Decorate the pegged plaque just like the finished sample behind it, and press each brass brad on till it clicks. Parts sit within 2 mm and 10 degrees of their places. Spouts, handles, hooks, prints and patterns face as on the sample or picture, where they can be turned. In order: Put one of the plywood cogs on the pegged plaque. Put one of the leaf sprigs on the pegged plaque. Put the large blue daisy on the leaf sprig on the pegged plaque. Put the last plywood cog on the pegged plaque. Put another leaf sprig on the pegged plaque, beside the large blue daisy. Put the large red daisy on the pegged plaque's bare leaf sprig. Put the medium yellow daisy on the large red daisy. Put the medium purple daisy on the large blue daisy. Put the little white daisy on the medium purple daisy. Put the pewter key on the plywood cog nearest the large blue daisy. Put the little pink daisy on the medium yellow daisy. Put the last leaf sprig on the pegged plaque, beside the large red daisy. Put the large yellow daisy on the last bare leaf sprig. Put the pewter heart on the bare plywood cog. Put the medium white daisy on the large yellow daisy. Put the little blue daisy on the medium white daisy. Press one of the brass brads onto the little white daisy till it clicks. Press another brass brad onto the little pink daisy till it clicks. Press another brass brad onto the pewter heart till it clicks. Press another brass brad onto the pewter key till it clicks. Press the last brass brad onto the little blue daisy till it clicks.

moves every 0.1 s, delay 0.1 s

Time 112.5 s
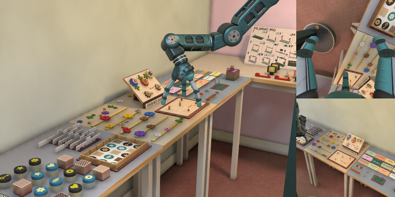C519 R538648673500600500423500564148t500416653i573542653m427542653e588584700

hold
B500500503
B502500512
B503500526
R500500499 B505500539
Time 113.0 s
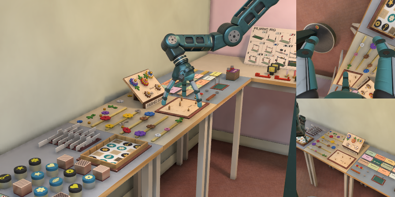C519 R539648671500600500422500562148t500416653i573542653m427542653e588584699

B506500550
B507500559
R500500499 B508501567
B509501573
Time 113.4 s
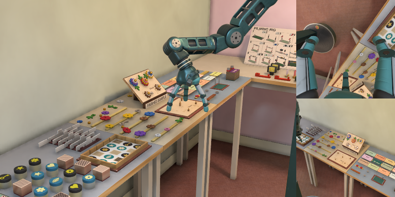C519 R543648654500600500413500550148t500416653i573542653m427542653e587584691

B510501577
R500500500 B510501579
B510501578
B509501576
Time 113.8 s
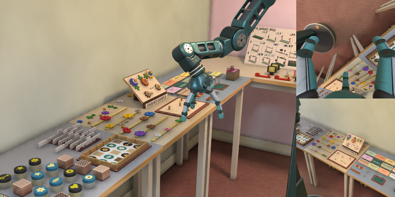C519 R553648630500600500404500529148t500416653i573542653m427542653e588584677

B509501571
B508501565
B507500556
B505500546
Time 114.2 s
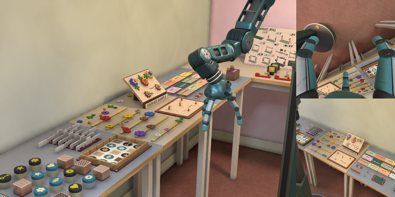C519 R567648612500600500400500508148t500416653i573542653m427542653e592584664

B504500534
R499500501 B503500523
hold
R499500501 B506500497
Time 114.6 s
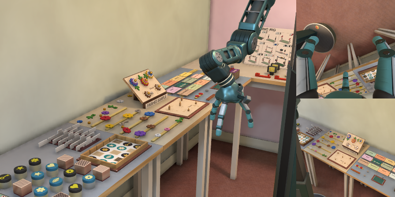C519 R574648605500600500400500499148t500416653i573542653m427542653e595584658

B517500485
B530499473
R495501501 B542499463
B552498455
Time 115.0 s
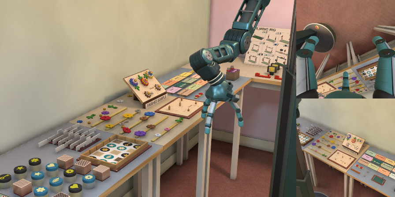C519 R561648609499600500400499504148t500416653i573542653m427542653e587584660

R495501502 B559497449
B564497444
B566497445
B564497446
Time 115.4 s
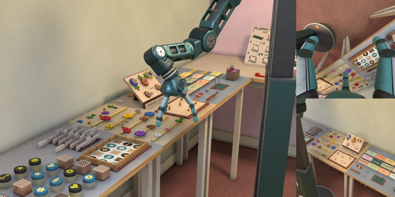C519 R526648623500600500402500518148t500416653i573542653m427542653e556584671

B560497448
B553497455
B544498463
R502499499 B533499473
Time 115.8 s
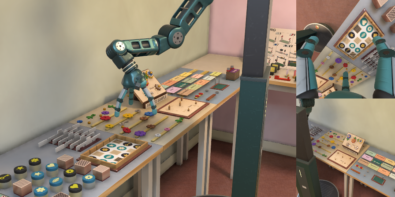C519 R485648647500600500406500534148t500416653i573542653m427542653e527584688

B521499484
R504498497
hold
R504499498
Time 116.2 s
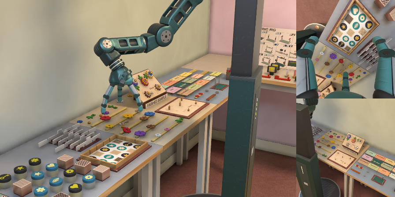C519 R476648654500600500407501538148t500416653i573542653m427542653e516584695

hold
hold
hold
hold
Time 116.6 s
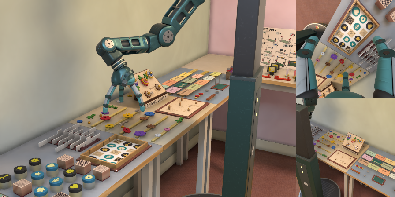C519 R477648653500600500407500537148t500416653i573542653m427542653e517584694

hold
hold
hold
hold
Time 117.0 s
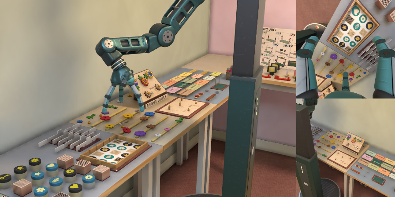C519 R477648653500600500407500538148t500416653i573542653m427542653e516584694

hold
hold
hold
hold
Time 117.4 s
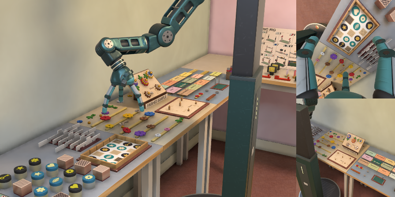C519 R477648653500600500407500538148t500416653i573542653m427542653e516584694

hold
hold
hold
R500501502500501500500t500503500i497498500m503498500
R502502504500502500500t500509500i493496500m507496500
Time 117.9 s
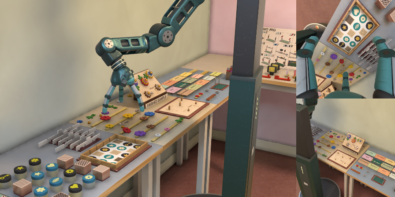C519 R477648653500600500407500538148t500416653i573542653m427542653e516584694

R504506508500504500500t500512500i490494500m510494500
R507509513500506500500t500510500i491495500m509495500
R508511517500508500500t500507500i491495500m509495500
R509512520500508500500t500505500i491495500m509495500
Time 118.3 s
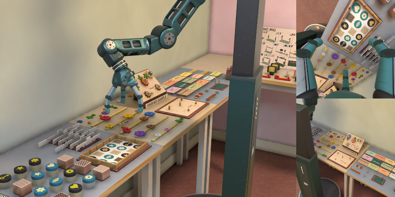C519 R478650656500600500410500543128t500428653i563536653m437536653e519587697

R509512520500508500500t500505500i491495500m509495500
R509512519500507500500t500506500i491495500m509495500
R509512519500507500500t500507500i490495500m510495500
R509511519500507500500t500508500i490494500m510494500
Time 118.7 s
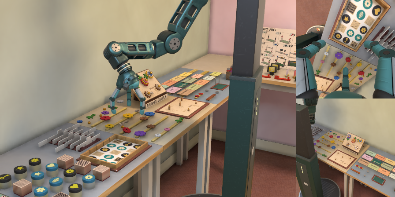C519 R482655665500600500415500553107t500435653i552530653m448530653e526594704

R509511519500506500500t500508500i490494500m510494500
R509511519500506500500t500508499i490494496m510494496
R509511519500506500500t500508499i490494491m510494491
R509510519500506500500t500508500i490494488m510494488
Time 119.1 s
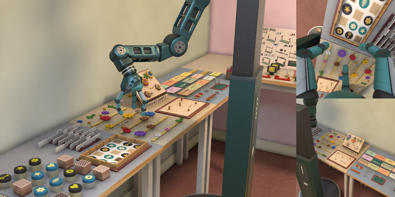C519 R486660673500600500420500561082t500445653i540523652m460523652e532598710

R509510518500506500500t500510497i496497493m504497493
R509510518501506500500t500512492i496498493m504498493
R509510518501505500500t500511490i497498495m503498495
R509509518500505500500t500508492
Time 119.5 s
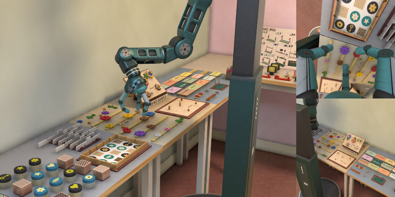C519 R490664680500600500426500568059t500457649i531518641m469518641e539601715

R508510518500506500500t500504494
R508510518500507500500t500503496
R509510518500506500500t500502497
R509510518500506500500t500502502i495497498m505497498
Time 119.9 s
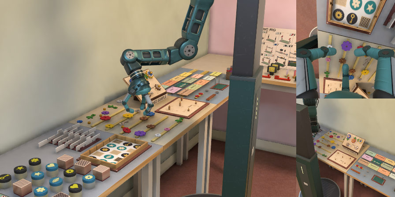C519 R494669688500600500432500574049t500466639i528516637m472516637e545603719

R508510518500507500500t500499502i501500500m499500500
R508510518500507500500t500501499i499500500m501500500
R509510518501507500500t500501497i503502501m497502501
R509510518501507500500t500501497
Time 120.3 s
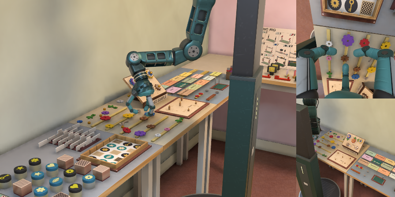C519 R497672695500600499439501579046t500466641i526515636m474515636e551605722

R509510519500507500500
R509510519500507501500
R510512520500506500500
R509513520500506500500
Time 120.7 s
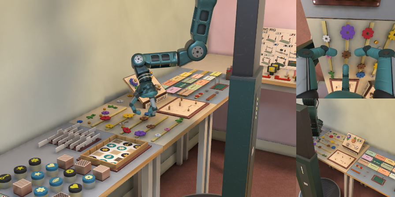C519 R501677704500600500449500586048t500468637i528516637m472516637e557606724

R509515519501506500500
R508516517501506500500
R506516513500504500500
R504514509500502500500
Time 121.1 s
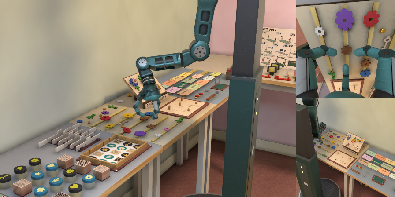C519 R505683712500600500456500590049t500468637i528516637m472516637e560606725

R502509504
R501504501
hold
R500500500
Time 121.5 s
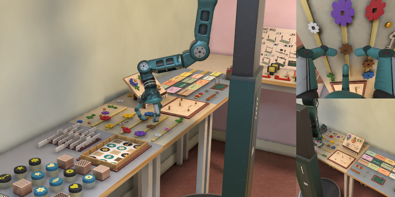C519 R507688714500600500458500591049t500468637i528516637m472516637e560606725

hold
R500500500500501500500
hold
hold
R500505501
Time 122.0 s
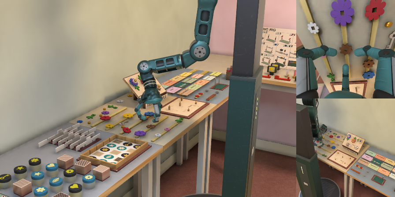C519 R507688714500600500459500591049t500468637i528516637m472516637e560606725

R499511501
R499514501
R499515500
R500513500
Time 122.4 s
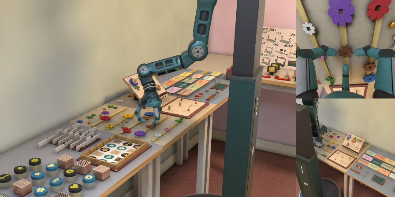C519 R506692714500600500459500591049t500468637i528516637m472516637e559606725

R500509500
R500506500
R500504500
hold
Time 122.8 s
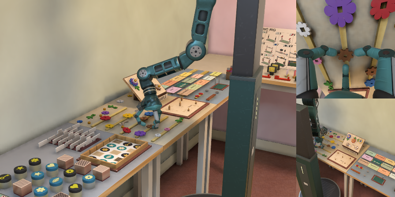C519 R506696714500600500459500591049t500468637i528516637m472516637e556606726

hold
hold
Rt500505499i496497499m504497499
hold
Ri496498500m504498500
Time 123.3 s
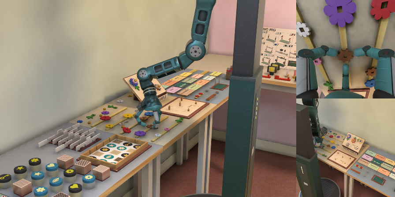C519 R506696714500600500459500591044t500470637i527515637m473515637e556606726

Rt500504500i496498500m504498500
Rt500505500i496498500m504498500
Ri496497500m504497500
Rt500501499i497498499m503498499
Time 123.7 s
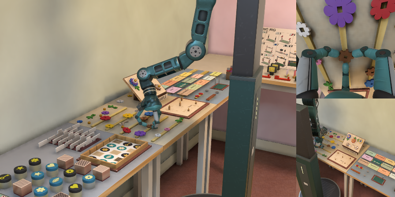C519 R506696714500600500459500591037t500474637i523513637m476514637e556606726

Rt500503497i495497496m506497496
Ri494497496m506496496
Rt500504497i493496496m507496496
Rm508496496
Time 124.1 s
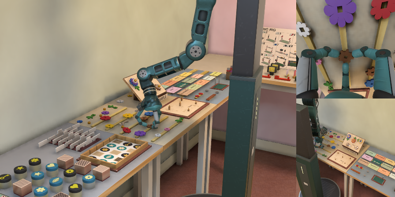C519 R506696714500600500459500591037t500474636i523513636m476514636e556606726

Rt500505497i492495496
Ri491495495m509495495
R500497500
R500493500t500507496i490494494m511494494
R500487500
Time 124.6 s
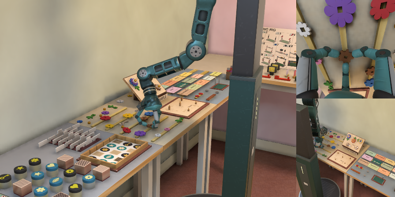C519 R506695714500600500459500591037t500474636i523513636m477514636e556606726

R501481500t500508496i488493493m512493493
R503479502500502500500
R506482506500505500500t500509495m513493492
R514488515500511500500
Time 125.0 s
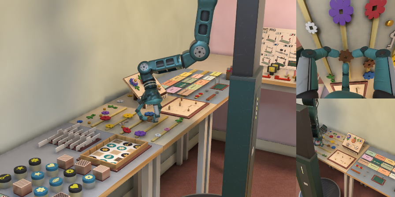C519 R507688715500600500460500592037t500474636i523513636m477514636e560606725

R525494526500518500500
R535498536500525500500
R542500542501530500500
R543500543501532500500
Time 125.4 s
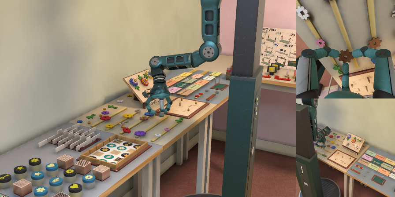C519 R518685727500600499489501599037t500474636i523513636m477514636e573606722

R542501542501531500500
R539501541501529499500
R539501540501529499500
R539502540501529499500
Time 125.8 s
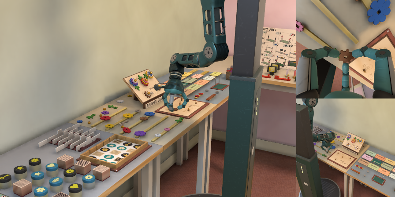C519 R536685744499600499533501594037t500474636i523513636m477514636e576604710

R539503539501528499500
R537505538501527499500
R530506530501521499500
R520506521501514499500
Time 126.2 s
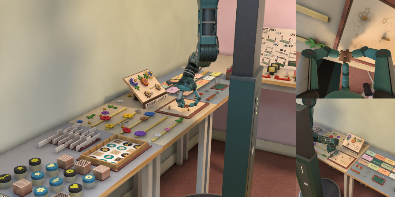C519 R552686759499600500567501574037t500474636i523513636m477514636e567605710

R511504511501507499500
R504502505500503499500
hold
hold
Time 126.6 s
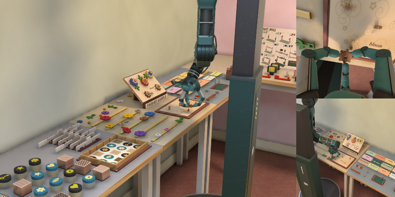C519 R556688764499600500574501567037t500474636i523513636m477514636e565606714

hold
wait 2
R499504506
R497507511501499499500
R497508512
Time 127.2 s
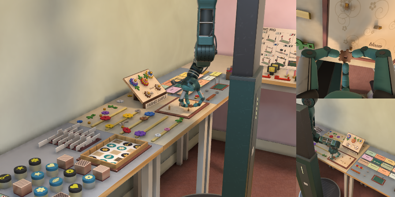C519 R556689764500600500574500567037t500474636i523513636m477514636e565606716

R498508508
R499508504
R500507501
R500506500
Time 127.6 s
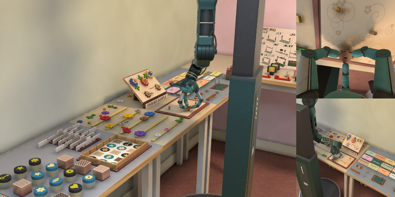C519 R555692768501600501574499568037t500474636i523513636m477514636e565606720

R500505500
R500504500
R500504500
R500505500
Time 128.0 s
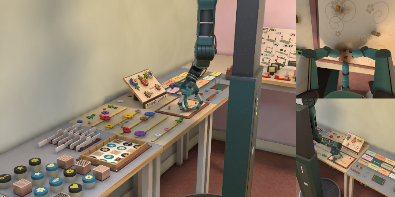C519 R555694768500600501574499568037t500474636i523513636m477514636e565606721

R500504500
R500502500
R500501500
hold
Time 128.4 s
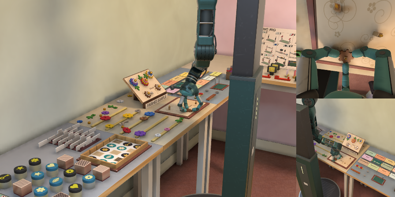C519 R555696768501600501574499568037t500474636i523513636m477514636e565606722

hold
Rt500507496i490495495m510494495
Rt500502499i497498499m504498499
Rt500499500i501500500m499500500
Rt500498500i501501500m499501500
Rt500497500i502501500m498501500
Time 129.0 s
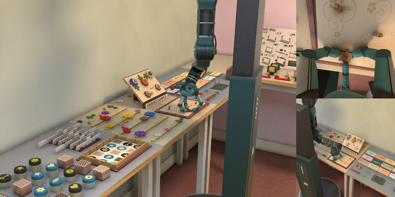C519 R555696768501600501574499568037t500474636i523513637m476514637e565606722

Rt500496500i503502500m497502500
hold
hold
hold
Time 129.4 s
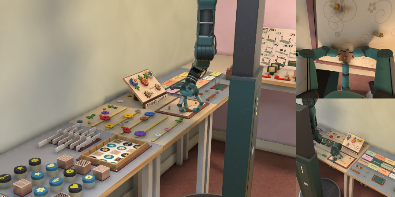C519 R555696768500600501574499568044t500469636i526515637m474515637e565606722

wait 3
R500499500
R500495500
R500490500
R500484500
R500480499500499500500
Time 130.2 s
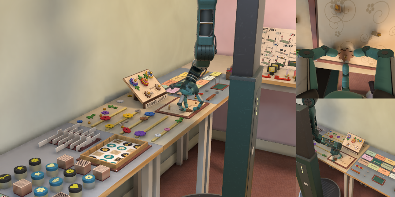C519 R555694768500600501574499568045t500469636i527515637m473515637e565606721

R498480493500493500500
R495484486500486500500
R491491477500474500500
R488497469500465500500
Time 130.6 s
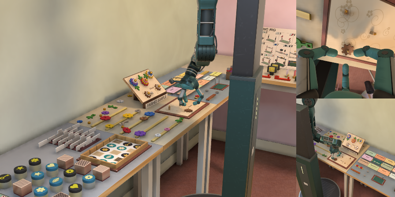C519 R554686765500600501566499575045t500469636i527515637m473515637e566606716

R488500467500464500500
R489501470500467500500
R489503470500466500500
R489504468500463500500
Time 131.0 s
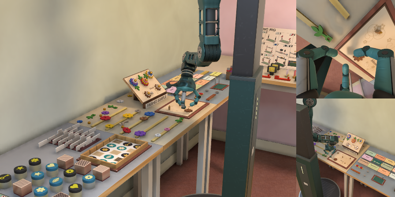C519 R549685754500600501528499596045t500469636i527515637m473515637e570605709

R490505471499466500500
R492505477498472500500
R495504486499483500500
R498502495499493500500
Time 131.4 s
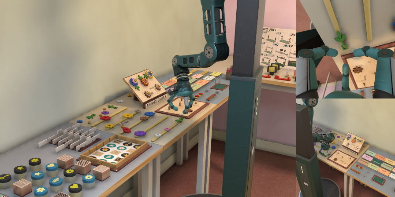C519 R545687741500600501474499597045t500469636i527515637m473515637e578604709

R499501499
hold
hold
hold
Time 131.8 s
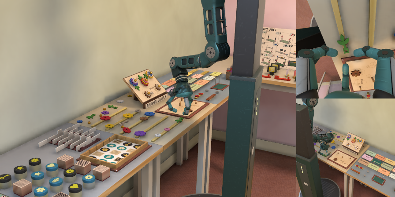C519 R544688739500600500468500595045t500469636i527515637m473515637e578604710

hold
R500503500t500504500i496497500m505497500
R500506500t500509500
R500509500t500506500i496497500
R500511501t500504500i496497500m505497500
R500511500t500502500i496497500m505497500
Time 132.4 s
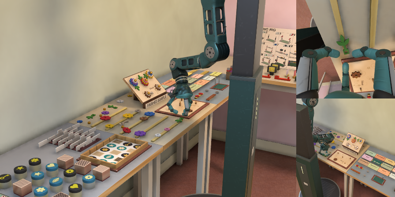C519 R544690739500600500468500595034t500476636i523513637m478513637e578604711

R500510500i496498500
R500509500t500498500i499499500m501499500
R500507501t500502499i496498498m504498498
R500505500t500501500i499500500m500500499
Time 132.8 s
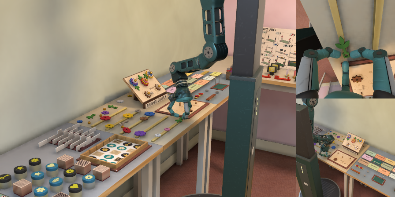C519 R544694739500600500468500595026t500478636i519511637m482510637e576605713

Rt500502499i497498498m503498498
Rt500501501i501500501m499501501
R500500500
hold
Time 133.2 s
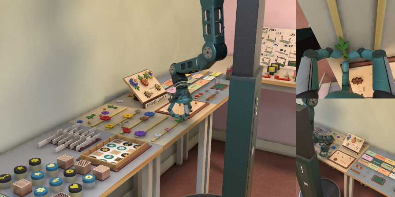C519 R544696739500600500468500595023t500479637i517510636m483510636e576605713

hold
Rt500503500i498499500m502499500
Rt500505500i496498500m504498500
R500501500t500505500i496497500m504497500
Rt500505500i496497500m504497500
R500500500t500502500i498499500m502499500
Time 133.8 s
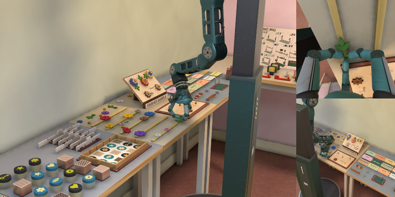C519 R544696739500600500468500595016t500484637i515508637m486508637e576605713

Rt500502497i495497496m505497496
Rt500506495i491495493m509495493
Rt500508494i487493490m513493490
hold
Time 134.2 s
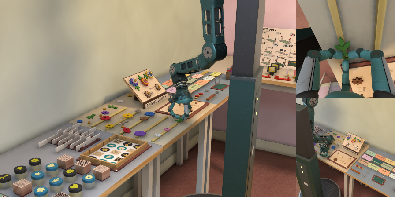C519 R544696739500600500468500595016t500484636i515508637m486508637e576605713

hold
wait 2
R500495500
R500489500
R500483500
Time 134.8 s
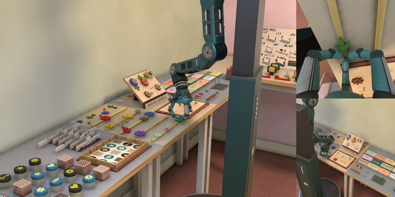C519 R544695739500600500468500595016t500484636i515508637m486508637e576605713

R500480500501499500500
R497479503503494501500
R493481509506488502500
R488487519510476504500
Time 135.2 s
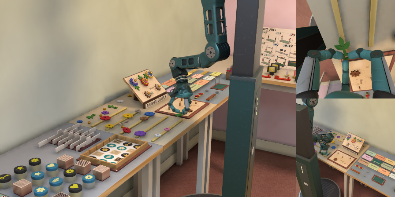C519 R544688740499600502465498594016t500484636i515508637m486508637e579604710

R486493528512465504500
R487497532508460502500
R491499532502460498500
R493501531498461495500
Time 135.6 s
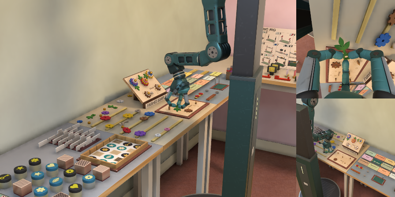C519 R538684751491599513428484568016t500484636i515508637m486508637e578604713

R491502532496462494500
R488503534496460493500
R486504535497458492500
R488504530499463493500t500507496i487493490m513493490
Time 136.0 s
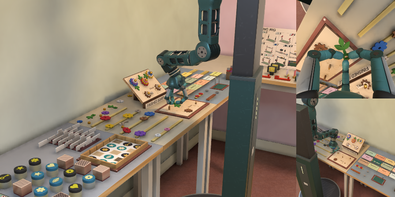C519 R535684764493600504402493518016t500484636i515508637m486508637e568606723

R491503522499471495500
R496502512500483498500
R498501505
R500500500500499500500
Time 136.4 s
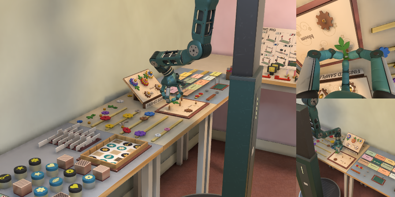C519 R531686774500600500403500475016t500484636i515508637m486508637e561606729

R500500500500500500500
hold
hold
hold
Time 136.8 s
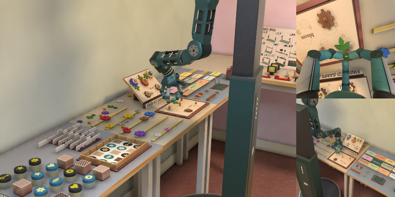C519 R531686775500600500403500474016t500484636i515508637m486508637e561606729

R500503497
R499507495
R499508496500501499500i486493489m513493489
R499507498
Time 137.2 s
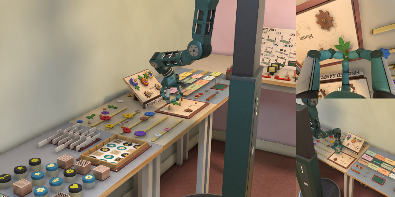C519 R531687774500600500403500475016t500484636i515508637m486508637e561606729

R500507499
R500507499
R500506500
R500505500
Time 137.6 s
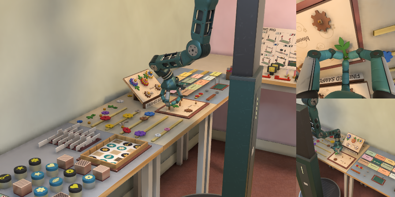C519 R531690773501600500403501476016t500484636i515508637m486508637e559606730

R500505500
R500506500
R500507500
R500507500
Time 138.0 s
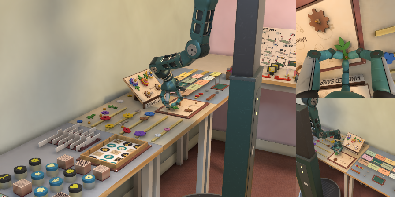C519 R531692773501600500403501475016t500484636i515508637m486508637e558606731

R500507500
R500506500
hold
R500501500
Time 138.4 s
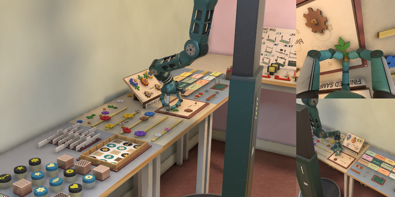C519 R531696773501600500403501476016t500484636i515508637m486508637e557605732

Rt500506497i486493489m514493489
hold
Rt500505498i489495492m511495492
Rt500502499i496498497m504498497
Rt500499500i501500500m499500500
Rt500498500i501501500m499501500
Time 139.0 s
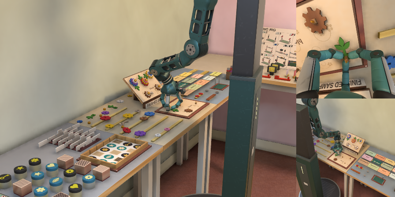C519 R531696773501600500403501475016t500484636i515508637m486508637e557605732

Rt500497500i502501500m498501500
Rt500495500i504502500m495503500
Rt500490500i508505500m491505500
Rt500486501i512507500m488507500
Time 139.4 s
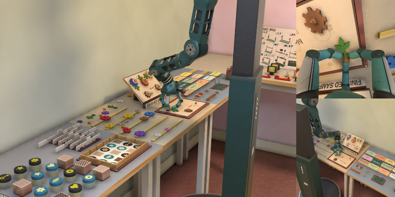C519 R531696773501600500403501475019t500482636i516509637m484509637e557605732

Rt500487503i511507503m489506503
hold
Ri504502502
hold
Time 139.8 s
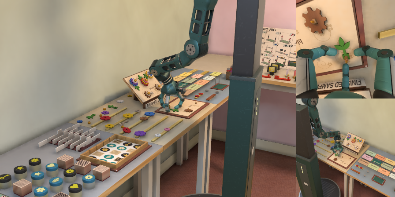C519 R531696773501600500403501475047t500467638i527516638m473516638e557605732

Ri502501501m498501501
Ri502501501m497501501
R500500500i502501501
R500496500
R500491500i502501501m498501501
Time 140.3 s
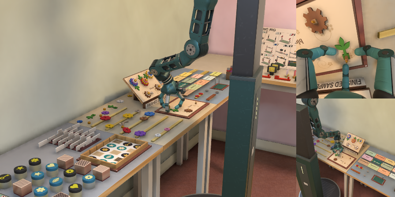C519 R531696773501600500403501475052t500465639i530517639m470517639e557605732

R500484500m499500500
R499479500i500500499m501500500
R496480498500498500500
R492484494500496500500
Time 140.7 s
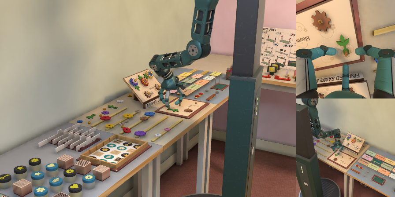C519 R531689773501600500403501475053t500465639i531518640m469518640e560606730

R483491488500492500500
R473497482500488500500
R465500477500485501500
R462501475499484501500
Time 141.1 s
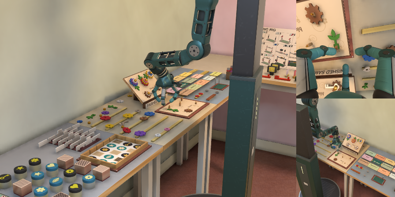C519 R522685767501600501407501462053t500465639i530517639m470517640e560606729

R463503476499484500500
R467504478499485500500
R476505483500489501500
R485505489500493501500
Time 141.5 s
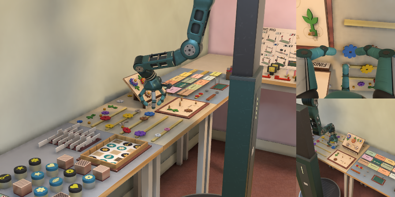C519 R507687757501600500418501442053t500465639i530518639m470517640e552605729

R492503495
R497502499499498500500
R500501500
hold
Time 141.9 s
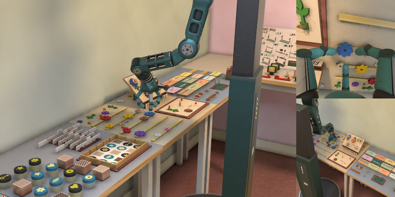C519 R504688755501600500421500438053t500465639i530518639m470517640e549604729

hold
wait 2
R500505500
R500511500
R500514500
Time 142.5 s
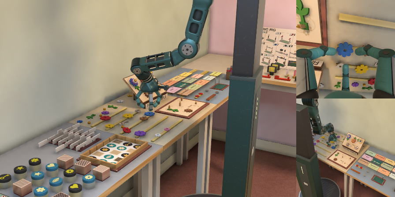C519 R504688755500600500421500438053t500465639i530518639m470517640e549604729

R500514500
R500512500
R500509500
R499506500500501501500
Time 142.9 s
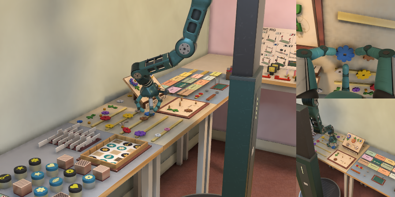C519 R504694755500600500421500438053t500465639i530517639m470517640e545604730

R500504500
R500502500500500500500
R500501500
Rt500500501
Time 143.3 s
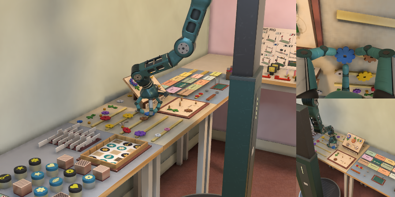C519 R504696755500600500421500439053t500466639i530517639m470517640e544603730

hold
R500501500t500502498i497498497m502499496
Rt500505498i495497498m504498497
R500502500i495497498m504498497
Rt500503499i496498499m504498499
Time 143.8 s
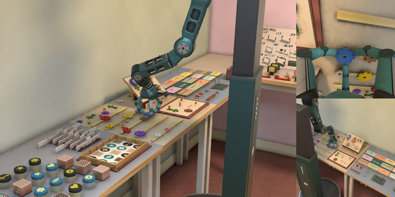C519 R504696755500600500421500439048t500468637i528516637m472516637e544603730

Rt500499501m501499499
Rt500501500i495497497m504498498
hold
Rt500504498i495497498
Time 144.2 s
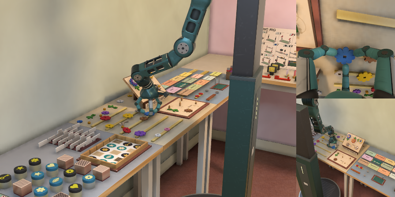C519 R504696755500600500421500439046t500467638i526515636m473515636e544603730

Ri494497498m505497498
Rt500505497
Rt500506497i493496497m506496497
hold
Rt500507496i491494496m508495496
R500500500
R500495500t500508496i490493495m509494495
R500490500
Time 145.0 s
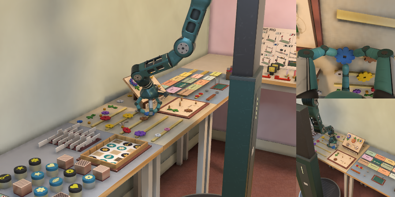C519 R504696755500600500421500439046t500468637i526515636m473516636e544603730

R501483500t500509496i489493494m510493495
R501479500t500510495i488492493m511492494
R503480502i487492493m512492494
R507484506
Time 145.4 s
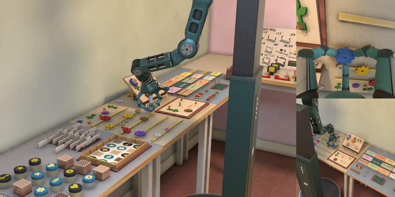C519 R504690755500600500421500439046t500468637i526515636m473516636e548604729

R517491514t500511495i487491493m512492494
R526497521i487491493m512492493
R533501526500501500500i488491493m512492493
R535503527i488491493m512492493
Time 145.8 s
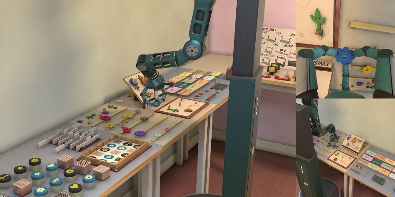C519 R513685762500600500421500439046t500468637i526515637m473515637e555605728

R528504522501501500500i488491493m512491493
R520503516i488491493m511491494
R510502508i488491493m511491494
R503502503i488491493m511491493
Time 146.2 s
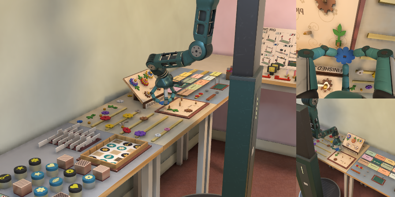C519 R524687770500600500420500440046t500468637i526515637m473515637e562606727

Ri488491493m511491493
Ri488491493m511491493
Ri488491493m511491493
Ri488491493m511491493
Ri488491493m511491493
Ri488491493m511491493
Ri488491493m511491493
Ri488490493m511491493
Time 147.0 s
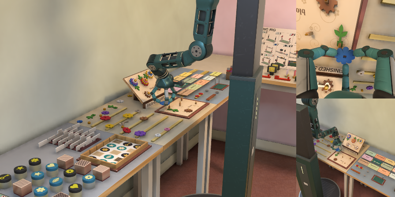C519 R524687771500600500420500440046t500468637i526515637m473515637e562606727

R502500501i488490493m511491493
R508502502i488490493m511490493
R515504503500499500500i488490493m511490493
R515505503i488490493m511490493
R511505502500499500500i488490493m511490493
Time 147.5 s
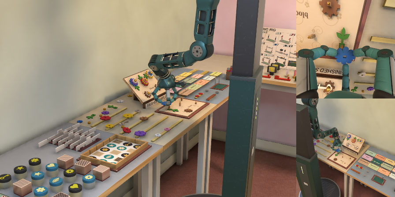C519 R527688771500600500421500439045t500468637i526515637m473515637e564606726

R506506501i488490493m511490493
R502507501i488490493m511490493
R500506501t500511494i488490493m510490493
R500504500i488490493m510490493
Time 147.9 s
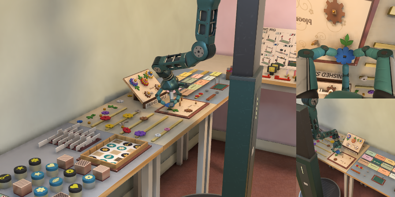C519 R530691772500600500421500439045t500468637i526515637m473515637e565606725

R500505500i488490493m510490493
R500507500i489490493m510490494
R500507500i489490493m510490494
R500507500i489490493m510490494
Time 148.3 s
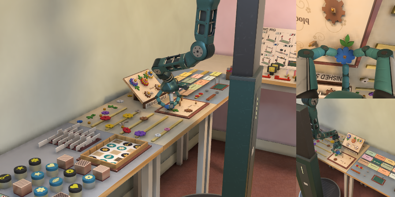C519 R530693772500600500421500439046t500468637i526515637m473515637e564606726

Ri489490493m510490494
Ri489490493m510490494
R500500500i489490493m510490493
Ri489490493m510490494
Rt500508496i491492495m508492496
Rt500503499i497497499m503497499
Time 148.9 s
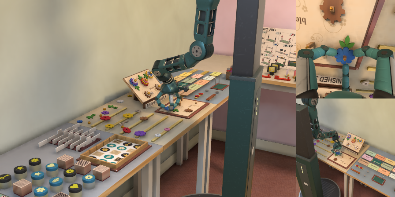C519 R530695772500600500421500439046t500468637i526515637m473515637e563606727

Rt500499501i501500500m499500500
Rt500498502i501501500m499501500
Rt500498502i502501500m498501501
Rt500497504i503502501m497502502
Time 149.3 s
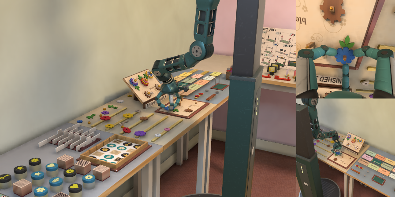C519 R530695772500600500421500439046t500467638i526515637m473516637e563606727

Rt500500501i504502504m497502504
Rm498501503
Rt500501499
hold
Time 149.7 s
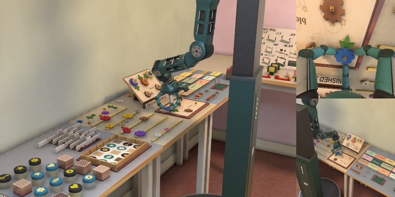C519 R530695772500600500421500439053t500466640i531518640m469518641e563606727

Rt500499500
hold
R500499500
R500495500
R500490500
R500484500
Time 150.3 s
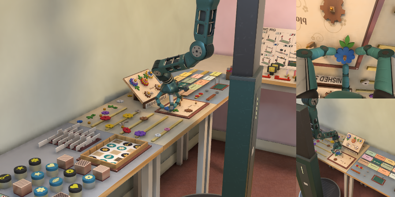C519 R530695772500600500421500439054t500465640i531518641m469518641e563606726

R499481499
R496483496
R491488491499499500500
R482493482500498500500
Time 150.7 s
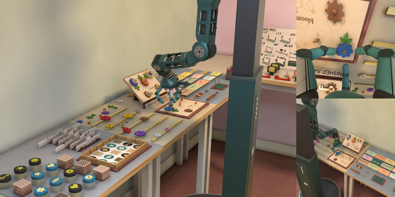C519 R529687771500600500421500439054t500465640i531518641m470518641e566606725

R473498473500497500500
R467500467500496500500
R464500465499495500500
R463500464499496500500
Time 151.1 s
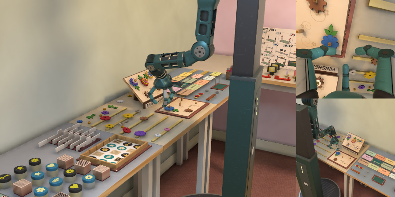C519 R519685761500600501424501435054t500465640i531518641m470518641e563606726

R464501464499496500500
R467503466499496500500
R471504470499496500500
R478505478
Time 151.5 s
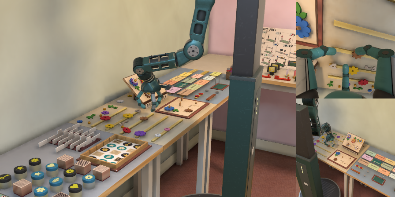C519 R506686748500600501427501431054t500465640i531518641m470518641e553605726

R485505485499499501500
R492503493499499501500
R498502498
R500501500
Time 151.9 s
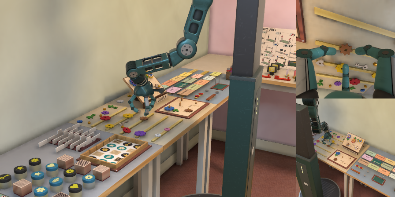C519 R497688739500600500430500429054t500465640i531518641m470518641e545604725

R500500500500500500500
hold
hold
hold
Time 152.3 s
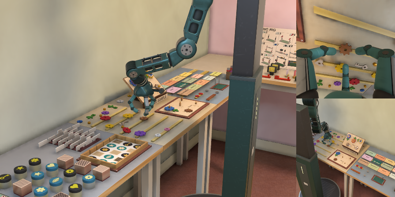C519 R497688739500600500430500429054t500465640i531518641m470518641e545604725

R500505500t500502498i499499500
R501510500t500504498i495497498m504497498
R500514500t500501498i498499497m502499497
R500515500t500501500i497498499m503498499
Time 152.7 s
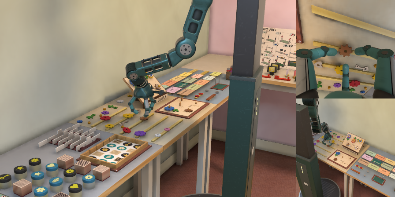C519 R497691739500600500430500429049t500468639i528516640m471517640e544603725

R500512500t500505498i493496497m507496497
R500509500t500500499i501500500m499500500
R500506500t500502500i497498498m503498498
R500503501t500497500i504502499m496502499
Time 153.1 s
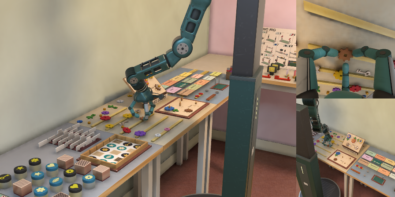C519 R497696739500600500430500429042t500470637i525515638m475515638e541602725

R500501501
hold
hold
hold
Rt500503500i498499500m502499500
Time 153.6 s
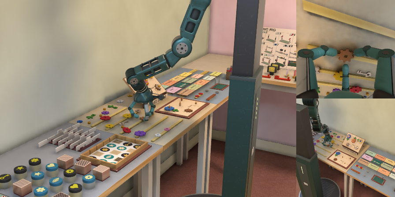C519 R497696740500600500430500429048t500467637i528516637m472516637e540602725

Rt500505500i496498500m504497500
Rt500504499
Rt500504499i495497500m505497500
Rt500506500i495497500m505497500
Rt500505500
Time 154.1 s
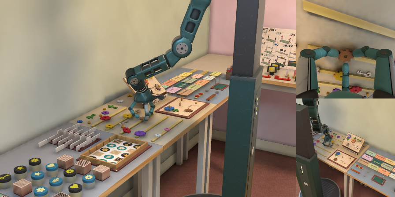C519 R497696740500600500430500429039t500472636i524514637m476514637e540602725

Rt500499499i499499499m501499499
Rt500502497i494497496m506497496
Rt500506495i489494493m510494493
Rt500509495i487493492m513493492
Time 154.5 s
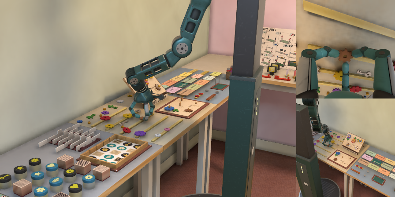C519 R497696740500600500430500429036t500473636i523513637m478513637e540602725

hold
hold
R500499500
R500497500
R500494500
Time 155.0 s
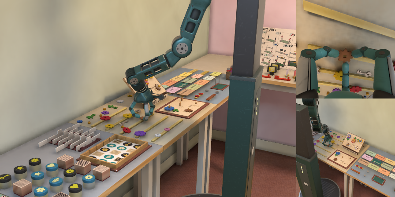C519 R497696740500600500430500429036t500473636i522513636m478513636e540602725

R500492500
R501491500
R500492500
R500495500
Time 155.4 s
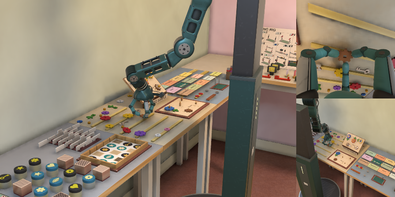C519 R497692740500600500430500429036t500473636i522513636m478513636e542603725

hold
hold
hold
R500495500
R500491500
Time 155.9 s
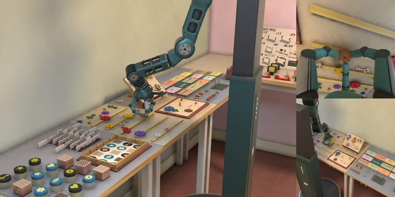C519 R497692740500600500430500429036t500473636i522513636m478513636e543603725

R501487500
R503486502
R509489508
R518495516
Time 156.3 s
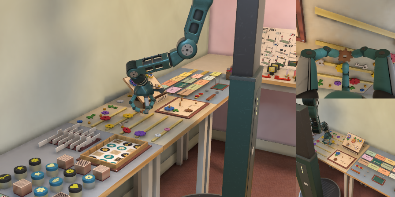C519 R497687740500600500430500429036t500473636i522513636m478513636e546604725

R530498526500501500500
R541500535
R547500539500501500500
R548500540501501500500
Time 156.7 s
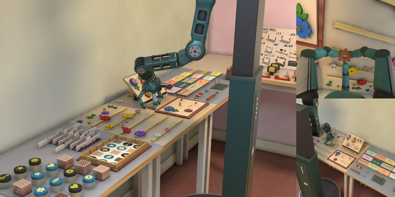C519 R509685750500600500429500429036t500473636i522513636m478513636e558606726

R548500541501501500500
R547500541501501500500
R547500541501502499500
R547500541
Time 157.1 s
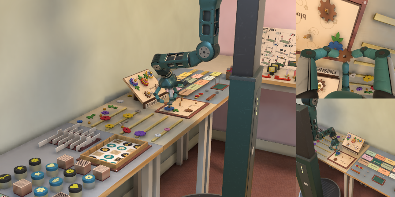C519 R530685767499600499428499430035t500473636i522513636m478513636e570606722

R548501542501501500500i488492493m512492493
R548502542501501500500
R544503539
R539504535502501499500
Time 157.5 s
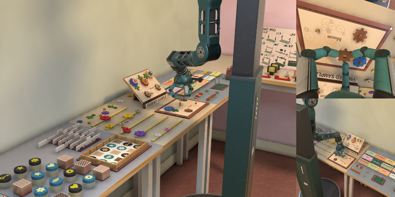C519 R550686784499600499427498432035t500473636i522513637m478513636e569606719

R529505527
R519505517501501499500
R509503509
R503502504i488492493m511492493
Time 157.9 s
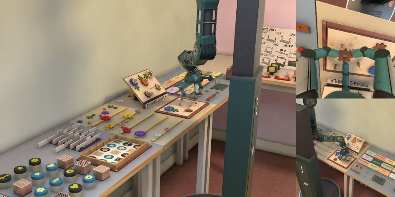C519 R563687794499600500426499433035t500473636i522513637m478513637e566606723

Ri488492493m511492493
Ri488492493m511492493
Ri488492492m511492492
R500500500i488492492m511492493
Ri488492492m511492493
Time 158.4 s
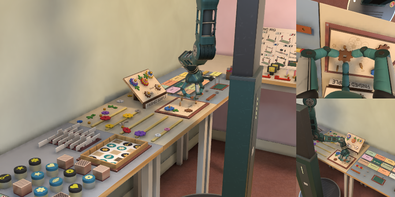C519 R564688796500600500426500433035t500473636i522513637m478513636e566606724

Ri488492492m511492493
Ri488492492m511492493
Ri488491492m511492493
R501501500i488491492m511492493
R504504499500503500500i488491492m511492493
R507507499500507500500i488491492m511492493
R507508499500507500500i488491492m511492493
R505507499500505500500i488491492m511492493
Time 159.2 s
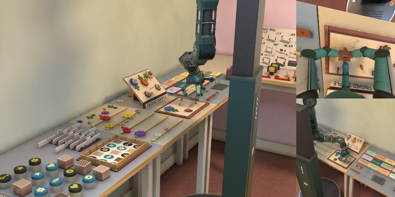C519 R566690796500600500423500437035t500473636i522513637m478513637e565606725

R502507499i488491492m511492493
R501507500i489491492m511492493
R500506500i489491492m511492493
R500505500i489491492m511492493
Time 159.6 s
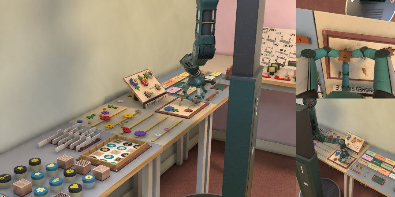C519 R567693795500600500420500440035t500473636i522513637m478513637e565606727

R500504500i489491492m511491493
R500504500i489491492m511491493
R500505500i489491492m511491493
R500505500i489491492m511491493
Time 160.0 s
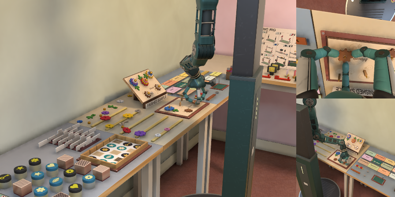C519 R567695795500600500420500440035t500473636i522513637m478513637e565606728

Ri489491492m511491493
Ri489491492m511491493
Ri489491492m511491493
Ri489491492m511491493
Rt500507496i491493494m508493495
Rt500503499i497497499m503498499
Rt500499500i501500500m499500500
Rt500498500i501501500m499501500
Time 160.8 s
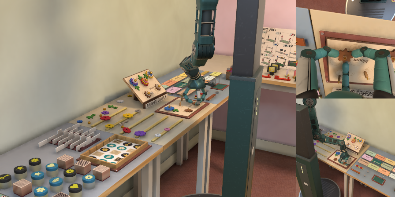C519 R567696795500600500420500440035t500473636i522513637m478513637e565606728

Rt500497500i502501500m498501500
Rt500496500i504503500m495503500
Rm496502500
Rt500499500
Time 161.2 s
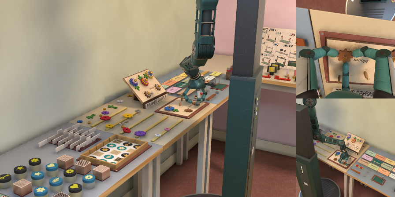C519 R567696795500600500420500440040t500470637i524514637m476514637e565606728

hold
hold
R500499500
R500495500
R500490500
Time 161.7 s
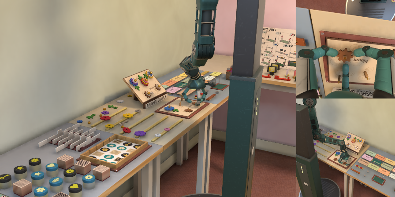C519 R567696795500600500420500440045t500469637i527515637m473516637e565606728

R500484500
R499480500500501500500
R495480499500506501500
R489483498501513501500
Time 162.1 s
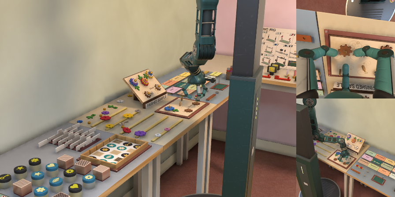C519 R567688795500600500419500441045t500469637i527516637m473516637e565606725

R477488498502526502500
R465493497502539504500
R458497495502548506500
R456499494502552506500
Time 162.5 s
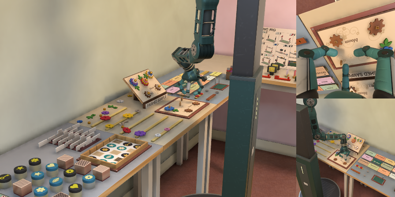C519 R556684794496600505402497481045t500469637i527516637m473516637e564606728

R458499493501552506500
R460499493500550507500
R461499492499548507500
R463498492498546507500
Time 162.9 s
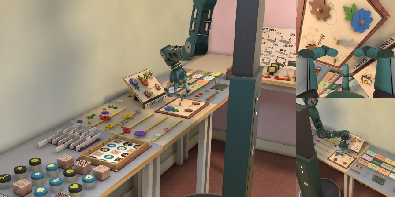C519 R538684792493599512415488552045t500469637i527516637m473516637e558605738

R465496491498544507500
R466493491497544506500
R467491490497543506500
R467488490496543506500
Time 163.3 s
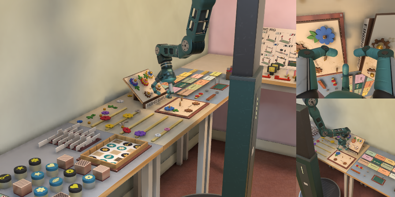C519 R523681788494599514465485592045t500469637i527516637m473516637e555604742

R467485488496544506500
R467481488495544505500
R467478487495545505500
R466476487495546504500
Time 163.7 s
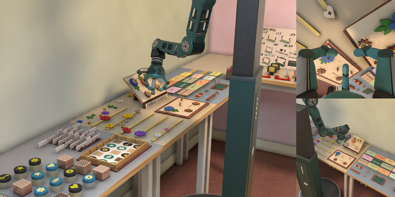C519 R509674783496599512527490596045t500469637i527516637m473516637e554604741

R465473485494547503500
R464470484494549503500
R464468483494551502500
R464467483494551502500
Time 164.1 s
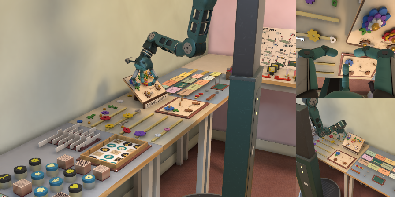C519 R495663777499600506583497556045t500469637i527516637m473516637e555605736

R468471485495544501500
R474478488497535501500
R483486493498523500500
R492493496498512500500
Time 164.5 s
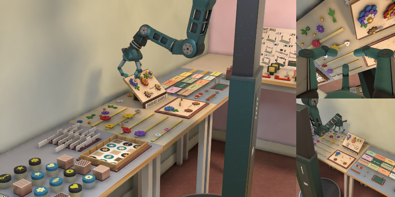C519 R483652772500600501600500505045t500469637i527516637m473516637e553605734

hold
R500500500500501500500
R500500500
hold
hold
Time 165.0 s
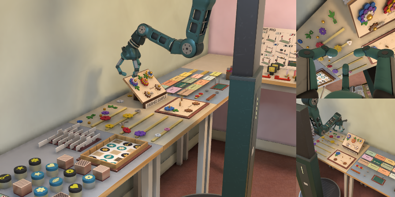C519 R481650771500600500600500494045t500469637i527516637m473516637e552605734

R500504500e501504500
R500510500e501510500
R501516500e501516500
R500521500e501520499
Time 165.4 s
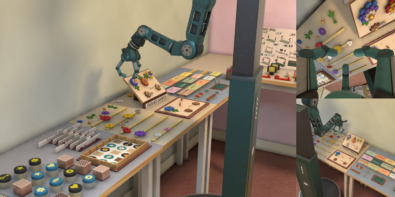C519 R481652771500600500600500494045t500469637i527516637m473516637e552606734

R500526500e501522499
R500526500e501522499
R500523500e501521499
R500520500e501521500
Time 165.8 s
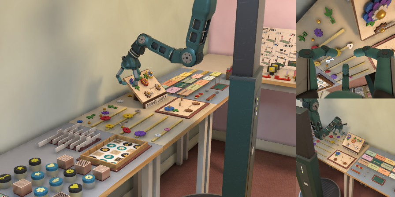C519 R481664771500600500600500494045t500469637i527516637m473516637e553615733

R500520500e500521500
R500521500e500521500
R500521500e500521500
R500520500e500521500
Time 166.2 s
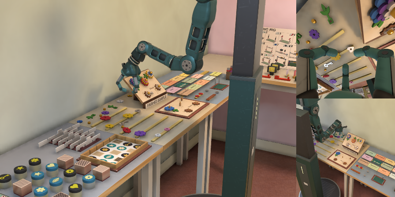C519 R481672771500600500600500494045t500469637i527516637m473516637e553624733

R500520500e500521500
R500520500e500521500
R500520500e500521500
R500520500e500521500
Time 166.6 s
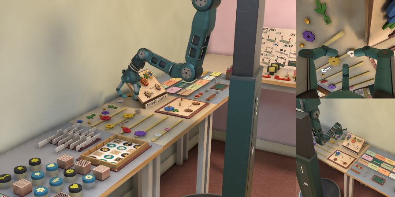C519 R481681771500600500600500494045t500469637i527516637m473516637e553633733

R500518500e500521500
R500512500e499518500
hold
hold
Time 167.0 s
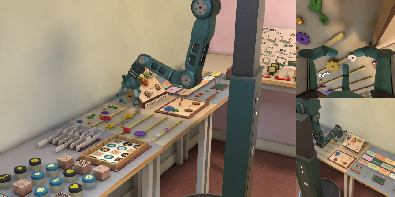C519 R481688771500600500600500494045t500469637i527515637m473516637e552642733

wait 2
R500501500
hold
R499498500
R497496500
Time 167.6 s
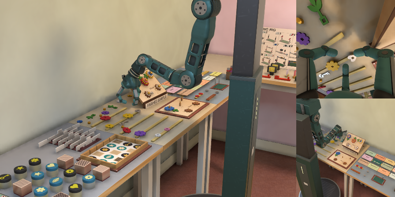C519 R481688771500600500600500494045t500469637i527515637m473516637e552642734

R486494498501500500500
R474495497502500499500
R466497498502500499500
R465500502501500499500
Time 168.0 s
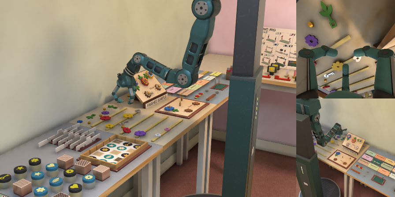C519 R473685770501600502600499494045t500469637i527515637m473516637e548641735

R468502511
R475504520499500501500
R482505526498500502500
R489505528498500502500
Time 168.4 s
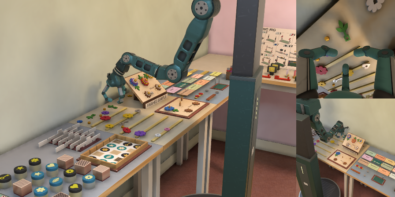C519 R461687776501600501600499494045t500469637i527515637m473516637e536637741

R494504520
R498502509
hold
hold
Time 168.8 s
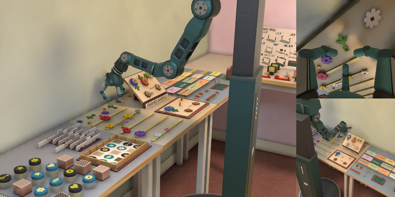C519 R459688783500600500600500494045t500469637i527515637m473516637e532634746

hold
R500501500
hold
hold
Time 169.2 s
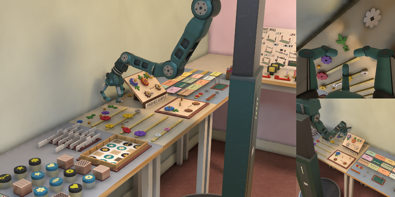C519 R459688783500600500600500494045t500469637i527515637m473516637e532634746

hold
R500504500t500504500i495497500m505497500
R500508500t500509500
R500512500t500506500
R501513500t500504500i495497500m505497500
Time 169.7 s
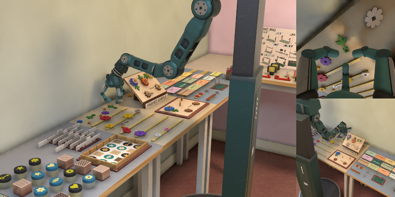C519 R459690783500600500600500494035t500475637i523513637m477513637e532634746

R501514499t500502500
R501514499t500500499i497498498m503498498
R500511500t500500499i499499500m501499500
R500508500t500500499i497498498m503498498
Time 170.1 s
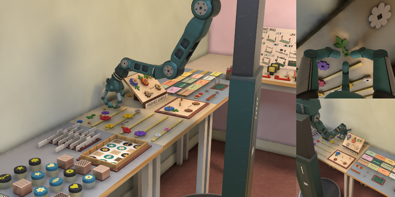C519 R459696782500600500600500494028t500477636i519511636m481511636e532634746

R499506500t500504498i493496497m507496497
R500504500t500500501i499500500m501499500
Rt500501501i502501501m498501501
R500500500i504502502m496502502
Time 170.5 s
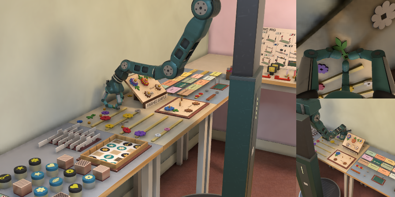C519 R459698782500600500600500494021t500478636i515509635m485509635e532634746

hold
hold
Rt500506500i496498500m504498500
R500501500
Rt500505500i496498500m504498500
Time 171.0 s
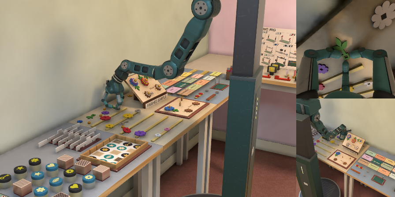C519 R459698782500600500600500494024t500480636i518510636m482510636e532634746

Rt500504500i496498500m504498500
Rt500500499i499499499m501499499
Rt500502498i496498497m504498497
hold
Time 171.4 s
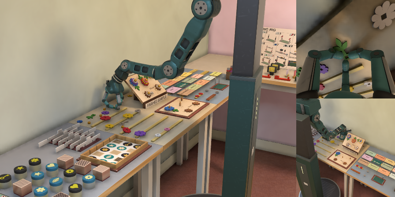C519 R459698782500600500600500494016t500484637i515509637m485508637e532634746

Rt500503499i495497498m505497498
Rt500504498i495497497m505497497
Ri494496497m506496497
Rt500505497i493496496m507496496
Ri493496495m507496495
Rt500506497i492495495m508495495
R500498500t500506496i491495494m509495494
R500493500t500507496
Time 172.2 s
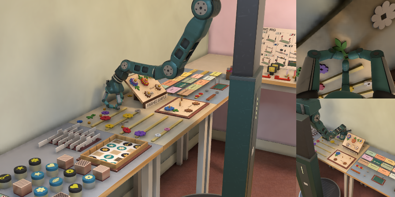C519 R459698782500600500600500494016t500484636i514508636m486508636e532634746

R500486500i490494493m510494493
R500480500t500506496i491495494m509495494
R501477498
R503476495
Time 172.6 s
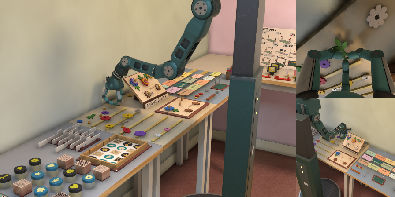C519 R459692782500600500600500494015t500484636i514508636m486508636e532634746

R511480487501499499500
R523485475502497498500
R537489469503496498500t500507496m509494493
R548490471503496499500i490494492m511494492
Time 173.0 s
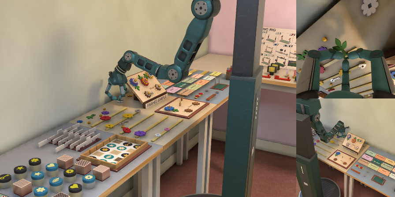C519 R466684775501600502600499497015t500484636i514508636m486508636e537637742

R555491480501496500500t500508495i488493492m512493492
R557493490500496500500t500509494i488493491m512493491
R555496499499497500500
R553498506498498500500
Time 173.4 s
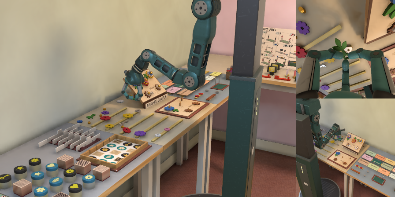C519 R486681767500600505600500502015t500484636i514508636m486508637e556643731

R552500510498498500500
R550502512498497500500
R551504514
R554507518498498499500
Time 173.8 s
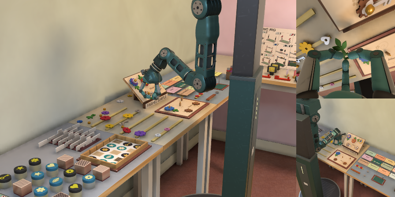C519 R510681771499600502600501506015t500484636i514508636m486508637e567644723

R556509520
R558511523499499499500
R553512522
R541510519
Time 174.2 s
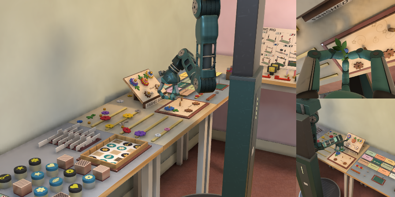C519 R534684779499600500600501508015t500484636i514508636m486508636e567643718

R526507513
R512504507
R504502502t500507495i490493492m510493492
Rt500506497i491494494m509494494
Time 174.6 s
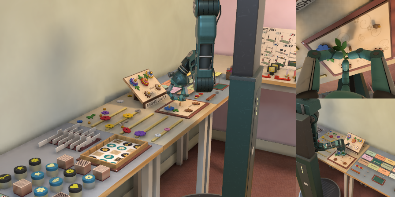C519 R544687784499600500600501508015t500484636i514508636m486508637e566643721

R500500500i491494494
Ri491494494
Rt500506496i492494493m509494493
hold
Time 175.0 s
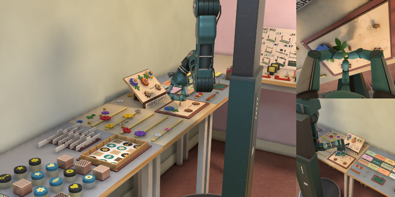C519 R544687784500600500600500508015t500484637i514508637m486508637e566643721

hold
R501502504
R503505508499501501500
R503506509499502502500
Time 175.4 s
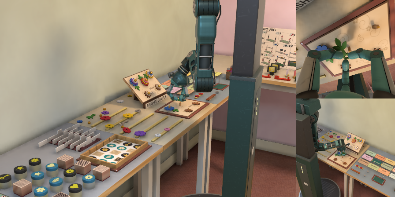C519 R544687784500600500600500508015t500484637i514508636m486508637e566643721

R502505506
R501506503
R500506501
R500506500
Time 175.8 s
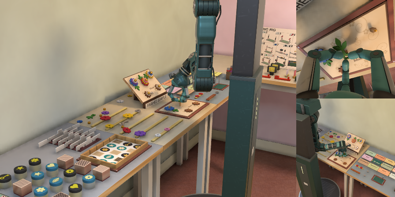C519 R545690787498600499600502506015t500484637i514508636m486508637e566644723

R500505500
R500505500
R500506500
R500507500
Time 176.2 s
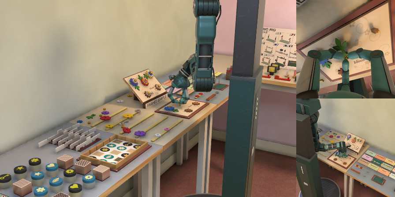C519 R545692787498600499600502506015t500484637i514508636m486508637e566644723

R500507500
R500507499
R500506499
R500504500
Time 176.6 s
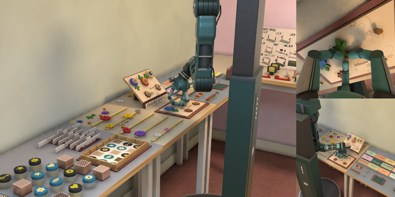C519 R545695787498600499600502506015t500484637i514508636m486508637e566644723

Ri492494494m509494493
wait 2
Rt500503498i496497497m505497497
Rt500499500i499500500m501500500
Ri501500500m499500500
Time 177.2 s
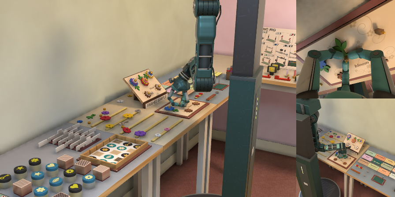C519 R545696787498600499600502506015t500484637i514508636m486508637e566644723

Rt500498500i502501500m498501500
Rt500497500i503502500m497502500
Rt500494500i505503500m495503500
Rt500489500i509505500m491505500
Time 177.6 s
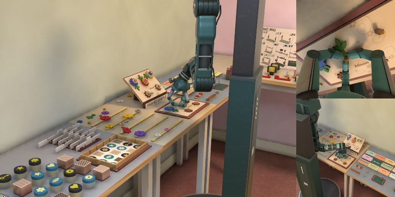C519 R545696787498600499600502506019t500482637i516509636m484509637e566644723

Rt500486501i513507502m488507501
Rt500488503i511506503m489506503
hold
hold
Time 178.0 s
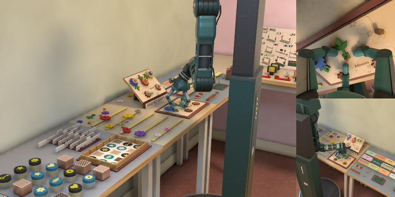C519 R545696787498600499600502506046t500468638i527515638m473515638e566644723

Ri503502502
Rm497501502
Ri503502502
R500498500
R500494500i503502502m497502501
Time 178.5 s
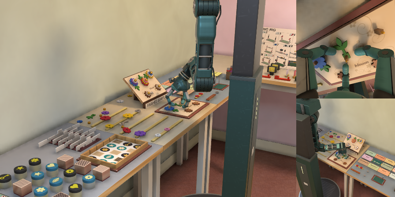C519 R545696787498600499600502506051t500465640i529517639m471517640e566644723

R500487500m499501500
R500481500i499500499m500500499
R498480499500499500500m501499499
R493482497500496500500
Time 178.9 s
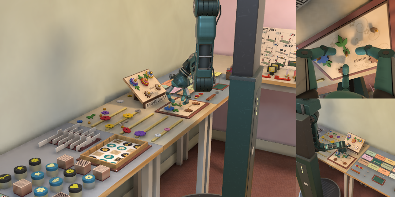C519 R545690787498600499600502506054t500465640i531518640m469518640e566644723

R482487491500490501500
R468494484500484501500
R457498478500478500500
R450500475501473500500
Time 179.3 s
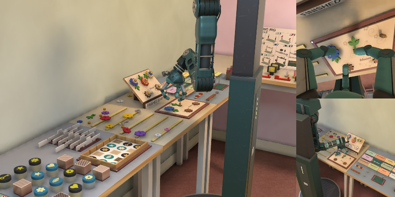C519 R535685782498600499597502523053t500465640i530518640m470518640e566644724

R446500473501471500500
R444500472500471500500
R445500472500472501500
R445500473500471501500
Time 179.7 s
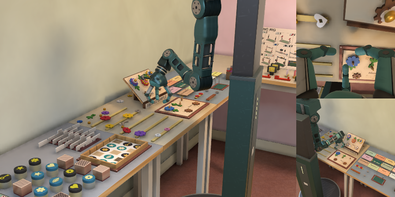C519 R512685771500600500579500561053t500465640i530518640m470518640e564643728

R444500472500471501500
R444500472499471500500
R444500472499471500500
R444500473500471500500
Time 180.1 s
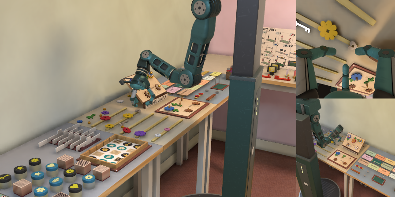C519 R489685759500600500548500588053t500465640i530518640m470518640e552642736

R445500472500471501500
R445500472499471501500
R448501474499473500500
R451503476500475500500
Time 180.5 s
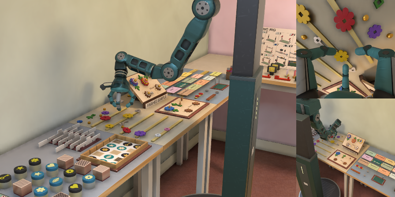C519 R466686748500600500507500600053t500465640i530518640m470518640e531635740

R461504480500480501500
R473505486499486501500
R485504492499491501500
R494502497
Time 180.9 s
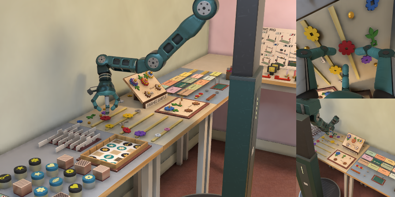C519 R451687740500600500480500598053t500465640i530518640m470518640e511622740

R499501500500499500500
hold
R500500500
hold
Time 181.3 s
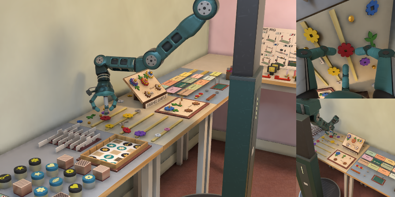C519 R450688740500600500478500598053t500465640i530518640m470518640e509620740

hold
R500500500
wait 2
R500505500
R501510500
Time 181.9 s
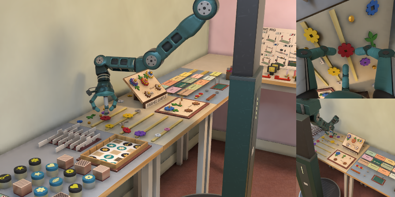C519 R450688740500600500478500598053t500465640i530518640m470518640e509620740

R501514499
R500515499
R500512500
R500509500
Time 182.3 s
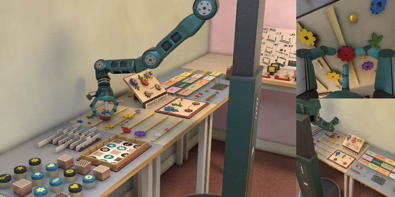C519 R450694740500600500478500598053t500465640i530518640m470518640e508619740

R500506500
R500504500
hold
hold
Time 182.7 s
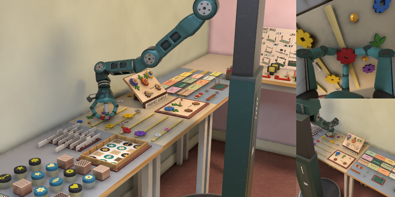C519 R450696740500600500478500598053t500465640i530518640m470517639e507618741

Rt500502498i497498497m503498498
Rt500505497i495497497m505497498
hold
Ri496498499m503498499
R500500500t500498501i499499499m501499499
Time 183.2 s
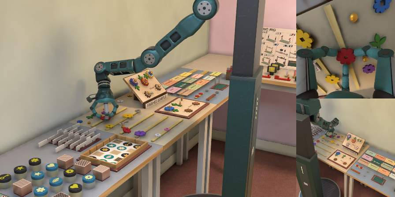C519 R450696740500600500478500598046t500469637i528516637m473516638e507618741

Rt500502501i494496497m506496497
Rt500506499i489494494m511494494
Rt500508497i488493493m513493493
hold
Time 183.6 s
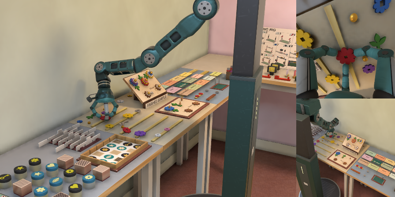C519 R450696740500600500478500598046t500469638i527516637m473516638e507618741

hold
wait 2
R500496500
R500491500
R500484500
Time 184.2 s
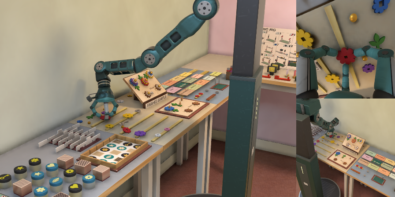C519 R450695740500600500478500598046t500469638i527516637m473516638e507618741

R501479500
R505479502500502500500
R511484505500506500500
R524491511500512500500
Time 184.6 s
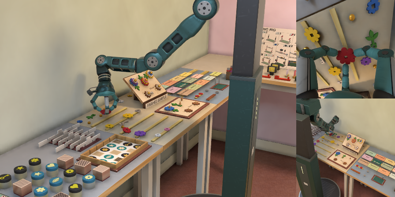C519 R451688740500600500479500598046t500469638i527516637m473516638e510622740

R537496517500518500500
R548500521500523500500
R553500523500525500500
R555500524500526499500
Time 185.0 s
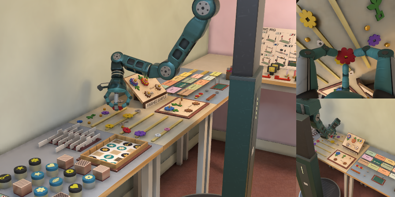C519 R468685747500600500508500600046t500469638i527516637m473516638e527633740

R554500524500526499500
R553501524500526499500
R553501524501526500500
R554500524501526499500i487494494m513493493
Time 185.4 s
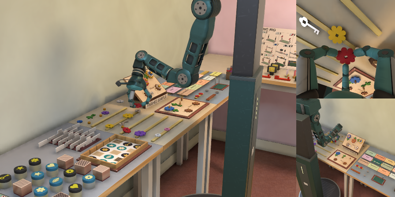C519 R491685757500600499545501589046t500469638i527516637m473516638e549641736

R554500524500526499500
R554500524500526499500
R553501524501526499500
R554501525501526499500
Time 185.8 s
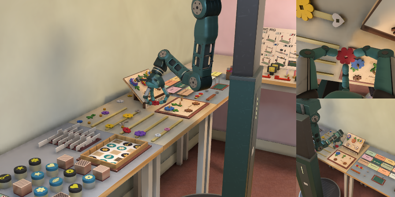C519 R511685766499600499572501569046t500469638i527516637m473516638e563643728

R553501525501526499500
R550502523501524499500t500508496i487494494m513493493
R544504520501521499500i487494494m513493493
R533504516500516499500i487494494m513493493
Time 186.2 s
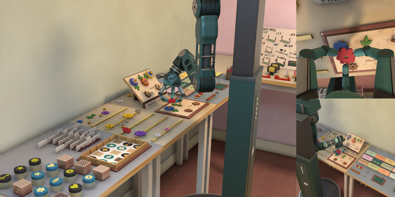C519 R536686776499600500594501534046t500469638i527516637m473516638e567643720

R522504511500510498500i487494494m513493493
R511503506501505498500i487494494m513493493
R504502503i487494494m513493493
Ri487494494m513493493
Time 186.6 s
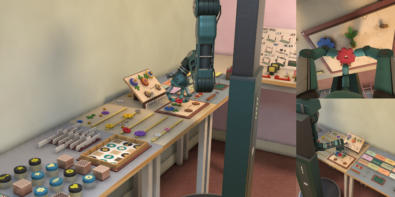C519 R544687780500600500598500521046t500469638i527516637m473516638e566643720

Ri487494494m513494493
Ri487495494m513494493
Ri487495494m513494493
Ri487495494m513494493
Ri487495494m513494493
Ri487495494m513494493
Ri487495494m513494493
R500500501i487495494m513494493
R501502509498498501500i487495494m513494494
R502504517497497503500i487495494m513494494
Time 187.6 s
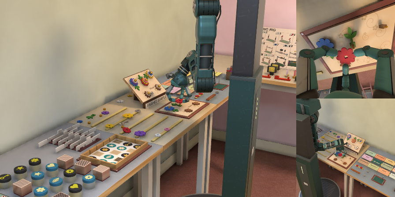C519 R544687780500600500598500521046t500469638i527516637m473516638e566643720

R503505518498497503500i487495494m513494494
R502505513499498501500i487495494m513494493
R501505506i487495494m513494493
R500506501i487495494m513494493
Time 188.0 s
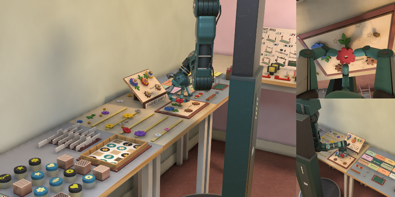C519 R545689787497600497597503525046t500469638i527516637m473516638e565644728

R500506499i487495494m513494493
R500505500i487495494m513494494
R500506500i487495494m513494494
R500507500i487495494m513494494
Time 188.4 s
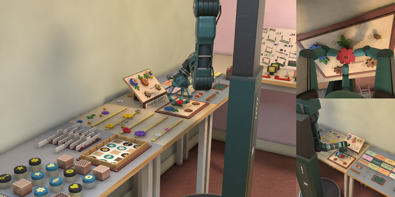C519 R545691787498600497597503525046t500469638i527516637m473516638e565643728

R500507500i487495494m513494493
R500506500500500501500i487495494m513494493
R500504500i487495494m513494493
Ri487495494m513494494
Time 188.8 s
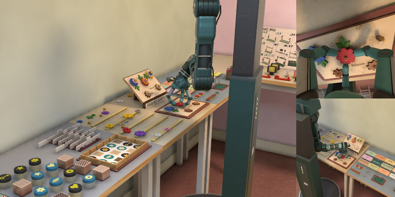C519 R545694787497600497597503525046t500469638i527516637m473516638e565644728

Ri487496494m513494494
Ri487496494m513494494
Ri487496494m513494493
Rt500506497i490497496m510496496
Rt500502499i496499499m504498499
Rt500499500i501500500m500500501
Rt500498500i501501500m499501502
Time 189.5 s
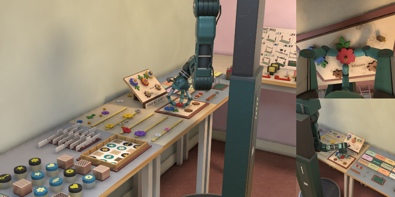C519 R545695787497600497597504525046t500469638i527516637m473516638e566644728

Rt500497500i502501501m498501504
Rt500497500i503502502m497502504
Rt500496503i503502503
Rt500498502i502501502m499501500
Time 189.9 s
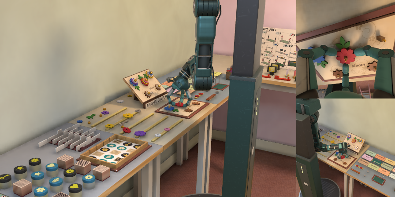C519 R545695787497600497597504525051t500467638i529517638m470517642e565644728

Ri500500501m501500498
R500495499
R500490500t500501500m500500498
R500484500
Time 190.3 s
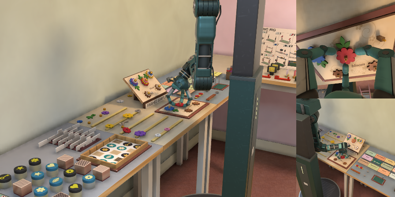C519 R545694787497600497597504525053t500465640i530518640m470517641e566644728

R499481499
R492483494501499499500
R482487488502498499500
R468493478503495500500
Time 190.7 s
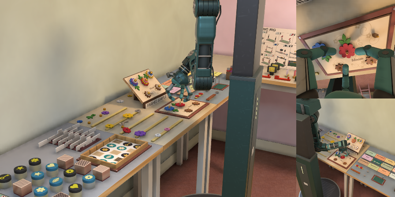C519 R545688787497600497597504525053t500465640i530517640m470517640e565644728

R457496469503491500500
R452499463503486500500
R453499462502482500500
R457500463501478500500
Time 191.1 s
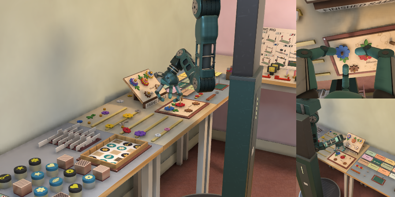C519 R527685775499600502593500538053t500465640i530517640m470517640e567643721

R461501465499476500500
R462501466498476500500
R463500467498476500500
R464501468498476500500
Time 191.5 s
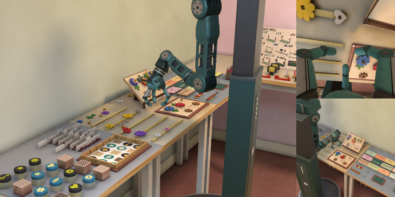C519 R510685760499600502575499566053t500465640i530517640m470517640e567644723

R464501468498477501500
R464501468498479501500
R463500468498480501500
R460500467499481500500
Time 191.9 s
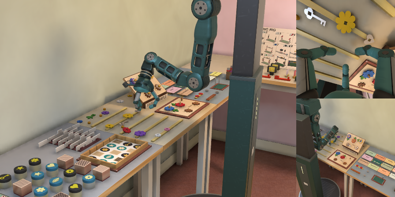C519 R495685746499600500550500587053t500465640i530517640m470517640e559643729

R458500466500481500500
R455500464500480501500
R455501462500480501500
R455502462500478500500
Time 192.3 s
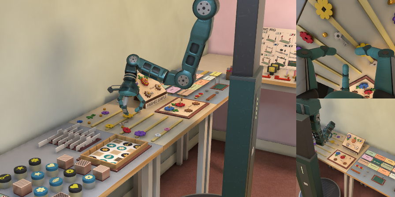C519 R477685732500600500523500597053t500465640i530517640m470517640e544641731

R459504464500478500500
R468504472499482500500
R479504481499487500500
R489503491499493501500
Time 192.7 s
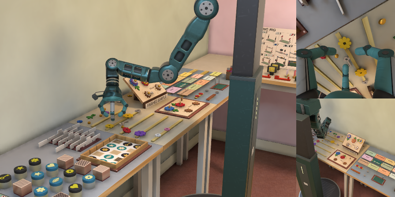C519 R462687718500600500496500600053t500465640i530517640m470517640e525633729

R496502497
R500501500500500500500
hold
hold
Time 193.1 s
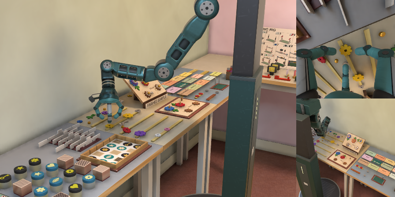C519 R457688715500600500487500599053t500465640i530517640m470517640e521631728

hold
hold
R500505500t500504497i496498497m504498497
R500510500t500503499i496498499m504498499
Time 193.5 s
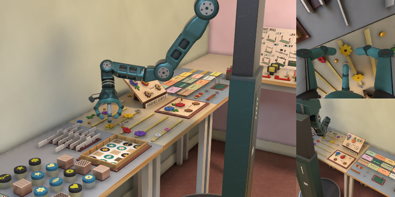C519 R457688715500600500487500599053t500465640i530517640m470517640e521631728

R500513500t500500499i499499498m502499498
R500514500t500501500i500500499m501500499
R500513500t500503499i495497497m505497497
R500510500t500502498i499499499m501499499
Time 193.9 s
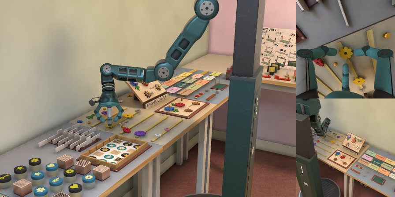C519 R457693715500600500487500599047t500467638i527516638m473516637e521631728

R500506500t500503497i496497497m504498498
R500503500t500500499i501501500m498501500
hold
Rm498501501
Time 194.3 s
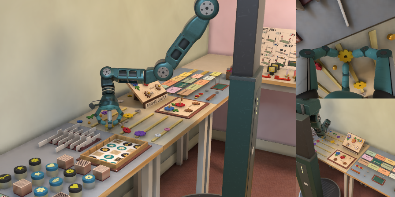C519 R457696715500600500487500599040t500471636i524514635m476514636e520631728

R500500500
hold
Rt500504500i498499500m502499500
Rt500506500i496498500m504498500
Rm504498500
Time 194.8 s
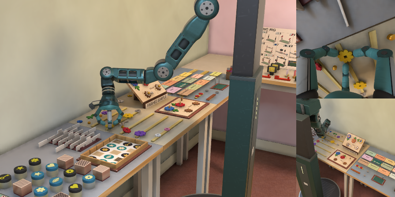C519 R457696715500600500487500599041t500472637i525514636m475515636e520631728

R500501500t500504500i496498500m504498500
Ri496498500m504498500
Rt500499499i498499499m502499499
Rt500503497i493496496m507496496
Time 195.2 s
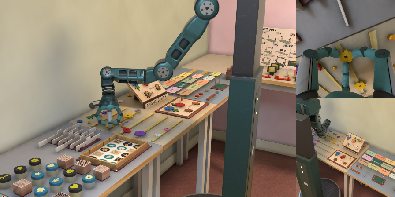C519 R457696715500600500487500599034t500476637i522513637m477513637e520630728

R500501500t500506495i489493492m511494493
Rt500509495i488493492m512493493
hold
hold
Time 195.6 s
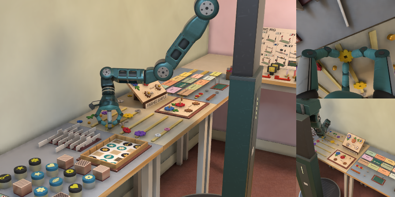C519 R457696715500600500487500599034t500475636i522513636m478513636e520631728

hold
R500495500m511493493
R500489500
R500483500
R501480501
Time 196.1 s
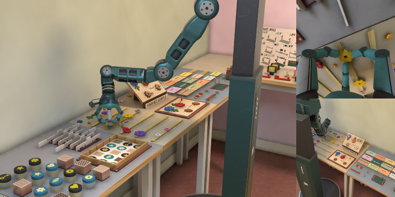C519 R457693715500600500487500599034t500475636i522513636m478513636e520631728

R504480503500501500500
R509484507500504500500
R520491516500510500500
R530496524500516500500
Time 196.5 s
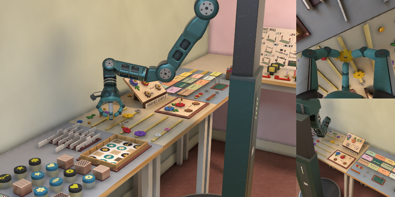C519 R460686717500600500491500600034t500475636i522513636m478513636e523632728

R539499531500520500500
R543500534500521500500
R545501535500522499500
R544501535500523499500
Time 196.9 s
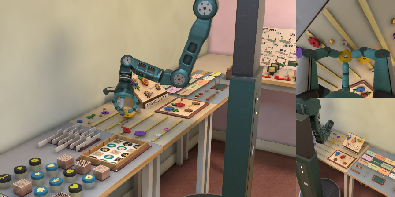C519 R477685730499600499520501598034t500475636i522513636m478513636e541640731

R544501535500523499500i488492492m511492493
R544501535501523499500i489492492m511492493
R545500535501523499500i489492492m511492493
R545500536501523500500i489492492m511492493
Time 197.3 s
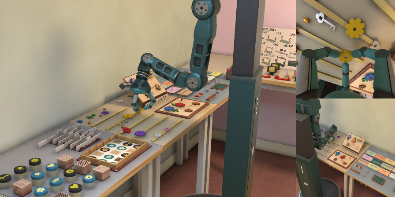C519 R496685744500600499552501585034t500475636i522513636m478513636e559643728

R544501536501522499500i489492492m511492493
R544501536501522499500i489491492m511492493
R544501536501522499500i489491492m511492493
R544501536501523499500i489491492m511492493
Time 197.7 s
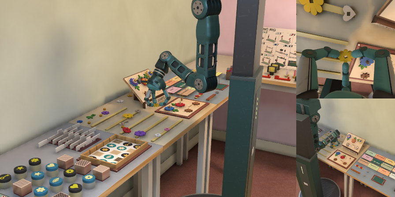C519 R515685759499600499577501564034t500475636i522513636m478513636e568643722

R544501536501523499500i489491492m511492494
R544501536500522499500i489491492m510492494
R541502534500521499500i489491492m510492493
R536504530501518499500i489491492m510492493
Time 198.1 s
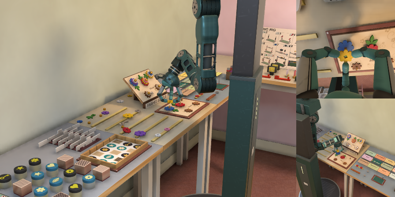C519 R531685772499600499592501539034t500475636i522513636m478513636e568643718

R527504523501513499500i489491492m510492493
R518504516501509499500i489491492m510492493
R509503508i489491492m510492493
R503501503500502499500i489491492m510492493
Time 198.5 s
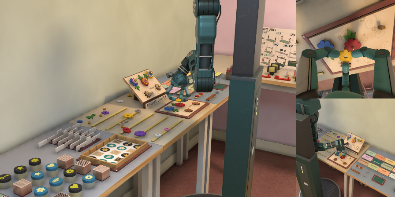C519 R544687782499600500598501517034t500475636i522513636m478513636e566643721

R500500501i489491492m510492493
Ri489491492m510492493
Ri489491492m510492493
Ri489490492m510491493
Ri489490492m510491493
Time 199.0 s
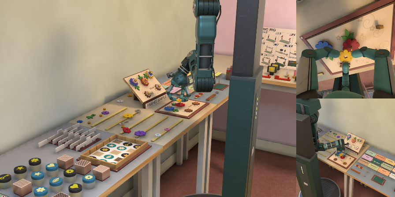C519 R544687782500600499599500517034t500475636i522513636m478513636e566643721

Ri489490492m510491493
Ri489490492m510491493
Ri489490492m510491493
R501501501i489490492m510491493
R502503507500501500500i489490492m510491493
R502504512500503500500i489490492m510491493
R502504512500503500500i489490492m510491493
R502505509500502500500i489490492m510491493
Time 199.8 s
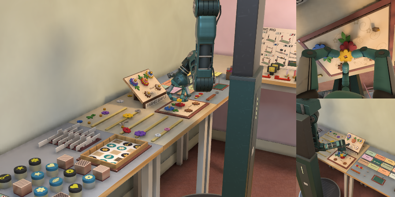C519 R545688786500600499599500514034t500475636i522513636m478513636e566644723

R501506505i490490492m510491493
R500507501i490490492m510491493
R500506499i490490492m510491493
R500505499i490490492m510491493
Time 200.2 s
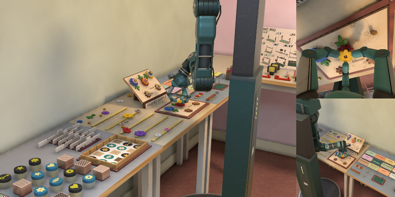C519 R545691787500600499599500513034t500475636i522513636m478513636e566644725

R500504500i490490492m510491493
R500504500i490490492m510491493
R500504500i490490492m510491493
R500505500i490490492m510491493
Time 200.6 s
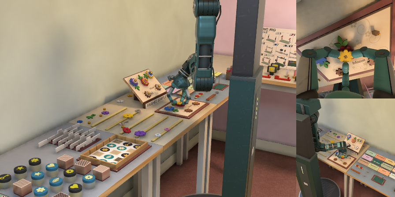C519 R545693787500600499599500513034t500475636i522513636m478513636e566644724

Ri490490492m509491493
Ri490490492m509491493
Ri490490492m509491493
Ri490490492m509491493
Ri490490492m509491493
Ri490490492m509491493
Ri490490492m509491493
Rt500509494i490490492m509491493
Ri490490492m509491493
Ri490489492m509491493
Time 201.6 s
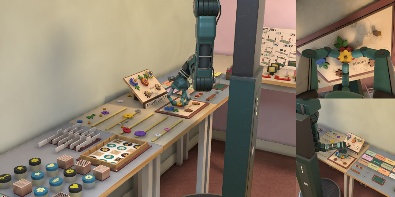C519 R545694787500600499599500513034t500475636i522513636m478513636e566644724

Ri490489492m509491493
Ri490489492m509491493
Ri490489492m509491493
Ri490489492m509491493
Ri490489492m509491493
Ri490489492m509491493
Ri490489493m509491494
Ri490489493m509491494
Ri490489492m509491493
Ri490489492m509491493
Rt500510494i490489492m509491493
Ri490489492m509491493
Rt500507496i492492495m507493496
Rt500503499i497497499m502497499
Rt500499500i501500500m499500500
Rt500498500i501501500m499501500
Rt500497500i502501500m498501500
Rt500497500i503502500m497502500
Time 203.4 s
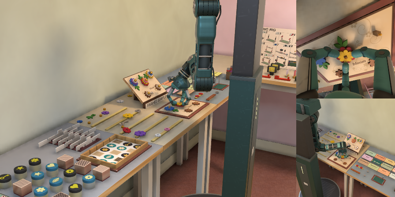C519 R545694787500600499599500513034t500474636i522513636m478513636e566644724

Rt500497500
Ri502501500m498501500
Rt500499500
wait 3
R500499500
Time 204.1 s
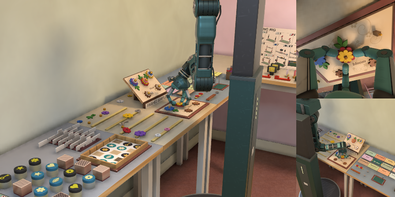C519 R545694787500600499599500513042t500470636i525515637m475515637e566644724

R500495500
R500490500
R500485500
R498483499500501499500
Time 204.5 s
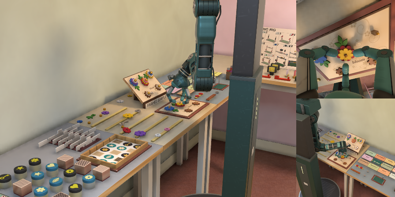C519 R545692787500600500599500513042t500470636i525515637m475515637e566644725

R490486497
R479490493500501500500
R464495487500502500500
R452497483500502500500
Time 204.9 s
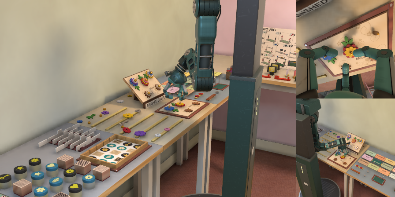C519 R539685785501600500599499511042t500470636i526515637m475515637e566644724

R446498481500503501500
R445498481501503501500
R448498481501503501500
R450497482501503501500
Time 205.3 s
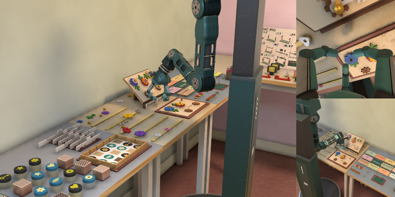C519 R517685778501600501600499508042t500470636i526515637m475515637e566644723

R452497483
R453498484500502501500
R454499485500502500500
R455499486501502500500
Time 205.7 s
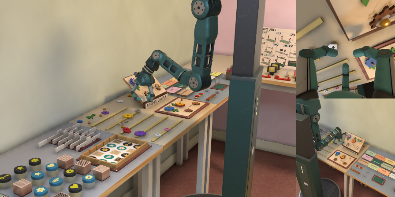C519 R497684771501600501600499504042t500470636i526515637m475515637e562643728

R454500487501502501500
R451501488500502501500
R447502490499502501500
R444503492
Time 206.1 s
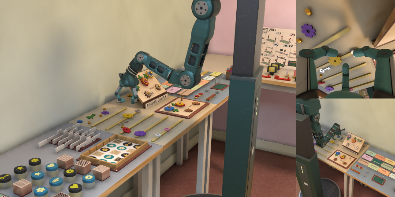C519 R479684766502600502600498501042t500470636i526515637m475515637e551642733

R444505494499501501500
R447507496499501501500
R458507499
R471506501499500502500
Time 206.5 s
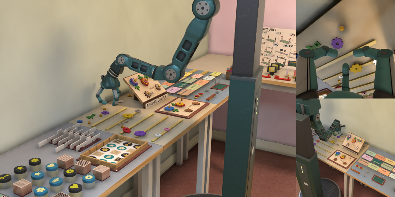C519 R456686763502600501600498500042t500470636i526515637m475515637e533636738

R486504501
R495502501500500501500
hold
hold
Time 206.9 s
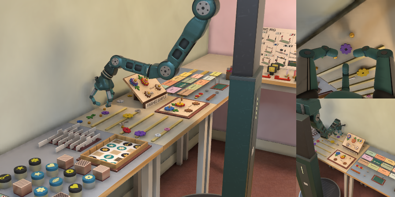C519 R447688764500600500600500500042t500470636i526515637m475515637e526633740

hold
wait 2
R501507500
R501513499
R500518499
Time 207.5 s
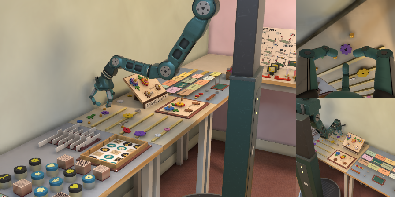C519 R447689764500600500600500500042t500470636i526515637m475515637e527633740

R500518499
R500516500
R500512500
R500507500
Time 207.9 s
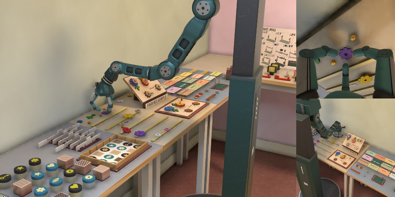C519 R448695763500600500600500500042t500470636i526515637m475515637e527633740

R500504500
hold
hold
hold
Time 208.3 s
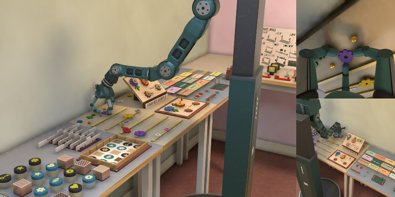C519 R448699763500600500600500500042t500470636i526515637m475515637e526633740

Rt500506500i496497500m504497500
hold
Rt500505500i496497500m504497500
Rt500503500i495497500m504497500
Rt500500499i497498498m503498498
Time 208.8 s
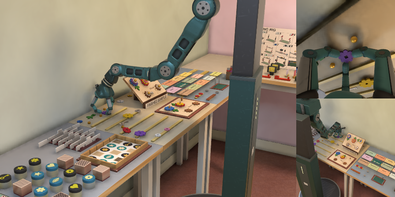C519 R447698763500600500600500500034t500475637i523513637m478513637e526633740

Rt500501498i495497496m505497497
Rt500502497i494497495m505497496
Rt500504498i494496496m505497497
Rt500504498i493496496m506497497
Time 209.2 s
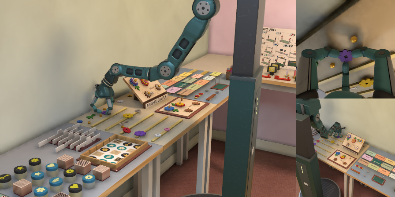C519 R448698763500600500600500500034t500474636i522513637m479512636e526633740

Rt500505498i492495496m507496497
Ri492495495m507496496
R500498500t500506497i491494494m508495495
R500493500
R500486500t500507496i490493493m509494494
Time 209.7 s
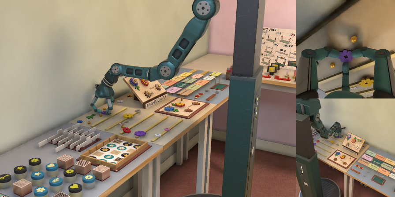C519 R448698763500600500600500500034t500474636i522513637m479512636e526633740

R500480500
R501477500t500508496i488492493m511493494
R504477500
R513482501t500508495i488492492m511493493
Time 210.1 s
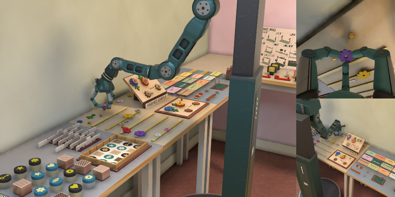C519 R448689763500600500600500500034t500474636i522513637m479512636e527633740

R525490502
R538496502
R548499503
R553500503
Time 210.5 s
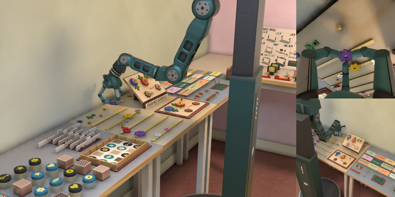C519 R460685764500600500600500500034t500474636i522513637m479512636e535637738

R555501503
R554501503i488492492m511493493
R554500503i488491492m511493493
R554500503i488491492m511493493
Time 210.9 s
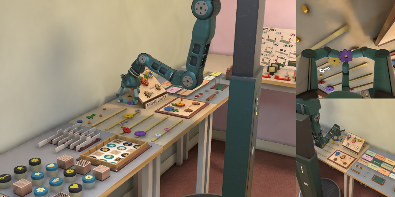C519 R483685765499600500600501500034t500474636i522513637m479512636e554642732

R554501503i488491492m511493493
R554501503i488491492m511493493
R554501503i488491492m511493493
R552501503i488491492m511493493
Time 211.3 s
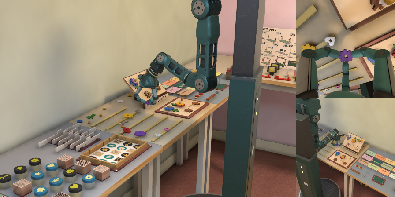C519 R507685766499600500600501500034t500474636i522513637m479512636e568643722

R548503503i488491492m511493493
R539504503i488491492m511493493
R527504502i488491492m511493493
R515503501i488491492m511493493
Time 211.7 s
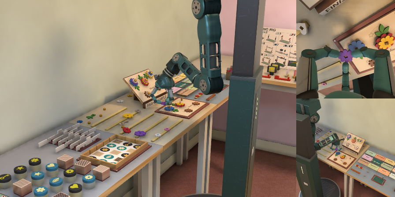C519 R525686767499600500600501500034t500474636i522513637m479512636e573642711

R507502501i488491492m511492493
Ri488491492m511492493
Ri488491492m511492493
Ri488491492m511492493
Rt500508496i488491492m511492493
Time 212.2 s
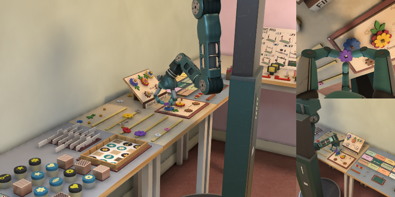C519 R528687767500600500600500500034t500474636i522513637m479512636e573642708

Ri488491492m511492493
Ri488490492m511492493
Ri488490491m511492492
Ri488490491m511492492
Ri488490491m511492493
R502502504i488490491m511492493
R505504510i488490491m511492493
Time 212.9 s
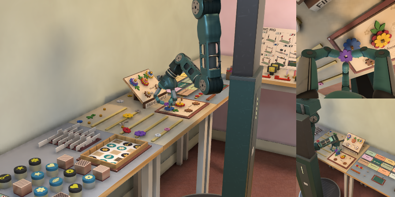C519 R528687767500600500600500500034t500474636i522513637m479512636e573642709

R506505513i488490491m511492493
R505505511i488490491m511492493
R503505507i488490491m511492493
R501506503i488490491m511492493
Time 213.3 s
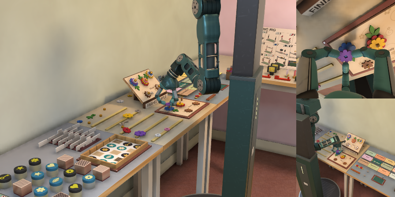C519 R530689772500600500600500500034t500474636i522513637m479512636e571642711

R500506501i488490491m511492493
R500506500i488490491m511492493
R500505499i488490491m511492493
R500504500i488490491m511492493
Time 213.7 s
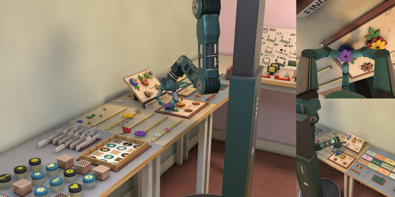C519 R530692772500600500600500500034t500474636i522513637m479512636e571642711

R500504500i488490491m511492493
R500504500i488490491m510492493
R500504500i489489491m510492493
Ri489489491m510492493
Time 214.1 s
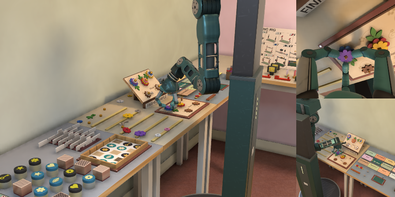C519 R530693772500600500600500500034t500474636i522513637m479512636e571642711

Ri489489491m510492493
Ri489489491m510492493
Ri489489491m510492493
Ri489489491m510492493
Ri489489491m510492493
Rt500504498i494494496m505496497
Rt500500499i499500500m501500500
Rt500499500i501500500m499500500
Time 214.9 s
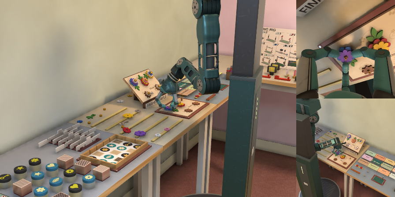C519 R530694772500600500600500500034t500474636i522513637m479512636e571642711

Rt500498500i502501500m498501500
Rt500497500i503501500m497502500
Rt500496500i504502500m496503500
Rm496502500
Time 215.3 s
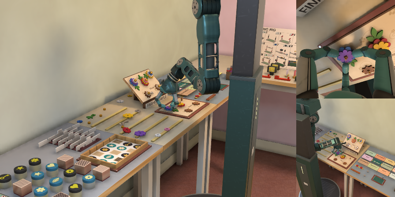C519 R530694772500600500600500500039t500472636i524514637m477514636e571642711

hold
hold
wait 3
R500497500
R500493500
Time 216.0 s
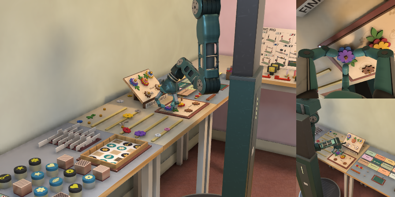C519 R530694772500600500600500500044t500470636i526515637m473515636e571642711

R500487500
R500483499
R498483494499497500500
R495487484499492499500
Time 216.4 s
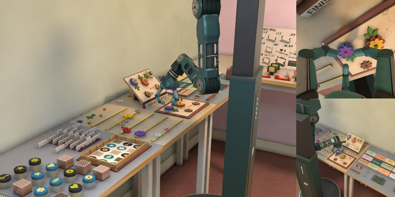C519 R530688772500600500600500500044t500470636i526515637m473515636e571642711

R489492469498485498500
R484496453497478497500
R482498444497473496500
R482498443497473497500
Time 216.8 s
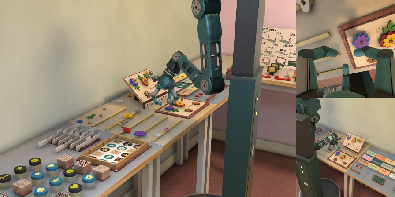C519 R526685760503600498598497520044t500470636i527515637m473515636e575642710

R484498446497475498500
R486499450497477498500
R488500452497479499500
R490500451498480500500
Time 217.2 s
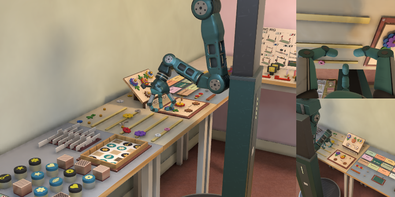C519 R519684735509600497581494558044t500470636i527515637m473515636e583641714

R492501448498480502500
R493502443498480503500
R495504438499479504500
R496505435499479505500
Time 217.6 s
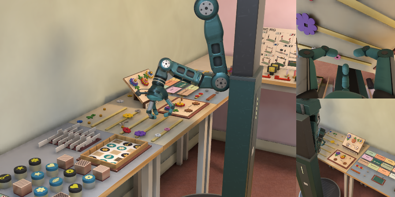C519 R515685712508600499561496579044t500470636i527515637m473515636e586641722

R498506441499482506500
R499507454499486505500
R500506471499491503500
R499503486
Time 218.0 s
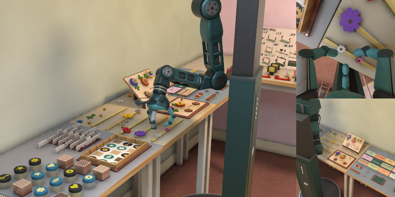C519 R514687690501600501540499592044t500470636i527515637m473515636e581642731

R499501496499499501500
hold
R500500500
hold
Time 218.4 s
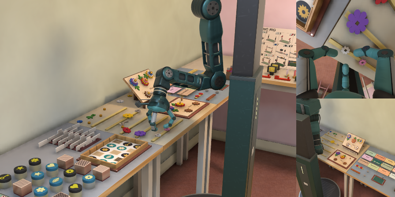C519 R514688688500600500538500592044t500470636i527515637m473515636e580642731

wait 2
R500505500t500502501i495497500m504498500
R500511500
R500515499t500503500m504498500
R500515499t500501499i499499499m501500499
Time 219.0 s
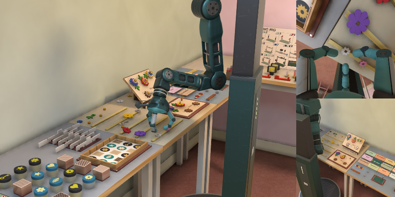C519 R514690688500600500538500592039t500471637i523514637m476514636e580642731

R500512500t500504498i496498497m504498498
R500509500t500501500i499499500m502499500
R500506500t500501500i498499500m502499500
R500504500t500504499i494497498m505497498
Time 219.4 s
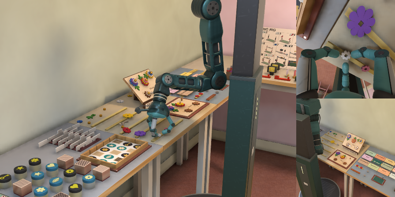C519 R514695688500600500538500592032t500474636i520512635m479512635e581642732

Rt500500501i499500500m500500501
Rt500504499i496498498m504497498
Rt500500501i504502502m498501502
hold
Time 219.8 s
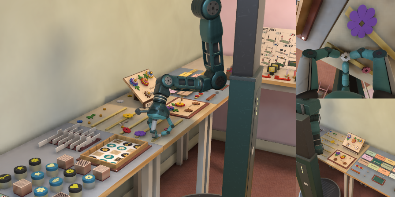C519 R514696688500600500538500592026t500477636i517510635m482510635e581642732

Rt500502501i499500502m501500502
Rt500505500i496498500m504498500
Rt500505500
Rt500505500i496497500m505497500
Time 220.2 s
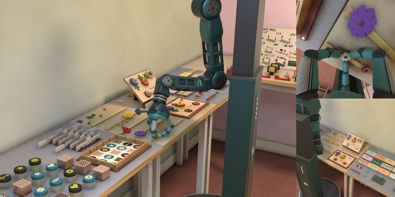C519 R514696688500600500538500592025t500479636i518510637m482510637e581642732

Rt500499500i499500500m501500500
Rt500502498i494497496m505497497
Rt500506495i490494492m509495493
Rt500509494i488493491m512493491
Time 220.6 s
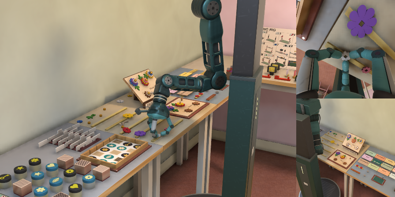C519 R514696688500600500538500592022t500480636i517510637m484509637e581642732

hold
hold
R500495500
R500489500
R500483500
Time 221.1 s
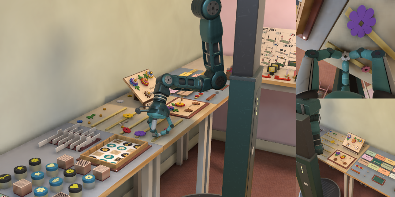C519 R514695688500600500538500592021t500480636i517510637m484509636e581642732

R500480501
R499480506500503499500
R499483515500506497500
R499489532500514495500
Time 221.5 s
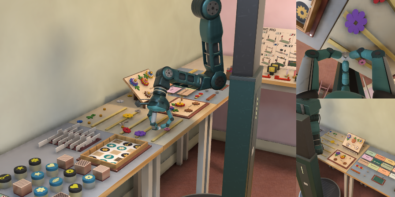C519 R514687690500600500541500591021t500480636i517510637m484509636e580642731

R499494547500521494500
R501497555501525494500
R503498556501526494500
R503498554501526495500
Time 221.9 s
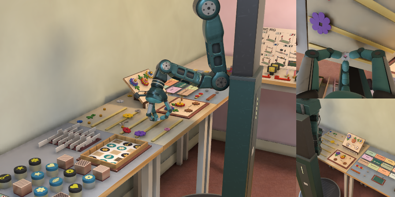C519 R514684709509600498566496575021t500480636i517510637m484509636e585641726

R504499551502525496500
R505500548502524497500
R507500546502524499500
R508501546503525500500
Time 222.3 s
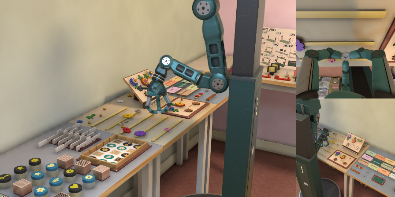C519 R516684730512599494588492546021t500480636i517510637m484509636e584641718

R510502547503526500500
R513502549504528501500
R515503550505531502500
R517505550506532504500
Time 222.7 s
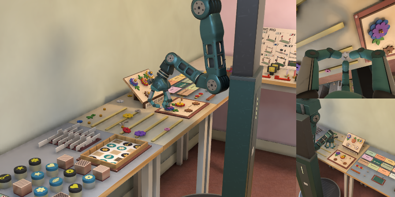C519 R521684750508599494599492508021t500480636i517510637m484509636e581641711

R518506548506532504500
R516506538505526503500
R512506527504519503500
R507504514503510501500
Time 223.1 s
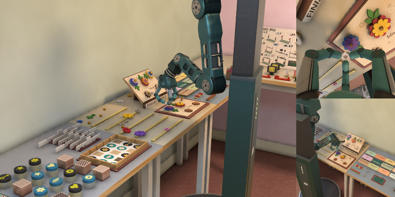C519 R528686766502600497595498470021t500480636i517510637m484509636e576641707

R502502505502504500500
hold
R500500500
hold
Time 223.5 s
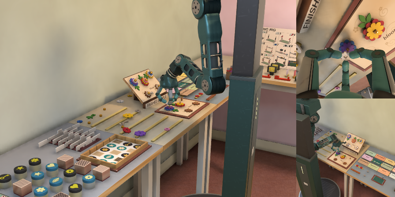C519 R529687770500600500592500461021t500480636i517510637m484509636e575641706

Ri489493492m511493492
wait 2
R502503503
R503505505
R503505505
R502505504
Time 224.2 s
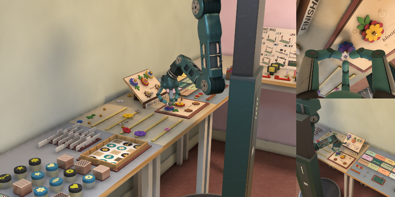C519 R530688772500600500592500461021t500480636i517510637m484509636e575641706

R501506503501500501500
R500507501
R500506499500500500500
R500505499
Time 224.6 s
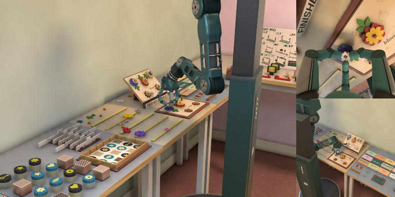C519 R530691772499600500592501461021t500480636i517510637m484509636e574641706

R500504500i489492493m511492492
R500504500i489492493m511492492
Ri489492493m511492492
Rt500509493i489492492m511492492
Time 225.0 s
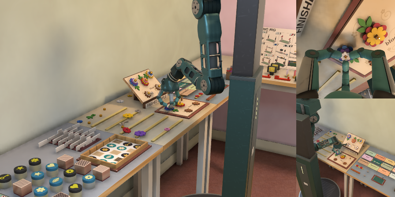C519 R530693772500600500592500461021t500480636i516510637m484509636e574641706

Ri489492492m511492492
Ri489492492m511492492
Ri489492492m511492492
Ri489492492m511492492
Ri489492492m510492492
Ri489492492m510492492
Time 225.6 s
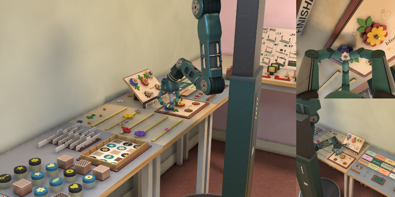C519 R530693772500600500592500461021t500480636i516510637m484509636e574641706

Ri489492492m510492492
Rt500507495i492494494m508494494
Rt500502498i497498498m503498498
Rt500499500i501500500m499500500
Rt500498500i501501500m499501500
Rt500497500i502501500m498501500
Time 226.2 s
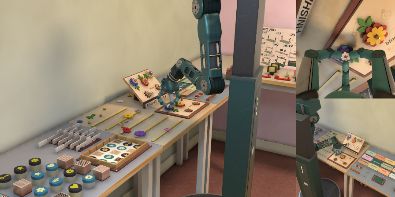C519 R530693772500600500592500461022t500480636i517510637m484509636e574641706

Rt500497500i503502500m497502500
Ri504502500m496502500
hold
hold
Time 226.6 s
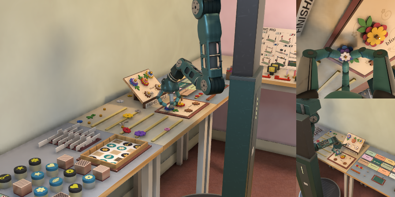C519 R530693772500600500592500461029t500477636i520512637m480511636e574641706

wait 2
R500499500
R500497500
R500491500
R500485500
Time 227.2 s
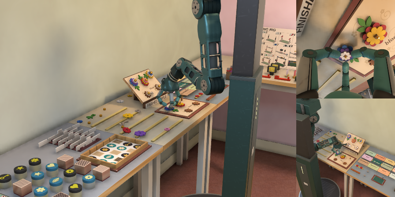C519 R530692772500600500592500461031t500477636i521512637m479512636e574641706

R500480500
R500478500
R500482500
R500487500
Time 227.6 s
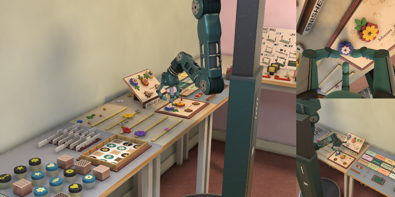C519 R530683772500600500592501461031t500477636i521512637m479512636e574641707

R500493500
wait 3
Ri498499502
Ri508505504
hold
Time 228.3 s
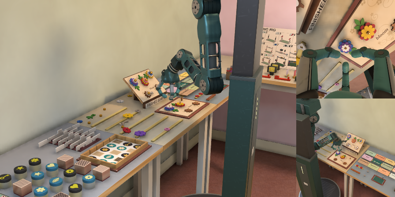C519 R530681772500600500592500461031t500477636i521512637m479512636e573641708

Ri508505503
Ri508505503
Ri508505503
Ri509505502
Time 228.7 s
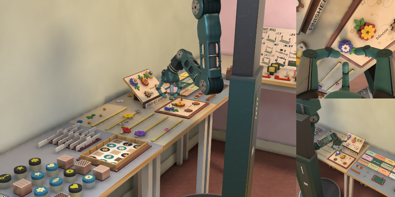C519 R530681772500600500592500461038t500476636i530517642m479512636e573641708

Ri509505502
Ri509505501
Ri509505501
Ri509505501
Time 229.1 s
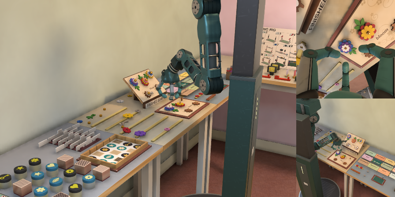C519 R530681772500600500592500461046t500476636i541523644m479512636e573641708

Ri509505500
Ri509505500
R498500500500499500500i509505500
R494500498500498500500i507504500
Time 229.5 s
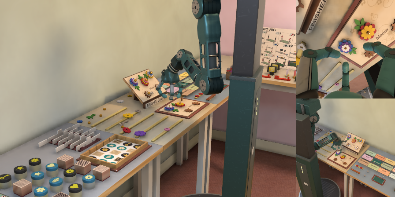C519 R530681772500600500592500461054t500477636i551530645m479512636e573641708

R487499495500495500500i505503500
R480499492500493500500i504503500
R475499491499491500500i504502501
R473498490499490500500i503502501
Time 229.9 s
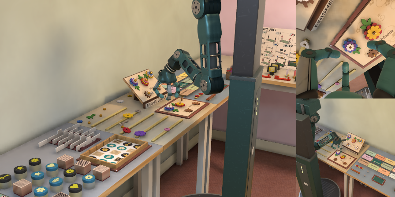C519 R525681770500600500595500467060t500477636i559534645m479512636e574642710

R473497490500490499500i503502501
R474497489500490499500i503502501
R474497489500490500500i503502500
R474497490500491500500i504502500
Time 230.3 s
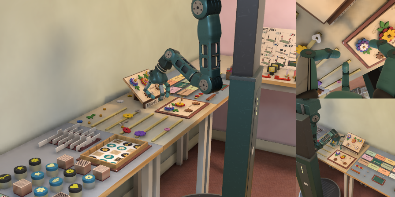C519 R514680766501600500598499482063t500477636i563536646m479512636e573643717

R475498489500492499500i504502500
R475498489500492499500
R475498489500491499500i503502500
R475498489500491500500i503502500
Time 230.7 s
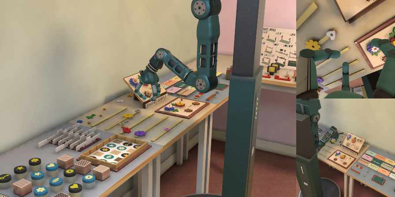C519 R503679762503600501600497494067t500477636i567539647m479512636e568643723

R475499489500492499500i503502500
R475499490500492499500i503502500
R475499491500492499500i503502500
R475500493500492499500i503502500
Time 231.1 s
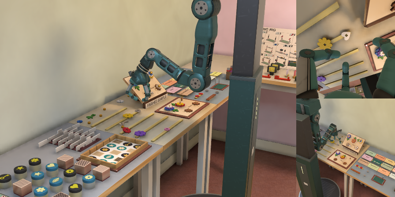C519 R494678758504600502600496505069t500477636i570541647m479512636e561643727

R475501495500491499500i503502500
R475501496500491499500i503502500
R476501499499491499500i503502500
R476502503499491499500i503502499
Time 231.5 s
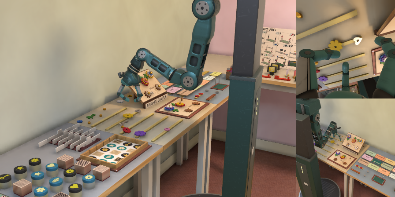C519 R482679755506600503598493520073t500477636i575543647m479512636e552642731

R477503508499490499500i504502499
R478503512499490500500i504502499
R479503519498490500500
R481504526498490500500i503502499
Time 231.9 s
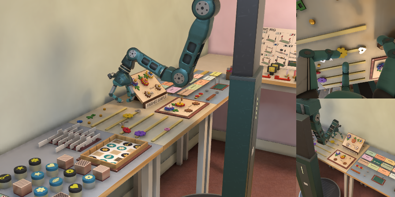C519 R472680758508600502594492533076t500477636i579546646m479512636e542639736

R484508531498491500500i503502499
R487512532498492501500i503502499
R491513527498494501500i503502499
R495511520499496501500i503502499
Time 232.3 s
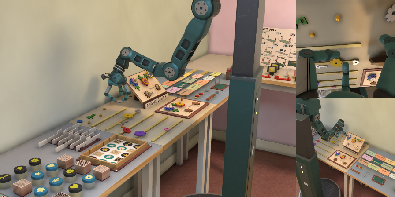C519 R465683770508600500588493546079t500477636i583548644m479512636e532634745

R498508511i503502499
Ri503502498
R500501500i504502498
R500500500500500500500
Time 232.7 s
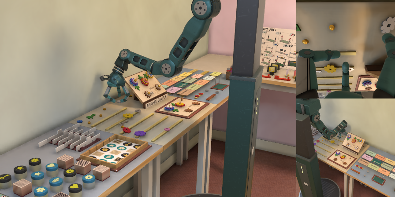C519 R464687775507600499587494549082t500477636i587550643m479512636e530632748

Ri503502498
Ri503502498
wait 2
R500507506
R500514512
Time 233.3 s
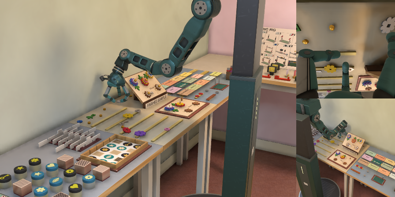C519 R464687775507600499587494549086t500477636i593554640m479512636e530632748

R499516515
R499516513
R500514510
R500511507
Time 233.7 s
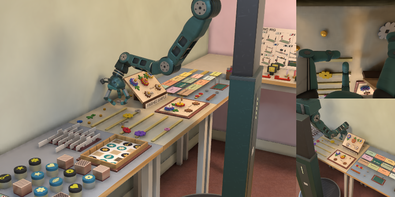C519 R464693781507600499587494549086t500477636i593554640m479512636e528630752

R500508504
R500506502
R500504501
R500503500
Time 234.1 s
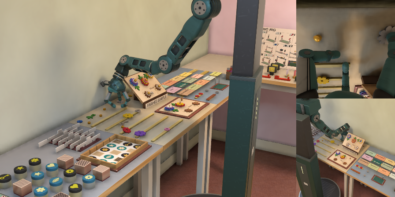C519 R464697783507600499587494549086t500477636i593554639m479512636e527629753

R499502497
R497501494499501500500
R494500488499503500500i498499502
R492500484499505500500i496498504
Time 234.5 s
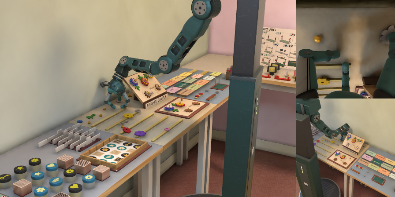C519 R463697782507600499587494549088t500477636i595555638m479512636e527629753

R491500481499506500500i495497505
R490500480498506500500i493496505
R490500481498505500500i495497504
R490501481498505500500i497498502
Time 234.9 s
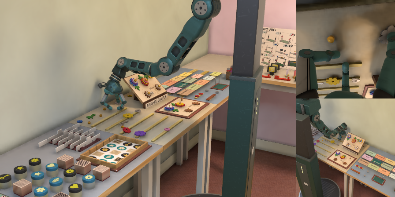C519 R459697775507600498591495542087t500477636i594554640m479512636e527630749

R490501481498506500500
R490501481498506500500i498499501
R491500481498506500500i498499501
R491500481498505500500
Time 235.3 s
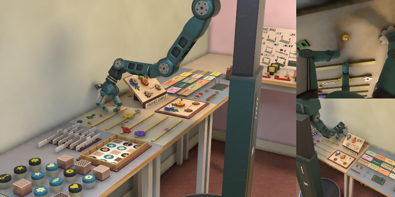C519 R455697767507600496594495534087t500477636i594554639m479512636e526631745

R491500483499505500500i497498503
R492500486499505500500i496498503
R495500490i495497504
R497500495499502501500i495497504
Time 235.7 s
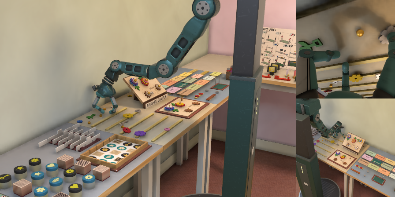C519 R451697760507600495596495527087t500477636i594554639m479512636e525631742

R498499498i496498504
R500497499499500500500
R500491500i498499502
R500486500i500500501
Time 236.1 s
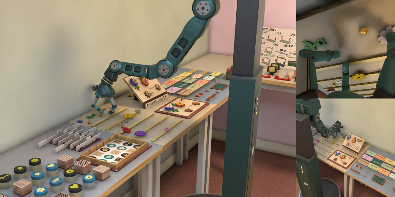C519 R450696758506600495597495525085t500477636i592553641m479512636e525631741

R500482500i502501498
R500482500i502501498
R500488501i503502497
Ri501501498
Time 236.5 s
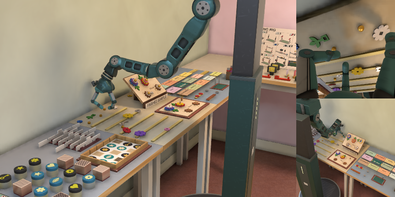C519 R450689758506600494597496526085t500477636i592553641m479512636e525631741

hold
hold
R500495500
R500490499
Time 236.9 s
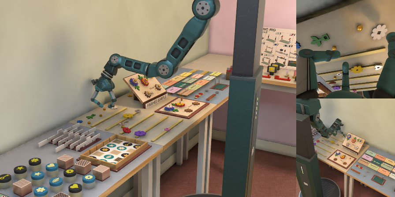C519 R450688758506600494597496526086t500477636i593553639m479512636e525631741

R500486499
R501485498500499500500
R506488493499495500500
R513493485499490500500
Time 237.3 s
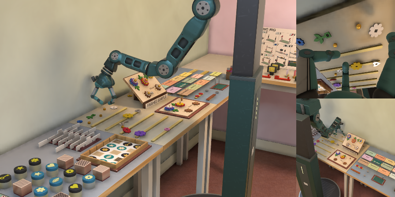C519 R450683758506600494596496526086t500477636i593554639m479512636e525631741

R522497474499483501500
R530499465498477501500
R535500460498473501500
R535500458498472501500
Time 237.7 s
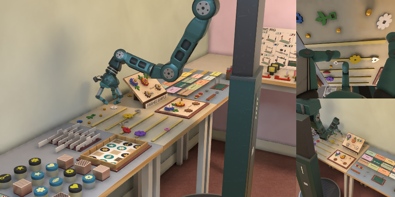C519 R459681748506600494588498548086t500477636i593554639m479512636e532636737

R536500458497472501500
R536500458497472500500
R536501458497472500500
R535502458497472500500
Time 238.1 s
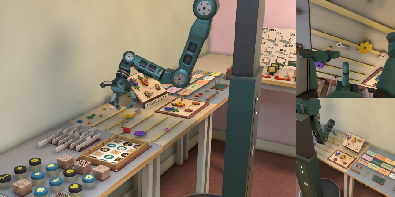C519 R472681732506600494566501576086t500477636i593554639m479512636e543640731

R533503460497474500500
R529505465498477501500
R522507474498483501500
R515507483498489500500
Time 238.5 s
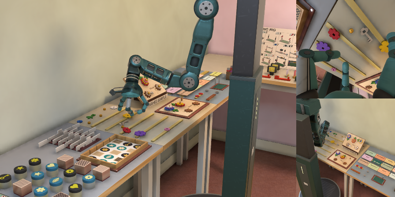C519 R488682713507600494528504596086t500477636i593554639m479512636e551642726

R507504492499495499500
R502502497
R500501499500500500500
hold
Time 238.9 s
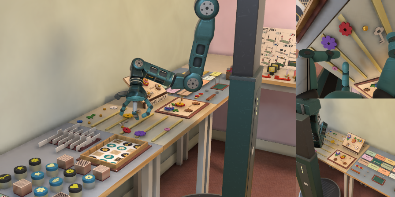C519 R492684708508599494517505598086t500477636i593554639m479512636e554643725

hold
hold
hold
R500507500
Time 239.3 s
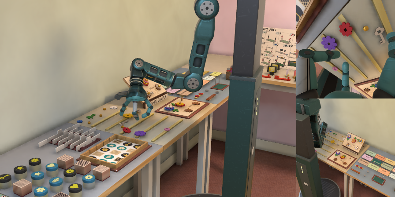C519 R492684708508599494517505598086t500477636i593554639m479512636e554643725

R500514500
R500518500
R500519500
R500517500
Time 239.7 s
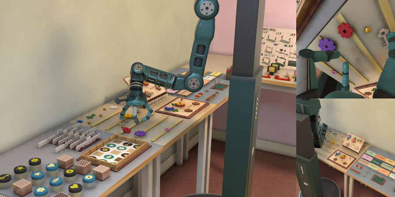C519 R492690708508599494517505598086t500477636i593554639m479512636e555643725

R500512500
R500507500
R500505500
R499502498499504500500
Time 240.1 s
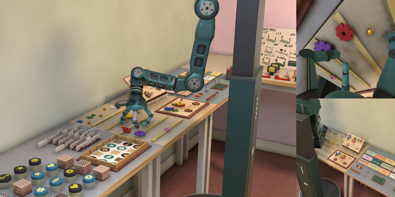C519 R492695708508599494518505598086t500477636i593554639m479512636e556643725

R497501495499509500500i499500501
R493501491500518499500i497498503
R489501488500526499500
R488500489499529500500
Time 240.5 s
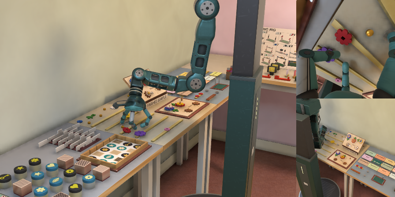C519 R489695705507599492536505593087t500477636i594554639m479512636e557643725

R488500492499526500500
R491501495499518500500i497498503
R495501497499510500500
R499499499
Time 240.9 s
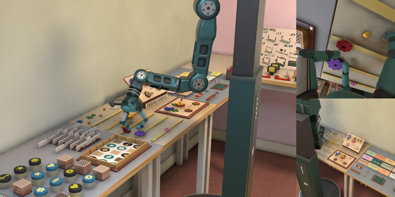C519 R485695702503599491563505577087t500477636i593554639m479512636e559643724

R500497500499502499500i497498503
R501491500
R500486500500500500500i499499501
R500482500i501501499
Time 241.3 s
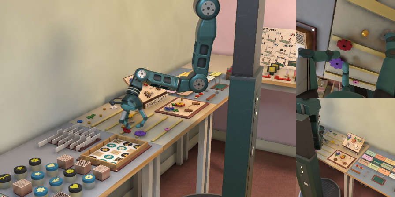C519 R485692702504599490565505575085t500477636i591552642m479512636e560643724

R500482500i502501498
R500488500i502501498
hold
hold
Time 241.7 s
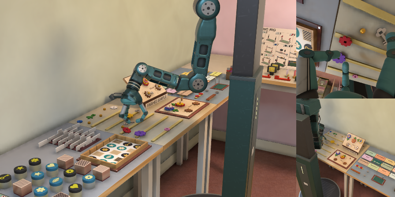C519 R485686702504599490565505576086t500477636i592553640m479512636e559643724

hold
R499498501t500489504i475486513m501499500
R499497503500501500500t500495501i471483513
R497497507500503500500t500498500i474485510
R496499512501506500500i484491502
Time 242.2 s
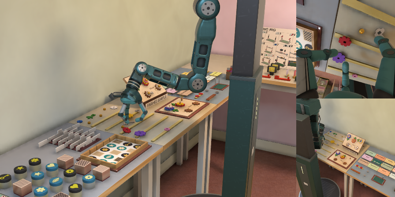C519 R484686703504599490566505575072t500470638i570540651m480512636e558643724

R493499518502509500500i489494500
R492500522503510500500t500499502i490494500
R491500523504511500500t500491508i489494500
R492500523504512500500t500489508i489494500
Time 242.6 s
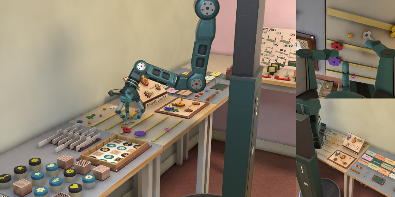C519 R482685710503600492574503568061t500472637i557533652m480511636e558643725

R492500524504512501500t500491506i489494500
R492501524504511501500i489494500
R492503522504510501500i489494497
R493504519503509501500i490494493
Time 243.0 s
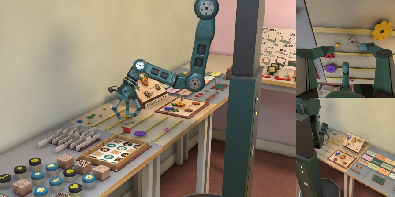C519 R478685720501600497584501554058t500461646i544525652m480511636e557643726

R495505514501507501500i490494488
R496505509501505500500i489494487
R498503505i490494491
R499501502i491495496
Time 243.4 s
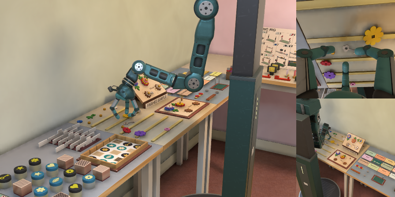C519 R476688727501600500590499544046t500460646i528516639m480511636e556643726

Rt500505496i500500499m502499499
Rt500510492i498499497m505497497
Rt500507491i497498499m499500500
Rt500509494i496498500m498501501
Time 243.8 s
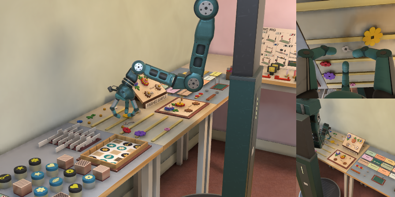C519 R476688727500600500590499544036t500467640i524514635m483510635e556643726

Rt500509498
Rt500501499i498499499m503498499
Rt500501500i499499500m499500500
Rt500501499i498499499m502499499
R500501500t500503500i500500501m498501501
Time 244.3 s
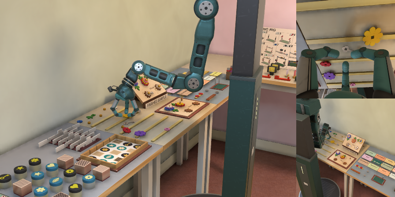C519 R476688727500600500590499544030t500473636i520512635m482510636e556643726

R500506500t500503499i498499499m502499499
R500513500t500505498i493496497m506496497
R500517499t500501501i500500501m499501501
R500518500t500500501
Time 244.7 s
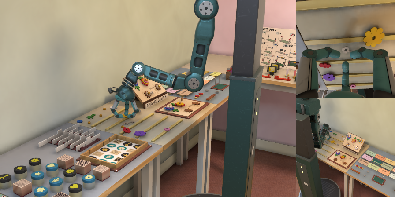C519 R476690727501600500590499544025t500477635i518510635m483510635e556643726

R501515500
R501512500i502501501
R500508500
R500504500
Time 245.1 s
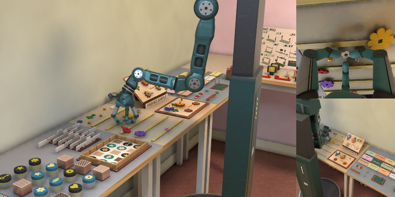C519 R476696727501600500590499544027t500477636i519511636m481511637e557643726

hold
R500501500
hold
R500500500
Rt500503500i497499500m503499500
Rt500505500i496497500m504497500
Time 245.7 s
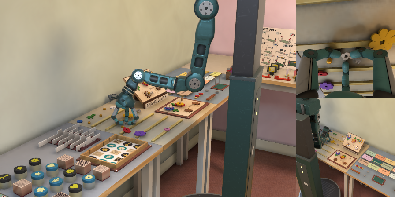C519 R476698727500600500590500544028t500477636i519511637m481511637e557643726

Rt500505500
Rt500504500i495497500m505497500
Rt500504500i495497500m505497500
Rt500499500i499499499m501499499
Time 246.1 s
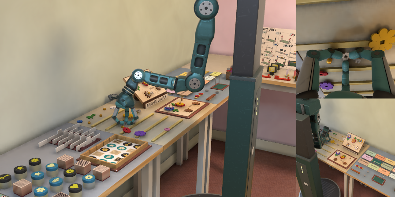C519 R476698727500600500590499544019t500482636i515509637m484509637e557643726

Rt500502497i494497495m506497495
Rt500506495i490494492m510494492
Rt500509494i488493490m512493490
Rm512493491
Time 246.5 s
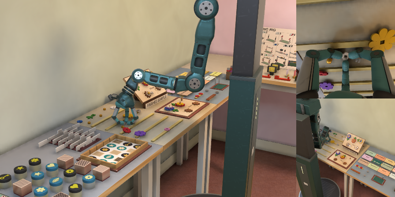C519 R476698727501600500590499544018t500482636i515509637m485509637e557643726

hold
hold
R500499500
R500494500e501495500
R500488500e501487500
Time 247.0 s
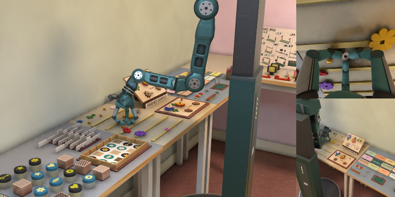C519 R476698727501600500590499544018t500482636i515509637m485509637e557643726

R500481500e501480500
R500476500e501478500
R500472500e500478500
R500475500e500479500
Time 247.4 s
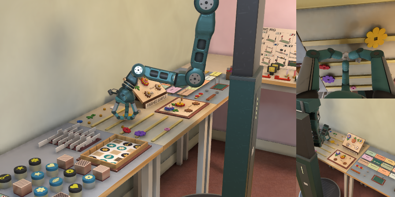C519 R476692727500600500590500544018t500482636i515509637m485509637e557636726

R500478500e500479500
R500480500e501479500
R500480500e501479500
R500480500e500479500
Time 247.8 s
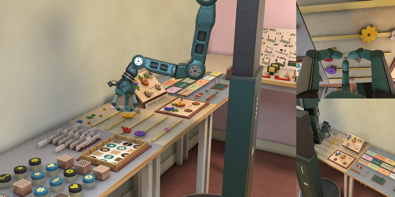C519 R476680727500600500590500544018t500482636i515509637m485509637e557627726

R500479500e500479500
R500478500e500479500
R500478500e500479500
R500480500e501479500
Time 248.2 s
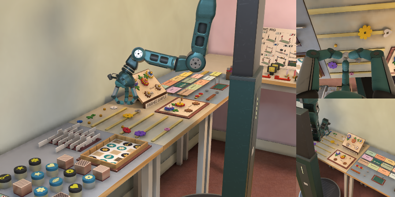C519 R476671727500600500590500544018t500482636i515509637m485509637e557618726

R500480500e500479500
R500481500e501479500
R500485500e501479500
R500493500e501487500
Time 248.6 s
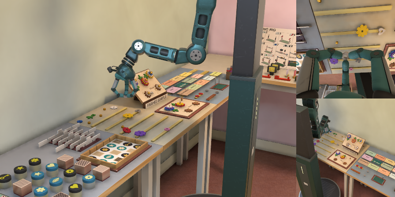C519 R476662727500600500590500544018t500482636i515509637m485509637e557609726

R500498500
hold
hold
Ri488492490m511492492
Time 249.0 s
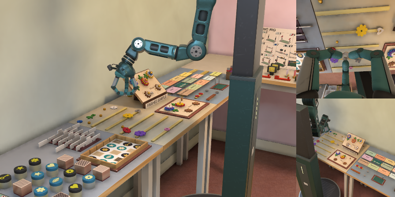C519 R476661727500600500590499544018t500482636i515509637m485509637e557606726

hold
R502500501i488492490m511492492
R506501503499499501500i488492490m511492492
R516505509499498500500i488492490m511492492
R528509515500496500500i488492490m511492492
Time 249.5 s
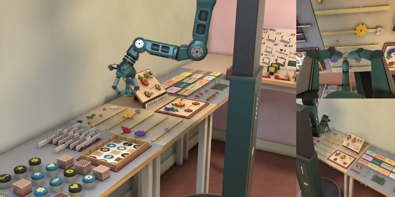C519 R477661727500600500589500545018t500482636i515509637m485509637e558606726

R541512522500494500500i488492490m511492492
R549515526500493500500i488492490m511492492
R552516527500492500500i488491490m511492492
R552517527501492500500i488491490m511492492
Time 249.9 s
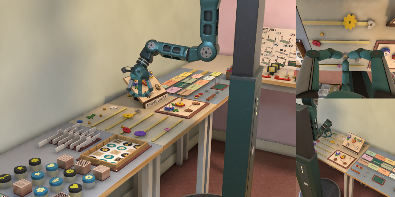C519 R496667737500600499585501553018t500482636i515509637m485509637e570606723

R552517528501492500500i488491490m511492492
R552517529501492499500i488491490m511492492
R552517528501492499500i488491490m511492492
R553517528500492499500i488491490m511492492
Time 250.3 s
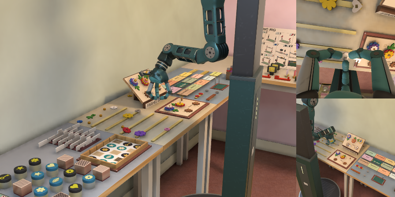C519 R515673747499600499579501561018t500482636i515509637m485509637e577605714

R553517529500492499500i488491490m511492492
R552517530501492499500i488491490m511492492
R550517528501492499500i488491490m511492492
R547516525501492498500i488491490m511492492
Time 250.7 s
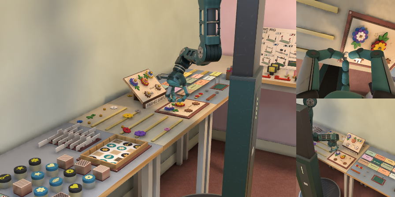C519 R540681760498600499571502571018t500482636i515509637m485509637e570605711

R538512521500494498500i488491490m511492492
R527509515500496498500i489491490m511492492
R516505510i489491490m511492492
R507502504i489491490m511492492
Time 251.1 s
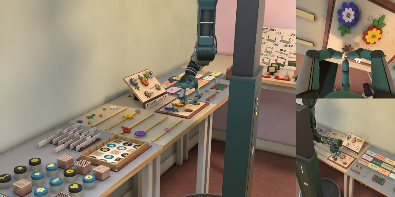C519 R554686767498600499565502576018t500482636i515509637m485509637e566606718

R502500502500499499500i489491490m511492492
R501500500i489491490m511492492
Ri489491490m511491492
Ri489491490m511491492
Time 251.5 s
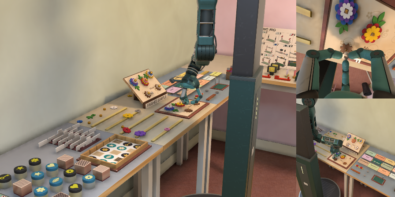C519 R555686768499600499565501576018t500482636i515509637m485509637e565606720

Ri489491490m511491492
Ri489491490m511491491
Ri489491490m511491491
Ri489491490m511491491
Ri489491490m510491491
R500504500501502499500i489491490m510491491
R500509501501505499500i489491490m510491491
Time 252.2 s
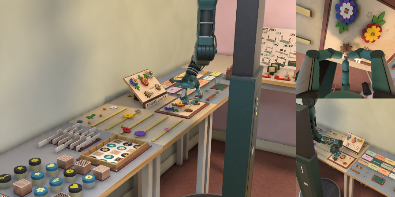C519 R555686768499600499565501576018t500482636i515509637m485509637e565606720

R500512501500507499500i489491490m510491491
R500512501500506500500i489490490m510491491
R500510500500503500500i489490490m510491491
R500508500i489490490m510491491
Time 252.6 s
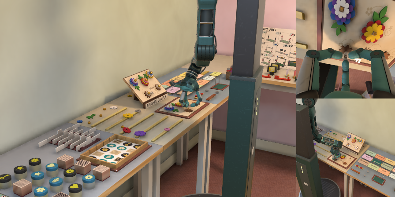C519 R555691768501600500571500571018t500482636i515509637m485509637e565606720

R500507501i489490490m510491491
R500505500i489490490m510491491
R500504500i489490490m510491491
R500504500i489490490m510491491
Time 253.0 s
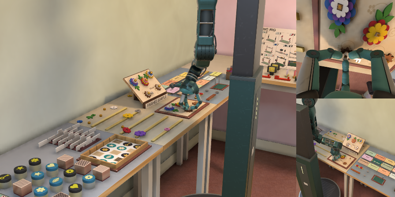C519 R555694768501600500571500570018t500482636i515509637m485509637e565606722

Ri489490490m510491491
Ri489490490m510491491
Ri489490490m510491491
Ri489490490m510491491
Ri489491491m510491492
Rt500504497i495495496m505496496
Rt500499500i499500500m501500500
Ri501501500m499501500
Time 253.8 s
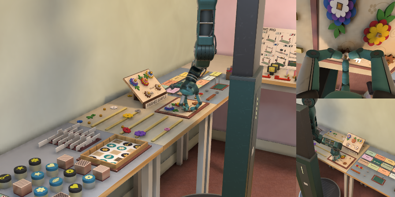C519 R555695768501600500571500570018t500482636i515509637m485509637e566606722

Rt500498500i502501500m498501500
Rt500497500i503502500m497502500
Rt500495500i505503500m495503500
hold
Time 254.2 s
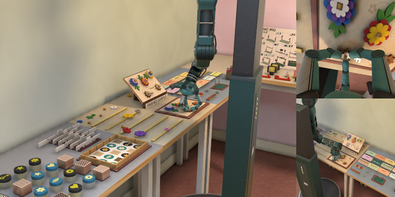C519 R555695768501600500571500570022t500480636i516510637m483510637e565606722

hold
hold
hold
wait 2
R500497500
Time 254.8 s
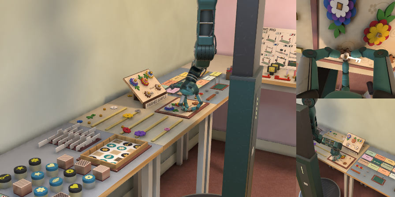C519 R555695768501600500571500570031t500476636i520512637m479512637e565606722

R500492500
R500487500
R500482500
R497482494500496500500
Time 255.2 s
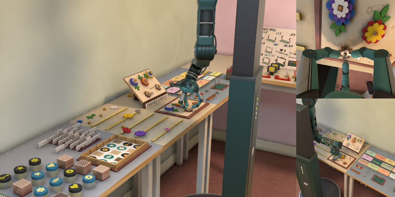C519 R555691768501600500571500571031t500476636i520512637m479512637e565606721

R492486485500491500500
R485491472500482500500
R478496458499472499500
R474499451499467499500
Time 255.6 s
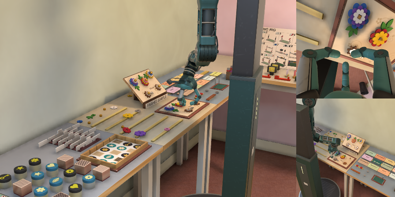C519 R550685760501600500556500583031t500476636i521512637m479512637e566606714

R474500452499467500500
R476500456498470500500
R478501460498472500500
R478501459498472501500
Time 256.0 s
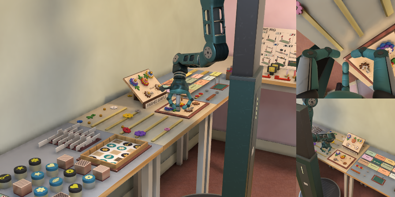C519 R540685740503600499513500599031t500476636i521512637m479512637e576604708

R477501455499472502500
R478502452499471502500
R479504451499471502500
R481505453499473501500
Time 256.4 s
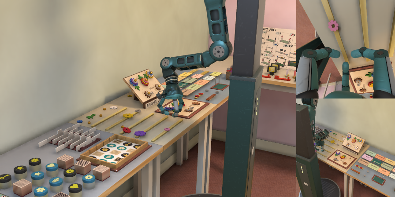C519 R531686721502600500471500596031t500476636i521512637m479512637e583604717

R484505460499478501500
R488505471499484501500
R493503485499492501500
R497501495
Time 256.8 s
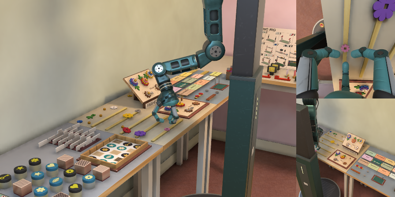C519 R525688707501600501444500583031t500476636i521512637m479512637e577606725

R500500499
hold
R500500500500499500500
hold
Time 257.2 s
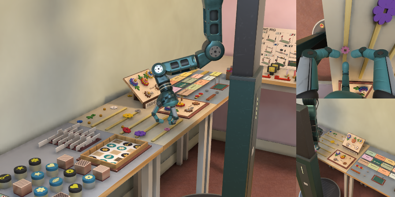C519 R525688706500600500444500583031t500476636i521512637m479512637e576606726

R500500500500500500500
R500500500
hold
hold
R500505500
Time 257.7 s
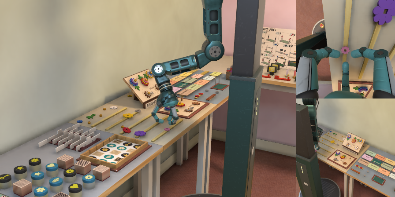C519 R525688706500600500444500583031t500476636i521512637m479512637e576606726

R500511500
R500514500
R500514500
R500512500
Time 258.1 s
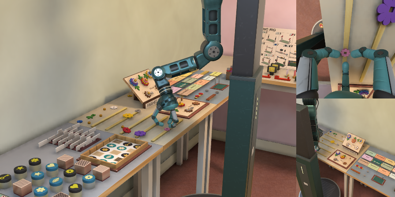C519 R525693706500600500444500583031t500476636i521512637m479512637e574606725

R500510500
R500506500
R500503500
hold
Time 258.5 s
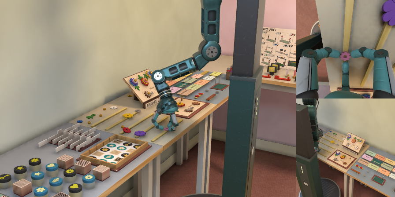C519 R525696706500600500444500583031t500476636i521512637m479512637e572606725

R500501500
hold
hold
Rt500504500i497498499m503498499
Rt500506500i495497499m505497499
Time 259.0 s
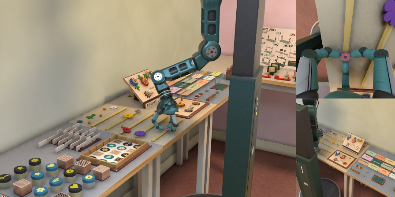C519 R525697706500600500444500583031t500476636i521512637m479512637e572606725

R500499500i495497500
Rt500504500i496498500m504497500
Rt500499500i499500500m501500500
Rt500502498i495497497m505497497
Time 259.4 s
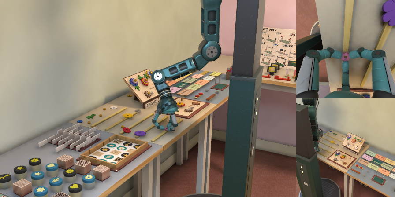C519 R525696706500600500444500583022t500481637i517510637m483510637e572606725

Rt500503497i495497496m505497496
Rt500505497i494496496m506496496
Rt500506497i493496496m507496496
Ri492495495m508495495
Rt500507496
Ri491494494m509494494
hold
R500499500t500508495i490494493m510494493
R500495500t500509495i489493493m511493493
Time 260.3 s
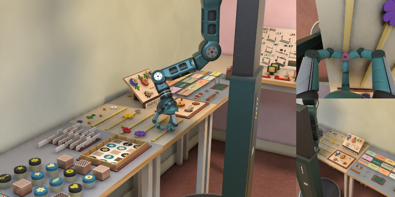C519 R525696706500600500444500583021t500480637i516509636m484510636e572606725

R500490500t500509494i488493492m512493492
R500484500
R501480501500499500500
R503480507501496501500
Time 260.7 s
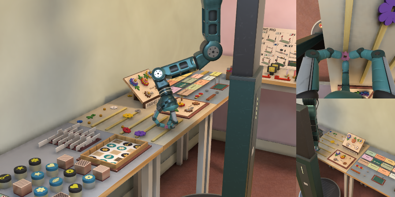C519 R525692706500600500444500583021t500480637i516509637m484510637e574606725

R505483516502491503500
R510488533503481506500
R514493549505471507500
R516497557506467506500
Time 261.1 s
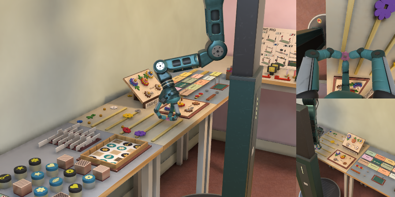C519 R527685713495600502432495573021t500480637i516509637m484510637e580605725

R515499557506467504500
R513500554505468501500
R510500551504470498500
R508501551503471495500
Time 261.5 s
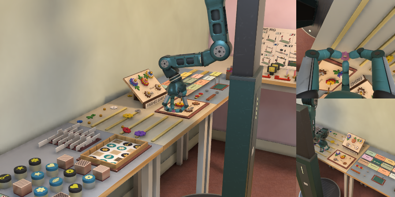C519 R533684737487599504407486534021t500480637i516509637m484510637e583604718

R508501551502472494500t500510493i488492491m512492491
R508501554501470494500i488492491m512492491
R508502557501467494500i488492491m512492491
R509504560502465494500i488492491m512492491
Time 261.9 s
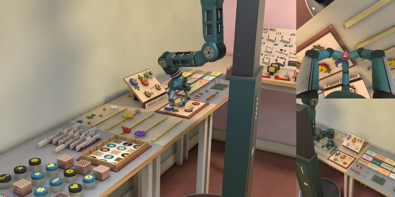C519 R537684758492600500401492493021t500481637i516509637m484510636e574606718

R510505560502466495500i488492491m512492491
R508505551502471496500i488492491m512492491
R506505537502479497500i488492491m512492491
R503504520502488499500i489492491m512491491
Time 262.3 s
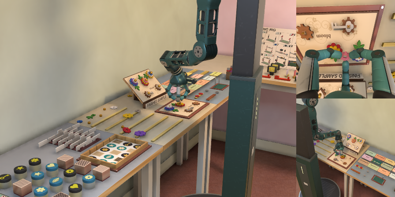C519 R542686781499600498414498449021t500481637i516509637m484510636e566606724

R500502507502495500500i489492491m512491491
R500501501i489492491m512491491
Ri489492491m512491491
Ri489492491m511491491
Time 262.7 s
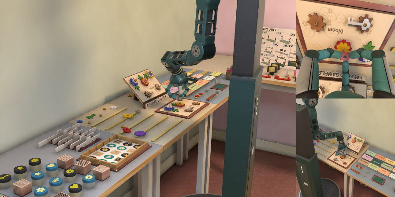C519 R543687786500600500420500440021t500481637i516509636m484510637e565606726

Ri489492491m511491491
Ri489491491m511491491
Ri489491491m511491491
Ri489491491m511491491
Ri489491491m511491491
R500500501i489491491m511491491
R503502501500500499500i489491491m511491491
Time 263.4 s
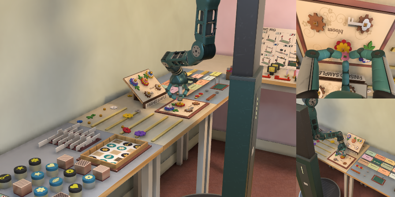C519 R543687786500600500420500440021t500481637i516509636m484510636e565606726

R506504502501499499500i489491491m511491491
R506505502501499499500i489491491m511491491
R505505501i489491491m511491491
R502506500500500499500i489491491m511491491
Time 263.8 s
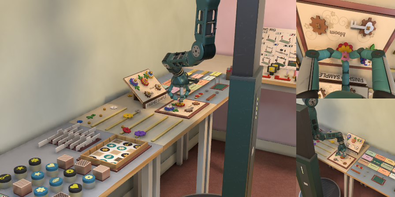C519 R545689787501600501421502439021t500481637i516509636m484510636e565606726

R501507500i489491491m511491491
R500506500i489491491m511491491
R500505500i489491491m511491491
R500504500i489491491m511491491
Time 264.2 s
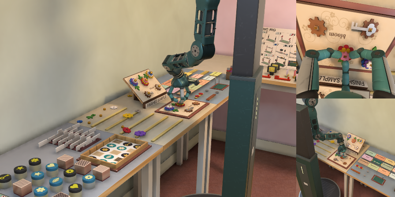C519 R545691787502600501421502439021t500481637i516509636m484510636e564606727

R500503500i489491491m511490491
Ri489491491m511490491
Ri489491491m511490491
Ri489491491m511490491
Ri489491491m511490491
Rt500508495i492493494m508493494
Rt500503498i497497498m503497498
Rt500499500i501500500m499500500
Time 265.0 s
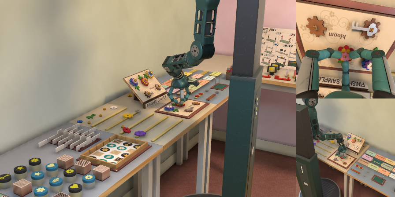C519 R545692787502600501421502439021t500481637i516509636m484510637e564606727

Rt500498500i501501500m499501500
Rt500497500i502501500m498501500
Rt500496500i504502500m496502500
hold
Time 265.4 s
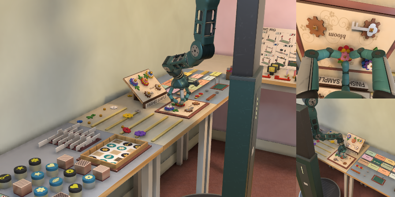C519 R545692787502600501421502439024t500479637i517510637m483510637e564606727

hold
hold
hold
hold
R500496500
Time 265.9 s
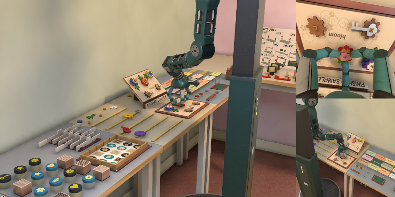C519 R545692787502600501421502439031t500476637i520512637m479512637e564606727

R500491500
R499486500
R497483500
R491483497500498500500
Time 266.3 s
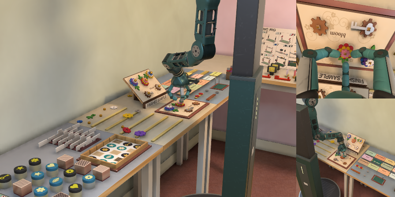C519 R545688787502600501421502439031t500476637i520512637m479512637e565606726

R482484494500495500500
R468482490500493500500
R456479488500491500500
R449476486499489500500
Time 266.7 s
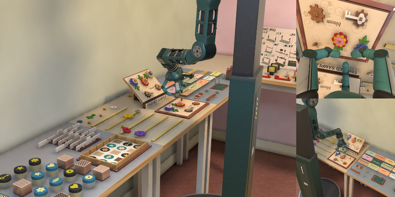C519 R535680784502600502426503433031t500476637i520512637m479512637e565606725

R447475485499488500500
R446475484499488501500
R446475484499489501500
R447475484499489501500
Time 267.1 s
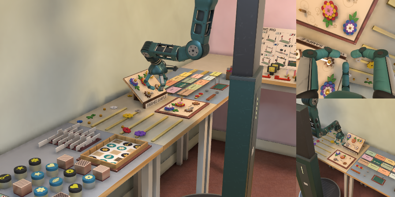C519 R512670778502600502438503421031t500476637i520512637m479512637e559606729

R447475485499488500500
R447475485499488500500
R446474484499488501500
R447475484499488501500
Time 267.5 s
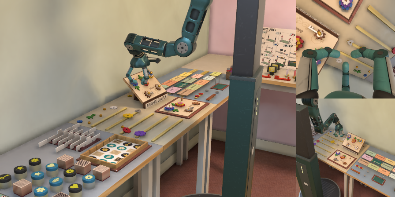C519 R490659771502600502453502412031t500476637i520512637m479512637e545603733

R447475485499489501500
R447475485499489501500
R447474484499488500500
R447474484499488500500
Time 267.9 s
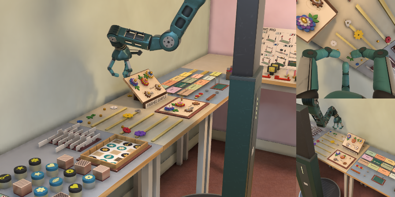C519 R470650766501600501466501406031t500476637i520512637m479512637e528597734

R447475485499489501500
R448476485500489501500
R451476485500489501500
R459479488500491501500
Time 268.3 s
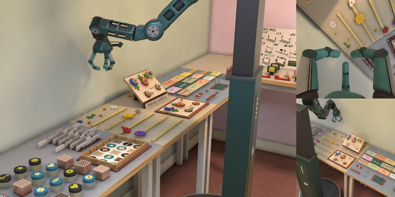C519 R445638758501600500485501401031t500476637i520512637m479512637e509585733

R468484491500493501500
R481491494
R491495497500498500500
R497499500
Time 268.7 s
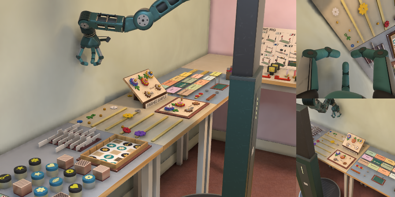C519 R433632755501600500493500400031t500476637i520512637m479512637e498572731

hold
hold
hold
hold
R500502500
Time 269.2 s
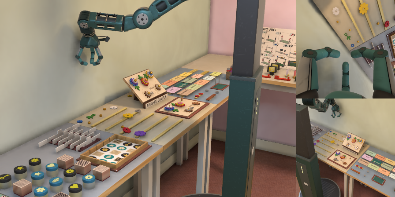C519 R432632755501600500494500400031t500476637i520512637m479512637e497571731

R500507500e501508500
R500512500e501515500
R500517500e501520500
R499521500e501521500
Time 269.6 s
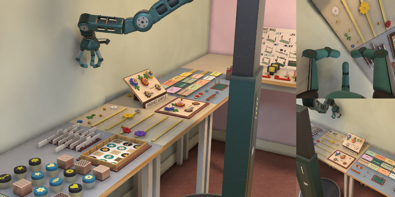C519 R433636755500600500494500400031t500476637i520512637m479512637e497574731

R500526500e501523500
R500528500e501523500
R500526500e500523500
R500525500e500523500
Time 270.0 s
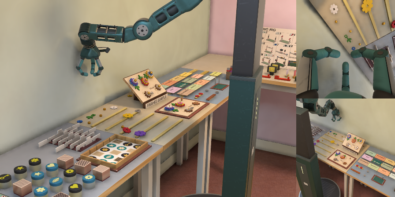C519 R433647755501600500494500400031t500476637i520512637m479512637e497584731

R500523500e501523500
R500522500e501523500
R500522500e501523500
R500522500e501523500
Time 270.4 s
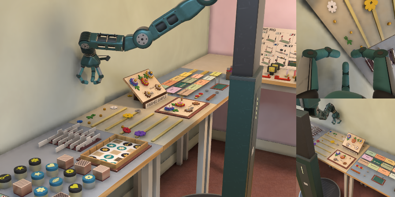C519 R432657755500600500494500400031t500476637i520512637m479512637e497593731

R500522500e501523500
R500522500e501523500
R500522500e501523500
R500523500e500523500
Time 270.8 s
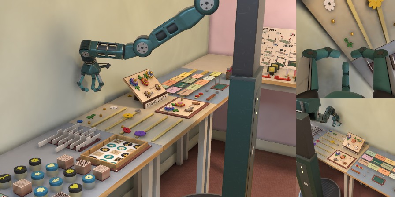C519 R433667755500600500494500400031t500476637i520512637m479512637e497603731

R500524500e500523500
R500523500e501523500
R500521500e501523500
R500522500e501523501
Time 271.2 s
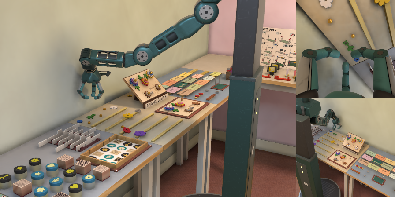C519 R433675755500600500494500400031t500476637i520512637m479512637e497613731

R500523500e500523501
R500521500e501523501
R500517500e501523500
R500512500e501518500
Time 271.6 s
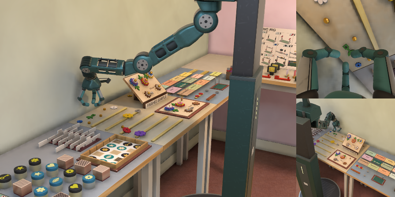C519 R433686755500600500494500400031t500476637i520512637m479512637e497623731

R500506500
hold
hold
hold
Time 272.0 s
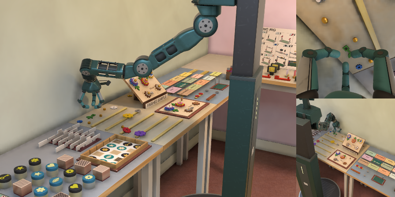C519 R432688755500600500494500400031t500476637i520512637m479512637e497627731

hold
R500508500499500501500t500502499i498499499m502499499
R500514500t500505498i495497497m506497497
R501518500t500502499i498499499m502499499
R500518500t500504498i495497497m505497497
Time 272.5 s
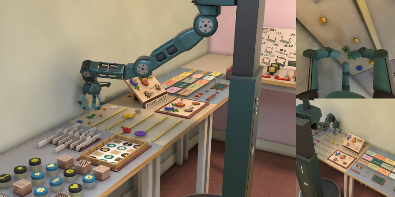C519 R433691755500600500494500400027t500478636i519511636m481511636e497628731

R500516500t500499501i501501502m499501502
R500512500
R500508500
R500505500
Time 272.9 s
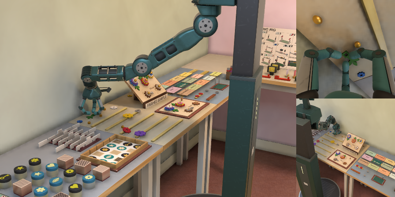C519 R433697755500600500494500400023t500479636i517510636m483510636e496626731

hold
hold
hold
Rt500505500i496497500m505497500
hold
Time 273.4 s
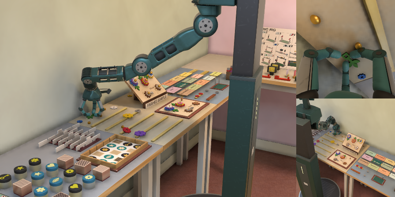C519 R433698755500600500494500400025t500479636i518510637m482510637e496626731

Rt500505500i495497500
Rt500504501i495497500m505497500
Rt500500499i498499498m502499498
Rt500502497i495497495m505497495
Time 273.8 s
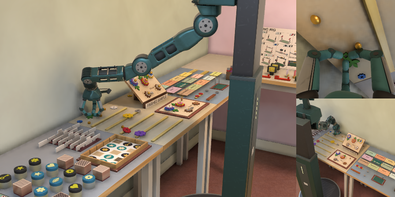C519 R433698755500600500494500400016t500483637i514508638m486508638e496626731

hold
Rt500505497i493496496m506496496
Rm507496497
Rt500506497
Ri491495495m508495496
R500498500t500507496i491494494m509495495
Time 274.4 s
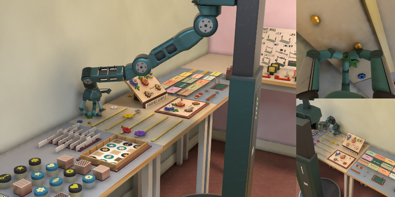C519 R433698755500600500494500400016t500483636i514508637m487508637e496626731

R500493500i490494493m510494494
R500486500t500508495i489494492m510494493
R501480500m511493492
R503477501t500509494i488493491
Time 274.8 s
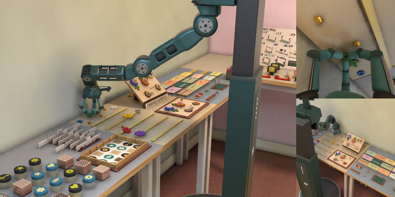C519 R433694755500600500494500400016t500483637i514508637m487508637e497627731

R506477502i487492490m512493491
R517481504
R533485507501501500500
R548489511502502500500
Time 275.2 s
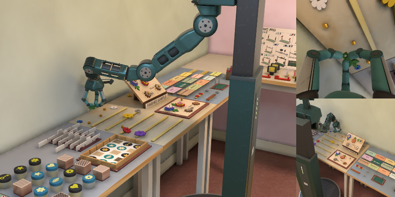C519 R438685756499600500494500400016t500483637i514508637m487508637e501632731

R558491515502503500500
R561492517
R559493518501502499500
R555495519501503499500
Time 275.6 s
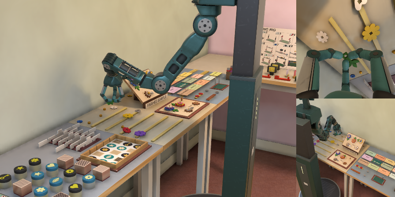C519 R461681762498600502490502400016t500483637i514508637m487508637e518648732

R552497520
R550498521500502499500
R548499522500502499500
R546500523
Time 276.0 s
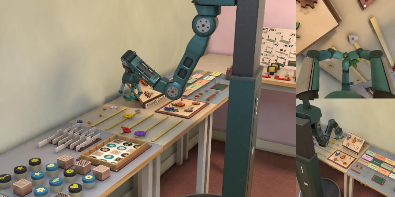C519 R483680770498600502487502401016t500483637i514508637m487508637e534656734

R545501524500501500500
R545503526
R545504528500501499500
R546505529500502499500
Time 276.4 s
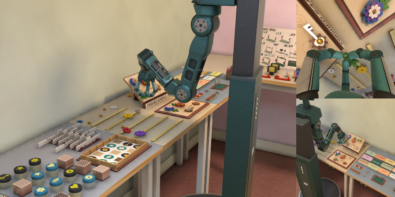C519 R503680781498600502486502401016t500483637i514508637m487508637e547660735

R547506530
R548507532499501500500t500510493i487491490m512492491
R551508534
R552509535500501499500
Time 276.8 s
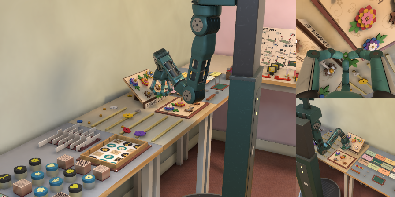C519 R523683794498600500484500401016t500483637i514508637m487508637e557661734

R550509535500501499500
R542509529500501499500
R531508521i487491490m512492491
R518506513i487491490m512492491
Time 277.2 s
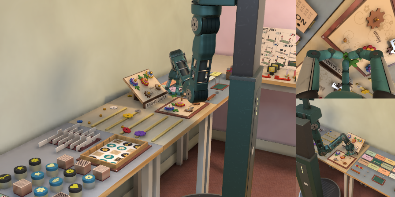C519 R543687807499600499482499402015t500483637i514508637m487508637e561661736

R508503506i487491490m512492491
Ri487491490m512492491
Ri487491489m512492491
Ri487491489m512492491
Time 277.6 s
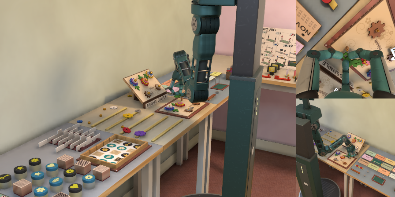C519 R546688809499600500483500402015t500483637i514508637m487508637e562661736

Ri487491489m512492491
Ri487491489m512491491
Ri487491489m512491491
Ri487491489m512491491
Ri487491489m512491491
Ri487491489m512491491
R502500500499500500500i487491489m512491491
R505502499499499501500i487491489m512491491
R507503499499498501500i488491489m512491491
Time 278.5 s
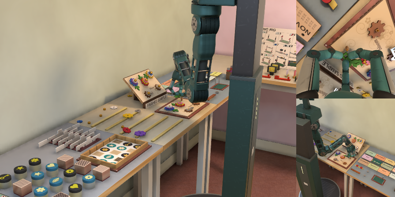C519 R547688809499600499483499402015t500483637i514508637m487508637e562661736

R506503499i488491489m512491491
R503504500i488491489m512491491
R501506500499500500500i488491489m512491491
R500506500i488491489m512491491
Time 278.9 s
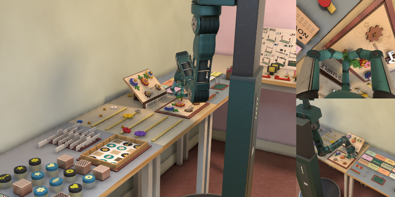C519 R549689809498600499484498401015t500483637i514508637m487508637e563661735

R500505500i488491489m512491491
R500505500i488491489m512491491
R500506500i488491489m512491491
R500506500i488491489m512491491
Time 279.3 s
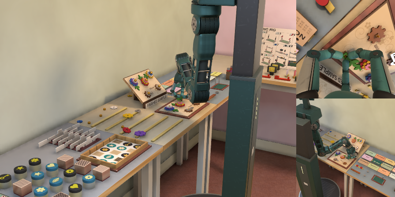C519 R549692809498600498484497401015t500483637i514508637m487508637e563661735

R500506500i488490489m511491491
R500507500i488490489m511491491
R500507500i488490489m511491491
R500505500i488490489m511491491
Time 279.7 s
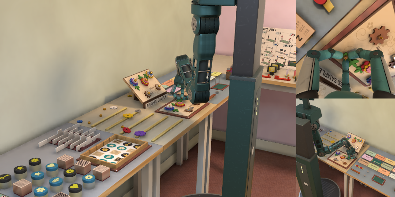C519 R549694809498600498484497401015t500483637i514508637m487508637e563662734

R500502500i488490489m511491491
Ri488490489m511491491
Ri488490489m511491491
Ri488490489m511491491
Rt500505497i493495495m506495496
Rt500500501i499500500m501500500
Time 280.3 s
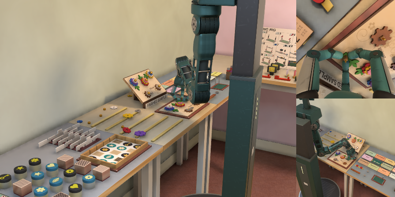C519 R549696809498600498484497401015t500483637i514508637m487508637e563662733

Rt500499500i501500500m499500500
Rt500498500i502501500m498501500
Rt500497500i503502500m497501500
Rt500495500i505503500m495503500
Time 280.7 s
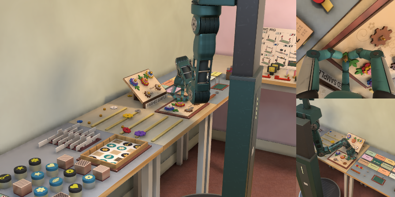C519 R549696809498600498484497401018t500482637i515509637m486508637e563662733

Rt500491500i508505500m491505500
Rt500487501i512507500m488507500
Rt500489502i511506502m488507502
Rt500493502
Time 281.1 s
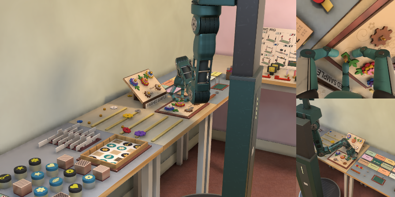C519 R549696809498600498484497401041t500470638i525514637m476514637e563662733

Rm496502502
Ri502501501
R500501500
Rt500498500
R500498500i502501501
R500494500t500497501
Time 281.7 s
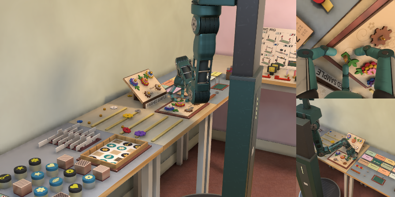C519 R549696809498600498484498401051t500467638i529517639m470517639e563662733

R500487500t500499501
R500481500t500501501i500500499
R497479499i499500500
R493481495500499500500
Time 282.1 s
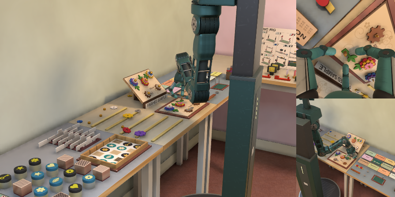C519 R549690809498600498484498401053t500465640i530518639m470517639e563661735

R485487487500498500500
R474494477500498500500
R464499468500497500500
R457500462500496500500
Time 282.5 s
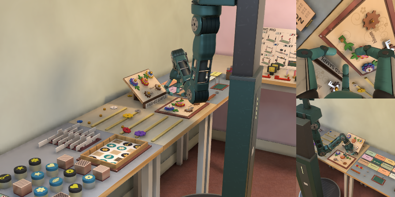C519 R541685802499600498487498401052t500466640i530517640m470517639e562661734

R454500460500496500500
R453500460500496500500
R453500460500496500500
R453500460500496500500
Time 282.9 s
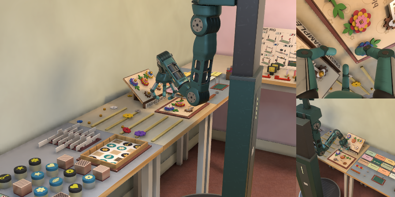C519 R521685785499600499493499400052t500466640i530517640m470517639e561662729

R453501460499496500500
R453500460499496500500
R453500459499496500500
R452501459500496500500
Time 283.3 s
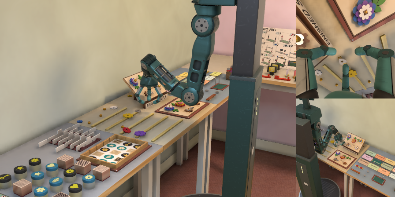C519 R501685768500600500499500400052t500466640i530517640m470517639e555661730

R455502462500496500500
R458503465499496500500
R466504471499497500500
R477505480499498501500
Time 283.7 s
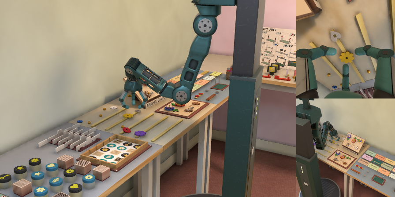C519 R482686752501600500504500400052t500466640i530517640m470517639e542659728

R487504489
R494502495
hold
hold
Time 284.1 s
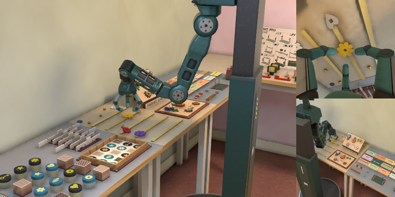C519 R477688748500600500505500400052t500466640i530517640m470517639e538658727

hold
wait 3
R500506500
R501511500
R501515500
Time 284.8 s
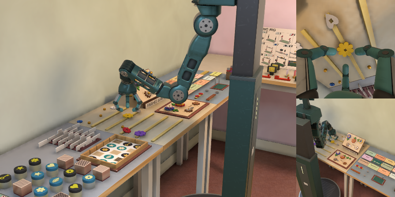C519 R477688748500600499506499400052t500466640i530517640m470517639e538658727

R500515500
R500512500
R500509500
R500506500
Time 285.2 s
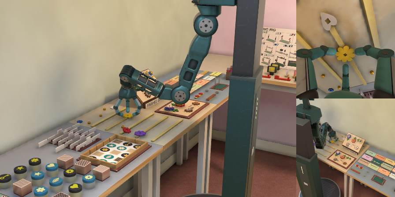C519 R477694748500600499505499400052t500466640i530517640m470517639e541658726

R500504500
hold
hold
hold
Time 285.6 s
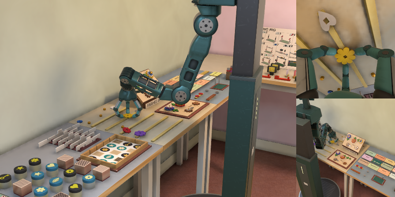C519 R477696748500600499506499400052t500466640i530517640m470517639e541659726

Rt500505497i496498497m504497497
hold
Ri496498497
Rt500499501i499500500m501500500
Rt500501500i497498499m503498499
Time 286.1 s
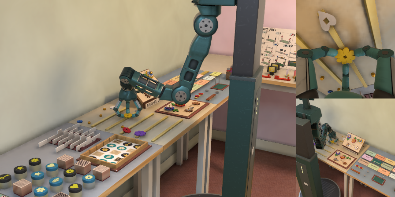C519 R477696748500600499506499400046t500469637i527516637m473516637e541659726

hold
Rt500504497i496497497m504498497
hold
Rt500504497i495497497m504497497
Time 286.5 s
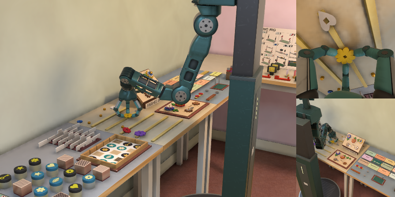C519 R477696748500600499506499400046t500468638i527516637m473515637e541659726

Rt500505497m505497497
Ri494496497m506496497
R500498500t500506497i493496497
R500493500i493495496m507495496
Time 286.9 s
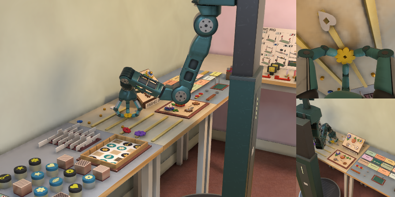C519 R477696748500600499506499400046t500468637i527515636m473515636e541659726

R500486500
R500481500t500508497i491494496m509494496
R502479501
R506481505t500509496i490493495m510493495
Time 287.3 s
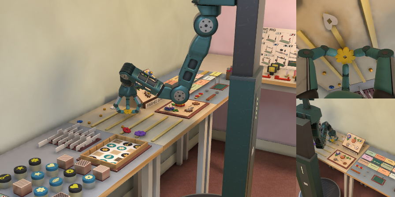C519 R477690748500600499506499400046t500468637i527515636m473515636e540658727

R514487512500501499500t500510495i489493494m511493494
R525494522500502499500
R535498530500503500500
R541500535501503500500
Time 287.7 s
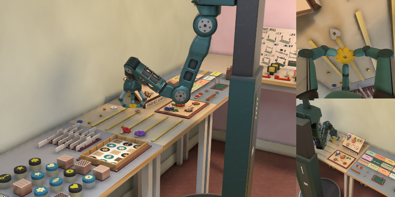C519 R485685755500600499504499400046t500468637i527515637m473515637e542659728

R544500537501504500500i489492494m511492494
R544500538500504500500
R544500537500504499500
R544500538501504499500i489492494m511492494
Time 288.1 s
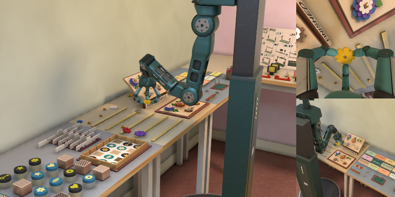C519 R504685770500600499498499400046t500468637i527515637m473515637e554661730

R544500538501503500500i489492494m511492494
R544500538501503500500i489492494m511492494
R544500537501504499500i489492494m511492494
R544501537501504499500i489492494m511492494
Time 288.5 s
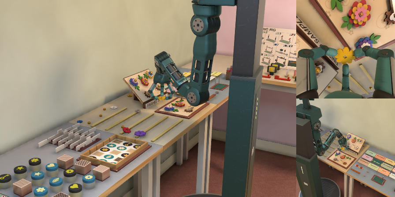C519 R523685786500600499493499400046t500468637i527515637m473515637e561662729

R542502537501504499500i489492494m511492494
R539502534501503500500i489492494m511492494
R532503527500502500500t500510494i489492494m511492494
R522503520500502499500i489492494m511492494
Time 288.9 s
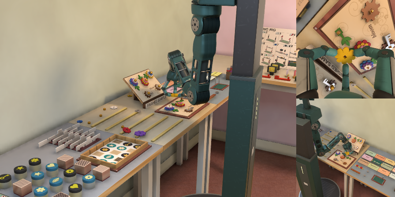C519 R540686801499600499488499401046t500468637i527515637m473515637e562662731

R512503512i489492494m511492494
R505502505i489492494m511492494
R501501501501500500500i489492494m511491494
Ri489492494m511491494
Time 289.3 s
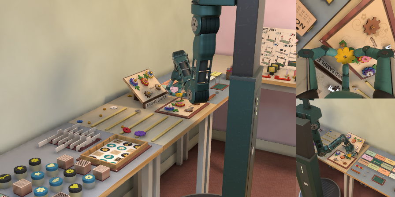C519 R545687805500600499487499401046t500468637i527515637m473515637e562662734

Ri489491494m511491494
Ri490491494m511491493
Ri490491494m511491493
Ri490491494m511491493
Ri490491494m511491493
Ri490491494m511491493
Ri490491494m511491493
R503501502500500501500i490491494m511491493
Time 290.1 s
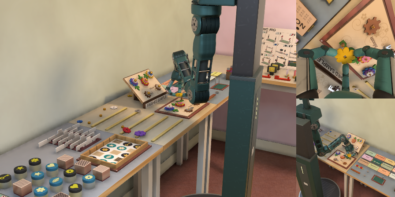C519 R545687805500600500487500401046t500468637i527515637m473515637e562662733

R509503507500501502500i490491494m511491493
R511505509499501502500i490491494m510491493
R509506508499500502500i490491494m510491493
R505506505500500502500i490491494m510491493
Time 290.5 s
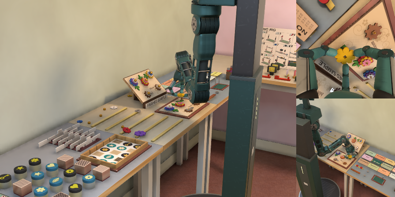C519 R548688807498600499486499401046t500468637i527515637m473515637e563662734

R502506502i490491494m510491493
R500506500i490491494m510491493
R500506500t500511494i490491494m510491493
R500506500i490491494m510491493
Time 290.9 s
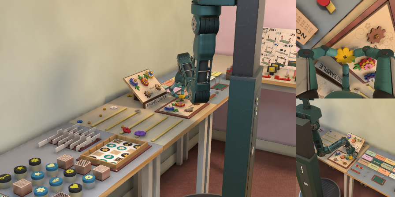C519 R549691808496600499486499401046t500468637i527515637m473515637e563662734

R500506500i490491494m510491493
R500507500i490491494m510491493
R500507499i490491494m510491493
R500506500i490491495m510491494
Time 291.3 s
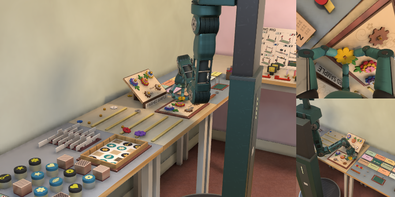C519 R549694808496600499486499401046t500468637i527515637m473515637e564662733

Ri490491495m510490494
Ri490491495m510490494
Ri490491494m510490494
Ri490491494m510490494
Ri491491494m510490494
Ri491491494m510490494
Ri491491495m510490494
Rt500506497i495495497m505495497
Rt500499500i499500500m501500500
Ri501500500m499500500
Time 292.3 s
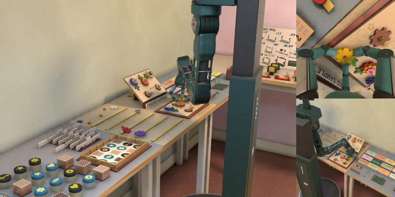C519 R549695809496600499486499401046t500468637i527515637m473515637e564662732

Rt500498502i502501500m498501500
Rt500497505i502501502m497502502
Rt500498504
Rt500500501i502501503m498501503
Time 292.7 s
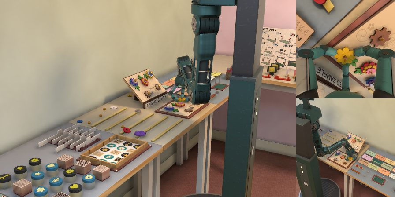C519 R549695809496600499486499401049t500466639i528516637m472516637e564662732

Rt500501498
Rm499501502
Rt500500499
R500498500
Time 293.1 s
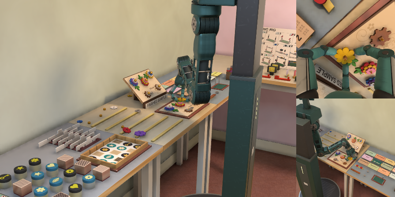C519 R549695809496600499486499401052t500466640i530517640m471517639e564662732

R500493500t500500501m498501502
R500487500m499501501
R500482500
R497481496500498500500m500500499
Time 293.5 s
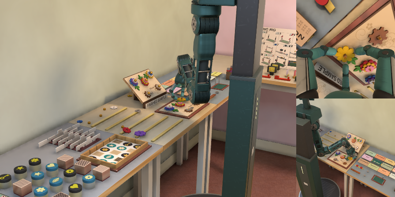C519 R549693809496600499486499401053t500466640i530517640m469518641e563662733

R491483489500495499500t500499500
R481488479500491499500
R469494469500486499500
R461499464500483500500
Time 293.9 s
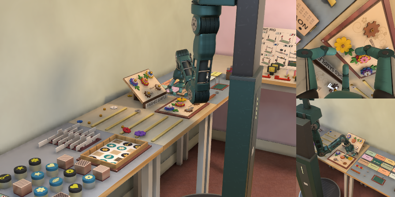C519 R547686805497600500491499400053t500465640i530517640m469518640e563662733

R458500466500483500500
R460500470501484500500
R463498471501485500500
R466497470502485501500
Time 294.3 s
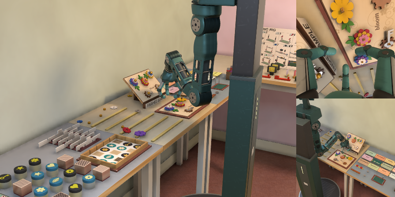C519 R528685790499600500517500401054t500465640i530517640m469518640e564662727

R467495467502484501500
R466495465502484501500
R462496464501483500500
R458500469500483499500
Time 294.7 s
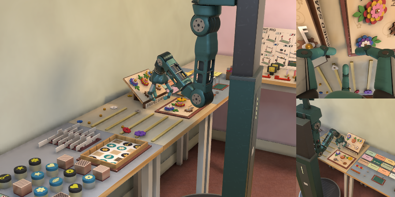C519 R514683776498600503539504408054t500465640i530517640m469518640e566662725

R455507478498484499500
R457511488497487499500
R466512496497490499500
R478510501498494500500
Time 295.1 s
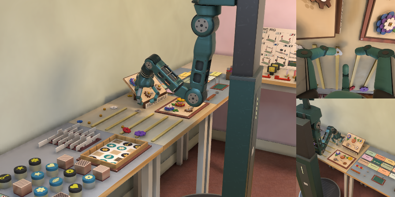C519 R496685767500600502559502419054t500465640i530517640m469518640e558662728

R490506502
hold
R500500500500500500500
hold
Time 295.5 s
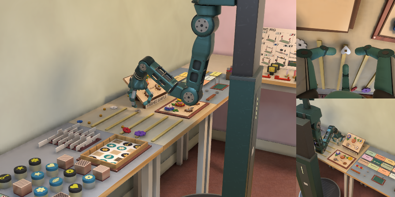C519 R490688767500600500563500423054t500465640i530517640m469518640e554661730

hold
hold
hold
R500503500t500506496i495497496m505497496
R500507500t500511496i490494496m510494496
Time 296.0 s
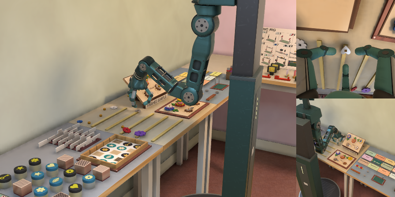C519 R490688767500600500564500423053t500465640i530517640m469518640e554661730

R500510500t500511497i490494497m510494497
R500511500i495497499m505497499
R501512500i497498500m504498500
R501511500t500502500i499500500m501500500
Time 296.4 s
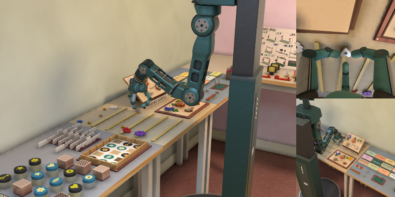C519 R490692767500600500564500423031t500477636i521512637m479512636e556661729

R500509500t500501500i499499500m502499500
R500507500
R500504500
R500503500
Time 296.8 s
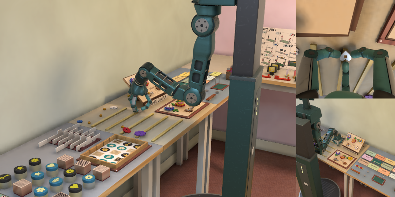C519 R490696767500600500564500423028t500478636i520511637m481511636e557662728

hold
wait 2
Rt500504500i496497500m504498500
hold
Rt500504500i496497500m504498500
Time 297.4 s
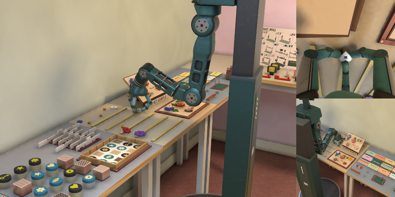C519 R490696767500600500564500423026t500479636i519511637m482511636e558662728

Rt500504500i496497500m504498500
Rt500504500i499500500m501500500
Rt500502498i496497497m504498497
Ri495497496m505497496
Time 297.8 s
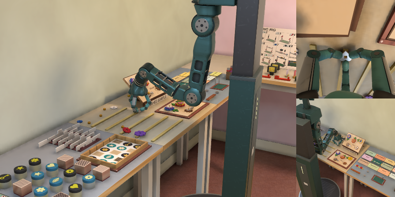C519 R490696767500600500564500423019t500482637i516509637m484509637e557662728

hold
Rt500502498m506496496
Ri494497496m507496495
Rt500503498i493496496
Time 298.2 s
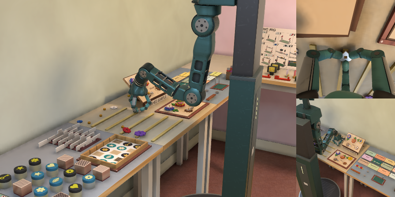C519 R490696767500600500564500423019t500482636i515509637m484509637e557662728

Rt500504498i492496495m508495494
Rm509495494
R500498500t500505497i491495494m510495493
R500493500i490495494m510494493
R500486500t500506496i490494493m511494492
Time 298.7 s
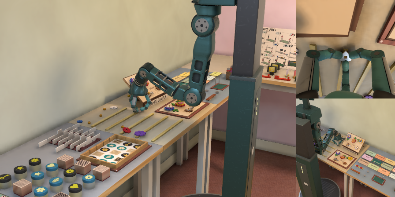C519 R490696767500600500563500423019t500483636i515509636m484509637e557662728

R499480500i489494492m512493491
R503478501499503500500t500507496i488494492
R510480502500507500500t500507495i488493491m513493490
R524486506500515500500
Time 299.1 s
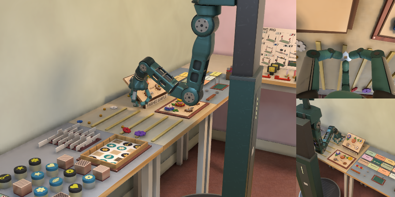C519 R491688767500600500561500421019t500483636i515509637m484509637e555661729

R541492511500525500500
R552497516501533500500
R555499519501536500500
R553501521500536500500
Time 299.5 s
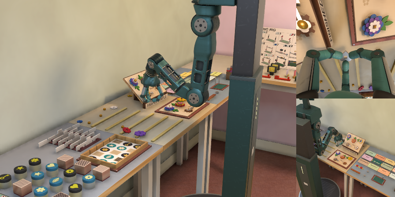C519 R508685772499600501527501404019t500483636i515509636m484509637e561662727

R548502521499534499500
R545502521500531499500
R544501520500530499500
R546501519500531499500
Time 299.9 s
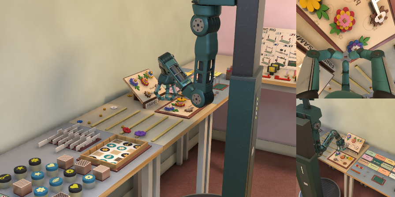C519 R529685780499600500479500402019t500483636i515509636m484509637e566662724

R549501520500533498500
R553502521500536498500
R555504523500537499500
R551505522500533499500
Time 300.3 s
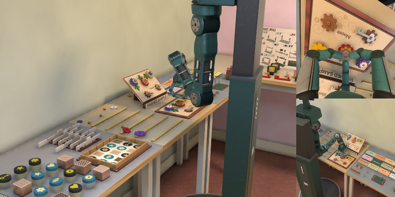C519 R550686788499600500435499424019t500483636i515509636m484509637e565662725

R540506517500526499500
R525505512500517499500
R512503506500508499500
hold
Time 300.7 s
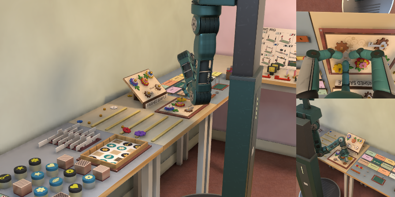C519 R565688795499600499414499450019t500483636i515509636m484509637e564662730

R500500500501501499500
hold
Rt500507496i487494491m514493489
Ri487494491
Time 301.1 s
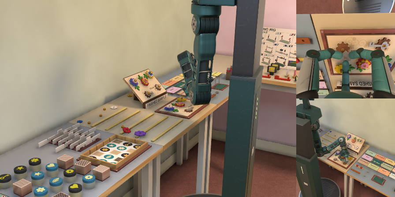C519 R565688795500600500413500451019t500483636i515509636m484509637e564662730

Ri487494491
Ri487494491
Ri487494491
Ri487494491
R502502501499499500500i487494491
R505506502i487494491
R506509503499500499500i487494491
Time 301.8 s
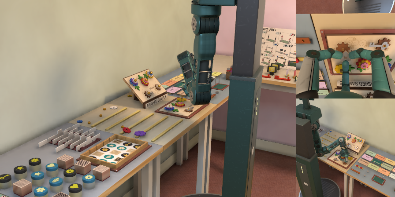C519 R565688795500600500413500450019t500483636i515509636m484509637e564662730

R505509502i487494491m514493489
R503508501i487494491m514493489
R502507500500499500500i487494491m514493489
R501507500i487495491m514493489
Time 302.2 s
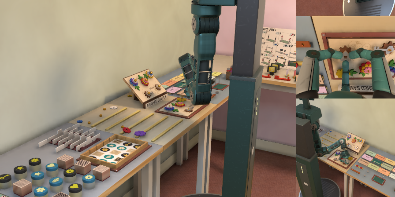C519 R567692796501600499413500450019t500483636i515509636m484509637e565662729

R500505500i487495491m514493489
R500504500i487495491m514493489
R500504500t500506496i487495491m514493489
R500503500i487495491m514493489
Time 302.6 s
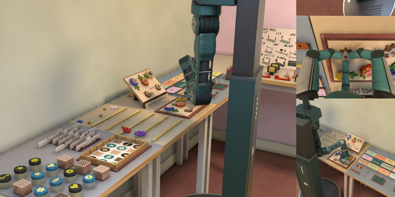C519 R568694796501600498414500450019t500483636i515509636m484509637e565662728

Ri487495491m514493489
Ri487495491m514493489
Ri487495491m514493489
Ri487495491m514493489
Ri487495491m514493489
Ri487495491m514493489
Ri487495491m514493489
Ri487495491m514493489
Ri487495491m514493489
Ri487495491m514493489
Ri487495491m514493489
Ri487495491m514493489
Ri487495491m514493489
Ri487495491m514493489
Ri487495491m514493489
Ri487495492m514493489
Ri487495492m514493489
Ri487495491m514493489
Ri486495491m514493489
Ri486495491m514493489
Rt500506497i486495491m514493489
Ri486495491m514493489
Ri486495491m514493488
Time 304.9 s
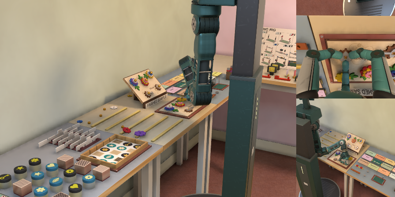C519 R568695796501600498414500450019t500483636i515509636m484509637e565662728

Ri486495491m514493488
Ri486496491
Ri486496491
Ri486496491
Ri486496491
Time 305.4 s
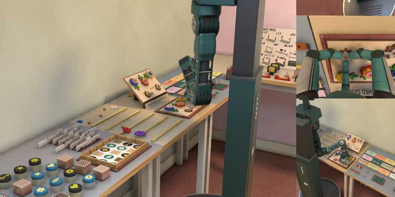C519 R568695796501600498414500450019t500483636i515509636m484509636e565662728

Rt500504498i491497495m510495493
Rt500501500i498499499m503499499
Rt500499500i501500500m499500500
Rt500498500i501501500m499501500
Rt500497500i502501500m498501500
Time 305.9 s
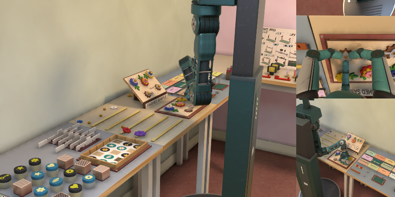C519 R568695796501600498414500450019t500482636i516509637m484509637e565662728

Rt500495500i505503500m495503500
Rt500490501i509505500m491505500
Rt500490501i509505500m492505500
Rt500493500
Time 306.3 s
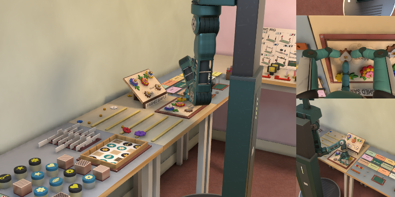C519 R568695796501600498414500450034t500474637i522513636m478513637e565662728

hold
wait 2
R500499500
R500494500
R500488500
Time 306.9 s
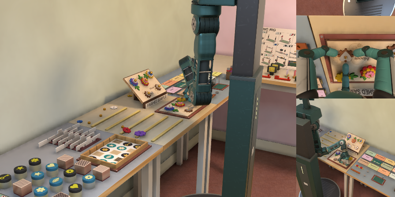C519 R568695796501600498414500450044t500469637i526515637m474515637e565662728

R499483500
R496481499500499500500
R488483497500496500500
R475487493500491500500
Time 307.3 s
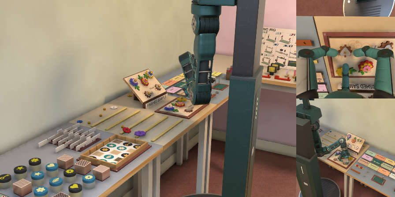C519 R567688796501600499414500449044t500469637i526515637m474515637e564662731

R456491489500485500500
R444495486501481500500
R441498485503481501500
R444499485504483502500
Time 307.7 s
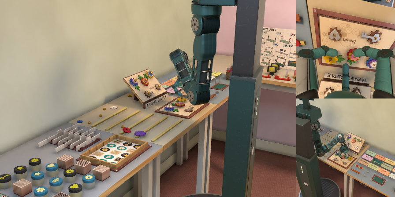C519 R550684792502600500425501433044t500469637i526515637m474515637e562662731

R448499485504485503500
R451499484505487503500
R452499482506488502500
R451499479507488502500
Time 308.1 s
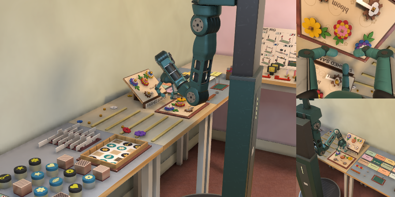C519 R528684786499600507442505418044t500469637i526515637m474515637e560662730

R449499477507489502500
R447499476507489501500
R444499477506490500500
R442499478504491499500
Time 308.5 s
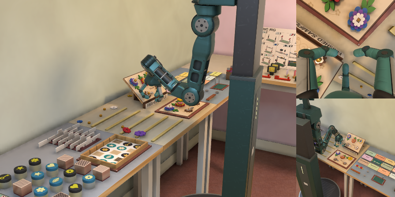C519 R509683778496599516455513412044t500469637i526515637m474515637e554661729

R440499482502494499500
R439500488500497499500
R440501499496501499500
R443503510492507500500
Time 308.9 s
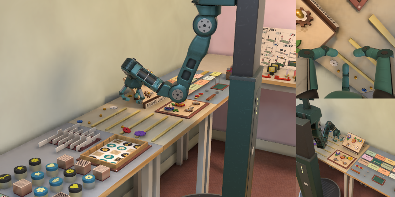C519 R484683770496598522465519408044t500469637i526515637m474515637e536657730

R452506524489513501500
R464509532488517501500
R477509532489516500500
R488508525491512500500
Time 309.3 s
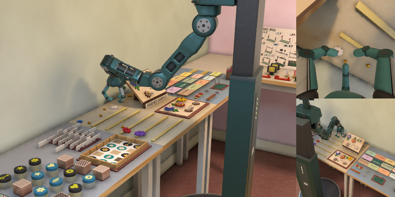C519 R460686777500600508451507413044t500469637i526515637m474515637e514643739

R496505514495507501500
hold
hold
hold
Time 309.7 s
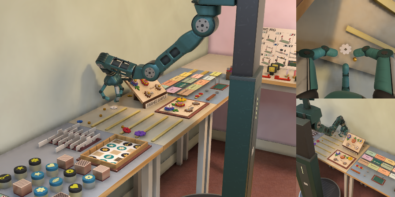C519 R457688783500600499441500419044t500469637i526515637m474515637e508636746

R500501500
hold
hold
hold
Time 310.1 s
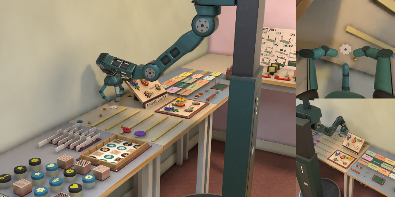C519 R457688783500600500441500419044t500469637i526515637m474515637e508637746

R500506500
R500513500
R501518500
R501519500
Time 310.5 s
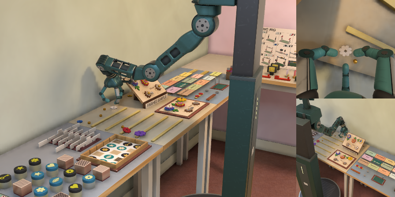C519 R457691783500600500441500419044t500469637i526515637m474515637e509637746

R500516500
R499512500
R499507500
R500505500
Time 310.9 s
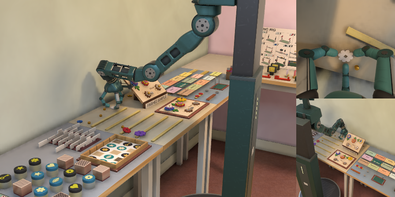C519 R457698783500600500441500419044t500469637i526515637m474515637e509637746

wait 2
Rt500499500i499499499m501499499
Rt500502499i495497497m505497497
Rt500501500i498499500m503499500
Rt500503500i497498501m503498501
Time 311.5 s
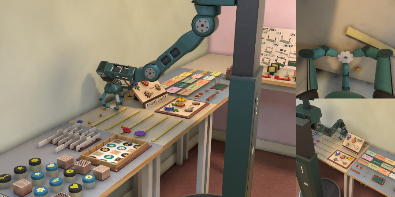C519 R457699783500600500441500419042t500469636i525514636m475514636e509637746

Rt500505500i497498501m503498501
Rt500505500m504498500
Rt500504500i496498500m502499500
Rt500502498i496498498m505497497
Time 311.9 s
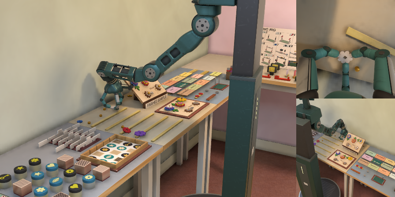C519 R457699783500600500441500419035t500473637i522513636m478513637e509637746

Rt500505496i492495495m509495494
Rt500507495i490494493m512493492
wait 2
R500495500i490494494
R500489500t500508496
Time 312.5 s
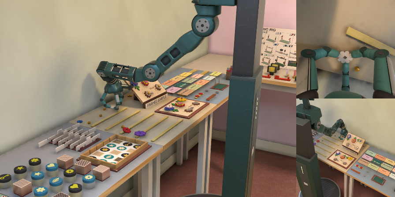C519 R457698783500600500441500419034t500473636i521512636m478512637e509637746

R500482500i489494494
R500478499
R502476496501498500500
R505477491503495500500
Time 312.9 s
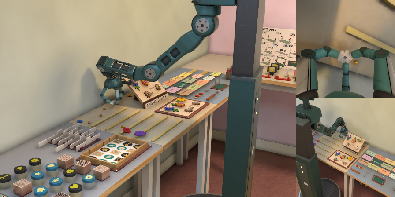C519 R457691783500600500441500419034t500473636i521512636m478512637e509637746

R515481479508488500500i489494493m513492491
R526485470512482500500
R540487471512482500500
R551488480510485500500
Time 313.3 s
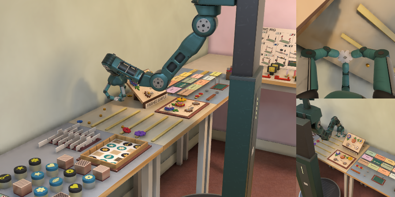C519 R465683774498599512458510410034t500473636i521512636m478512637e517646738

R556491495506491500500
R556494509501496500500
R554497519497500499500
R552500524495502498500
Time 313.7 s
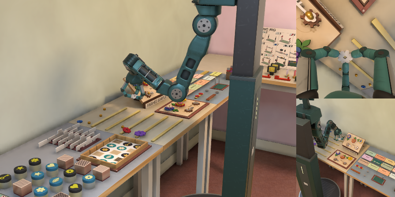C519 R488679773495598518468516406034t500473636i521512636m478512637e538657731

R549502527494503498500
R546505529494502498500
R544507529494501498500
R544509529494500498500
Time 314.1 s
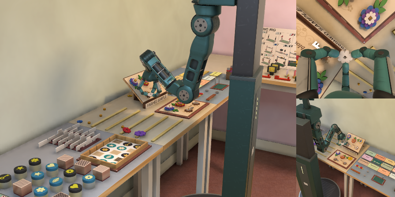C519 R509680784498600509466508406034t500473636i521512636m478512637e550660734

R545510529495499498500
R548509530496499498500
R552509532497499499500
R552509532498500499500
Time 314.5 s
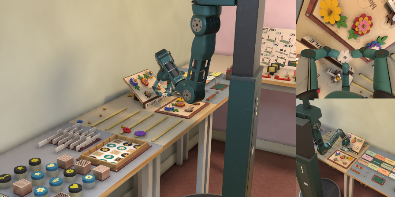C519 R529684797500600501467501406034t500473636i521512636m478512637e557661735

R543507526500501499500
R531504518501502499500
R517502510
R506501504
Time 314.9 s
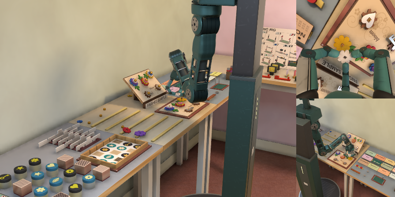C519 R545687806500600500466500406034t500473636i521512636m478512637e561661736

R500501501500500500500
hold
hold
hold
hold
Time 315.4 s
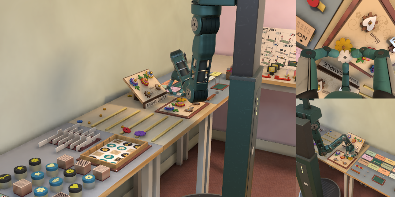C519 R546687807500600500466500406034t500473636i521512636m478512637e561661737

R505502502
R509505504499499499500
R509506504499498499500
R506505504
R503506502
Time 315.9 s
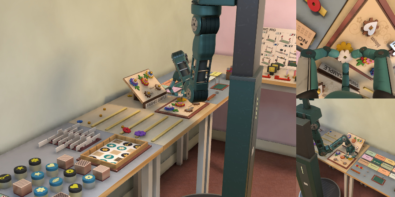C519 R549689808501600499467499406034t500473636i521512636m478512637e561661737

R501507500
R500506499
R500504500
R500504500
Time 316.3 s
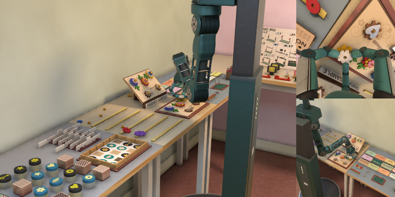C519 R549691808501600499467499406034t500473636i521512636m478512637e562661736

R500505500
R500505500
R500504500
R500503500
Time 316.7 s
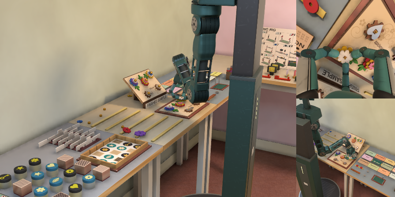C519 R549693809501600499467499406034t500473636i521512636m478512637e562661735

Ri489495494m513491491
Ri489495494m513491491
Ri489495494m513491491
R500500500499500500500t500506497i491496496m510493494
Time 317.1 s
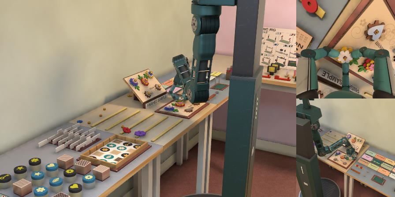C519 R549694809501600499467499406034t500473636i521512636m478512637e562661735

Rt500502499i497499499m504498498
Rt500499500i501500500m499500500
Rt500499500i501501500
Rt500498500i502501500m498501500
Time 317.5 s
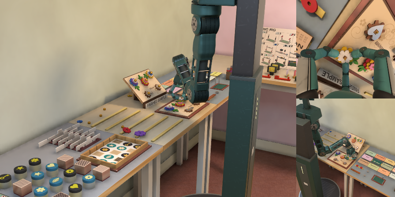C519 R549694809501600498467498406034t500473636i521512636m478513637e562661735

Rt500497500i503502500m497502500
Rt500496500i504503500m495503500
Rt500498500m496502500
hold
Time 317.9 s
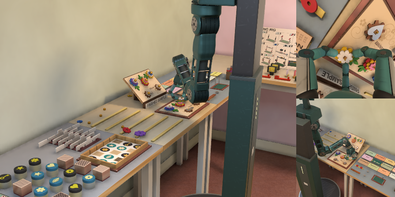C519 R549694809501600498467498406042t500469636i525514636m475515637e562661735

hold
R500499500
R500495500
R500490500
R500484500
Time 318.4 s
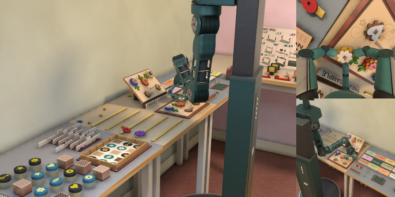C519 R549693808501600498467498406045t500469636i526515636m473516637e562661735

R498481499
R491482496500499500500
R481486490500497500500
R466488481501495500500
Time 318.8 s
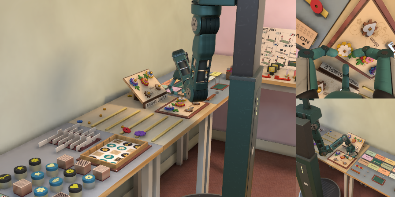C519 R548686808501600498468499405045t500469636i526515636m473516637e561661738

R453488474501493501500
R447488470501493501500
R445488470501493501500
R446489470501494502500
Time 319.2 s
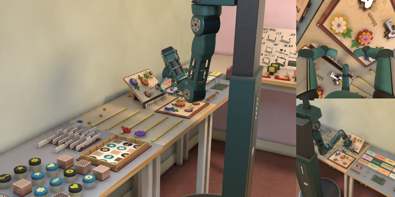C519 R530681798501600500476500403045t500469636i526515636m473516637e557661737

R447489471500494502500
R450490472500494502500
R450490473501494502500
R451490474501494502500
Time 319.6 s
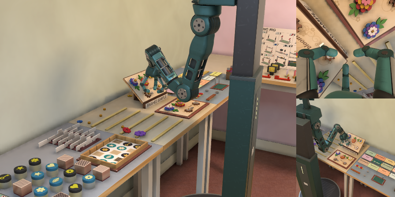C519 R510677788499600502484502401045t500469636i526515636m473516637e548659737

R452490474501495502500
R453491475501495502500
R453491475500495501500
R453490476500495501500
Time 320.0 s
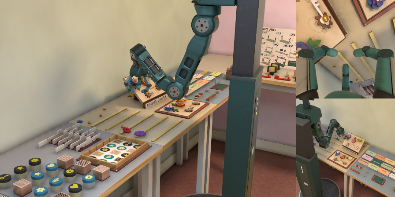C519 R487672775496600504493504400045t500469636i526515636m473516637e536656736

R452489475501495502500
R452489474501496502500
R451488474500497501500
R450487473
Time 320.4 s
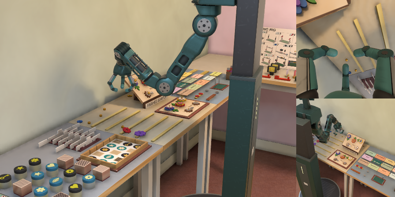C519 R467668765495600505500505400045t500469636i526515636m473516637e522650733

R450485471499499501500
R450483469498501501500
R449482467498504500500
R451481466498507500500
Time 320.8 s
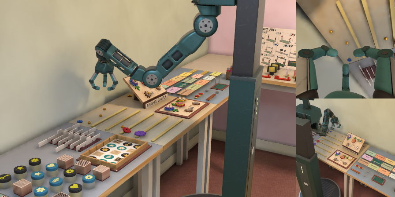C519 R445662753495600504500504400045t500469636i526515636m473516637e505637729

R454480465498508500500
R461481469497509500500
R469483473497509499500
R479488482498507499500
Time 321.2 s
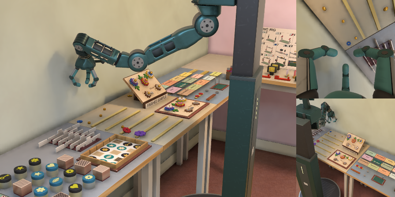C519 R425654738496600501489501401045t500469636i526515636m473516637e489615722

R489494490
R496499496499501500500
hold
hold
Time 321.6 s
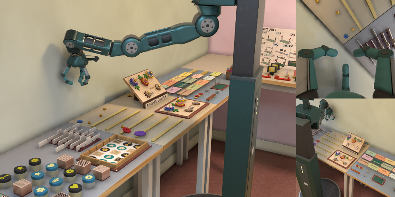C519 R419650733497600500483499402045t500469636i526515636m473516637e483600720

hold
hold
hold
R500504500e500506500
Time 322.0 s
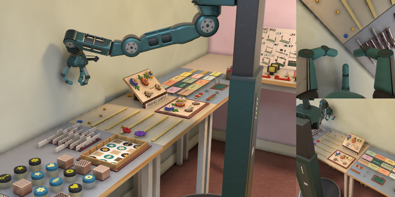C519 R419650733497600499483499402045t500469636i526515636m473516637e483600720

R500511500e500513500
R500517500e500519500
R500522500e501522500
R500527500e501524500
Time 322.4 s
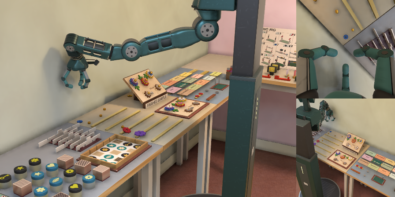C519 R419656733497600499483499402045t500469636i526515636m473516637e483605720

R500529500e501525500
R500526500e501525500
R500523500e500524500
R500523500e500524500
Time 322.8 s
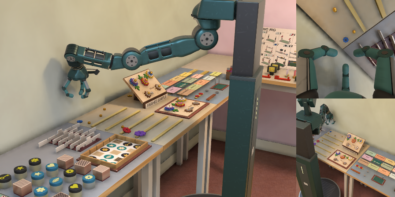C519 R419667733497600499483499402045t500469636i526515636m473516637e484616720

R500522500e500523500
R500522500e500523500
R500523500e500523500
R500523500e500523500
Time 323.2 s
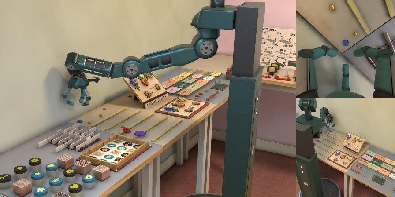C519 R419677733497600499483499402045t500469636i526515636m473516637e484626720

R500523500e500524500
R500520500e500523500
R500516501e500521500
R500509501
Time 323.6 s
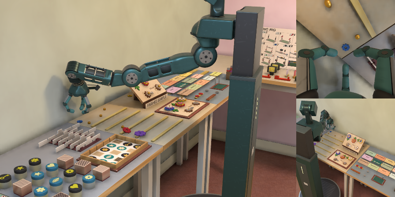C519 R419687733497600499483499402045t500469636i526515636m473516637e484636720

hold
hold
hold
hold
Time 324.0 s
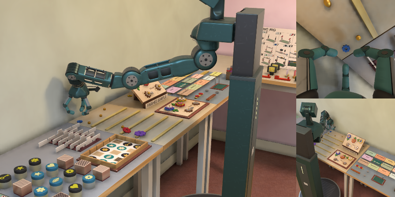C519 R419688733497600499483499402045t500469636i526515636m473516637e483638720

hold
R500507499t500503500i496498500m505497500
R501513499501501501500
R501518499t500504500i496498500
R500519499t500501500i499500500m501499499
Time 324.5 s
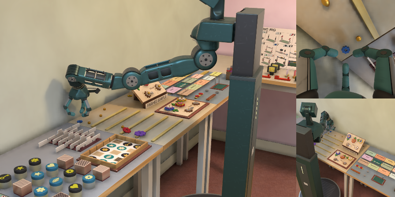C519 R420691733497600500482499402039t500471636i524514636m476514637e484640720

R500517499t500503499i497498498m504498498
R500512500t500501500i498499500m501499500
R500507500i498499499m502499499
R500505500t500504498i494497497m506497497
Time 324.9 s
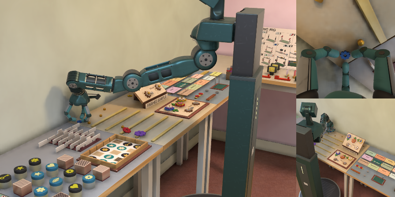C519 R420697733496600500482500402033t500474636i521512635m479512636e484641719

Rt500501500i499500500m501500500
Rt500504498i496497498m505497498
Rt500500501i503502502m497502502
Rt500500501
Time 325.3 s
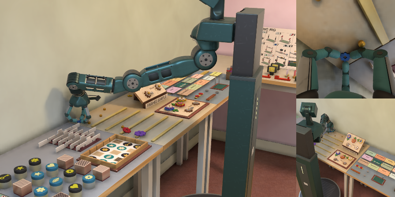C519 R419699732496600500482499402027t500476635i518510634m482510635e484641719

Ri503502502
Rt500502501i499499501m502499501
Rt500505501i497498501m504498501
Rt500505500i496498500
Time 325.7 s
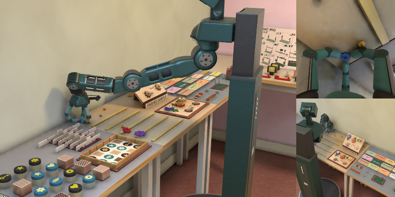C519 R419699732496600500482499402028t500477636i520511636m481511636e484641719

Rt500505500i496498500m504497500
Rt500499500i498499500m501500500
Rt500502498i496498497m505497497
Rm505497496
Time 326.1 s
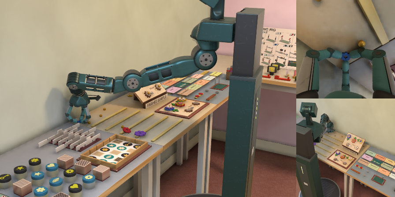C519 R419698732496600500482499402022t500481637i517510637m483510637e484641719

Rt500504498i495497497m505497497
hold
Rt500505498i494497497m506497497
Rt500505497m506496496
Rt500506497i493496496m507496496
R500498501t500506496i492495495m508495495
R500494501t500507496e500493501
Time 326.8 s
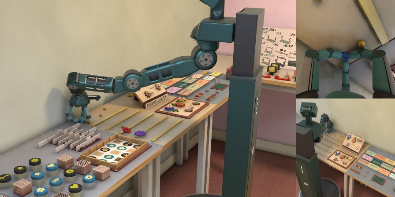C519 R420698732496600500482500402022t500480637i517510636m484509637e484641719

R500489500i491494495m509494494e500486500
R500483500i492495495m508495494e500481500
R501480500i492495495m508495494e500479500
R500475500i492495494m508494494e500477500
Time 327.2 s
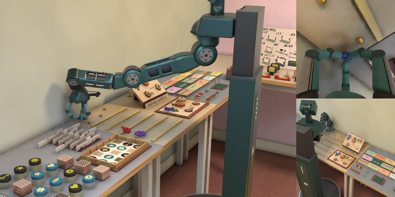C519 R420693733496600500482499402021t500480637i517510637m484509637e484637719

R500472500i492494494e499476500
R500470500e499476500
R500474500e499476500
R500478500e500477500
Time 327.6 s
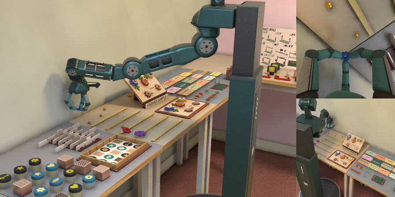C519 R419681733496600500482499402021t500480637i517510636m484509637e484627719

R500477500e500477500
R500476500e500477500
R500477500e500477500
R501479500e500477500
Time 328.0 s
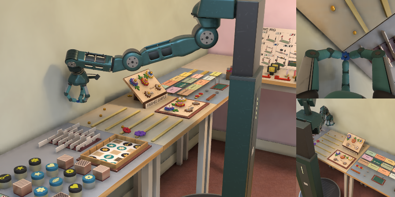C519 R419671733496600500482499402021t500480637i517510636m484509637e484617719

R500477500e500477500
R500478500e500477500
R500476500e500477500
R500477500i492494494m508494494e500477500
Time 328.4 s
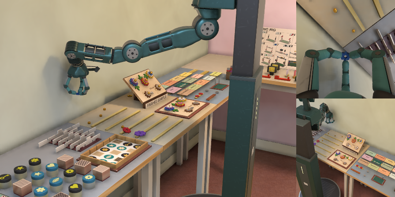C519 R419661733496600500482499402021t500480637i517510636m484509637e484607719

R500478500i492494494m508494494e500477500
R500478500i492494494m508494494e500477500
R500477500i492494494m508494494e500477500
R500477500i492494494m508494494e500477500
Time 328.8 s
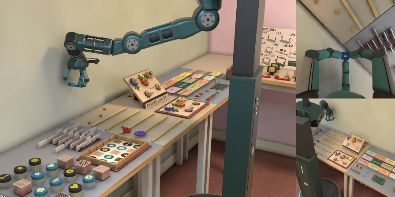C519 R419652733496600500482499402021t500480637i517510636m484509637e484597719

R500478500i492494494m508494494e500477500
R500478500i492494494m508494494e500477500
R500478500i492493494m508494494e500477501
R501480501i492493494m508494494e500478501
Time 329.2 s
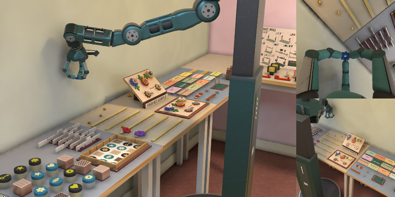C519 R419642732496600500482499402021t500480637i517510636m484509637e484587719

R501485501i492493494m508494494e500479501
R500490500i492493494m508494494
R500495500i492493494m508494494
Ri492493494m508493494
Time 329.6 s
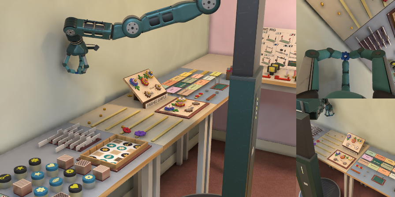C519 R420636733496600500482499402021t500480637i517510636m484509637e484579719

Ri492493494m508493494
Ri492493494m508493494
Ri492493494m508493494
Ri492493494m507493494
R502500501i492493494m507493494
R506502504i492493494m507493494
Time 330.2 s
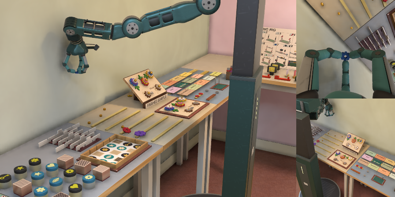C519 R420636733496600500482499402021t500480637i517510636m484509637e484579719

R514508510500498500500i492493494m507493494
R524512517500497500500i493493494m507493494
R533516522500497500500t500508495i492492494m508493494
R542519528501497500500i491492493m509492493
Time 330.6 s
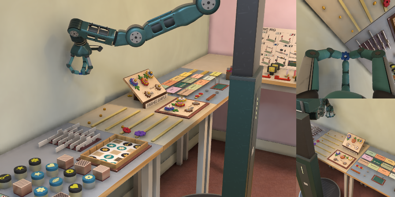C519 R425639737496600500484500401021t500480637i517510636m484509637e490592722

R548521532501497500500t500509494i490491492m510491492
R550521532t500510494i489491491m511491492
R548520531i489491491m511491492
R548519530i489491491m511491492
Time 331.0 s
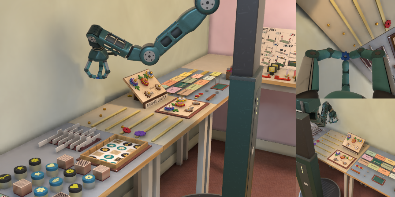C519 R442647747496600501488500401021t500480637i517510636m484509637e506614728

R547518528i489490491m511491491
R546518527500500499500t500508495i491492493m509492493
R545517527500501499500i492492494m508493494
R544517526500502498500t500507495i493493494m507493494
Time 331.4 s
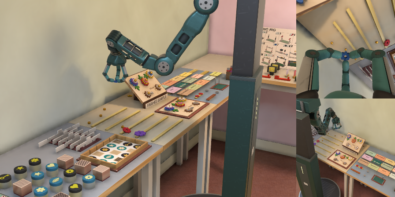C519 R465656761496600500488500401021t500480637i517510636m484509637e524626732

R544517526i493493494m507493494
R544516526500501499500i493493494m507493494
R544515525500502499500i493493494m507493494
R544516525500502498500i493493494m507493494
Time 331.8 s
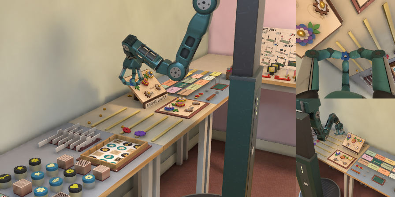C519 R484663772497600500486500401021t500480637i517510636m484509637e539633734

R545516526500502498500i493493494m507493494
R546516527500502499500i493493494m507493494
R547517527500502499500i493493494m507493494
R548517528i493493494m507493494
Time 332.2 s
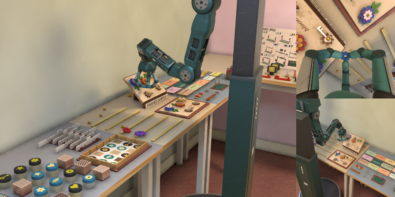C519 R503670783499600499483499401021t500480637i517510636m484509637e553636733

R549517529501502499500t500508495i492492494m508492494
R552518530t500509494i491491492m509491492
R553520530501502499500t500510493i489490491m510491491
R551520530i490490491m510491491
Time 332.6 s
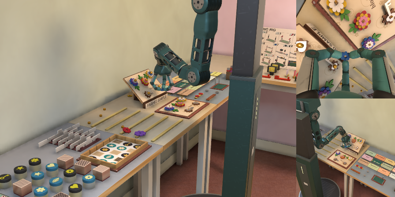C519 R525677795500600499480499402021t500480637i517510636m484509637e562638729

R546519527501502500500i490490492m510491492
R535516521i490490492m510491492
R523512514i490490492m510491492
R511506507i490490492m510491492
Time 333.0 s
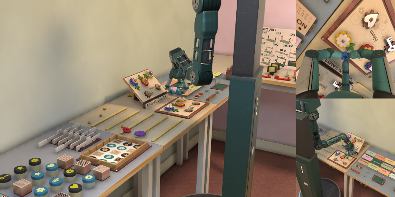C519 R544685806499600499478499402021t500480637i517510636m484509637e564638728

Rt500508495i493492494m506493495
R500500500i493492494m506493495
Ri493492494m506493495
Ri493492494m506493495
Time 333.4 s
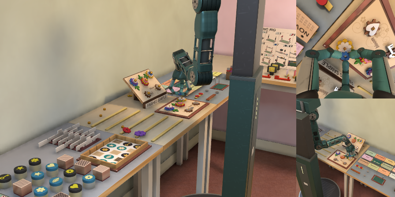C519 R547687808500600500478500402021t500480637i517510636m484509637e564638729

Ri493492494m506493495
Ri493492494m506493495
Ri493492494m506493495
Ri493492495m506493495
Ri493492495m506493495
R501501501i493492494m506493495
R503503502500497501500i493492494m506493495
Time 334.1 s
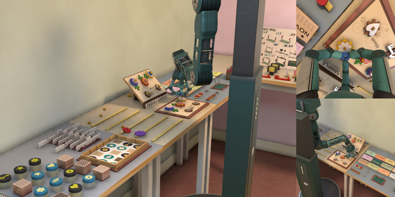C519 R547687808500600500478500402021t500481637i517510637m484509637e564638729

R505505503500495502500i493492494m506493495
R506506502500495502500i493492494m506493495
R504506501500497501500i494492494m506493495
R502507500i494492494m506493495
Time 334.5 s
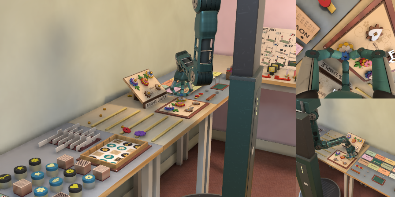C519 R549689809498600500484499401021t500480637i517510637m484509637e565638728

R500507500i494492494m506493495
R500506500i494492495m506493495
R500504500i494492495m506493495
R500504500i494492495m506493495
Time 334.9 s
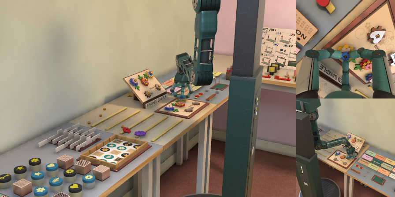C519 R549692809498600500484499401021t500481637i517510636m484509637e565638728

R500503500i494492495m506493495
R500502500i494492495m506493495
Ri494492495m506493495
Ri494492495m506493495
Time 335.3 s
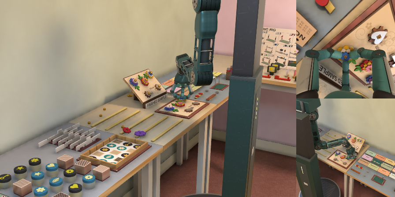C519 R549693809498600500484499401021t500481637i517510636m484509637e565638728

Ri494492495m506493495
Rt500506496i496494496m504495496
Rt500502499i499498499m501498499
Rt500499500i501500500m499500500
Rt500498500i501501500m499501500
Rt500497500i502501500m498501500
Rt500496500i504502500m496503500
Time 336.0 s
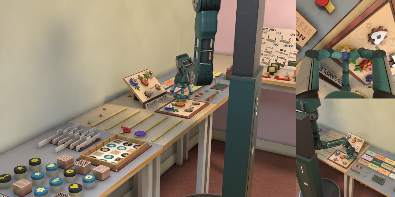C519 R549693809498600500484499401023t500480637i517510636m484509637e565638728

hold
Rm497502500
hold
hold
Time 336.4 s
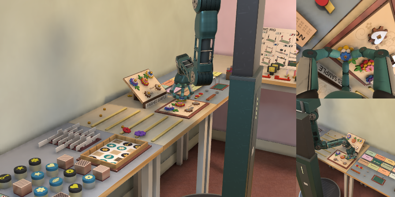C519 R549693809498600500484499401031t500476637i521512636m479512637e565638728

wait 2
R500499500
R500495500
R500490500
R499485500500499500500
R497484498
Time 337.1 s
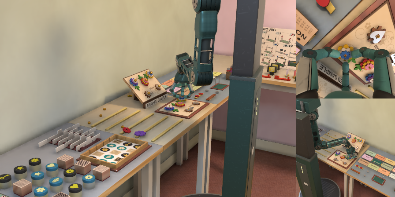C519 R549691809498600500484499401031t500476637i521512636m479512637e565638728

R489487492500498500500
R478491484500497500500
R464493474500496500500
R453494467500494500500
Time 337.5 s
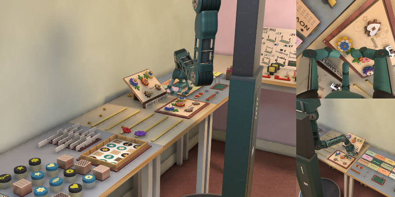C519 R544685805498600500487500401032t500476637i521512636m479512637e565638726

R449494464500493500500
R449494464501494500500
R450494465501494500500
R452494467501494500500
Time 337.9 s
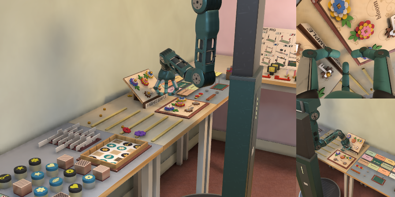C519 R524682791499600501496501400032t500476637i521512636m479512637e566638724

R454495470500494501500
R455496471500494501500
R455497472500494500500
R455499473500494500500
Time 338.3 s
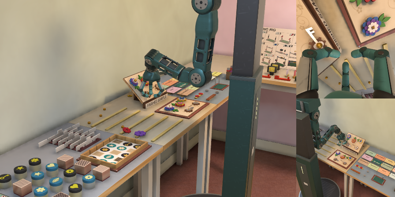C519 R504680778498600503505503400032t500476637i521512636m479512637e562638727

R455500475500494500500
R454501476499493500500
R451503477499493500500
R449505478499493500500
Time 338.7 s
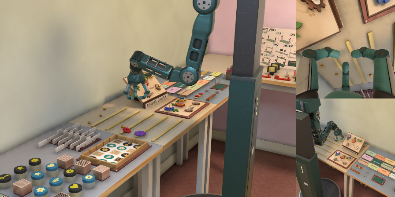C519 R485680767499600503514503401032t500476637i521512636m479512637e550636729

R446507479499492499500
R444508479499492499500
R443510481498492500500
R448512484498493501500
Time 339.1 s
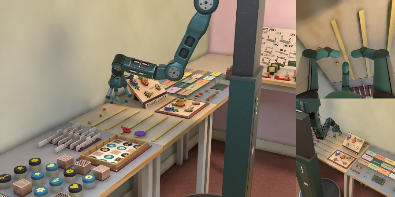C519 R462683758501600502525502403032t500476637i521512636m479512637e531630730

R460511488499494500500
R474508493499496500500
R487505497
R496503499
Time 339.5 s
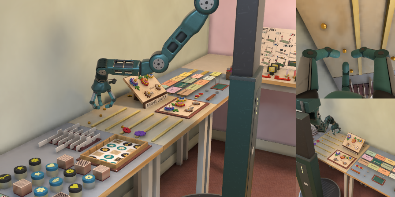C519 R445687753501600500533500406032t500476637i521512636m479512637e514621730

hold
hold
hold
hold
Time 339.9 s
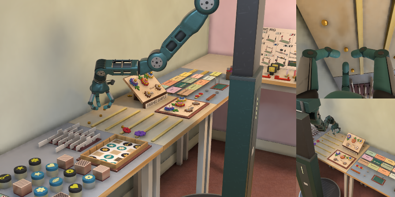C519 R443688752501600500534500406032t500476637i521512636m479512637e513620730

hold
R501506500500499500500t500505500i497498500m503498500
R501512499500499501500i496498500m505497500
R501516499t500502500i498499500m502499500
R501517499t500502499i497498498m503498498
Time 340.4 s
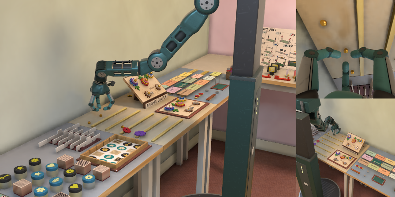C519 R443691752500600500534500406026t500479637i519511637m481511637e513620730

R500514500t500501500i498499500m501499500
R500511500t500502498i497498498m504498498
R500507500t500505497i493496496m508495496
R500504500t500501499i499499499m501499499
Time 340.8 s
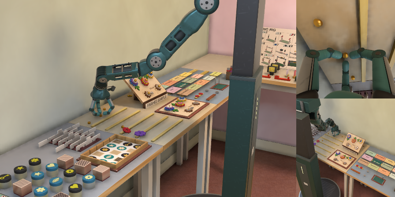C519 R443697752500600500534500406021t500481636i516509636m484509636e512619730

Rt500499502i502501502m497501502
hold
hold
Rt500505501i497498501m504498501
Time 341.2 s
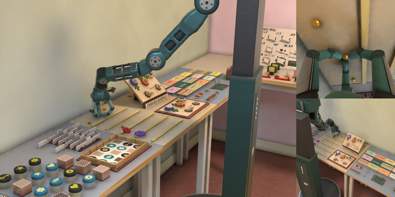C519 R443698752500600500534500406019t500482636i515509636m485509636e511618730

Rt500505500
Rt500505500i496498500
Rt500505500i495497500m505497500
Rt500505500m505497500
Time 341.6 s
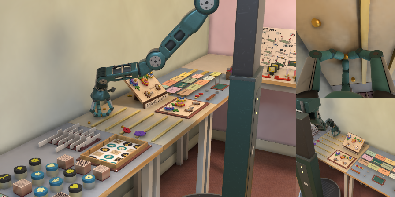C519 R443698752500600500534500406012t500486637i513507637m488507637e512618730

Rt500500499i499499499m502499498
R500501500t500502497i496498496m504498496
Rt500502496i495497495m505497495
Rm504498496
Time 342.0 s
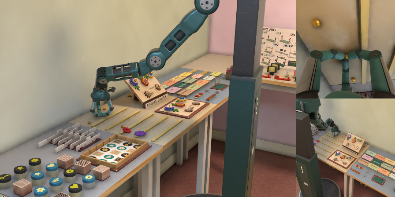C519 R443698752500600500534500406009t500487637i512507637m489506637e512618730

Rt500502498i496498497
Rm504498497
Rt500502499
hold
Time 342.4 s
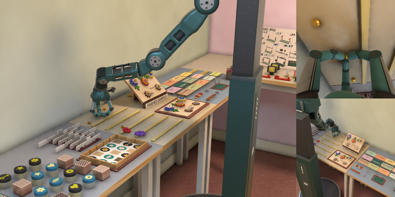C519 R443698752500600500534500406009t500488636i512507636m489506636e511618730

R500497500
R500492500
R500486500
R500480500
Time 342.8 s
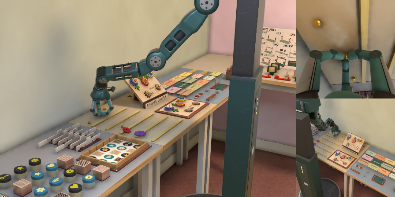C519 R443696752500600500534500406009t500487636i512507636m489506636e512619730

R503478501
R506479501500501500500
R515484504500504500500
R528491507500508499500
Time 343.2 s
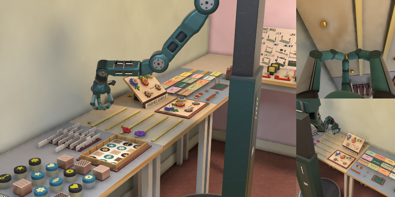C519 R444689752499600500534500406009t500487636i512507636m489506636e516622730

R542497511500512499500
R552500513500515500500
R557500514500517500500
R558500514500517499500
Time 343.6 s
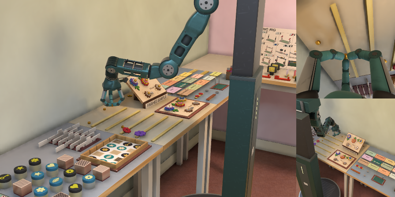C519 R460685756499600500518500402009t500487636i512507636m489506636e529630730

R557500515500517499500
R557501515500517499500
R558501515500517499500
R558501514500517500500
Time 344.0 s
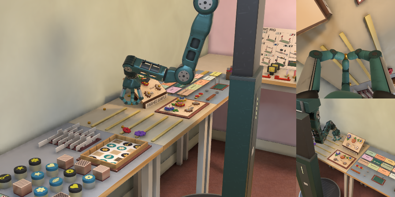C519 R482685762499600500496500400009t500487636i512507636m489506636e548636729

R558500514500517500500
R557500514500517499500
R555501514500516499500
R551503513500514499500
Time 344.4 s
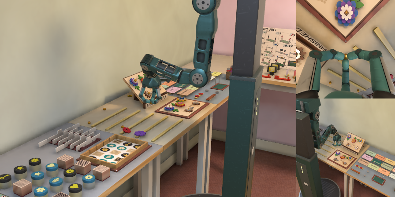C519 R510685768499600500468499405009t500487636i512507636m489506636e564638725

R541503510501512499500
R529503507501508499500
R516502504500505499500
R506501502
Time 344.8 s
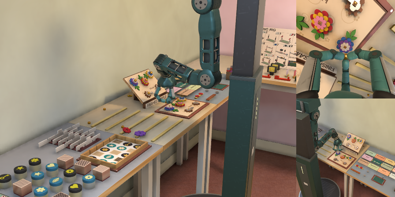C519 R526686772499600500453500412009t500487636i512507636m489506636e573637719

R501501501
hold
hold
hold
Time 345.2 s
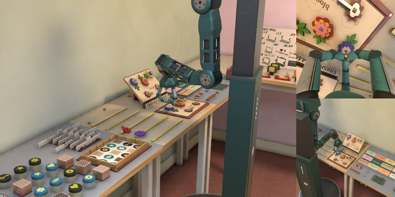C519 R529687773500600500451500413009t500487636i512507636m489506636e573637719

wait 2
R502501500
R504503500
R505504499
R504504499
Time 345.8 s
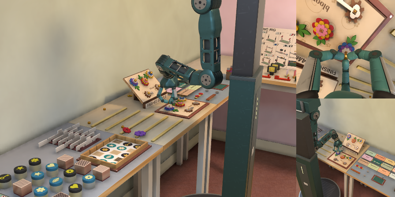C519 R530688773500600500451500413009t500487636i512507636m489506636e574637718

R501503500
R499503500
R498502500
R498502500
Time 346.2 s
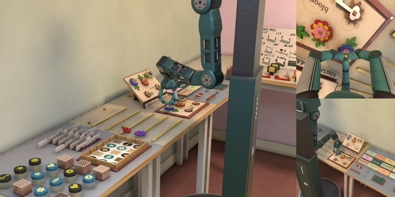C519 R531689773500600500451500413009t500487636i512507636m489506636e575637718

R499503500
R500504500
R501506500
R501509500i496497497m503497498
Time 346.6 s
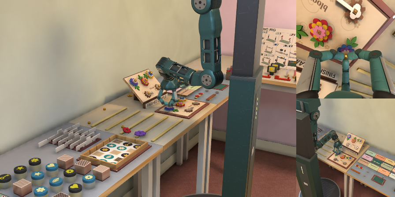C519 R530690773500600500451500413009t500487636i512507636m489506636e574637718

R501510500
R501511500500500500500
Ri495496498m504497498
Rt500503499m506497497
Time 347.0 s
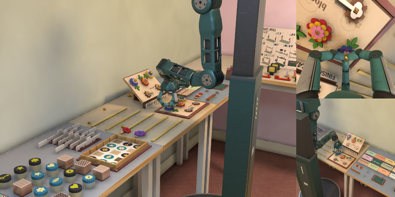C519 R530692773499600501451500413009t500488634i512507634m489507635e575637718

R501504499
R501500499t500504499i493496498m507496497
R501498499
R501497500
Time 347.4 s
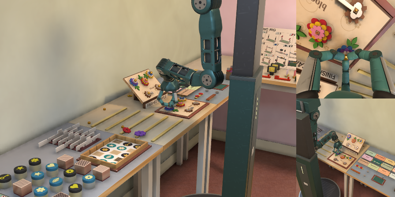C519 R530692773499600500451500413009t500488635i512507635m489506635e575637718

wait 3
Rt500502499i497498498m504498498
Rt500500499i499500500m501500500
Rt500499500i501500500m499500500
Rt500498500i502501500m498501500
Rt500498500i502501500m498501500
Rt500497500i503502500m497502500
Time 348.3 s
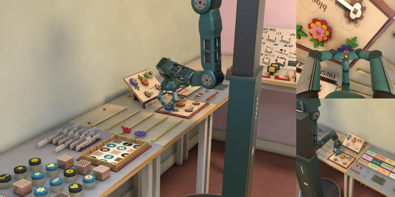C519 R531691773500600500451500413010t500487636i512507637m488507637e575637718

Rt500496500i503502500m497502500
Rm497502500
hold
hold
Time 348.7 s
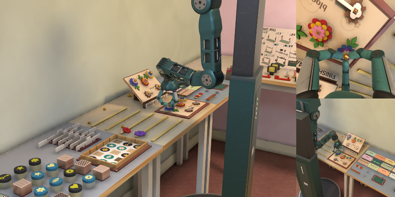C519 R531691773500600500451500413019t500482636i516509636m484509637e575637718

Rt500499501
hold
R500498500
R500494499
R499489499
R499486500
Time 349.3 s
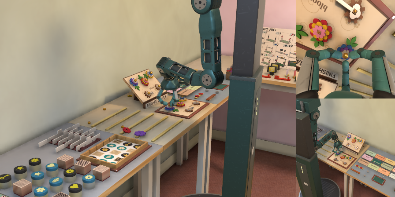C519 R531689773500600500451500413021t500481637i516509636m484509637e575637718

R493488497500496500500
R484493492500491500500
R471497487500485500500
R459499481500478500500
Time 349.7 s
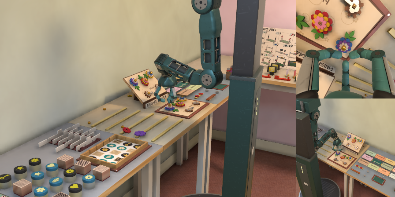C519 R527685771500600500456500410021t500481637i516509636m484509637e574637719

R450500477500473500500
R447500475500472500500
R446500475499472500500
R445500475499471501500
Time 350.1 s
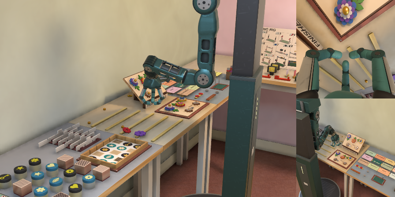C519 R508685762500600501490501400021t500481637i516509636m484509637e568638724

R446500475499471501500
R446500475500471501500
R446500475500471501500
R446500475500471501500
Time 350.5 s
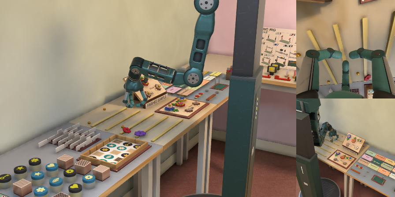C519 R485685752500600501532500405021t500481637i516509636m484509637e555637726

R446500475499472500500
R446500475499472500500
R445500476499471501500
R446500476500471501500
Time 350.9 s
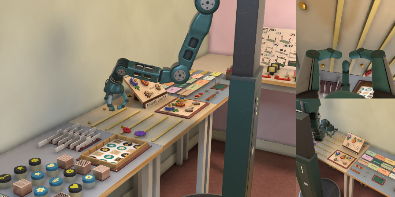C519 R459685740501600500572499431021t500481637i516509636m484509637e539633726

R449501477500472501500
R453503478499475501500
R461505483499480501500
R473505489500486501500
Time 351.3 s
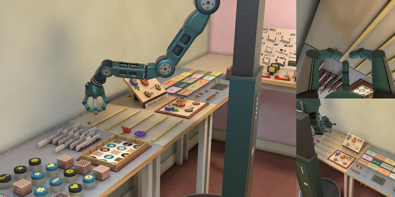C519 R438686730501600500593499464021t500481637i516509636m484509637e521626724

R485505494500491501500
R493503497
hold
hold
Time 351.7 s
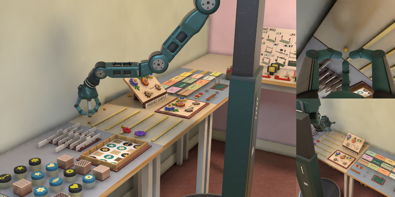C519 R432688728500600501597500474021t500481637i516509636m484509637e514620724

hold
hold
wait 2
R500506500
R500513500
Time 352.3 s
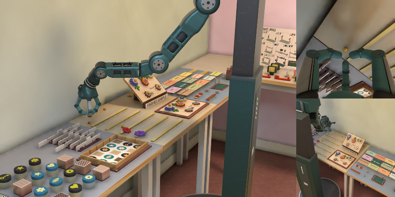C519 R432688728500600501597500474021t500481637i516509636m484509637e514621724

R500517500
R500517500
R500515500
R500511500
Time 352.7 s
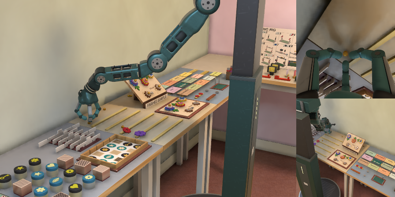C519 R432695728500600500597500474021t500481637i516509636m484509637e512619724

R500507500
R500504500
hold
hold
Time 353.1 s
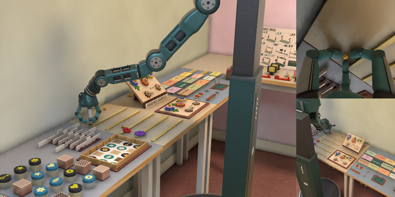C519 R432698728500600501597500474021t500481637i516509636m484509637e511618724

R500500500
hold
Rt500503500i498499500m503498500
Rt500506500i496498500m505497500
Ri496498500
Rt500505500i496497500m505497500
Rt500504500i496497500m505497500
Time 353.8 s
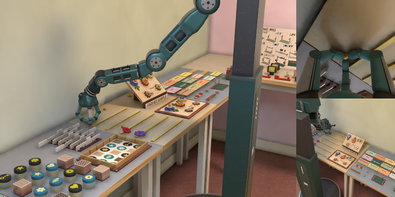C519 R432698728500600501597500474011t500486637i513507637m488507637e511618724

Rt500499500i498499500m500500499
Rt500501498i497499498m503498497
Rt500503496i496497495m505497495
Rt500504497i496498496
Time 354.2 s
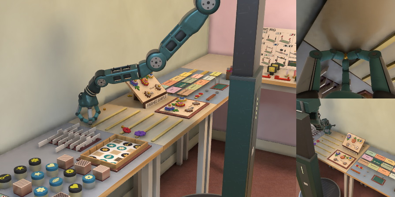C519 R432698728500600501597500474010t500487637i512507637m488507637e511618724

Rt500503498m505497497
Ri497498498
hold
hold
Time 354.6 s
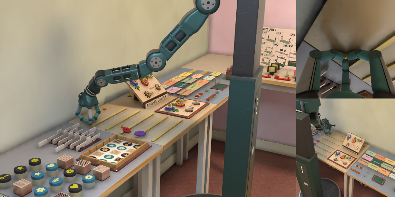C519 R432698728500600501597500474009t500487636i511506635m489506636e511618724

R500496500
R500490500
R500482500
R500478501
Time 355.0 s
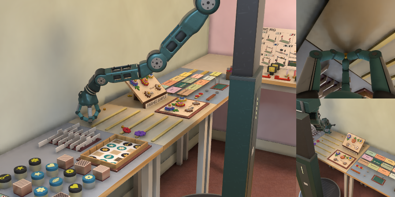C519 R432695728500600500597500474008t500488636i511507636m489506636e512619724

R503478502499501500500
R508480505499502500500i496497497
R520487511500506500500
R532494518500511500500
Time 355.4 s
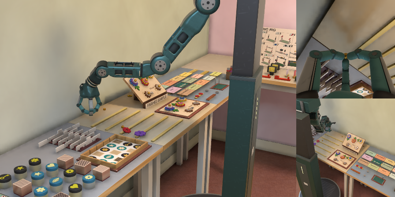C519 R434686729499600500596500472008t500488636i511507636m489506636e516622724

R544499524500515499500t500503498i495497496m505496495
R550500527500517499500t500504498i494496496m506496495
R553500528500518500500
R552500528500518500500
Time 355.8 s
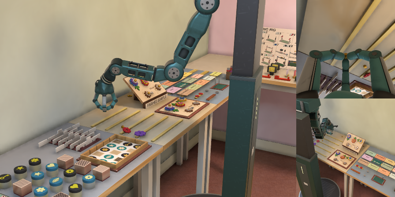C519 R453685739499600500587500451008t500488636i511507636m489506636e532631726

R553501529500517499500
R553501529501517499500
R552501528501518499500
R552500529500518499500
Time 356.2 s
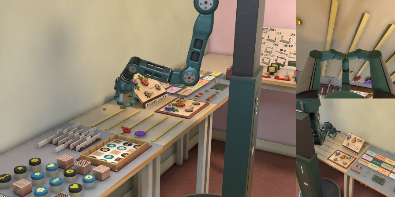C519 R476685751499600500572501430008t500488636i511507636m489506636e551636727

R553500529500518499500
R553500528500517499500
R552500528501517499500
R552501529501518499500
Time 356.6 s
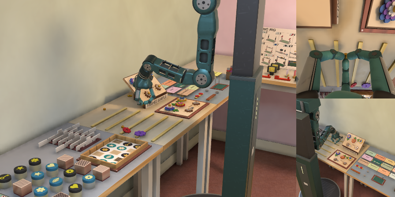C519 R498685763499600499552500414008t500488636i511507636m489506636e567638724

R552501529501518500500
R552500529500517500500
R553500528500517499500
R552501528501517499500
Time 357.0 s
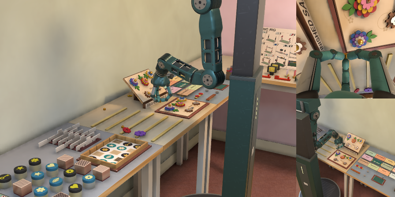C519 R521685775499600499528500404008t500488636i511507636m489506636e576637717

R548502527501516499500
R542503524501515499500
R532503519501511499500
R521503512500507499500i494495495m506496495
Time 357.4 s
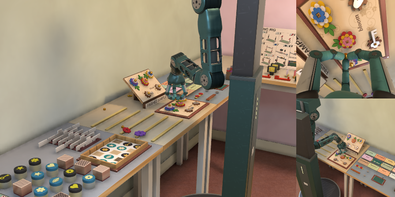C519 R540686785499600500505500400008t500488636i511507636m489506636e574636711

R510502507t500503499i495496496m505496496
R504501503t500502499i496497496m504497496
R501500501501500499500i496497497m504497497
Ri496497497m504497497
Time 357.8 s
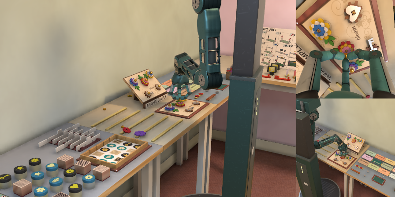C519 R545687787500600500500500400008t500488636i511507636m489506636e572636710

Ri496497497m504497497
hold
hold
R501502500501500502500
R502504500502500503500
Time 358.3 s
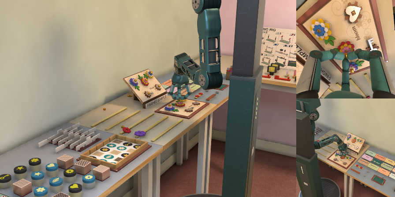C519 R544687787500600500501500400008t500488636i511507636m489506636e572636710

R503504500502500503500
R503504501502500502500
R502504500
R499503499
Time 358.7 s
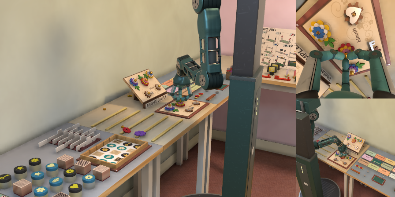C519 R546689788496600503500503400008t500488636i511507636m489506636e573636707

R498502500
R498502500
R499503500
R500504500
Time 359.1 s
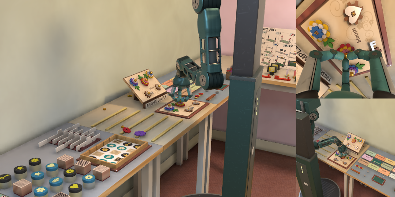C519 R545690787496600503500503400008t500487637i511506636m490506636e573636707

R501506500
R501509500t500503498i496496497m504497497
R501512500t500502499i497497498m503497497
R500514500499500500500i497497498m503497498
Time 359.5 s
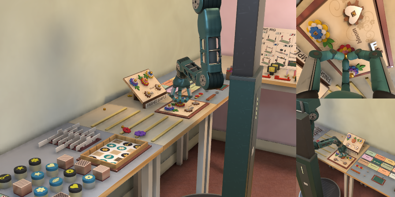C519 R545691788496600504500504400009t500487635i511507635m489506635e573635707

R500514500t500503500
hold
R501508500
R501504499
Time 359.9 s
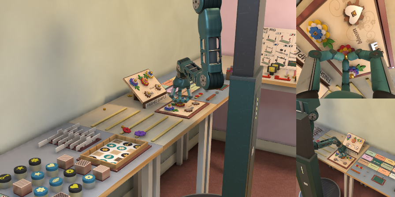C519 R545691788495600505500505400009t500487634i512507634m489506634e573635707

R500502500
R500501500
hold
hold
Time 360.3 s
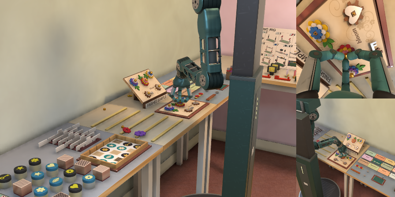C519 R545691788496600504500504400009t500487636i511507635m489506635e573636707

hold
Rt500502499i498499499m502499499
Rt500500499i499500500m501500500
Rt500499500i501501500m499501500
Rt500498500i502501500m498501500
Rt500497500i503502500m497502500
Rt500496500i503502500m497502500
Rt500497500i502501500
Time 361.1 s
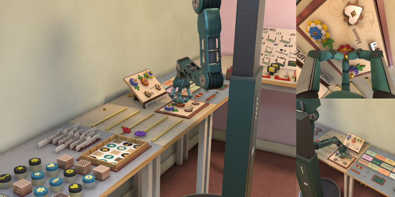C519 R545691788496600503500503400011t500486635i512507635m488507635e573636707

Rt500498501i502501501m497501501
Rt500498501
hold
R500498500
R500494500
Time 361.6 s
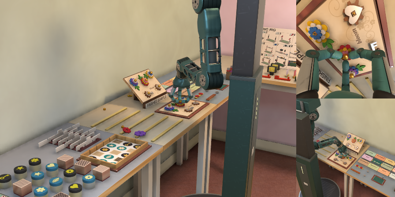C519 R545691788496600503500503400020t500481636i516509636m485509636e573636707

R500489499
R499486499
R490487497
R476490493500499500500
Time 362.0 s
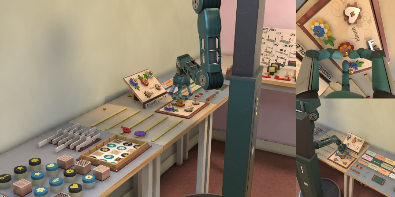C519 R545687787496600503500503400020t500481636i516509636m484509636e573636707

R461492488500497500500
R447492484500496500500
R440492482501496499500
R441492481501496499500
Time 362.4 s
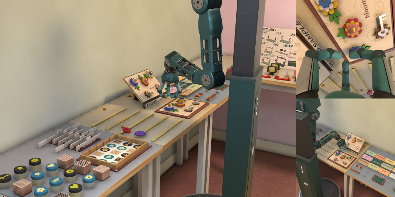C519 R527683782496600504504504400020t500481636i516509636m484509636e575636714

R444493482501496500500
R447494484501496500500
R449496485501496499500
R449497486500497499500
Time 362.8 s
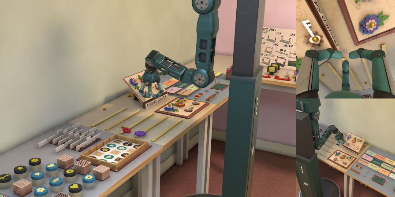C519 R503680775498600507510507401020t500481636i516509636m484509636e566638725

R449498489500497499500
R447500492500497499500
R444503495499496499500
R439506499499495499500
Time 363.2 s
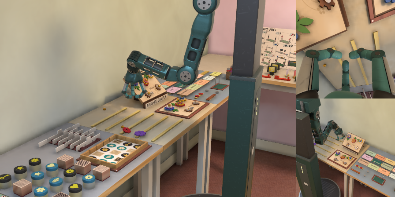C519 R484679771499600507514507401020t500481636i516509636m484509636e548636730

R437509505498495500500
R439513510496495500500
R447515512496495500500
R459514511497495501500
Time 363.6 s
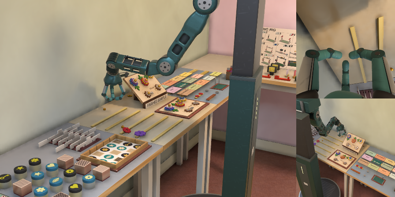C519 R455684773501600503522502402020t500481636i516509636m484509636e525627736

R474510509498497502500
R488505505
R497502502
hold
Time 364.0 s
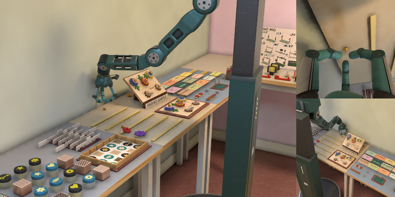C519 R445687776500600500526500403020t500481636i516509636m484509636e512617741

hold
hold
hold
hold
R501506500
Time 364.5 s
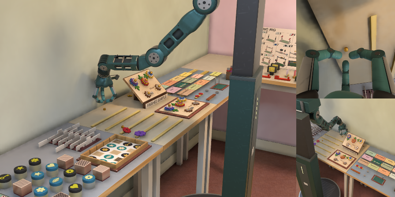C519 R445688776500600500526500403020t500481636i516509636m484509636e512617741

R501513500
R500517500
R499517499499499500500
R500515499
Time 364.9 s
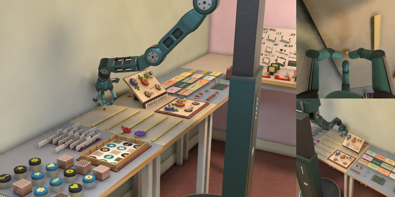C519 R445693776500600500526500403020t500481636i516509636m484509636e511616741

R500512500500500500500
R500507501
R500504500
hold
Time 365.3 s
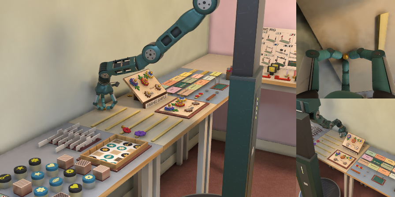C519 R445697776500600500526500403020t500481636i516509636m484509636e508613742

hold
R500500500
hold
Rt500503500i498499500m502499500
Rt500505500i496498500m504498500
Rt500505500
Rt500504500i496498500m504498500
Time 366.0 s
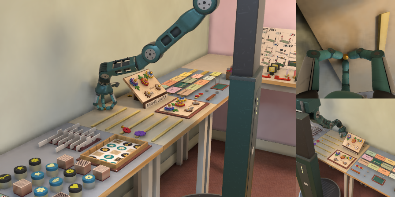C519 R445698776500600500526500403018t500483636i515509636m485509636e508613742

Rt500504500i496498500m504498500
Rt500501500i500500501m500500501
Rt500500499i498499498m502499498
Rt500502497i496498496m504498496
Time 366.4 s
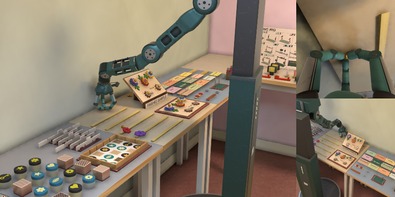C519 R445698776500600500526500403010t500487637i512507637m488507637e508613742

Rt500502498
Rt500503498i496497497m505497497
Rt500503499
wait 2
R500495500
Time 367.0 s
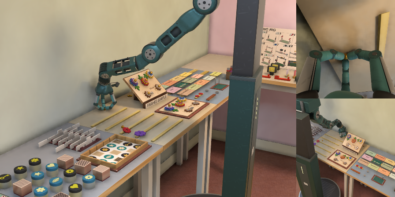C519 R445698776500600500526500403009t500487636i511507636m489506636e508613742

R500490500
R500483500
R501478499
R504476498501501500500
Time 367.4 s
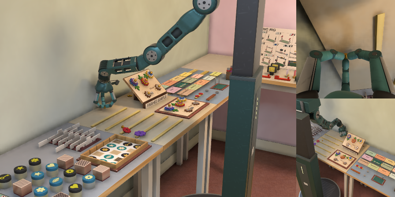C519 R445694776500600500526500403008t500488636i512507636m489506636e510615741

R511477496501502500500
R526480492502504500500
R542483489504506500500
R554486490504508500500
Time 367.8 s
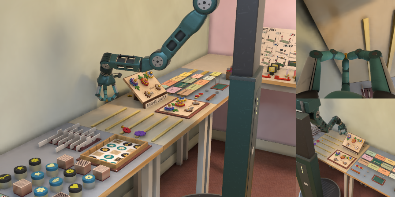C519 R451684774499600502523502403008t500488636i512507636m489506636e519622738

R560488493503509500500
R561493499502509500500
R559496505500509500500
R556500509499508500500
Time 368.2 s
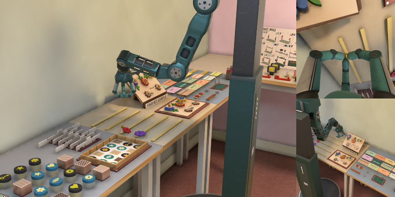C519 R474679771499600507511507401008t500488636i512507636m489506636e540633732

R553502512499507500500
R552504513498507499500t500503498i494496497
R551505515498507499500i494496496m505497497
R549506515498507499500t500504497i493496495
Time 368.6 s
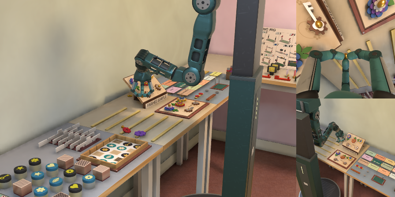C519 R498679776499600505500505400008t500487636i511507636m490506636e557637729

R548506516498507499500
R549506515498507500500
R550506515499507500500
R552506515499508499500
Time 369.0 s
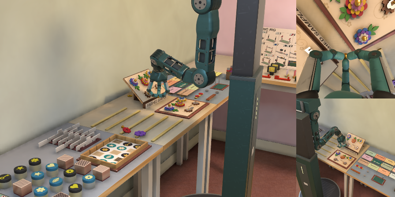C519 R519682782499600501490501401008t500487636i511506636m489506636e568638723

R553506515499508499500
R555505516500508499500
R557505517500508499500
R557506517500508499500
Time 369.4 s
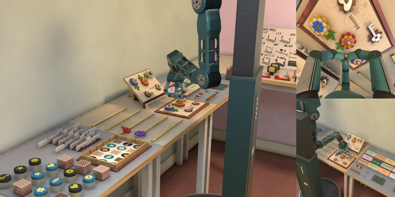C519 R538684787499600499480499402008t500487636i511506636m489506636e571637715

R554506517501508499500
R543506514501506499500
R529505510501504499500
R515503506
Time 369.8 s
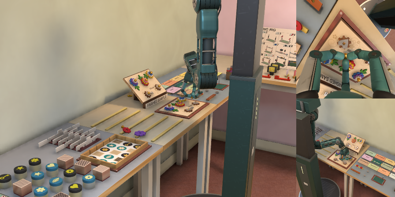C519 R564687794499600499468499405008t500487636i511506636m489506636e567637713

R505502503
R500501501500500500500
hold
hold
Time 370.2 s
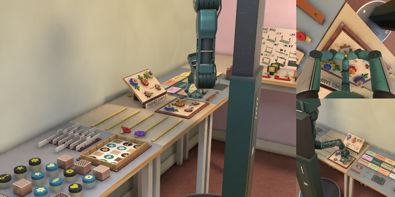C519 R567688796500600500466500406008t500487636i511506636m489506636e566637714

hold
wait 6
R500503500500500498500
R500507500501500497500
R500508500
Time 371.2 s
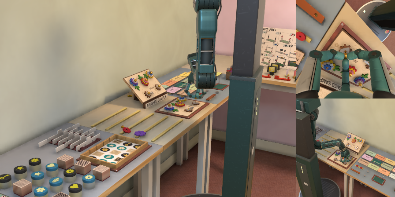C519 R567688796501600500466500406008t500487636i511506636m489506636e566637714

R501507500500500498500t500505497i494495495m506496496
R501505500i494495495
R499503500i494495495
R498502500i494495495
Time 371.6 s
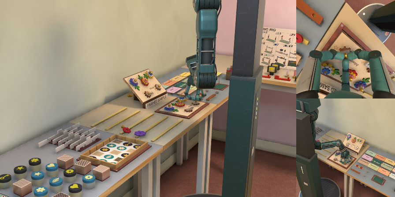C519 R568691796504600500466502406008t500487636i511506636m489506636e567637714

R498502500i494495495
R499503500i494495495
R500504500i494495495
R500507500i494495495
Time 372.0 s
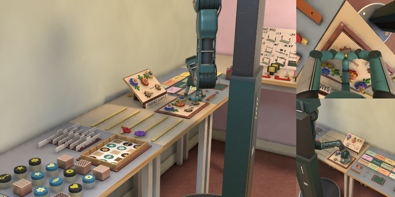C519 R567692796504600500466502406008t500487636i511506636m489506636e567637714

R500510500i494495495
R500512500i494495496
R500514500
R500514500
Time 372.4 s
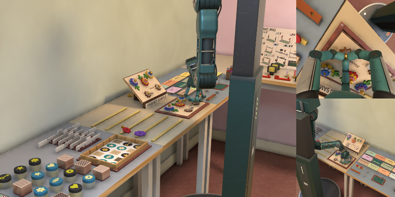C519 R567693796504600502466503406009t500487635i511507635m489506635e567637714

hold
R500509500
R500505500
R500503500
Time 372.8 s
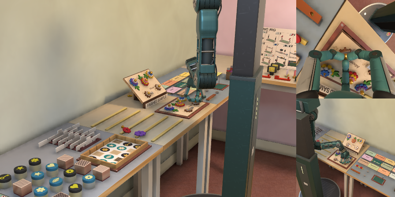C519 R567693796504600502467503406009t500487634i511507635m489506635e567637714

R500502500
R500502500
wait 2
Rt500502499i496498498m504498498
Rt500500499i499500500m501500500
Rt500499500i501500500m499500500
Rt500498500i502501500m498501500
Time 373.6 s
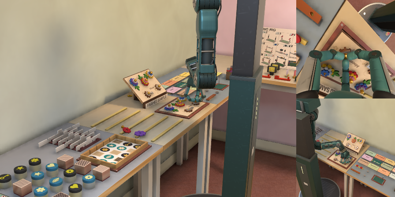C519 R567693796504600501466502406009t500487635i511506636m489506636e567637714

Rt500497500i503502500m497502500
Rt500496501
Rt500496500i504502500m497502500
Rt500497500
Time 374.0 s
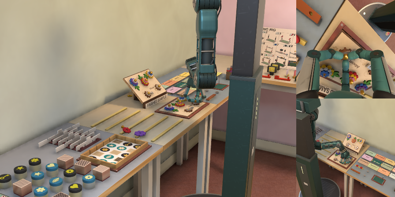C519 R567694796504600500466502406014t500484636i513508636m487508636e567637714

Ri502501501m498501501
Rt500499501
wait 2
R500497500
R500493500
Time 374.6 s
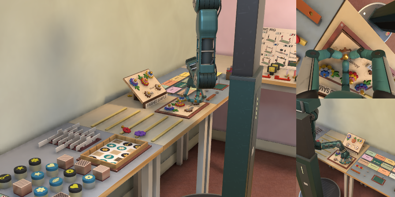C519 R567693796504600500466502406020t500481637i516509637m484509636e567637714

R500488500
R499484499
R494484496500499500500
R486488490500497500500
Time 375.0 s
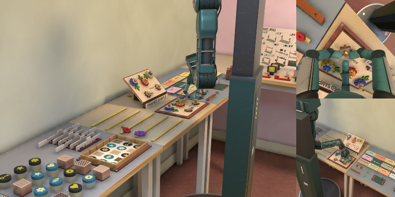C519 R567688796504600501466502406020t500481637i516509637m484509636e567637714

R474493480499494500500
R461497469498491500500
R453499462498489500500
R450500460498489500500
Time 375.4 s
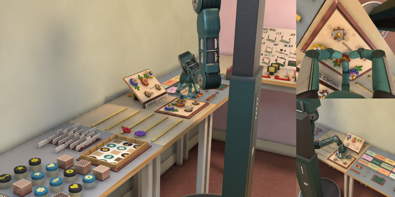C519 R554685786504600500476501403020t500481637i516509637m484509636e571636709

R451500460499489500500
R453500462499488501500
R456500463498488501500
R458501464498489502500
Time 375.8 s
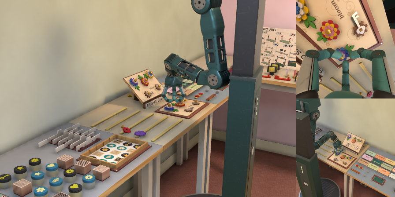C519 R534685770505600500493500400020t500481637i516509637m484509636e581635711

R459501464499489502500
R460501464499489502500
R461500464499489502500
R460500464499489502500
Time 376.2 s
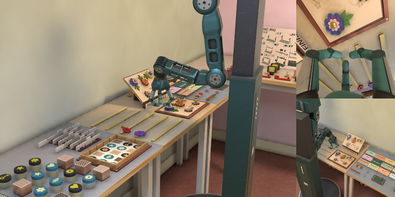C519 R517685755503600500509500400020t500481637i516509637m484509636e581636720

R459501462499488501500
R458501461499488501500
R456500460499488502500
R453501458499487502500
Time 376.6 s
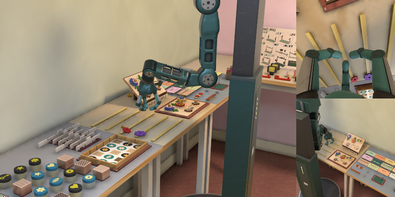C519 R499685739502600501526500404020t500481637i516509637m484509636e570638725

R452502457499486501500
R453503458499487500500
R460504464499489501500
R471505473499492501500
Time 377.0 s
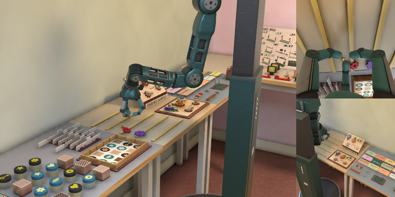C519 R479686721501600500544500410020t500481637i516509637m484509637e552637722

R483504484499495501500
R492502494
hold
R500500501500500500500
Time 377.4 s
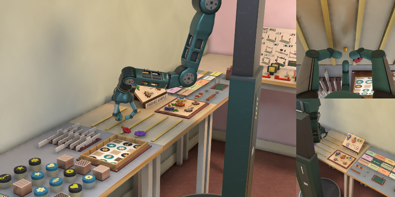C519 R473688715500600500550500413020t500481637i516509637m484509637e545635719

hold
hold
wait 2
R500507500
R500513499
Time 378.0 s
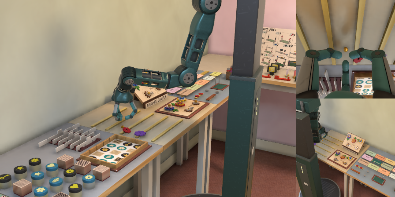C519 R473688716500600500550500413020t500481637i516509637m484509637e545635719

R500517499500499500500
R500517499
R501515500
R500511500
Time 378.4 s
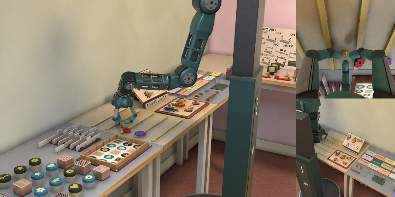C519 R473694715500600500551500414020t500481637i516509637m484509637e545635719

R500507500
R500504500
hold
hold
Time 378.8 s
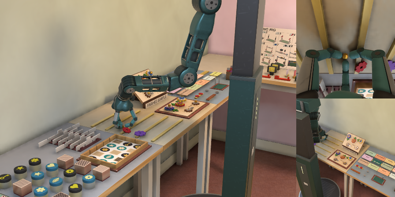C519 R473698715500600500551500414020t500481637i516509637m484509637e545635719

Rt500503500i498499500m502499500
Rt500505500i496498500m504497500
Rt500505500
Rt500505500i496498500m505497500
Rt500504500i496498500m505497500
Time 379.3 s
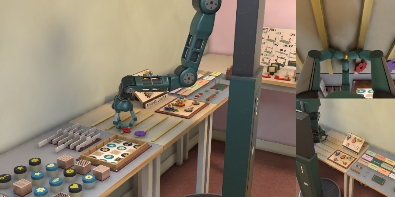C519 R473698715500600500551500414013t500485637i513508636m487507637e545635719

Rt500499500i496498500m500500499
Rt500501498i498499498m502499497
Rt500503497i496498496m505497496
Rm505497497
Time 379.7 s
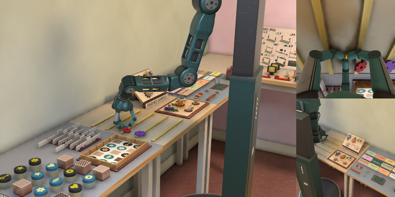C519 R473698715500600500551500414010t500486637i511506637m489507637e545635719

hold
hold
R500496500i497498498
R500490500
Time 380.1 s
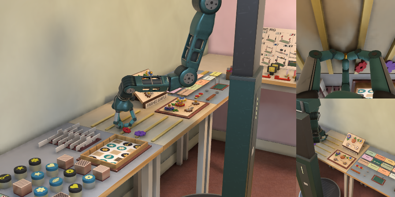C519 R473697715500600500551500414009t500487636i511506636m489506636e545635719

R500483500
R500478501
R503478503500502500500
R509480507500506500500
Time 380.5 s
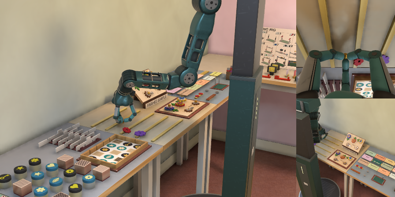C519 R473690715500600500550500414008t500487636i511506636m490506636e545635719

R522487516500514500500
R535494524500521500500
R545499531500525500500m503497498
R549499534500527500500m503497498
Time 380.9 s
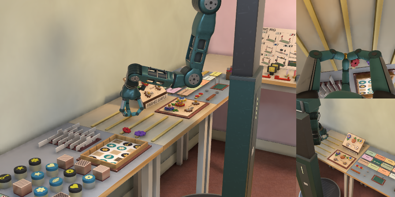C519 R482685721499600500534500406008t500487636i511506636m490506636e551636721

R548500533500527500500m503497498
R544500531499526499500m503497498
R542500530499525499500i497497498m503497498
R540500529500523500500m503497498
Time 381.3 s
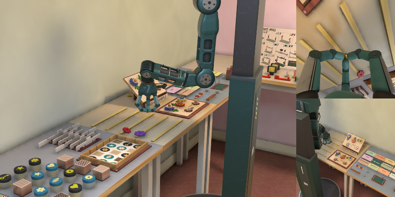C519 R504685737499600498490498400008t500487636i511506636m490506636e566638725

R539501529500523500500
R538500529500523499500
R539500528500524499500i497497497m503497498
R541500529500525499500i497497497m503497498
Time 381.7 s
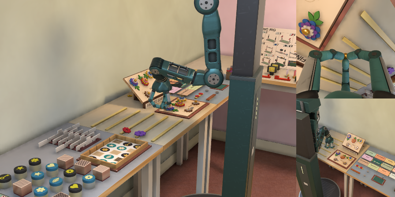C519 R521685749498600498457497410008t500487636i511506636m490506636e578637723

R544501529500528498500i497497497m503497498
R547501529500531498500i497497497m503497498
R548503528501532498500i497497497m503497498
R547504526502531498500
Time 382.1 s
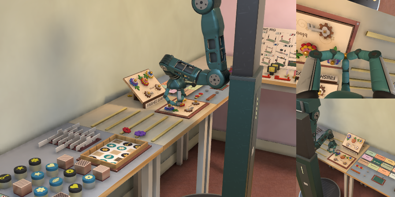C519 R540685761498600498424497435008t500487636i511506636m490506636e582636715

R538505519502525498500
R526505513501518498500i497497497m503497498
R513504507501510499500i497497497m503497498
R505502504i497497497m503497498
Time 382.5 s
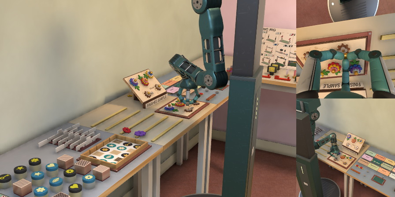C519 R554687768500600499407499464008t500487636i511506636m490506636e578635709

Ri497497497m503497498
Ri497497497m503497498
Ri497497497m503497498
Ri497497497m503497498
Ri497497497m503497498
Ri497497497m503497498
Ri497497497m503497498
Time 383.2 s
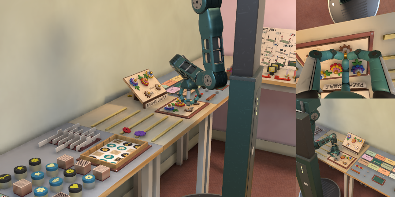C519 R555688768500600500406500465008t500487636i511506636m490506636e577635709

Ri497497497m503497498
Ri497497497m503497498
R500503500i497497497m503497498
R499507501i497497497m503497498
R500508500i497497497m503497498
R500507500i497497497m503497498
R500505500i497497497m503497498
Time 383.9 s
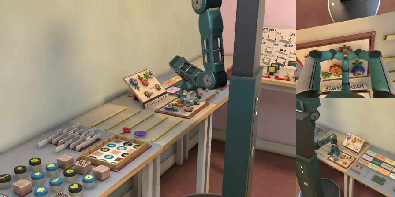C519 R555690768500600500406500465008t500487636i511506636m490506636e577635709

R499503501i497497497m503497498
R499502501i497497497m503497498
R499502501i497497497m502497498
R499503500i497496497m502497498
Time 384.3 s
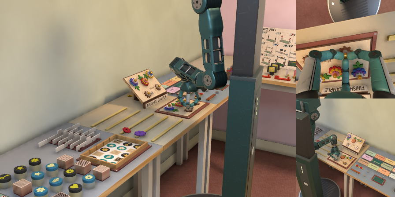C519 R555691769500600500406500465008t500487636i511506636m490506636e577635709

R500504500i497496497m502497498
R500507500i497496497m502497498
R500509500i497496497m502497498
R500511500i497496497m502497498
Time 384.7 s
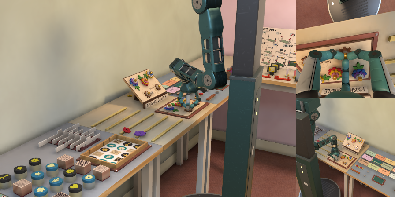C519 R555693769500600500406500465009t500487635i511506636m490506636e577635709

R500513500i496498499m504498499
R500513500
hold
R500508500
R500504500
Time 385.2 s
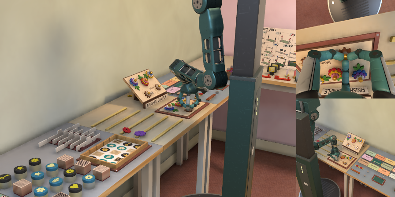C519 R555694769500600501406500465009t500487633i512507634m489506634e577635709

R500502500
R500501500
hold
hold
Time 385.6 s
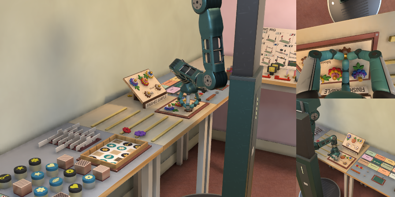C519 R555693769500600500406500465009t500487635i511506636m490506636e577636709

R500502500i497498498m503498498
Rt500501499i499499499m501499499
Rt500499500i501500500m499500500
Rt500498500i501501500m499501500
Rt500497500i502501500m498501500
Rt500497501i503502501m497502501
Rt500498500i503502500m497502500
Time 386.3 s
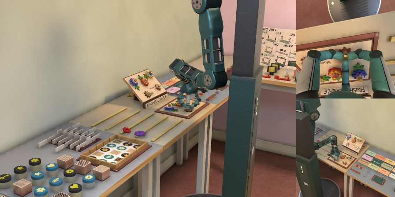C519 R555693769500600500406500465012t500485635i512507635m488507635e577635709

Rt500498500i503502500m497502500
Rt500499500i502501500m498501500
Rt500499501m498501501
Rt500499501
Ri500500501
R500499500
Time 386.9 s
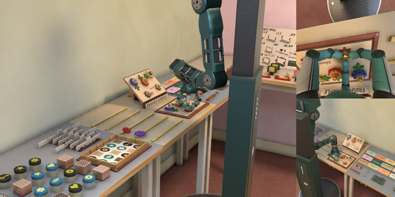C519 R555694769500600500406500465019t500482636i516509636m484509636e577635709

R500495500
R500490500
R500483500
R500478501
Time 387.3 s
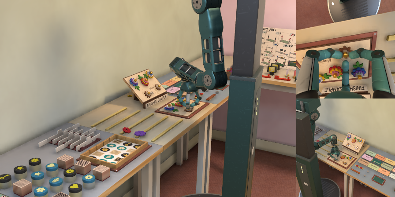C519 R555691768500600500406500465019t500482636i516509637m484509636e577635709

R499477504500498500500
R496478509500495500500
R490481521501489501500
R484483534501483502500
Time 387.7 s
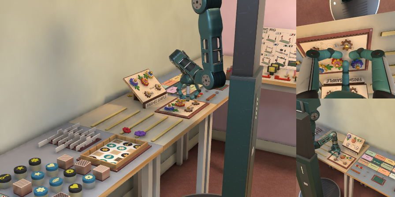C519 R554681771499600500408500460019t500482636i516509637m484509636e576636711

R478484545501479501500
R474484550501479500500
R472485549500480499500
R472485547500482499500
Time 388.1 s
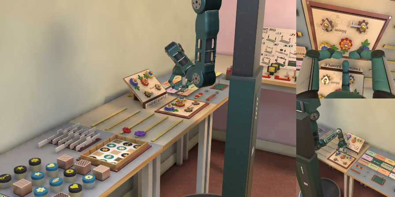C519 R544674790498600501424499435019t500482636i516509637m484509636e566638723

R472485544500484499500
R473484543499485499500
R474485542499485498500
R474485541499485498500
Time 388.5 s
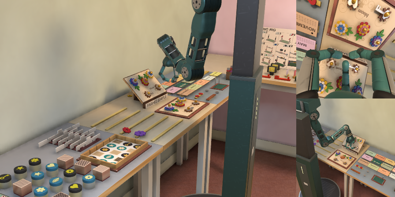C519 R533667809500600499442499419019t500482636i516509637m484509636e555635742

R475485540499485499500
R476485540499485500500
R476485541500484500500
R476484543500483500500
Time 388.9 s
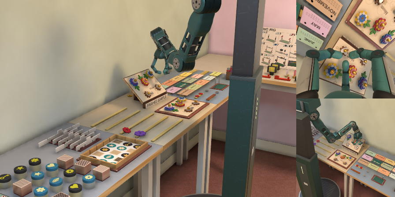C519 R522661827503600497461498408019t500482636i516509637m484509636e546629758

R475483545500481500500
R473483547500481500500
R471483549500481501500
R471482549500481501500
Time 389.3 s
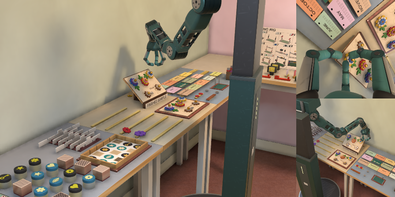C519 R511654846505600496488497401019t500482636i516509637m484509636e538617773

R473484544500483501500
R477487536501487501500
R485492523501493501500
R492496511501497500500
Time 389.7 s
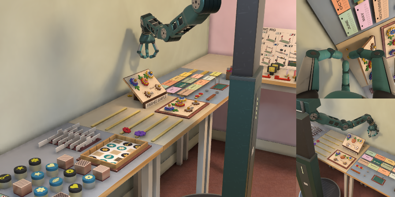C519 R501648864505600497510496401019t500482636i516509637m484509636e531598789

R497499503
R499500500500499501500
hold
hold
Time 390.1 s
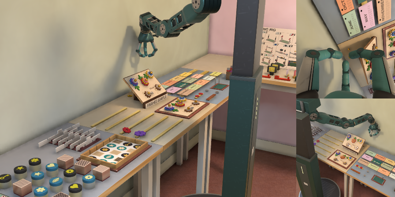C519 R500648865504600497512496401019t500482636i516509637m484509636e530593791

hold
R500503500
R500508500e500508500
R500515500e500516500
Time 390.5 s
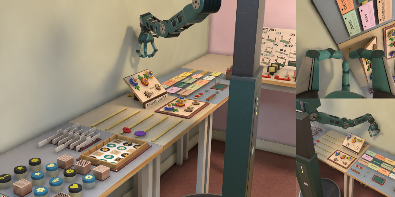C519 R500648865504600497512496401019t500482636i516509637m484509636e530593791

R500521500e500522499
R499525500e500523499
R500529500e500523499
R500526500e500522499
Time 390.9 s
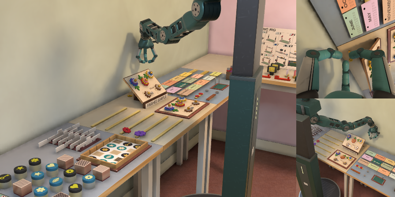C519 R500657865504600497512496401019t500482636i516509637m484509636e530601791

R500522500e500522500
R500521500e500522500
R500521500e500522499
R500521500e500522499
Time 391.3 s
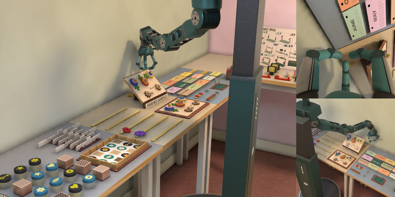C519 R500668865504600497512496401019t500482636i516509637m484509636e530610791

R500520500e500522499
R500522500e500522500
R500523500e500522500
R500522500e500522499
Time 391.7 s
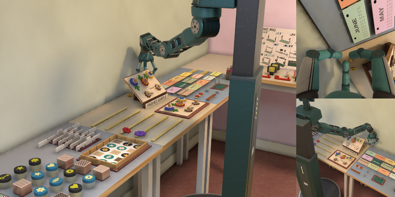C519 R500678865504600497512496401019t500482636i516509637m484509636e530620791

R500520500e500522499
R500521500e500522499
R500520500e499522500
R500516500e499522500
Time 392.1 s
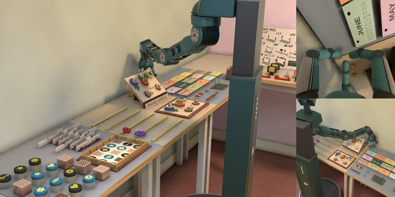C519 R500686865504600497512496401019t500482636i516509637m484509636e530629791

R499510500e499515498
hold
R500500500
hold
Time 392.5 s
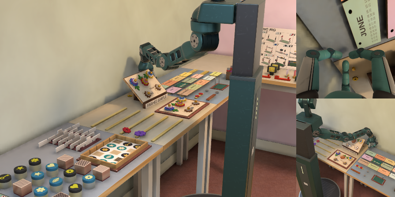C519 R500690866504600497512497401019t500482636i516509637m484509636e530635791

hold
hold
R500501499
R499501498
R498501497500500499500
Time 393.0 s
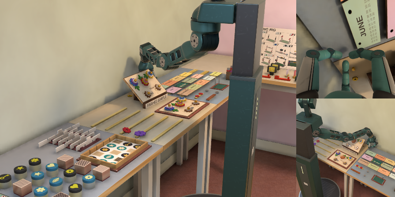C519 R500690865504600497512496401019t500482636i516509637m484509636e530635791

R496502495
R493503491499500498500
R492503489498500496500
R491503488498500495500
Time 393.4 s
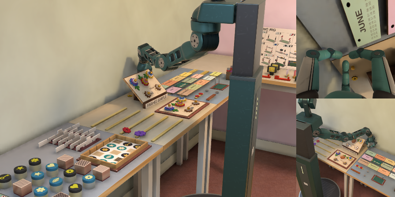C519 R498691862507600496512495401019t500482636i516509637m484509636e529636790

R490504486498500495500
R490504484
R489503484499500499500
R490504483
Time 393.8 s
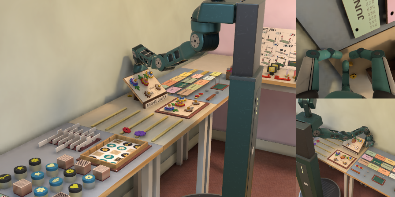C519 R494693856512599494511492401019t500482636i516509637m484509636e525636788

R490503483
R491504483
R492504484
R494506487
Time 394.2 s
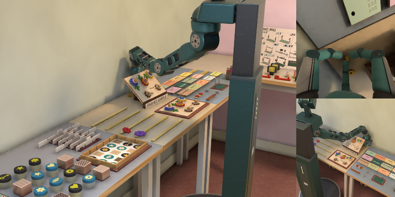C519 R490694850512599493511492401019t500482636i516509637m484509636e523641783

R497507491
R499506496
R500506498
R500505500
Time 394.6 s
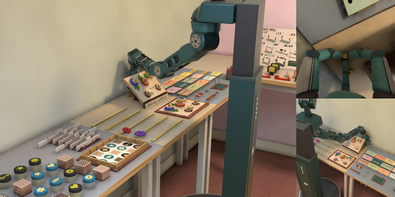C519 R488697846512599493511492401019t500482636i516509637m484509636e523644780

R500504500
hold
R500501500
hold
hold
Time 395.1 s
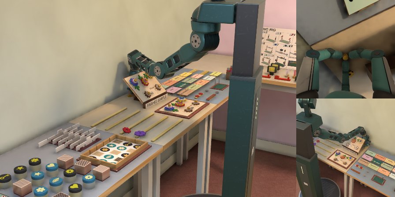C519 R488698846512599493511492401019t500482636i516509637m484509636e523644780

hold
Rt500505500i495497500m504498500
hold
Rt500505500m504498500
Rt500504500i495497499m504498500
Rt500500499i498499498m501499499
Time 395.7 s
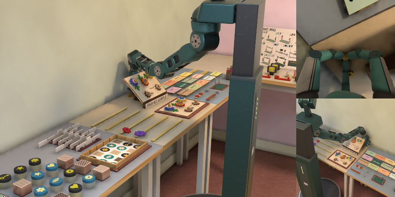C519 R488698846512599493511492401012t500486636i512507637m487507636e523644780

Rt500501498i496497496m504498497
Rt500504497i493496495m506497495
Rt500504497i494497496
Rt500503498i496498497m504498497
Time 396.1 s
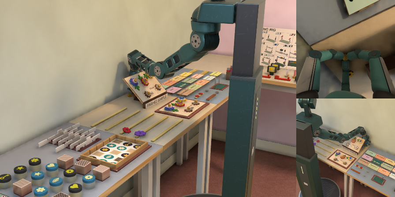C519 R488698846512599493511492401009t500487636i511506636m488507636e523644780

hold
hold
hold
R500499500
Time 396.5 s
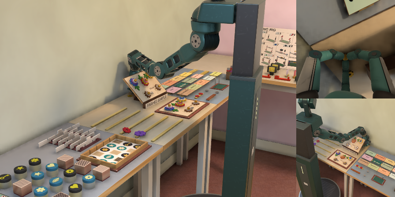C519 R488698846512599493511492401009t500487636i511506636m488507636e523644780

R500497500
R500496501
R502495504
R504494508
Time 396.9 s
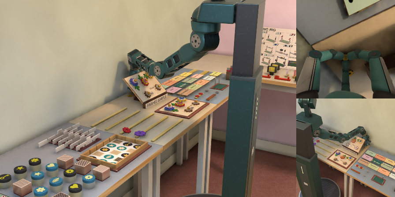C519 R488697847512599493511492401009t500487636i511506636m488507636e523644780

R506494513
R508494516
R510495517
R509495517
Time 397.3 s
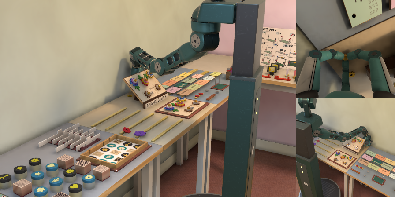C519 R491695851512599493511492401009t500487636i511506636m488507636e524640784

R509496517
R510495516
R511495515502500502500
R511495514503500504500
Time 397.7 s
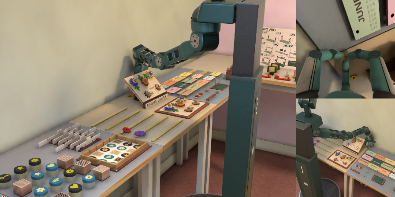C519 R495693859512599493511492401009t500487636i511506636m488507636e525634789

R509495512503500505500
R508496511503500504500
R506497508502500503500
R504498505
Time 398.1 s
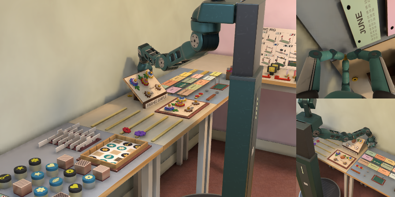C519 R499691864506600497512497401009t500487636i511506636m488507636e529636790

R502499503
hold
R500499500
hold
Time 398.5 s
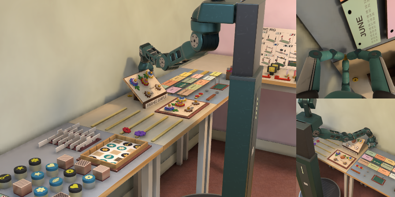C519 R500691865505600498512497401009t500487636i511506636m488507636e530636791

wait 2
R500498500
R500494500e500494500
R500488500e500487500
R500482500e500481500
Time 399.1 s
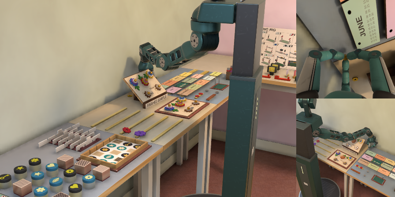C519 R500690865505600498512497401009t500487636i511506636m488507636e530635791

R500477499e500479500
R500472500e500477500
R500474500e500477501
R500477500e500478500
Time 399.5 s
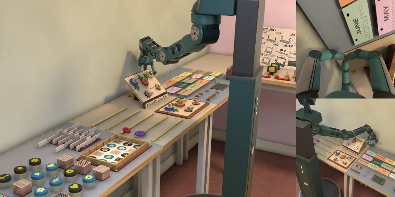C519 R500680865505600498512497401009t500487636i511506636m488507636e530626791

R500479500e500478500
R500479500e500478500
R500478500t500502499i497497498m504497496e500478500
R500479499e500479500
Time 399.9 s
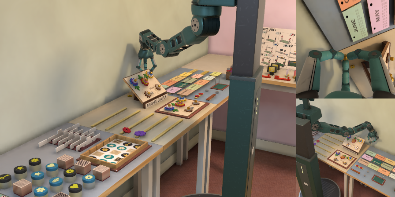C519 R500670866505600498512497401009t500487636i511506636m488507636e530617791

R500478499e500478500
R500477500e500477500
R500477500e500477501
R500477500e500477500
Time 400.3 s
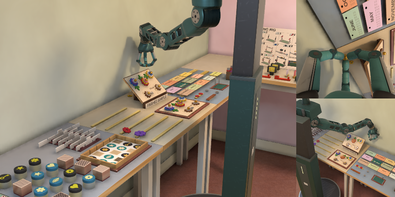C519 R500661865505600498512497401010t500487636i511506636m488507635e530608791

R500478500e500477500
R500479500e500478500
R500483500e500479500
R500489500e500484500
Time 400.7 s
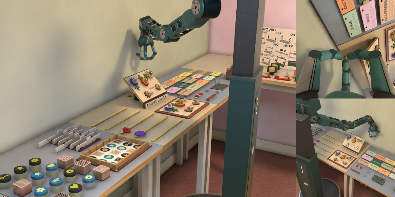C519 R500651865505600498512497401010t500487636i511506636m488507635e530598791

hold
hold
hold
Ri496497498m504497498
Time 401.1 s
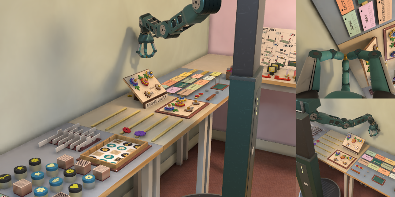C519 R500649865505600498512497401010t500487636i511506636m488507635e530594791

hold
R500499499
R503501496500501500500
R508504492
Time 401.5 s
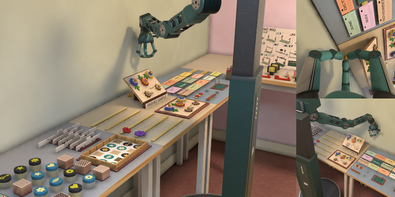C519 R500649865505600498512497401010t500487636i511506637m488507636e530594791

R519510482499503500500
R528516471499504500500
R534520464499505500500i496497496m504496496
R536521463498505500500t500503498i495496496m505496496
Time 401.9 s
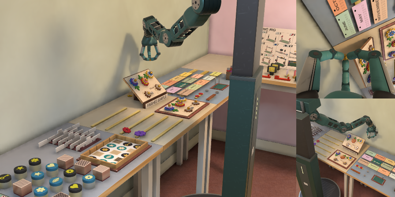C519 R507653858505600497508497400010t500487636i511506637m488507636e535606784

R533521465498505499500t500504498i495496496m505496496
R530521467497505499500i495496496m506495496
R527521469497504498500i495496496m506495496
R525522470498504498500t500503498i496496497m505496497
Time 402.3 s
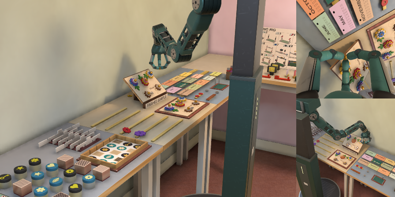C519 R521662843505600494500494400009t500487636i511506636m488507636e545622771

R525522469498505498500t500502498i497497497m503497497
R526523468498505498500i497497497m503497496
R527524467498505498500i497497497m503497496
R528526465498505498500i497497497m503497497
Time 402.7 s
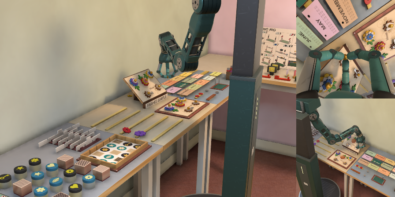C519 R532671829507599491494492401009t500487636i511506636m489507636e551630758

R529527463498506498500i497497498m503497498
R529527464499506498500i497497498m503497498
R523522471500504499500i497497498m503497498
R516516480499503499500i497497498m503497498
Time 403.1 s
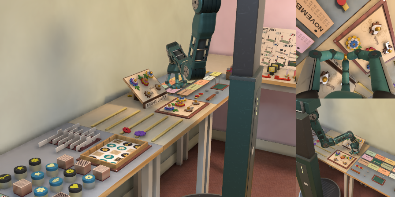C519 R544682814508599489485490402010t500487636i511506636m488507635e559636742

R509509490i497497498m503497498
R503505496i497497498m503497498
Ri497496498m503497498
Ri497496497m503496497
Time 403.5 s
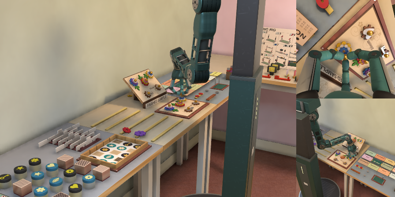C519 R548687808509599488482489402010t500487636i511506636m488507636e562637736

Ri497496497m503496497
Ri497496497m503496497
Ri497497498m503496498
Ri497497498m503496498
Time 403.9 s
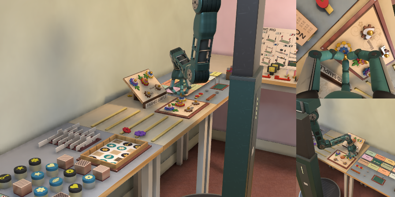C519 R548687808509599488482489402010t500486636i511506636m488507636e562637736

Ri497496498m503496498
Ri497496497m503496497
Ri497496497m503496497
Ri497496497m503496497
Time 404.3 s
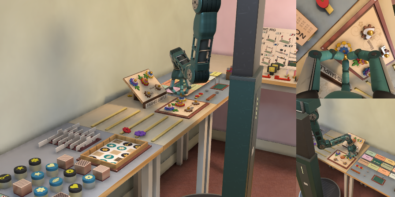C519 R548687808509599488483489402010t500486636i511506637m488507636e562637736

Ri497496497m503496497
Ri497496497m503496497
Ri497496497m503496497
Ri497496498m503496497
R502502501499500499500i497496498m503496497
R503504502496500497500i497496498m503496497
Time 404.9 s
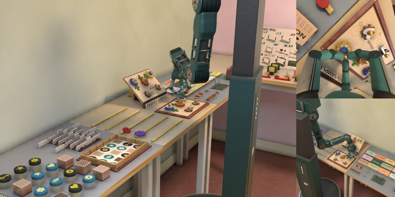C519 R548687808509599487483489402010t500486636i511506636m488507636e562637736

R504505502496500497500i497496497m503496497
R503505502497500498500i497496497m503496497
R502504501498500499500i497496497m503496497
R500503500i497496497m503496497
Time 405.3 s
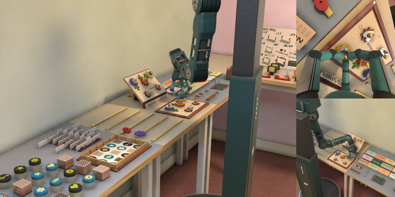C519 R550689809512598482482485403010t500486636i511506636m488507636e561637739

R498503499i497496497m503496497
R498502498i497496497m503496497
R499502499i497496497m503496497
R500502500i497496497m503496497
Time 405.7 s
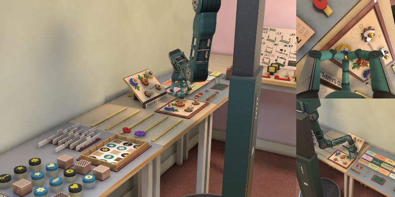C519 R549690809513598482482484403010t500486636i511506636m488507636e560637740

Ri497496497m503496497
Ri497496497m503496497
Ri497496497m503496497
Ri497496497m503496497
Rt500502499i498497498m502497498
Rt500501499i499499499m501499499
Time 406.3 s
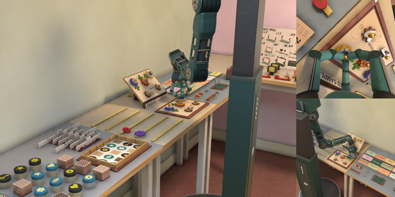C519 R549691809513598482482484403010t500486636i511506636m488507636e560637740

Rt500499500i501500500m499500500
Rm499501500
Rt500498500i502501500m498501500
Rt500497500i502501500m498501500
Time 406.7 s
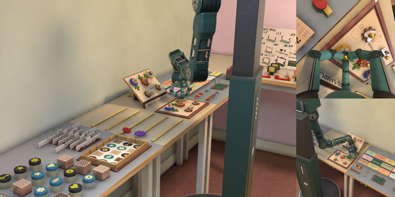C519 R549691809513598482482484403012t500485636i512507636m487507636e560637740

Ri502501500
Ri503502500
Ri502501500m499501500
R500500500503500502500
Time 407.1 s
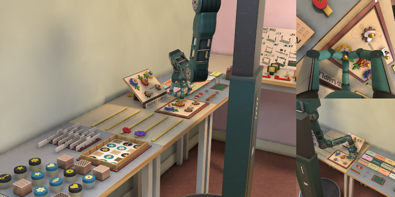C519 R549691809513598482482484403017t500482636i514508636m486508636e560637740

R500500500506501504500t500500501
R501499500509501506500
R501499500510501507500
R501499500509501507500
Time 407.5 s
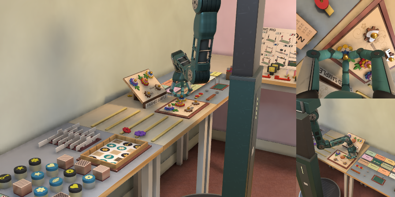C519 R549691809507599490482491402018t500482636i515509636m485509636e562638735

R500500500508500505500
R500500500505500503500
hold
hold
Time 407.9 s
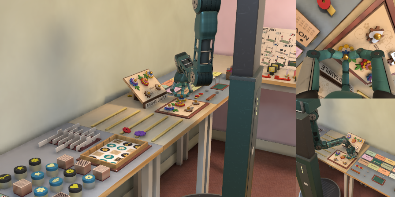C519 R549690809500600501482501402018t500482637i515509636m485509636e565638728

hold
Rt500505500i496498500m504498500
hold
Rt500505500i496497500m504498500
Rt500505500i496497500m504498500
Rt500500499i499499499m501500499
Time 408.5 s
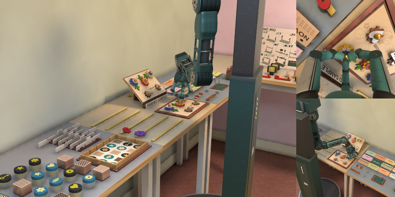C519 R549690809500600501482501402011t500487637i512507637m488507636e565638728

Rt500502498i496498497m503498498
Rt500502497i495497496m504498496
Rt500503498m505497497
hold
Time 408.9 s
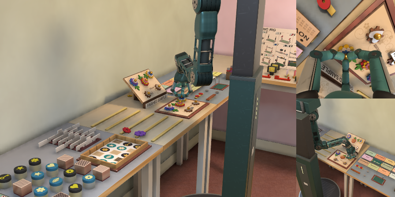C519 R549690809500600501482501402009t500488636i511506636m488507636e565638728

hold
R500503500
R500507500
R500510500
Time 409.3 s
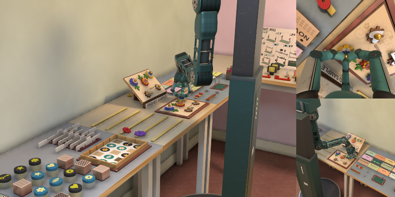C519 R549691809500600501482501402009t500488636i511506636m488507636e565638728

R500513500
hold
hold
R500506499t500503499i494496497m506497498
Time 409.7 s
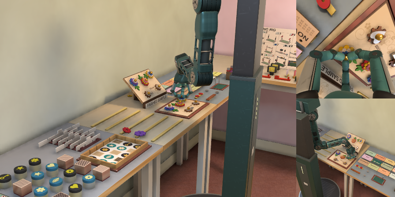C519 R549692809499600502482502402009t500488635i512507635m488507635e565638728

R500502499
R500500499t500504499i492496496m507496497
R500499499
R500499499
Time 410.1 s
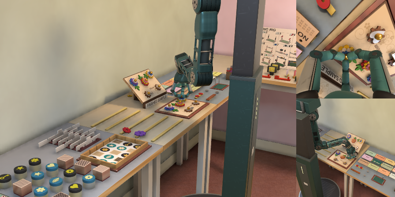C519 R549691809500600501482501402008t500488635i511507636m489507636e565638728

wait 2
Rt500503498i494497496m505497496
Rt500501499i498499499m502499499
Rt500499500i501500500m499500500
Rt500498500i501501500m499501500
Rt500498500i502501500m498501500
Rt500497500i503502500m497502500
Rt500494500i505503500m494503500
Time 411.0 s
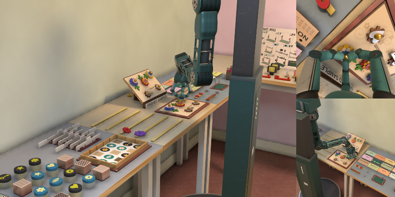C519 R549691809500600501482501402012t500486636i513507636m487507636e565638728

Rt500489501i509505500m490506500
Rt500485502i513507500m487507500
Rt500487502i511507501m489506501
Rt500492501
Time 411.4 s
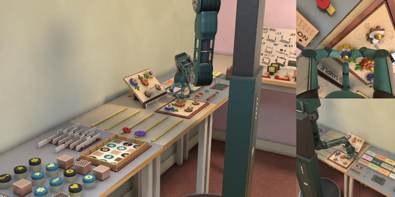C519 R549691809500600501482501402037t500473637i523513636m477514636e565638728

Rt500497499
Rt500499499
hold
R500499500
R500495500
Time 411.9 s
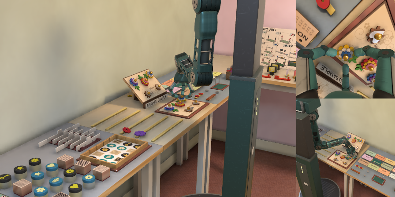C519 R549691809500600501482501402048t500468637i528516637m472516637e565638728

R500491500
R500486500
R499483499
R495484493500497500500
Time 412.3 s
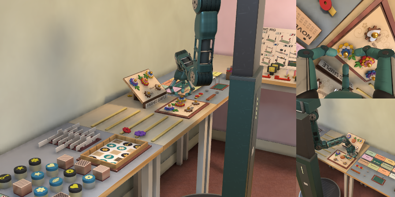C519 R549687809500600501482501402048t500468637i528516637m472516637e565638728

R490488485500493500500
R483490472499487500500
R477490462500482500500
R473490455500480500500
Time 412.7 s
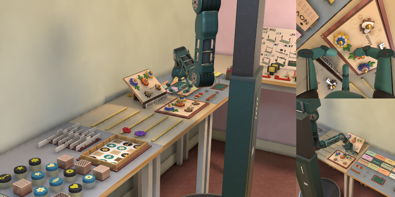C519 R544681801500600501495501400048t500468637i528516637m472516637e566638724

R471490453500479500500
R470490453499478500500
R470490453499478500500
R470490453499478500500
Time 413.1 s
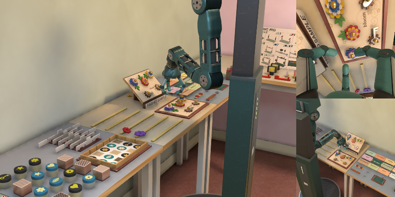C519 R531677781500600501526501404048t500468637i528516637m472516637e573637714

R470489453499478501500
R470489453499478501500
R470490453499479500500
R472491456499480500500
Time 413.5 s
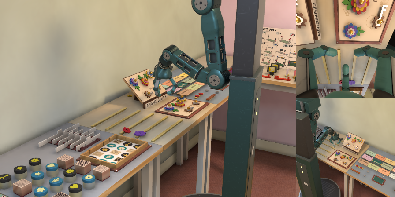C519 R519672761500600501555501417048t500468637i528516637m472516637e582636714

R475491461499482501500
R481493471499487501500
R487496481499491500500
R493498490
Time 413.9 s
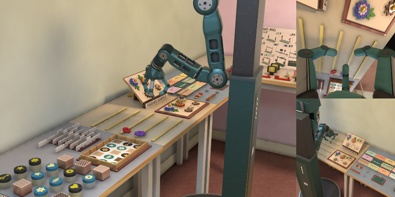C519 R510669747500600501573501432048t500468637i528516637m472516637e582637721

hold
hold
R500500500
hold
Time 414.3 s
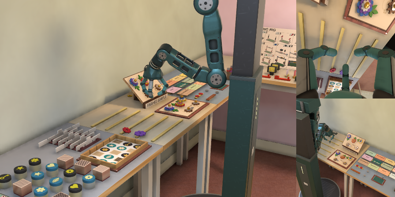C519 R508668745500600501575500433048t500468637i528516637m472516637e581637722

hold
hold
hold
hold
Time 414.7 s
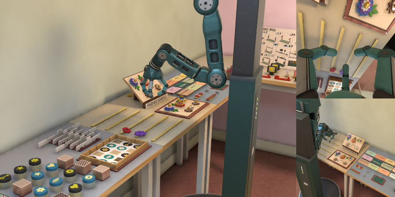C519 R508668745500600501575500433048t500468637i528516637m472516637e581637722

hold
hold
hold
hold
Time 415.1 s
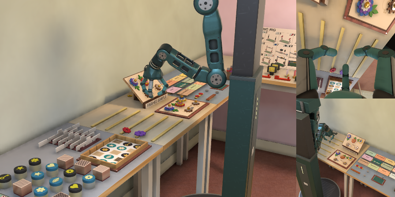C519 R508668745500600501574500433048t500468637i528516637m472516637e581637722

done
